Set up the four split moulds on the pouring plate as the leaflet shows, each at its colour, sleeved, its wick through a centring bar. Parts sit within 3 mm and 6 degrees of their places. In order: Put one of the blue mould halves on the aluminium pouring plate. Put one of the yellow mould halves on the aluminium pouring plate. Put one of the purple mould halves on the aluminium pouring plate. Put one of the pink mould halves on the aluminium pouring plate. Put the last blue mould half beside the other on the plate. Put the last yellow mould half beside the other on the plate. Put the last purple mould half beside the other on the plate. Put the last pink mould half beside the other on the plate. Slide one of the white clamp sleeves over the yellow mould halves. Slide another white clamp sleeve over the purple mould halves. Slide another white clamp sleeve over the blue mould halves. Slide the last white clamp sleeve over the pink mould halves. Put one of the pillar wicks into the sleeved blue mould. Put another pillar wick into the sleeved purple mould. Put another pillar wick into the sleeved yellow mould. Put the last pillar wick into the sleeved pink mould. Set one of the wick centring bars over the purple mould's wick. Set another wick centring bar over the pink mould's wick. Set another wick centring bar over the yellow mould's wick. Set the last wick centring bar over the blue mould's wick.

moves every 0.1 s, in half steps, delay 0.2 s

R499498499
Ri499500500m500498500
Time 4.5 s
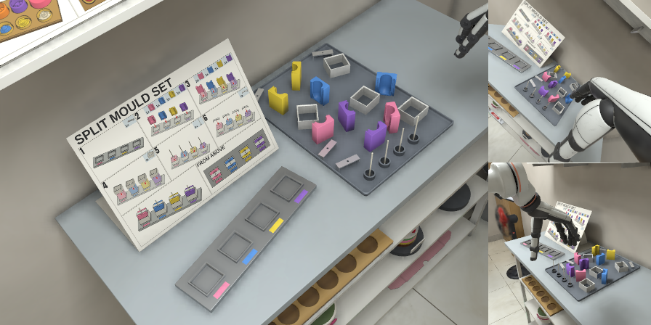C551 R606695462500600500422500563136t521485675i530648677m506649678r482650673l460647646e605651349

Ri497500500m500473498r500485502l500497502
Ri494500500m501437479r501441491l502469509
Ri493500499m502424446r502417458l509424494
Rm503448440r503433425l510416454
Rm502480459r502471437l506449436
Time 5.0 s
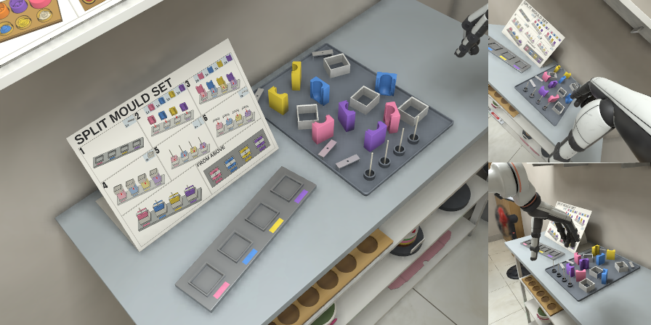C551 R606695462500600500422500563117t521484675i525648677m506597664r483604669l462624654e605651349

Rm501496485l501487453
Rm500499491r501500493l500501482
Rr501500497l500502494
Rl501501496 B504498500
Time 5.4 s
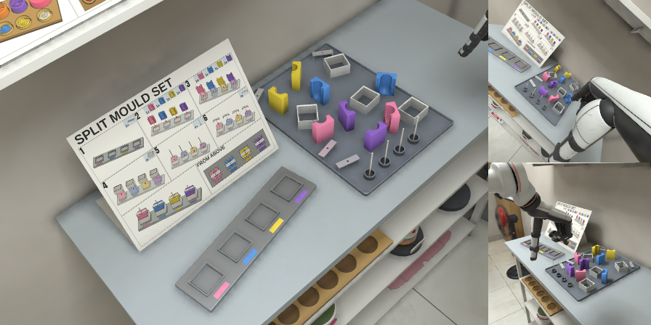C551 R606695462500600500422500563097t521484675i522643678m509562611r485557596l469554590e605651349

B514491500
Rl501500498 B528483500
B539476500
B545473500
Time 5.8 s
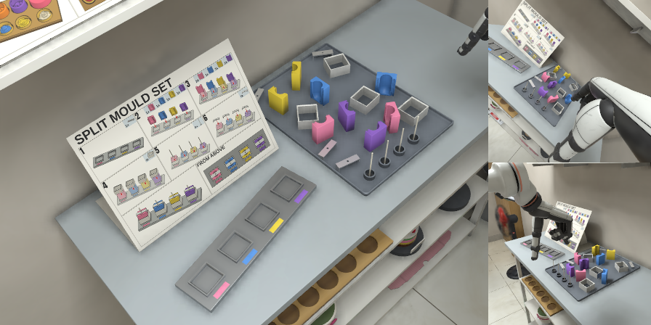C551 R604695468500600500422499563097t521484675i522643678m509562606r486557594l470555585e602651355

B545473500
B542475500
B534480500
B522487500
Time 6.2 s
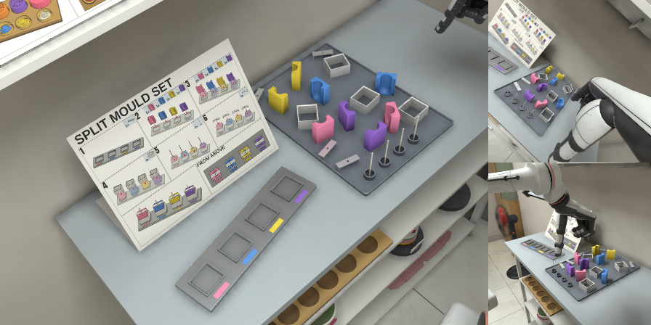C551 R596696490500600500422500563097t521484675i522643678m509562606r486557594l470555585e594651376

R501496493 B509495500
hold
hold
hold
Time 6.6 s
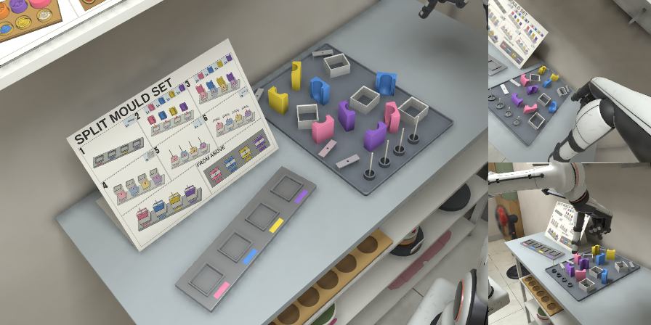C551 R594695495500600499422500563097t521484675i522643678m509562606r486557594l470555585e592651382

hold
hold
hold
R489510506500496500500t500503501i500499500
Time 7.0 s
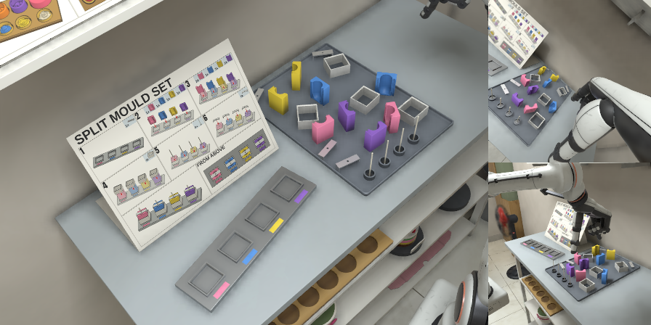C551 R594695495500600500422500563097t521484675i522643678m509562606r486557594l470555585e592651383

R474526516500490500500t500508501i500493500
R454548531500482500500t500511501i500492499
R439564541500476500500t500512500i500492499
R429576549500472500500t500512500i500491499
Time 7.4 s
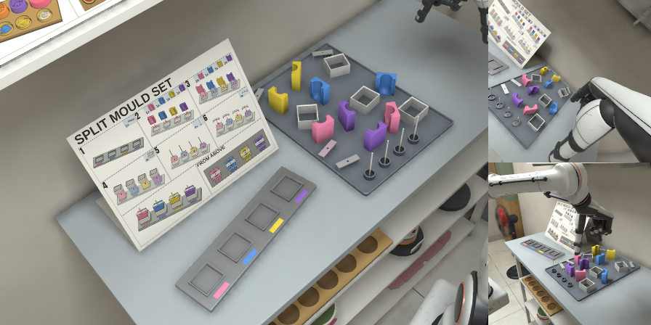C551 R588701499500600500418500557084t522493677i522635679m509562606r486557594l470555585e592653387

R425580553503470500500t500513500i500488500
R429582549503472500500t500513500i500487500
R437582543501476501500t500512500i500487500
R453580532503482503500t500511500i500488500
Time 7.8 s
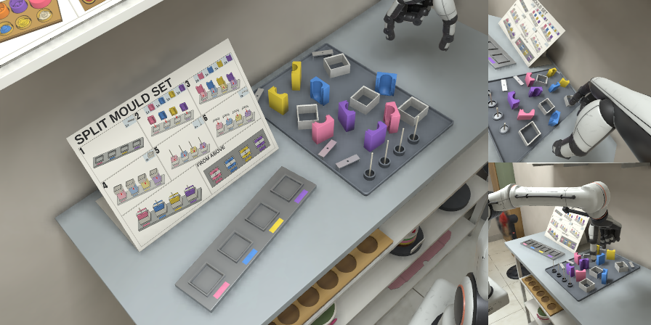C551 R573719511501600499407501537061t522509677i522621678m509562606r486557594l470555585e589662402

R465576522503486503500t500510500i500495500
R481562512t500499500
R493544504503498500500t500507499i500490499m500500498r499501498l500500498
R499522499t500501500i500498500m500500499r499501500l500501500
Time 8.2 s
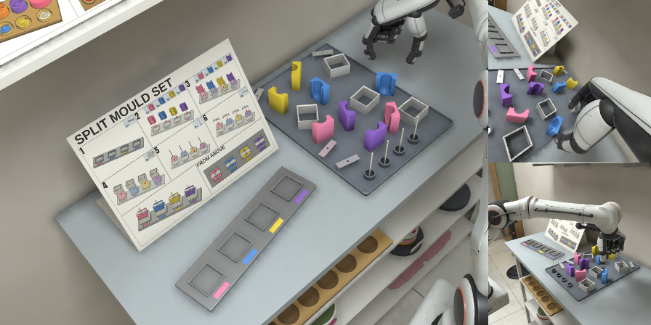C551 R564736516500600499404500527045t522520677i522611678m509562606r486557594l470555585e587668410

Rt500504500l500500501
Rm500500501r500500501l500500501
R503498497
hold
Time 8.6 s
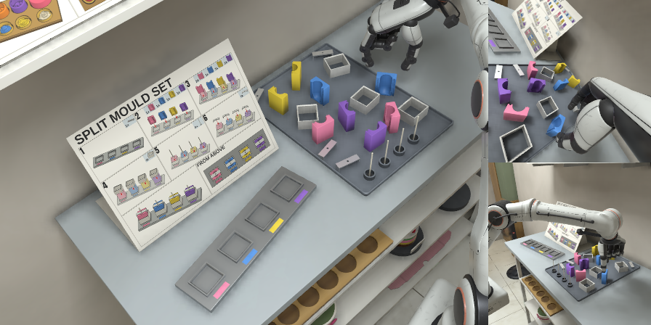C551 R564739517500600500404500526041t522523676i522609678m509562605r486557594l470556585e587668410

hold
hold
R501496496
hold
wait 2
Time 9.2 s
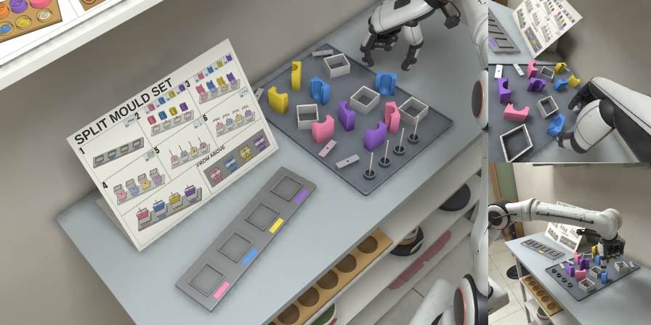C551 R565739516500600500404500527041t522523676i522609678m509562605r486557594l469556585e587668410

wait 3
R498510496
R498524496
R498536496
R500542497
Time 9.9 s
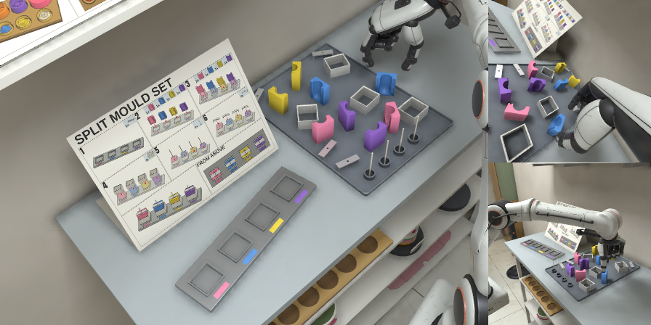C551 R565740516500600500404500527041t522523676i522609678m509562605r486557594l469556585e587668410

R500536497
R500524497
R500510497
hold
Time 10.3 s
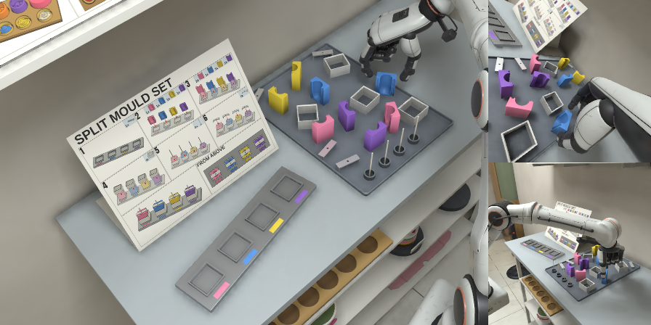C551 R564749516500600500404500527041t522523676i522609678m509562605r486557594l469556585e587669411

R500498497
Rt500504500i500498500
Rt500506500i500496500
Ri500496500
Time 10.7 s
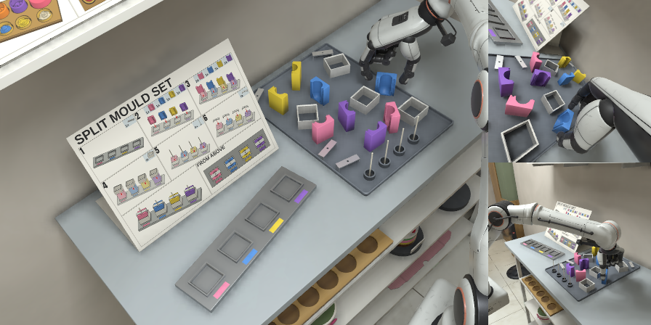C551 R564750516500600500404500527040t522524676i522609678m509562605r486557594l469556585e587669411

Rt499505500i499496500
Rt499504500i499496500
Rt500504500i500496500
Rt500499500i500495500
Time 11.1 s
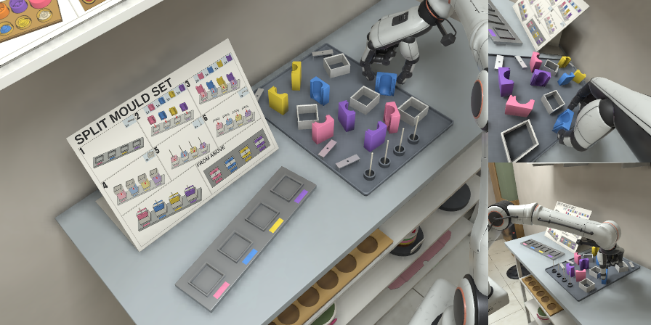C551 R564750516500600500404500527031t521531677i521604678m509562605r486557594l469556585e587669411

Ri500495500
Ri500495500
Ri500495500
Rt500504499i500497499m500500499r500500499l501500499
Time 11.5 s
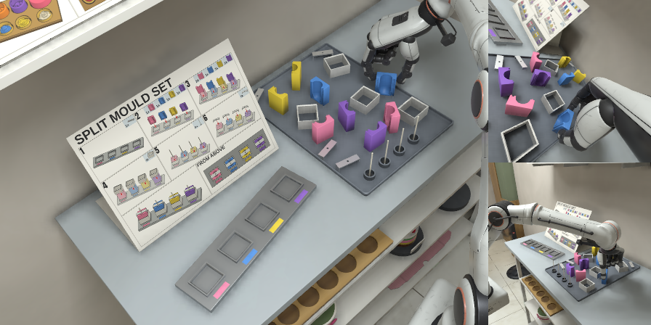C551 R564750516500600500404500527030t521529677i522599678m509562605r486557594l469556585e587669411

Rm500500496r500500496l501500496
Rt501506499i500497499m500500495
Rm500500495r500500496l501500496
Rt500504500m500500496r500501497l500501497
Rr500501497
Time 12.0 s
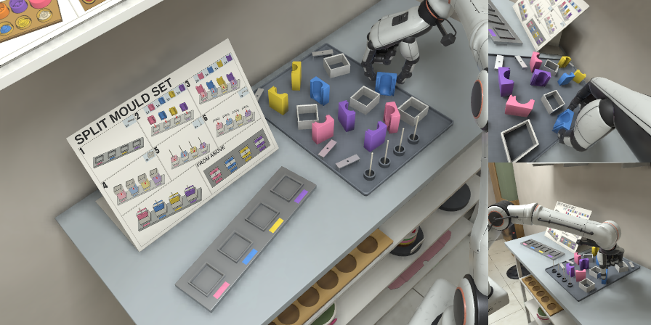C551 R564750516500600500404500527028t521531676i522599678m509562600r486557590l470556581e587669411

hold
R500494497
R500476497
R498452496500498500500
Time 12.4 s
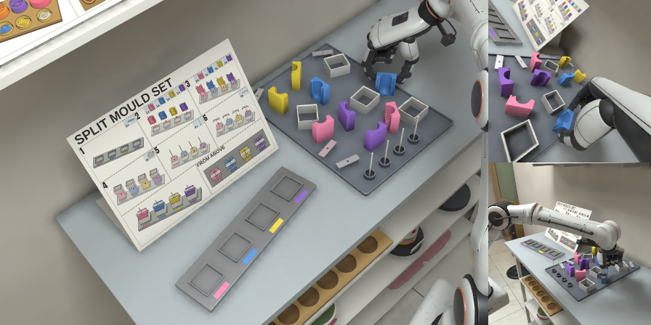C551 R564750516500600500404500527028t521531676i522599678m509562598r486558587l469557579e587669411

R487426485500496500500
R472414468500492500500
R447432439500482500500
R426462416499474501500
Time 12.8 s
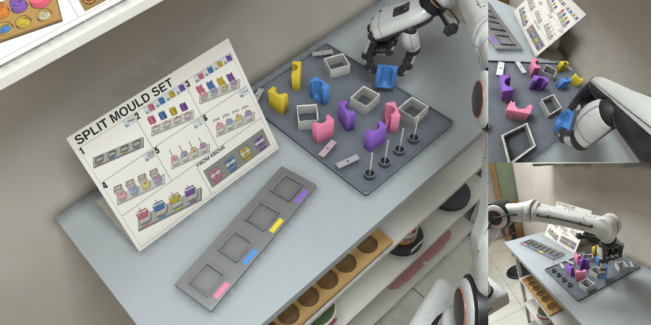C551 R562738514500600500403500524028t521531676i522599678m509562598r486558587l469557579e586665407

R414486405497472500500
R408492396497470500500
R408498396497468500500
R408498396497468500500
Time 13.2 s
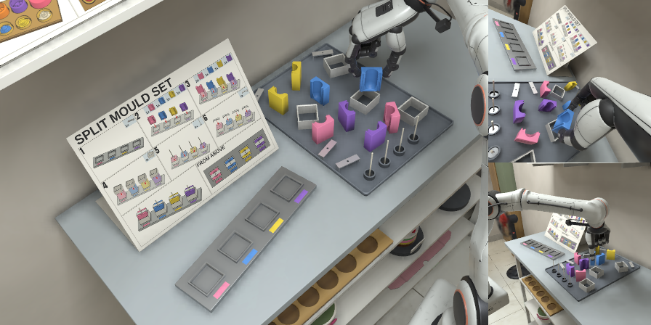C551 R544731493500600501400500503028t521531676i522599678m509562597r486558587l469557579e580656394

R410500398497470500500
R407498395497470500500
R410498398496470502500
R408498396497468503500
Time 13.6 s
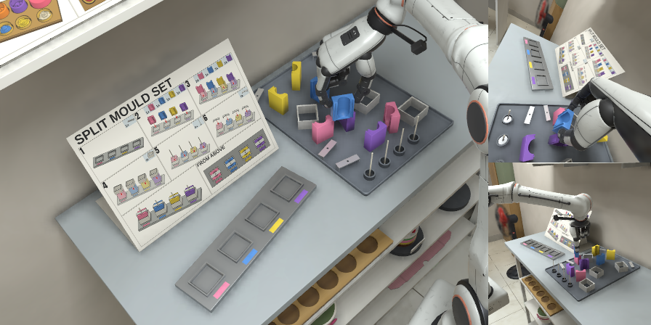C551 R527731474501600501402501483028t521531676i522599678m509562597r486558587l469557579e575651382

R408500396497468503500
R408500396496470502500
R410500401497470500500
R408500399499470501500
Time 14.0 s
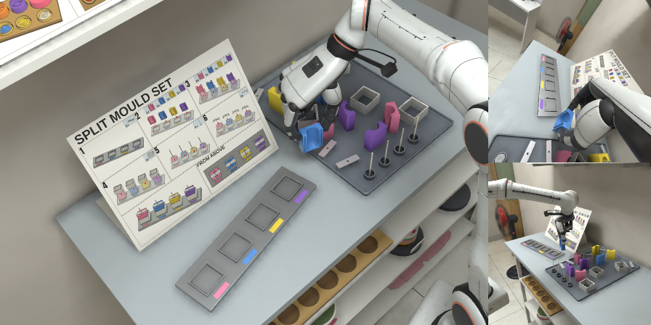C551 R507731451501600501408501460028t521531676i522599678m509562597r486558587l469557579e571648374

R407498395497470503500
R411498399497470503500
R410500398497468503500
R412504401497470503500
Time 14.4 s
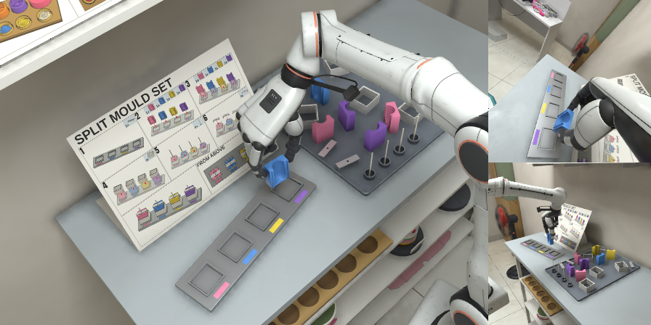C551 R487731429501600501420501440028t521531676i522599678m509562597r486558587l469557579e567648369

R420514407497474503500
R436526425497478503500
R461538454497486503500
R482542478
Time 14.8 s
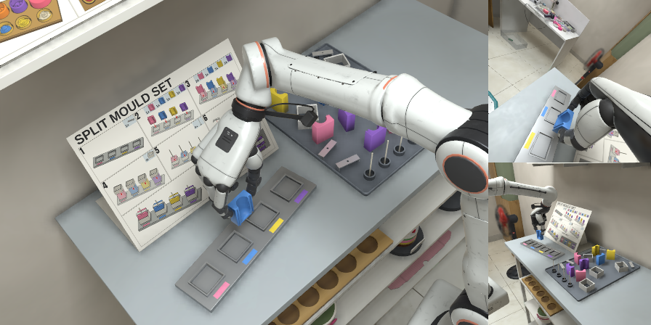C551 R469733409501600501434502424028t521531676i522599678m509562597r486558587l469557579e559649369

R497528494
hold
hold
hold
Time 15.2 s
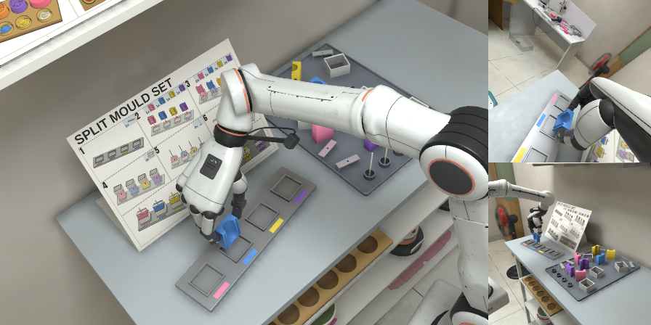C551 R464740404501600500438501422028t521531676i522599678m509562597r486558587l469557579e557650370

hold
hold
hold
R503498500
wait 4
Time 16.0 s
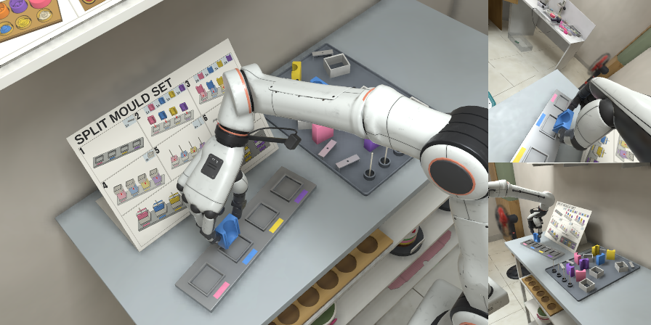C551 R465740405500600500438500422028t521531676i522599678m509562597r486558587l469557579e557650370

hold
R503498500500498500500
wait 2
R503512503
R504524504500502500500
R506526503
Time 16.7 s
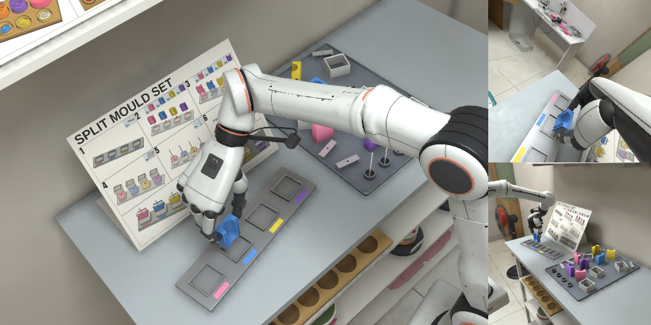C551 R465741405500600500438500421028t521531676i522599678m509562597r486558587l469557579e557650370

R504522501
R501518501
R501514501
R503506500
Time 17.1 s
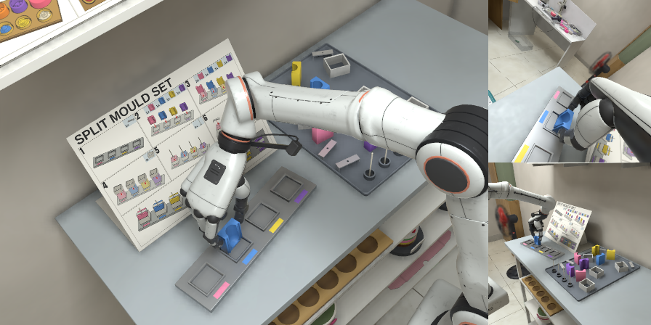C551 R465747406500600500438500422028t521531676i522599678m509562597r486558587l469557579e556651371

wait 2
Rt499502500i500497500r500501499
Rt500501500i500499500r500500499
Rt500499500i500501500r500499500
Rt500499500r500500501
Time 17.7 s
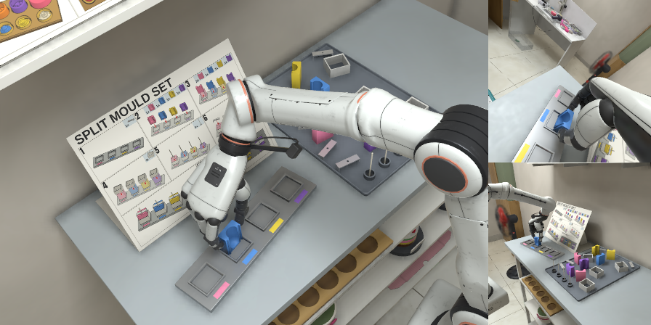C551 R465748406500600500438500422029t521530677i521600678m509562597r486558587l469557579e556651371

Rt500498500i500502500
Rt500497500i500502500
Rt500495500i500505500m500500501r500500501l500500501
Rt500497500i500505500m500500503r500500503l500500502
Rm500500506l500500502
Rm500500506r500500503l500500502
R501496499r500500503l500500502
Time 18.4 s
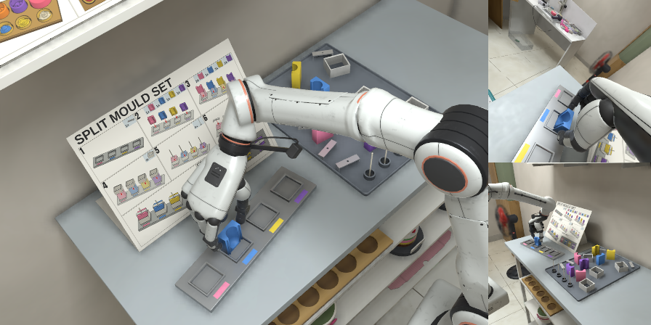C551 R465748406500600500438500422036t521526677i521606678m509561601r486558590l469557581e556651371

R501478499l501500502
R503456500m500500501r500499502l501500502
R501428501l501499501
R503408503500502500500t501498500i500502500l500499501
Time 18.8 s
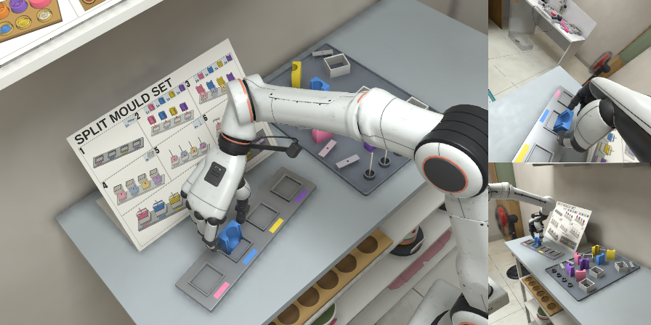C551 R465743406500600500438500422037t521526677i522607678m509561605r486557593l470557583e557650370

R513400510500506500500l500499501
R529404522500514500500t500498500
R556432548499528499500
R583460573499542499500
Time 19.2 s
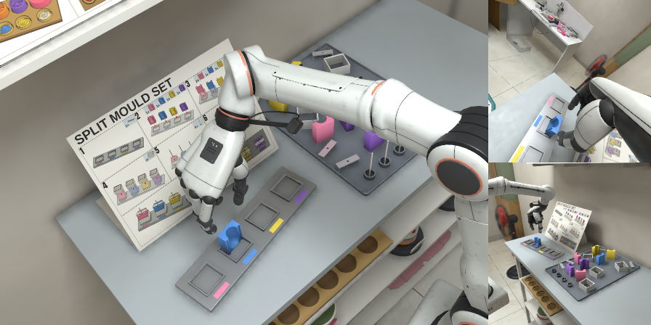C551 R468723408499600500434500425039t522524677i522608678m509561605r486557593l469555584e562648367

R594486584500548500500
R597496586500550500500
R594500592500552497500
R588500597500554497500
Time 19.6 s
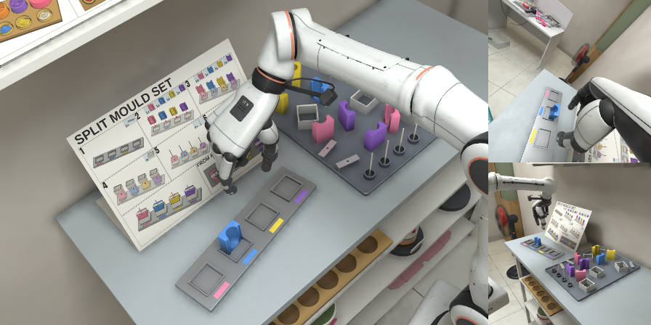C551 R484718423499600500415499448040t521524677i522609678m509561605r486557593l469555584e573645362

R575500607503556497500
R560500617503558497500
R539500622503558497500
R519502625504558498500
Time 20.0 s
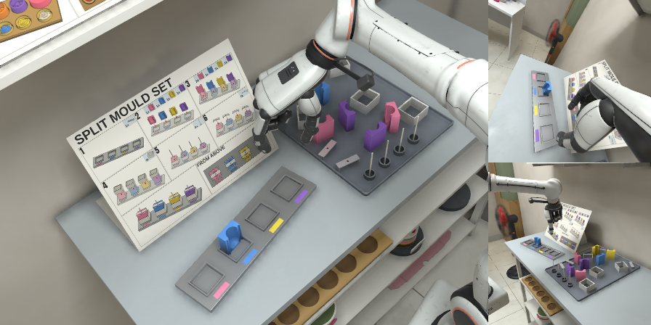C551 R501717445499600499401499487040t521524677i522609678m509561605r486557593l470555584e576645363

R499502629504556498500
R484502628504554498500
R472500628506554500500
R468500624506550500500
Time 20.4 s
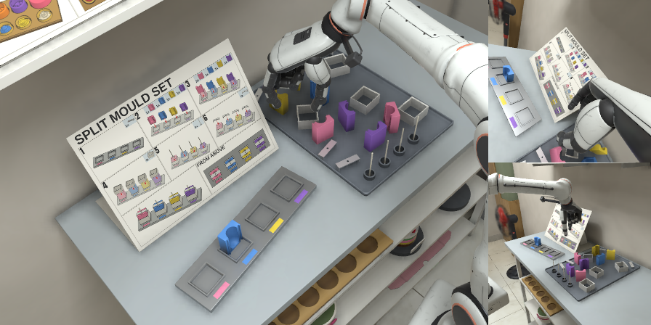C551 R504718473500600497405501530040t521524677i522609678m509561605r486557593l470555584e572648375

R469512614506546500500
R472526603508542500500
R478546573507530501500
R486560541507518501500
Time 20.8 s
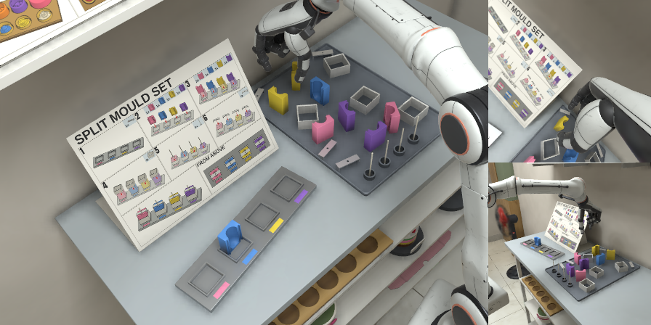C551 R497720499500600497422502563040t521524677i522609678m509561605r486557593l470555584e564656390

R495566517
R499564504
R500558500
R500548497
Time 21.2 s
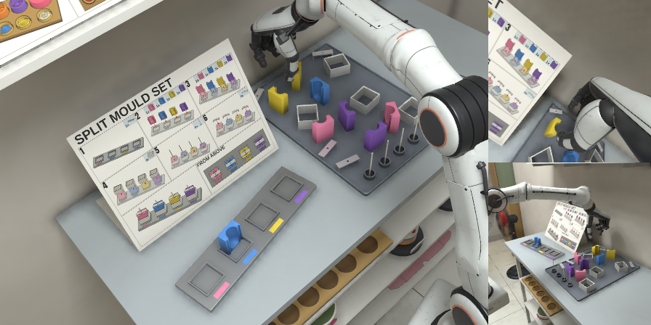C551 R495732508500600499430501571040t521524677i522609678m509561605r486557593l470555584e562658394

R500526497
hold
R501498499500502500500
hold
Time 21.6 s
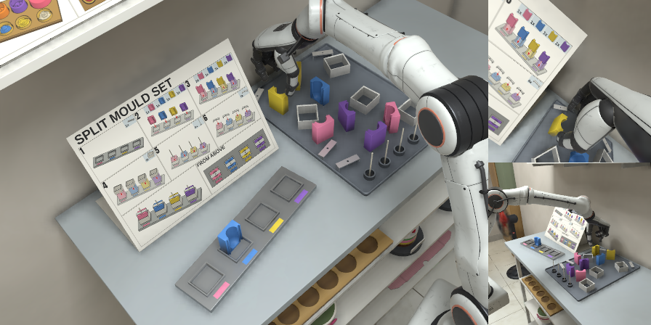C551 R495741508500600500430500571040t521524677i522609678m509561605r486557593l470555584e562659394

hold
hold
hold
R500496497
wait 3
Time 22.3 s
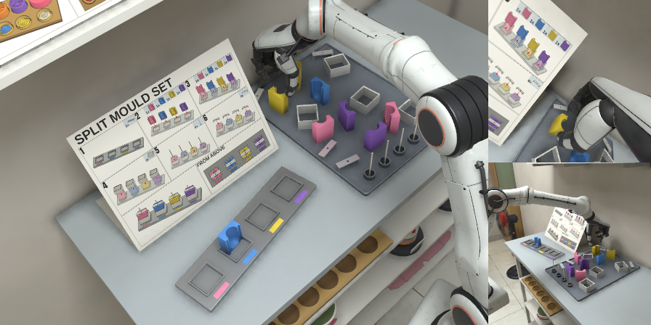C551 R495741508500600500431500572040t521524677i522609678m509561605r486557593l470555584e562659394

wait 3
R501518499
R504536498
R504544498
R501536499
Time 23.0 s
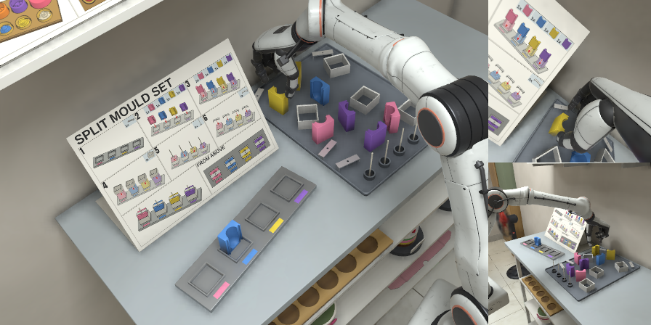C551 R495746508500600500431500572040t521524677i522609678m509561605r486557593l470555584e562659395

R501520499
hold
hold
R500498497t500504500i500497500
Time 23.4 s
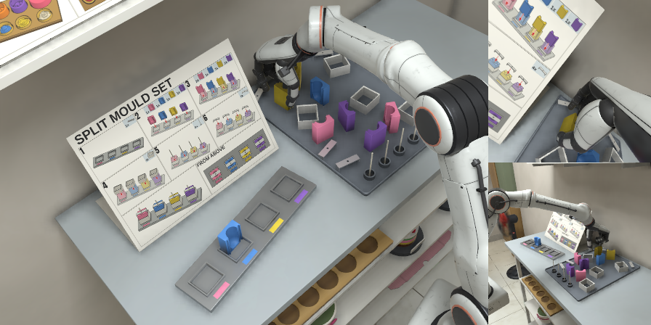C551 R495750508500600500431500572040t521524677i522609678m509561605r486557593l470555584e561660396

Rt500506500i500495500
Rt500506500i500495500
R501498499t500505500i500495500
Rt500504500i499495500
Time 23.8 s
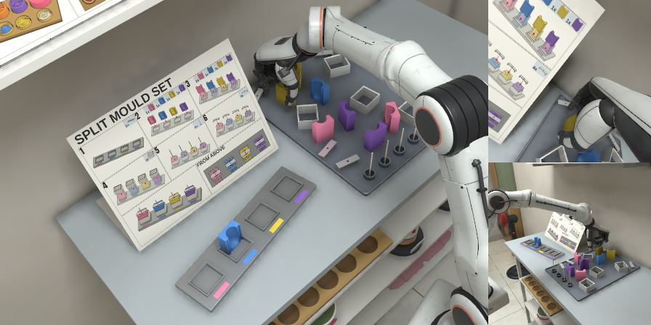C551 R495750508500600500431500572032t521530677i522604678m509561605r486557593l470555584e561660396

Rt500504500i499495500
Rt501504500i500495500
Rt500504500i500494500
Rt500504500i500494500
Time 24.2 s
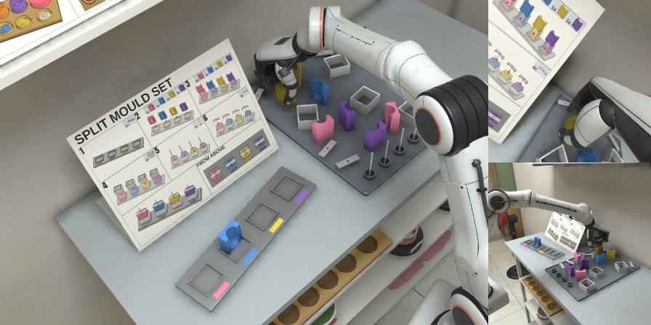C551 R495750508500600500431500572025t521534677i521599678m509561605r486557593l470555584e561660396

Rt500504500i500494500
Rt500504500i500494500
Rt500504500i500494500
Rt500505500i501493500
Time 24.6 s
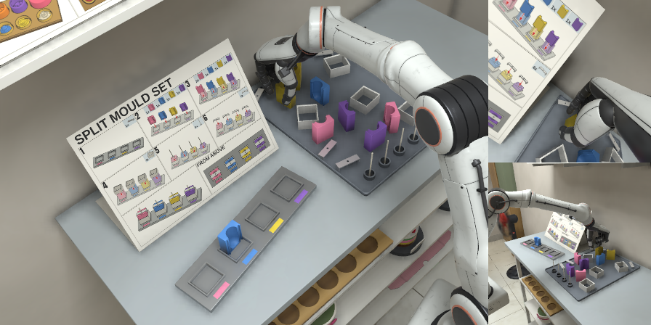C551 R495750508500600500431500572015t521539677i522591679m509561605r486557593l470555584e561660396

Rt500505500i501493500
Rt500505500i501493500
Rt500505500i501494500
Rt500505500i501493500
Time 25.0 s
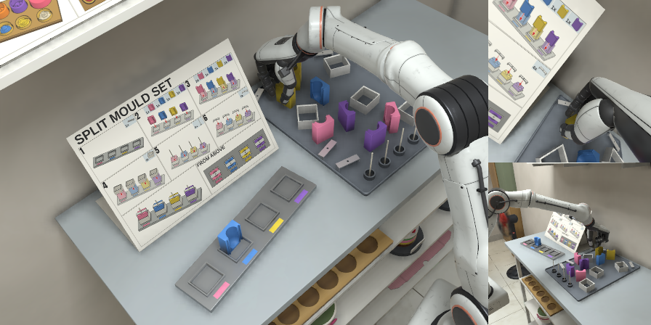C551 R495750508500600500431500572005t522546677i523582679m509561605r486557593l470555584e561660396

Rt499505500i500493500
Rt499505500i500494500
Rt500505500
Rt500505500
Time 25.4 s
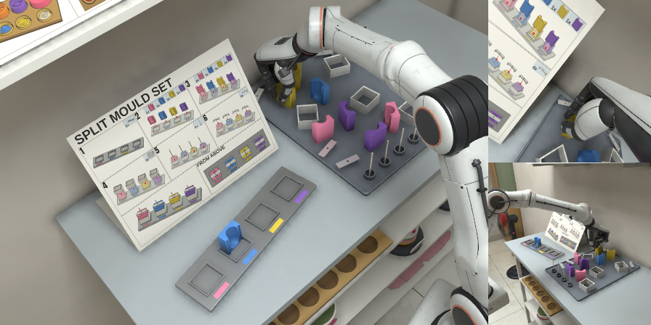C551 R495750508500600500431500572000t521552677i523574679m509561605r486557593l470555584e561660396

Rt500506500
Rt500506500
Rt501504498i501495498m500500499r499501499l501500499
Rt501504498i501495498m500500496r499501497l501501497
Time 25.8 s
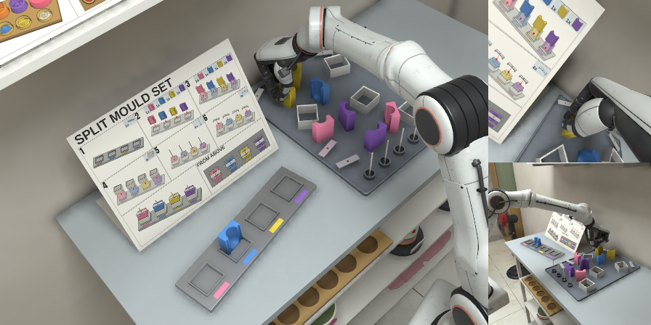C551 R495750508500600500431500572000t521556677i523575679m509561605r486557593l470555584e561660396

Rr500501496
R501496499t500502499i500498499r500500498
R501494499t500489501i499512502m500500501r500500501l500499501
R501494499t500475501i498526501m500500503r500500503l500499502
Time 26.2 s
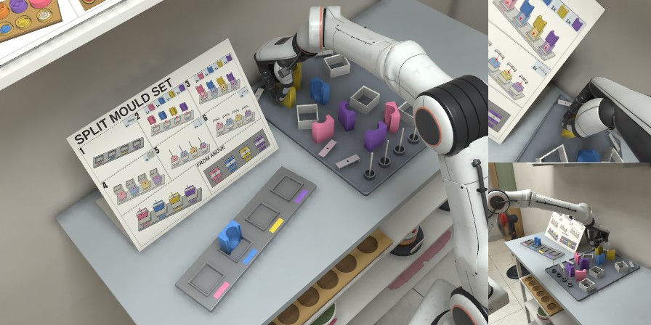C551 R495750508500600500431500572000t521556677i524574678m509561601r486557590l470556581e561660396

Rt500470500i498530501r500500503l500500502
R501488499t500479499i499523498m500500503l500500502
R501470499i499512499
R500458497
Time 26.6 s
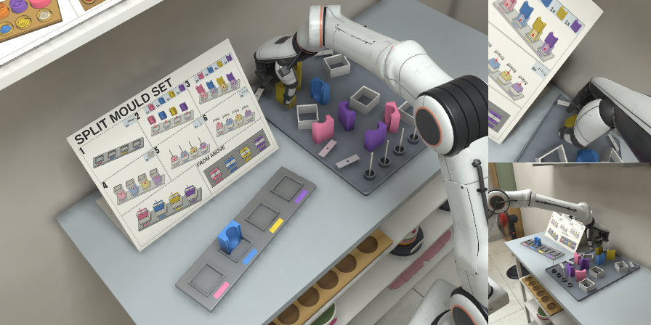C551 R495749508500600500431500572035t521527677i522604679m509561605r486557593l469556584e561660395

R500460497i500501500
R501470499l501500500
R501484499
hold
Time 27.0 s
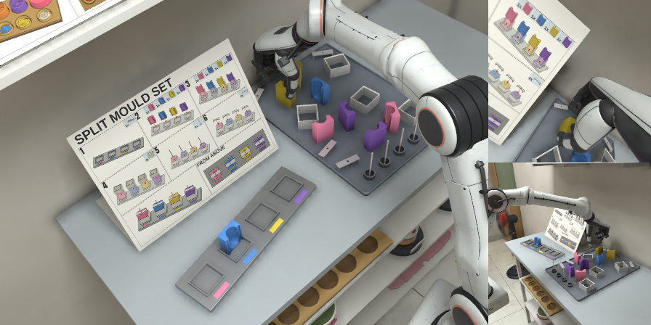C551 R495741508500600500431500572040t521524676i521609678m509561606r486557594l470555585e562659394

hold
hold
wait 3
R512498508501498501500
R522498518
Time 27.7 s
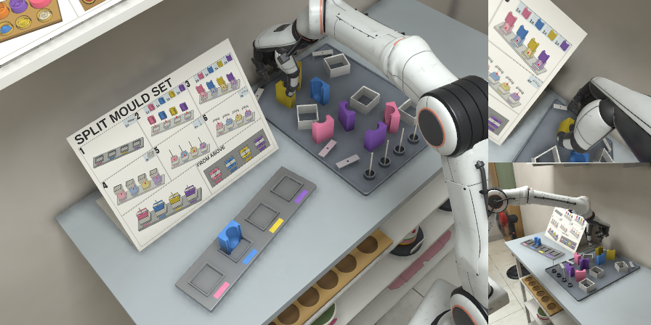C551 R495741508500600500431500572040t521524676i521609678m509561606r486557594l470556585e562659394

R526498522500498500500
R520498519500496500500
R513500512
R506498503
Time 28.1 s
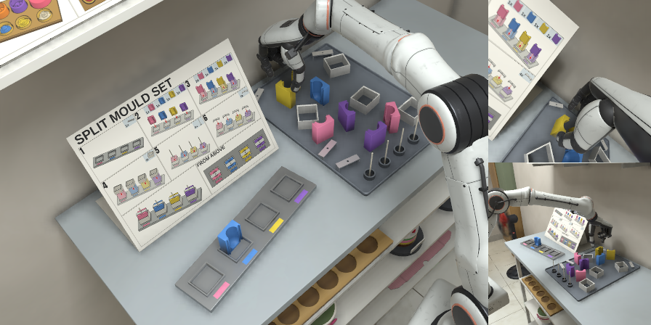C551 R499741512500600500429500570040t521524676i521609678m509561606r486557594l470556585e563660397

hold
hold
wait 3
R500518497
R500536497499502499500
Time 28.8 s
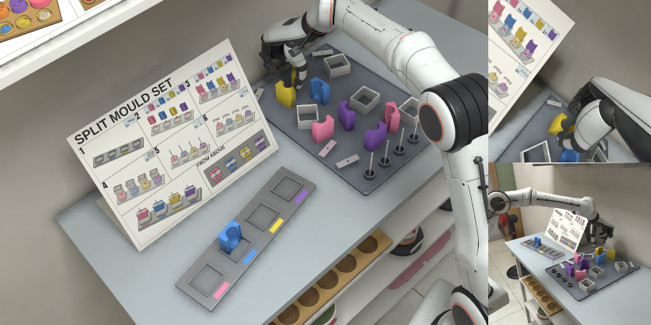C551 R500741513500600500429499570040t521524676i521609678m509561606r486557594l470556585e563660398

R500544497
R501536499
R503520497501500501500
hold
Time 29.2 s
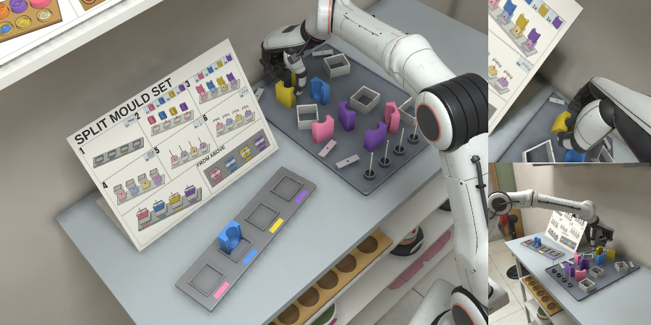C551 R500748513500600499429501571040t521524676i521609678m509561606r486557594l470556585e562662399

R501496499
Rt500503500i500497500
Rt500506500i500495500
Ri500495500
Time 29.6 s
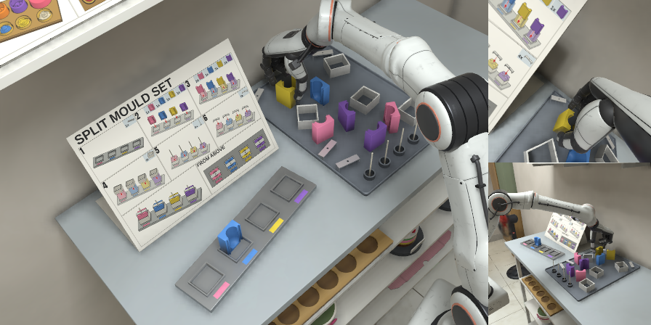C551 R500750513500600500429500571040t521524676i521609678m509561606r486557594l470556585e563662399

Rt500505500i500495500
Rt500504500i500495500
Rt500504500i500495500
Rt500499500i500495500
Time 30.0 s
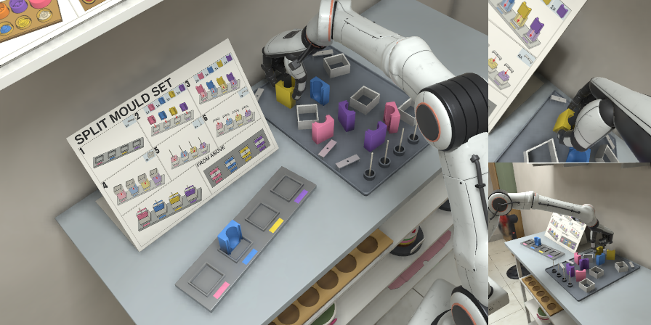C551 R500750513500600500429500571030t521530676i522603678m509561606r486557594l470556585e563662399

Rt500501500i500498500
Rt500504499i500497499m500500497r500500498l500500498
Rm500500495r500500496l500500496
Rt500505499i500496499r500500496
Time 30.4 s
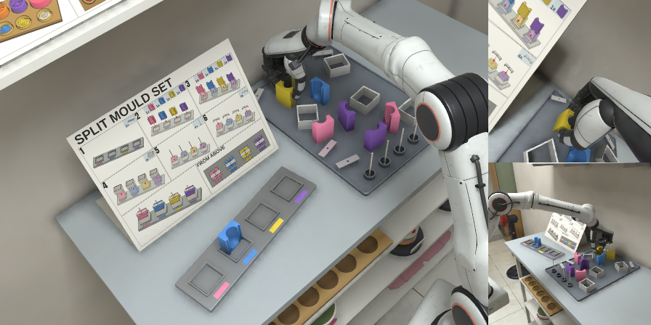C551 R500750513500600500429500571029t521531677i522600678m509561606r486557594l470555585e563662399

Rm500500496r500500496l501501497
Rm500500496r500501497l501501497
R500494497m500501497
R500476497
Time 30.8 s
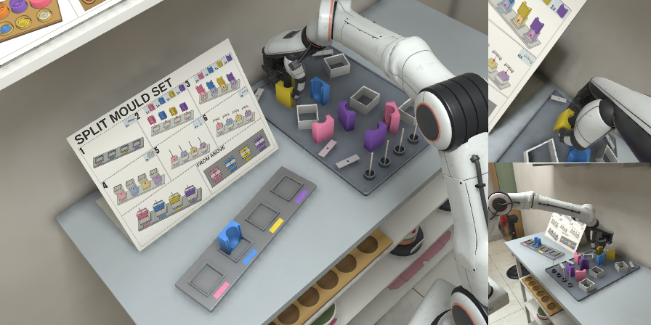C551 R500750513500600500429500571027t521532676i522600678m509562600r486557588l470556580e563662399

R503456491500502500500
R509442462500516500500
R514444427500530500500
R516460408501538499500
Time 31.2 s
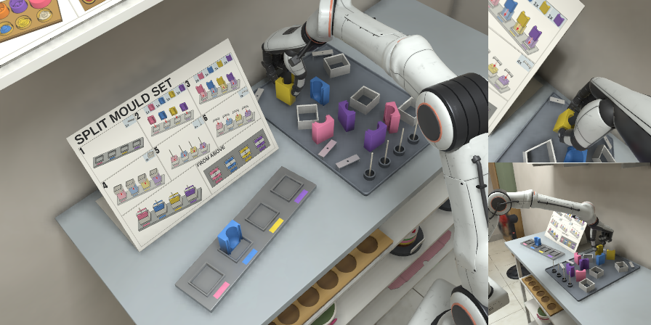C551 R500744512500600500431500572027t521532676i521600678m509562597r486558587l470557578e564658394

R517484406499538499500
R516498408499538499500
R513500408499538499500
R507498408497538497500
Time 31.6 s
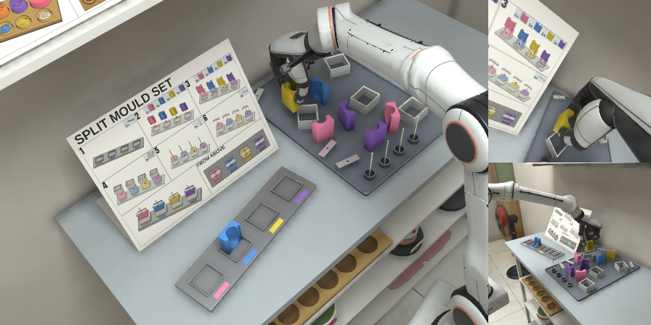C551 R504738490498600501457499590027t521532676i521600678m509562597r486558587l470557578e569648373

R503498409498538496500
R495500407498542496500
R487500403497544497500
R475500396497548497500
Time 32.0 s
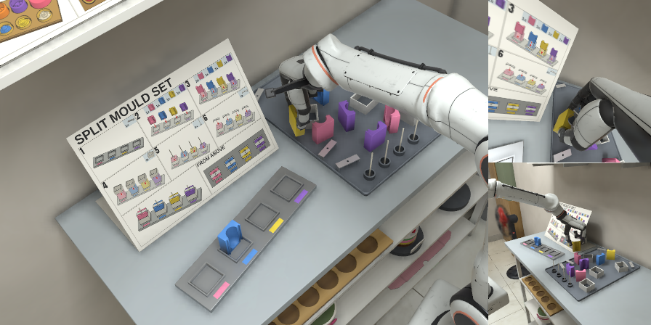C551 R505738470499600501486499599027t521532676i521600678m509562597r486558587l470557578e575645358

R457500391497552497500
R440502386496556496500
R428502387496556496500
R425504396494552497500
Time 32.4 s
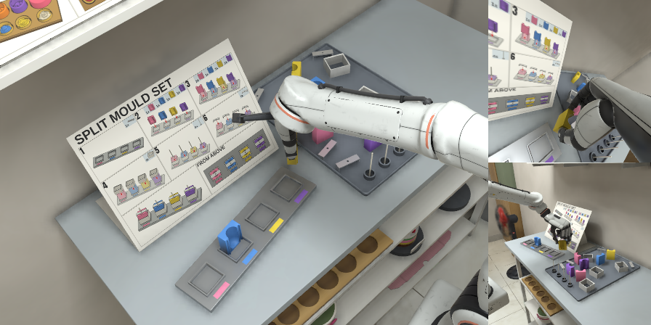C551 R496737447499600502526498596027t521532676i521600678m509562597r486558587l470557578e574645355

R428506402496550499500
R444514425496538499500
R466524454494522500500
R487524479494510500500
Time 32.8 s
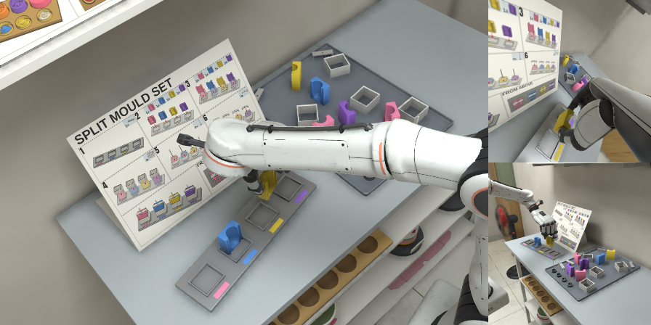C551 R483738428500600503556498583027t521532676i521600678m509562597r486558587l470557578e559647358

hold
R501502499
R503498500497500500500
hold
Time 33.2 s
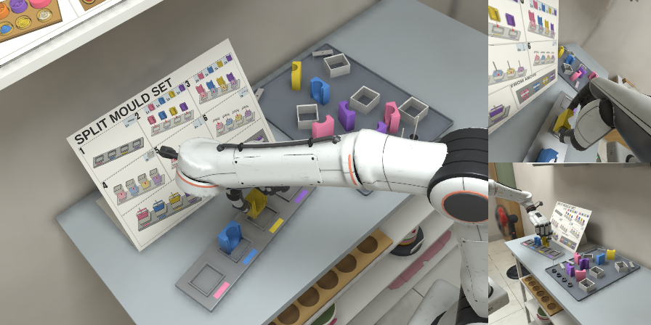C551 R480742424500600501562499578027t521532676i521600678m509562597r486558587l470557578e556648359

hold
hold
hold
hold
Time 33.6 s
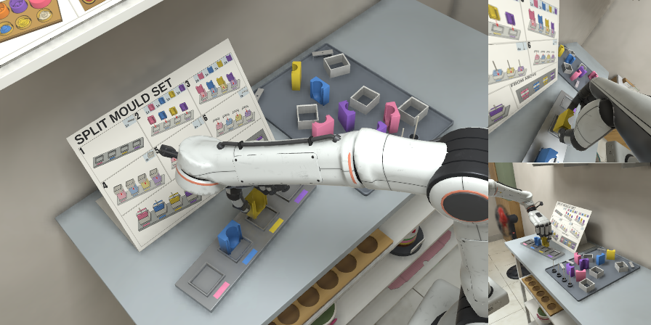C551 R480742424500600500562500578027t521532676i521600678m509562597r486558587l470557578e556648359

hold
hold
R501500501
hold
hold
R503498500
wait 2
R504508501
R506516503500502500500
R504518501
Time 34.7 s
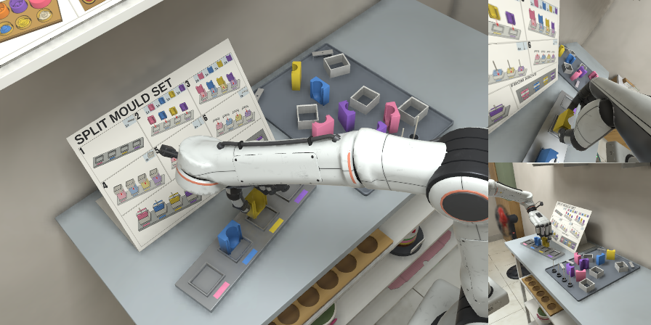C551 R480742424500600500562500578027t521532676i521600678m509562597r486558587l470557578e555649359

R501516501
R501514501
R501510501
hold
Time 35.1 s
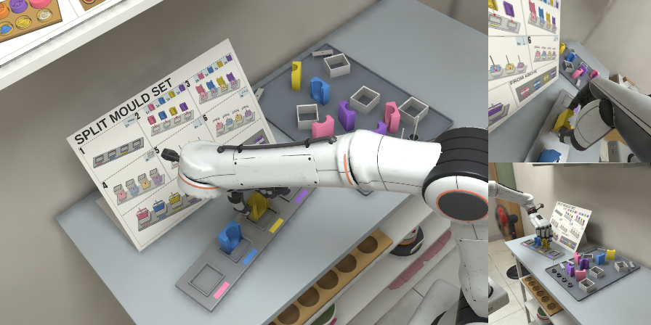C551 R480747425500600500563500578027t521532676i521600678m509562597r486558587l470557578e554649360

R501500499
hold
hold
Rt500502500i500497500r500501499
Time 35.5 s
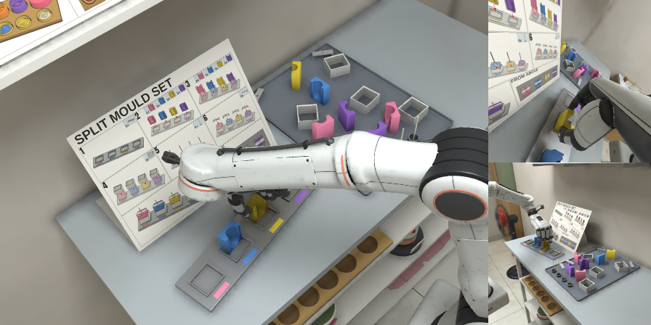C551 R480748424500600500563500578028t521532676i521600678m509562597r486558587l470557578e554649360

Rt500501500i500499500r500500499
Rt500499500i500501500r500499500
Rt500499500r500500501
Rt500498500i500502500
Rt500498500i500503500
Rt500496500i500504500
Ri500504500m500500503r500500502l500500502
Rm500499505r499500503l500499502
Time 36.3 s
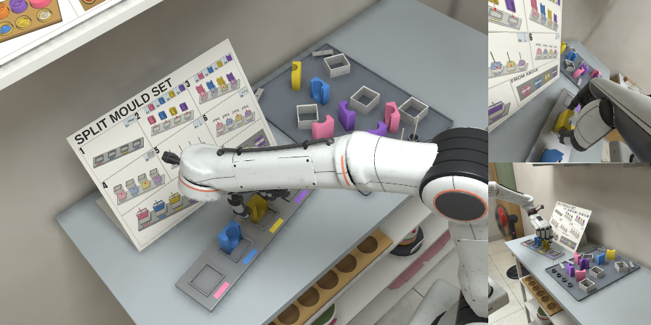C551 R480748424500600500563500578032t521530676i521603678m509562597r487558587l470557578e554649360

Rm500499506l500499502
R503496500r499500503l500500502
R503478500m500500503r500500503l500500502
R506458506500498500500t500497500i500502500r500500503l500500503
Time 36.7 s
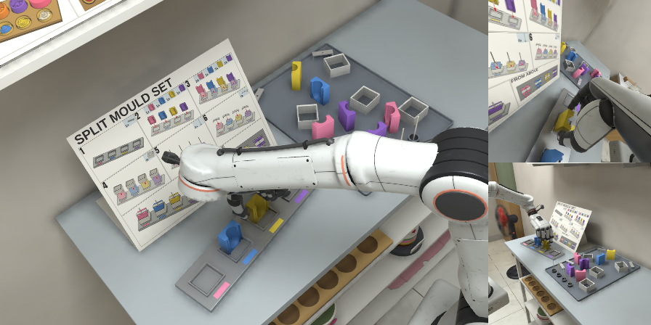C551 R480748424500600500563500578036t521527676i521606678m509561603r486558590l470556581e554649360

R528450532499486499500
R553458561497474494500i500502500l501500502
R574474584494464492500
R585490597495456490500r500499500
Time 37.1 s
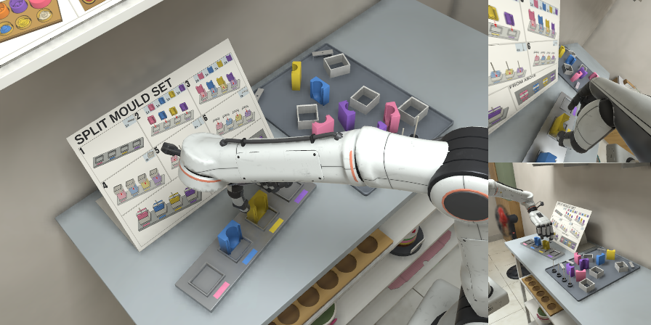C551 R484739429501600499557500582039t521524676i521608678m509561605r486558593l469556584e561647359

R589498601497454489500
R590500602498454490500
R588500599501456490500
R590498602503454489500
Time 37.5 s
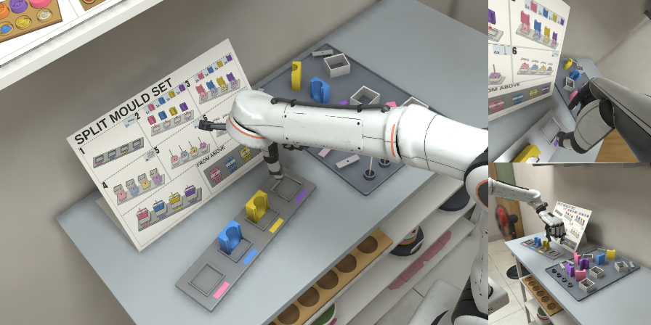C551 R502738450510599496528501596040t521524676i521609678m509561605r486557594l470556585e571645358

R589498601503454489500
R588498599504456490500
R583502593505458491500
R576504583507462493500
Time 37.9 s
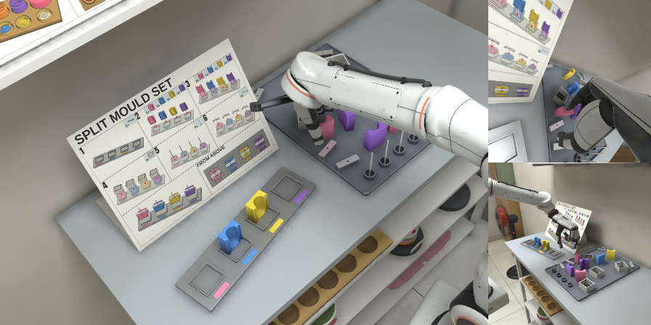C551 R521738472519598499493502600040t521524676i521609678m509561605r486557594l470556585e574645360

R557512562507472493500
R536518537507484496500
R517512517
R507504504503498500500
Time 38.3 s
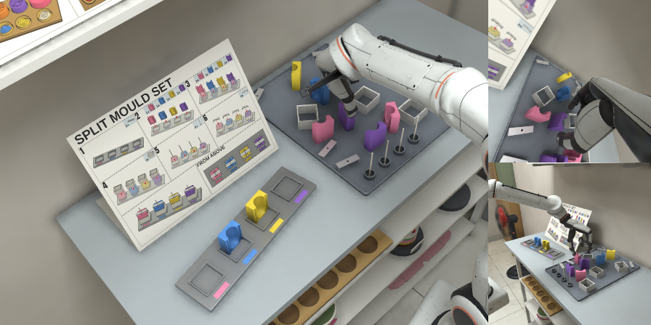C551 R535740489524597506468502595040t521524676i521609678m509561605r486557594l470556585e575646365

hold
hold
hold
hold
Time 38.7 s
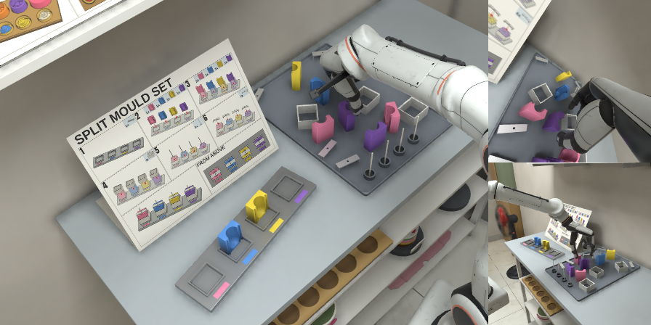C551 R536741490524597508467500594040t521524676i521609678m509561605r486557594l470556585e575646365

R499498499
R497498497
hold
R501500499
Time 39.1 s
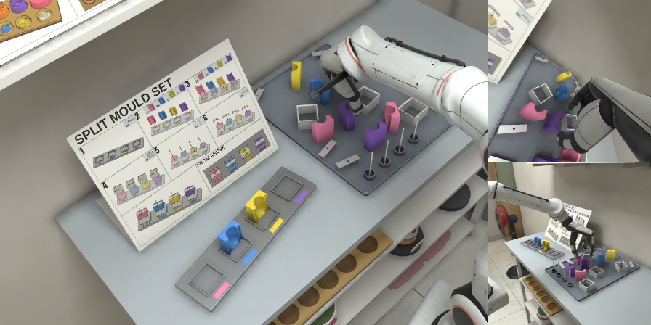C551 R536741490524597508467500594040t521524676i521609678m509561605r486557594l470556585e575646365

hold
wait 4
R501518499500502500500
R501536499500504500500
R500544500500504500500
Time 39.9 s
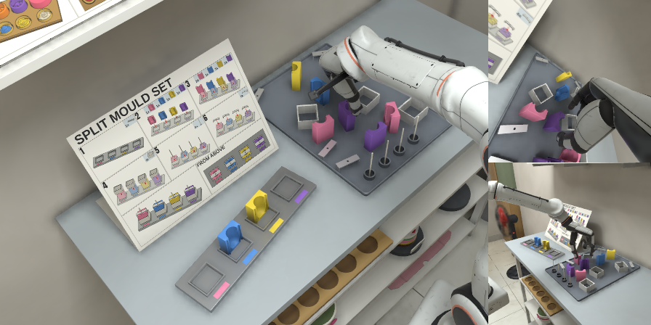C551 R536741490524597508467500594040t521524676i521609678m509561605r486557594l470556585e575646365

R499534499
R500520497
R501506499
hold
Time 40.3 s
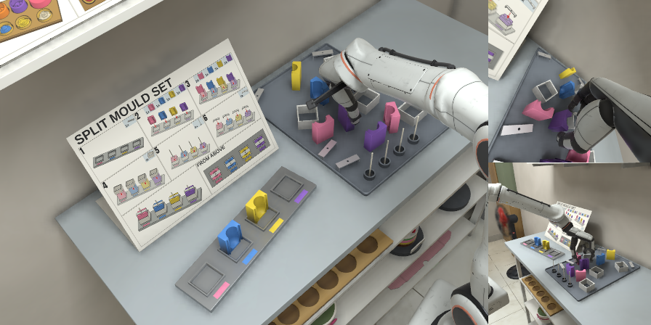C551 R536750490525597507469501595040t521524676i521609678m509561605r486557594l470556585e573646368

Rt500503500i500497500
Rt500506500i500495500
Ri500495500
Rt500505500i500495500
Rt500504500i500495500
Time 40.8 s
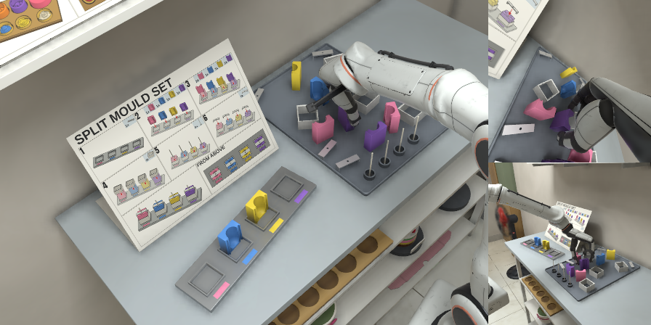C551 R536750490525597508469500595033t521529676i521604678m509561605r486557594l470556585e573646368

Rt500504500i500495500
Rt501504500i500495500
Rt501501500i500498500
Rt500503499i500496499m500500497r500501497l500500497
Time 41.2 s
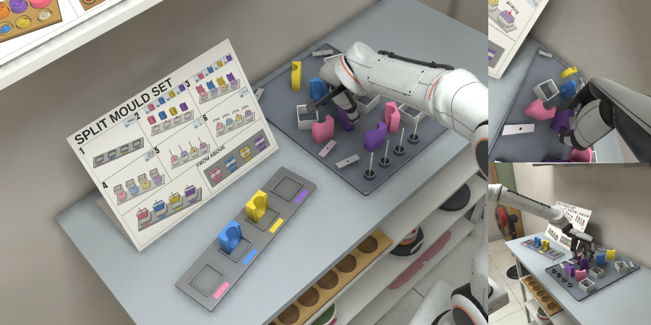C551 R536750490525597508469500595028t521532677i522600678m509561605r486557594l470556585e573646368

Rm500500496r500500496
Rt500505499i500495499m500500495r500500496l501500496
Rm500500496r500501496l501501497
Rm500501496l501501497
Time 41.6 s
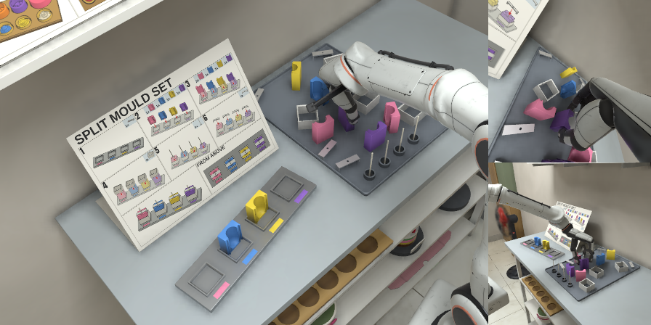C551 R536750490525597508469500595027t521532676i521599678m509561601r486557590l470556581e573646368

R501496499t500504500r500501498l500501498
R501480499
R500456497
R496430493501504501500
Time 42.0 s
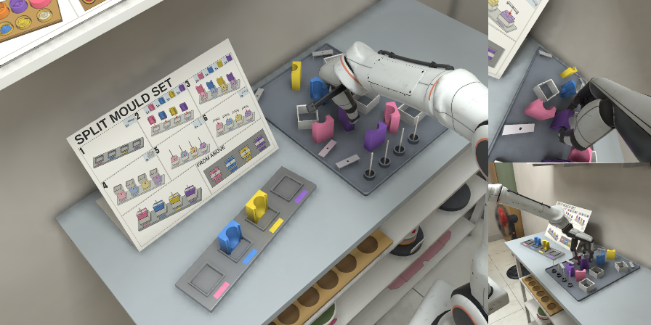C551 R536749490525597508469500595028t521532677i521599678m509562597r486558587l470557578e574646367

R485416483500510500500
R461426457499526499500
R436448434499542499500
R423476419500552497500
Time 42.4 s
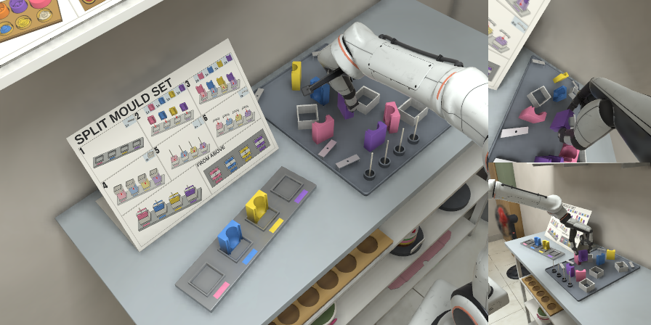C551 R532733485524597506479500598028t521532677i521599678m509562597r486558587l469557578e575645361

R418492412500556497500
R415500409499556499500
R414502408496558499500
R415506409496558499500
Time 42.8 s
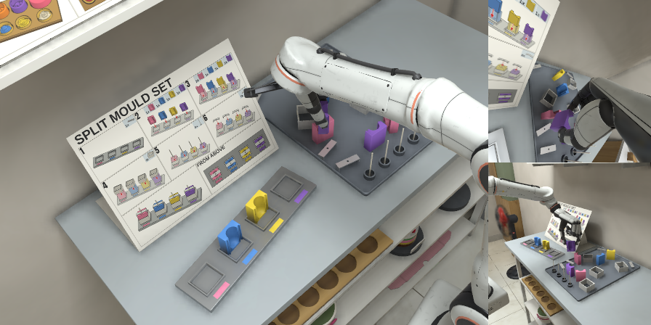C551 R515730466524597497519498598028t521532677i521599678m509562597r486558587l469557578e569646362

R421512414496554499500
R436528428494544497500
R452546446494534497500
R474552470496520499500
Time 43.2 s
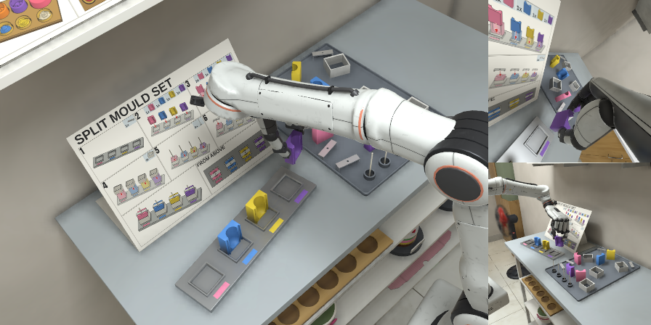C551 R497734446521597487558498581028t521532677i521599678m509562597r486558587l469557578e554650368

R493544487
R501526496
hold
hold
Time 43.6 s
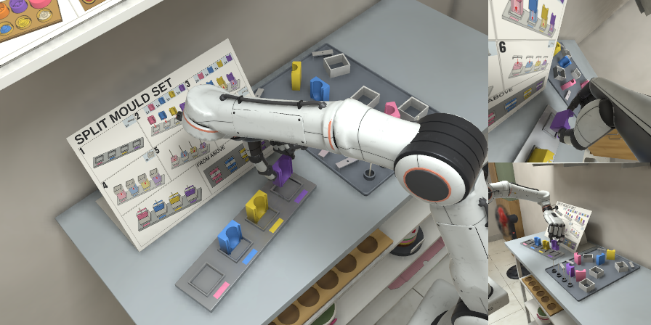C551 R494742443521597484563499578028t521532677i521599678m509562597r486558587l469557578e549653370

R503498500499500501500
hold
hold
hold
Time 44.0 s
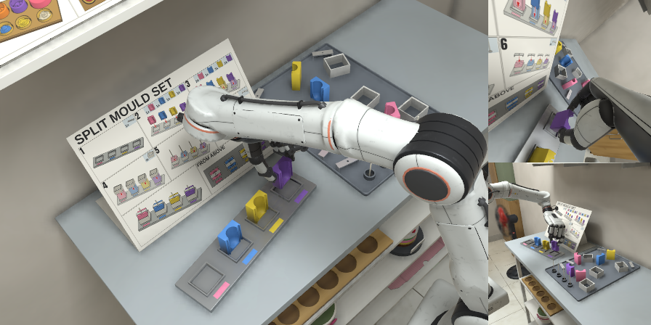C551 R494742443520597484563500578028t521532677i521599678m509562597r486558587l469557578e549653370

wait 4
R503498500
hold
hold
R503498500
hold
hold
R504508498501500501500t499505499r500501499
R504518498500500503500
R501520499500500503500
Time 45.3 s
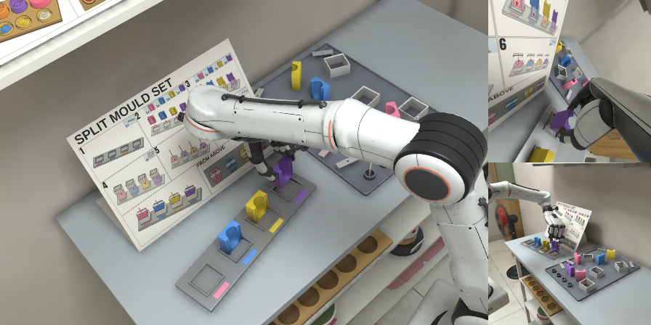C551 R495743443520597484563500578027t521532677i521599678m509562597r486558586l469557578e549653370

R500514500
R501512499
R503512500
hold
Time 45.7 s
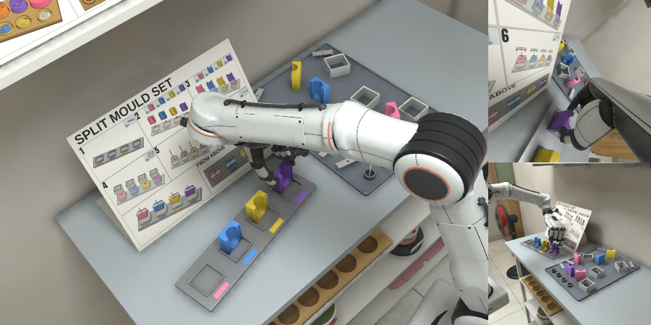C551 R495747443519597484563501578027t520532677i521599678m509562597r486559586l469557578e548653371

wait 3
Rt500502500i500498500
Rt500499500i500499500
Ri500501500
Rt500499500i500502500
Rt500498500i500503500
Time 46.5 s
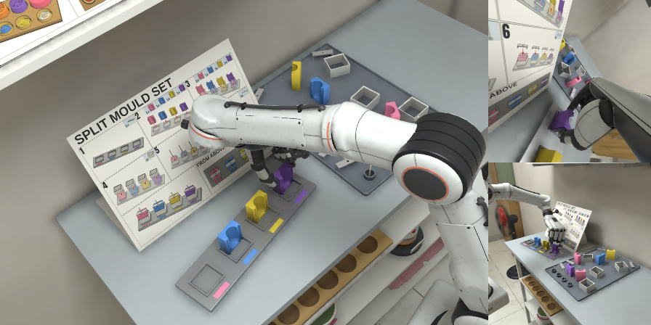C551 R495748443519597484563501578030t519531677i521601678m509562597r486559586l469557578e548653371

Rt500497500i500503500
Rt501495500i500505500m500500503r500500503l500499502
Rt501497500m500499505l501498504
Rt501498500m500499506
Rt501500500m499500505r499500503l500500502
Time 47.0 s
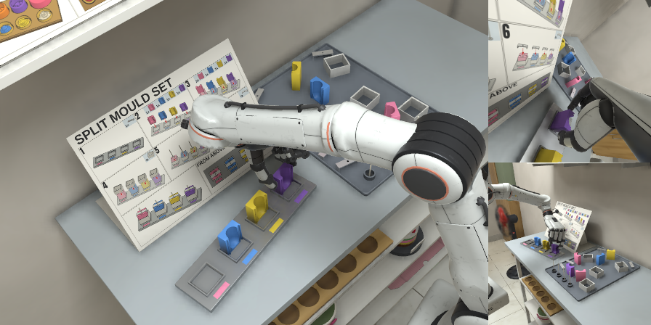C551 R495748443519597484563501578036t520526677i521606678m509562601r486559589l470555581e548653371

Rl500500502
Rt501500500r500500503l500500502
R501488499r500499502l501500502
R501470499r500499502
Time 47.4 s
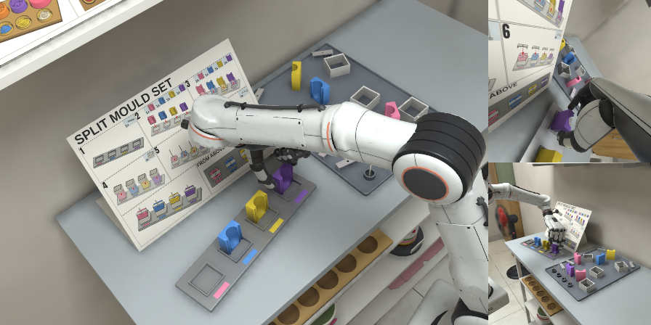C551 R495748443519597484563501578037t521526677i521607678m509562605r486558592l469555584e548653371

R519456509501496501500t500498500i500502500
R549454527503486503500
R578464543504476507500t500498500
R599480555505470510500
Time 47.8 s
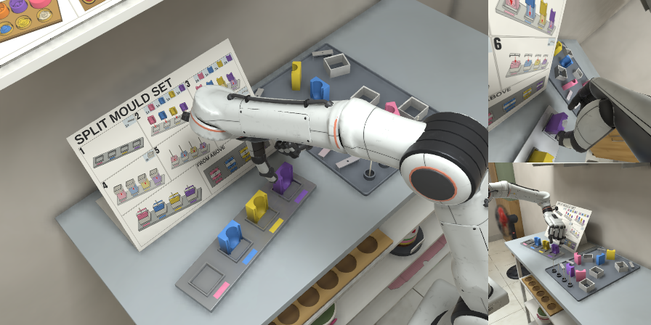C551 R501739448518597487557500582039t521525677i521609678m508562605r486557593l470555585e554650368

R609494562505466510500
R611498563507464510500
R615498565509464511500
R613496563507466513500
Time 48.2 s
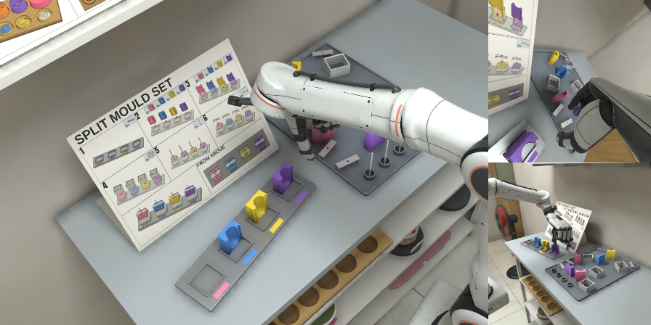C551 R521738460514599492536502593040t521524677i521609678m508562605r486557593l470555585e572645359

R611496561506466511500
R605498558507468510500
R599500555506470508500
R585500550506476508500
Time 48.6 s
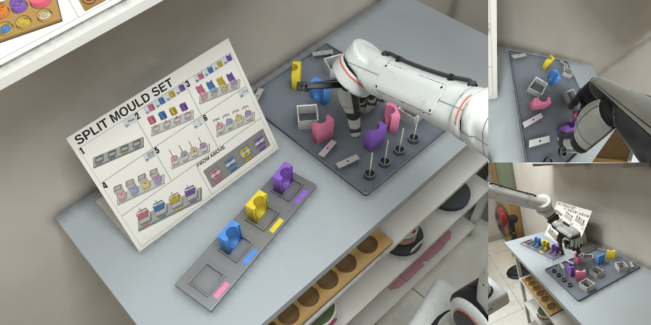C551 R547738476506600497507502600040t521524677i521609678m508562605r486557593l470555585e581644351

R578502546504478507500
R565508536503482506500
R549514530503488506500
R530514518503492503500
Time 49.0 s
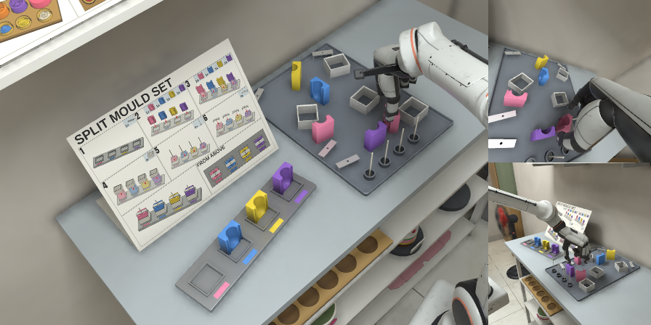C551 R561739484501600499492501600040t521524677i521609678m508562605r486557593l470555585e581644354

R513508507
hold
hold
hold
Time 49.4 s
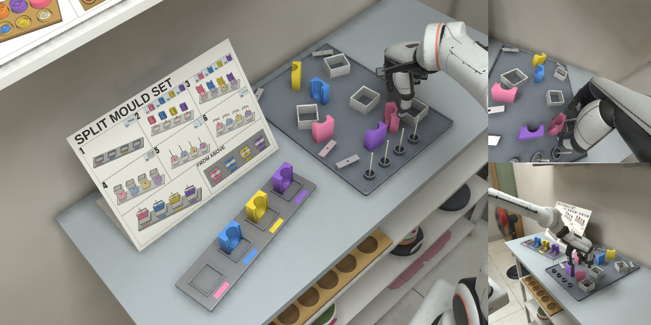C551 R565741487500600500488500599040t521524677i521609678m508562605r486557593l470555585e581644357

hold
R499500499
R497500497
hold
hold
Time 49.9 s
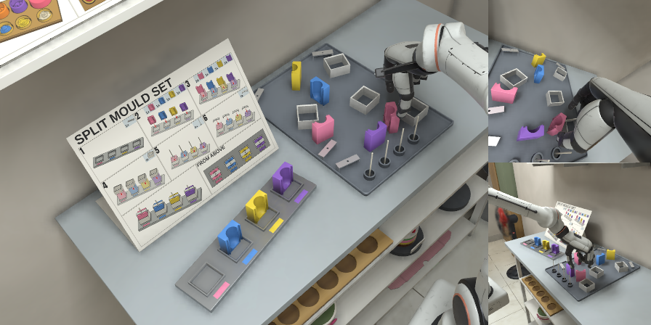C551 R564741487500600500489500599040t521524677i521609678m508562605r486557593l470555585e581644356

hold
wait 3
R499518499500502500500
R499536499
R499544499
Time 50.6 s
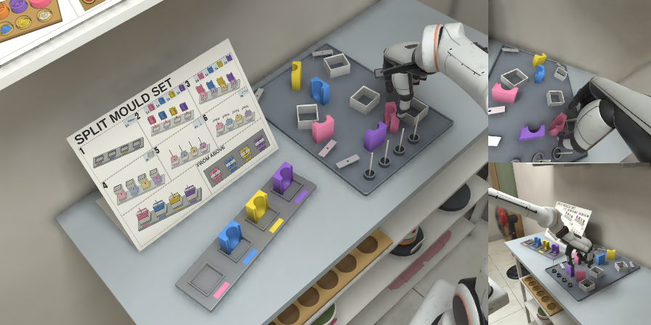C551 R564744486500600500490500599040t521524677i521609678m508562605r486557593l470555585e581644357

R499536499501502501500
R500522497
hold
hold
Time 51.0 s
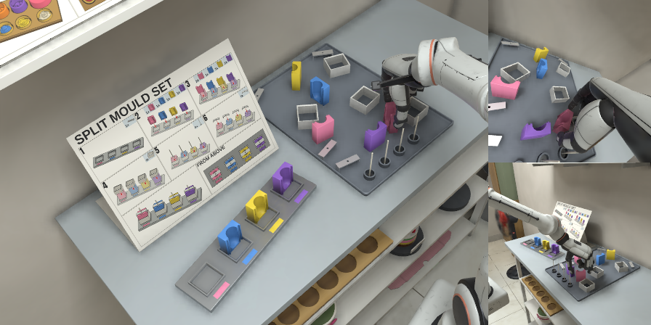C551 R564750486500600500490500600040t521524677i521609678m508562605r486557593l470555585e580645359

R500500500t500504500i500496500
Rt500506500i500494500
Rt500506500i500494500
Rt500505500i500494500
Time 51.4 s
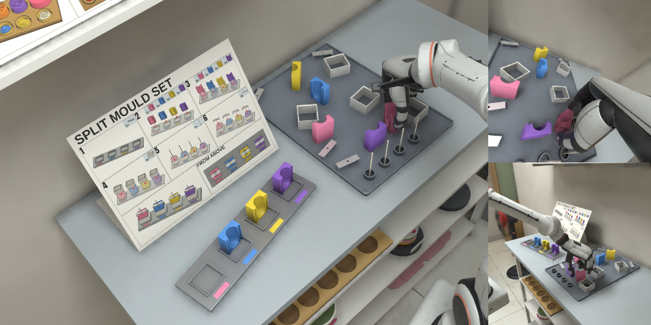C551 R564750486500600500490500600034t521528677i522605678m508562605r486557593l470555585e580645359

Rt500504500i500494500
Rt500504500i499494500
Rt500499500i499493500
Rt500503499i500495499m500500499r500500499l500500499
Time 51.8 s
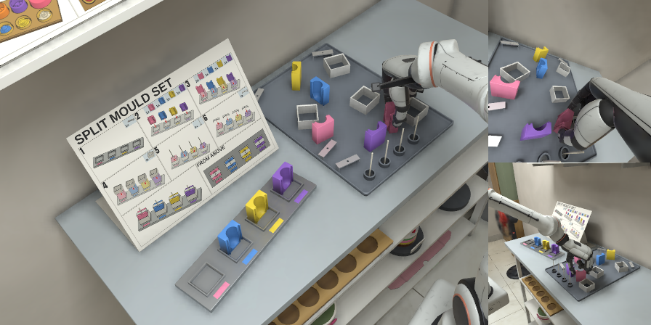C551 R564750486500600500490500600028t521531677i521600679m508562605r486557593l470555585e580645359

Rt501504499m500500496r500500497l500500497
Rt501508499i501495499m500500495r500500496l501500496
Rm500500495r500500496l501501496
Rt500506499m500500496r500501496
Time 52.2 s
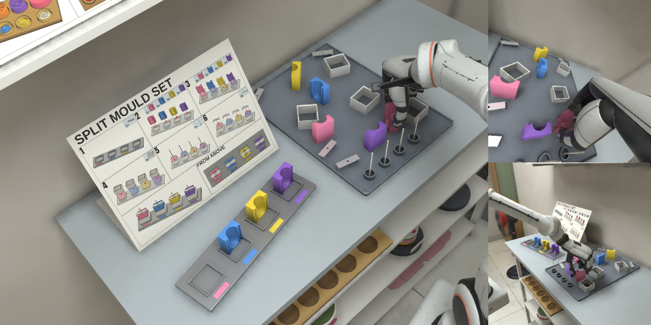C551 R564750486500600500490500600028t521531677i522598678m509562601r486557590l470556582e580645359

Rl500501498
R500494497
R500476497
R499452499
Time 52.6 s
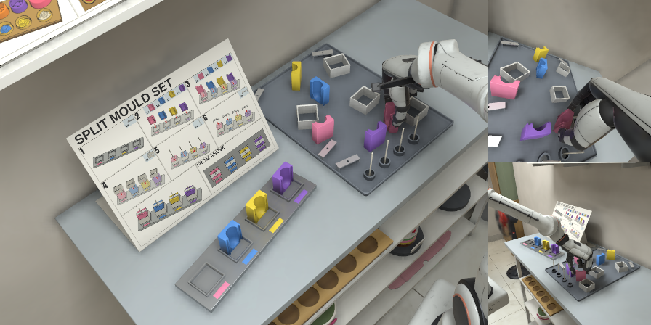C551 R564750486500600500490500600027t521532676i522599679m509562597r486558587l470557579e580645359

R497424497500498500500
R490406490499492499500
R461414466499476499500
R430436440499458501500
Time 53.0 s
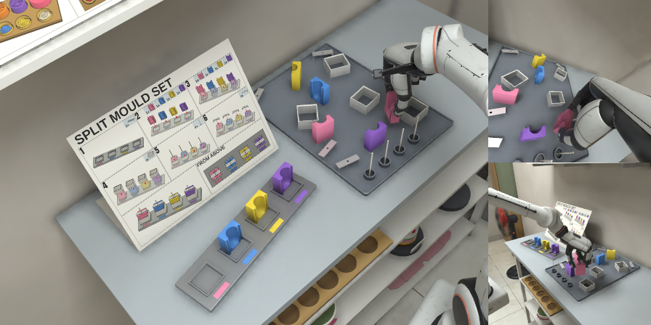C551 R563735485500600501488499599027t521532676i522599679m509562597r486558587l470557579e581644353

R409466419499446501500
R400490414499440501500
R397500411499438501500
R397500411497438503500
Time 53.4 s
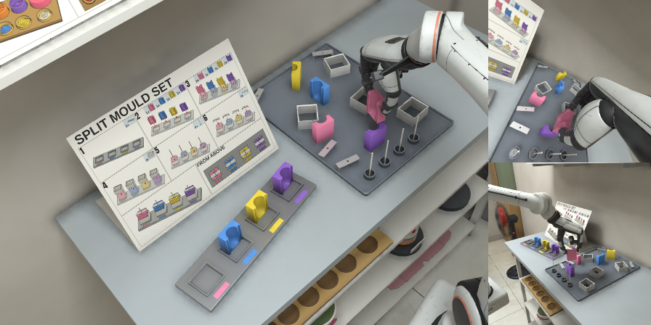C551 R542727467501600501447499585027t521532676i522599679m509562597r486558587l470557579e583644342

R396500409494438503500
R394500408494438503500
R394500408497438503500
R396500409497438503500
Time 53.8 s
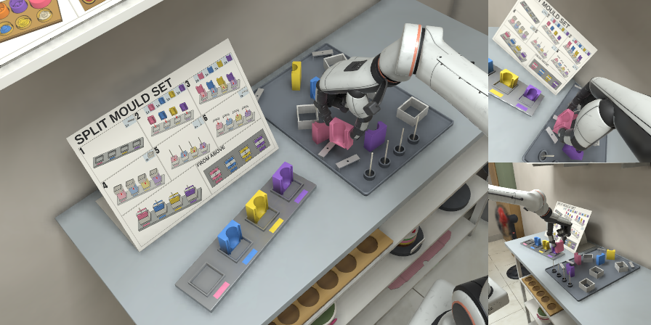C551 R522726450501600501418501557027t521532676i522599679m509562597r486558587l470557579e585645339

R396502409494438503500
R397502411494438503500
R396500409496438504500
R397500411496438504500
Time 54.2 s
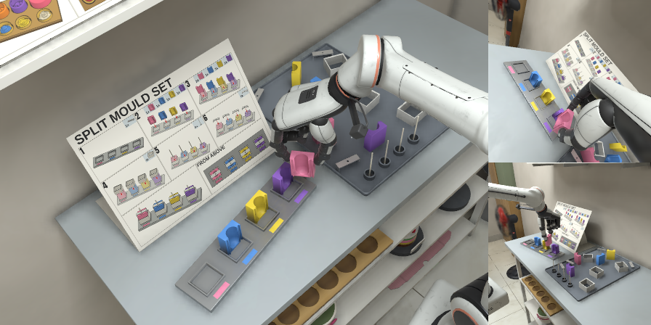C551 R497727428502600502400502508027t521532676i522599679m509562597r486558587l470557579e585644343

R396502409494438503500
R397502411494438503500
R396500407496438504500
R399502409497440503500
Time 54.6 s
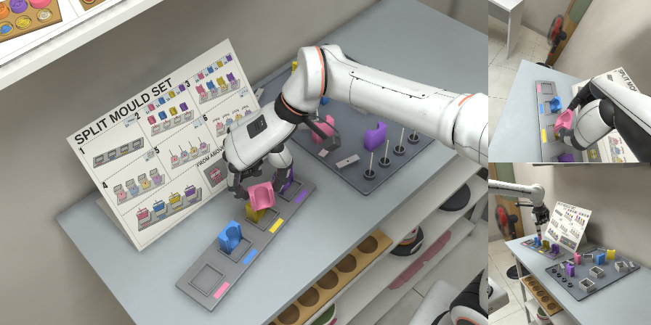C551 R477727411501600501406502467027t521532676i522599679m509562597r486558587l470557579e577644354

R401508412496440502500
R412520422496446502500
R432542438497460503500
R458560460497476503500
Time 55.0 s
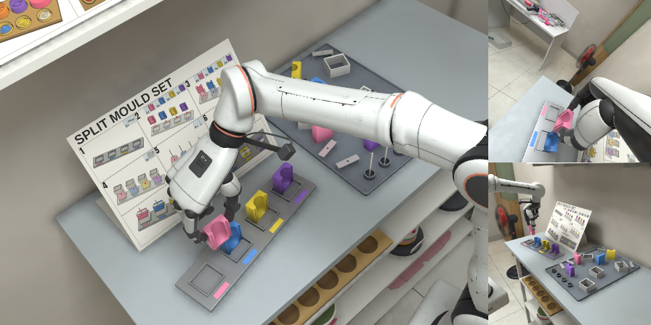C551 R454730390502600501432502427027t521532676i522599679m509562597r486558587l470557579e560648363

R481560482496488504500
R496550496
R503528500
hold
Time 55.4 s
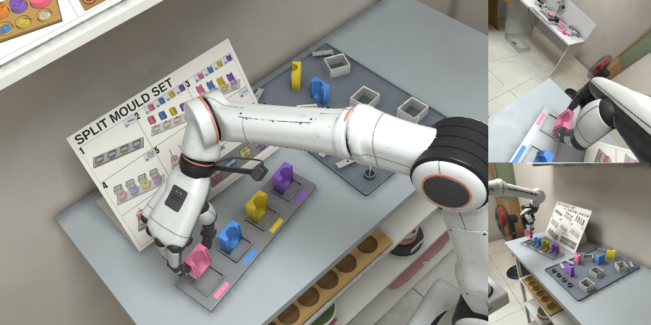C551 R450742387501600500438500421027t521532676i522599679m509562597r486558587l470557579e553651366

R503498500
hold
hold
hold
R504498501
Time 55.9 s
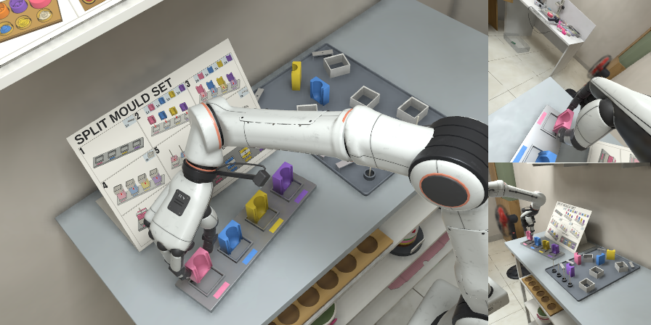C551 R450742387500600500438500422027t521532676i522599679m509562597r486558587l470557579e553651366

hold
R504498501
hold
hold
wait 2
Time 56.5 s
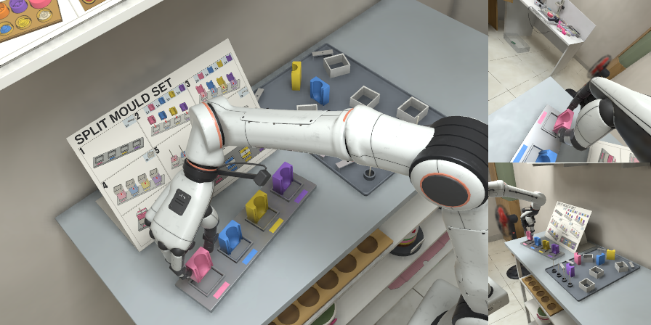C551 R450742387500600500438500422027t521532676i522599679m509562597r486558587l470557579e553651366

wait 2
R504506498
R504516498499502501500
R504520498
R503516500499502501500
R500512500
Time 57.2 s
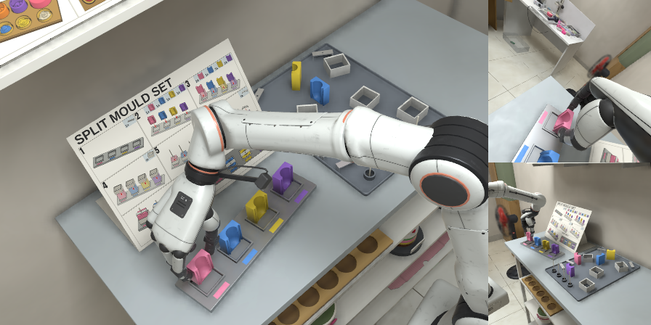C551 R451745387500600499437499422027t521532676i522599679m509562597r486558587l470557579e553651366

R503510500
R503504500
hold
hold
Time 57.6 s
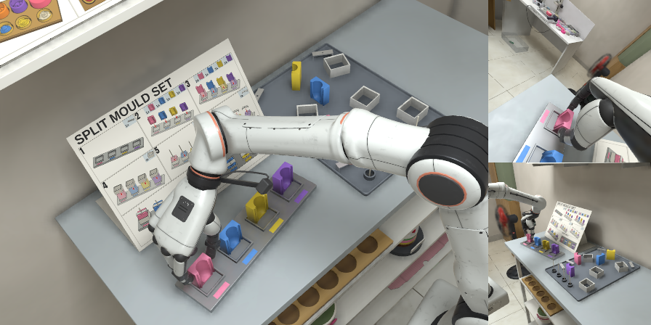C551 R450748387499600499437498423027t521532676i522599679m509562597r486558587l470557579e552651367

hold
Rt500502500i500497499
Rt499500500i500499500
Rt500499500i500501500
Rt500499500i500502500
R503500500t500498500i500502500
Rt500497500i500503500
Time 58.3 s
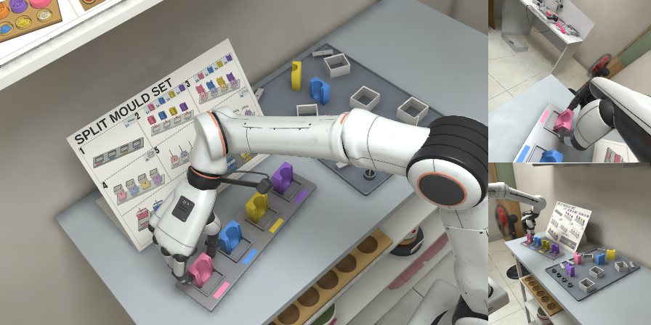C551 R450748387499600499437499423029t521530677i522600679m509562597r486558587l470557579e552651367

Rt500493500i500508500m500500503r500500503l500499502
Rt501496500i500506499
Rt501499500m500500506r500500503l500500502
Rm500500505r500500503l501500502
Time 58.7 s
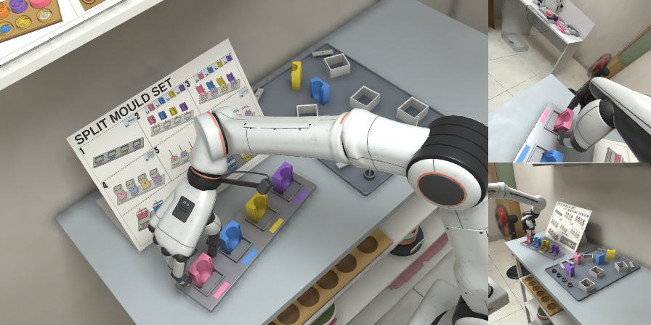C551 R450748387499600499437499423038t521525677i522607678m509562600r486558589l469556580e552651367

R503486500t500501500m500500504r500500503l501500502
R503464500i500499500l500500502
R515452517500508500500t500498500i500501500r500499502l500500502
R540454548500520500500t500498500
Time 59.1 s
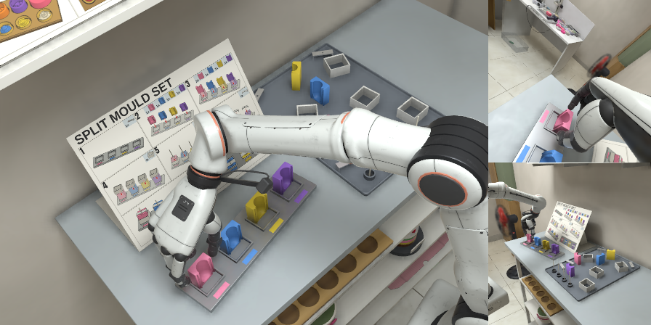C551 R451743387499600499436498423037t521526677i522607678m509562605r486558592l469556583e553650366

R563466579500534500500l501499501
R576484594500542500500
R583496604500546500500
R583500604500544497500
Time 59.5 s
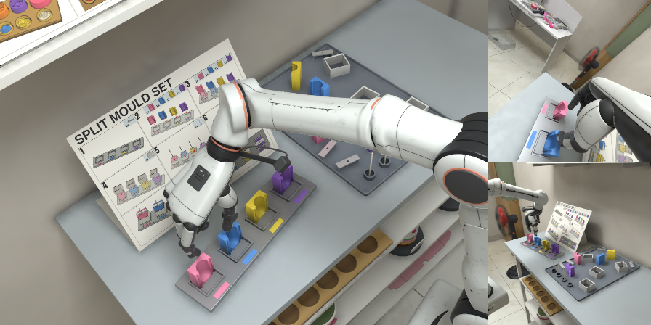C551 R462737402498600499420498440039t521524677i522608678m509562605r486557594l470555585e563647364

R584500607501546496500
R582500608503546497500
R579498611503546497500
R575500613503546497500
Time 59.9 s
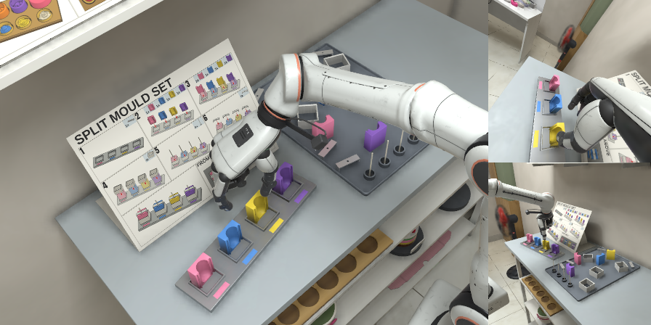C551 R482737429498600498403498475040t521524677i522608678m509562605r486557594l470555585e571646363

R571500614503546497500
R568500617503548497500
R565500617503548497500
R563500623503548497500
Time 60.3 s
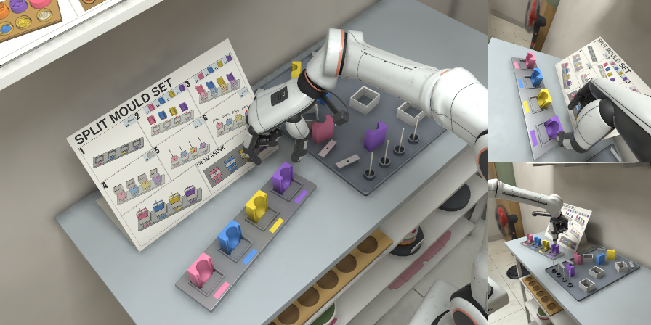C551 R495737451498600498400499506040t521524677i522608678m509562605r486557594l470555585e573646366

R557500620503546497500
R554500626506546497500
R551500623506546497500
R552500626504548498500
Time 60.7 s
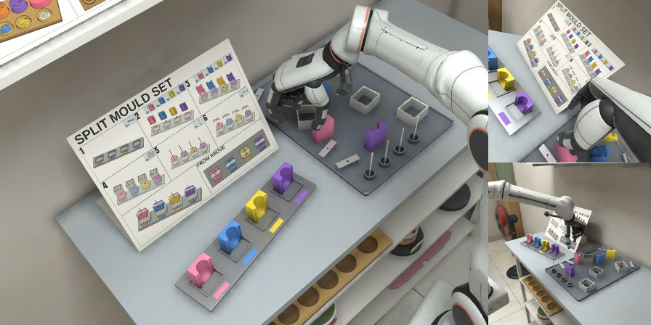C551 R510738481499600498411500545040t521524677i522608678m509562605r486557594l470555585e573648375

R549500623504546498500
R544502613504542498500
R536508592504534498500
R526516563504524498500
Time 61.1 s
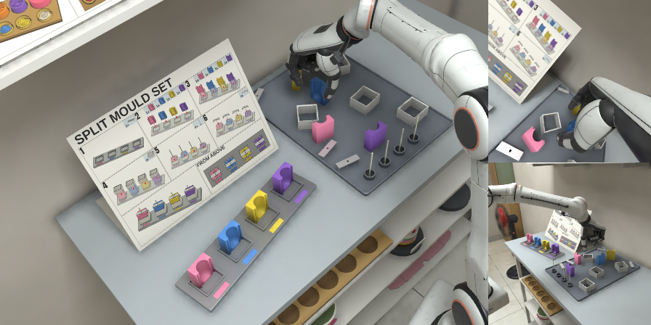C551 R519738504499600498428501569040t521524677i522608678m509562605r486557594l470555585e571654388

R512514534504514498500
hold
R497500500
hold
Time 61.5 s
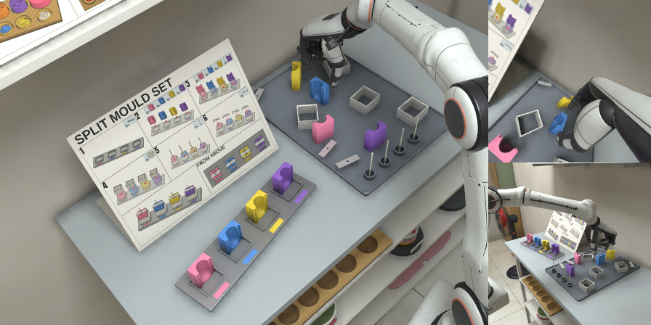C551 R523741514499600498437501578040t521524677i522608678m509562605r486557594l470555585e571657394

hold
hold
hold
R498498496
hold
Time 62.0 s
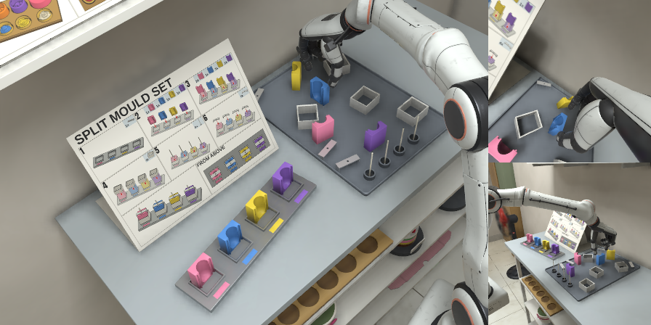C551 R522741514500600499437501578040t521524677i522608678m509562605r486557594l470555585e571656393

hold
hold
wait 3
R501516499503500500500
R503536500
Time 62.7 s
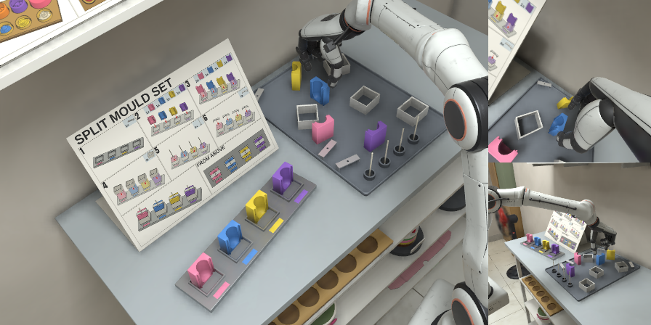C551 R522741514500600499437501578040t521524677i522608678m509562605r486557594l470555585e571656393

R501544499
R501536499
R501520499
R501504499
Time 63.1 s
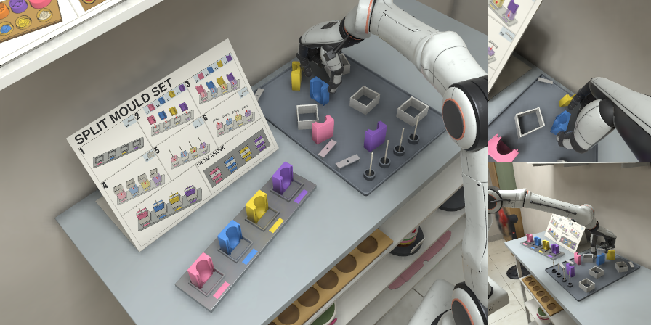C551 R522749514500600500437500578040t521524677i522608678m509562605r486557594l470555585e570657395

hold
Rt500504500i500498500
Rt500506500i500496500
Rt500506500
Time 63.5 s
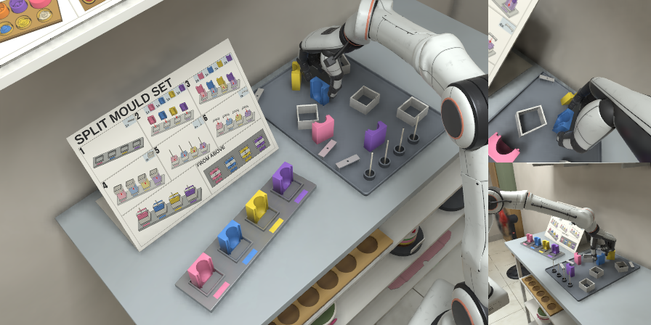C551 R522750514500600500437500578039t521525677i522608678m509562605r486557594l470555585e570657395

Rt500505500i499496500
Rt500504500i499496500
Rt500499500i500496500
Ri500496500
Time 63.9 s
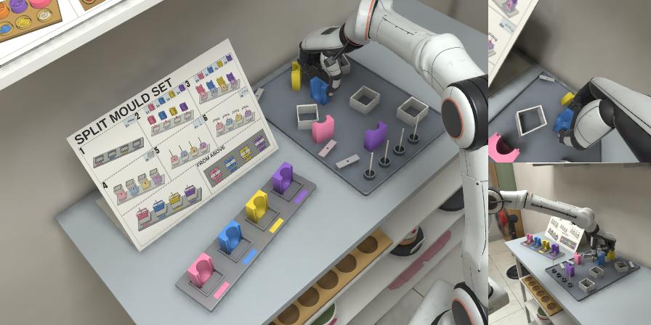C551 R522750514500600500437500578029t521532677i521603678m509562605r486557594l470555585e570657395

Ri500496500
Ri500496500
Ri500496500
Rt500503500i500498500r500500499
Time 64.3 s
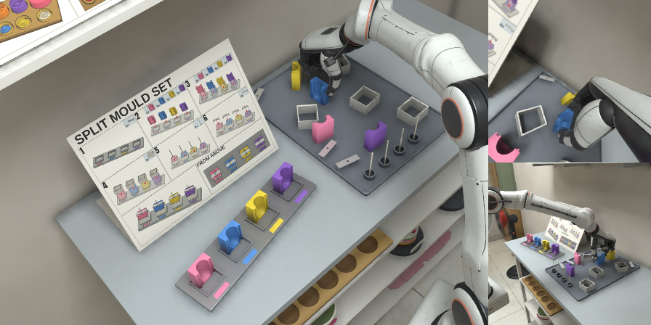C551 R522750514500600500437500578030t521529677i522599678m509562605r486557594l470555585e570657395

Rt500505499i500498499m500500497r500501497l500501497
Rt500505499i500496499m500500495r500500496l501500496
Rr500500496l501501496
Rm500500496r500501496l500501497
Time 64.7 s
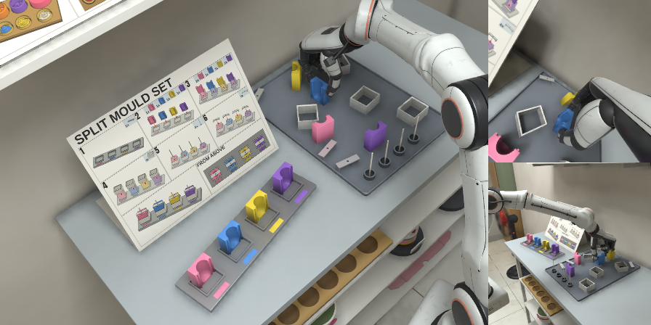C551 R522750514500600500437500578028t521531676i522599678m509562602r486557591l470556582e570657395

hold
Rm500501498r499501498l500501498
R500494497
R500474497
R501450499
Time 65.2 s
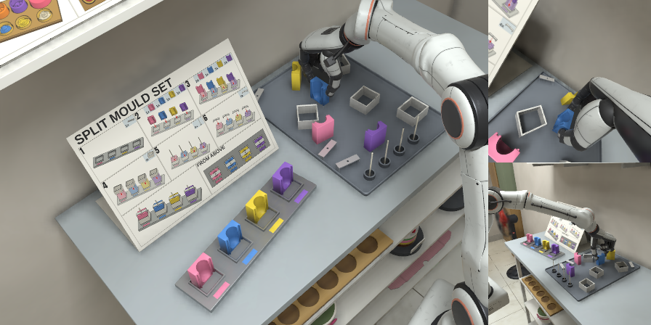C551 R522750514500600500437500578028t521531676i521599678m509562598r486558587l469557578e570657395

R501420499
R498402493500502500500
R486400468500510500500
R474416437499520499500
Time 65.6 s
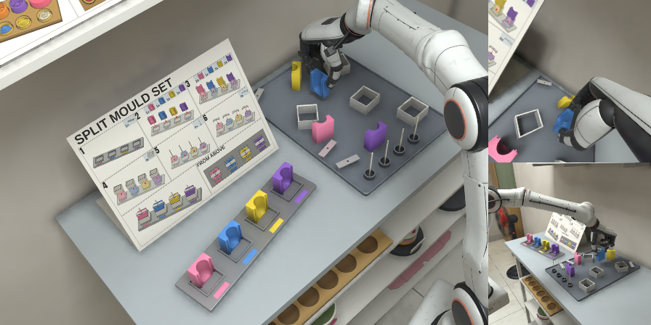C551 R522735514500600501437499578028t521531676i521599678m509563597r486558586l469557578e571655391

R462448412499528499500
R456476398500534500500
R453492392499536499500
R453496392499534499500
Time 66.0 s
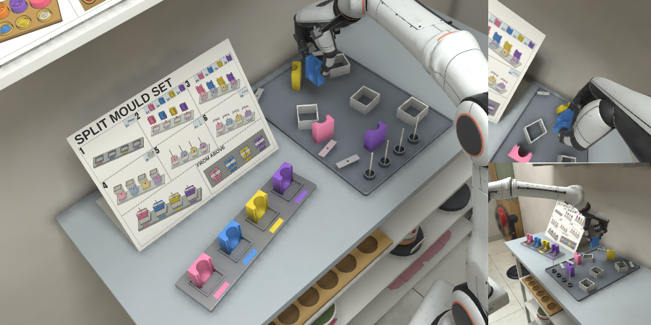C551 R516723500499600500451499587028t521532676i521599678m509563597r486558586l469557578e572648373

R452500391499534499500
R452500388497536497500
R449500385497538497500
R446502377497540497500
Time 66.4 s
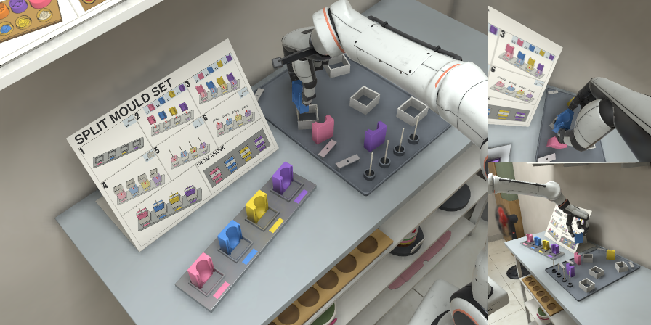C551 R505722473499600501481499598028t521531676i521599678m509563597r486558586l469557578e576645357

R444502373497542497500
R444500376497542497500
R443502374496542499500
R444504373496542499500
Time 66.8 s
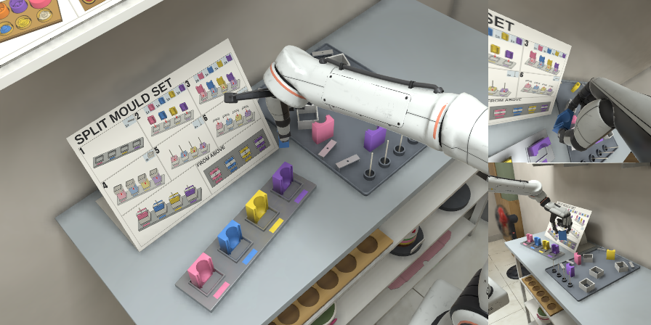C551 R493722446499600502513498599028t521531676i521599678m509563597r486558586l469557578e577644352

R446504374494542497500
R443504374494542497500
R446510377494540497500
R455528394494534497500
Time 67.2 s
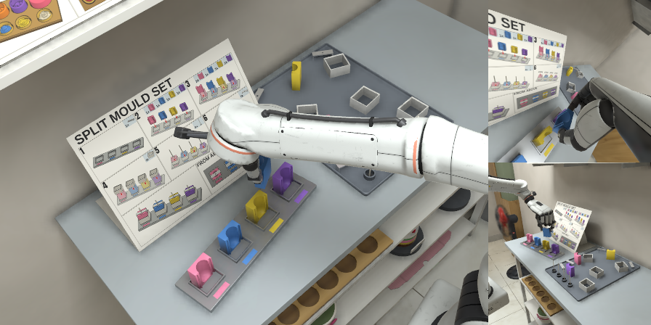C551 R482722422499600503541498591028t521531676i521599678m509563597r486558586l469557578e568645354

R464548416494528500500
R479564450494516500500
R494568478494506500500
R500562494496502499500
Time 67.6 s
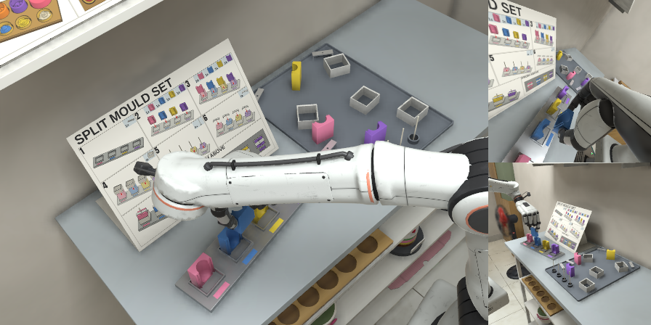C551 R473729402500600502562498579028t521531676i521599678m509563597r486558586l469557578e556648354

R501546499
R503526500
hold
hold
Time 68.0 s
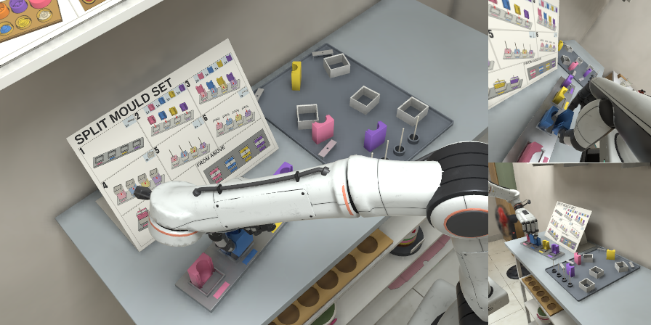C551 R472742400501600501563499578028t521531676i521599678m509563597r486558586l469557578e553649354

R503498500499500501500
hold
hold
hold
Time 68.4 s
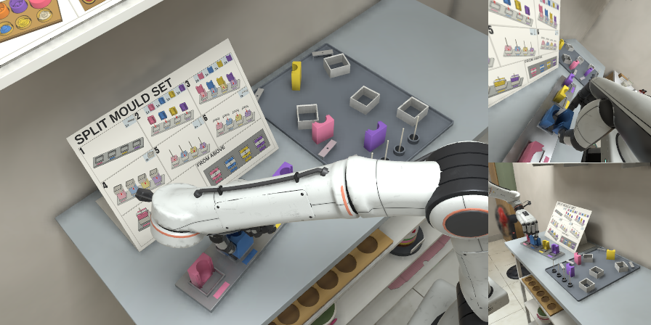C551 R472742400501600500563500578028t521531676i521599678m509563597r486558586l469557578e553649354

hold
R504498501
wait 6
R497504506499500499500
R490508510496500496500
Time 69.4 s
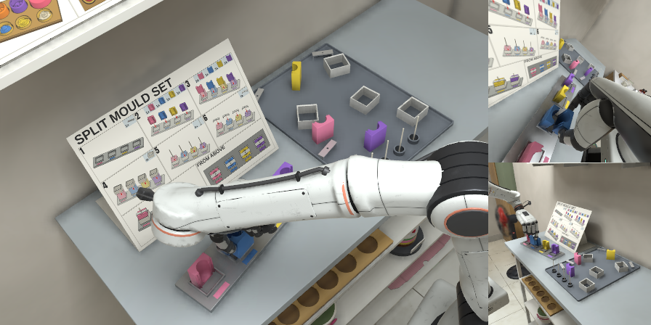C551 R473742400501600500563500578028t521531676i521599678m509563597r486558586l469557578e553649354

R486510512496500493500
R486508512497500494500
R496506510
R505502510
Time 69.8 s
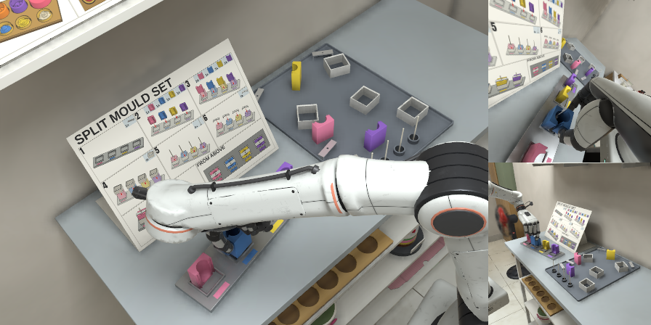C551 R470744402505600497563499578028t521531676i521599678m509563597r486558586l469557578e547651356

R506502503503500506500
R504504496507500510500
R504508496
R503510500
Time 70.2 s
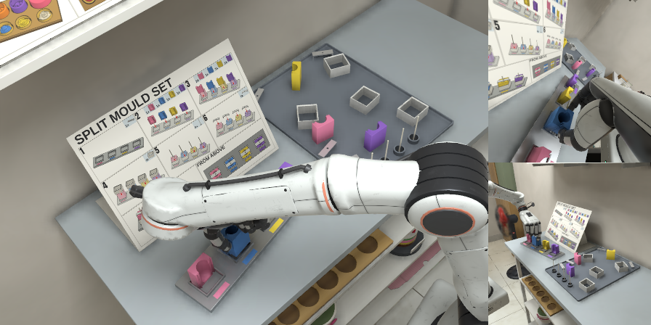C551 R470745403503600498563500578028t521531676i521599678m509563597r486558586l469557578e549650355

R503512500
R503510500
R503506500
hold
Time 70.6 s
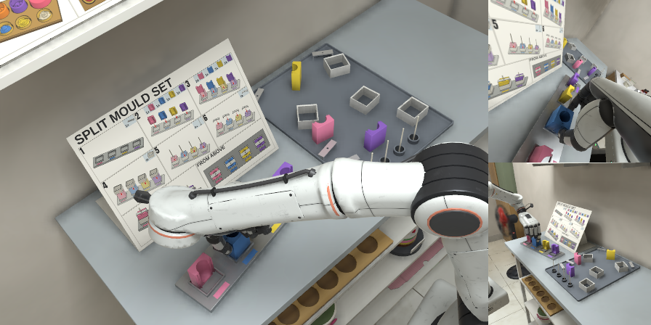C551 R470747402501600500563499578028t521531676i521599678m509563597r486558586l469557578e549651355

hold
Rt500502500i500498500
Rt499500500i500499500
Rt500499500i500501500
Rt500498500i500502500
Rt500498500i500503500
Rt500497500i500503500
Rt501497500i500505500m500500502r500500502l500499502
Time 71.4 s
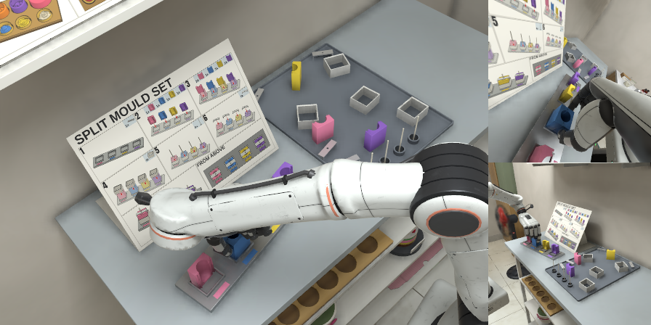C551 R470748403501600500563499578032t521529676i521602678m509563597r486558586l469557578e549651355

Rm500500503r500500503
Ri500503500m500499506r500498504l500500502
Rm500499505r500499504l501500502
R501488501m500500504r500500503l501500502
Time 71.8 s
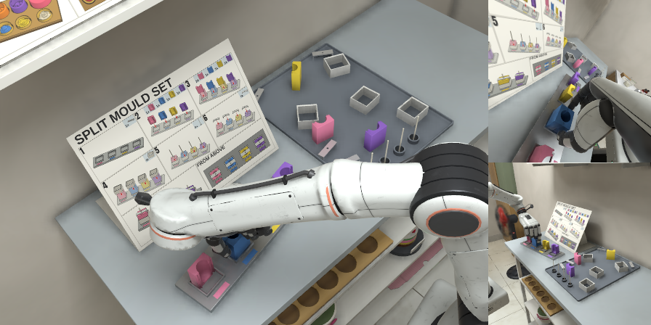C551 R470748403501600500563499578036t521527676i521606678m509562602r486557590l469557580e549651355

R501470501r500500503l500500502
R509456517500498500500t500497500i500502500r500500502l500500502
R524452545500494500500
R540464574499490501500i500502500l501499501
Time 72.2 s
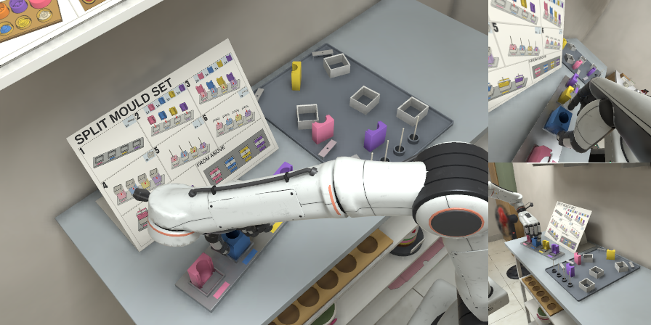C551 R470743404501600500562499578038t522526676i521607678m509562605r486557593l469557583e551650355

R549480596500488500500l501499501
R552494608501486501500l501499501
R557498612501486501500
R555498613503486500500
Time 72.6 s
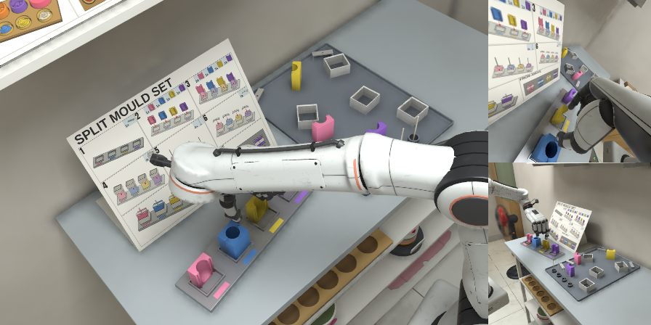C551 R480738424500600499555501584041t522524676i521609678m509562605r486557594l470556584e559647358

R554498615503486500500
R550498613503486500500
R549498620504486501500
R543500621504486501500
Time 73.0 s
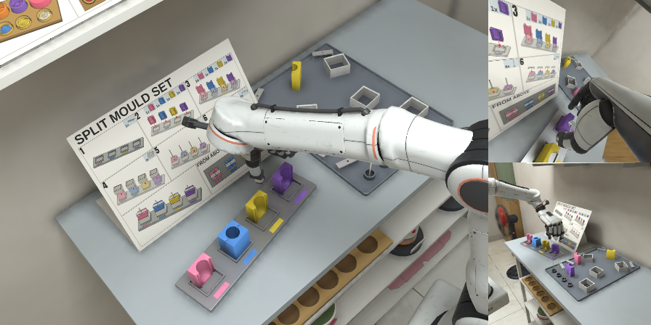C551 R491738449501600498545501589041t522524676i521609678m509562605r486557594l470555584e563647362

R539500616504486501500
R536498619506486500500
R532498621504486501500
R527498625504486501500
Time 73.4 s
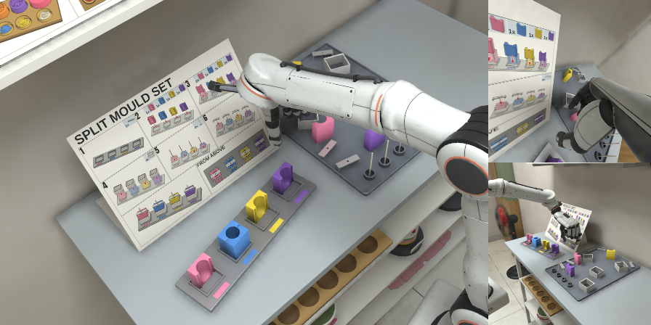C551 R499738475500600499535501594041t522524676i521609678m509562605r486557594l470555584e561649370

R523500624504486501500
R520500624504486501500
R520498624504486501500
R519500620504486501500
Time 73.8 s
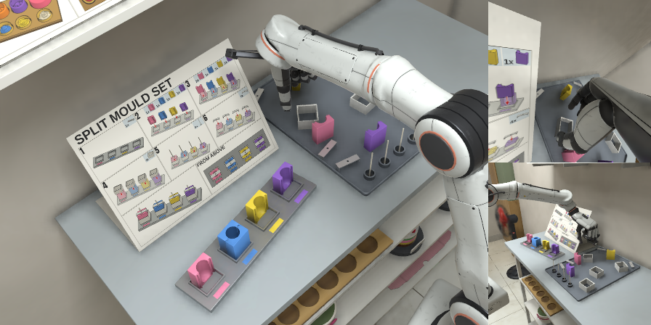C551 R505738506501600498523502597041t522524676i521609678m509562605r486557594l470555584e557655385

R517504613506486503500
R514510590506490503500
R510514559504494501500
R504514531504496501500
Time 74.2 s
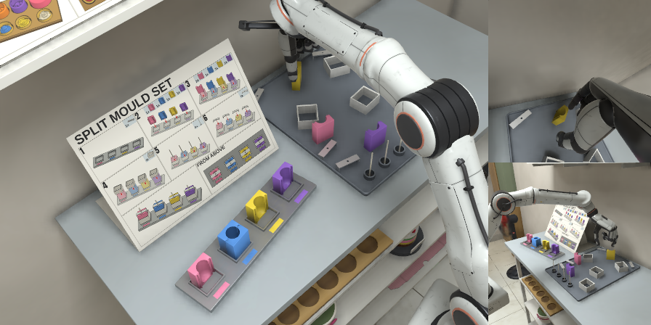C551 R508740528501600498514502599041t522524676i521609678m509562605r486557594l470555584e555666401

hold
hold
hold
hold
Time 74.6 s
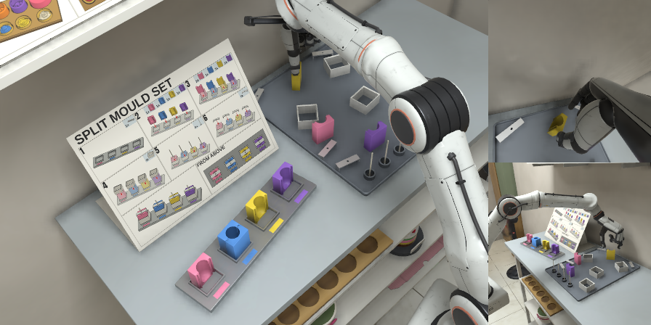C551 R509741530500600500512500599041t522524676i521609678m509562605r486557594l470555584e554668404

R501500499
hold
R500498497
R498498496
hold
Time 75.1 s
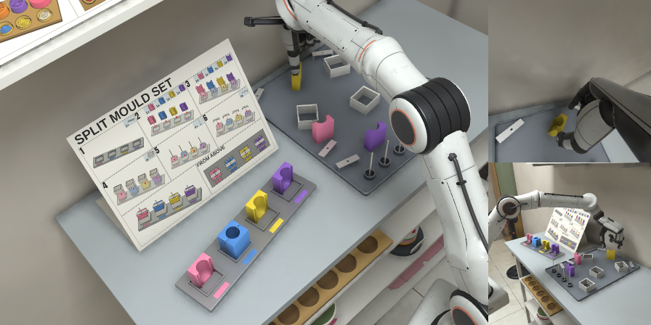C551 R508741531500600500513500599041t522524676i521609678m509562605r486557594l470555584e554668404

hold
hold
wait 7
R501514496500504500500
R501532496499506501500
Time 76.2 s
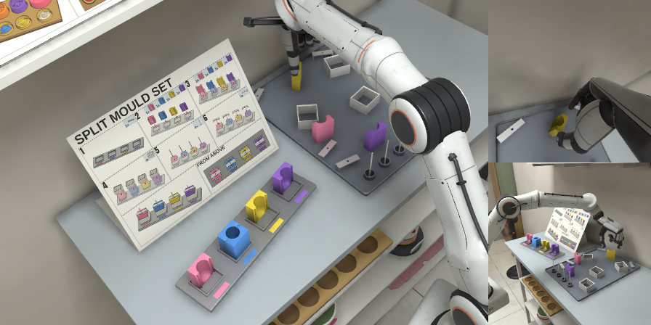C551 R508741530500600500513500599041t522524676i521609678m509562605r486557594l470555584e554668404

R501542496
R504534498
R503518497
hold
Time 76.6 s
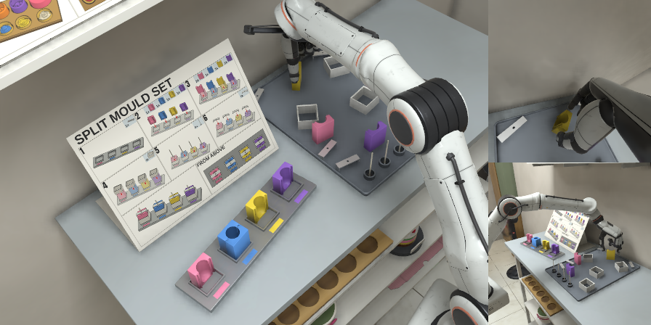C551 R508749530500600499515501599041t522524676i521609678m509562605r486557594l470555584e554669405

hold
Rt500503500i500497500
Rt500505500i500495500
Rt500505500i500495500
Rt500505500i500495500
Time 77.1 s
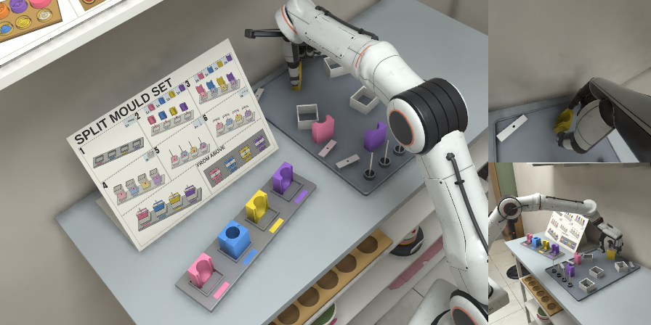C551 R508750530500600499515501599038t522525676i521607678m509562605r486557594l470555584e554669405

Ri500495500
Rt500504500i500495500
Rt500503500i500495500
Rt500503500i499500500
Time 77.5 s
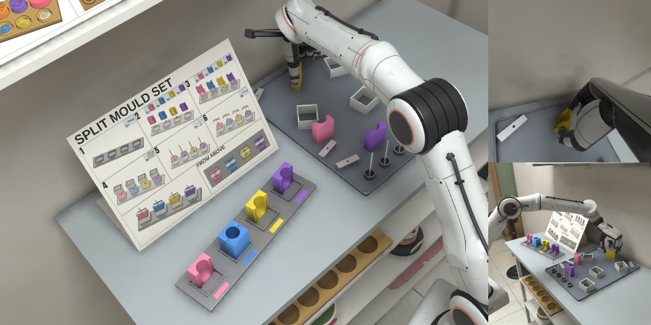C551 R508750530500600499515501599029t522531676i522601678m509562605r486557594l470555584e554669405

Rt500501500i500497499r500500499
Rt500502500i500496499m500500496r500501496l500501497
Rt500503499i500495499r500500496l501500496
Rm500500495r500500496l501501496
Rm500500496r500501496l500501497
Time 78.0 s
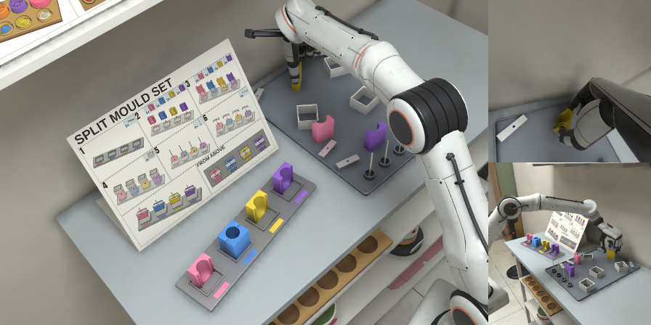C551 R508750530500600499515501599028t522532677i521599678m509562602r486557591l470556582e554669405

hold
Rt500503500m500500498
R501494499
R501478499
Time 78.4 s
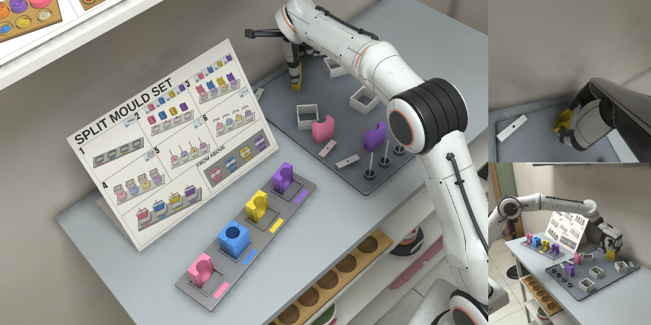C551 R508750530500600499515501599028t522532676i521599678m509562598r486558587l469557579e554669405

R501456499
R500426497
R500406494
R495404473500504500500
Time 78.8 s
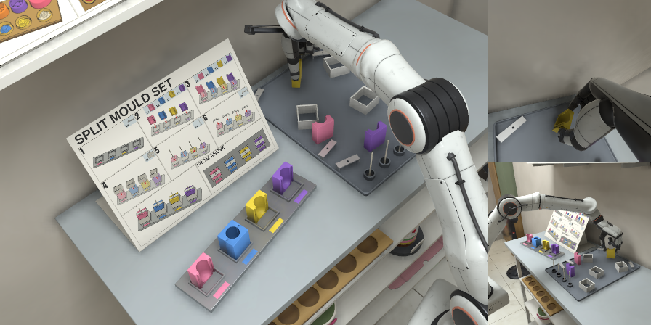C551 R509741530499600500515500599028t521532676i521599678m509562597r486558587l469557579e554668404

R490412447500508500500
R483440413501510499500
R479472389499514499500
R475490375499516499500
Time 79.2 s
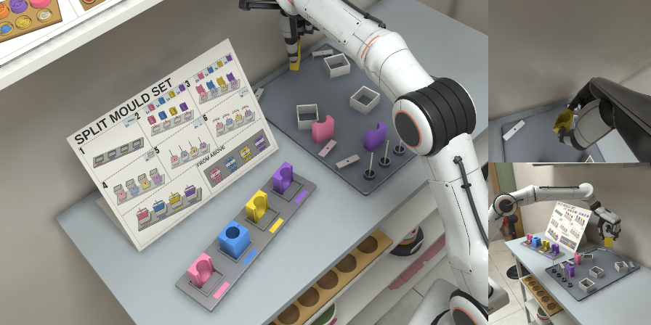C551 R506724519499600501520499598028t521532676i521599678m509562597r486558587l469557579e556661395

R475496372499516499500
R475500369497518497500
R475500369496518499500
R475500369496518499500
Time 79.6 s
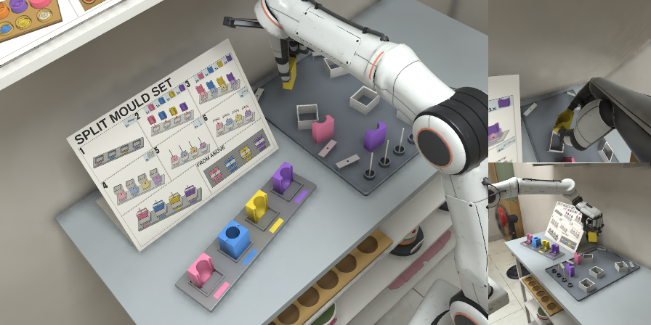C551 R502722496499600502531499595028t521532676i521599678m509562597r486558587l469557579e560651377

R475500369496516499500
R477502370496516499500
R475502369496518499500
R475500372494518497500
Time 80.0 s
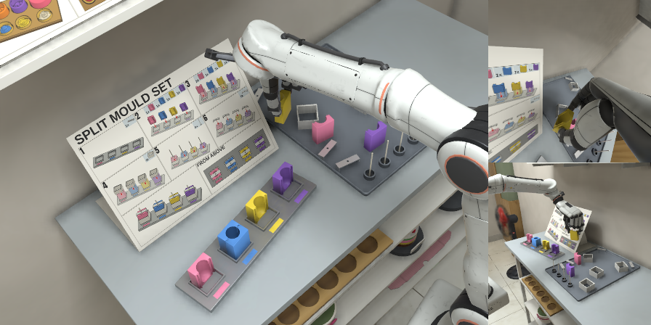C551 R496722464499600502545499589028t521532676i521599678m509562597r486558587l469557579e564647364

R477502373494516497500
R477506373496516499500
R477510379496516499500
R482528397496514499500
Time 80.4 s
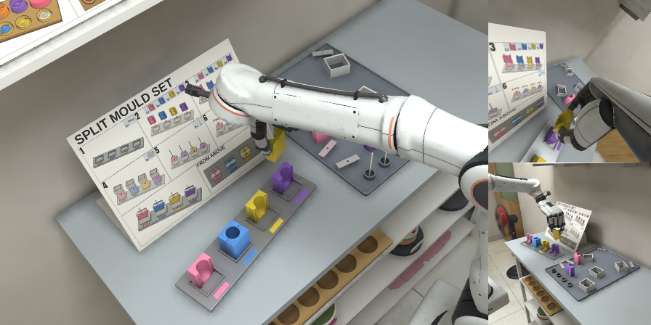C551 R491722440499600502555499584028t521532676i521599678m509562597r486558587l469557579e567646357

R487548421496510499500
R492560454494506500500
R498564479
R503560494
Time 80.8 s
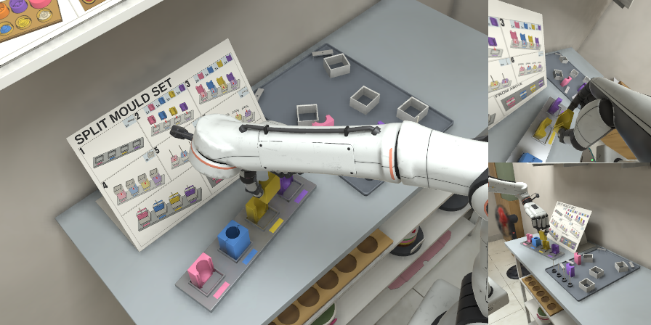C551 R487731419499600502563499578028t521532676i521599678m509562597r486558587l469557579e566646355

R503546500
R503522500
R503506500
hold
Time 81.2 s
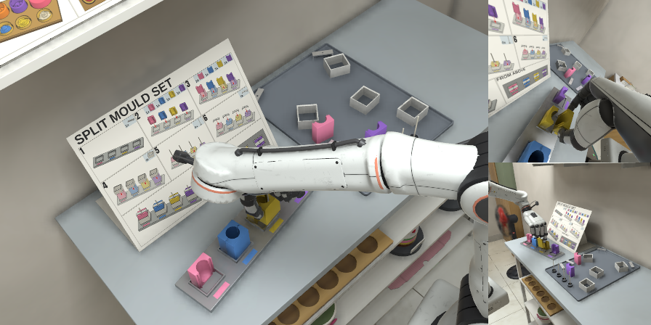C551 R487741418500600501563500578028t521532676i521599678m509562597r486558587l469557579e563646356

Rt499504500i501497500r500501499l501500499
hold
hold
hold
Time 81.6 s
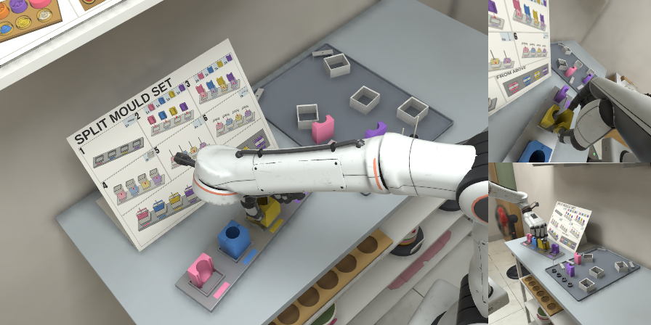C551 R487742418499600500563500578028t521532677i521599678m509562597r486558586l470557578e563646356

R501498501
hold
hold
R503500500
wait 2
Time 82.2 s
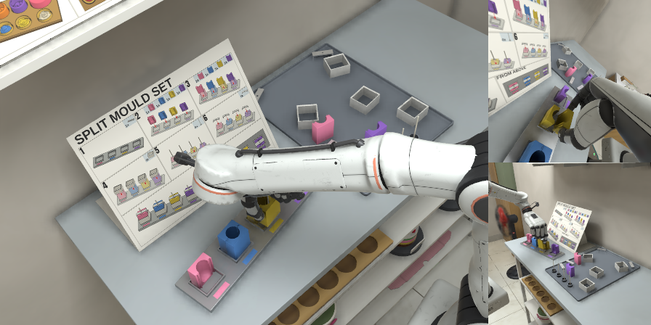C551 R487742418499600500563500578027t520532677i522600678m509562597r486559586l470557578e563646356

hold
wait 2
R496502504497502497500
R489506509496504496500t501503499
R486508512494504494500
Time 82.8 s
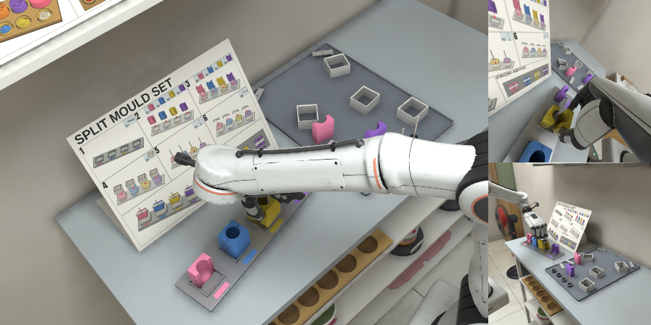C551 R487742418500600500563500577027t520532677i522600678m509562597r486559586l470557578e562647356

R488508513496502496500
R495504511
R503502508
R507502501503500506500
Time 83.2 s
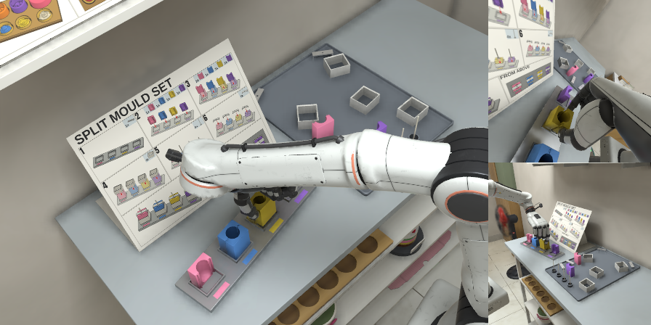C551 R484744421504600496565500576028t521532676i522600678m509562597r486559586l470557578e556648359

R504504496506500508500
R503506494506500506500
R501510499503500503500
R501514501
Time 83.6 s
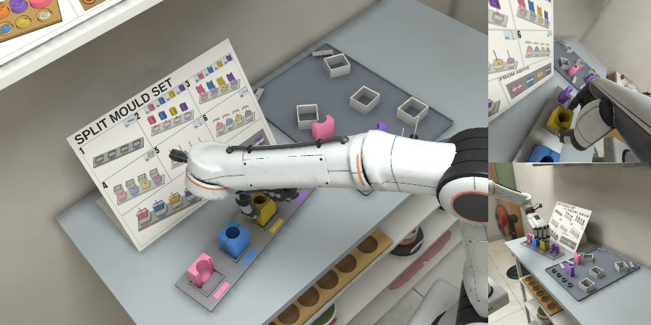C551 R484745421500600499565501576028t521532676i522599678m509562597r486559586l470557578e559648358

R503514500
hold
hold
Rt501502500i500497500
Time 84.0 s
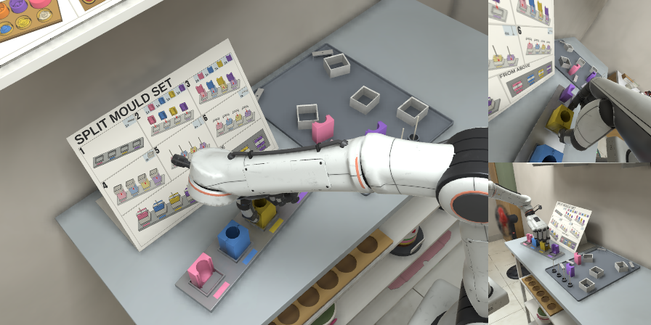C551 R484747421499600500565501576029t521531676i522601678m509562597r486559586l470557578e558648358

Rt500501500i500499500
Rt500499500i500501500
Rt500499500
Rt500498500i500502500
Rt500497500i500503500
Rt500495500i500506500m500500501r500500501l500500501
Rt500497500m500500505r500500503l500499502
Rm500500506r500498504l501498504
Rm500500505r500498504l501498504
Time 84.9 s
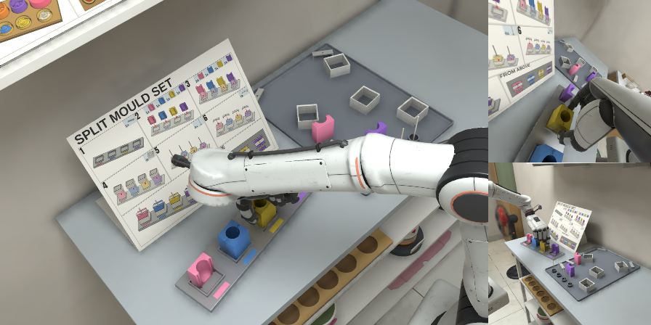C551 R484748421499600500565501576036t521527676i522606678m509562599r486558587l469557579e558648358

R501496501t501499500m500500503r500500503l500500502
R503478500r500500503l500500502
R507460504t500498500i500502499m499500501l500500502
R532452522500504500500t500498500
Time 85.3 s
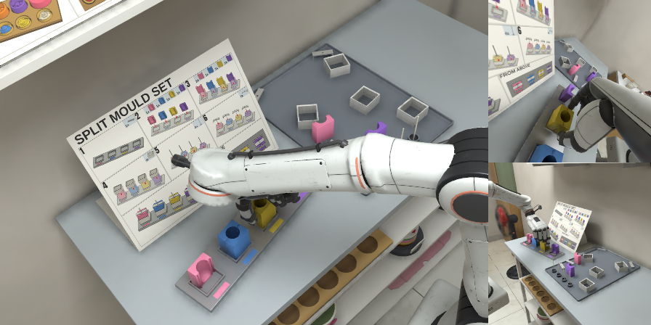C551 R484747421499600500565501576037t521526676i522607678m509562604r486557592l470555583e559647358

R562460545500508500500t500498500m500500501
R588476564500508500500
R601490574499510499500
R608498578500512497500
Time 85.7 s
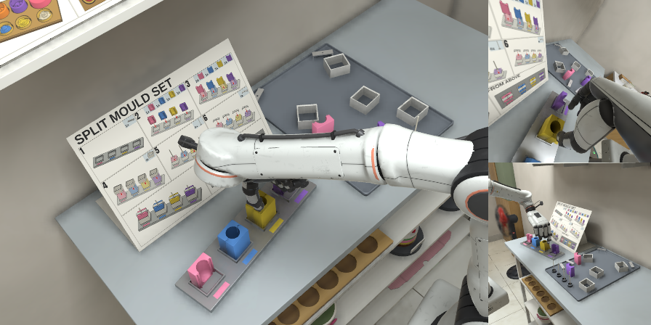C551 R493738428499600500567501574040t521524676i522609677m509562605r486557593l470555584e567646357

R607500579503512497500
R608500581503510497500
R608498578503510497500
R608498578503512497500
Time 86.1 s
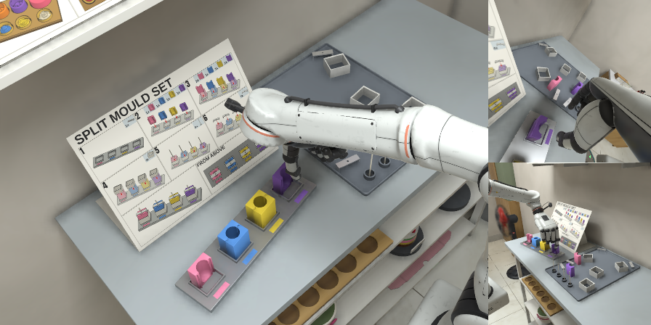C551 R519738447499600498573502568040t521524676i522609677m509562605r486557593l470555584e574645356

R605500578503512497500
R598502574503512497500
R589506565503510497500
R568512548503506497500
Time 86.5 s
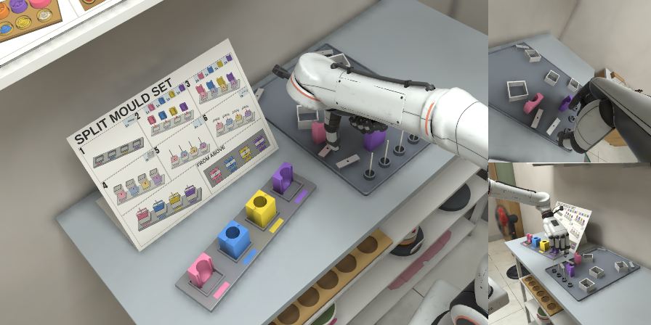C551 R539738462499600498578502562040t521524676i522609677m509562605r486557593l470555584e575645359

R543518530504504496500
R519512515
hold
hold
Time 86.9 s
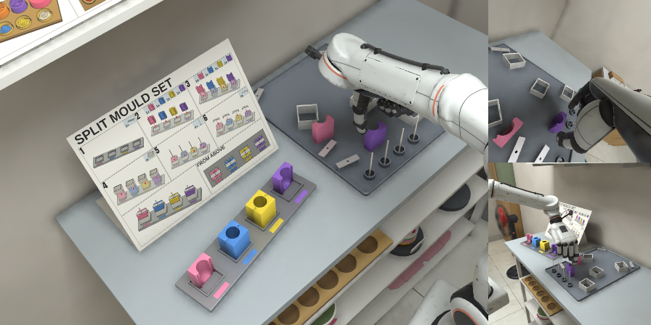C551 R552741472500600499581501559040t521524676i522609677m509562605r486557593l470555584e575645362

hold
hold
hold
hold
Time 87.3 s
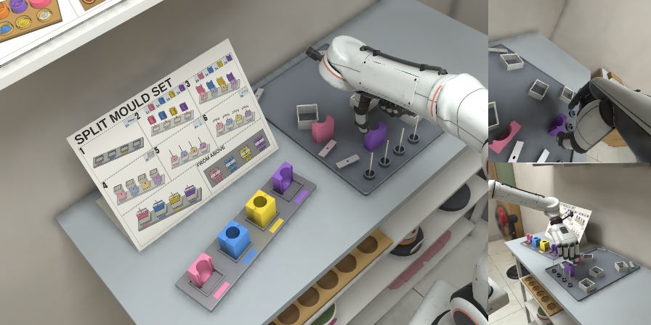C551 R552741472501600500581499559040t521524676i522609677m509562605r486557593l470555584e575645362

R499500499
hold
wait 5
R501518499500502503500
R501536496
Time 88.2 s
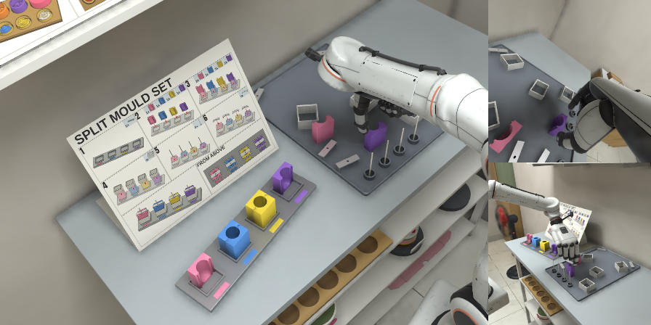C551 R552741472501600500581499559040t521524676i522609677m509562605r486557593l470555584e574645362

R503544497
R501536499
R501522499
hold
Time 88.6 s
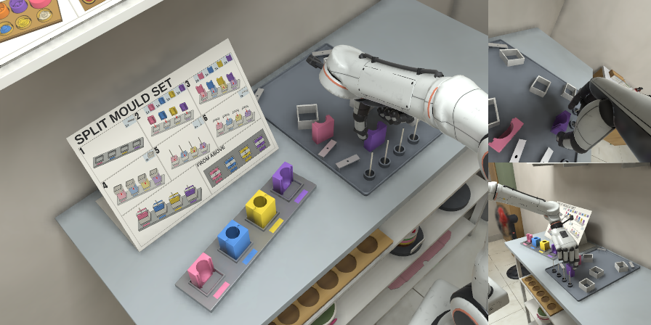C551 R552749472500600499581501558040t521524676i522609677m509562605r486557593l470555584e573646364

hold
Rt500504500i500499500
Rt500506500i500496500
hold
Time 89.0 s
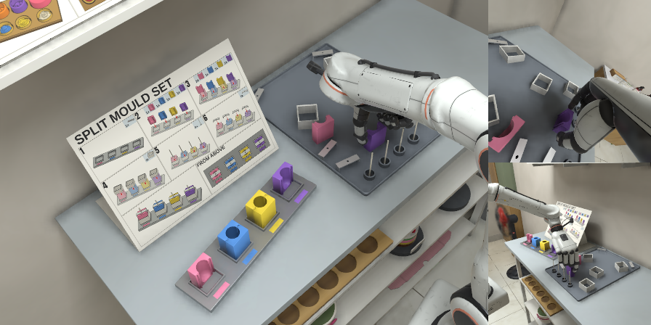C551 R552750472500600500581500558040t521525676i522609677m509562605r486557593l470555584e573646364

Rt500505500i500496500
Rt500504500i500497500
Rt500504500i500497500
Rt500499500i500497500
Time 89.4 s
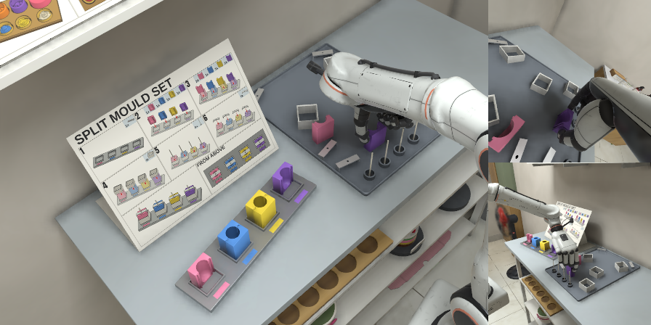C551 R552750472500600500581500558031t521531677i522604677m509562605r486557593l470555584e573646364

Ri499497501
hold
Ri500496500
Ri500493500
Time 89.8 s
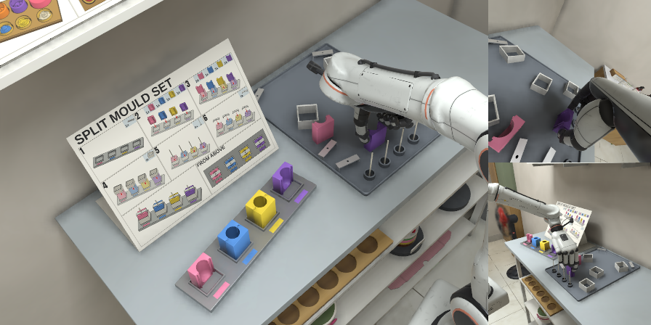C551 R552750472500600500581500558030t521530677i521601678m509562605r486557593l470555584e573646364

hold
Rt500503499i500497499m500500499
Rt500505500m500500496r499501497l501501497
Rt500508499i500496499m500499495r500500496l501501496
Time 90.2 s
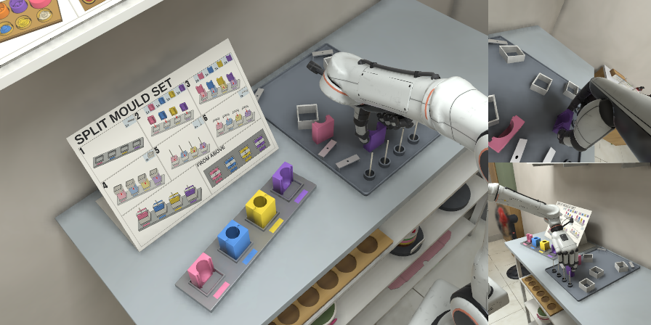C551 R552750472500600500581500558029t521530676i521598678m509562605r486557593l470555584e573646364

Rt500506499m500500495r500500496
Rm500500496r500501496l500501497
Rt500504500
hold
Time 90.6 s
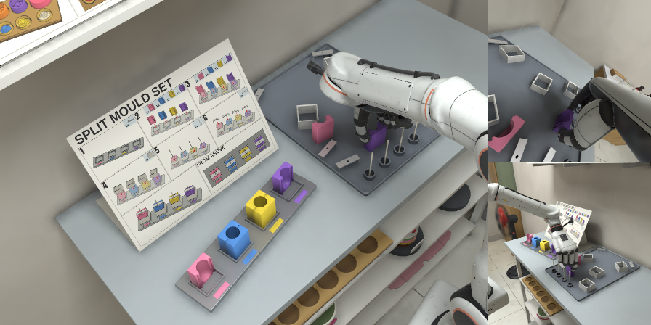C551 R552750472500600500581500558027t521532676i521598678m509562599r486557588l470556580e573646364

R500496500
R500480500
R496462496
R474448481501496501500
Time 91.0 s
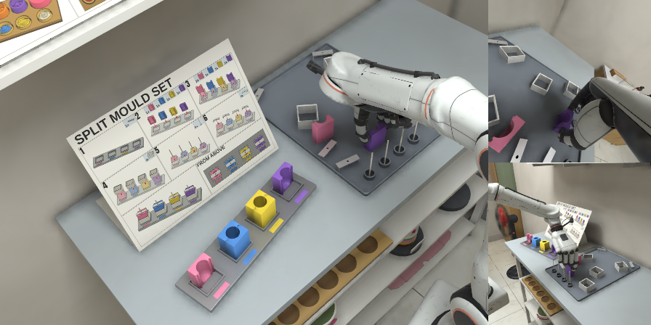C551 R552749472500600500581500558027t521531677i521598678m509562598r486558587l470557579e573646364

R451446465500492500500
R426460447500488500500
R409482436500486500500
R402496432497484500500
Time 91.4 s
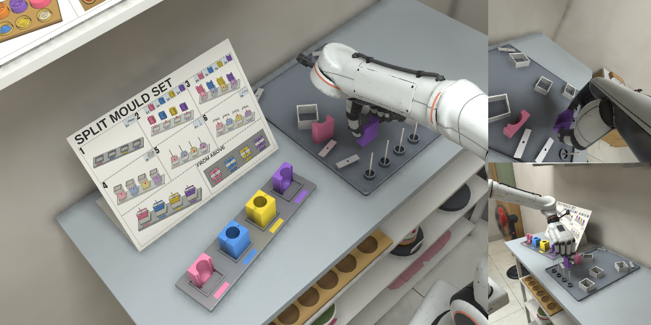C551 R539738463500600501577500563027t521531677i521598678m509562598r486558587l470557579e576645358

R398498431497484500500
R402500432499484501500
R402502432497484503500
R411504437497486503500
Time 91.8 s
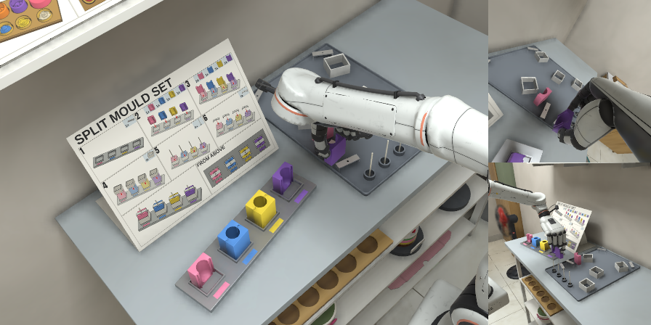C551 R518738448501600501569499572027t521531677i521598678m509562598r486558587l470557579e574645356

R421508444497488503500
R448516462497490503500
R474522481
R491516492
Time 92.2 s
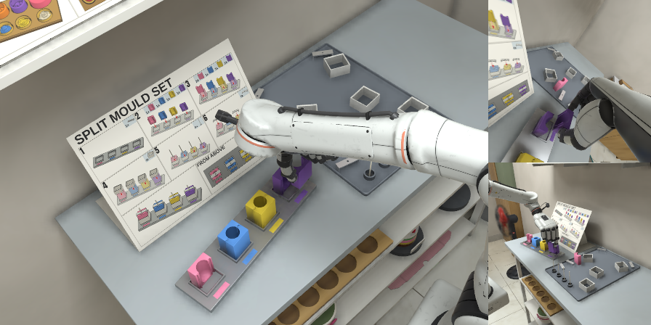C551 R504740438500600501564499577027t521531677i521598678m509562598r486558587l470557579e570645356

R497506497
hold
hold
hold
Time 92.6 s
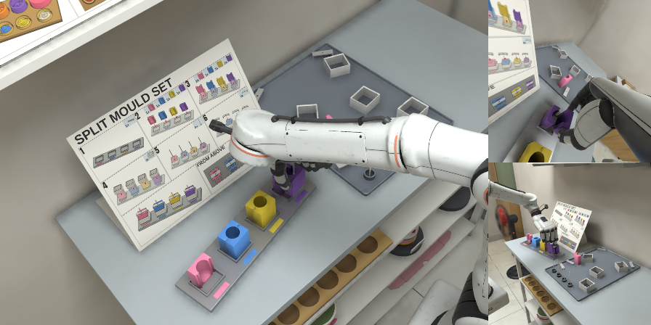C551 R502742437499600500563500578027t521531677i521598678m509562598r486558587l470557579e569645357

hold
R503498500
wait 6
R497502506497500497500
R492506512496500496500
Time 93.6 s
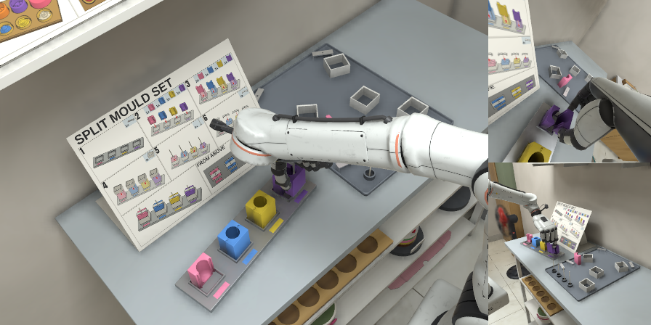C551 R502742437500600500563500578027t521531677i521598678m509562598r486558587l470557579e569645357

R488510516497500494500
R489508514497500494500
R492506503
R493502496
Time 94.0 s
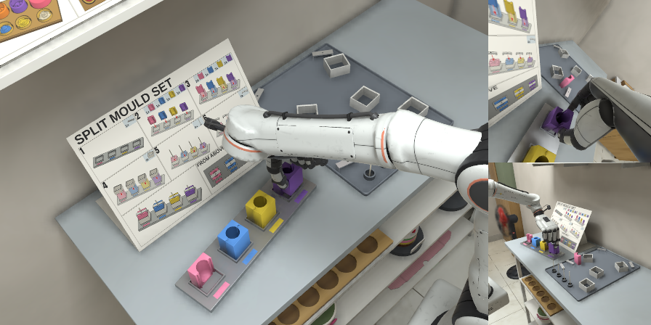C551 R500744440503600497563500577027t521531677i521598678m509562598r486558587l470557579e564647360

R501502496503498506500
R507504498507498510500
R507508498
R503510500
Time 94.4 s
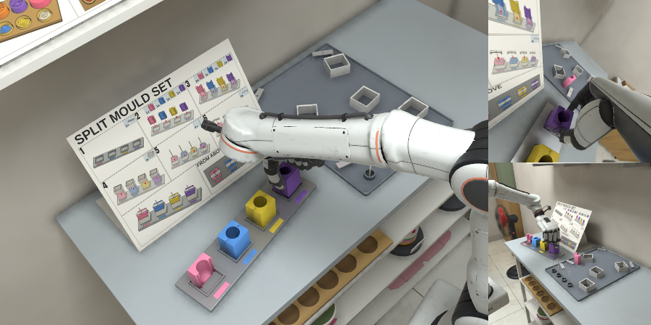C551 R500745439500600499563500578027t521531677i521598678m509562598r486558587l470557579e565646359

R500512500
R503512500
R503508500
hold
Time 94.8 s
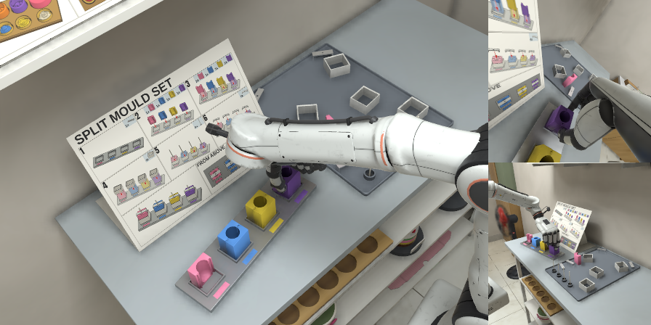C551 R500748439500600500563500578027t521531677i521598678m509562598r486558587l470557579e565646359

hold
Rt500502500i501498500
Rt499500500i500499500
Rt500499500i500501500
Rt500498500i500502500
Rt500498500i500502500
Rt500497500i500503500
Rt501495500i500507500m500500503r500499503l500499502
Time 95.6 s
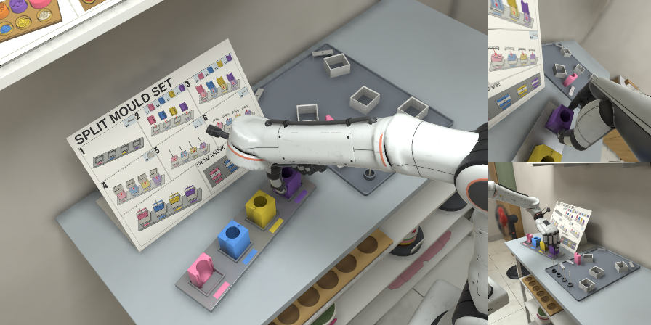C551 R500748439500600500563500578031t521529677i521600679m509562598r486558587l470557579e565646360

Rt501497500r500500503
Rm500500506r500500503l500500502
Rr500500503l501500502
Rr500500503l501500502
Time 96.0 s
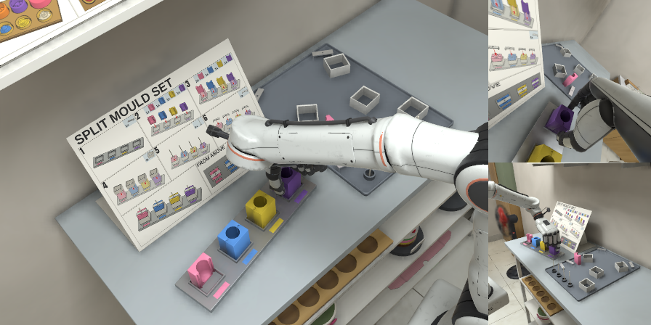C551 R500748439500600500563500578038t521525677i521607679m509562602r486558590l469556581e565646360

Rm499500502r500500503l500500502
R501490499l500500502
R501474499l500499502
R507458513500504500500t500499500i500501500
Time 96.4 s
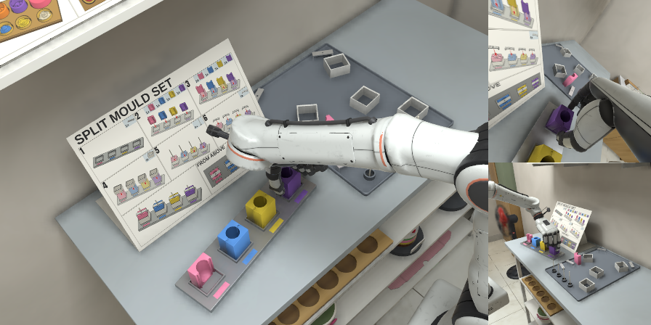C551 R500747439500600500563500578038t522525677i521608679m509561605r486558593l469556584e565646359

R521452536500510500500
R536462561500516500500
R548480584500520500500
R554494598500524500500
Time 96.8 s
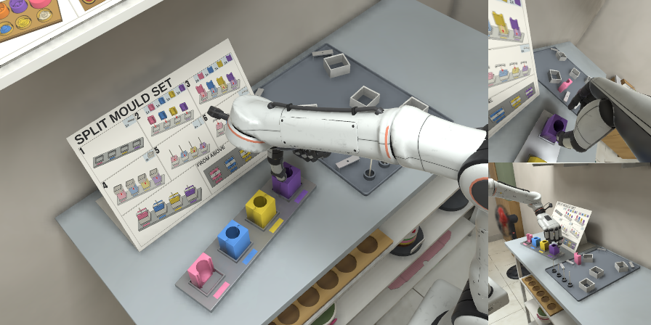C551 R504738447499600500568500573039t522525677i521608679m508561606r486558594l469555585e566646361

R557500603500526500500
R554502598501526499500
R551504589501524499500
R540510571503518497500
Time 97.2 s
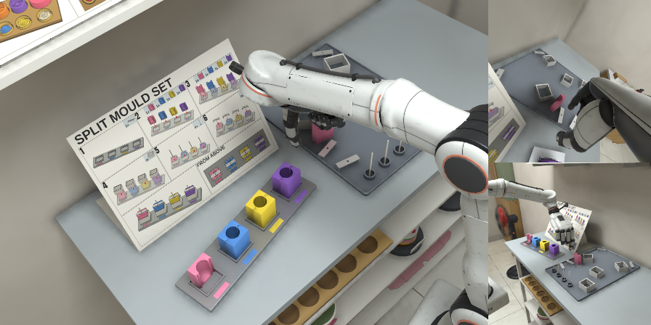C551 R515738468499600499581501559039t522525677i521608679m508561606r486558594l469555585e560650372

R528516546503512497500
R516514524503506500500
R506504508503502500500
hold
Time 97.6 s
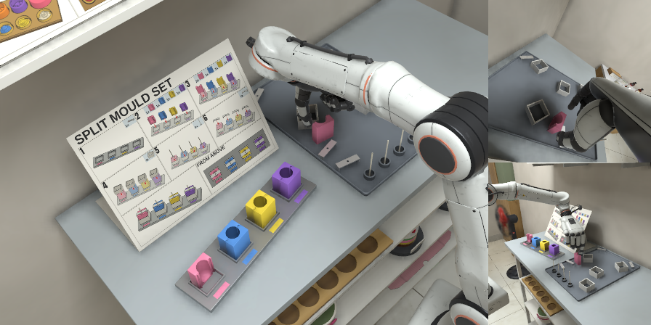C551 R522741480500600499586501551039t522525677i521609679m508561606r486558594l469555585e557653380

R500498497
hold
hold
hold
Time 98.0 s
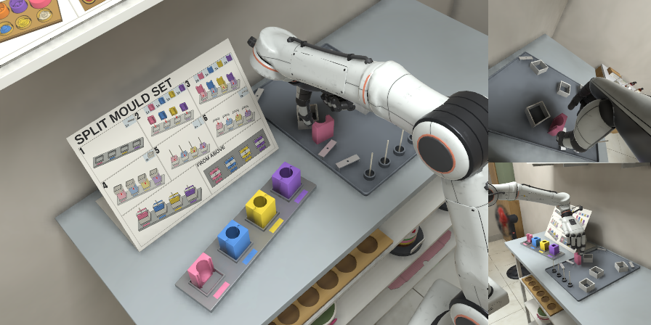C551 R522741480500600500586500551039t522525677i521609679m508561606r486558594l469555585e557653380

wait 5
R500516497500502500500
R500534497501504501500
R500542497
R501534499
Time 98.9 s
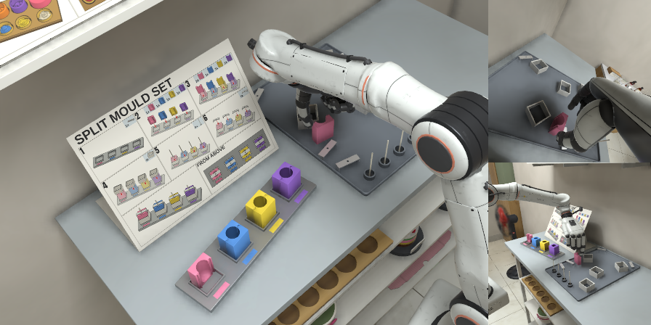C551 R521746480500600500587500549039t522525677i521609679m508561606r486558594l469555585e557654381

R501520499
R501506499
hold
Rt500505499i500495499
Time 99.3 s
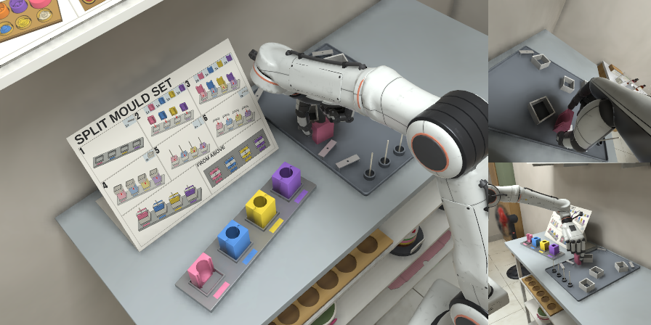C551 R521750480500600500587500549039t522525677i521609679m508561606r486558594l469555585e556654382

Rt500507499i500493499
Rt500506500
Rt500504500i500496500
Rt500503500i500496500
Rt500504500
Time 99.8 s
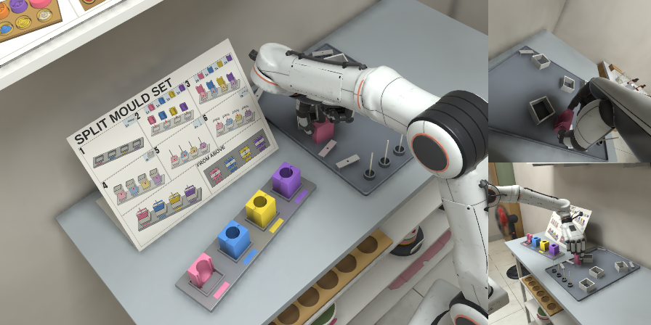C551 R521750480500600500587500549030t522531677i522603678m508561605r486558594l469555585e556654382

Rt500499500i500496500
Rt500502500i500498500m500500499r500500499l501500499
Ri500497499m500500496r500500496l501501497
Rt500505499i500497499m501500495l501501496
Rm501500496r500500496l501500496
Ri500497500m500500496r499501496l500501497
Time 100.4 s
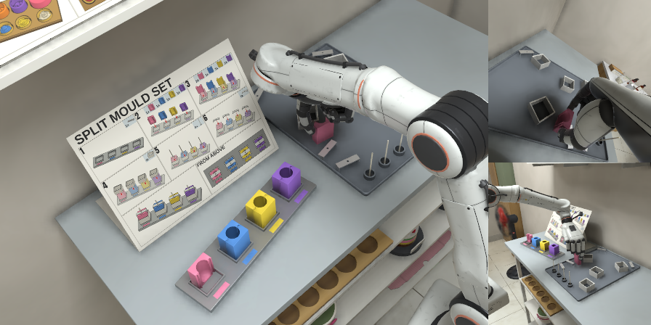C551 R521750480500600500587500549028t522532677i522600678m509561603r486558591l470556583e556654382

Rm500501497
R501494499t500503500l500501498
R501476499
R501454499
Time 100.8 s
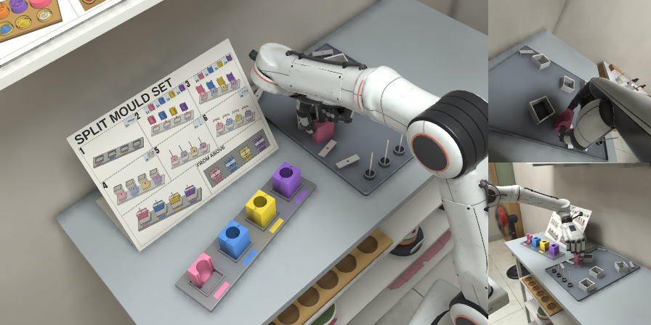C551 R521750480500600500587500549027t522533676i522601678m509562598r486558587l470557579e556654381

R500426494
R494406486500498500500
R473414458500496500500
R453436428499492499500
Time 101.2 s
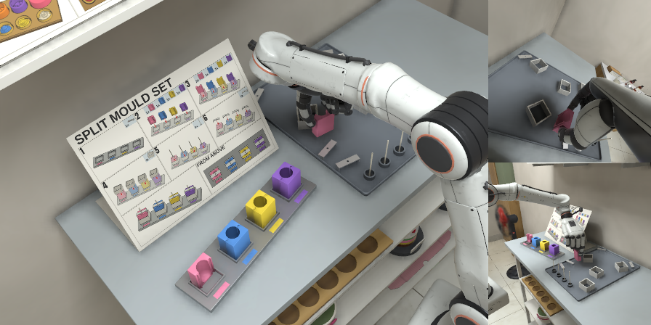C551 R521738479499600501587500549027t521533677i522601678m509562597r486558587l469557578e558652378

R439466404499490499500
R431486390500488500500
R426498386499486499500
R429500389497488500500
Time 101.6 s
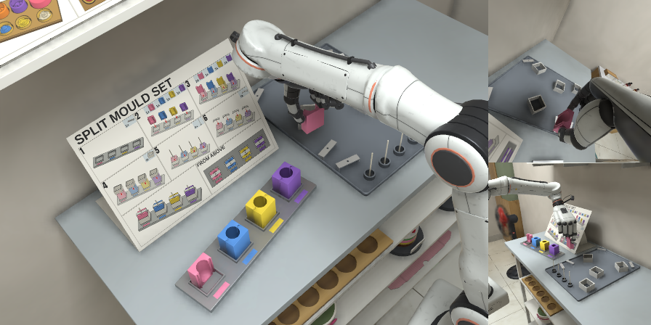C551 R508726459500600501583500556027t522533677i522601678m509562597r486558587l469557578e560649368

R429500389497488500500
R428500385497488500500
R426502386497488500500
R429502389496486502500
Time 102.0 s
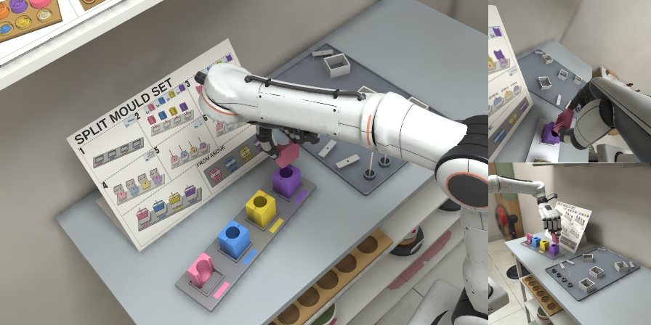C551 R494726438500600502578499562027t522533677i522601678m509562597r486558587l469557578e559648361

R428500387496486502500
R428500387496488502500
R428502387496488502500
R429502389497488503500
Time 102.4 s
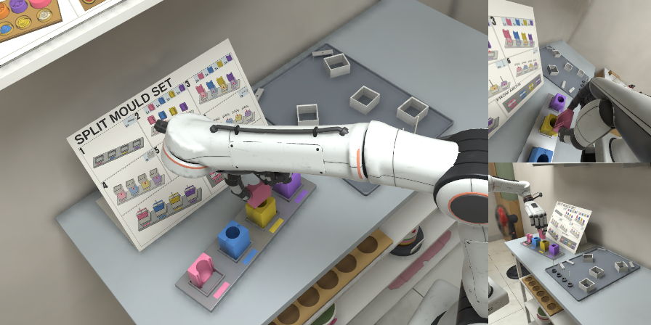C551 R478726414501600501572499569027t521533677i522601678m509562597r486558587l469557578e555649356

R434510396497488503500
R439522404497488500500
R454542429497490500500
R470560453
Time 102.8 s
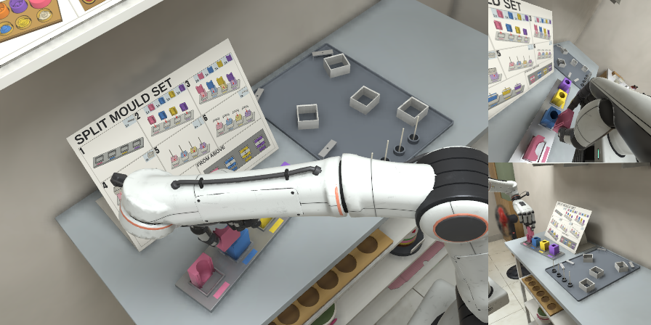C551 R462728388501600502565498576027t522533677i522601678m509562597r486558587l469557578e546652352

R488560478
R498548493497498503500
R501526501
hold
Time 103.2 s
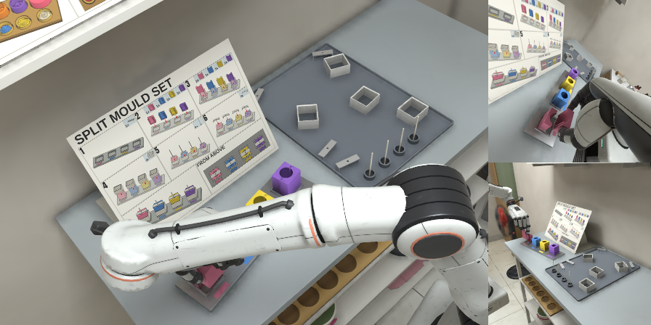C551 R457739381501600501563499577027t522533677i522601678m509562597r486558587l469557578e541654350

R503498500
R503498500499500501500
hold
hold
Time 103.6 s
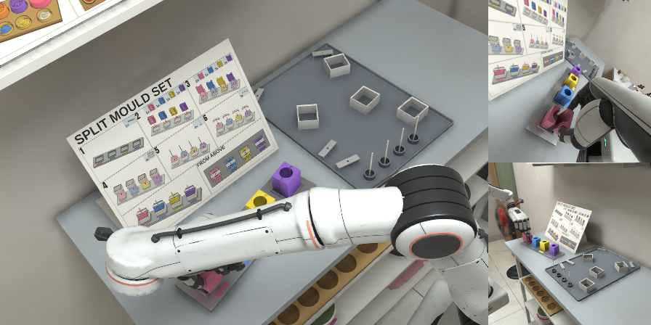C551 R457742381500600500563500578027t521533677i522601678m509562597r486558587l469557578e541654350

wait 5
R504498501
hold
hold
hold
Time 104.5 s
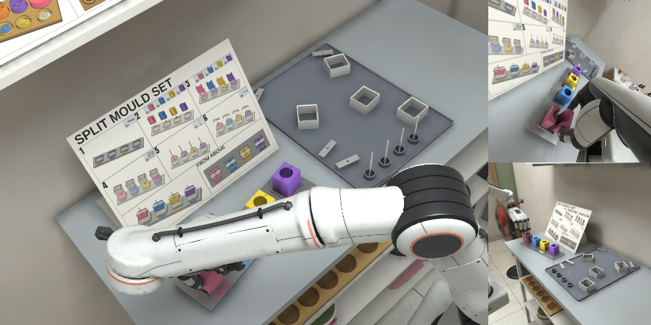C551 R457742381500600500563500578027t521533677i522601678m509562597r486558587l469557578e541654350

R497502506499500499500
R490506510497500494500
R488508510496500493500
R490508510496500496500
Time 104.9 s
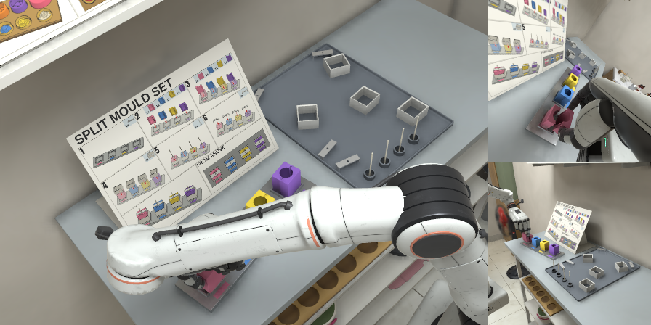C551 R456742382502600499563500578027t521533677i522601678m509562597r486558587l469557578e539655351

R497506511
R505502510
R506502503503500506500
R504504496506500508500
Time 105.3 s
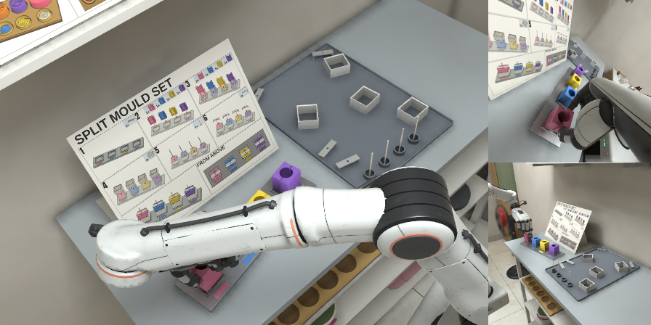C551 R455744384504600497563500578027t521533677i522600678m509562597r486558587l469557578e536656352

R504508496506500506500
R503510500
R501512501
R503510500
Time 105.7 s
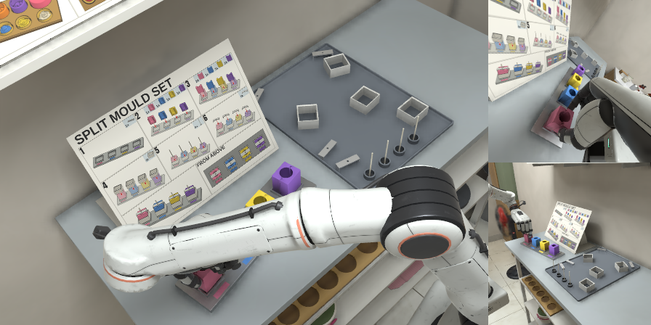C551 R455746384500600500563500578027t521533677i522600678m509562597r486558587l469557578e538655351

R503506500
hold
hold
Rt500502500i500498500
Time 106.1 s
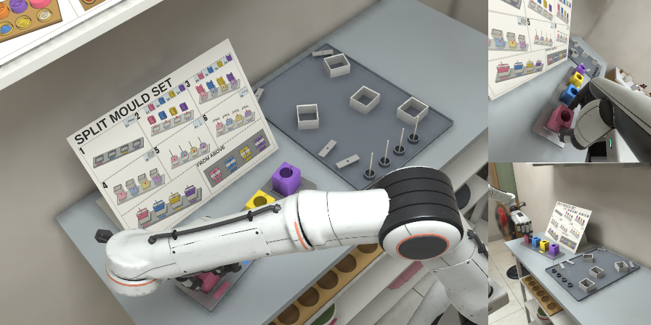C551 R455748384500600500563500578029t521531677i522602678m509562597r486558587l469557578e538656351

Rt501500500i500499500
Rt500499500i500501500
Rt500498500i500502500
Rt500498500i500503500
Rt500497500i500503500
Rt500495500i500504500m500500503r500500503l500499502
Rm500500505r500499504l501498504
Rm500500506r500498504l501498504
Rr500500503l500500502
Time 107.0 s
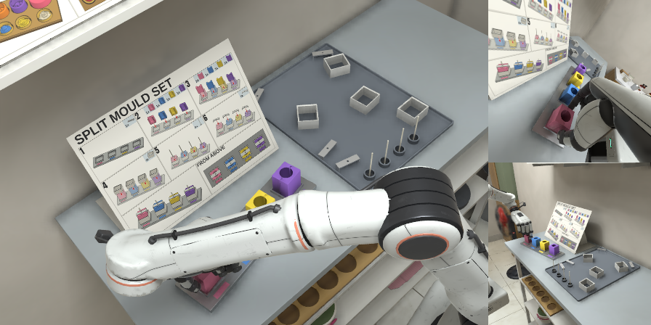C551 R455748384500600500563500578036t521527677i522606678m509562600r486558589l469556580e537656351

R503488500m499500503r500500503l500500502
R503468500l501500502
R510454518500496500500t500497500i500503500m500500501l501500502
R528454549500492500500
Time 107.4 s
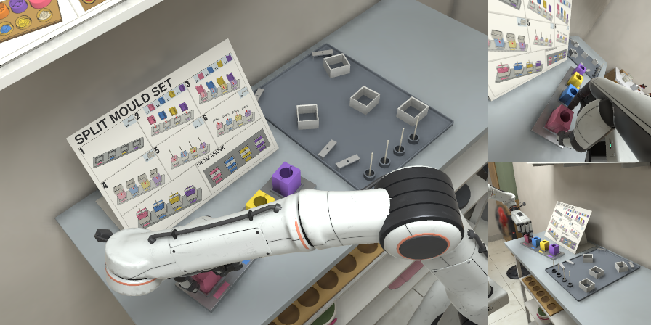C551 R455745384500600500563500578037t521526677i522607678m509562605r486557593l469555584e538655351

R545466581500486500500
R555482602500482500500
R561494613500482500500
R564498616501482501500
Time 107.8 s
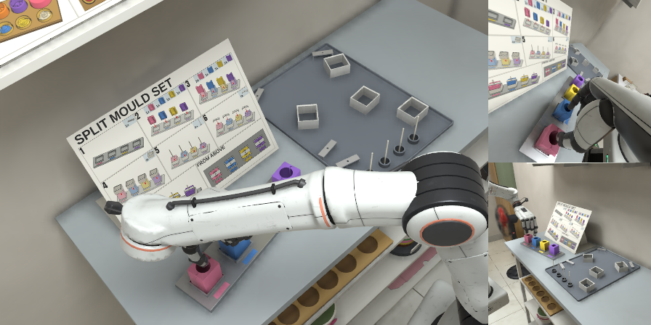C551 R463738400500600499555500584041t521523677i522609678m509562605r486557594l470555585e549650354

R563498614503480500500
R564498616503480500500
R564498616503480500500
R563498614504480501500
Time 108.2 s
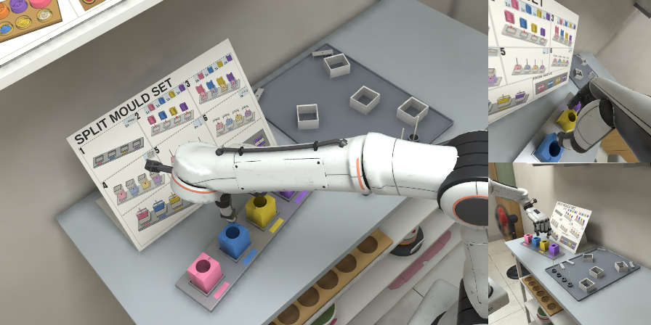C551 R476738425500600498541502591041t521523677i522609678m509562605r486557594l470555585e560647358

R563498614504482501500
R563498617506482500500
R563498617504480498500
R563498614503480500500
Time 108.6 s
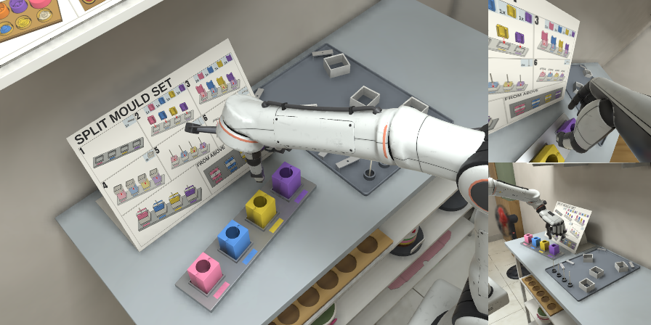C551 R489738451500600499527501596041t521523677i522609678m509562605r486557594l470555585e566646360

R563498614504480501500
R563498617504480501500
R561498616504482501500
R561498616504482501500
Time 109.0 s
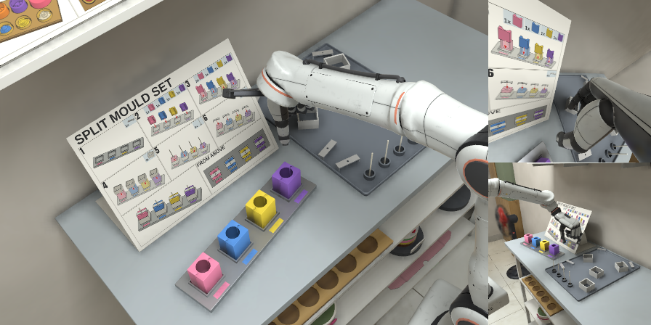C551 R503738476501600498511502599041t521523677i522609678m509562605r486557594l470555585e567647366

R561498616504482501500
R563498617504480501500
R563500614504480501500
R564498616504482501500
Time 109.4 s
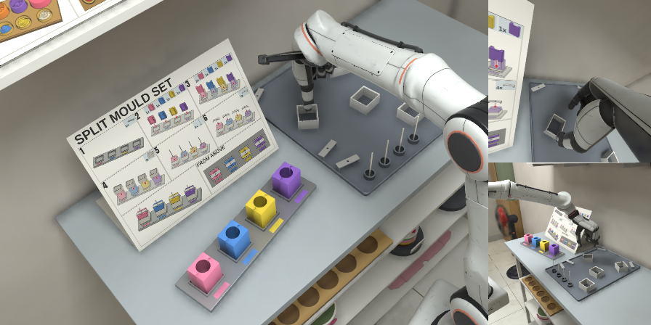C551 R515738501501600498496502600041t521523677i522609678m509562605r486557594l470555585e566651379

R563500617504482501500
R561502616504482501500
R557514606504482501500
R546530588504484501500
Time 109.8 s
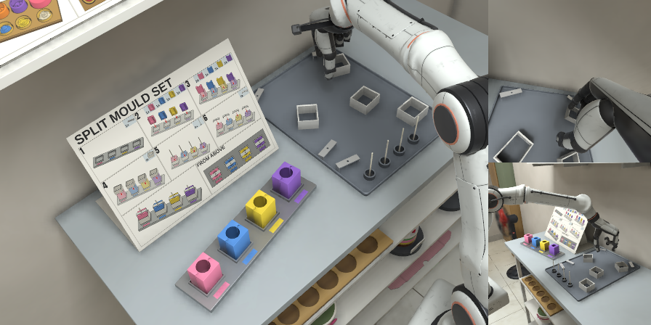C551 R529738527501600498481502598041t521523677i522609678m509562605r486557594l470555585e567660398

R534542566504490501500
R518546533503496503500
R506534511
R501516501504500501500
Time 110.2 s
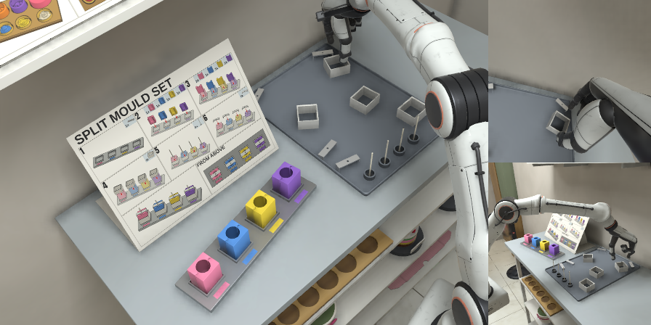C551 R537747542500600498473502596041t521523677i522609678m509562605r486557594l470555585e569670411

hold
hold
hold
hold
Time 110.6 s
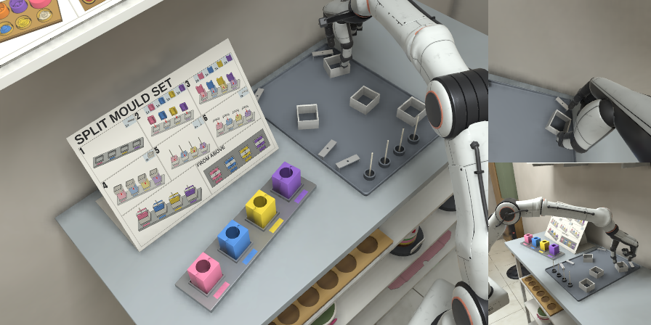C551 R537748542500600500473500596041t521523677i522609678m509562605r486557594l470555585e569670411

hold
R497498494
hold
R497496497
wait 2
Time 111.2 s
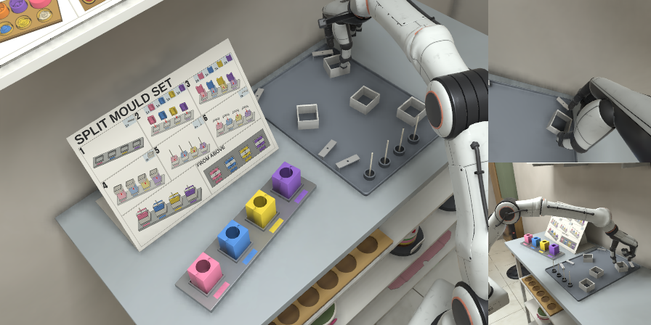C551 R536748542500600500473500596041t521523677i522609678m509562605r486557594l470555585e569670411

hold
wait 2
R503516494
R503532491
R503536494
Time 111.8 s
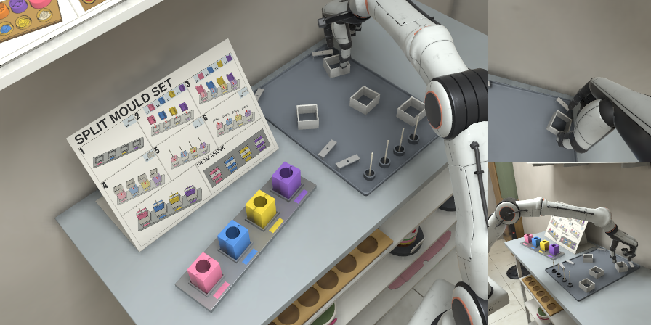C551 R536750542500600500473500596041t521523677i522609678m509562605r486557594l470555585e569670411

R501530496
R500516497
R500504497
hold
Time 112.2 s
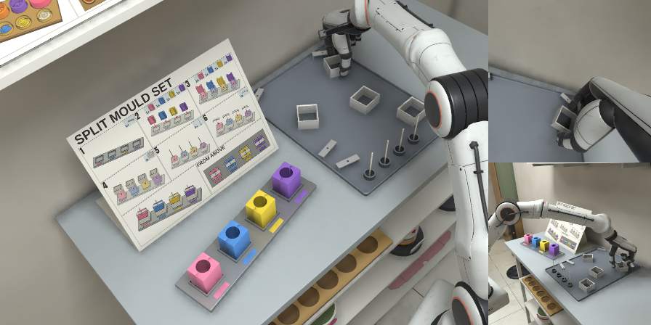C551 R536757541500600500473500596041t521523677i522609678m509562605r486557594l470555585e569670411

Rt500505500i500497500
Rt500507500i500495500
Ri500495500
Rt500505500i500494500
Rt500505500i500494500
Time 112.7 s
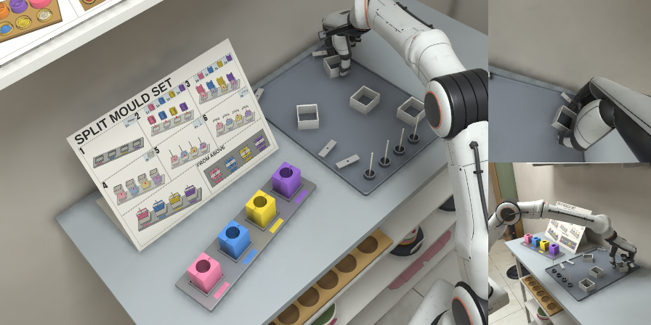C551 R536757541500600500473500596032t521530677i522605678m509562605r486557594l470555585e569670411

Rt500505500i500494500
Rt500501500i500498500
Rt501506498i501493498m500500498r500500499l500500499
Rt501512497i501488497m500499495r500500496l501500496
Rt501516497i501485497
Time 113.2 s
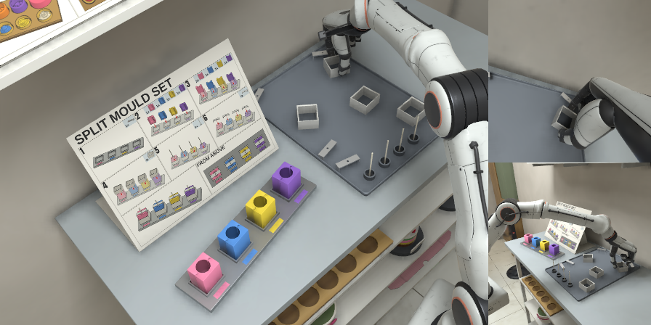C551 R536757541500600500473500596028t521532677i522600678m509562604r486557593l470555584e569670411

Rt501515497m500500495r500500496l501501496
Rm500500495r500500496l501501496
Ri502485497m500500496r500501496
Rm500500496r500501496l500501497
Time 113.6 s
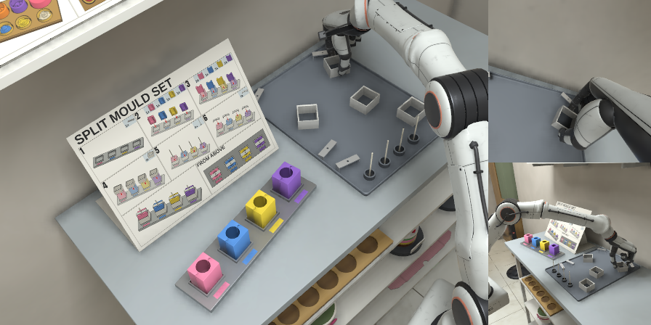C551 R536757541500600500473500596026t521533676i521600678m509562598r486557588l470556579e569670411

Rm500500496r500501496l500501497
R500494497
R500476497m500501496r500501496l500501497
R500454497
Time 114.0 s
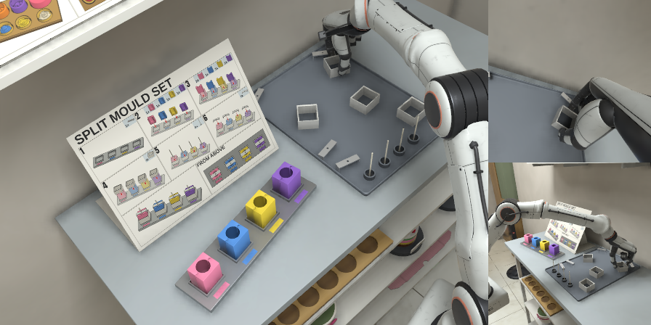C551 R536756541500600500473500596026t521533676i522600678m509562593r486558583l470557575e569670411

R500424494
R495406485m500502499r499502499l500501499
R479410452500494500500
R464438419500488500500
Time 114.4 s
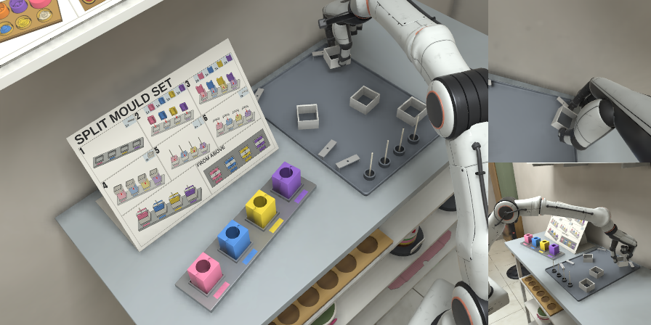C551 R536742540500600500473500596027t521533676i522600678m509563590r486559580l469559573e570667408

R452466397500484500500r500502499
R447486384499482499500
R446496377497480500500
R446498374497480500500
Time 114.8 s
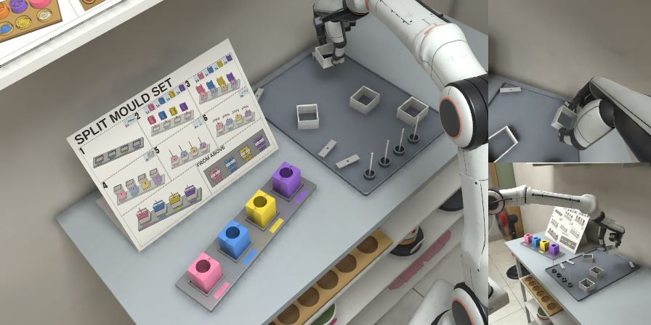C551 R526733519500600502463499593028t521533676i522600678m509564589r486561579l469559572e570655391

R446500377497482500500
R443500377496482502500
R446500380494482500500
R446500377496482499500
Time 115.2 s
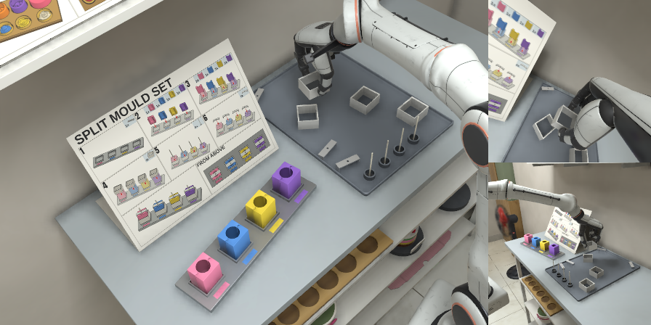C551 R514733493500600502450498587028t521533676i522600678m509564589r486561579l469559572e573647371

R444500376497480500500
R446498380496480502500
R446500380496482502500
R446500380497482500500
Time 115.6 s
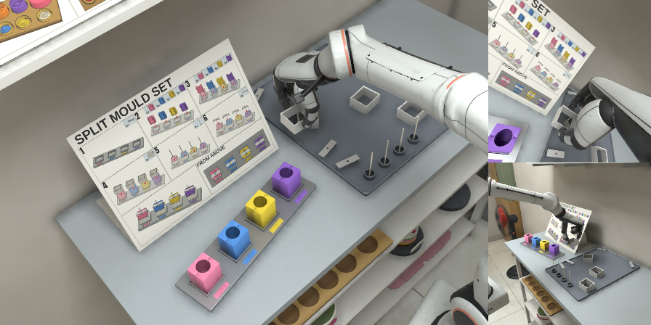C551 R502733466500600502438499579028t521533676i522600678m509564589r486561579l469559572e578644356

R446500377497480500500
R444500378496480502500
R449502388496482502500
R453506398497484500500
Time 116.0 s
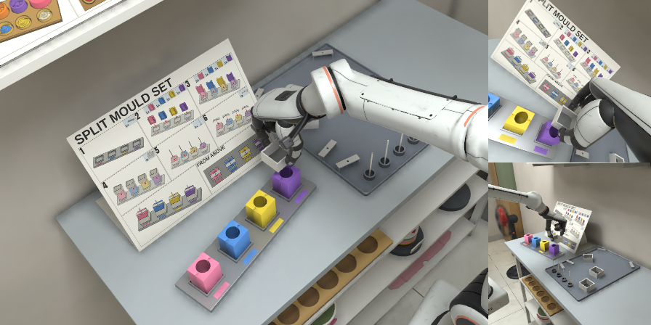C551 R489733437500600502427499568028t521533676i522600678m509564589r486561579l469559572e585644345

R467512425496488502500
R480516454496492502500
R491512478
hold
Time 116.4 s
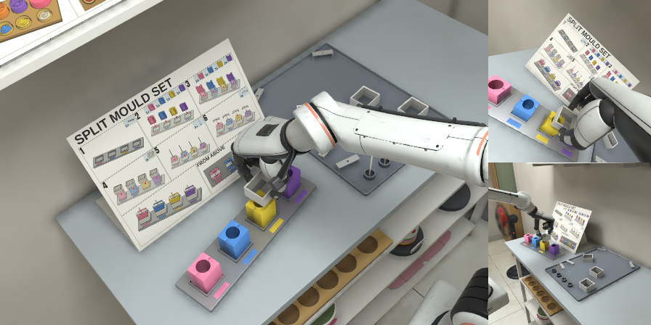C551 R483736423500600502422499563028t521533676i522600678m509564589r486561579l469559572e590645343

hold
R501500501497500500500
hold
R500498500
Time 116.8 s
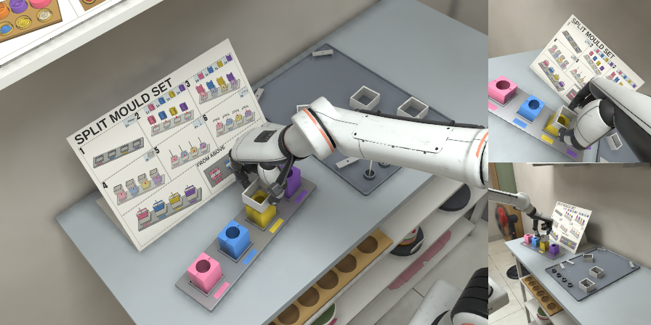C551 R483736422500600500422500562028t521533676i522600678m509564589r486561579l469559572e590645343

hold
hold
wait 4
R503500503
hold
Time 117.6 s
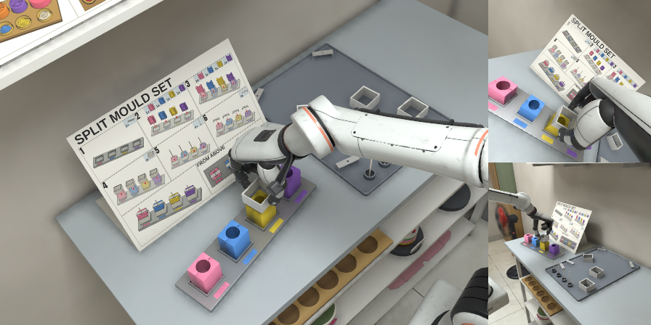C551 R483736422500600500422500562028t521533676i522600678m509564589r486561579l469559572e589645343

hold
hold
R499510501503502497500
R496520504506502497500
R497522503t500514498
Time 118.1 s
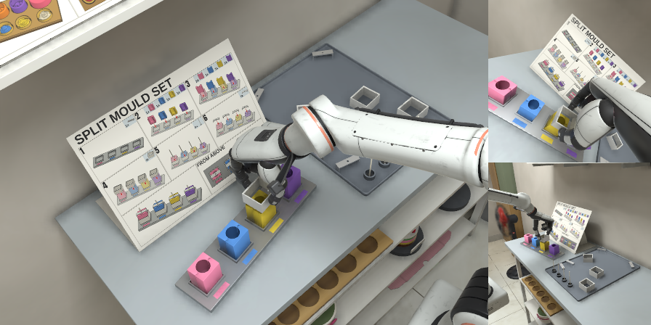C551 R483736422500600500422500563028t521533676i522600678m509564589r486561579l469559572e589645343

R500520500
R501528499
R503540500
R501542501
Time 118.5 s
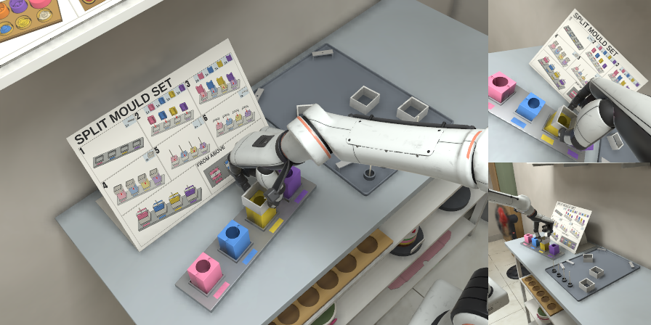C551 R482742423501600502422500563028t521533677i522600678m509564589r486561579l469559572e587644345

R501544501
R501538501
R503526500
R503512500
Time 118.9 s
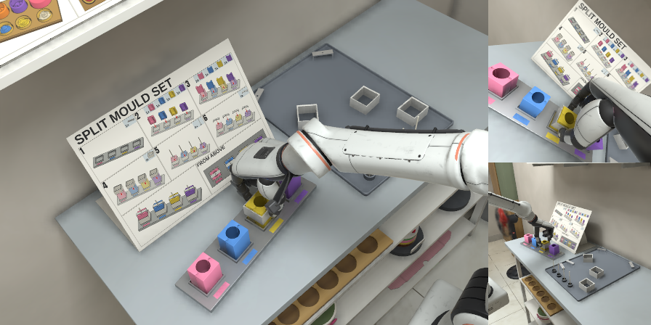C551 R482751423502600502422500563028t521533677i522600678m509564589r486561579l469559572e584644347

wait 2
Rt500508499i501493499
Rt500499500i500499500
Ri500501500
Rt500499500i500502500
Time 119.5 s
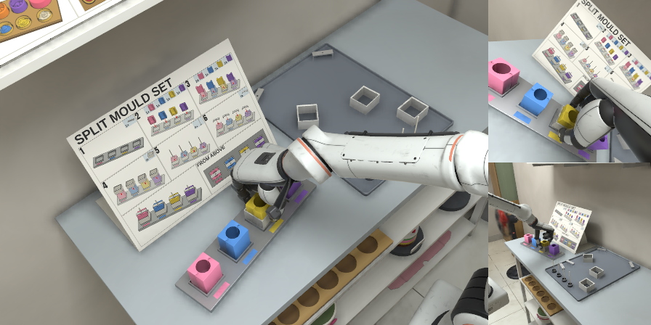C551 R482752423501600502422500563029t521532677i522600678m509564589r486561579l469559572e584644347

Rt500498500i500502500
Rt500497500i500502500
Rt500493500i500506500m500498506r500498505l501498504
Rt501495500i500505500m500497510l500498504
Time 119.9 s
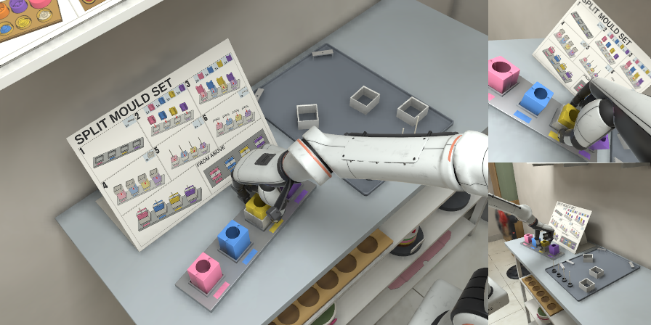C551 R482753423501600502422500563032t521530677i522603678m509564589r486561579l469559572e584644348

Rm500498511r500497509l501497508
Rm500500508r500499506l500499505
R500488500m500500505r500500505l501500504
R500466500m500500503r500500503l501500502
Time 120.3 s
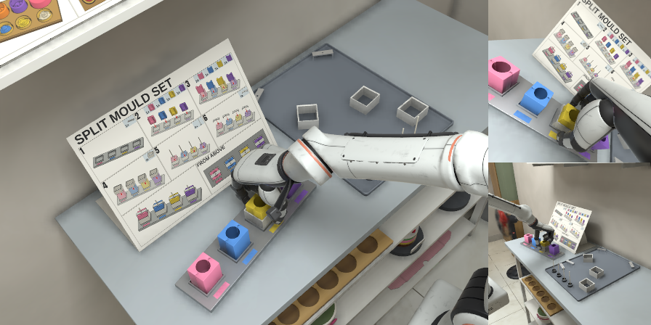C551 R482753423501600502422500563039t522525677i522608678m509561601r486558587l469556579e584644348

R507444510500502500500t500499500i500502500r500500503l501500502
R522430526m500500501l500500502
R545442551r500499502l500500502
R566468579499502499500
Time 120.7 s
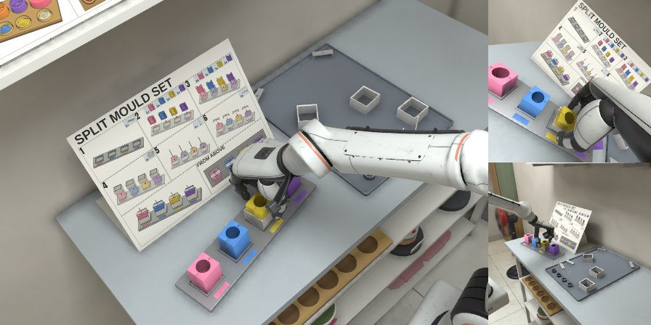C551 R483745424501600502423499564040t522524677i522609678m509562604r486558592l470556582e587644345

R580492598l501499501
R588500605500504500500
R589500607500504500500
R589500607500504500500
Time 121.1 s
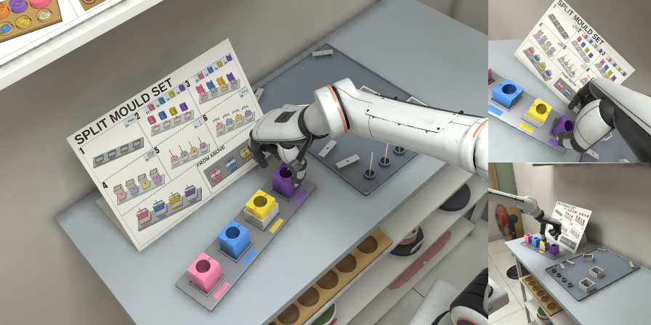C551 R498739442501600501424500565041t522524677i522610678m509561605r486557593l470556584e584644345

R589500607
R591500605501504499500
R589500604
R588500605501504499500
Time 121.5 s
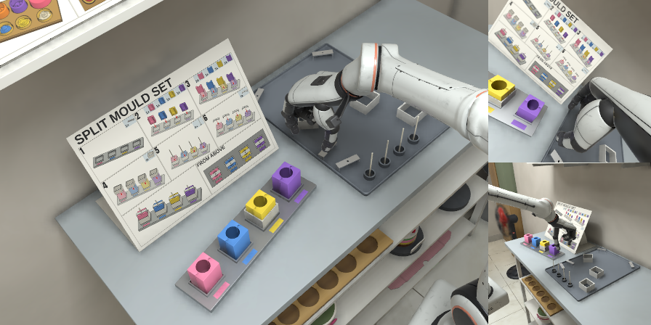C551 R519739468500600500425500566041t522524677i522610678m509561605r486557593l470555584e579644356

R589502607501504499500
R586502601501504499500
R580508595501504499500
R573520586501504499500
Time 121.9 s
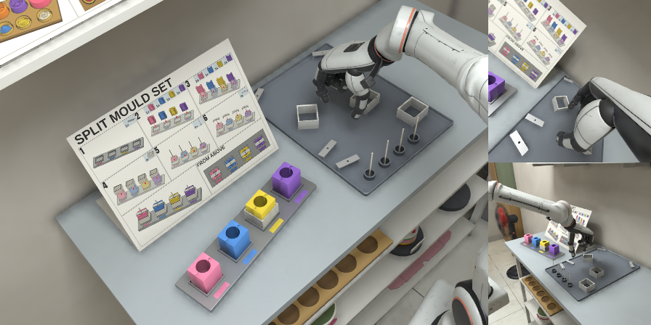C551 R538739491500600500427500568041t522524677i522610678m509561605r486557593l470555584e578648374

R554534562
R529542536503502500500
R510534512
R503516500
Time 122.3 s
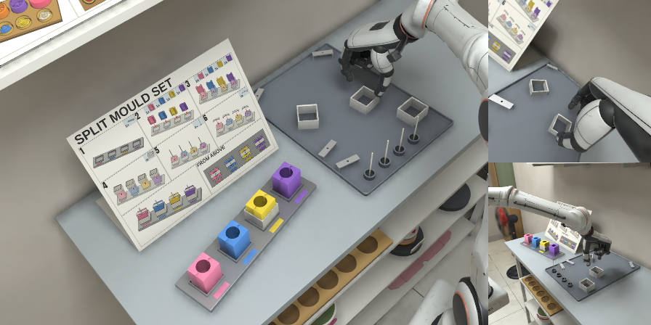C551 R550744506500600499428500569041t522524677i522610678m509561605r486557593l470555584e580653388

hold
hold
hold
R499498499
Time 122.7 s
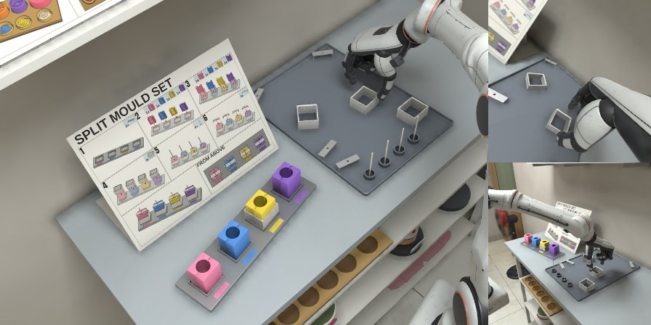C551 R551748507500600500428500569041t522524677i522610678m509561605r486557593l470555584e580653389

hold
R497498497
hold
hold
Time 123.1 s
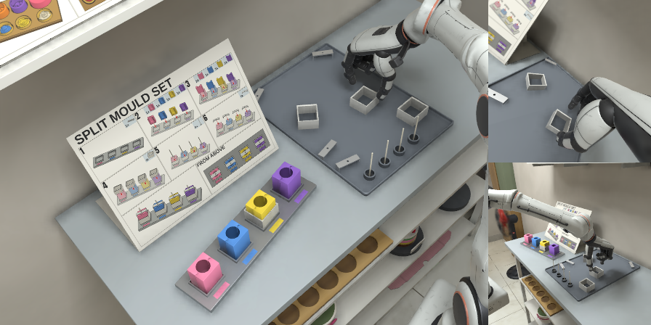C551 R550748506500600500428500569041t522524677i522610678m509561605r486557593l470555584e580653389

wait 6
R501498499
hold
hold
R500498497
hold
R500500497
R500516497500502500500
R498532496
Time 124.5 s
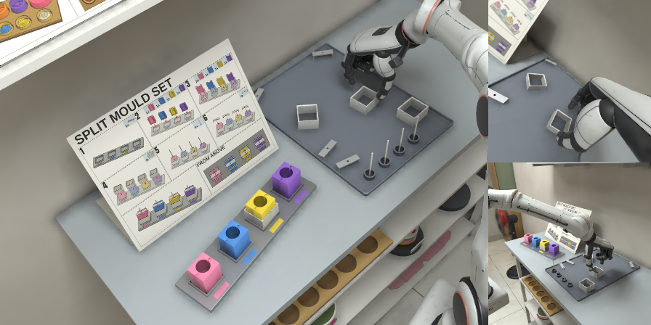C551 R551748506500600500428500569041t522524677i522610678m509561605r486557593l470555584e580653388

R498538496
R500534497
R501520499
hold
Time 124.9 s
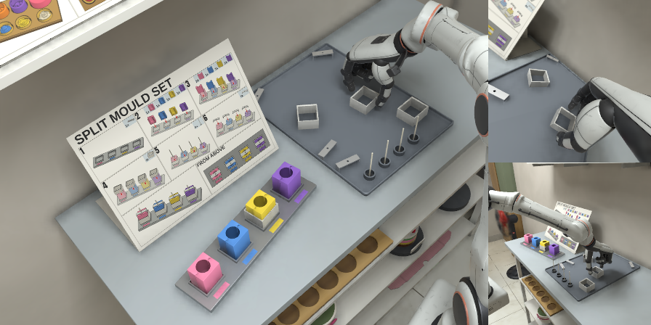C551 R550756506500600500429500570041t522524677i522610678m509561605r486557593l470555584e580654390

hold
Rt500504500i500497500
Rt500506500i500495500
Rt499506500i499495500
Rt499505500i499495500
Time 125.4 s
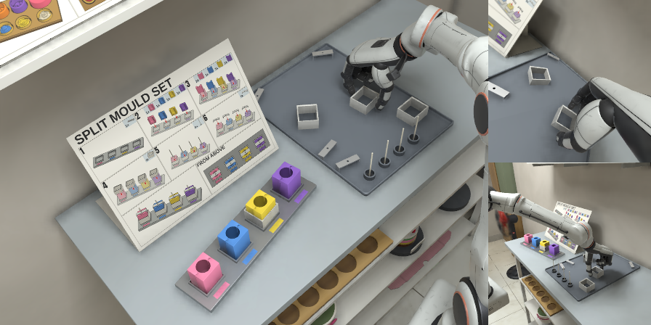C551 R551757506500600500429500570038t522526677i522608678m509561605r486557593l470555584e580654391

Rt500505500i500495500
Rt500505500i500494500
Rt500501500i500499500
Rt501505499i501494499
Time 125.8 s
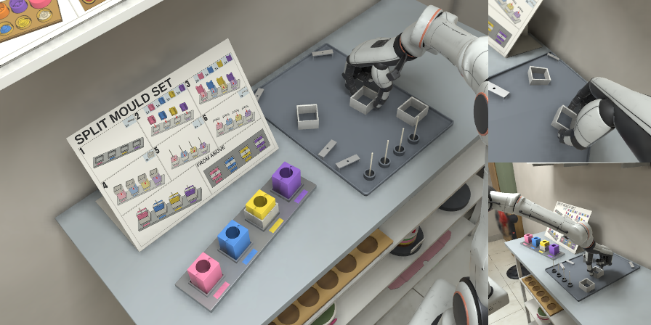C551 R551756506500600500429500570029t521532677i521602678m509561605r486557593l470555584e580654391

Rt501511497i502488497m500500496r500500496l500501497
Rt501516496i502484496l501500496
Ri501485497m500500495r500500496l501501496
Rm500500495r500500496l501501496
Rr500500496
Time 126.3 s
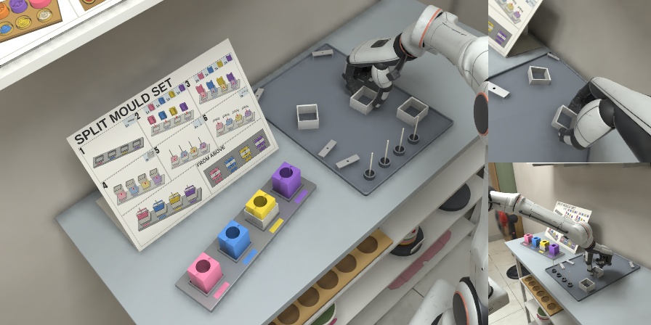C551 R551757506500600500429500570026t521533676i522600678m509562600r486557589l470556580e580654391

Rm500500496r499501496l500501497
Rm500500496r499501496l500501497
R499494499
R499478499m500500496r500501496l500501497
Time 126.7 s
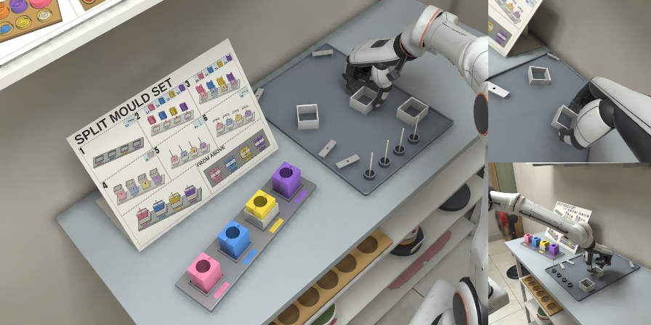C551 R551756506500600500429500570026t521534676i521601678m509562594r486558584l470558576e580654391

R500456497
R500428494m500501497r500502498l500501498
R493412487
R469416463500498500500m500502498r499502499
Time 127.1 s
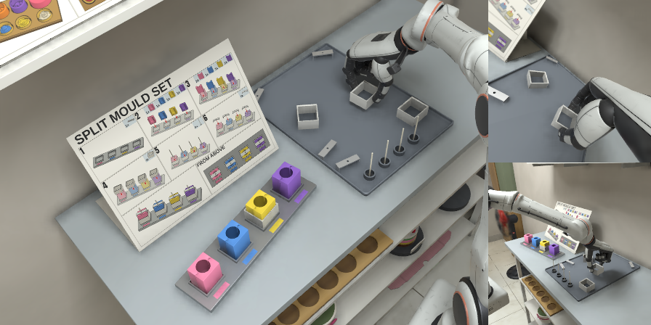C551 R550748506500600500429500570026t521534676i521601678m509562591r486559581l469559573e580653388

R444438434
R428464413499496499500
R424486403499496499500
R419498399500496500500
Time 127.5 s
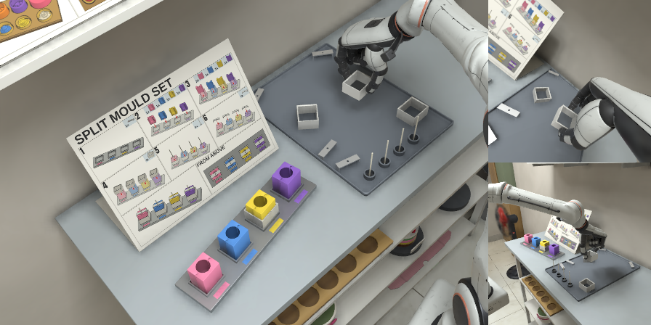C551 R538734491500600501427500569027t521534676i521601678m509564589r485560580l469559573e579648374

R418498398499494501500
R421498400497494500500
R420498402497494500500
R418498400
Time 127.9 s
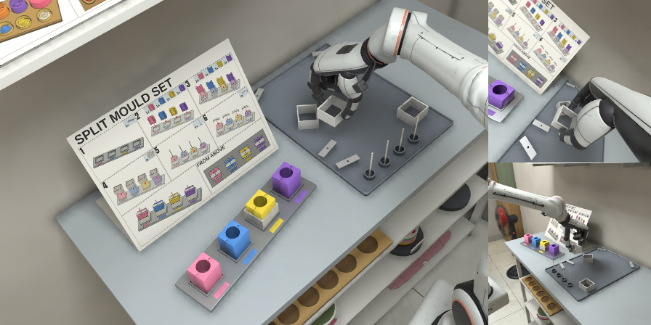C551 R520734469501600501425500566027t521534676i521601678m509564589r485560580l469559573e579644357

R419500399499496501500
R424502406499494501500
R431504416
R452510440
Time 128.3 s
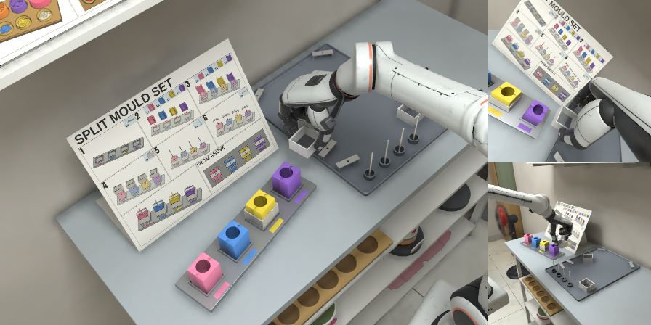C551 R505734450501600501423500564027t521534676i521601678m509564589r485560580l469559573e584644346

R471514464497498503500
R488510483
R498502496499498501500
R501498501
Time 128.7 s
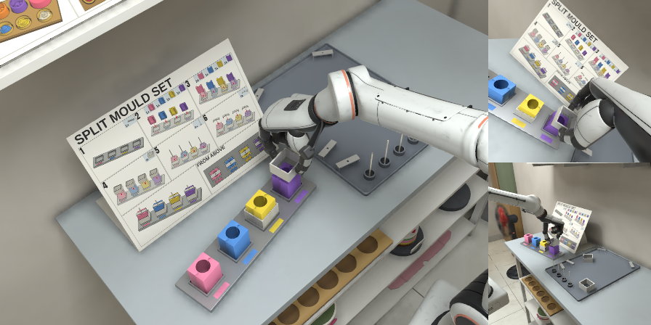C551 R498737441500600501423500563027t521534676i521601678m509564589r485560580l469559573e586644344

hold
hold
hold
hold
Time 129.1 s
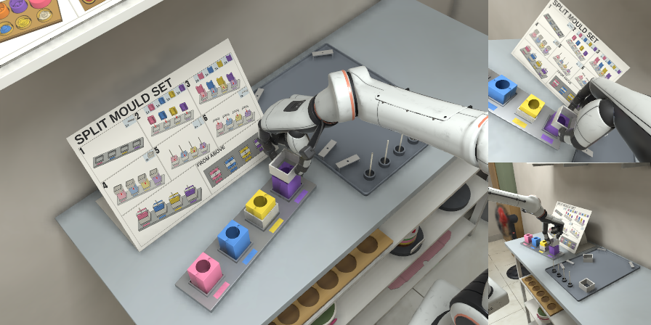C551 R498737441500600500422500563027t521534676i521601678m509564589r485560580l469559573e586644344

R501500501
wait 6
R499508501
R496516502501500499500
R497520500
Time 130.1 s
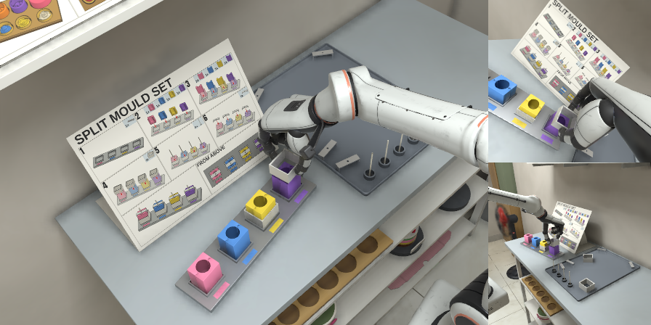C551 R498737441500600500422500563027t521534676i521601678m509564589r485560580l469559573e585644344

R500520500
R501528499
R501538499
R501542499
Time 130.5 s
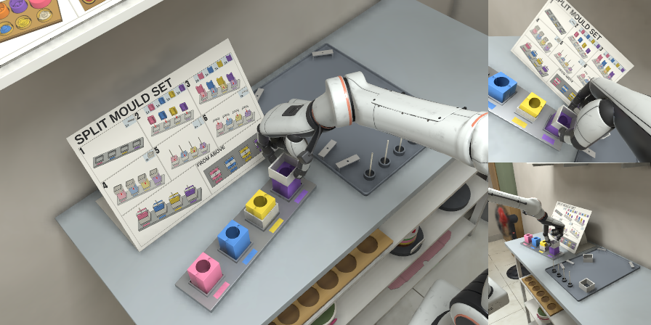C551 R497741441501600501422500563027t521534676i521601678m509564589r485560580l469559573e584644346

R501542499
R500536500t500514497r500501499
R500524500
hold
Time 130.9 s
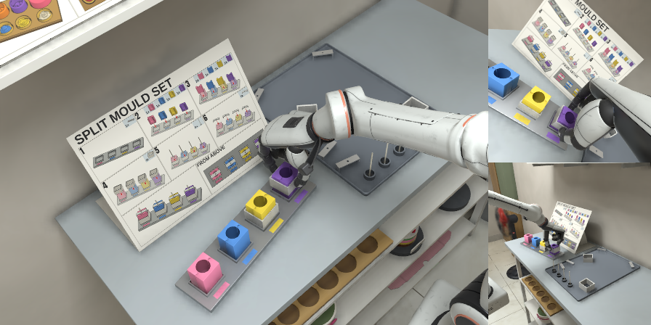C551 R497752441501600501422500563027t521534676i521601678m509564589r485560580l469559573e582644349

R501504499
hold
hold
Rt500508499i501493499
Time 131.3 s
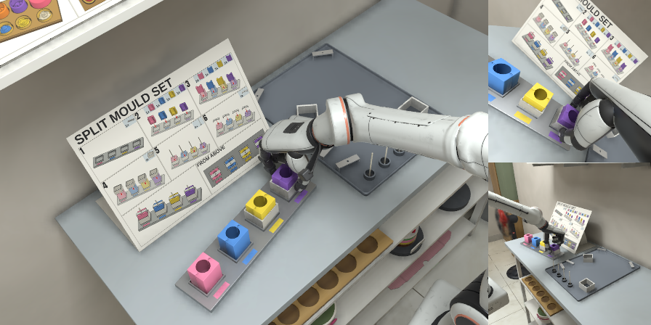C551 R497752441501600501422500563028t521533676i521600678m509564589r486561580l469559572e582644349

Rt501500500i500499500
Rt500499500i500501500
Rt500499500i500502500
Rt500498500i500502500
Rt500497500i500502500
Rt500494500i500505500m500498506r500500504l501498503
Rm500497510r500499506l501497505
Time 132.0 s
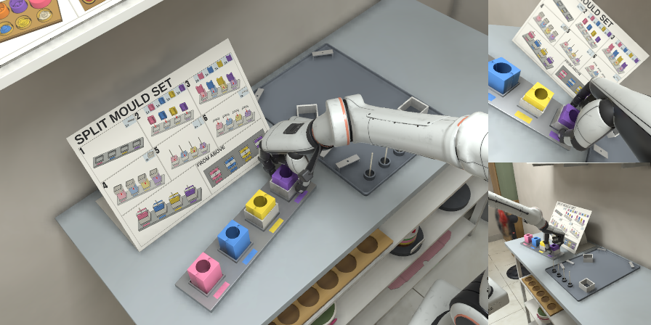C551 R497753441501600501422500563033t521530676i521603678m509564589r486561580l469559572e581644349

Rm500497511r500495507l501497508
Rm499500509r500498507l500499505
R503488500m499501506r500501505
R503468500m500501504r500501505l501500502
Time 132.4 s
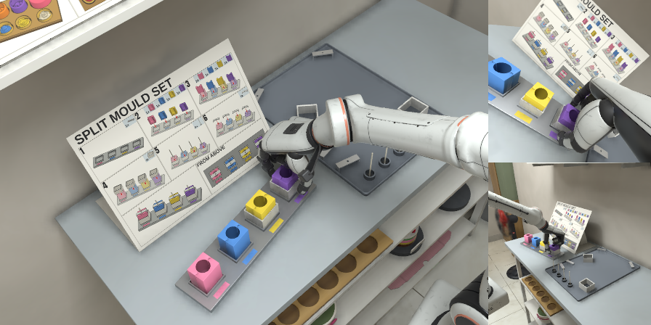C551 R497753441501600501422500563038t521525676i521608678m509561601r486557588l469556580e581644349

R506444503l501500502
R516422509500502500500l501500502
R542430526t500498500i500501500r500499501l500500502
R575456549499504499500r500499501
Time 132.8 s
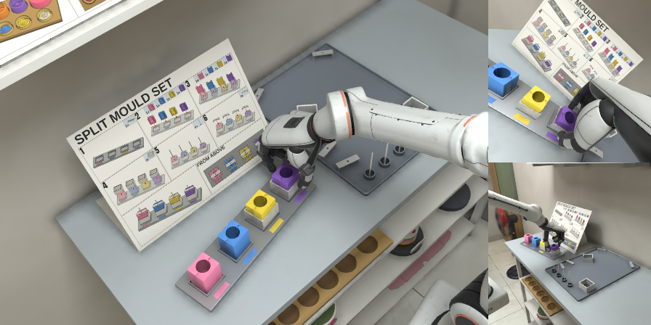C551 R498742442500600501423500563038t521525676i521608678m509561605r486558593l470556583e584644345

R598482562497506500500
R609494571497506500500l501500501
R612500571500506500500
R614502572500506497500
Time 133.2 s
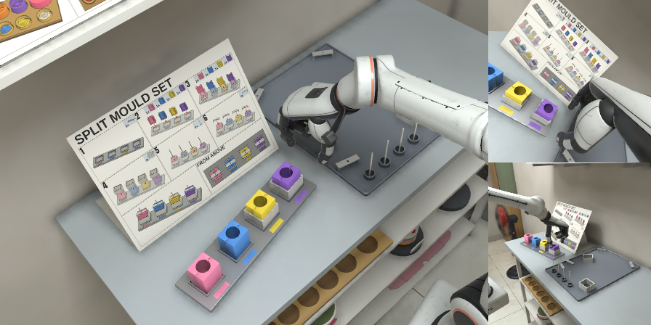C551 R514736452500600500424499566041t521523676i521609678m509561605r486557594l469556584e584644344

R614502572500506497500
R611502572500506497500
R609502571500508497500
R612500571500508497500
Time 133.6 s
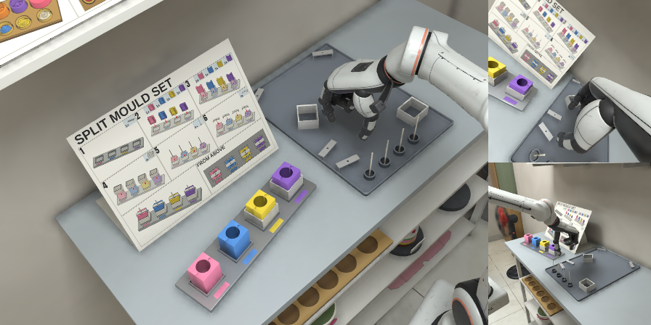C551 R539736468499600500427499569041t521523676i521609678m509562605r486557594l470556585e581644352

R612502571501506499500
R605506566501506499500
R595518560500506497500
R582536550
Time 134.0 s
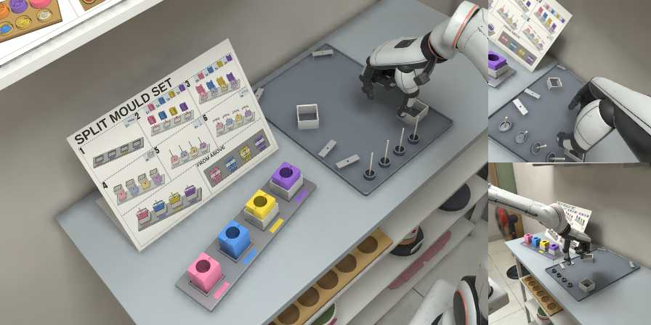C551 R563736484499600500430499572041t521523676i521609678m509562605r486557594l470556585e583646366

R558548535501504499500
R529550519
R507534504
R500516497
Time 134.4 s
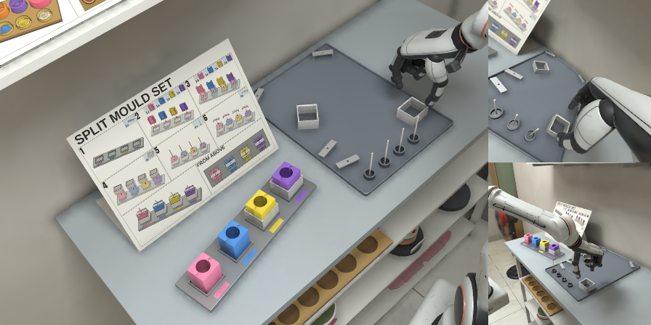C551 R578746494498600499433500574041t521523676i521609678m509562605r486557594l470556585e587649377

hold
hold
hold
hold
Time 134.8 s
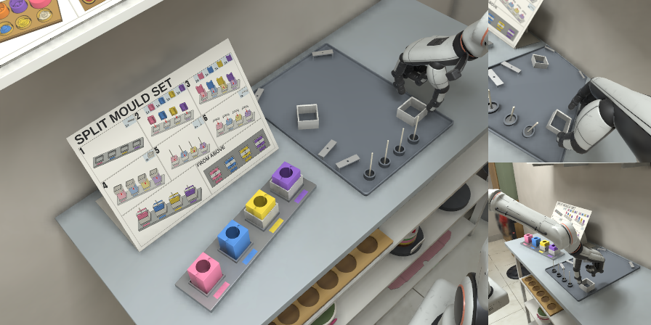C551 R578748494499600500433500574041t521523676i521609678m509561605r486557594l470556585e587649377

hold
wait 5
R497518497501500499500
R496536496500500497500
R496540496
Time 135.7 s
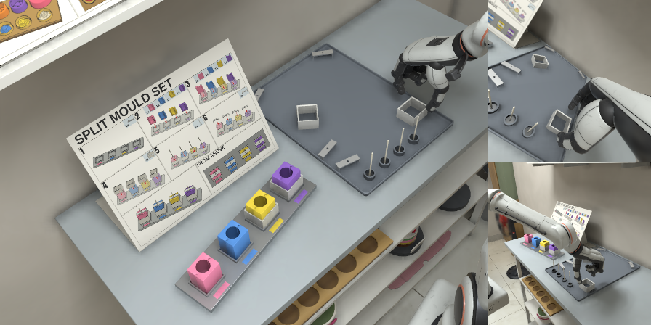C551 R578748494500600500433500574041t521523676i521609678m509561605r486557594l470556585e587649378

R499532499
R499520499
hold
hold
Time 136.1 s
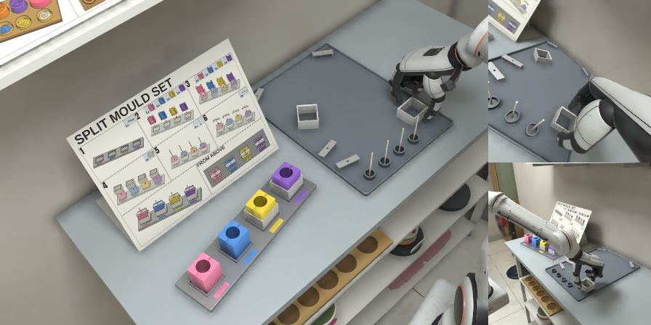C551 R578757493501600499433501574041t521523676i521609678m509561605r486557594l470556585e587650380

Rt500504500i500497500
Rt500506500i500495500
Rt500506500
Rt500505500i500495500
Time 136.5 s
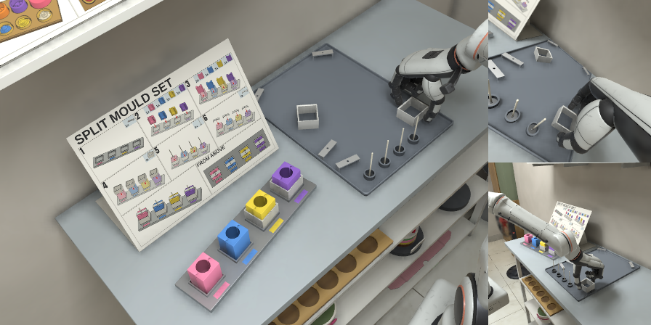C551 R578757493501600500433501574038t521525676i521607678m509561605r486557594l470556585e587650380

Rt500504500i500495500
Rt500504500i500495500
Rt500504500i500495500
Rt501503499i501497499
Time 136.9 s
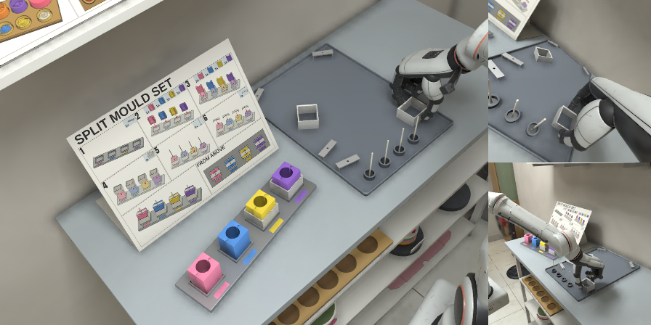C551 R578757493501600500433501574029t521531677i521602678m509561605r486557594l470556585e587650380

Rt501508498i501491498m500500497r500501496l500500497
Rt501514497i502486497m500499495r500500496l501500496
Rm500500495r500500496
Rt501514497i502486497m500500495r500500496l501501496
Rm500500495r500500496
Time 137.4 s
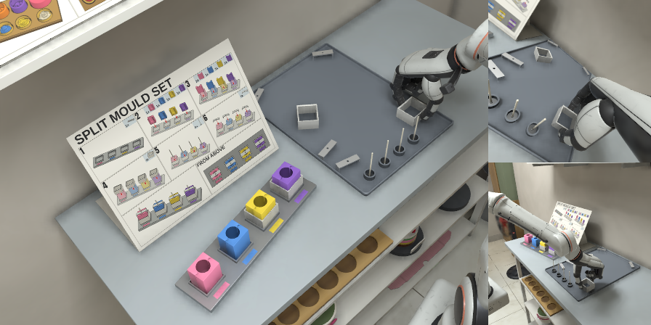C551 R578757493501600500433501574027t521533676i522600678m509561600r486557589l470556581e587650380

Ri501486497m500500496r500501496l501501497
Rt501514498m500500496r500501496l500501497
R500496497m500500496r500501496l500501497
R500478497
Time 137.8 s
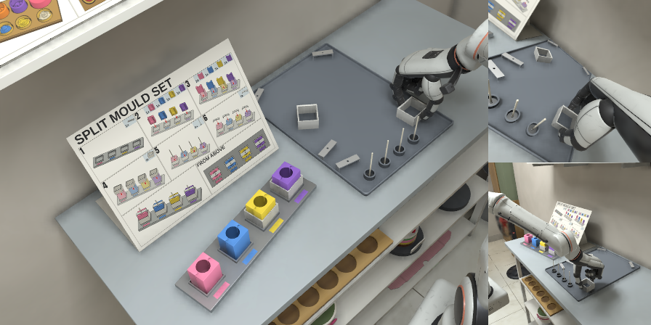C551 R578757493501600500433501574027t521533676i521600678m509561595r486558585l470557577e587650380

R499456499m500501497r499501497l500501497
R497428497
R490412490m500502498r499502498l500501498
R464416468
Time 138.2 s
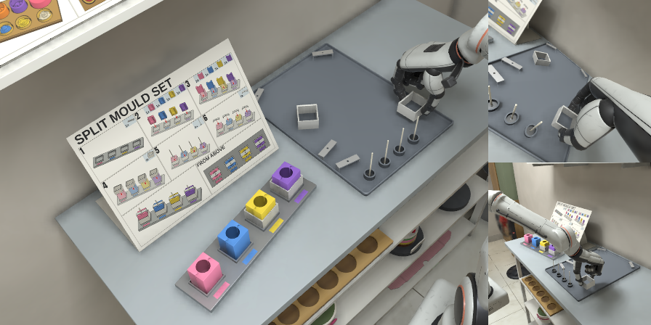C551 R578748493501600500433500574027t521533676i521600678m509562590r486559581l469559573e586648376

R433436445500498500500
R413464429500496500500r500502499
R403486422
R400498419497494500500
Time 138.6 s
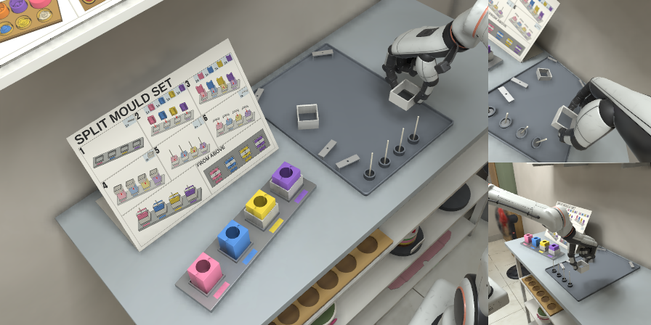C551 R565734483501600501432500573028t521533676i521600678m509564589r486560580l469559572e582645362

R399500418
R397500416499494501500
R399498418
R400498419499496501500
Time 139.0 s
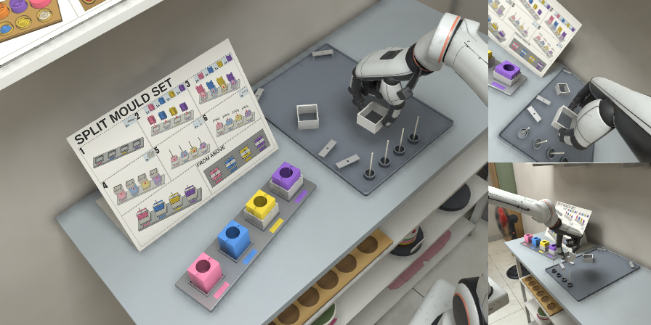C551 R540734463502600501429501571028t521533676i521600678m509564589r486561579l469559572e582644346

R399498418497494503500
R397500416499494504500
R399500418500496503500
R399500418499496501500
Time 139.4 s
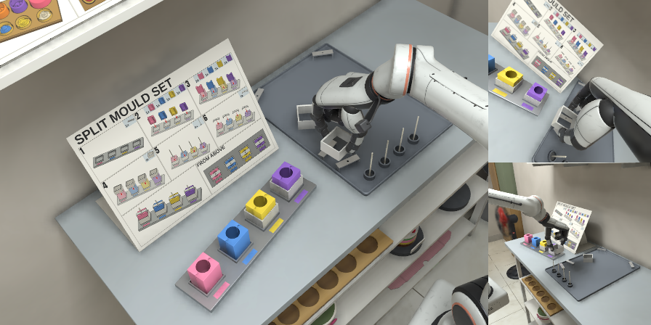C551 R521734447501600501427500569028t521533676i521600678m509564589r486561579l469559572e587645336

R397498419497494503500
R397500419497494503500
R399498418499494501500
R399500418
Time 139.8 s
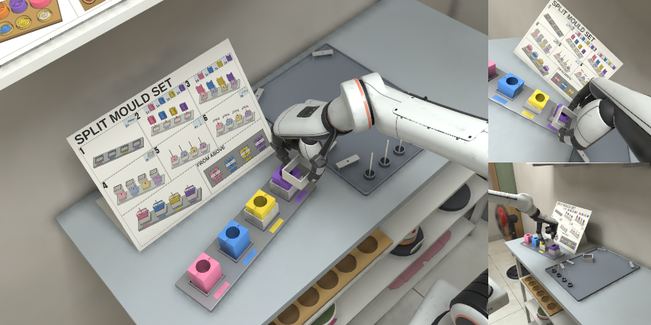C551 R498734429502600501425501566028t521533676i521600678m509564589r486561579l469559572e593646336

R400500419499496504500
R403502422499494504500
R415504430497494503500
R438512449
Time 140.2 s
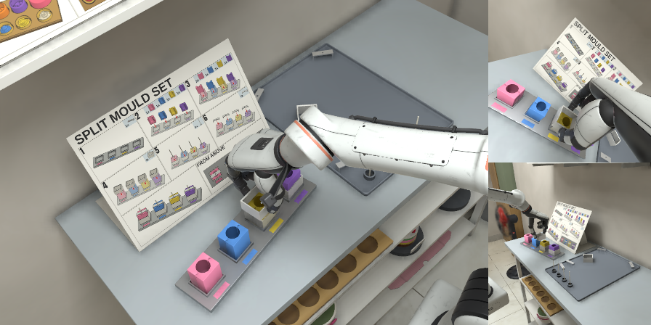C551 R477734412502600502423500564028t521533676i521600678m509564589r486561579l469559572e592645344

R464516471
R486510489
R497504497
R501500501
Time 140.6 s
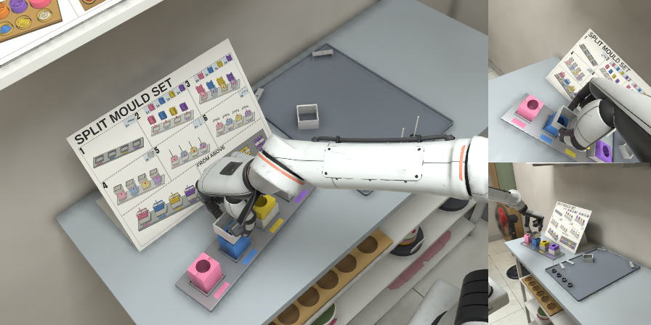C551 R467736404501600501422501563028t521533676i521600678m509564589r486561579l469559572e587644347

hold
hold
hold
R503500503
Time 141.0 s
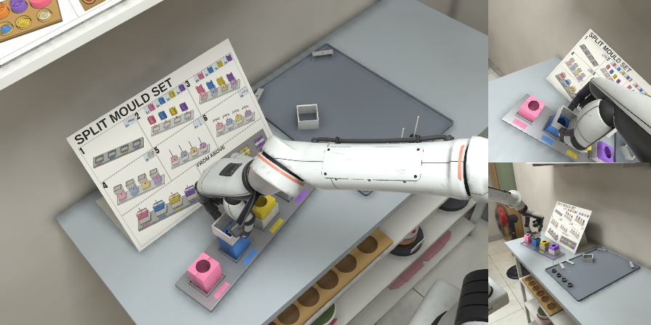C551 R467736404501600500422500563028t521533676i521600678m509564589r486561579l469559572e587644347

hold
hold
R503498500
hold
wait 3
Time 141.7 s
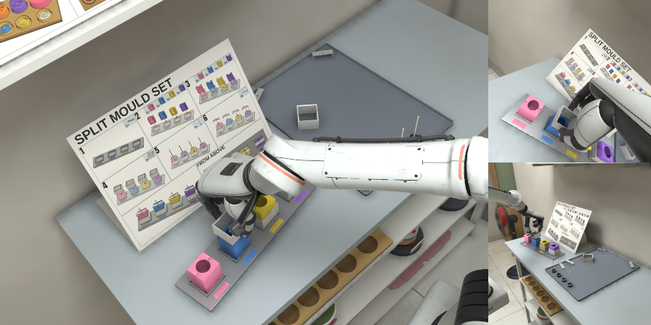C551 R467736404501600500422500563028t521533676i521600678m509564589r486561579l469559572e587644347

hold
R499508501501500499500
R499518501503502497500
R500520500
R501520501
R501526501
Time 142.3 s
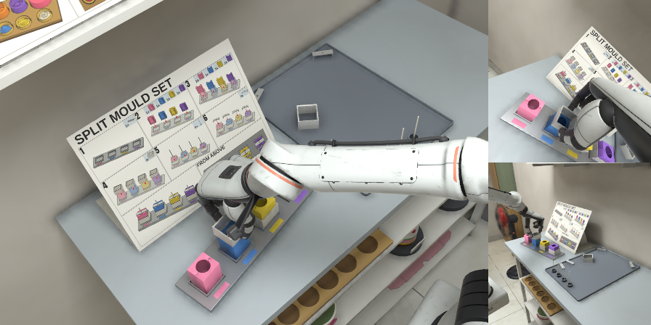C551 R467740404502600501423501563028t521533676i521600678m509564589r486561579l469559572e585644348

R501536501
R503542500
R503544500
R501536501500500500500
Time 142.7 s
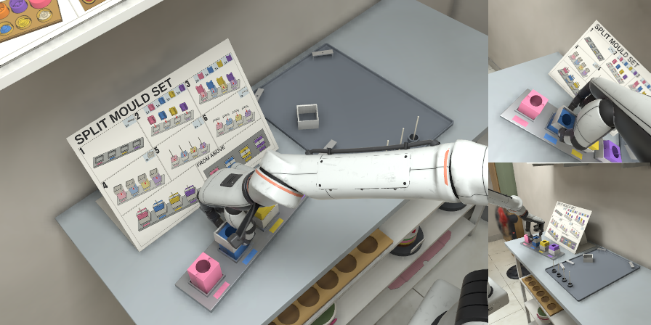C551 R467747404502600501423501563028t521533676i521600678m509564589r486561579l469559572e583644349

R501524501
R501512501
hold
hold
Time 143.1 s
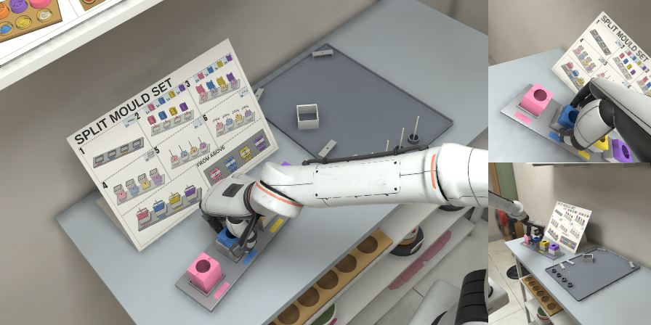C551 R467752404502600501423501563028t521532676i521599677m509564589r486561579l469559572e581644350

Rt500507499i501493499
Rt500499500i500499500
Ri500501500
R503504500t500499500i500502500
Rt500499500i500502500
Rt500498500i500503500
Rt500494500i500506500m500499506r500497504l501498504
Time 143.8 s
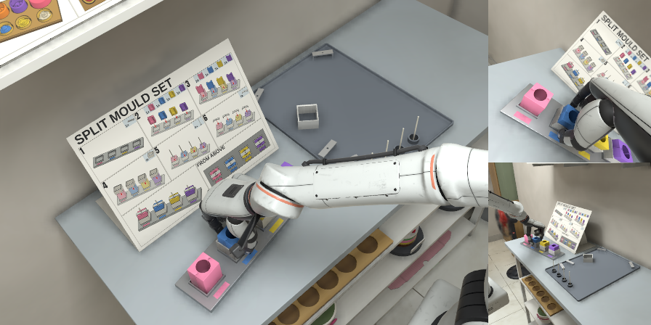C551 R467753404502600501423501563031t521530677i521602678m509564589r486561579l469559572e580644350

Rt500495500i500505500m500498510r500496505l500498505
Rm500498510r500497509l501498508
Rm500500508r500499507l501499506
R500488500m500500506r500500506l500500504
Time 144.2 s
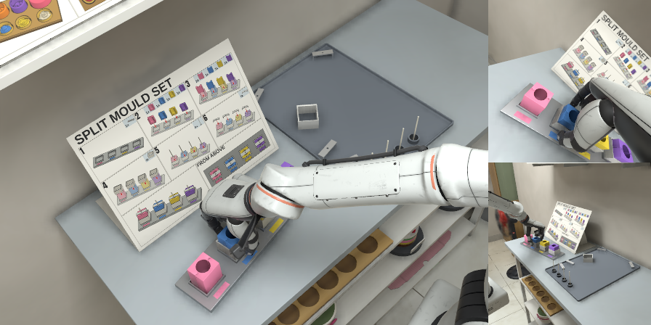C551 R467753404502600501423501563038t521525677i521607678m509561599r486557586l469557578e580644350

R500468500l500500502
R506446508500502500500t500496500i500505500r500500503l500500502
R513432524500506500500
R527438553500514500500r500500502l501499502
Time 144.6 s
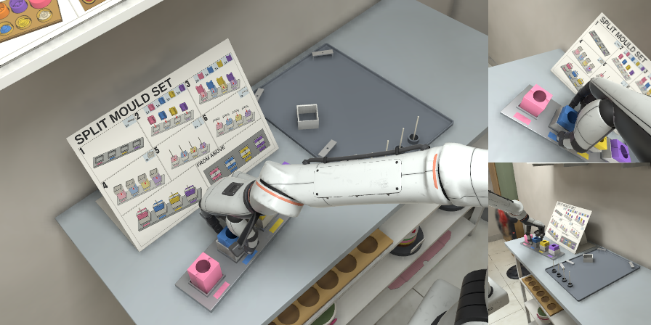C551 R467747405502600501423501564040t521524677i521609678m509561605r486557592l469556583e583644349

R545468586500524500500
R557490609500530500500t500499500
R561498616500532500500
R561500616500532500500
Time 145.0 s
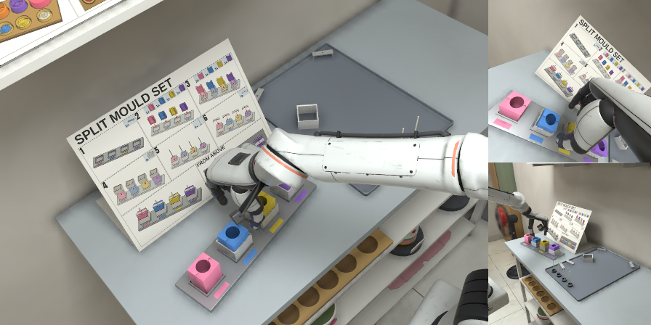C551 R476738422501600500434501575045t521521677i521612678m509561605r486557594l470555584e584644348

R561502616503532500500
R561500616504534498500
R563500620504534498500
R561500619503532500500
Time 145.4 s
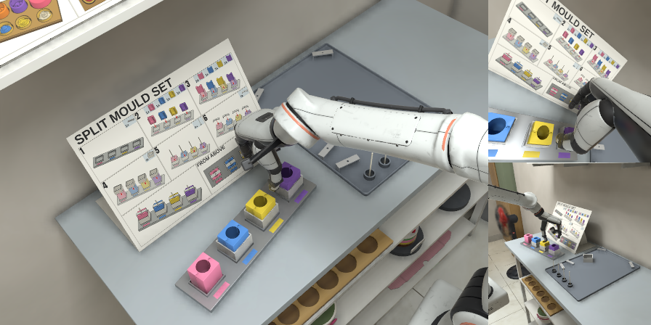C551 R487739444501600499452501587045t521521677i521612678m509561605r486557594l470555584e579644352

R561500619503534500500
R561500616504534498500
R563502617504532498500
R558510610504530498500
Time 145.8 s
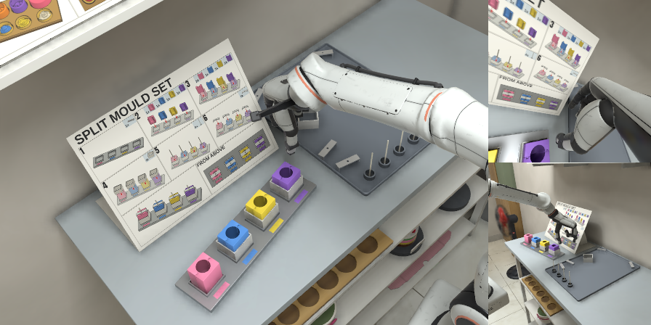C551 R500738469500600498475502597045t521521677i521612678m509561605r486557594l470555584e572645362

R551524595504528498500
R539536573504522498500
R521542539504512498500
R509534514
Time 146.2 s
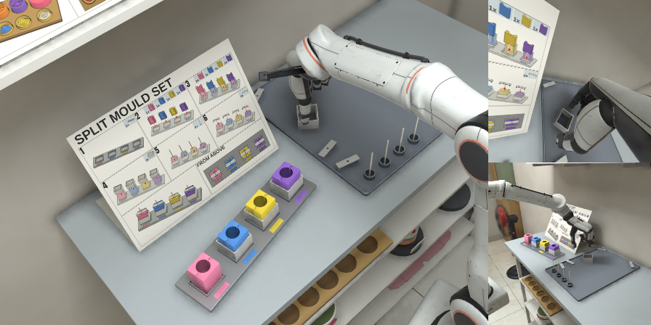C551 R512743493499600498497502600045t521520677i521612678m509561605r486557594l470555584e567649375

R503518503
hold
hold
hold
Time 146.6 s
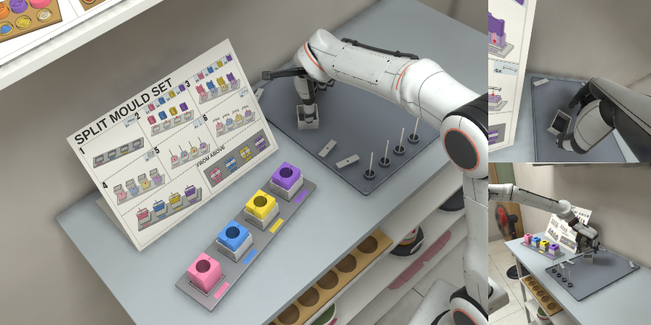C551 R513748495500600500499500600045t521520677i521612678m509561605r486557594l470555584e566650377

hold
hold
R501498496
hold
hold
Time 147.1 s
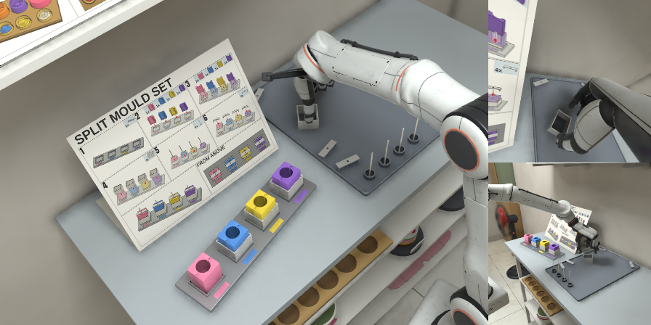C551 R513748495500600500499500600045t521520677i521612678m509561605r486557594l470555584e566650377

hold
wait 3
R501516499500502500500
R503534500500504500500
R501540501
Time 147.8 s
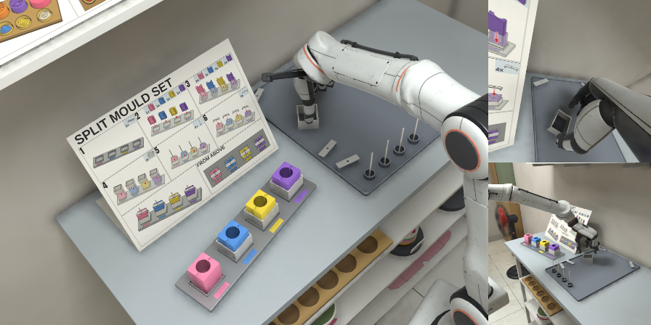C551 R513749495500600500500500600045t521520677i521612678m509561605r486557594l470555584e566650377

R500534500
R501522499
hold
hold
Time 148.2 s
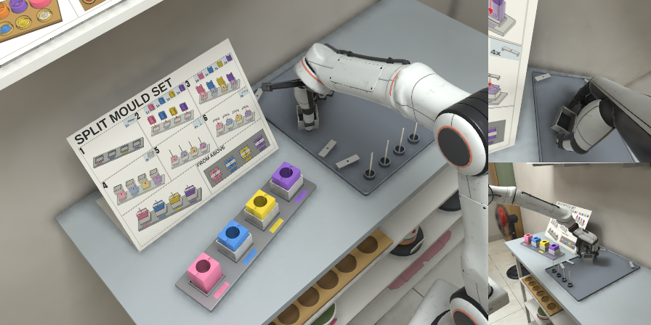C551 R513757495500600500501500600045t521520677i521612678m509561605r486557594l470555584e564651380

Rt500504500i500498500
Rt500506500i500495500
hold
Rt500505500i500496500
Rt500504500i500496500
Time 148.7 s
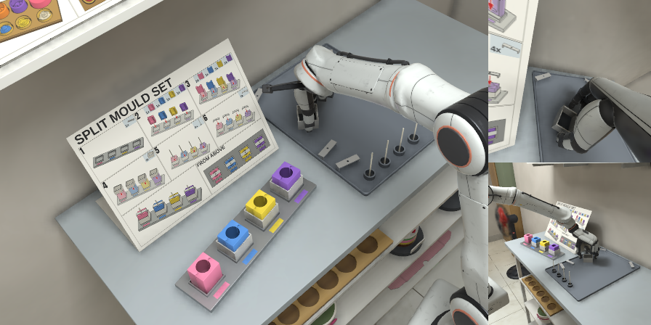C551 R513757495500600500501500600039t521525677i521609678m509561605r486557594l470555584e564651380

Rt500504500i500496500
Rt500505500i500496500
Rt500502500i500499500
Rt501507499i501494499m500500498r500500497l500500498
Rt501513497i501488498m500499495r500500496l501500496
Rt501514497i501486498r500500496l501501496
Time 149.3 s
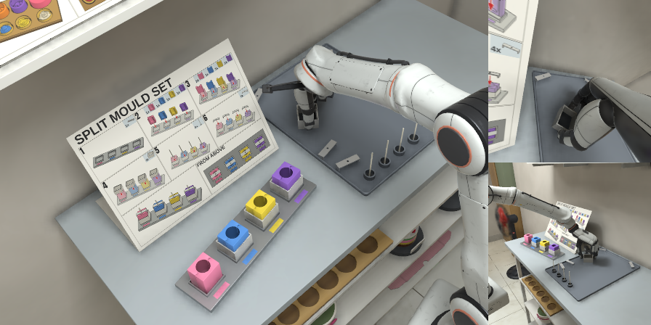C551 R513757495500600500501500600033t521529677i521605678m509561605r486557594l470555584e564651380

Rt501514497i502485497m500500495r500500496l501501496
Ri502485498m500500495r500500496l501501496
Rm500500496r500501496
Rm500500496r500501496l500501497
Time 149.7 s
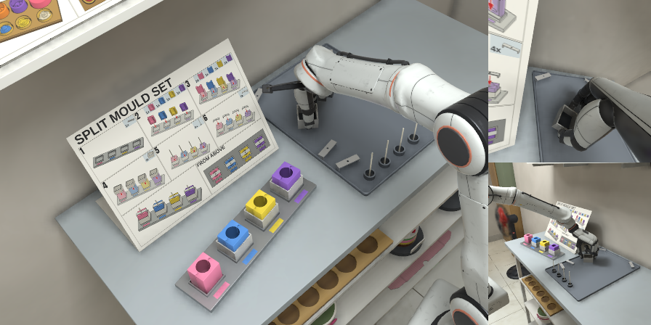C551 R513757495500600500501500600030t521531676i522604678m509561597r486557587l470557578e564651380

R501494499m500500496r500501496l500501497
R500478497
R500456497m500501497r499501497l500501497
R500428497
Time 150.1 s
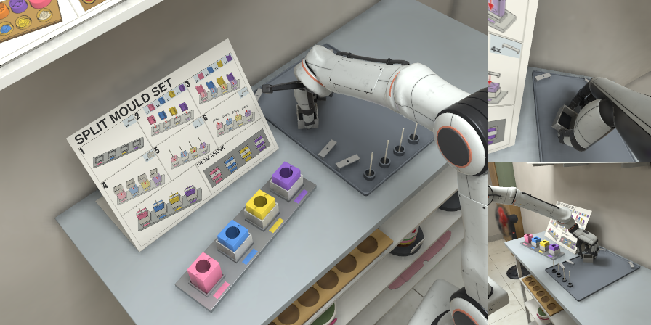C551 R513756495500600500501500600030t521531676i521604678m509561593r486558583l470558575e565651379

R497408489500502500500m500502498r499502498l500501498
R481416460500506500500
R463432429500512500500
R449462405499516499500m500501499r500502499
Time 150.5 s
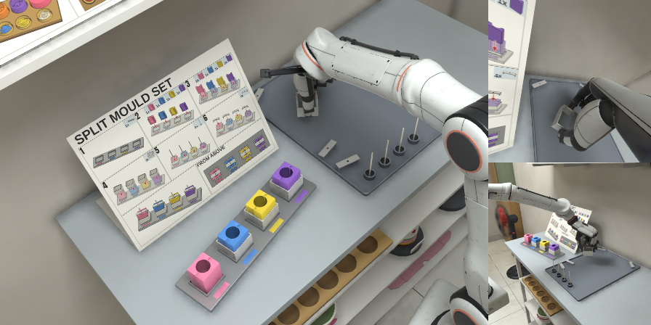C551 R512740494500600501502499600031t521531676i521604678m509563590r486559580l469559572e567648372

R442484393497518500500
R438498389497520500500
R436500384497520497500
R436502384497520497500
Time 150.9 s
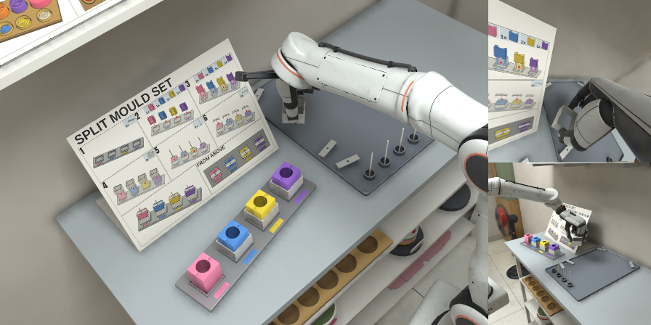C551 R501733473499600501515499599032t521531676i521604678m509564589r486561580l469559572e569646363

R439502387497518500500
R439502387494518500500
R439502387496518499500
R436502387496520499500
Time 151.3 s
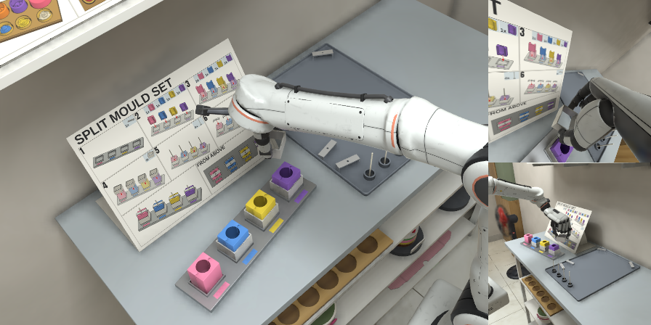C551 R485733445499600502532498595032t521531676i521604678m509564589r486561580l469559572e566646358

R437502386496520499500
R437502386496518499500
R439502387496518502500
R439502387496520502500
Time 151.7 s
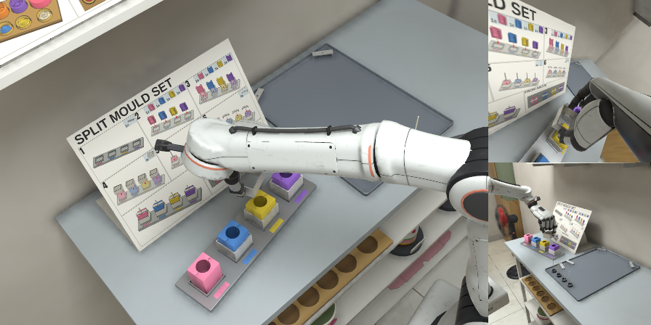C551 R473733423500600502544498590032t521531676i521604678m509564589r486561580l469559572e557648357

R440502388496520499500
R441504394496518499500
R448508404497516500500
R464514430497510500500
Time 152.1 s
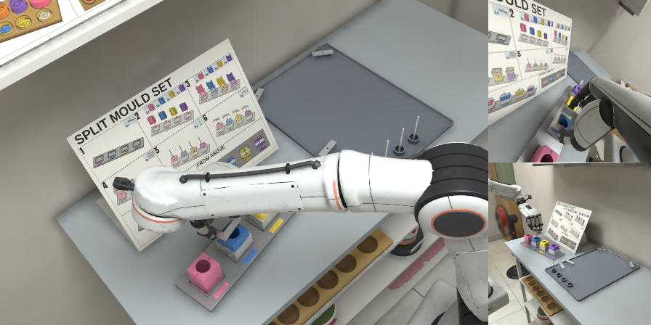C551 R460733399500600502557498582032t521531676i521604678m509564589r486561580l469559572e544652353

R479516458496506502500
R491510483
hold
R503500500
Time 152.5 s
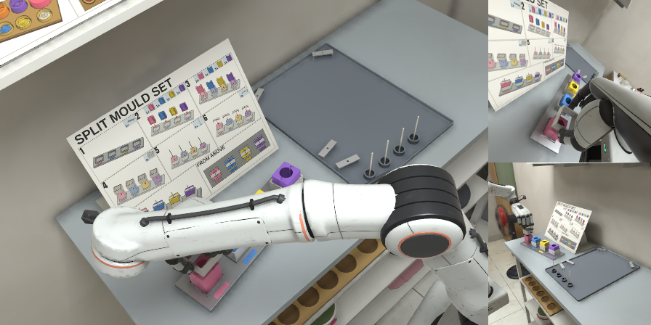C551 R452736385500600501563499578032t521531676i521604678m509564589r486561580l469559572e537656351

hold
hold
hold
R504498501
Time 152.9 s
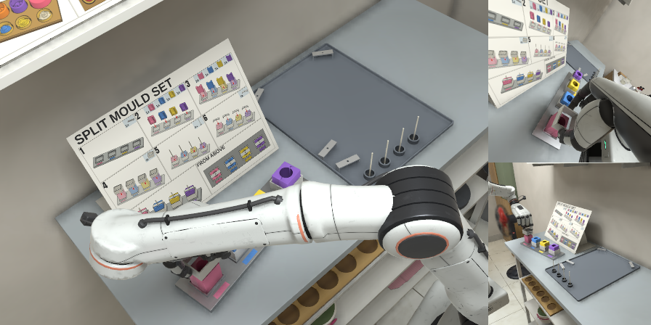C551 R452736385500600500563500578032t521531676i521604678m509564589r486561580l469559572e538656351

hold
R503498503
hold
hold
hold
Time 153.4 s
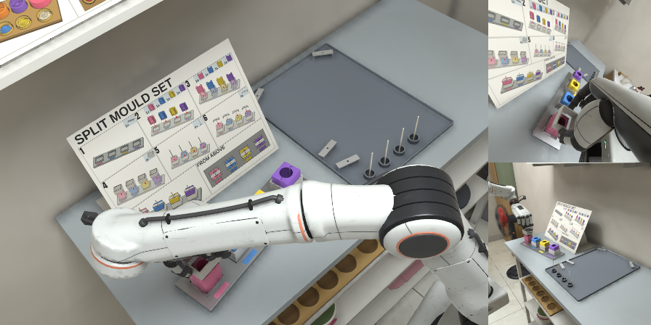C551 R452736385500600500563500578032t521531676i521604678m509564589r486561580l469559572e538656351

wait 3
R503506500501502499500
R503516500501502496500
R503520500
R503518500
R503524500
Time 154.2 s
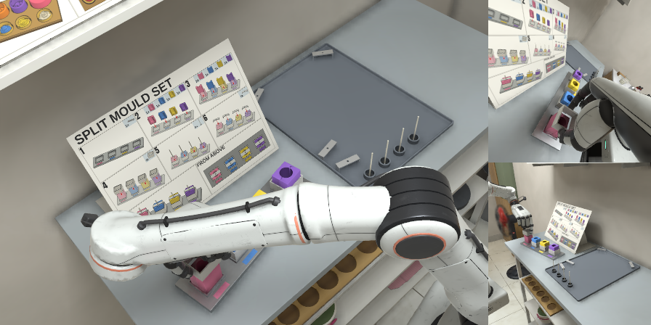C551 R452739385502600501563498577032t521531676i521604678m509564589r486561580l469559572e536657351

R503534500
R503542500
R504542501
R504534501
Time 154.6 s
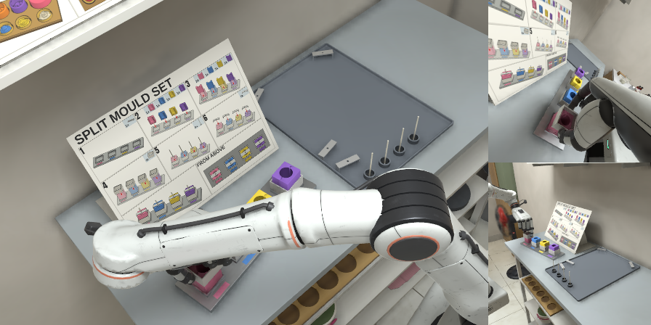C551 R453747385502600501563498577032t521531676i522604678m509564589r486561580l469559572e534658351

R503524500
R503510500
hold
hold
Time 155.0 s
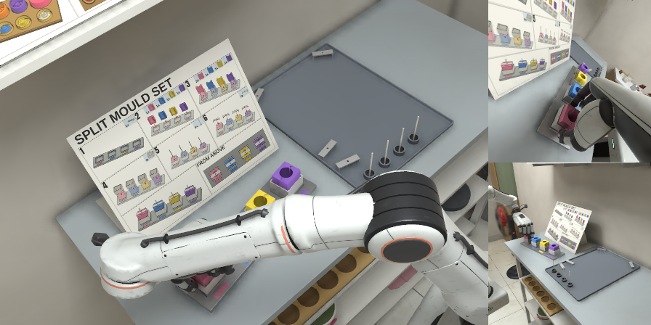C551 R453752385502600501563498577032t521531676i521604678m509564589r486561580l469559572e533658351

R503500500t501511499i501489498
Rt500504500i500496500
Rt500499500i500501500
Rt500499500i500501500
Rt500498500i500502500
Rt500498500i500502500
Rt500497500i500503500
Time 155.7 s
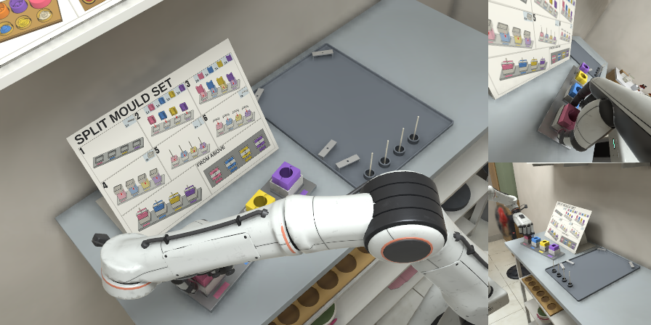C551 R453752385502600501563498577035t521529677i521605678m509564589r486561580l469559572e533658351

Rt500497500i500502500m500499503r500499502l500499502
Rm500499508r500500505
Rm500497510r500499506l500499506
R503494500t500499500m500499510r500499504l501499504
R503478500m500500508r500496506l501498508
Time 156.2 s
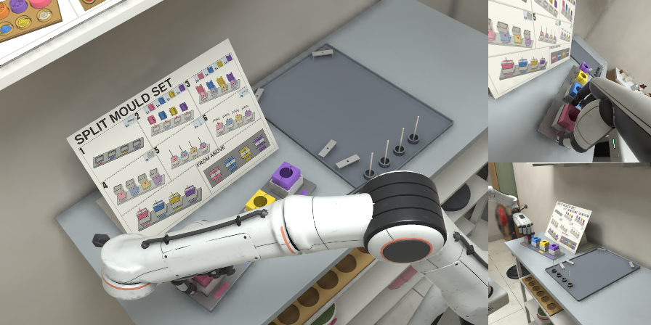C551 R453753385502600501563498577039t521525677i521608678m509562595r486561583l469558574e533658351

R501458501r500497505
R507432504500502500500r500499506l501499505
R517416511500504500500t500504500i500497500m499500501r500500504l501500503
R546428530500514500500t500509500i500491500
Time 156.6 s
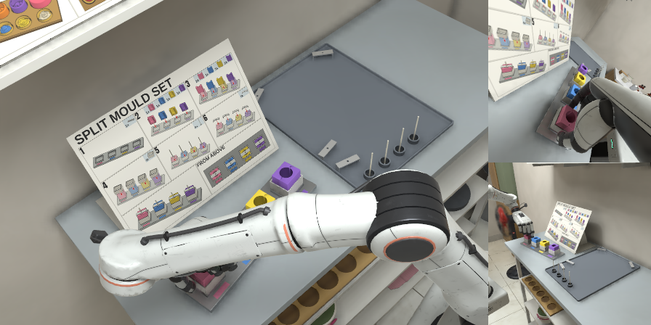C551 R453744386502600501564498577039t521525677i521608678m509562605r486557591l470556583e535657351

R579454550500524500500t500512500i500488500m500500501
R597480564500528500500t500511500i500487500
R604492568499532499500t500510500i500487500
R609498571500534497500t500510500i500494500
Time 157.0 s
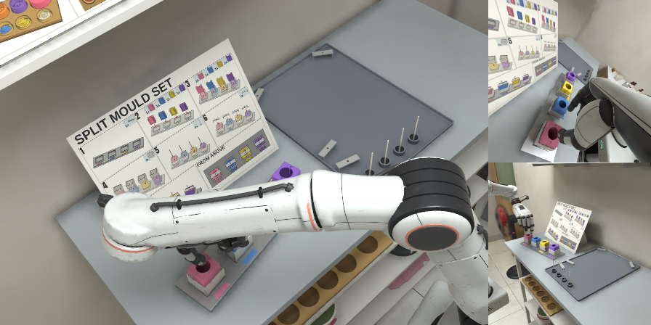C551 R464733393500600500573499569024t521535677i521598678m509562605r486557594l470556585e547651354

R609500571500532497500t500503500i500494500
R609500571500532497500t500503500
R608500572503534497500t500501499i500496499l500500499
R608500569503534497500t500507498i501492497m500500497r500500498l500500497
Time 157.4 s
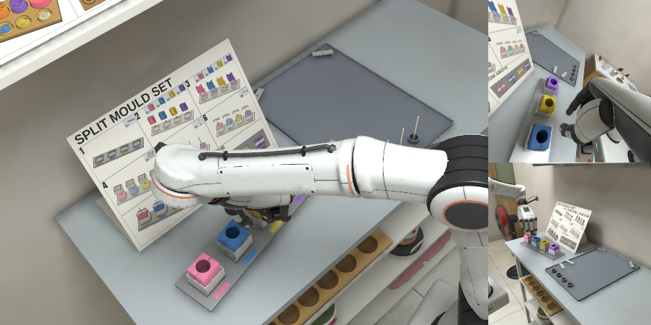C551 R490733411500600499589501546009t521544677i522587679m509562605r486557594l470556585e559647357

R609500571501532496500t500501500i500500499m499500500r499500500l500499500
R609500571500532497500t500500501i500503501m500500501r500500501l500500501
R608500569500532497500
R609500571503534497500
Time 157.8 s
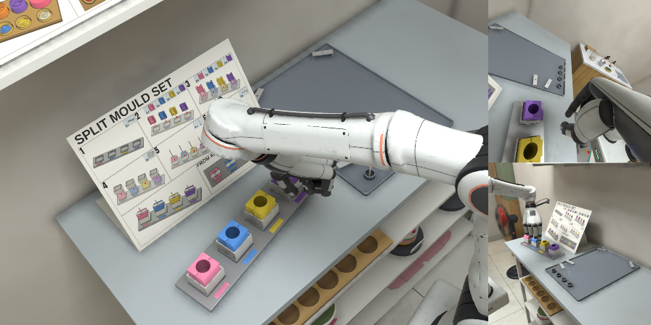C551 R510733424499600499596501527004t521548676i523583677m509562605r486557593l470555584e567646359

R607500571503532497500
R602502567501532496500
R589504557501528496500
R568510542503520497500
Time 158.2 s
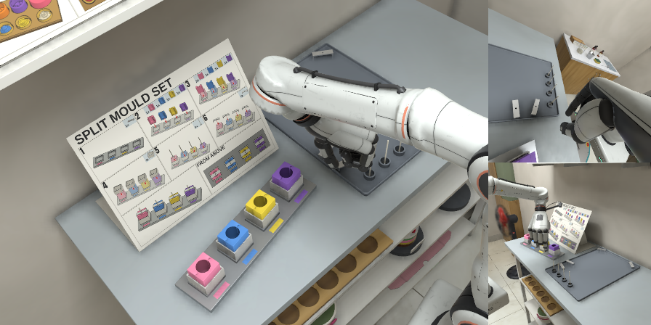C551 R533733439499600499600501502006t521547677i522586678m509562606r486557594l470556585e570646362

R545512528503512497500
R522508512
hold
R501500499
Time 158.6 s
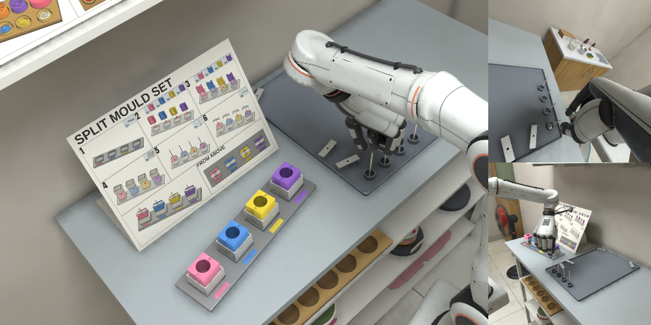C551 R546735448499600499599501489006t521547677i522586678m509562606r486557594l470556585e571646365

hold
R503500500500502500500
hold
hold
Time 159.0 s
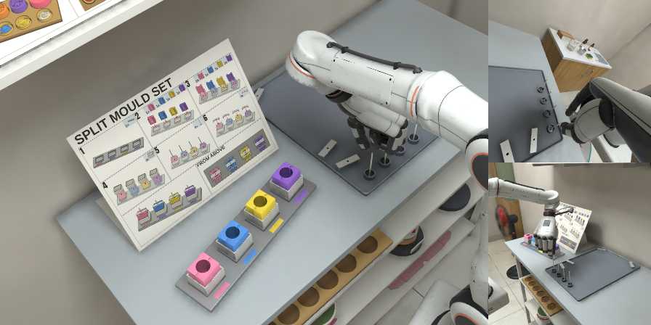C551 R546735448500600500599500489006t521547677i522586678m509562606r486557594l470556585e570646365

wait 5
R499500499
hold
hold
hold
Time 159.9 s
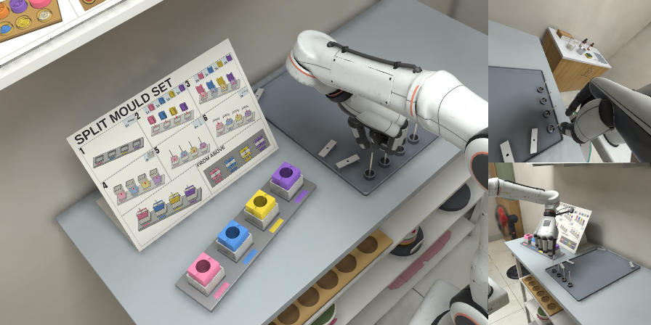C551 R546735448500600500599500488006t521547677i522586678m509562606r486557594l470556585e570646365

R499518499500498500500
R497538497
R497544497500498500500
R500536500
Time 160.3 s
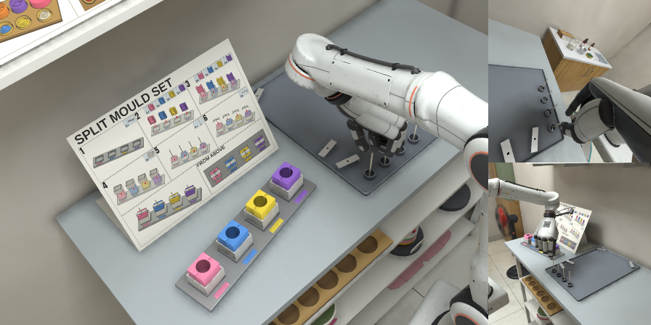C551 R545741448500600500599500489006t521547677i522586678m509562606r486557594l470556585e570646366

R501520499
R501506499
hold
Rt500503500i500497500
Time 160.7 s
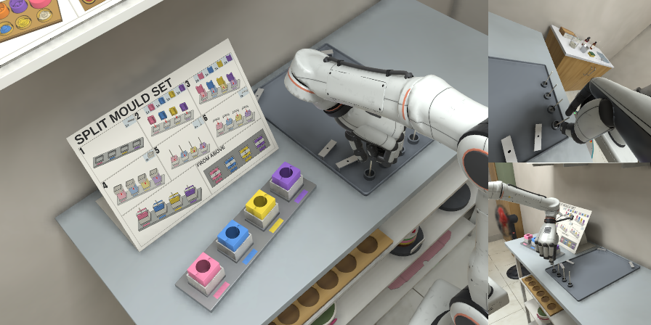C551 R545745448500600500599500490006t521547677i522586678m509562606r486557594l470556585e569647367

Rt500505500i500495500
Rt500505500i500495500
Rt500505500i501495500
Rt500504500i501495500
Rt500504500i501495500
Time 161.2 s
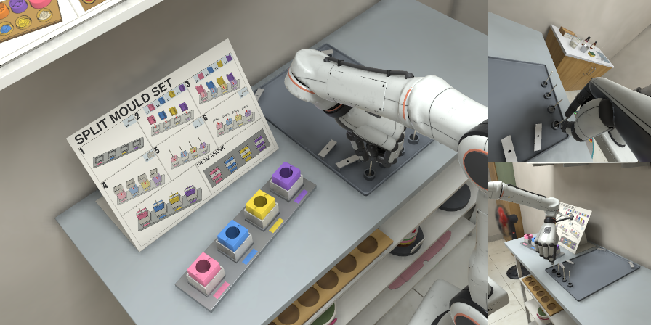C551 R545745448500600500599500490000t522552677i523582678m509562606r486557594l470556585e569647367

Rt499505500i500495500
Rt500502500i500497500
Rt500501499i500498499m500500499r500500499l501500499
Rm500500498r500500498l501500498
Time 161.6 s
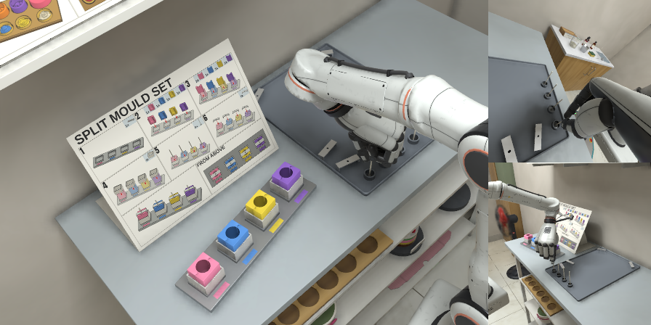C551 R545744448500600500599500490000t521556677i523577679m509562606r486557594l470556585e569647367

Rm500500497r500500497
hold
hold
R501484499
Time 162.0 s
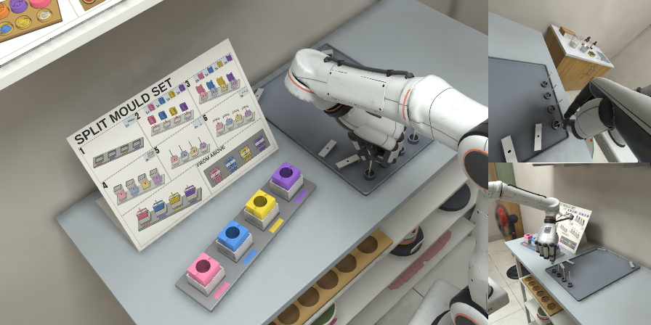C551 R545745448500600500599500490000t521555677i523577678m509562603r486557591l470556583e569647367

R501464499
R501438499
R497422497500498500500
R476418485500490500500
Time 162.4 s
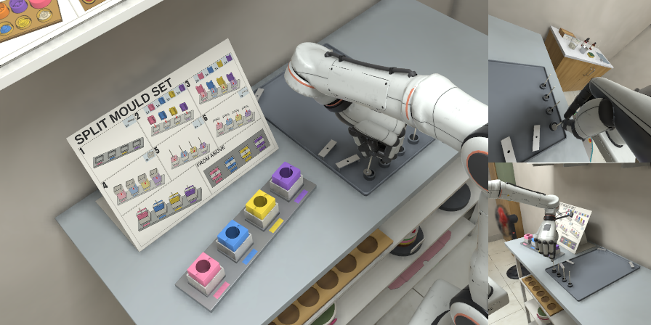C551 R545735447500600500600500490000t521555676i523577678m509562603r486557591l470556583e570646365

R450428472500482500500
R421452455501472499500
R401478445499464499500
R392494439499460499500
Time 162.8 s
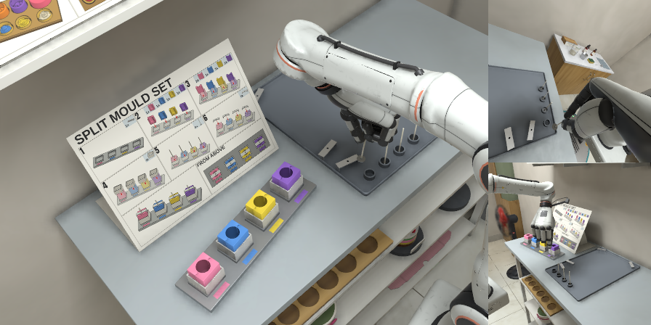C551 R535722442500600501600500503000t521555676i523577678m509562603r486557591l470556583e572645360

R391500438499458501500
R391502438499458501500
R391500438499458501500
R394500438499458504500
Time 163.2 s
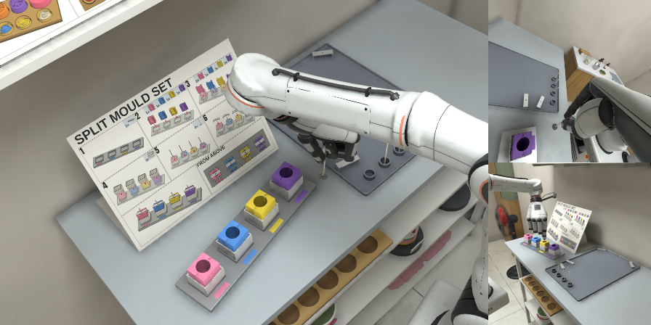C551 R509721427502600501593498537000t521555676i523577678m509562603r486557591l470556583e568646358

R392500436499458504500
R394500441499458504500
R392500439497458503500
R402502443499462504500
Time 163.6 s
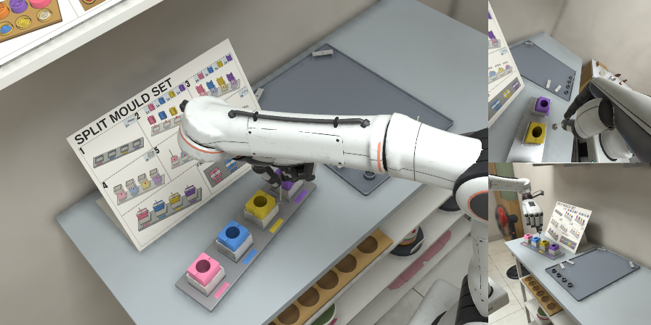C551 R488721415502600501580498561000t521555676i523577678m509562603r486557591l470556583e561647357

R414504449499466504500
R438510463499476504500
R465514478499486504500
R486510492499492504500
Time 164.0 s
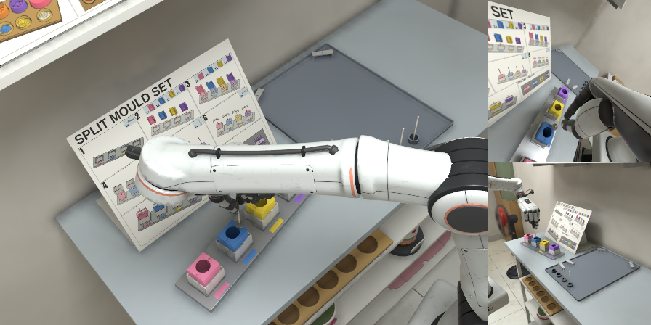C551 R470723405502600501563498578000t521555676i523577678m509562603r486557591l470556583e553649355

R497504497
hold
hold
hold
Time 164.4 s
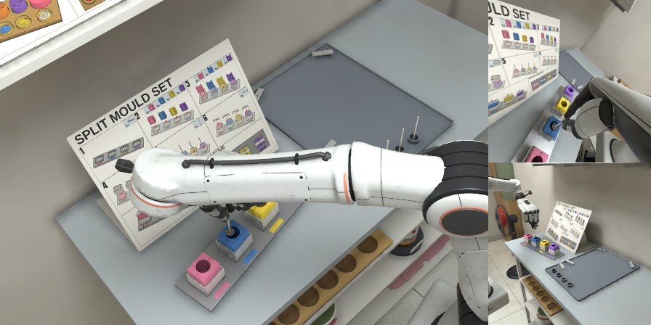C551 R467724403500600500560500580000t521555676i523577678m509562603r486557591l470556583e552649355

hold
R504498501
hold
hold
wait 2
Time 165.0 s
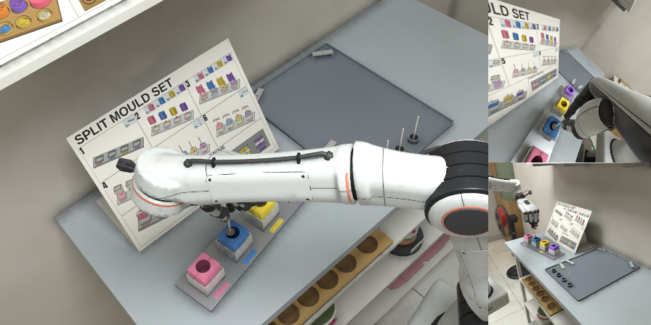C551 R468724404500600500560500580000t521555676i523577678m509562603r486557591l470556583e553649355

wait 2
R504510504503500497500
R506524506506500494500
R504542504
R503552503
R504550501
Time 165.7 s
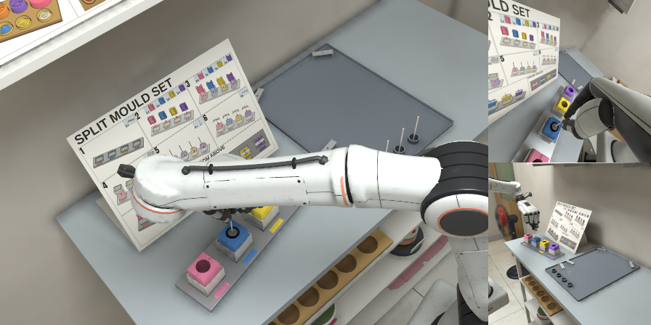C551 R468731405503600503560496580000t521555676i523577678m509562603r486557591l470556583e551650355

R503538500
R503528500
R503520500
hold
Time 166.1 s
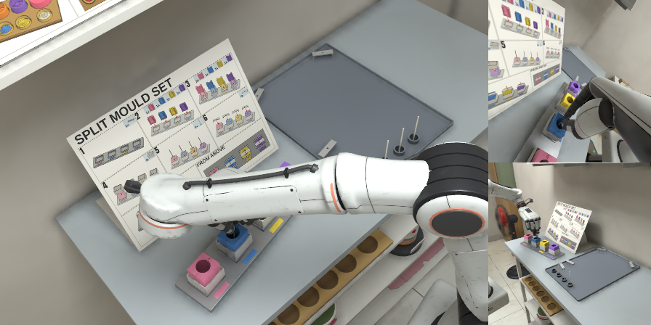C551 R468740405503600503560496580000t521555676i523577678m509562603r486557591l470556583e549650355

hold
R503498500
hold
Ri500499500l500500499
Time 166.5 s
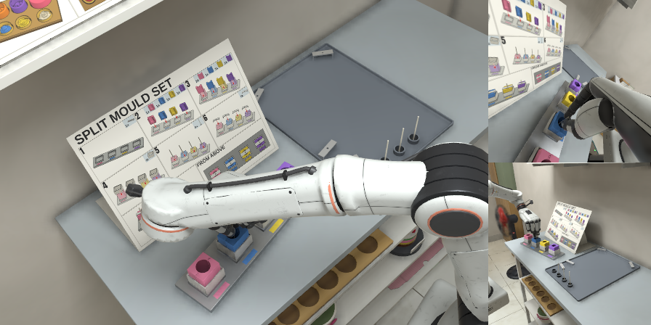C551 R468740405502600503560496580000t521555676i523577678m509562603r486557591l470556583e549650355

Rt500501500i500499500l500500499
Rt500499500i500501500l500500501
Rt500498500l500500501
Rt500498500i500502500
Rt500497500i499503500
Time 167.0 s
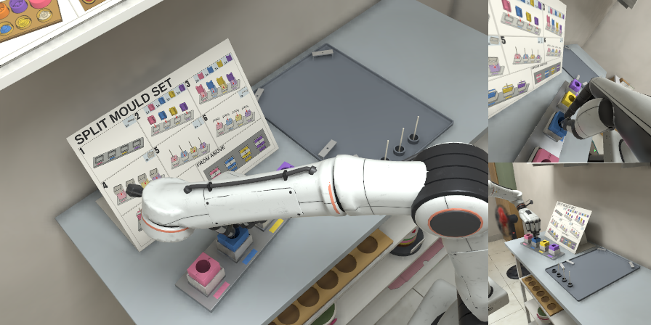C551 R468740405502600503560496580000t521553677i523578678m509562603r486557591l470556583e549650355

Rt500493500i499508500m500500501r500500501
Rt500494500m500500502r500500502l500500501
hold
Rr500500502
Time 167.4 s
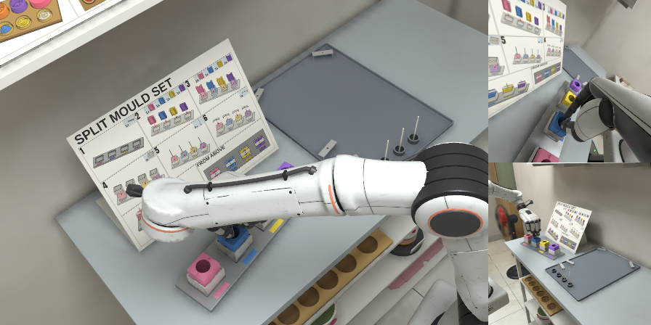C551 R468740405502600503560496580005t521547677i522585678m509562604r486557592l469556584e549650355

R503496500i500501500m500500501l501500501
R503476500
R507454504500502500500
R533444520500512500500
R565446539500522500500
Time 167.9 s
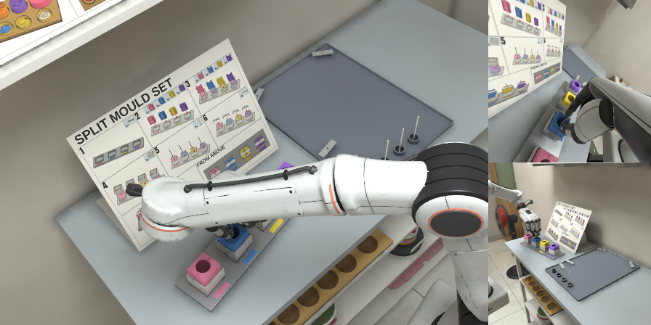C551 R469735405502600503561496579006t521547677i522586678m509562606r486557594l470556585e550650355

R592464557499532501500
R611486566499540501500
R621498573499542499500
R621498573500544497500
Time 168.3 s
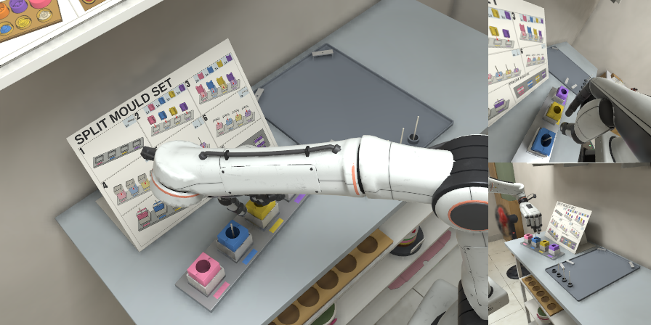C551 R486728416501600502577498564006t521547677i522586678m509562606r486557594l470556585e560647357

R621500573500544497500
R619500572500542497500
R621500573501544499500
R619500572501544499500
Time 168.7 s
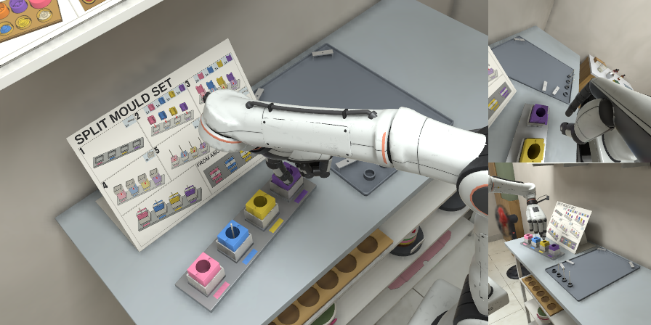C551 R512728432501600500593499536006t521547677i522586678m509562606r486557594l470556585e567646359

R619502569500542497500
R621500570500542497500
R619500572501544496500
R617502572501542496500
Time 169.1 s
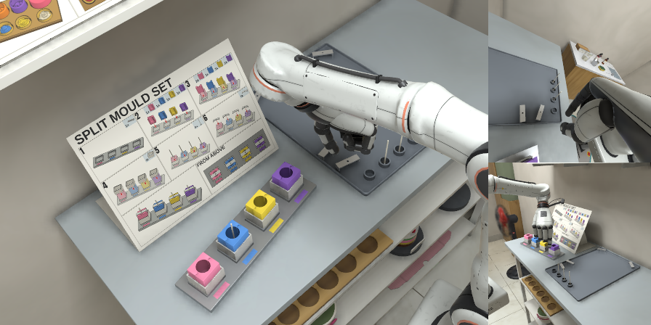C551 R534728445499600499600501509006t521547677i522586678m509562606r486557594l470556585e570646363

R609512565501538499500
R598520557501534499500
R566530538503524497500
R536536520503514497500
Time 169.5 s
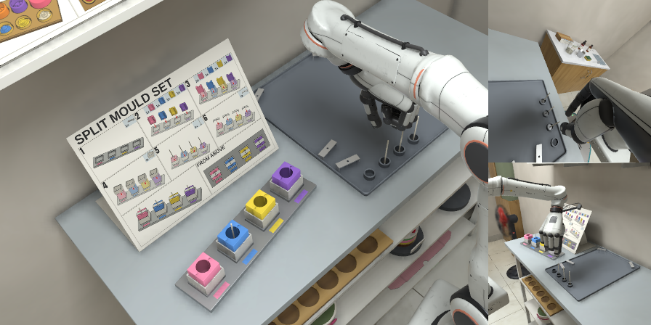C551 R561730462499600499597501476006t521547677i522586678m509562606r486557594l470556585e570648373

R514524505
R504508501
hold
hold
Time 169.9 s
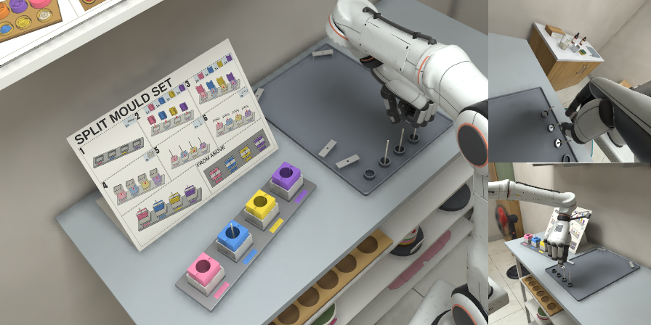C551 R566735465500600499595500470006t521547677i522586678m509562606r486557594l470556585e570649377

hold
hold
R500498497
hold
hold
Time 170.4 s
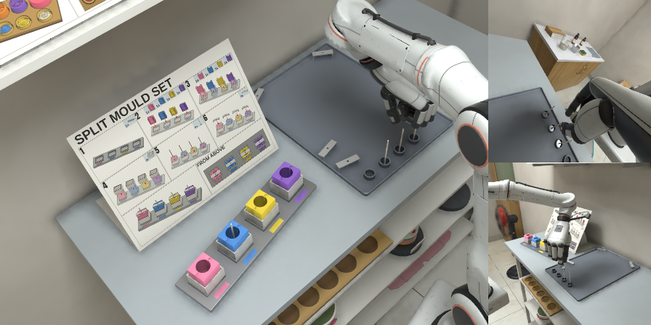C551 R566735465500600500595500470006t521547677i522586678m509562606r486557594l470556585e570649376

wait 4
R500518497
R500538494
R500544497
R501536499
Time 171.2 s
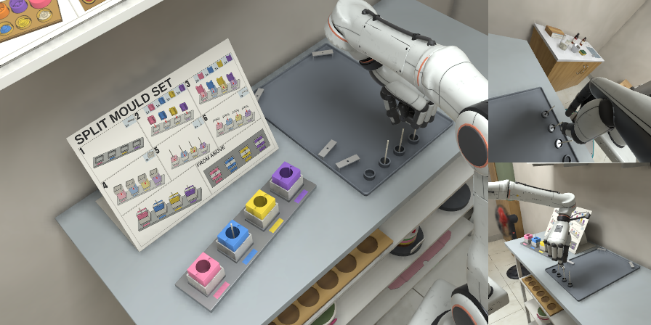C551 R565738464500600500595500470006t521547677i522586678m509562606r486557594l470556585e570649377

R501522499
hold
hold
Rt500503500i500497500
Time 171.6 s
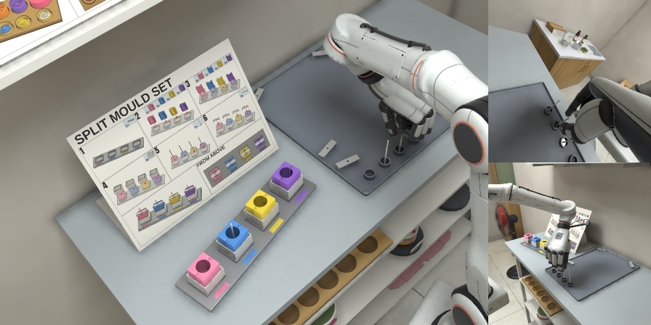C551 R566745464500600500595500470006t521547677i522586678m509562606r486557594l470556585e569650378

Rt500505500i500495500
Rt500505500i500495500
Rt500505500i501494500
Rt500504500i501494500
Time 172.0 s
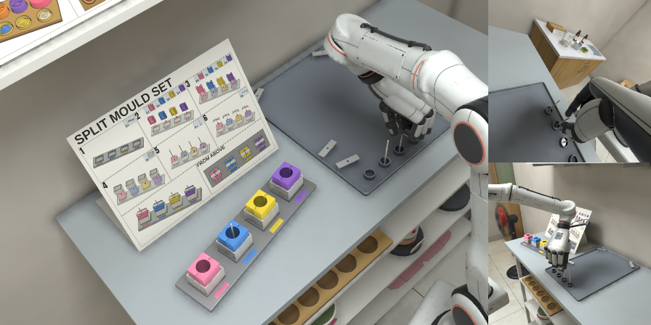C551 R565744464500600500595500470000t521551677i523581678m509562606r486557594l470556585e569650378

Rt500504500i501494500
Rt500504500i500496500
Rt500501499i500497499
Rm500500498r500500498l500500499
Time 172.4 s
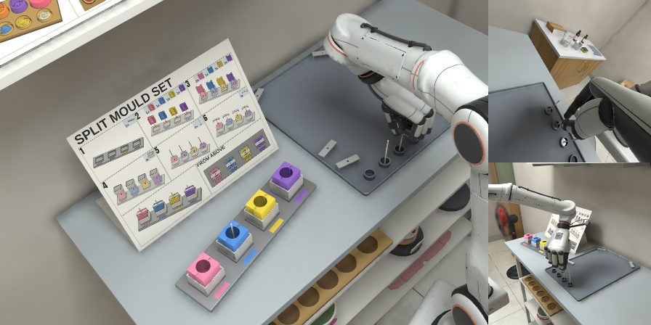C551 R565744464500600500595500470000t521554677i523576679m509562606r486557594l470556585e569650378

Rl500500498
Rm500500497r500501498
R500496497
R500484497
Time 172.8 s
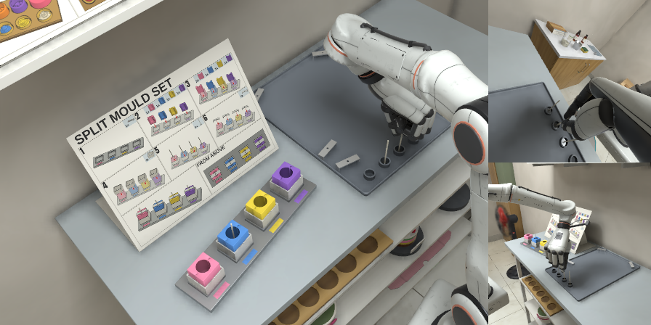C551 R565744464500600500595500470000t521553676i523575678m509562603r486557592l470556583e569650378

R501466499
R500440500
R499420499500498500500
R481412493500492500500
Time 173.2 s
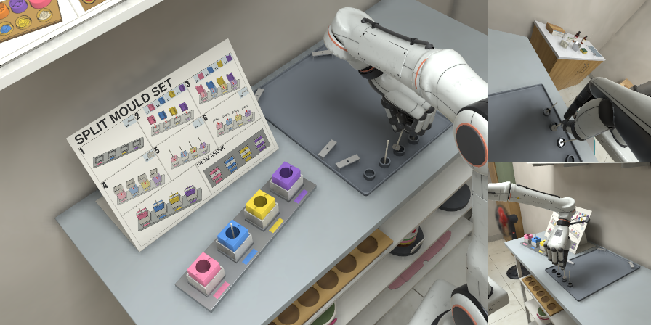C551 R565737464500600500595500470000t521554676i523575678m509562602r486558592l470556583e570649376

R460416484499486499500
R429444474499474499500
R400472466500464500500
R386490461500458500500
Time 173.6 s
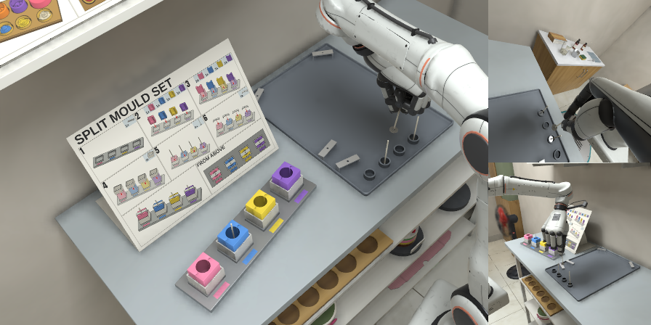C551 R554720460500600500599500485000t521554676i523575678m509562602r486558592l470556583e570647371

R383496458500456500500
R381498457499456501500
R383500458499456501500
R381500459500456503500
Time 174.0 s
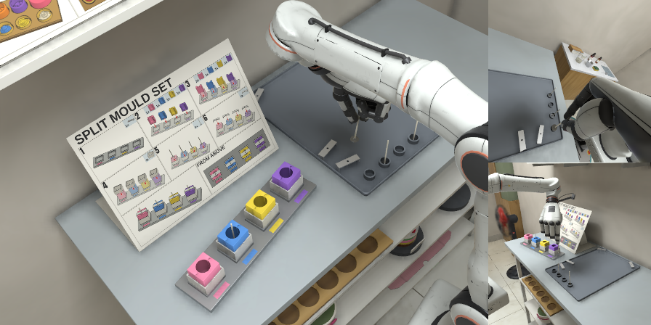C551 R531719452501600500599499513000t521554676i523575678m509562602r486558592l470556583e567647366

R386502461500456503500
R396506462499460504500
R410512467499466504500
R439522478499476504500
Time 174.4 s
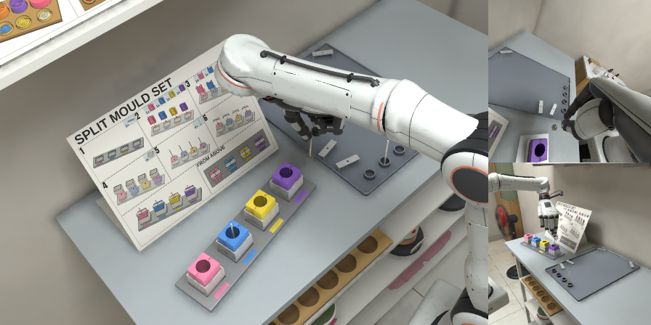C551 R504720443502600500588498547000t521554676i523575678m509562602r486558592l470556583e561648364

R469526490500486503500
R490518496
R499506499
hold
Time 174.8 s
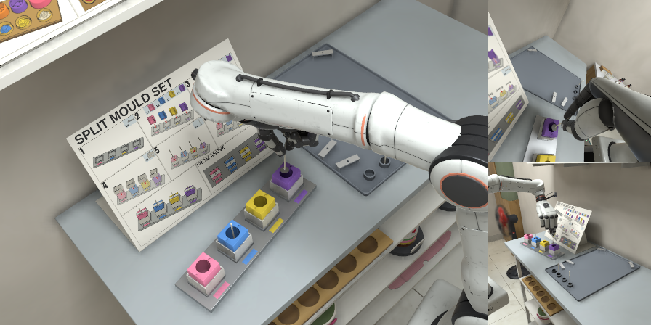C551 R497725441501600500584499554000t521554676i523575678m509562602r486558592l470556583e558648364

R503498500500500503500
hold
hold
hold
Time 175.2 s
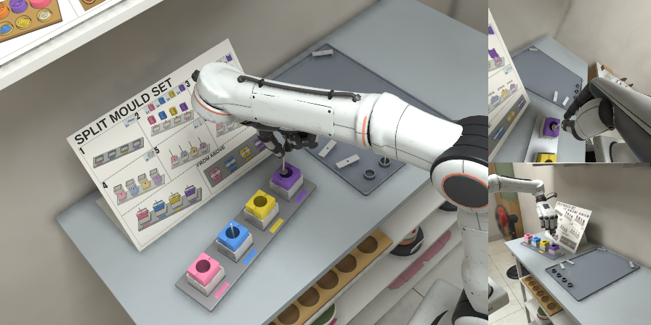C551 R497724441500600500584500555000t521554676i523575678m509562602r486558592l470556583e559648363

hold
hold
R503498500
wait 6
R506512503503500497500
R509526505504500496500
R506542503
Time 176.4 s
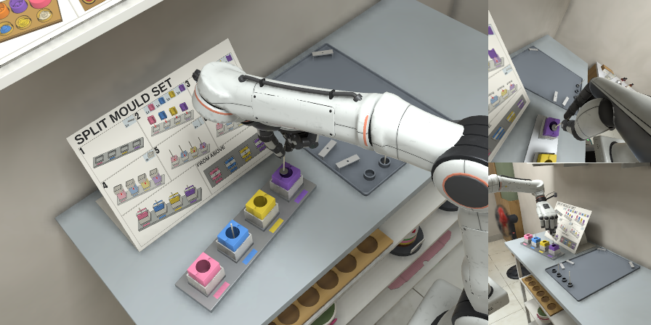C551 R498725441501600501584499554000t521554676i523575678m509562602r486558592l470556583e559648363

R503550500
R501548499
R501540499
R503528500
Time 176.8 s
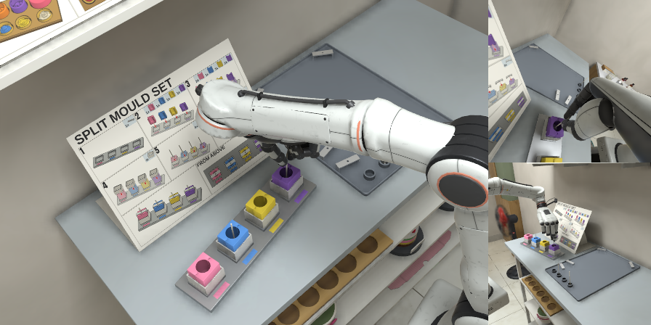C551 R498736442502600502584497554000t521554676i523575678m509562602r486558592l470556583e557649365

R503518500
R504510498
R501502499
hold
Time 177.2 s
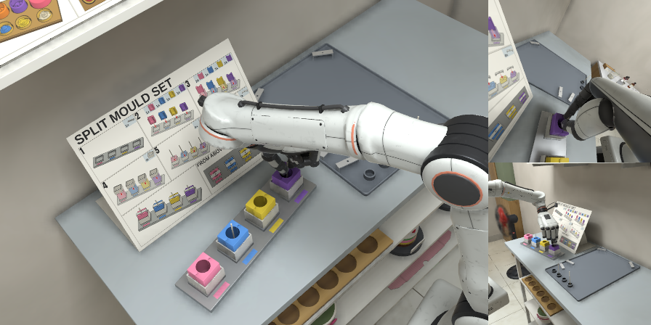C551 R499741441502600502584497554000t521554676i523575678m509562602r486558592l470556583e556649365

hold
Ri500499500r500500499l500500499
Rt500501500i500499500l500500499
Rt500499500i500501500r500500501l500500501
Rt500498500r500500501l500500501
Rt500498500i500502500
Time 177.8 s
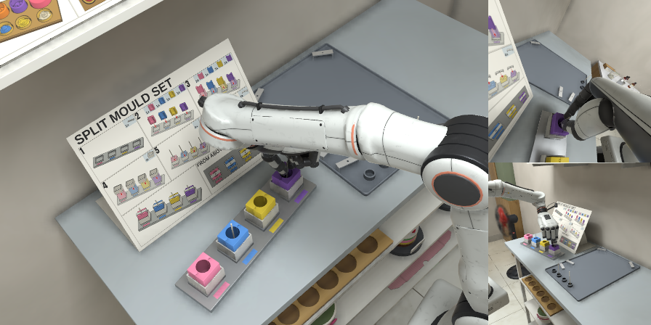C551 R498741441502600502584497554000t521553676i523576679m509562602r486557591l470556582e556649365

Rt500497500i499503500
Rt500494500i499509500m500500501
Ri499509500m500500502r500500501l501500501
Rt500497500m500500503
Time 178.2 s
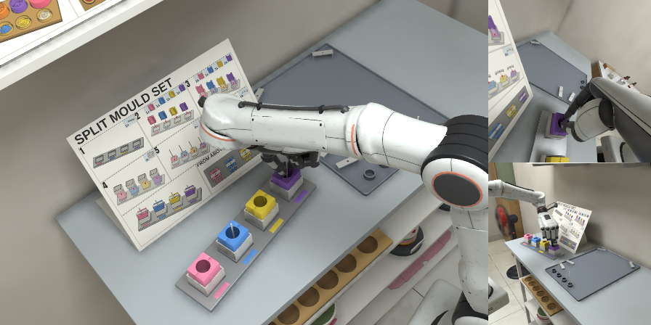C551 R498741441502600502584497554000t521549676i523580678m509562602r486557592l469556583e556649365

Rr499500502
R503494500l500500501
R503478500
R507460501
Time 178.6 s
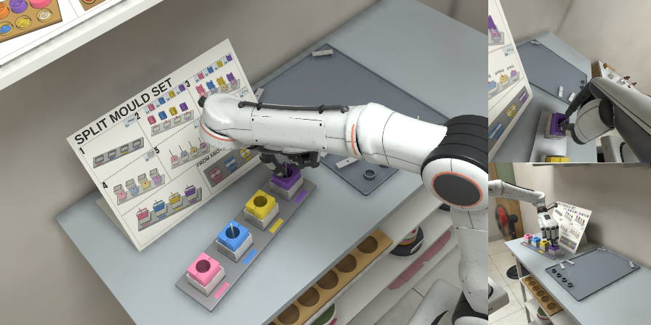C551 R499740441502600502584497554007t521546676i522586678m509562605r486557594l470556584e556649365

R537454513500508500500
R572458529500516500500
R602474541499524501500
R614490545499526501500
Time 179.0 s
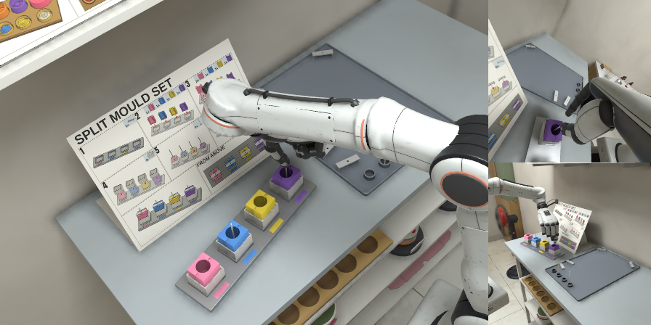C551 R509731446502600502588498548007t521546676i522586678m509562605r486557594l470556585e561648364

R623498548499528499500
R624500549500528497500
R624500549501528499500
R626500550501530499500
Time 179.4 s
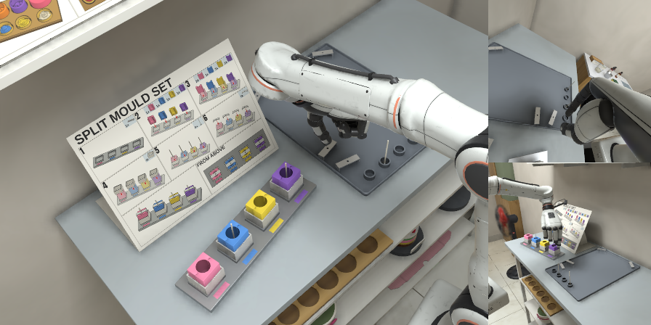C551 R532730455501600500595499531007t521546676i522586678m509562605r486557594l470556585e568646364

R624500549500530497500
R622500549500528497500
R614504545501526499500
R603512540501522499500
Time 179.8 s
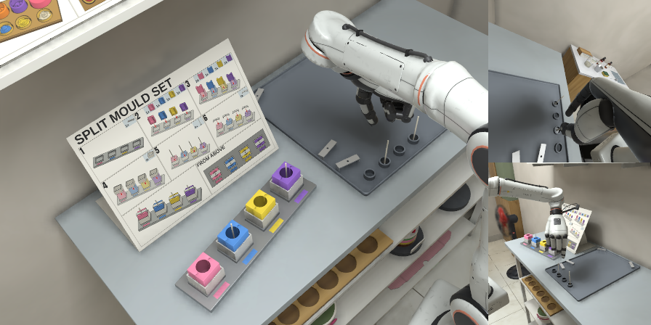C551 R562730467499600499600501507007t521546676i522586678m509562605r486557594l470556585e572647368

R574520529501516499500
R544524517501510496500
R519516507501506496500
hold
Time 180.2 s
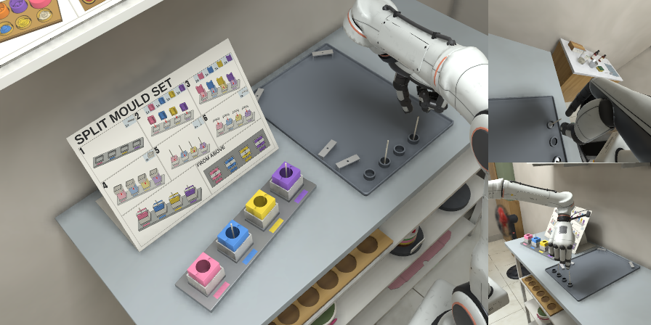C551 R576735473499600499600501496007t521546676i522586678m509562605r486557594l470556585e573648373

hold
hold
hold
hold
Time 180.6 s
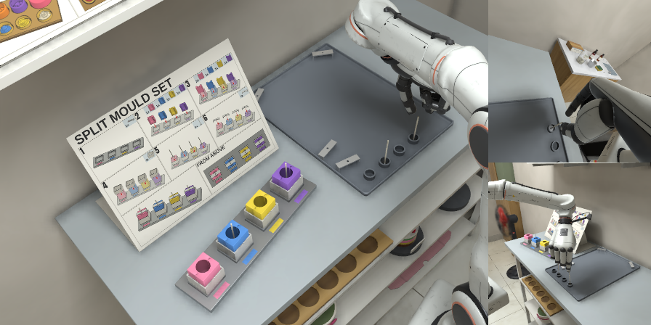C551 R576735473500600500600500495007t521546676i522586678m509562605r486557594l470556585e573648374

hold
R499498499
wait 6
R500520497
R501538496501498501500
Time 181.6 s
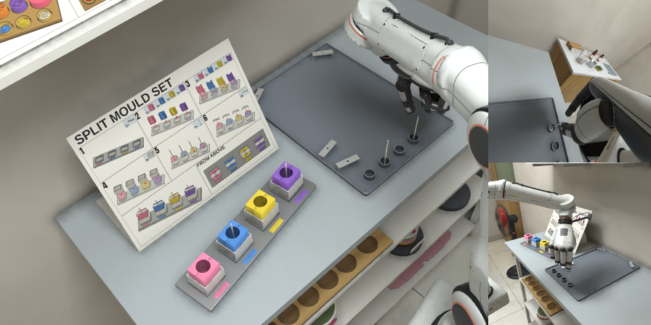C551 R575735473500600500600500495007t521546676i522586678m509562605r486557594l470556585e573648374

R500542497
R500536497
R501520499
hold
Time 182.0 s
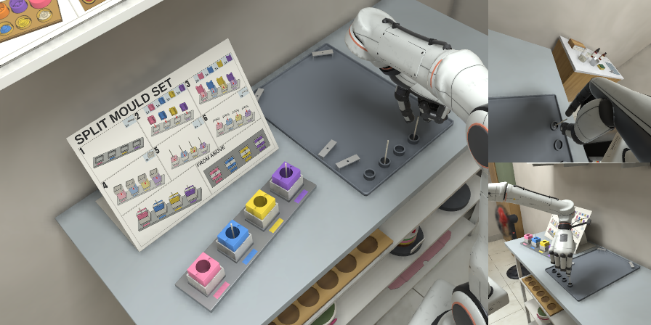C551 R575744473500600500600500496007t521546676i522586678m509562605r486557594l470556585e573648375

hold
Rt500502501i500496500
Rt500504500i500494500
Rt501505500i501494500
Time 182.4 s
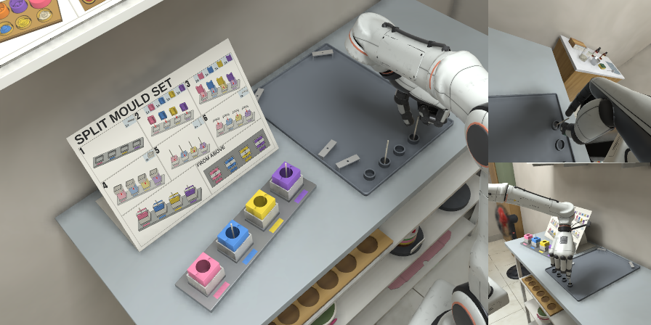C551 R576745473500600500600501496006t521547677i522585679m509562605r486557594l470556585e573648375

Rt500506500i501493500
Ri501494500
Rt500505500i501494500
Rt500505500
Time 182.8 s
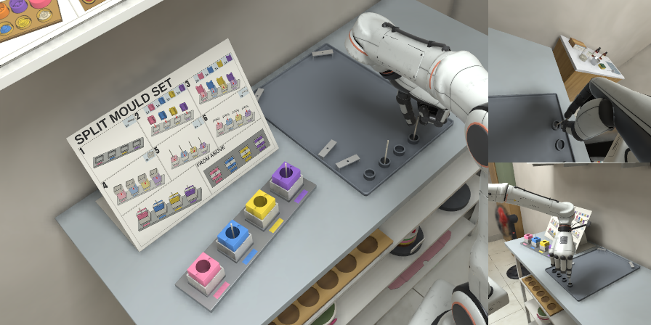C551 R576744473499600500600501496000t521553677i523577679m509562605r486557594l470556585e573648375

Rt500502499i500496499r500500499
Ri500498499m500500498r500500498l501500499
Rl501500498
Rm500500498r500500498
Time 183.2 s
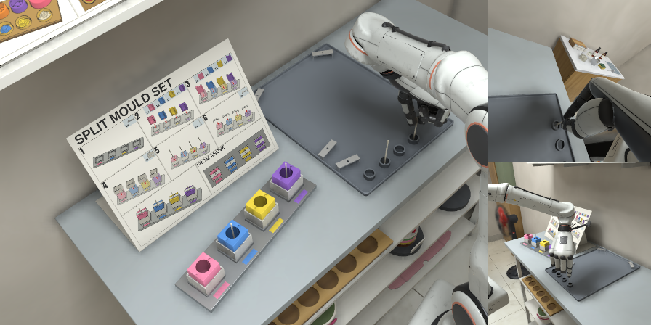C551 R576744473499600500600501496000t521553677i523574679m509562605r486557593l470556584e573648375

R500496500
R500484500
R501466499
R500438497
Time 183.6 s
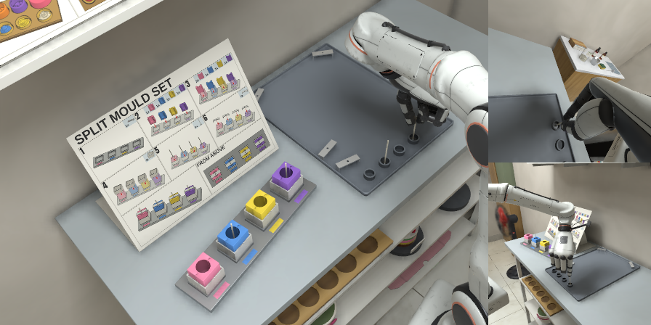C551 R576742473499600500600501496000t521551677i524571678m509562603r486557591l470556583e573648375

R496420496
R471418484500494500500
R445430470499486499500
R418454456500478497500
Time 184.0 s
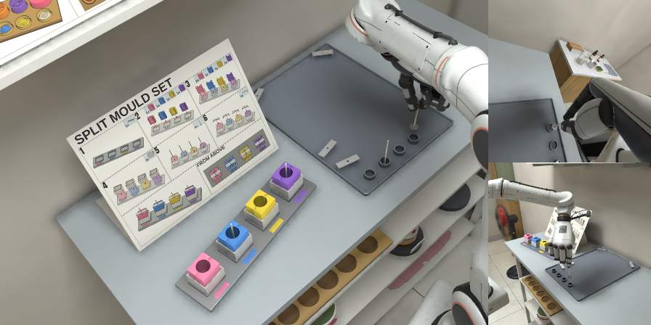C551 R573728471499600500600501498000t521551677i524571678m509562603r486557591l470556583e574647370

R399478443500474500500
R391494438499474501500
R391500438499474501500
R388502438499472501500
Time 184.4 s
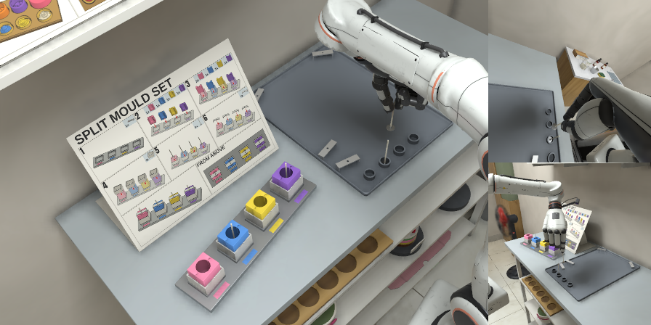C551 R550721459500600501598499518000t521551677i524571678m509562603r486557591l470556583e574645362

R388502438499472501500
R391500441497472503500
R388500438497472503500
R388500438497472503500
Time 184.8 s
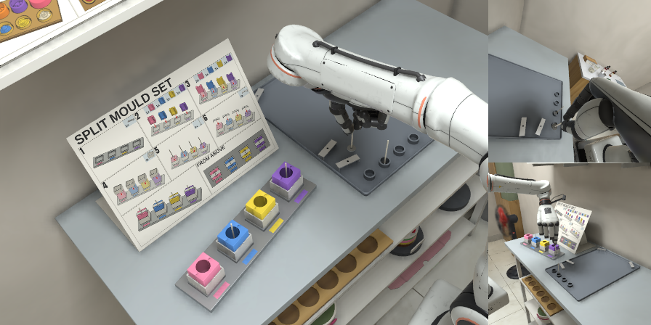C551 R526721446501600501592499538000t521551677i524571678m509562603r486557591l470556583e572645358

R392500439497472503500
R392500439497472503500
R391500441499472504500
R398504445499474504500
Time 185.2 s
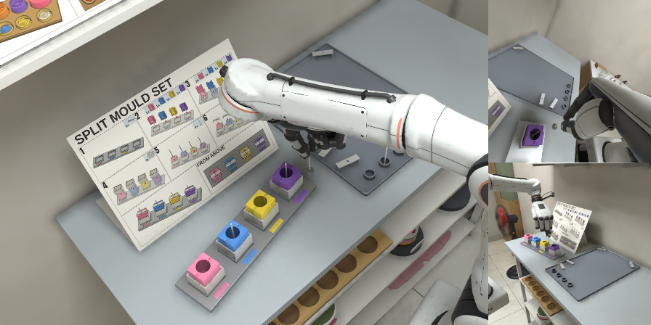C551 R505721434501600501584499554000t521551677i524571678m509562603r486557591l470556583e567646358

R412506450497478503500
R435512464497482503500
R463516478499488504500
R484510491
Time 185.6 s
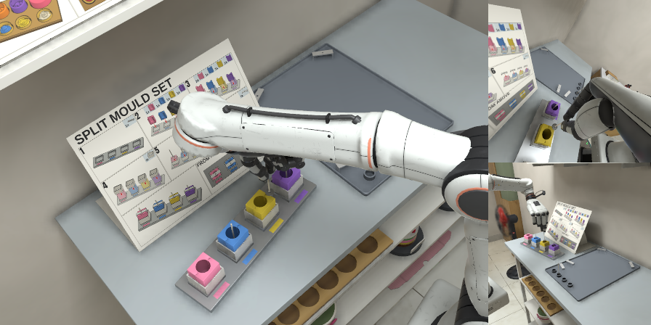C551 R486723423501600501574499567000t521551677i524571678m509562603r486557591l470556583e559647358

hold
R501500499499500501500
hold
hold
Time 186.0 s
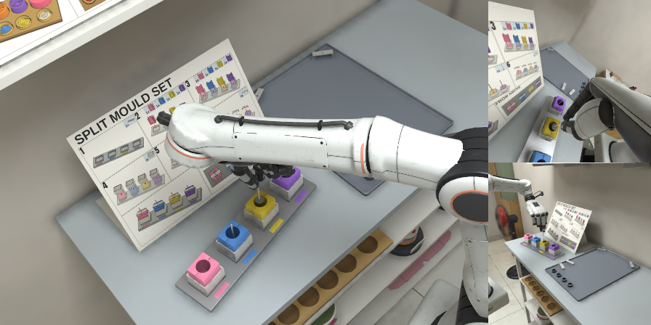C551 R483724422500600500572500569000t521551677i524571678m509562603r486557591l470556583e558648358

hold
hold
R504498501
hold
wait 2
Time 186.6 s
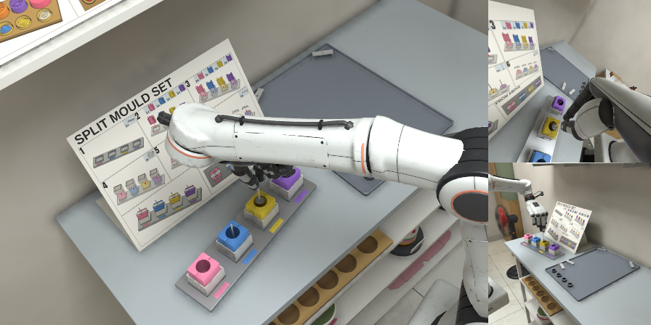C551 R483724422500600500572500569000t521551677i524571678m509562603r486557591l470556583e559648358

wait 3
R504512504
R505528510
R504544507
R503550503
R503546500
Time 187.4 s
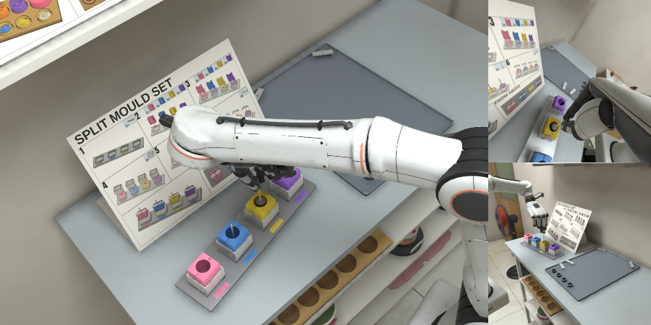C551 R484730423500600500572500569000t521551677i524571678m509562603r486557591l470556583e558648359

R501538499
R501526499
R503518500
R503510500
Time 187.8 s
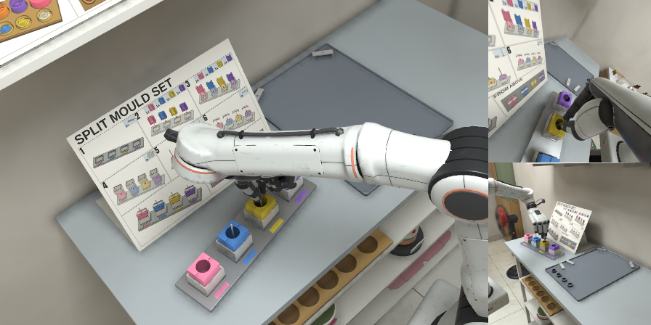C551 R484739423500600500572500569000t521551677i524571678m509562603r486557591l470556583e556648360

hold
hold
Rt501502499i500501500
Rt499500500i500501500
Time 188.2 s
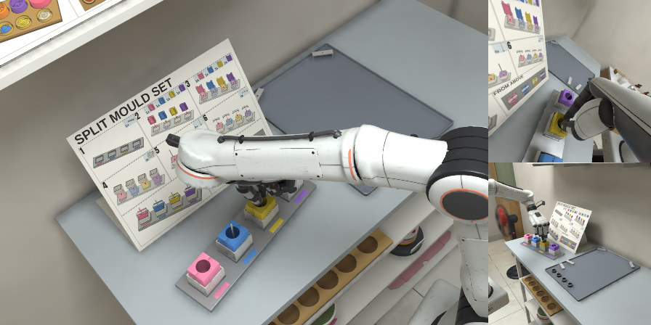C551 R484740423500600500572500569000t521551677i524571678m509562603r486557591l470556583e556648360

Rt500499500
Rt500499500i499503501
Rt500499500i499505502
Rt500499500i499506502
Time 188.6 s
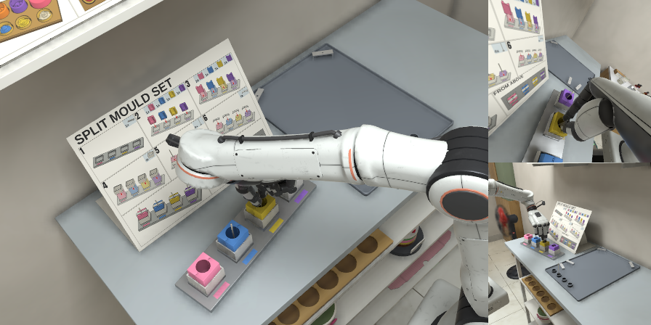C551 R484740423500600500572500569000t520548678i524569677m509562603r486557591l470556583e556649360

Rt501494499i498518502m500500501r500500501l500500501
Rt501494499i498515500m500500502r500500502
Rt501497499i499509499l500500501
Rt500501500l500500501
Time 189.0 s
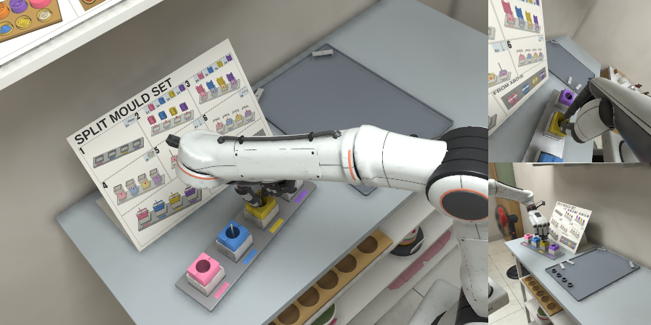C551 R484741423500600500572500569009t521544677i522585679m509562604r486557592l470556583e556649360

Rt500504500
hold
R503488500
R503468500
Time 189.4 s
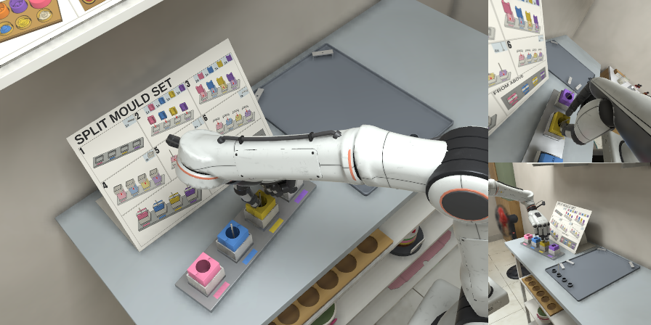C551 R484740423500600500572500569007t521546677i522586678m509562605r486557593l469556584e556649360

R517456508500504500500
R549454521500512500500
R582464536500520500500
R603482545500524500500
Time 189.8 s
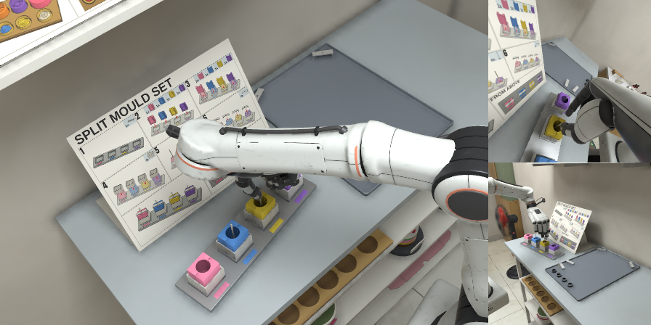C551 R488733426500600500575500566007t521546676i522586678m509562605r486557593l469556584e559647359

R612494551500528500500
R617498551501530499500
R617500551500528497500
R620500553500530497500
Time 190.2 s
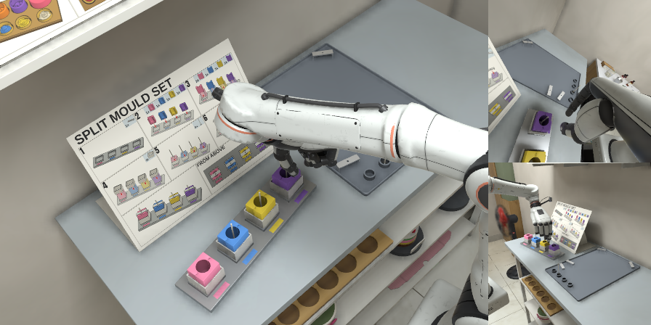C551 R511730436498600500587501550006t521547676i522586678m509562605r486557593l469556584e569645358

R620500553501530496500
R616500552501528496500
R610504549501528496500
R603508545501526496500
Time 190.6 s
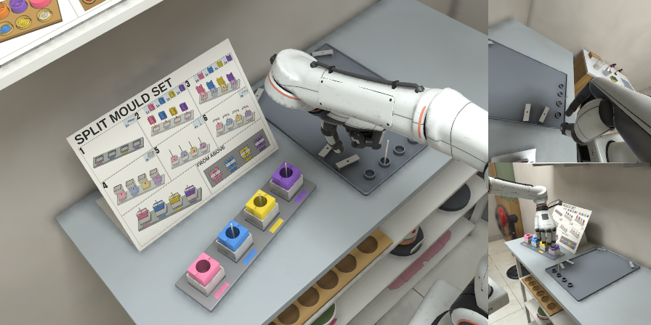C551 R537730448498600499595502530006t521547676i522586678m509562605r486557593l469556584e575645357

R583516535501520496500
R553524523501514496500
R527522512
R507510504503502497500
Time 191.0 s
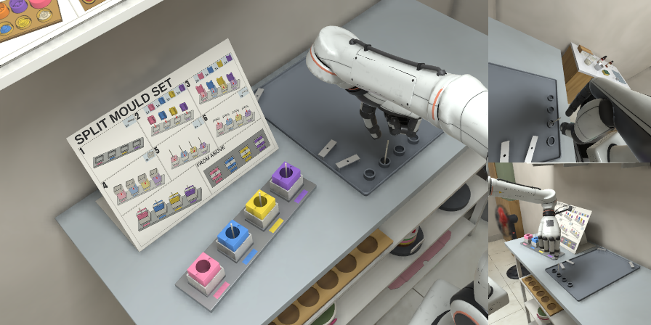C551 R556734456499600499599501514006t521547676i522586678m509562605r486557593l469556584e575645360

hold
hold
R501500499
hold
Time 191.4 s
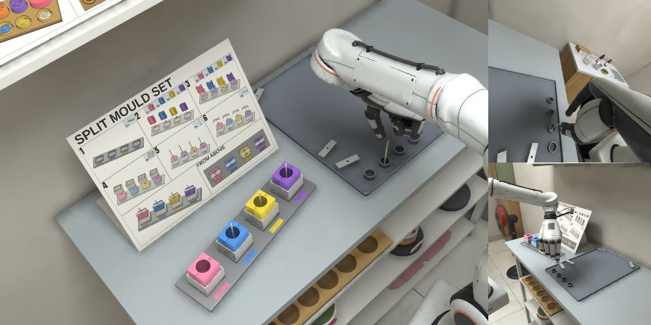C551 R556735456500600500599500514006t521547676i522586678m509562605r486557593l469556584e575645360

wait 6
R499500499
hold
hold
hold
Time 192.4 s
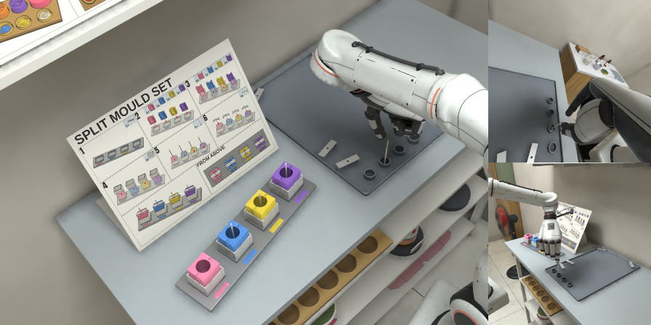C551 R556735456500600500599500514006t521547676i522586678m509562605r486557593l469556584e575645360

R500518500
R500536500499500501500
R499542499
R501536499500500500500
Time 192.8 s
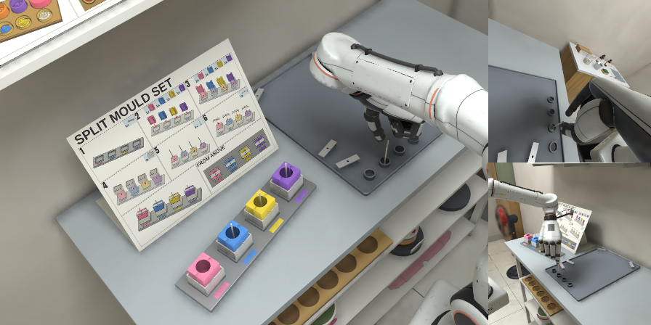C551 R556739456500600500599500514006t521547676i522586678m509562605r486557593l469556584e574645362

R501520499
R501506499
hold
Rt500502500i500497500
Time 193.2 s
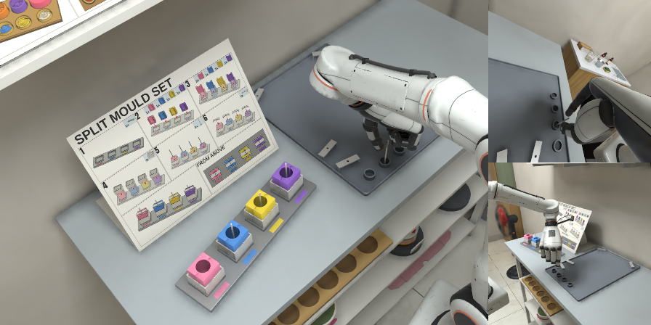C551 R556744456500600500599500514006t521547676i522586678m509562605r486557593l469556584e573646363

Rt500504500i500495500
Rt500504500i500494500
Rt500504500i501494500
Rt500504500i501494500
Rt500504500i501494500
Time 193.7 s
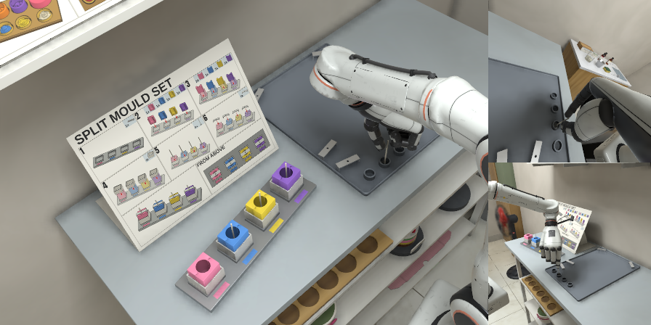C551 R556744456500600500599500514000t521551677i523580679m509562605r486557593l469556584e573646363

Rt500504500
Rt500502500i500498499
Rt500501499i500497499r500500499l501500499
Rm499500498
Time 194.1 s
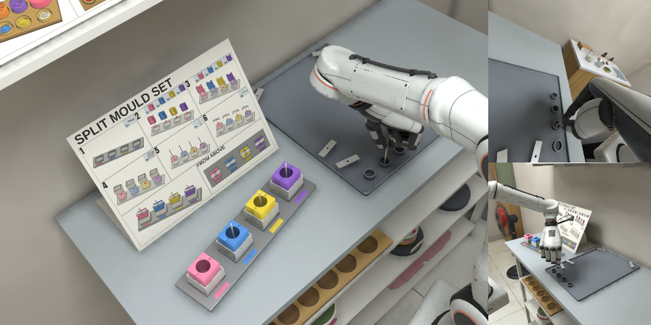C551 R556744456500600500599500514000t521554677i523576679m509562605r486557593l469556584e573646363

Rr500500498l501500498
hold
hold
R500482500
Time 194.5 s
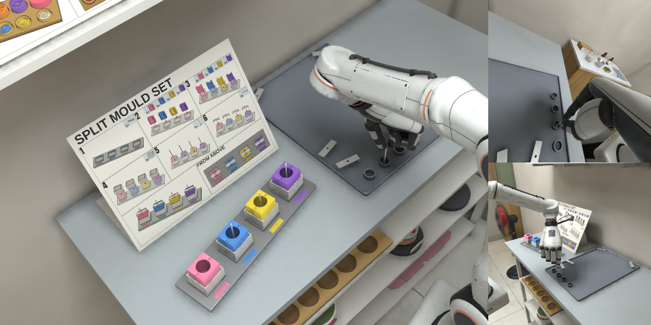C551 R556744456500600500599500514000t521553676i523575679m508562603r486557591l470556582e573646363

R500462500
R500434497
R496416493500498500500
R470418480500490500500
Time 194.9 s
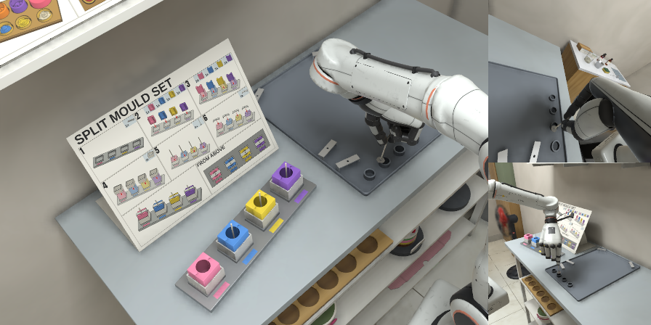C551 R555734456500600500599500514000t521553676i523575679m508562603r486557591l470556582e575645361

R442428462499480499500
R416456443499470499500
R402484432500464500500
R395498428500462500500
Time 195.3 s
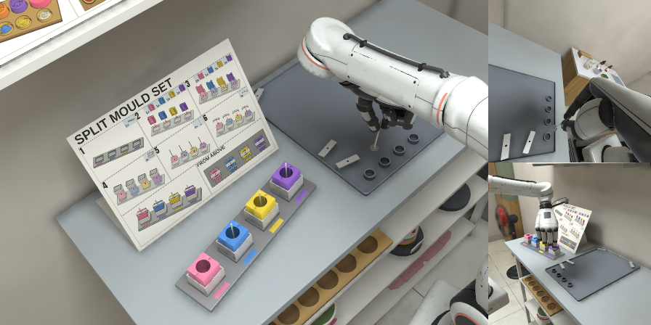C551 R544721448500600500596500528000t521553676i523575679m508562603r486557591l470556582e577644354

R392500425499460501500
R393502427497460503500
R390502424497460503500
R390500424497460503500
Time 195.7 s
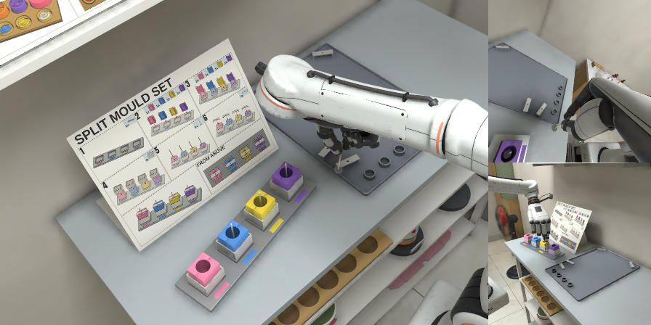C551 R521721433501600501584498554000t521553676i523575679m508562603r486557591l470556582e579644351

R392500425497460503500
R393500427497462503500
R393502427497462503500
R395502428496460504500
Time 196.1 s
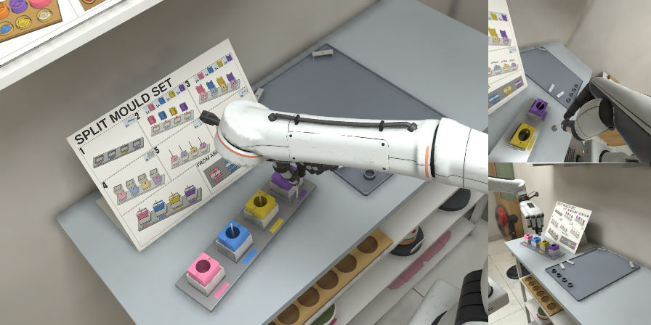C551 R494721414502600501562498578000t521553676i523575679m508562603r486557591l470556582e575644352

R393500427496460504500
R393500427497460503500
R395500428497460503500
R399502429497462503500
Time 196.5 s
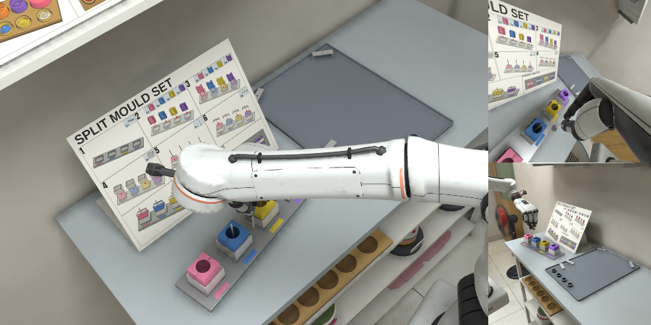C551 R471721398502600501536498593000t521553676i523575679m508562603r486557591l470556582e566646352

R411506437499466504500
R438512458497476506500
R462514473497486506500
R486510489499494504500
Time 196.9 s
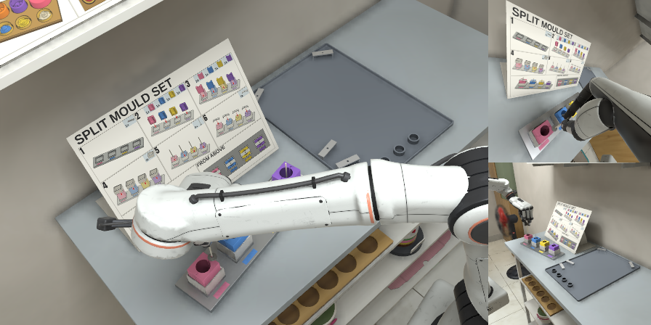C551 R455723387502600501517499599000t521553676i523575679m508562603r486557591l470556582e556648350

hold
hold
hold
R503498500499500501500
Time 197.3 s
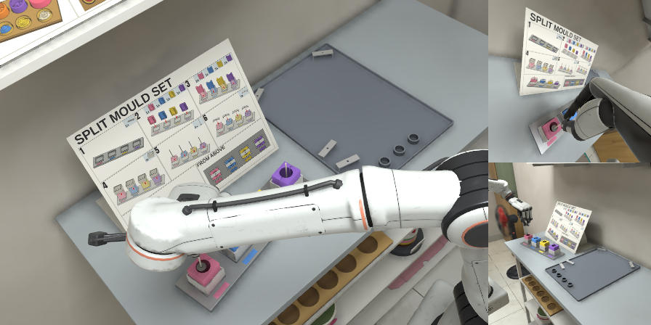C551 R453724386501600500514499599000t521553676i523575679m508562603r486557591l470556582e556648350

hold
hold
R501500501
hold
hold
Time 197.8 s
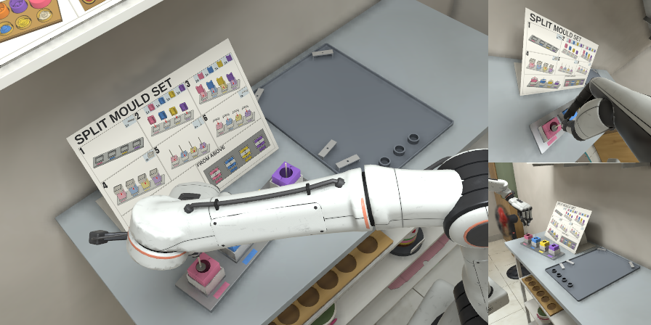C551 R453724386500600500514500599000t521553676i523575679m508562603r486557591l470556582e556648350

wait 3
R504498501
hold
hold
R504498501
hold
R503500503501500499500
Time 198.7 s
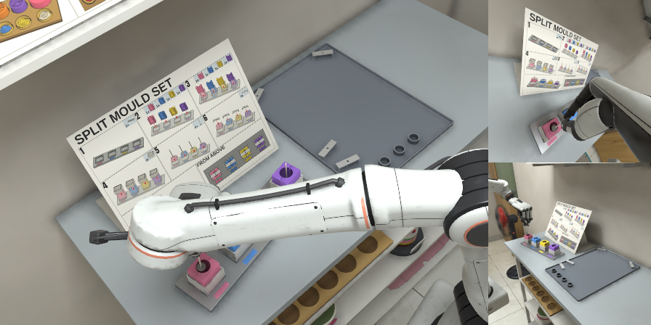C551 R453724386500600500514500599000t521553676i523575679m508562603r486557591l470556582e556648350

R503510503507500498500
R503522503511500500500
R504540501508500500500
R504552501
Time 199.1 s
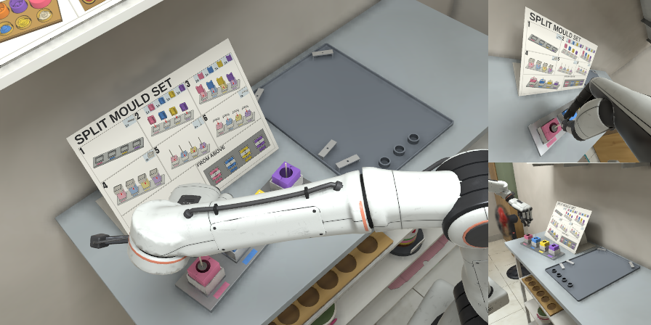C551 R453728387501600505514495599000t521553676i523575679m508562603r486557591l470556582e555648349

R503550503
R501540501
R503530500
R503520500
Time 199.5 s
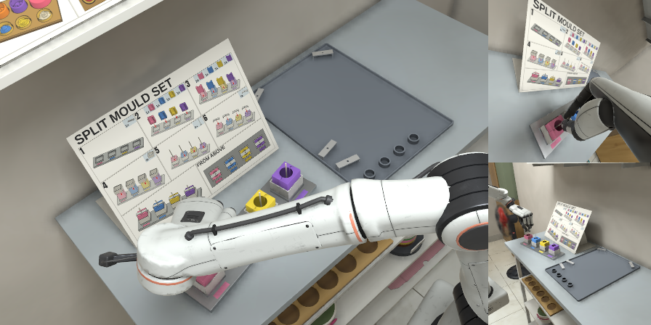C551 R453738387501600506514494599000t521553676i523575679m508562603r486557591l470556582e553649349

hold
hold
hold
hold
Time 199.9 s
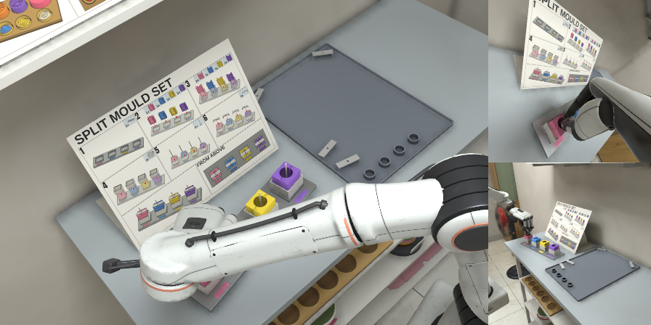C551 R453740387501600506514494599000t521553676i523575679m508562603r486557591l470556582e552649349

Rt500501500i500499500
Rt500499500i500499500
Ri500501500
Rt500498500i500502500
Rt500498500i499506501
Rt500498500i498511502
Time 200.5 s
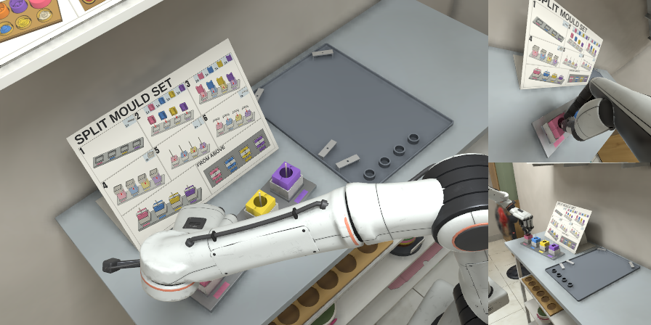C551 R453740387501600506514494599000t521551677i524573678m508562603r486557591l470556582e552649349

Rt501493500i498517500m500500501r500500501l500500501
Ri498515499m500500502r500500502
Rt500497500i499507498l500500502
Rt500502500i500502500
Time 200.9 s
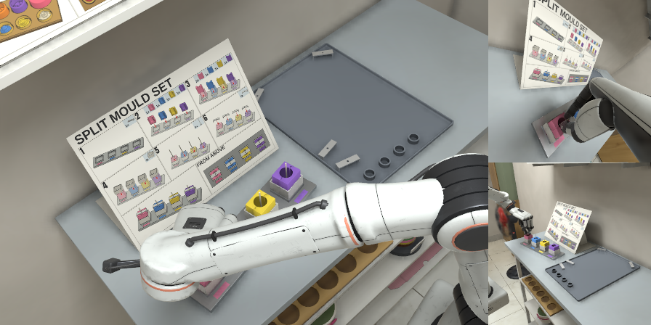C551 R453740387501600506514494599005t521546677i522583679m508562604r486557592l470556583e552649349

R501488501r500500501
R501466501
R522452515501502501500t500494500i499506500
R553456540500508503500t500488500i499511500
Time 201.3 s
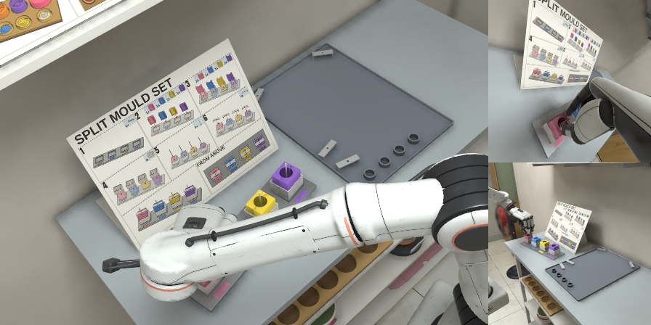C551 R453737387501600506514494599007t522546677i522587678m508562605r486557594l469555584e553649349

R579470562499514504500
R597484575499518507500
R604496582500518506500
R606500586500520506500
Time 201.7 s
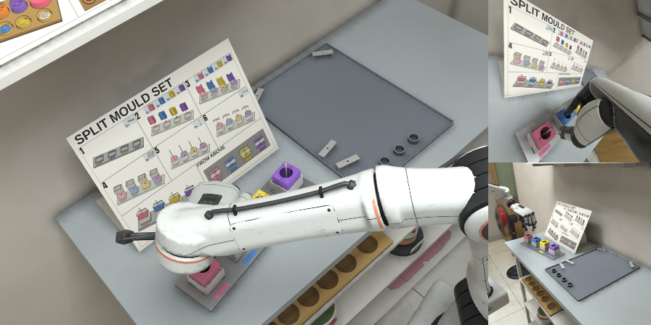C551 R465731397498600505522495597023t521535677i522597678m508562605r486557594l469555584e567645351

R604502591503520506500
R599504594503520506500i500501500
R596506599503520506500
R589508604504520504500
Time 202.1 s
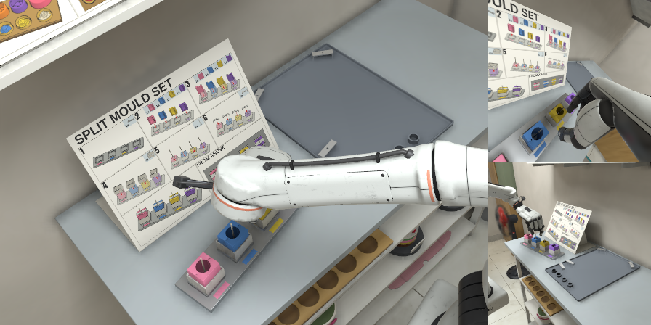C551 R490731419492600505537498593024t521534677i522598678m508562605r486557594l469556584e582644349

R584512607504522504500
R578516610504522504500
R574518611504520504500
R568520611504518504500
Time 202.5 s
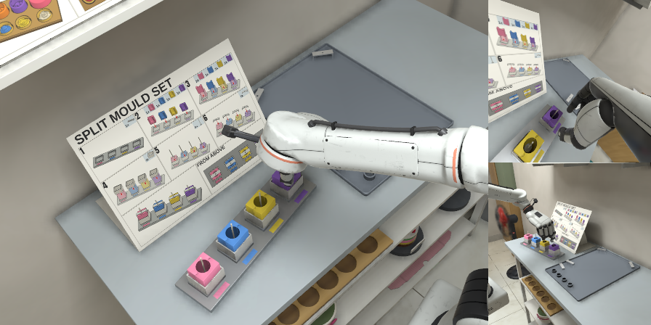C551 R508734442488599507551500586025t521534677i522598678m508562605r486557594l469556584e584644348

R561530602506518503500
R552548585506516503500
R534556557506512503500
R518554531
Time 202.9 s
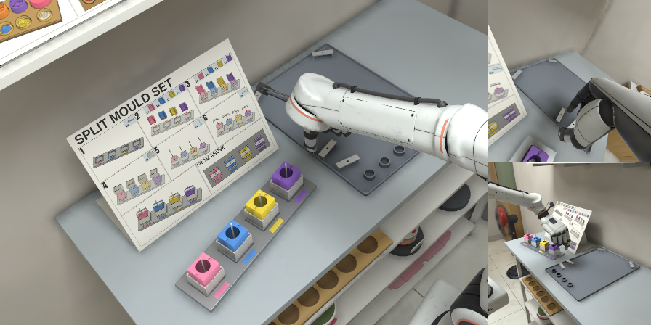C551 R520739462486599509560501580025t521534677i522598678m508562605r486557594l469556584e577644354

R507538513
R501516501
R500502500
hold
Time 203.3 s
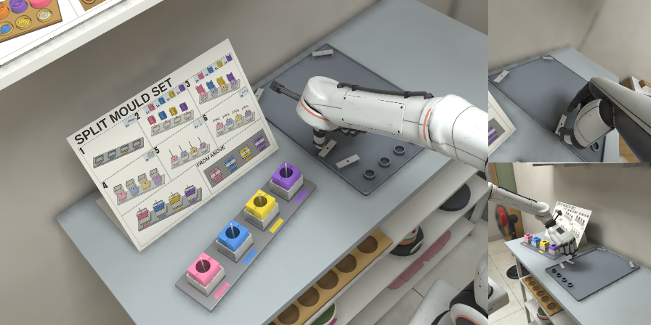C551 R524749468485598511563501578025t521534677i522598678m508562605r486557594l469556584e575645358

hold
hold
hold
R499500499
hold
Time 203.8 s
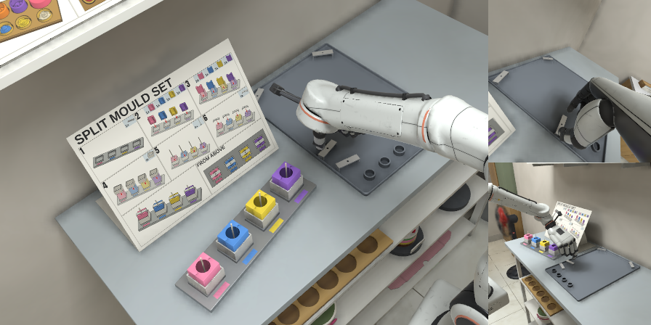C551 R524749469486598512563500578025t521534677i522598678m508562605r486557594l469556584e574645358

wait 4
R501500499
hold
hold
hold
R501510499501502501500
R503524500501504501500
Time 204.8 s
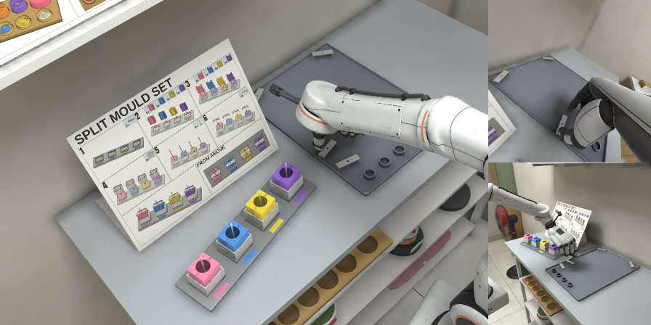C551 R523749468486598512563500578025t521534677i522598678m508562605r486557594l469556584e574645358

R503532500
R503530500
R501524499
R501516499
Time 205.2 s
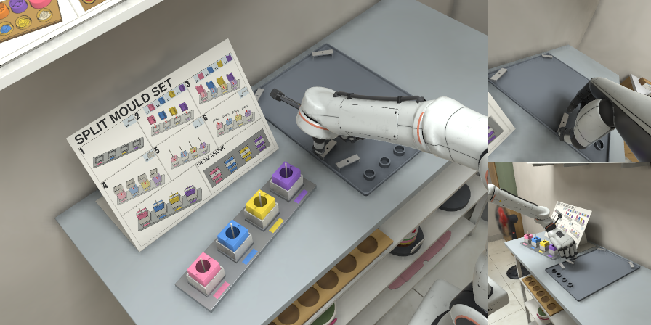C551 R524755468485598512564500577025t521534677i522598678m508562605r486557594l469556584e572645360

hold
R501504499
Ri499500500
hold
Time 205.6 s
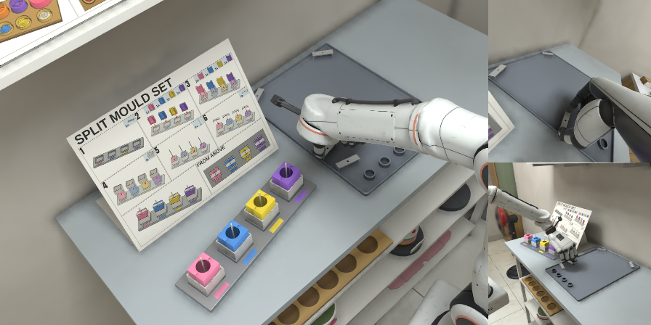C551 R524757468485598513564500577025t521534677i522598678m508562605r486557594l469556584e572645361

Ri499500499
R500502500t500501500
Rt500503500i500497500
R501500499t500505500
Ri500496500
Rt500505500i500494500
Rt500505500m500500501
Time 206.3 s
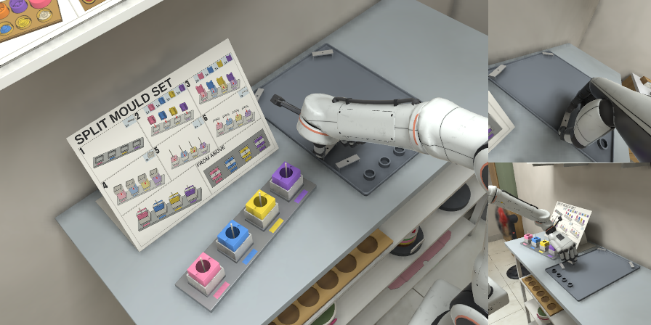C551 R524757468485598513564500577020t522538677i522596678m509562605r486557594l469556584e572645361

Ri500495500
Rt500501500i500498500
Rt500506498i500492498m500500499r500500499l501500499
Rt500512497i501487497m500499495r500500496l501500496
Rt501516496i502483495
Rm500500495r500500496l501501496
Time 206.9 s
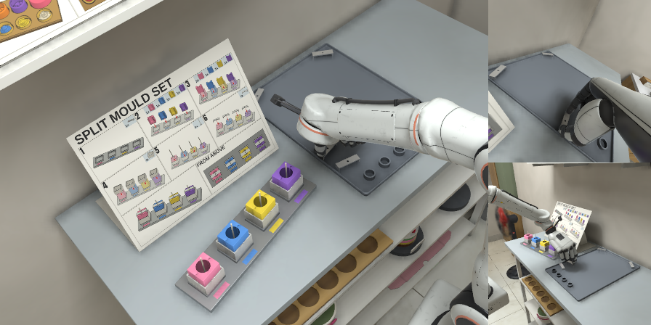C551 R524757469485598513564500577017t521539677i521594679m509562604r486557592l470556583e572645361

Rm500500495r500500496l501501496
Rr500500496
Rm500500496r500501496l500501497
Rm500500496r500501496l500501497
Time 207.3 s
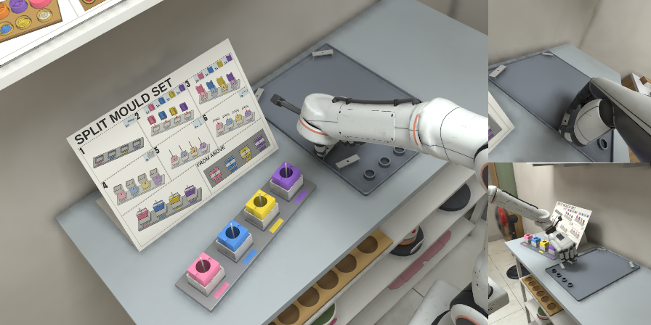C551 R524757469485598513564500577017t522539677i522594679m509561597r486557587l470557578e572645361

hold
Rm500500496r499501496l500501497
hold
R500494497m500501497r499502498l500501498
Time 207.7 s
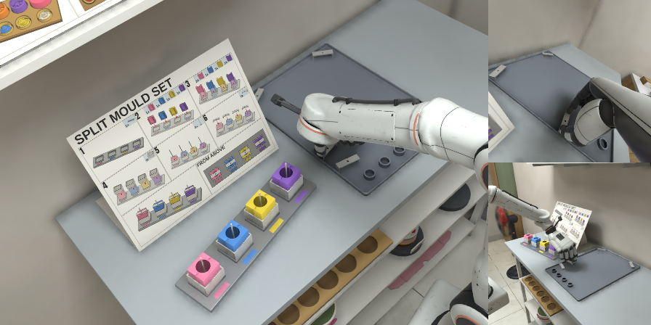C551 R524757469485598513564500577017t522539677i522594678m509562593r486558583l470558575e572645361

R500480497
R500456500t501514496i502486496m500502499r500502499l500501499
R500432500t500509498i501490498m500502499r500502499
R500412500t500508498i501492498m500501500
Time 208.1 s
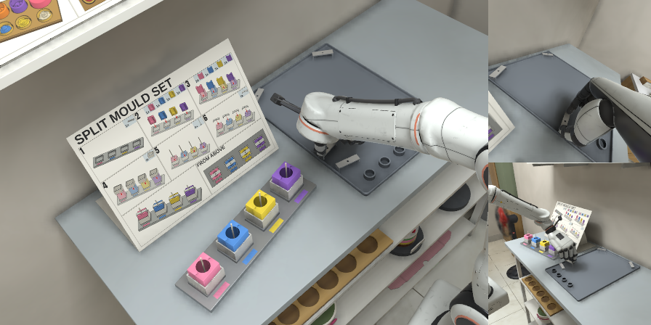C551 R524754468485598513564500577018t521539677i521594678m509563590r486559580l469559573e574645359

R498402496l501500500
R484400479t501510498i501490498
R466414457t501512497i502488497
R443444432t501513497i502487497
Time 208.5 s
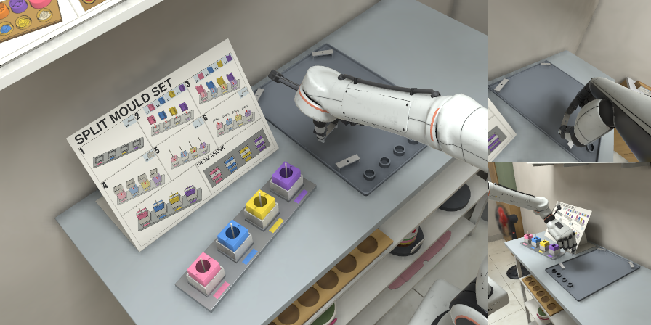C551 R522732467485598513564500577019t521539677i521594678m509564589r486561580l469560572e578644353

R427474411499498499500t501515496i502485496
R421494406499496499500t501516496i502484495
R427504411
R447514436
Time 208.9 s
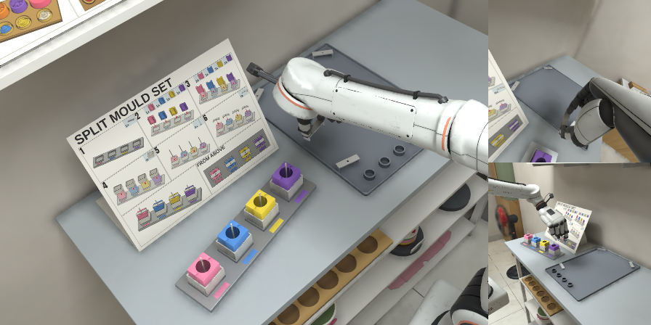C551 R508724449486598514564498577018t521539677i522594678m509564589r486561580l469560572e580644350

R466518460
R485514483
hold
R501500499t501514497i501486497
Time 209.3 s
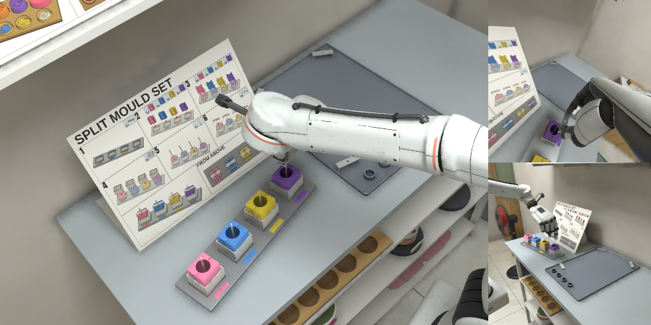C551 R500727439486598514563498577019t521539677i522594678m509564589r486561580l469560572e579644351

R501498499499498501500t501510498i501491498m500500499
Rt501508498i501492498m500500499
Rm500500501
Rl500499501
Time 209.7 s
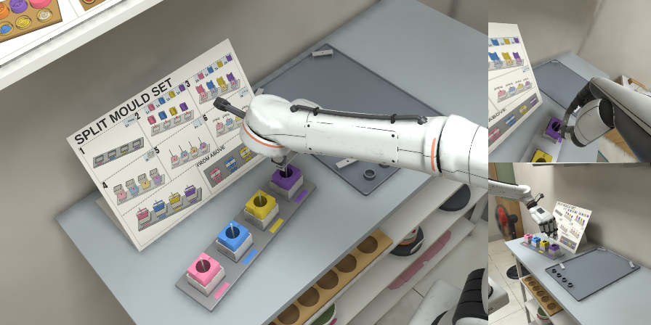C551 R499727439485598512563500578018t521539677i521594678m509564589r486561580l469560572e579644351

hold
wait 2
R499512504503500506500
R497526509507500510500
R499528507509500508500t500509498i501491498l501500500
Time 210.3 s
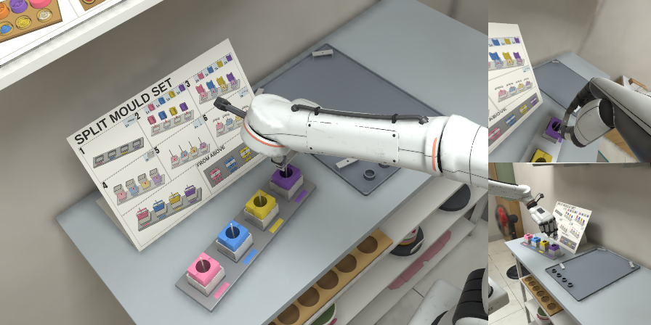C551 R499728440484598513563500578019t521539677i521594678m509564590r486561580l468559573e579644351

R499524504506500506500t500510498i501490498
R500522500t501512497i502488497
R501520501t501508498i501492498m500500499
R501510501m500500499
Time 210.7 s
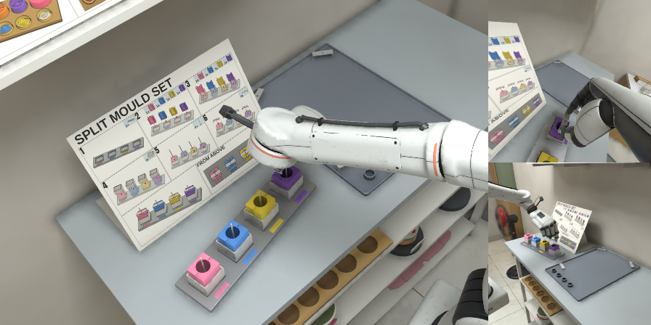C551 R498733441480596517563499578019t521539677i521594678m509564590r486561580l469559573e579644351

Rm500500501
Rm500500501
hold
R503500500499500501500
R506508503493500504500
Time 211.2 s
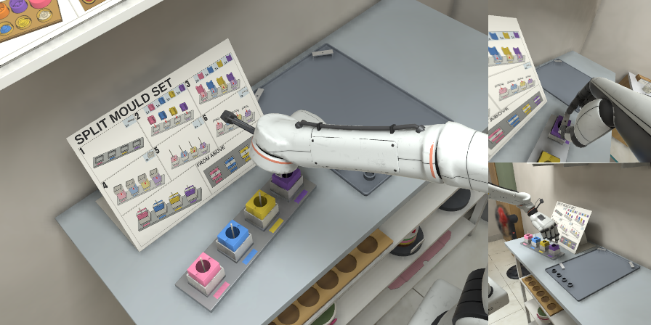C551 R498735441480596517563499578019t521539677i522594678m509564590r486561580l469559573e579644351

R507516507490500507500
R504518507492500509500t501509498i501491498
R504516504493500507500t501510498i501490498
R501510499t501512497i502488497
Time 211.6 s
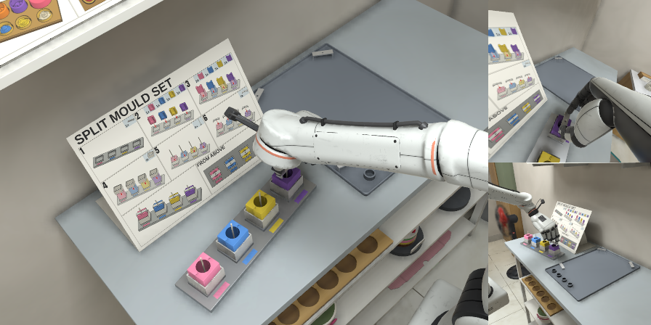C551 R499738442475596512562507578019t521539677i522594678m509564590r486561580l469559573e579644351

R497504494t500510498i501490498m500500499
R496502493507500496500t501509498i501491498
R497504494512500490500t501508498i501492498
R498508496511500491500t501509498i501491498
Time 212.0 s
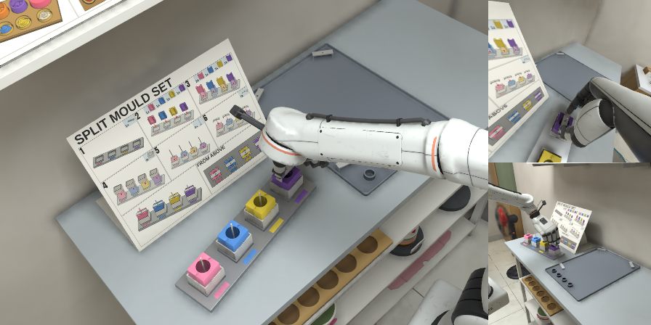C551 R498740441474596511562508578018t521539677i522594678m509564589r486561580l469559573e579644351

R500510497506500494500m500500501
R501506499t501508498i501492498
R501502501t500508498
hold
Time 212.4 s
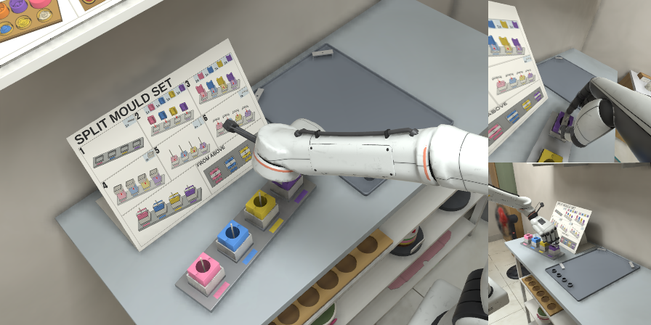C551 R498742441480596517563499578018t522539677i522594678m509564590r486561580l469559573e577644352

Rt500510498i501491498
Ri501490498
Rt500507498i500494498m500500503r500499502l501499502
R501498499t500500499i500500499m500500506r500499506l501499505
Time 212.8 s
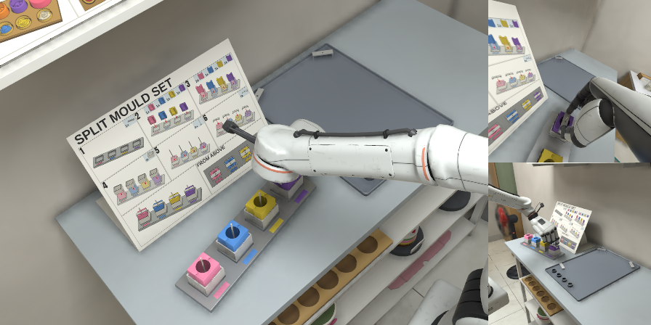C551 R498742441480596517562500578019t521539677i522593678m509564590r486561580l469559573e577644352

Rt500496500i500505500m500497511r500496510l501496508
R501494501t500495500i500505500m499499512r500497510l501498509
R501480501r500499507
R506462503t500499500i499500500m500500503r500500503l501500503
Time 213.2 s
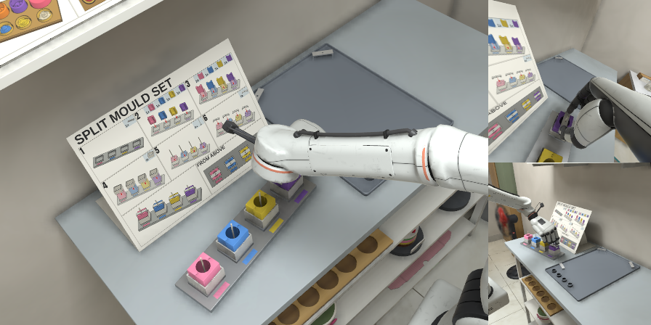C551 R498741441480596517562500578023t521536676i522598678m509561601r486557590l470555581e577644352

R524452509500508500500i500499500m500500502r500500502
R547456520499518499500l500500501
R575482535496528496500
R597510545496534496500
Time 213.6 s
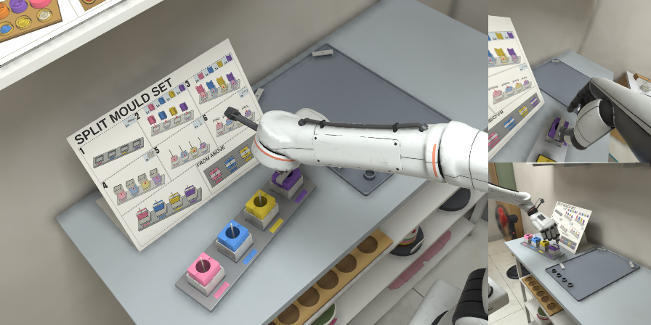C551 R503732443481597518567500574024t521535676i522599678m509561605r486557594l470555584e581644350

R603528548496536496500
R600534545496536496500
R583548537496532496500
R563558527497524494500
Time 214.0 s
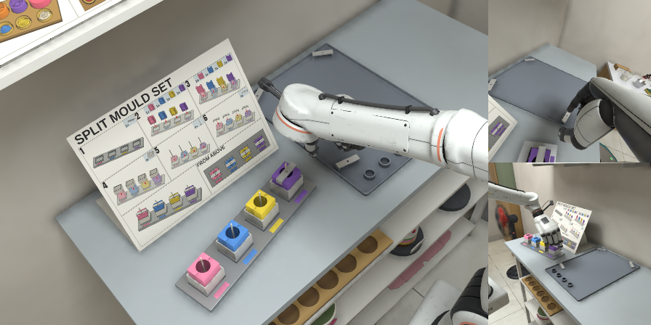C551 R527738454488598517586502552024t521535676i522599678m509561605r486557594l470555585e579644352

R537558516498514496500
R519546507500508497500
R506524500
R501508499
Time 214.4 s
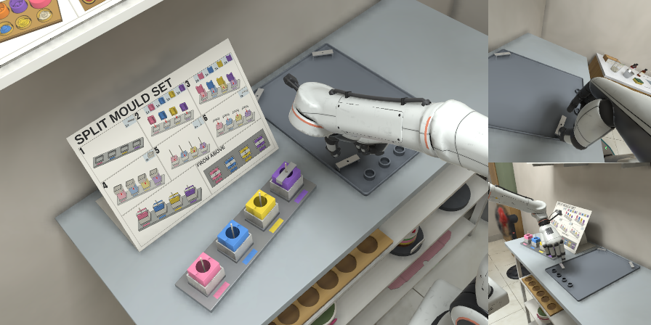C551 R534748457491598517590501544024t521535676i522599678m509561605r486557594l470555585e575645357

hold
hold
hold
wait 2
R501510501
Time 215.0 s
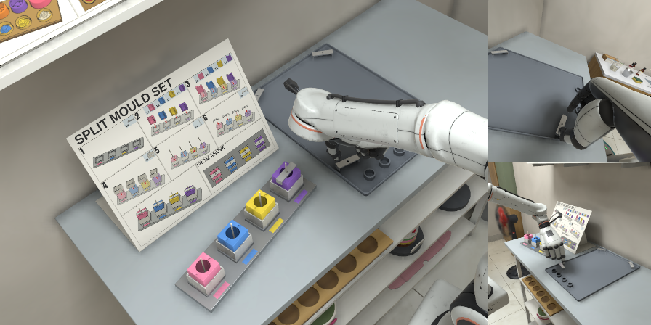C551 R534749457492598517590500543024t521535676i522599678m509561605r486557594l470555585e574645357

R501522501
R501530499
R501528499
R500522500
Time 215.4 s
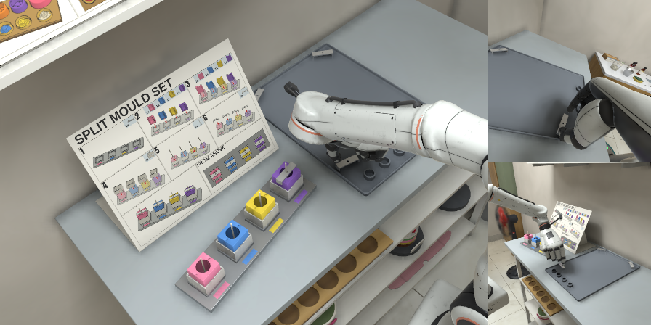C551 R534754457492598517590500543024t521535676i522599678m509561605r486557594l470555585e573645359

R500514500
R501508499
hold
Ri500499500
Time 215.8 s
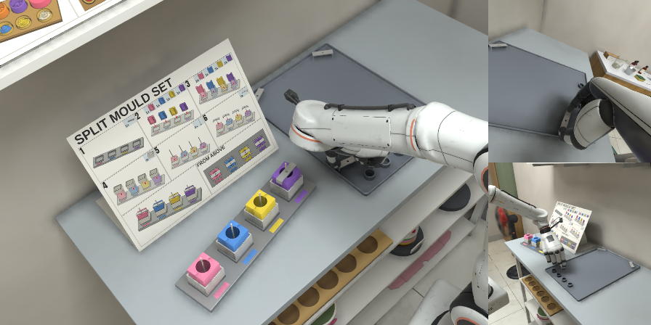C551 R534757458492598517590500543024t521535676i522599678m509561605r486557594l470555585e572645360

Rt500505499i500494499m500500499r500500498l500500498
Rt501509498i501490498m500500495r500500496l501500496
Rt501514497i501485496r500500496l501501496
Ri501488497m500500495r500500496l501501496
Rt500511498m500500496r500500496l501501496
R501502499500502500500m500500496r500501496
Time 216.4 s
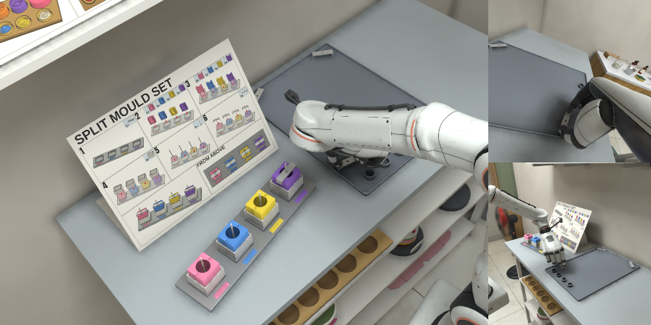C551 R534757458492598517590500543018t522539675i522595677m509561600r486557590l470556581e572645360

Rm500500496r500501496l500501497
R500502500m500500496r500501496l500501497
Rm500500496r500501496l500501497
Rm500501496r499501496l500501497
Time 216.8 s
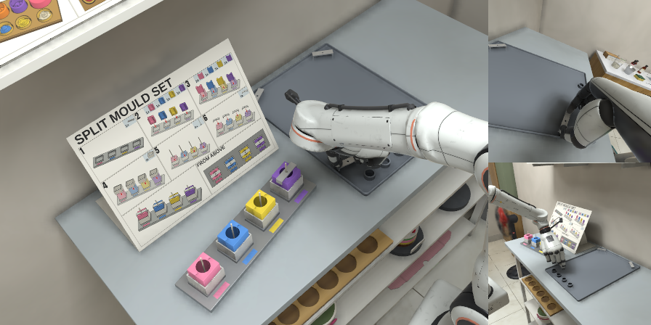C551 R534757457492598517591500542018t522539676i522595677m509561595r486558585l470557576e572645360

R501500499
R501492499m500502498r499502498l500501498
R500480500t500509498i501491498m500502498
R500458500t501504499i501495499r500502499
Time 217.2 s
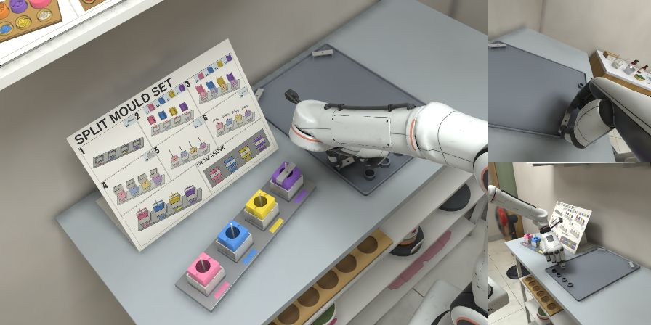C551 R534757457492598517591500542019t522539676i522594677m509563590r486558580l469559573e572645360

R501436499t500503500i500497500
R500414500m500500501r500501500l500500501
R497404497t500505499i500496499
R484402485500496500500t501506498i501494498
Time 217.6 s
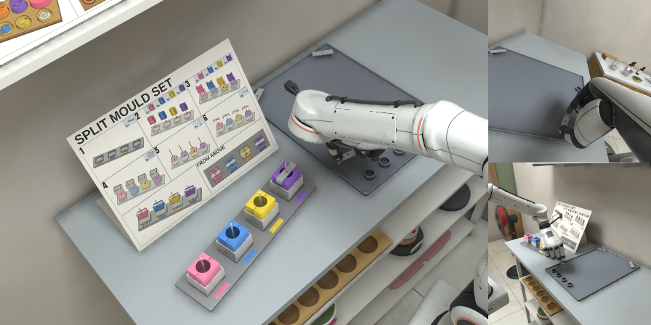C551 R534744457492598517591500542019t521539676i522594678m509564589r486560580l469559572e576645356

R465414467501492499500t501507498i501492498l501500500
R438442444501490499500t501509498i502491498m500500499
R417472424499488499500t501511498i502489498
R406492413497484500500
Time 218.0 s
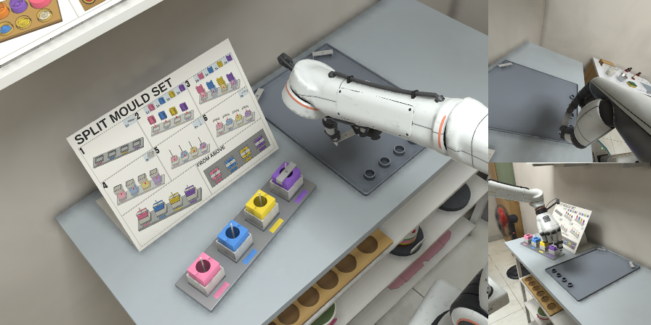C551 R527725450491598518588499547019t522539676i522594677m509564590r486561580l469559573e580644351

R403498411499482501500t501511497i501489497
R406500411499484501500
R403500408497484503500
R404502412496484502500
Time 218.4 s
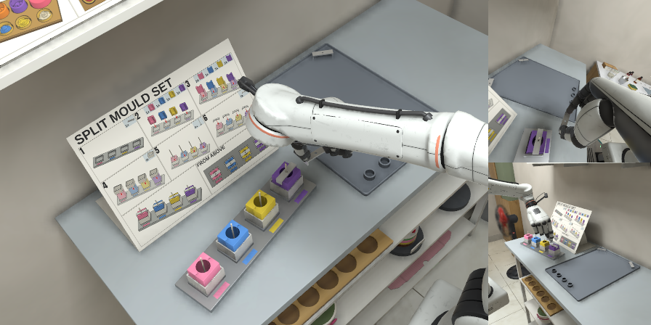C551 R506724431490598517582498557019t522538676i522594678m509564589r486561580l469559573e578644351

R404502412496482502500
R406502411497482503500
R407500412497484503500
R406500411497484503500
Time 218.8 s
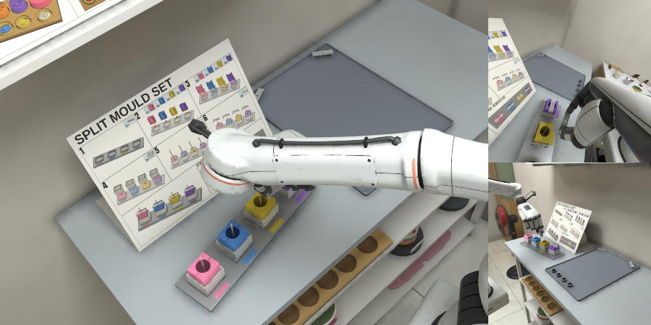C551 R485724411488598516575498566019t522538676i522594677m509564589r486561580l469559573e570645352

R406502413497482503500
R410502418497482503500
R420504424496486502500
R442512445497488503500
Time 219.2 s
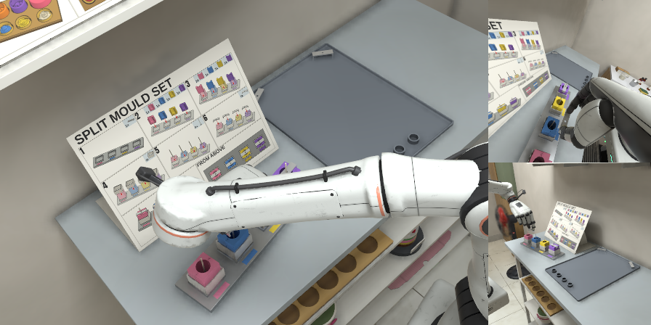C551 R467724394487598515568498573019t522538676i522594677m509564589r486561580l469559573e557648350

R465516467497492503500
R485510486
R496502496
Rt501509498i501491498r500501499
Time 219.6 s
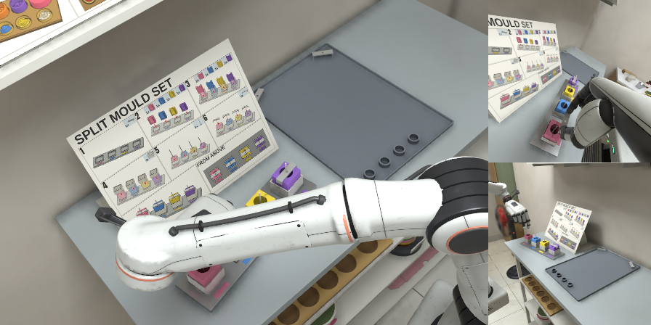C551 R455727384486598513563499578019t522538676i522594677m509564589r486561580l469559573e549650349

Rt500505499i500496499l500500499
Rt500503499i500498499
Rm500500501r499500500l501500500
R504498501
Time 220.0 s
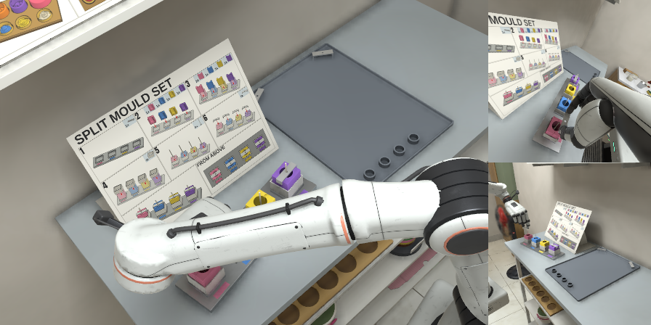C551 R455727384485598512563500578020t522538676i522594677m509564589r486561579l469560572e550650349

Rt500504499i500496499
Rt500505499i500495499
Rt500507499i501493499
Rt500509498i501492498
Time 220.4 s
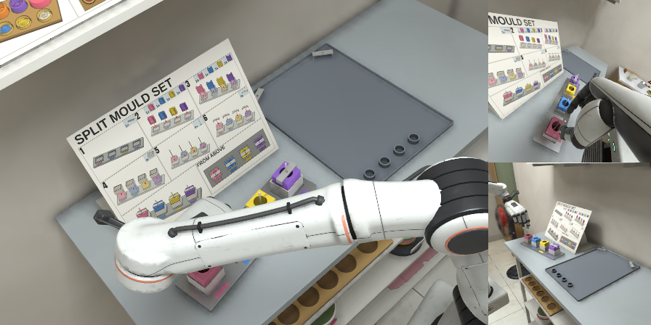C551 R455727384485598512563500578020t522538676i521594677m509564590r485561580l469559572e550650349

Rt501510498i502490498m500500499
Rt500503500i500497500r500500499
hold
Ri500497499m500500501r500500501
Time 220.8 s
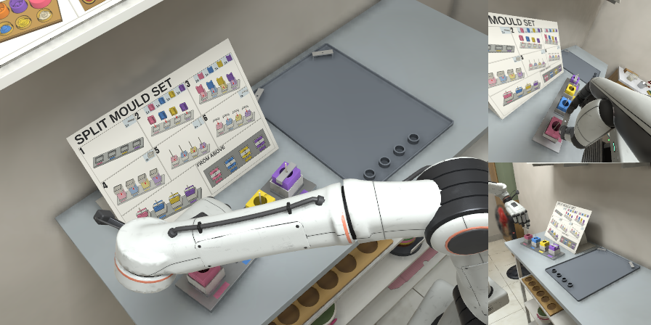C551 R455727384485598512563500578019t521539676i522594677m509564589r485561580l469559572e550650349

Rr500500501
Rl500500501
hold
hold
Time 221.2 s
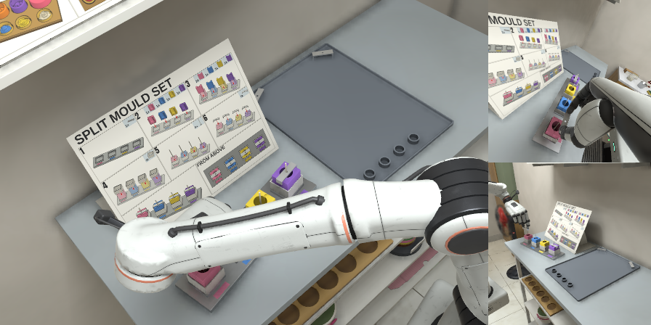C551 R455727384485598512563500578019t521538676i522594677m509564590r486561580l469559573e550650349

R499508507503498506500
R495518511506498508500
R497524509506498508500t501504499i501496499
R500522506t501503499i501497499r500500499
R503518503t501505499i501496499
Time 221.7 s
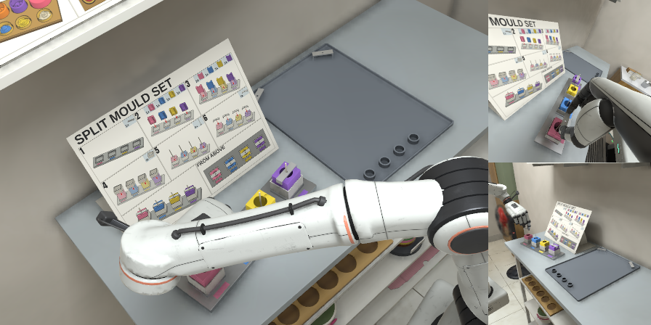C551 R454731385481597515562500579019t521538676i522594677m509564590r486561580l468559573e551649349

R503516500t500503499i500497500l501500499
R503510500l501500500
hold
hold
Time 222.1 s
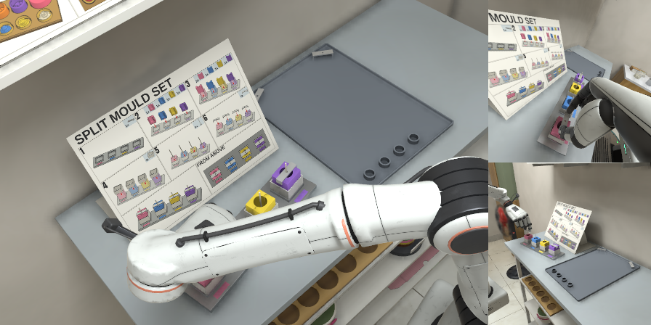C551 R454734385480597515562500579019t522539676i522594678m509564590r486561580l469559572e551650349

R506508506494500506500
R507516507489500509500
R509518505489500509500t500504499
R506516503493502507500t500505499i500495499
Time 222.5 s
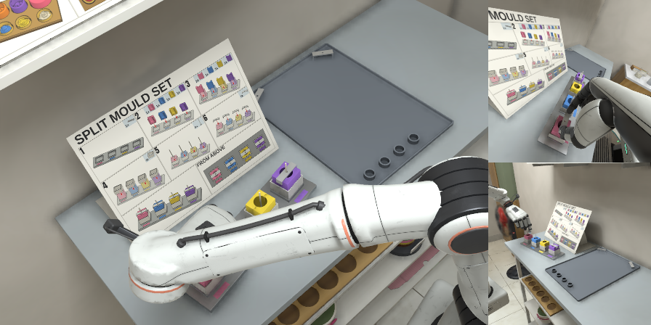C551 R454736386478597513562504579019t522538676i522594678m509564590r486561580l469559573e553649349

R503510500t501507499i501493498
R498502496t500503500i500497499m500500499
R496500493506498494500
R497504494511498491500t500503499m500499500
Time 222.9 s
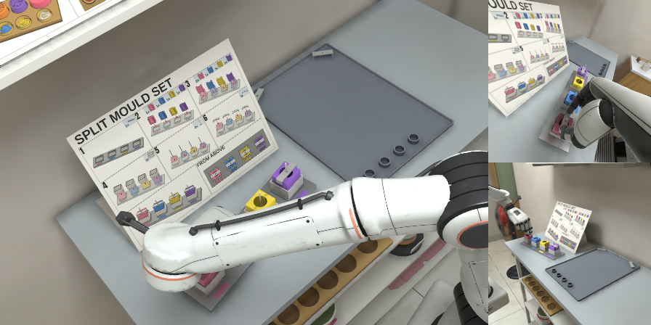C551 R454739386474596509562510578019t522538676i522594678m509564590r486561580l469559573e554649350

R500508497511500491500t500504499i501496499
R503510500t500503499i501497499
R501506501
R503500503500500500500
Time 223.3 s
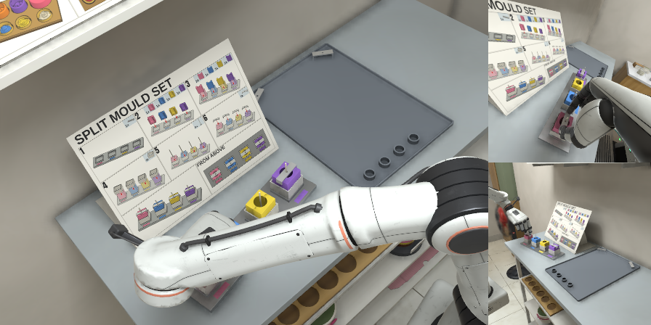C551 R454741385479597515562501579019t522539676i522594677m509563590r486561580l469559573e549650349

hold
R503498500m500500501
hold
hold
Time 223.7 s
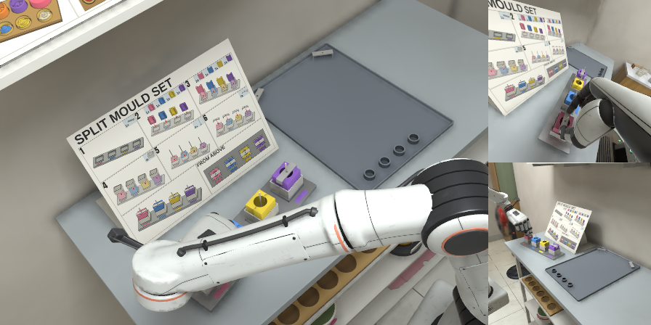C551 R454741385480597515562501579019t522538676i522594677m509563590r486561580l469559573e549650349

Rt500502500i500498500m500500501r500499501l501499501
R501496501t500499500i500501500m500499506r500499502l502497504
Rt500496501i500504501m500499512r500497509l501497509
R503494500t499495501i499505501m500499511r500498507l501498510
R503478500t500496500m500500507
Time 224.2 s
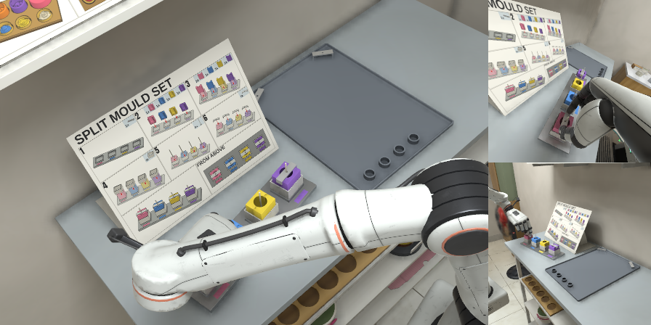C551 R454741385480597515562501579020t522537676i522596678m509562597r486559584l470556577e549650349

R504456504t500499500i499500500m500500503r500500503
R519444524501498501500m499500503r500500503
R537444549503496503500t500501500r500500503l500500501
R557464573504496504500r500500503
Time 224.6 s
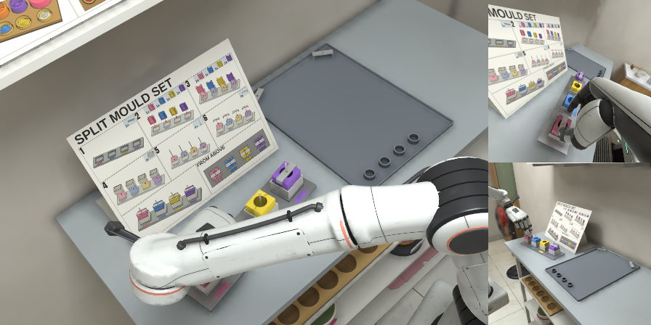C551 R455733387479597515561501579025t521534677i521599678m509561604r486558590l470556584e553649349

R570484594504496504500
R578496604504494504500i500499500m500501500r500499502
R582498605506494506500
R584498607507494507500
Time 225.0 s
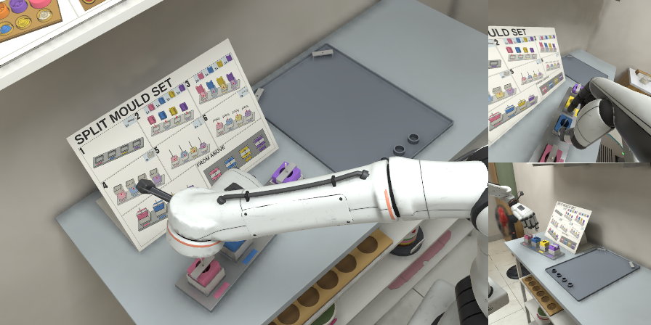C551 R468728407475596516558501582025t521535677i521599678m509561605r486557593l469556585e569645351

R582498608506494506500
R581500607507496504500
R579500605507496504500
R579500605509496505500
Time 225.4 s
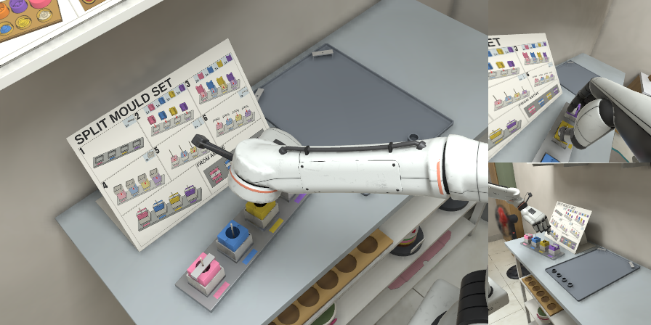C551 R487728433469593517553502585025t521535677i521599678m509562605r486557594l469556585e583644349

R582500608507496507500
R578502610506494506500
R571502611507494504500
R554508615509496505500
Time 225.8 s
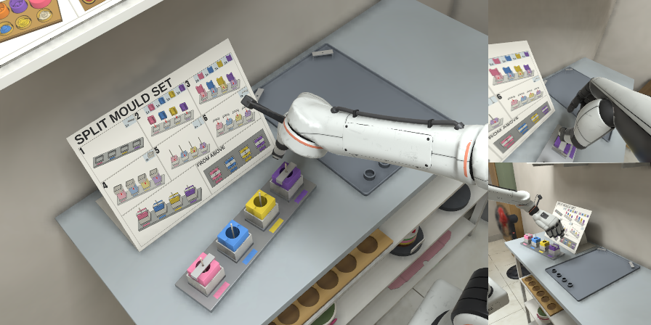C551 R504729457463591518547502588025t521535677i521599678m509562605r486557594l469556585e587644344

R539514616509496505500
R516524617507496507500
R496530618507498507500
R475536611506498506500
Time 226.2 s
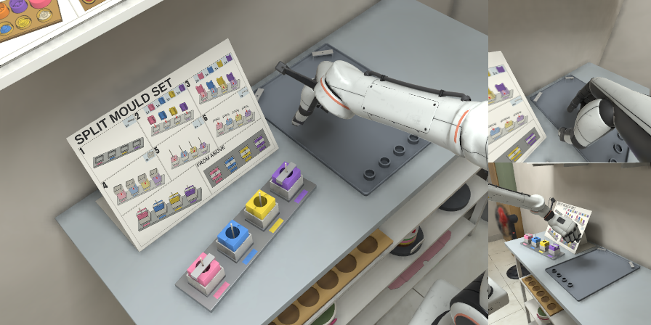C551 R509732482458589518543502590025t521535677i521599678m509562605r486557594l469556585e579644353

R455538603507498504500
R440540589507498504500
R430540580506498506500
R427540571504498504500
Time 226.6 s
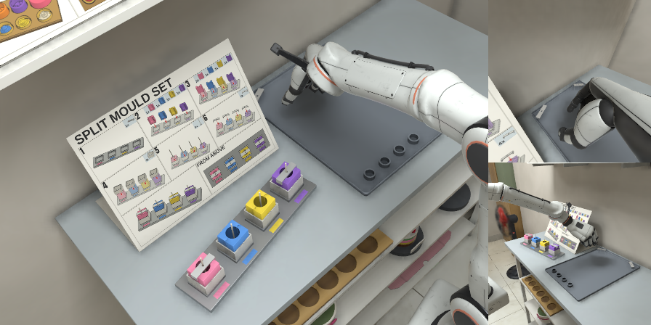C551 R498741504455587519540501592025t521535677i521599678m509562605r486557594l469556585e567649374

R428538567504498504500
R442530553
R460518534
R478506515
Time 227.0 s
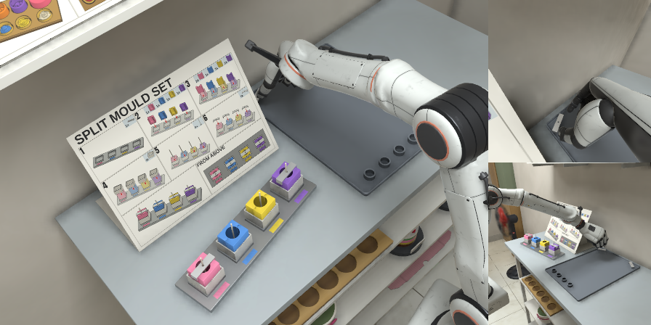C551 R485749517453586519539501592025t521535677i521599678m509562605r486557594l469556585e557657389

R492502503
R500498500503500503500
hold
hold
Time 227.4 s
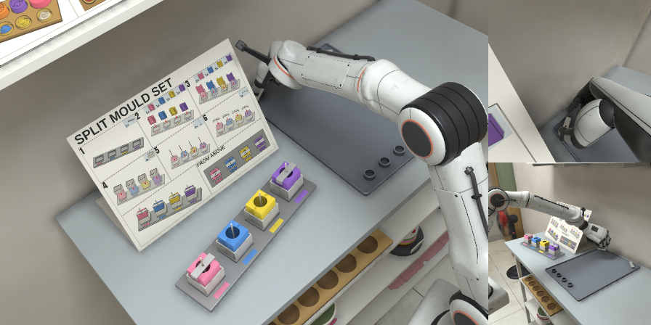C551 R483749518453586520539500592025t521535677i521599678m509562605r486557594l469556585e555659391

hold
hold
R498498496
hold
R500498497
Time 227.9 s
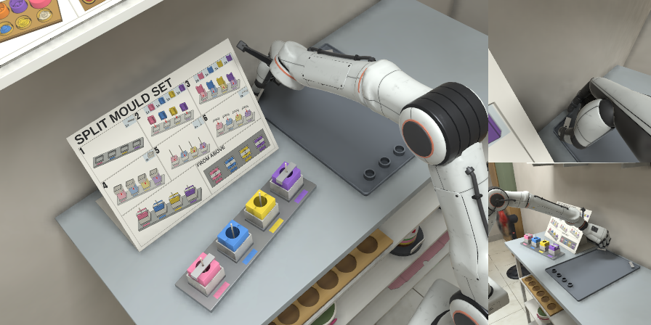C551 R483749518452586520539500592025t521535677i521599678m509562605r486557594l469556585e555659391

hold
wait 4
R503510497
R503520497501502499500
R504528498
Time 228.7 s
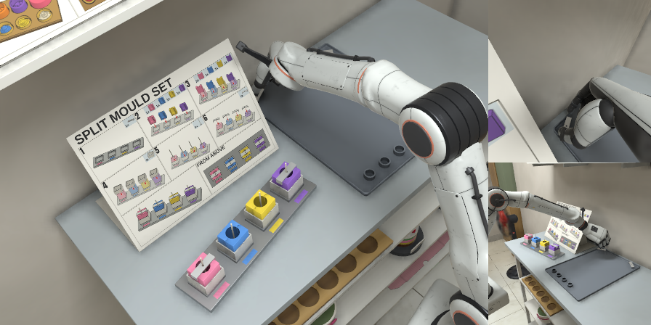C551 R483751518453586520539500592025t521535677i521599678m509562605r486557594l469556585e555659391

R501526499
R501522499
R501514499
hold
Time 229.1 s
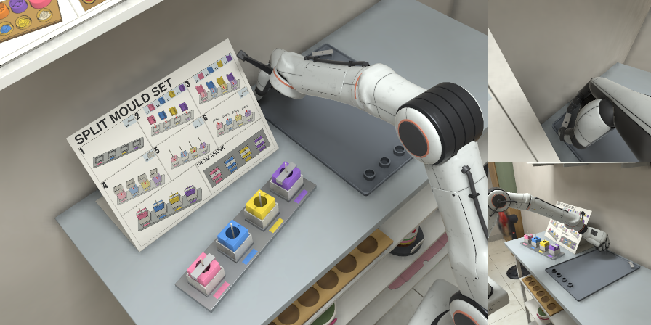C551 R483757518453586521539499592025t521535677i521599678m509562605r486557594l469556585e554660393

R501500499
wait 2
R501500499
R501502499
Rt500499500
Ri500498499
hold
Rt499499500
hold
Rt500503500i500498500r500500499
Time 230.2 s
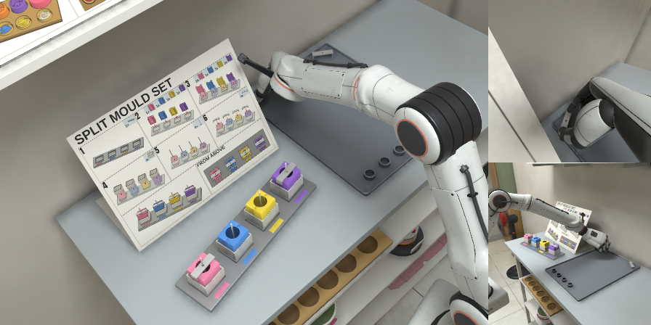C551 R483757518453586521539499592023t522535676i522598678m509562605r486557594l469556585e554661393

Rt500508499i501493499m500500496r500501496l501500497
Rt500513497i501488497r500500496l501501496
Rt500514497i501487497m500500495r500500496
Rm500500495r500500496l501501496
Rr500500496
Rm500500496r500501496l501501497
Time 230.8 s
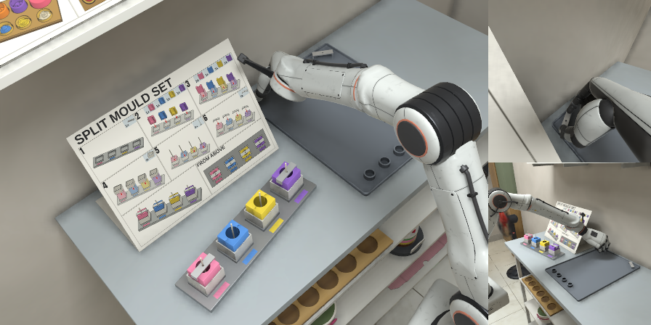C551 R483757518453586521539499592018t522540676i522595677m509562599r486557589l470557580e554661393

Rm500500496r500501496l500501497
hold
Rm500500496r499501496l500501497
R501500499
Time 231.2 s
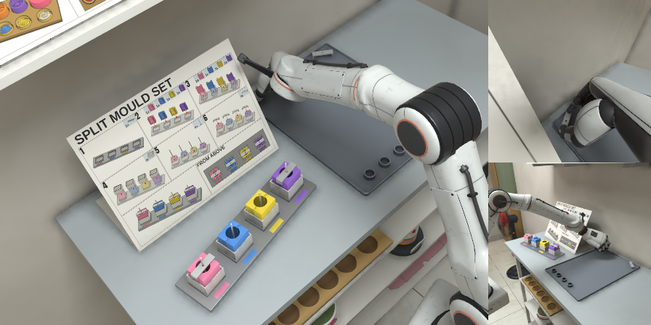C551 R483757518453586521539499592018t522540676i522595677m509562594r486558584l470558576e554661393

R501492499m500501497r499501497l500501497
R503484494
R511478486t500509498i501490498m500502498r500502499
R521478475t500505499i501495499r500502499
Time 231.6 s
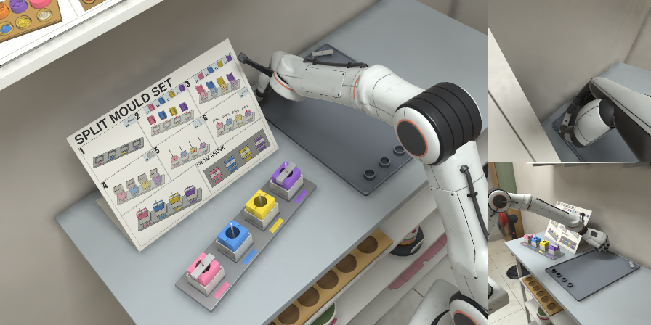C551 R483755517453586521540499592018t522540676i522595677m509563590r486559580l469559573e554660392

R523480472t500503499i500496499r500502499
R521480475m500500501r500501500
R512488487t500505499i500495499
R504496496t500507499i501494499
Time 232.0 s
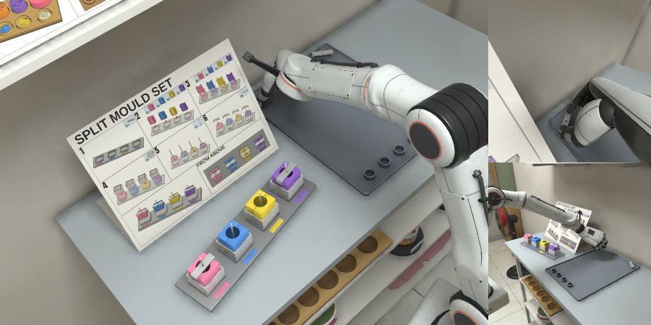C551 R488751512453586521540499592019t522539676i521595677m509564589r486561580l469559572e558656387

Rt500505499i501495499m500500499
Rt500503499i501496499
Rm500499500l500500501
hold
Rm500500501
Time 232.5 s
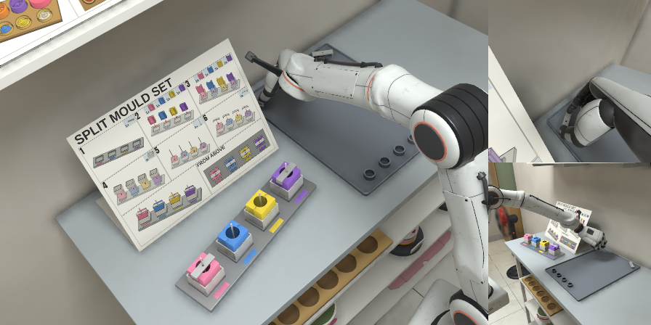C551 R488752512453586521540499592019t521539676i522594677m509563589r486561580l469559573e558656387

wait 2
R514488485500502500500
R529474470
R547458451500504500500
R559448438500506500500t501506499i501495499
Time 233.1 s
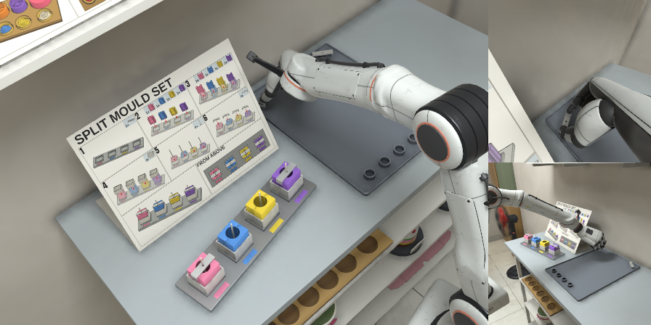C551 R491749509453586521540499591019t521539676i522594677m509564590r486561580l468560573e561653383

R562444426499508499500t501507499i501494499l501500500
R559444418497508500500t501509498i501492498m500500499
R550448410497508500500t501510498i501491498
R540450400499508499500t501511497i501489497l500500499
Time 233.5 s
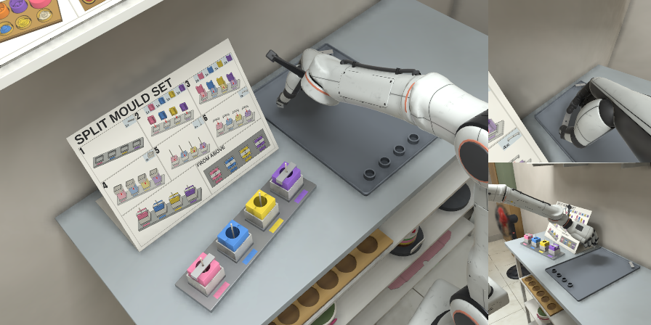C551 R504738494454585525546499589019t522539676i522595677m509564590r486561580l469560573e572646365

R523456392497508497500t501512497i501488497
R507464388496510499500
R490474386496508499500r499501499l501500500
R473484386496506499500
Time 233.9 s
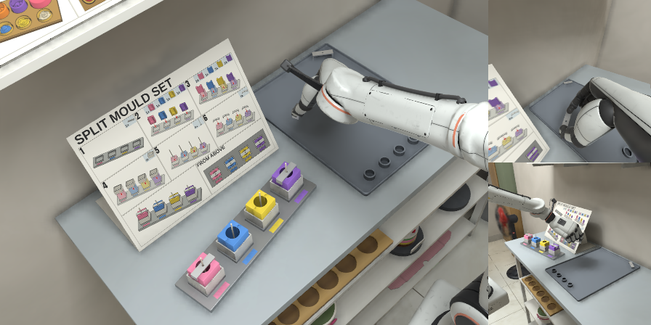C551 R510727468456585529553499585019t522539676i522595677m509564589r486561580l468560572e585644345

R457492385496506499500
R447498390496506499500
R442500390496506499500
R440502391494506500500
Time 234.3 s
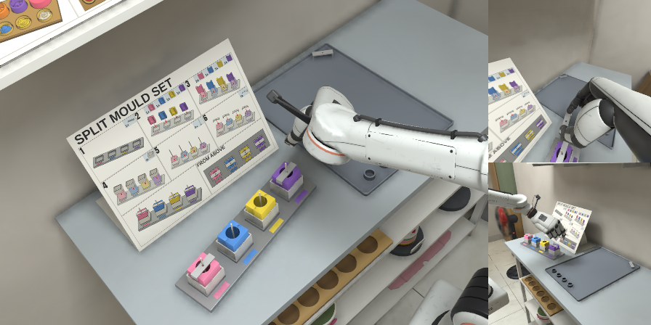C551 R500725444458585532559498581019t522539676i522595677m509564589r485561579l469560572e595646340

R444504400494504500500
R448506409496504502500
R460512432
R473518455496500499500
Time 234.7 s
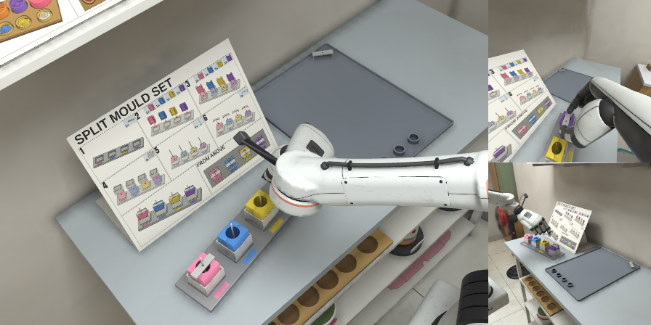C551 R489726423460585534563499578019t522539676i522595677m509564589r485561579l469560572e594645346

R488512481
hold
Rt501510498i502491498
Rt501505499i501495499
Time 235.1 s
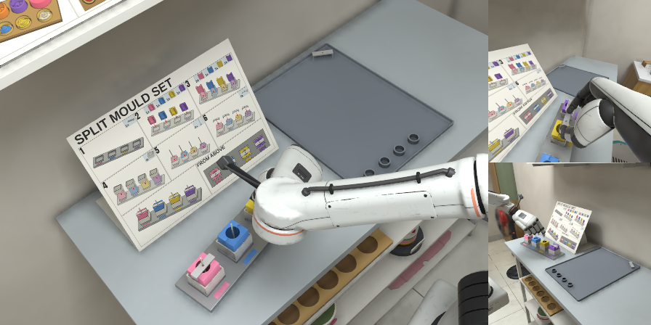C551 R487728419461586533563499578019t522539676i522595677m509564589r485561579l469560572e591645347

R501498501499500501500t500503499i500497499
Rm500500501
Rr500500501l501499501
hold
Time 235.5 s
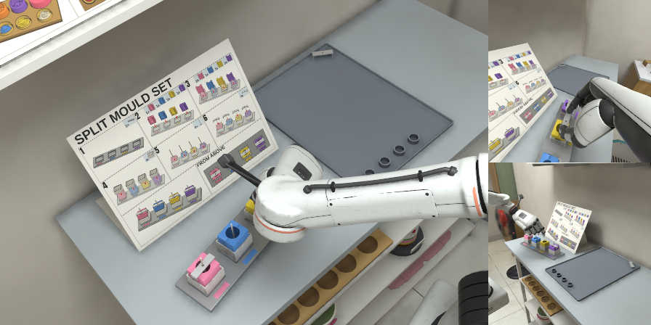C551 R487728419460586532563500578019t522539676i522595677m509564590r485561580l469559572e591645347

Rt501505499i501495499
Rt501507499i501493499r500500499
Rt501508498i501492498m500500499
Rt500510498i501491498l500501499
Rt500505499i500495499
Rt500504499i500497499
Rm500500501l501500501
R501500501l501499501
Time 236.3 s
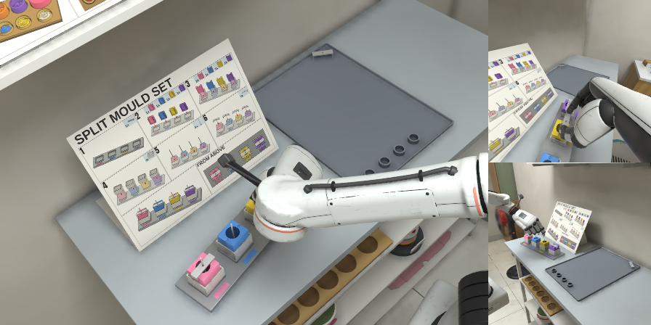C551 R487728419460586532563500578019t522539676i521595677m509564589r486561580l468560572e591645347

Rr500500501
R501500501i501495499
Rt500506499i501494499r500500499
Rt500507499i501492499
R500500503t501510498i501490498m500500499
R493508507503498503500t501505499i501495499l500501499
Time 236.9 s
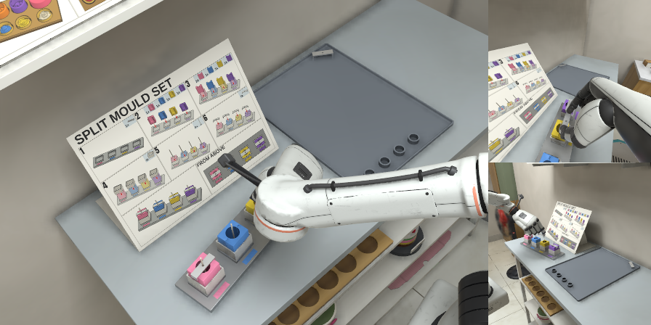C551 R487728419460586532563500578019t521539676i522595678m509564590r486561580l469559573e591645347

R488518513504498507500t500503499i500497499l500501500
R489524512504500507500t500504499i500496499
R493524507m500500501
R497522503501498501500t500506499i501494499
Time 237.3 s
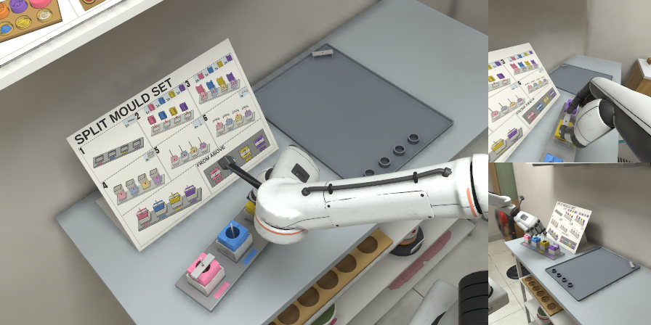C551 R484731421457584534562501578019t522539676i522595677m509564589r486561579l468560572e589644348

R500518503t500504499i501497499
R501510501i501496499
Ri500497499
Rr500500501l501499501
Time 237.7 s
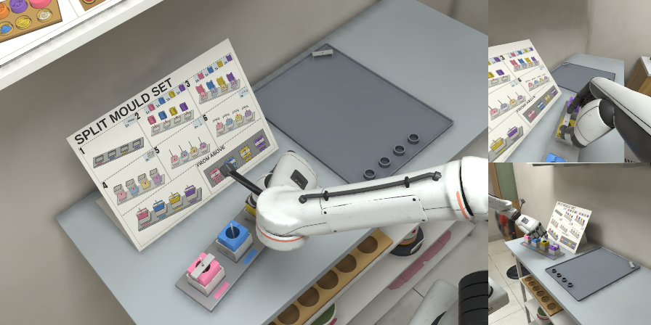C551 R484735422456583534562500579019t521539676i522595677m509564590r486561579l468560572e587644348

hold
R503502500
R504508504496500504500
R506516508490500507500
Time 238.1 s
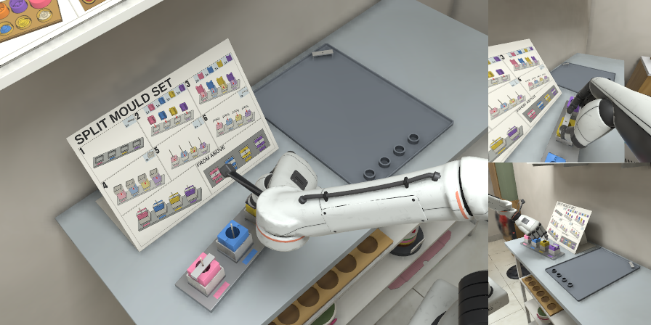C551 R484735421456583534562500579019t521539676i521595677m509564590r486561581l469559573e587644348

R507518507489500509500i501496499
R506516503493500507500t501506499i501494499r500500499l501501499
R501508499t501507499i501493499
R498502496t501506499i501494499m500500499
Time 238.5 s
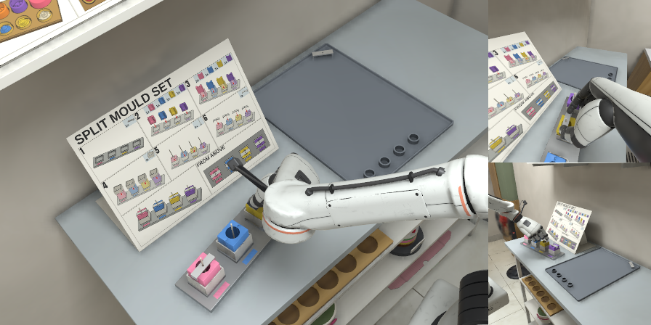C551 R484739422451583529562509578019t521539676i522595677m509564590r486561580l469559573e588644347

R497502494506500494500t500503499i500496499
R496506496511500491500
R497508497510500493500t500504499m500500501
R499512499506500494500t500506499i501494499
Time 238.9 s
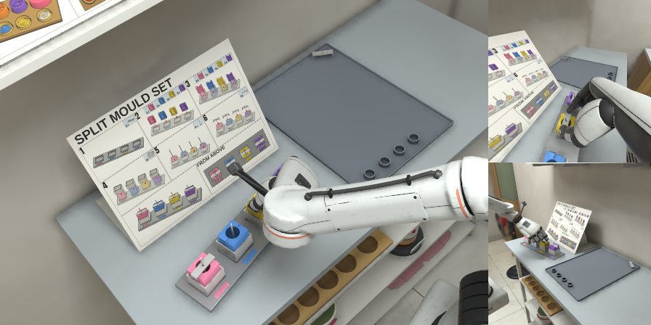C551 R484740421455583533562503579019t522539676i521595677m509564589r486561580l469560572e586644348

Rt500504499i501496499m500501500
R501502501m500500499
Rm500499500
Rm500499501l500499501
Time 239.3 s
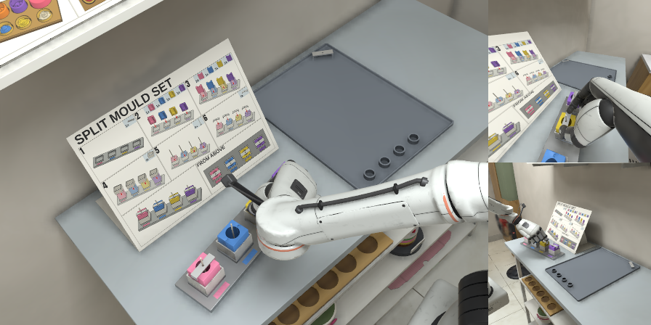C551 R484742422456583534562500579019t522539676i522595677m509564589r486561580l469560572e584644349

Rt500503499m500500501r499500500
R500498500t500501500i500498500m500500504r500499502l501499502
R500496500t500498500i500502500m500498510r500499506l501498508
Rt500495501i500504501m500499508r500497511l501497510
R503494500i499504501m500500505
R503480500m500500503r500499506l501499504
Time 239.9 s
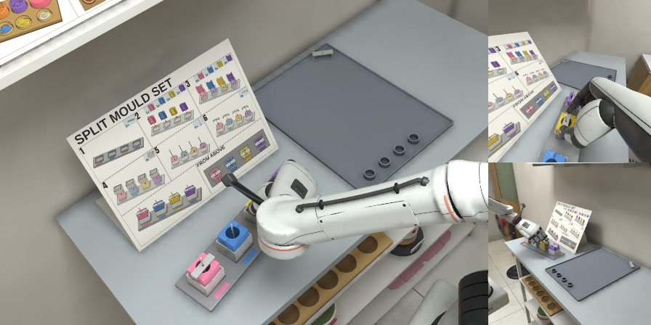C551 R484741422456583534562500579020t521538676i522596677m509562597r486559585l469557578e584644349

R503462506500502500500t500499500m500500503r500500503l501500502
R509450525500506500500t500501500i500499500m500500503
R517450552500510500500m500500503
R529470583500514500500m500500503
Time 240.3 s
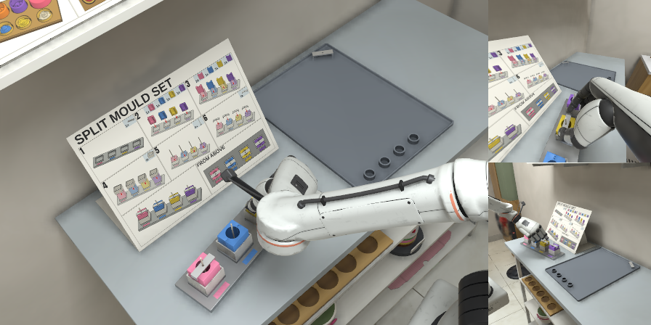C551 R484734424457583535563500577025t521534677i521599678m509562602r486557593l470555585e587644348

R537492607501518501500m500500503
R540506618503520500500
R541508619503522500500
R541508619503524500500
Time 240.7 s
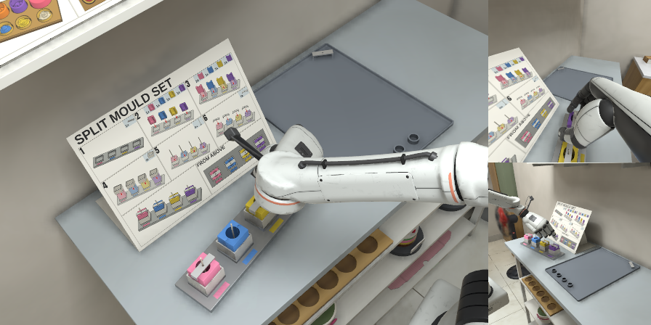C551 R491731442460583538571501571024t521535677i521599679m509561605r486557593l470555585e581644349

R541508619503524500500
R541508619503522500500
R542506622504524498500
R540506618504522498500
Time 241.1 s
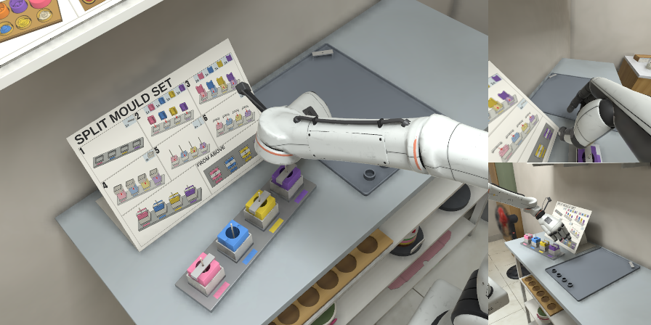C551 R499732469467583544581501558024t521535677i521599678m509561605r486557593l470555585e570645359

R540508621503522500500
R541508619503522500500
R540508618504524498500
R540508621504524498500
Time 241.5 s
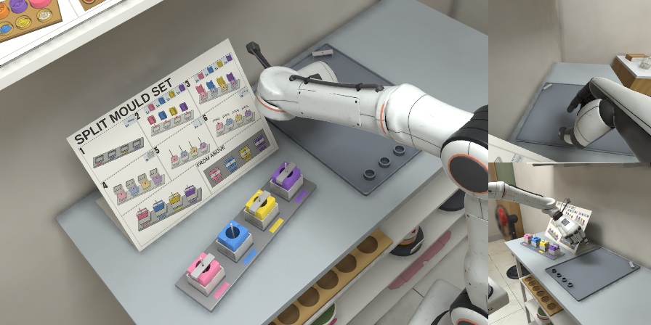C551 R508734495475584549589501545024t521535677i521599678m509561605r486557593l470555585e560650374

R540508621503522500500
R542508622503522500500
R540508618506522500500
R537510607506520500500
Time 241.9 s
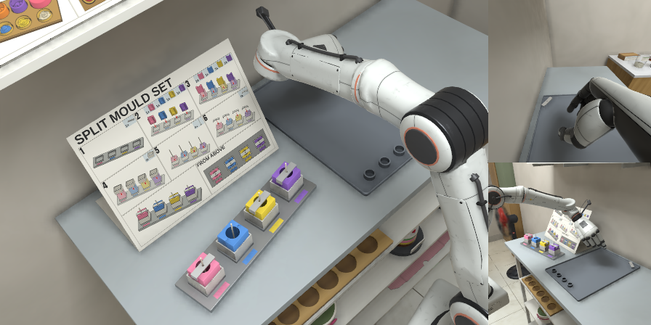C551 R518736525485584552596501527024t521535677i521599678m509561605r486557593l470555585e552662394

R532510597503516500500
R528520587503514500500
R525540576504514498500
R520550557506510500500
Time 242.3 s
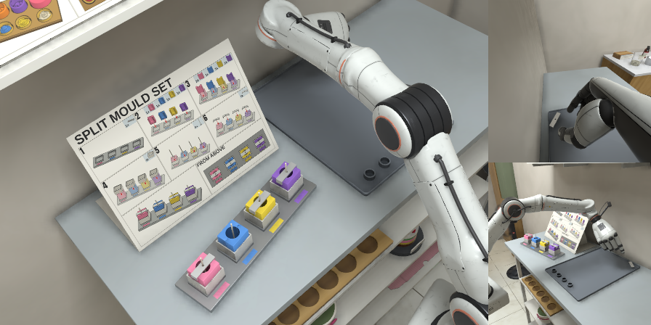C551 R525738545491584554599500516024t521535677i521599678m509561605r486557593l470555585e547680412

R509550531504506501500
R503532508
R500514500
hold
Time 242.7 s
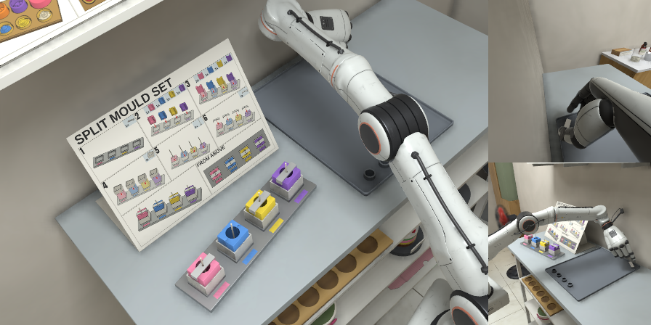C551 R529748555495583555600501509024t521535677i521599678m509561605r486557593l470555585e545693420

hold
hold
hold
R500498497
R498496496
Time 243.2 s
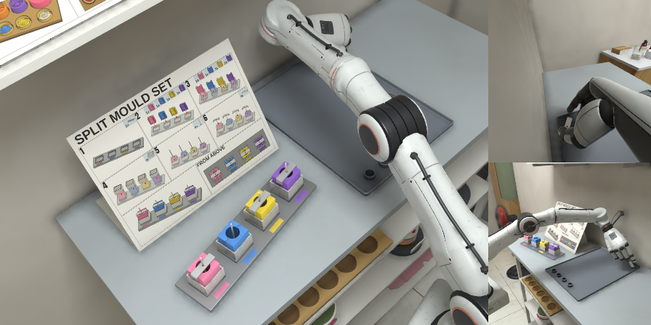C551 R528749556495583556600500509024t521535677i521599678m509561605r486557593l470555585e545693420

hold
hold
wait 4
R501510496
R503522494500500497500
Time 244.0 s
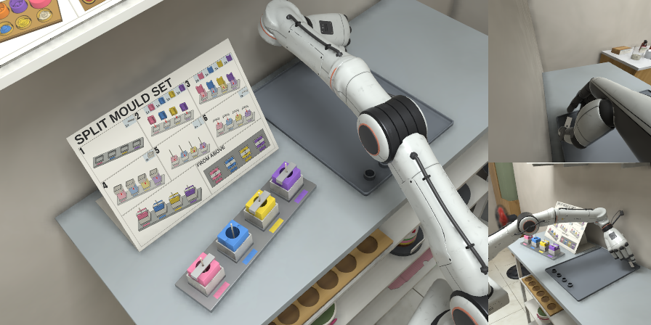C551 R528749555495583556600500509024t521535677i521599678m509561605r486557593l470555585e545693420

R503528494
R501526496500500500500
R500520497
R501514499
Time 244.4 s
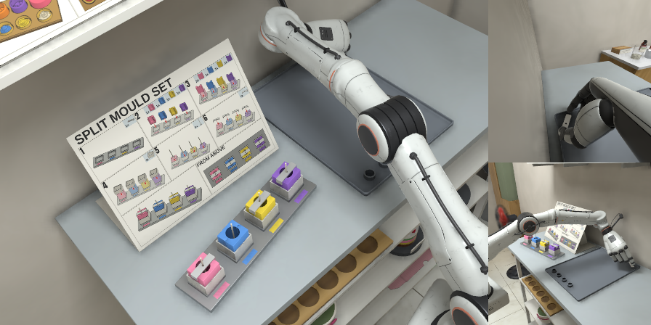C551 R528756555495583556600499509024t521535677i521599678m509561605r486557593l470555585e545693420

hold
hold
R500498497
Rt500499500
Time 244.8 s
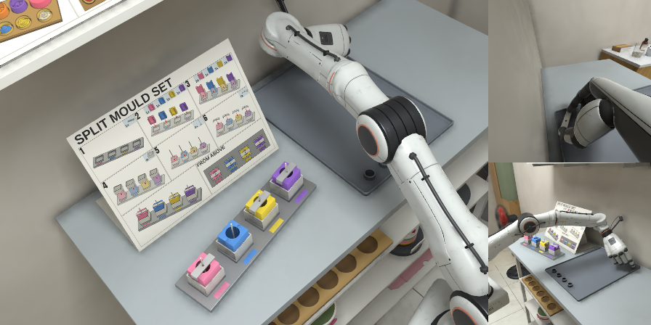C551 R528757555495583556600500509024t522535677i522599678m509561605r486557593l470555585e545693420

Ri500499499
R501500499
R501502499
hold
R500500497t499500500i499500500
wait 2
Rt500505500i500497501
hold
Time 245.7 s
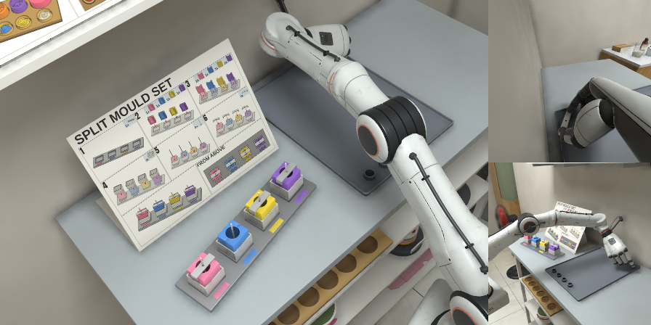C551 R528757555495583556600499509024t522535677i521598678m509561605r486557593l470555585e545693420

Rt500505500i500495500
Rt499505500i500492500
Rt499505500
Rt499505500i500498500
Rt500505498i501492497m499500499l500500499
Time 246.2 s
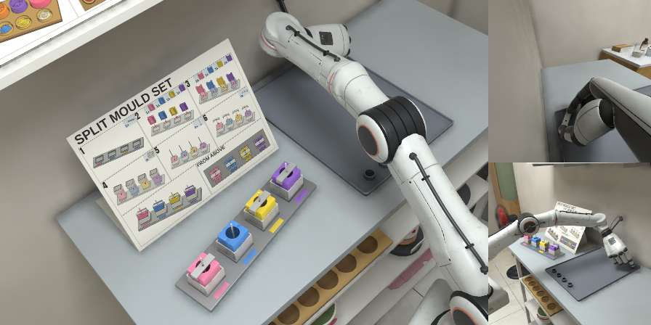C551 R529757555496583556600499509017t522540677i521594679m509561605r486557593l470555585e545693420

Rt500511497i502487496m500500496r500500496l500500496
Rt500516496i502481495m500499495l501500496
Rt500516496i502482495m500500495r500500496l501501496
Rm500500495r500500496l501501496
Rm500500496r500501496
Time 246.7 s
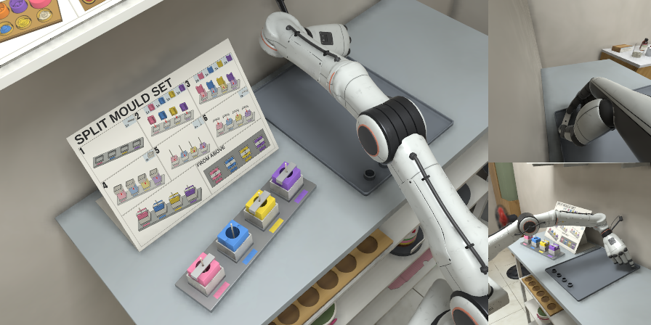C551 R529757555495583556600499509017t522540677i522594679m509561601r486557590l470556581e545693420

Rm500500496r500501496l501501497
Rm500500496r500501496l500501497
Rm500500496r500501496l500501497
Rm500500496r499501496l500501497
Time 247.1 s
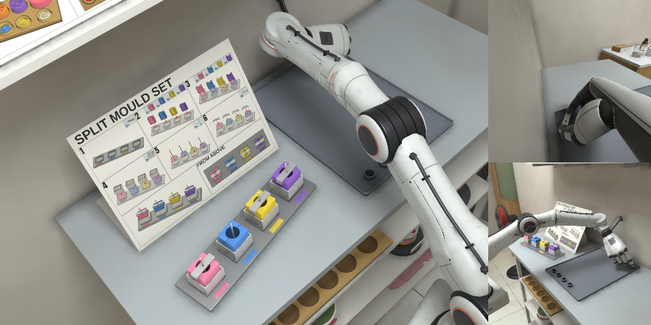C551 R529757555495583556600499509017t522540677i521594679m509562595r486558585l470557577e545693420

hold
R500498497m500502498r499502498l500501498
R500490497
R500476486m500502498r500502499
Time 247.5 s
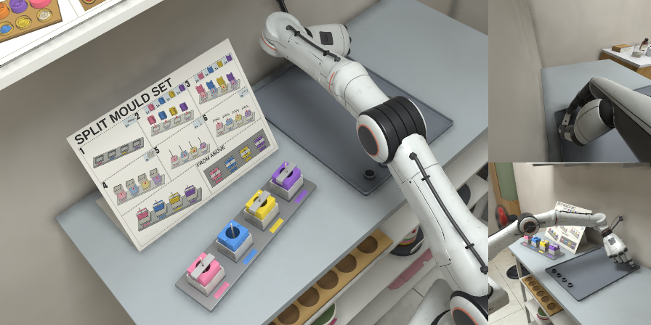C551 R529757555495583556600499509017t522540677i521594679m509562591r486559581l469558573e545693420

R499462466500498500500t501512497i502487497
R496458444500492500500t500510497i501488497r500501499
R489460424500488500500t501512497i502487497
R483462407500486500500t501514496i502485496
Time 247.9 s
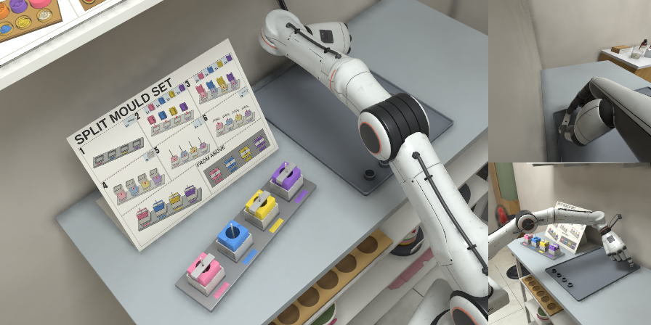C551 R528752550495583556599499511018t522539677i521594679m509564589r486561580l469559572e547683414

R479462394500482500500t501516496i503483496
R476460386497480500500t501517496i502482495
R479460386497480500500
R477460385497480500500
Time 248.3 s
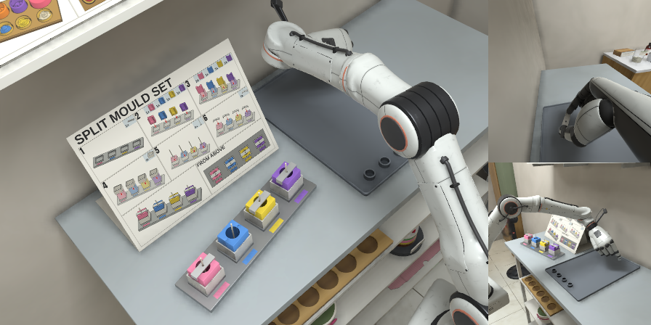C551 R524744529487582556597499523018t522539677i522593679m509564589r486561579l469559572e553662395

R479462386496480499500i503483495
R474464388496480499500
R471466388497480500500
R470470389497482500500
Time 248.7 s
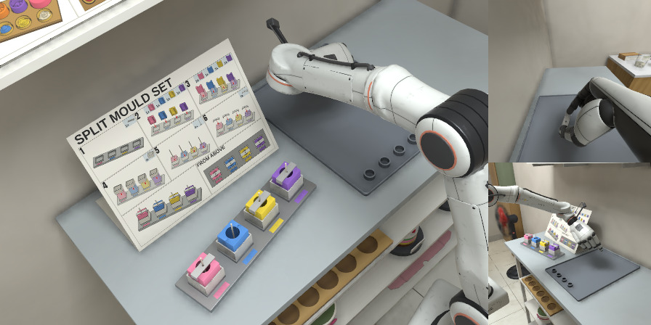C551 R518735504479582553592499538019t522539677i521593678m509564589r486561579l469559572e562650373

R467474389497482500500
R464476389497482500500
R459478389497482500500
R456484389497484500500
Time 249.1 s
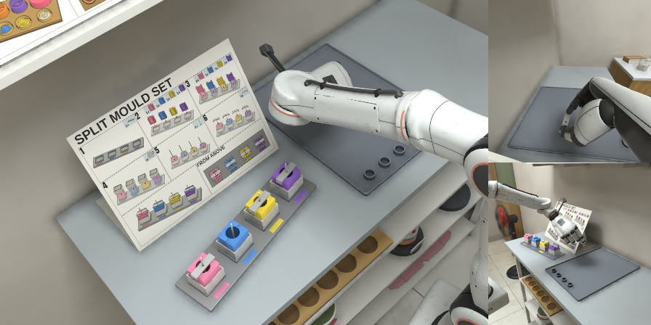C551 R510728476471582549585499553019t522539677i522593678m509564589r486561579l469559572e574645357

R452488391496484499500
R449490391496484499500
R446494391496484502500
R445498393496484502500
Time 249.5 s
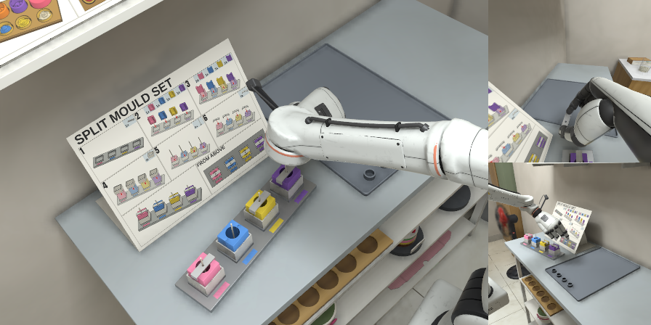C551 R501726454467582546579498561019t522539677i522593678m509564589r486561579l469559572e583644349

R442498393497486500500
R442498395497486500500
R442502395496486502500
R442502395496486502500
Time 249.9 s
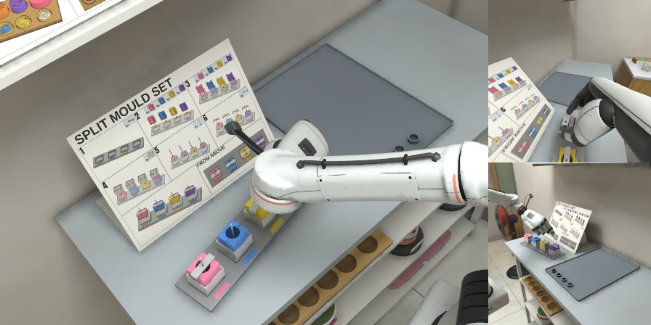C551 R487725427461582542572498570019t522539677i522593678m509564589r486561579l469559572e586644348

R444502400496486499500
R451504412496486499500
R464510439497490500500
R478512462
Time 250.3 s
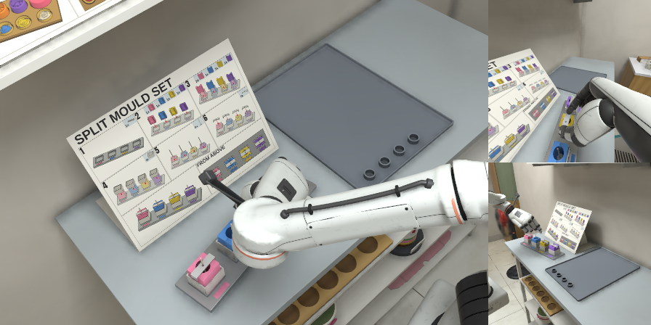C551 R477726407459583538566498575019t522539677i522593678m509564589r486561579l469559572e582644349

R488508483496496502500
Rt501516496
Rt501515496i502485496
Rt500510498i501490498
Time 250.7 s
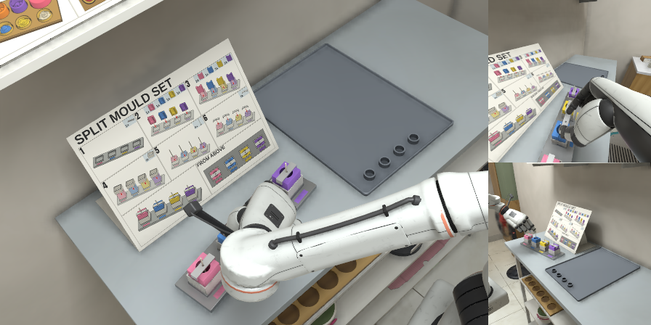C551 R472728400457583536563499578019t522539677i522593678m509564589r486561579l469559572e580644349

R501500501t500509498i500492498m500500501
Rr500500501l500500501
Ri501491498
Rm500500501
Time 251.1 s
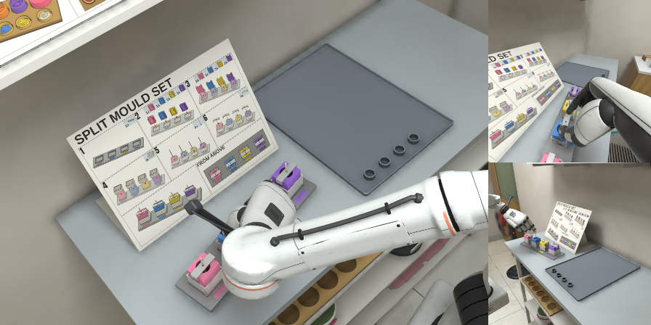C551 R472728400457583535563500578019t521539677i521593678m509564589r486561579l469559572e580644349

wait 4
R503500503
hold
hold
R493508510503500503500
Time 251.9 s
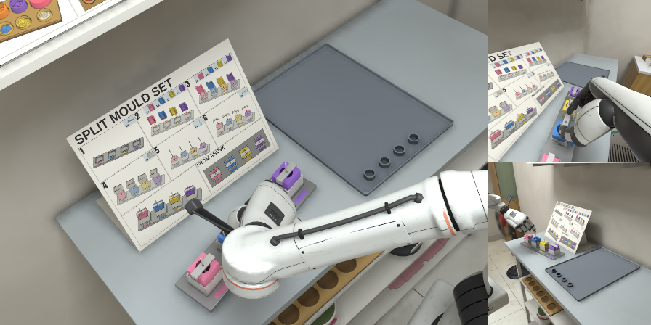C551 R472728400457583535563500578019t521539677i521593679m509564590r486561580l468559573e580644349

R488518519506502506500
R489526517504502504500
R493524510503500503500t501510498i502490498l501500500
R499522504t501512497i502488497r500500499
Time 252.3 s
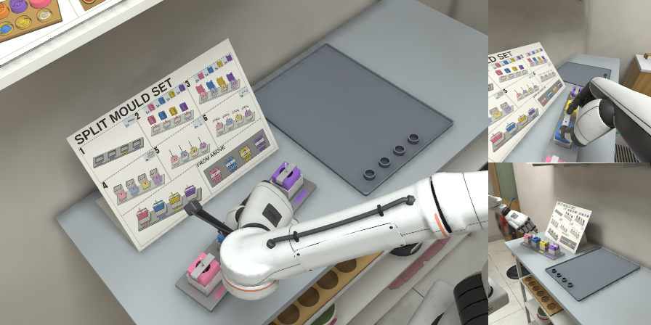C551 R470732403455581538563499577019t521539677i521593679m509564590r486561580l468559573e577644350

R501518501t501510498i501490498m500500499
R501510501t501508498i501491498
Rm499500500
Rm500500501r499500500
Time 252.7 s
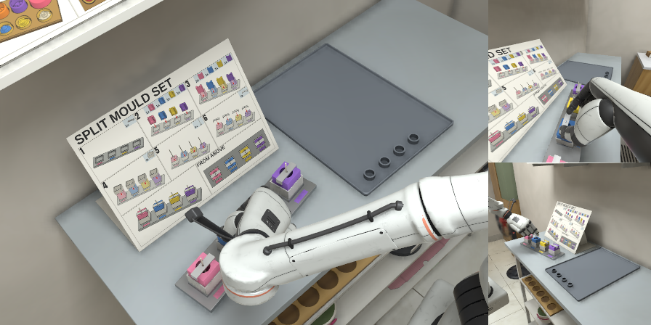C551 R470736404454580538563499578018t521539677i521593679m510564589r486561580l469559573e575644350

hold
R503500500499500501500
R504508504494500506500
R507514507492500509500
R507518507490500507500t501509498
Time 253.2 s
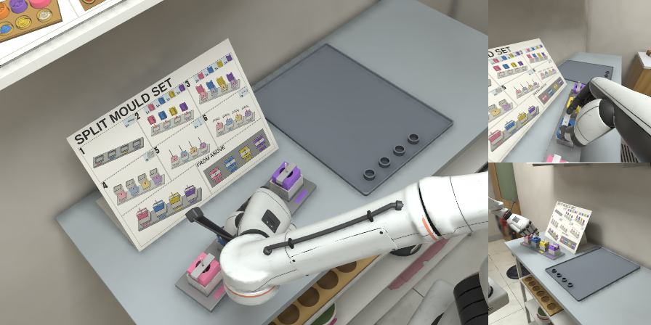C551 R470736404453580537563502577018t521539677i522593679m510564590r485561580l469559573e576644350

R504516504492500506500t501511498i501489497
R500510500t500512497i501487496
R498504496t501514497i502486496m500500499r500501499
R497502494506500494500t501513497i502488497
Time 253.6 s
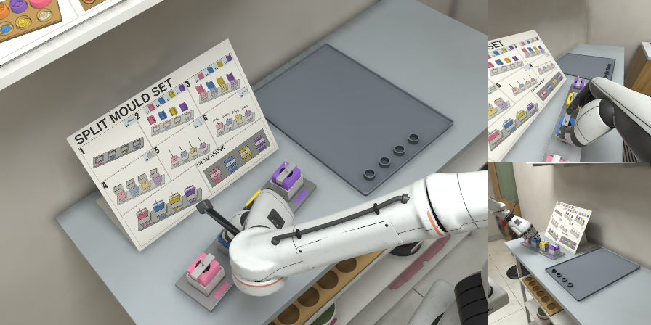C551 R470740404449580532563509577019t521538677i521593678m510564590r485561580l469559573e577644350

R498504496511500491500t501509498i501492498
R499508499511500491500t501510498i501491498
R500510500507500496500t501511497i501489497
Rt501509498i501492498
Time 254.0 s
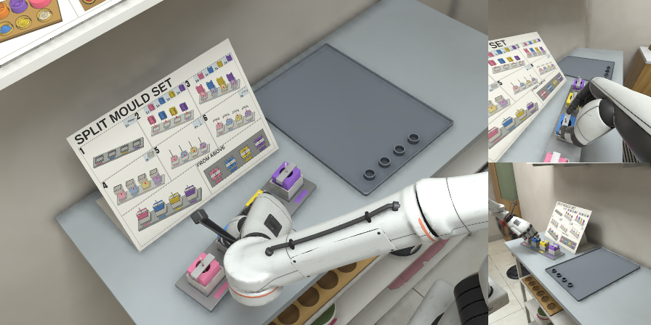C551 R470741404454580537563501577019t521538677i522593678m510564589r485561580l469559573e573645350

R503502500m500500501
R504500501500500500500t500509498
R501500501r500499500
R501500501
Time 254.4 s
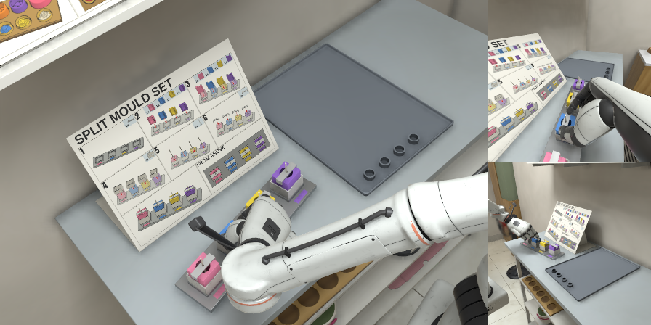C551 R470742403454580538563499578019t522538677i522593678m510564590r485561580l469559573e572645350

hold
R501498501t500505499i501496499m499500503r500499502l501499502
R501496501t499499499i500502499m499500507r500497509l501497508
Rt499496500i499506500m500499509r500498507l501498507
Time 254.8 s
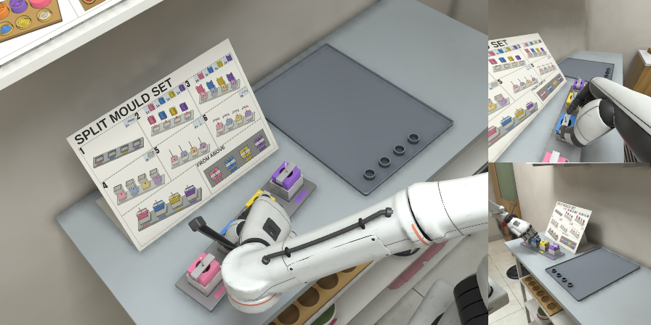C551 R469742403454580538563499578019t522538677i522593678m509563591r486559582l469558574e572645350

R501492501t499495500i499506500m500499506l500499504
R501474501t500496500m500500503r500500503l500500502
R503450500m500500503l500500502
R503424500m500500503r500500503l501500502
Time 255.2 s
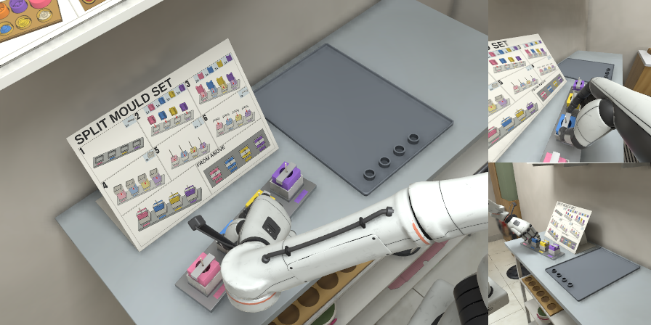C551 R469739404454580538563499578026t521534677i521599678m509562599r486558588l469556580e573645350

R504404498499500499500t500497500i500502500m500500503r500500503l501500502
R512396487493500490500t500492500i500508500m500500503r500500503l501500502
R526404470484500479500t500487500i500513500m500500503
R542434449474500467500t500484500i500515500m500500503l500499501
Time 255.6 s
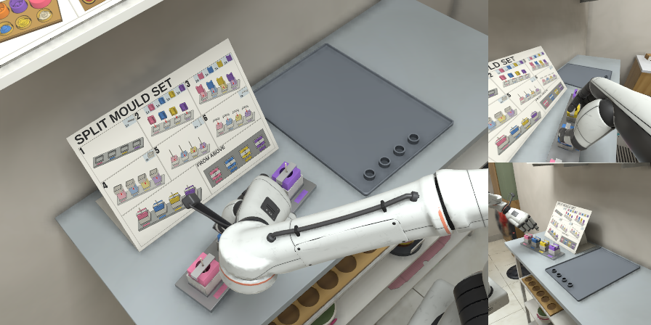C551 R472718401458584534563499578034t521528676i521605678m509562603r486558593l470556583e581644349

R555470433466500457500t500489500r500499501
R557490428462500453500
R553500432463500457500
R540510452472500468500
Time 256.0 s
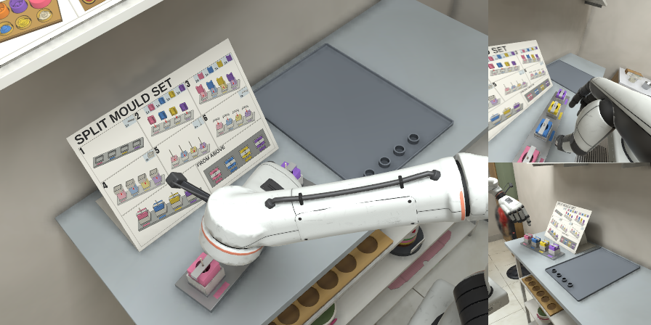C551 R485712386486598512563500578054t521515676i521618678m509562605r486557594l469555584e581644349

R525514471482500478500
R512510487490502488500
hold
R503500500499500499500
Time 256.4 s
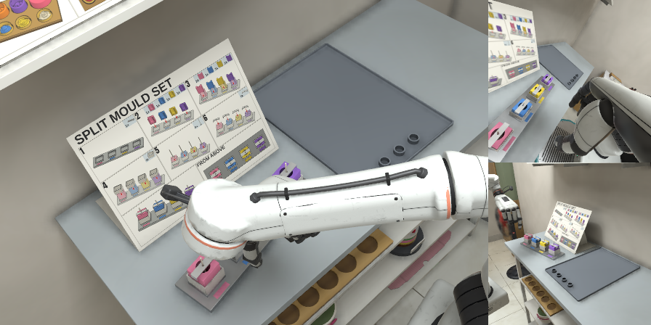C551 R490714379499600501563500578054t521515676i521618678m509562605r486557594l469555584e577644349

hold
hold
hold
hold
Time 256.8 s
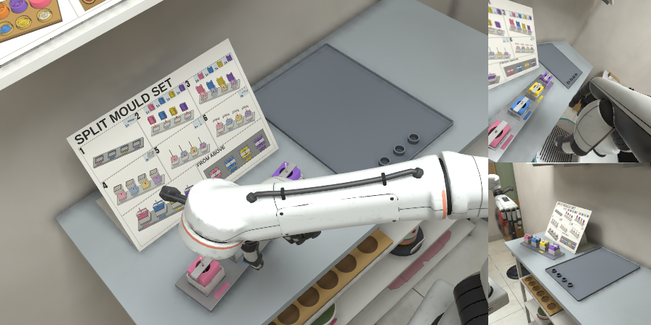C551 R490714379500600500563500578054t521515676i521618678m509562605r486557594l469555584e577644349

hold
hold
hold
hold
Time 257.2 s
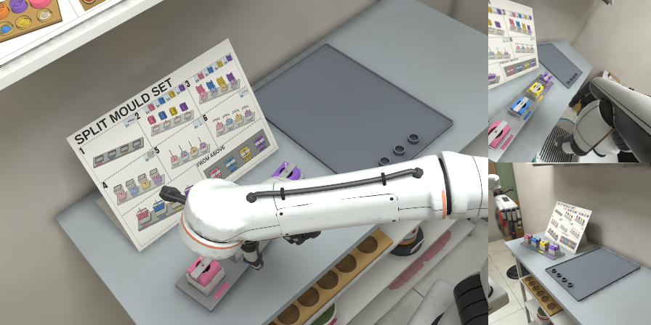C551 R490714379500600500563500578054t521515676i521618678m509562605r486557594l469555584e577644349

done
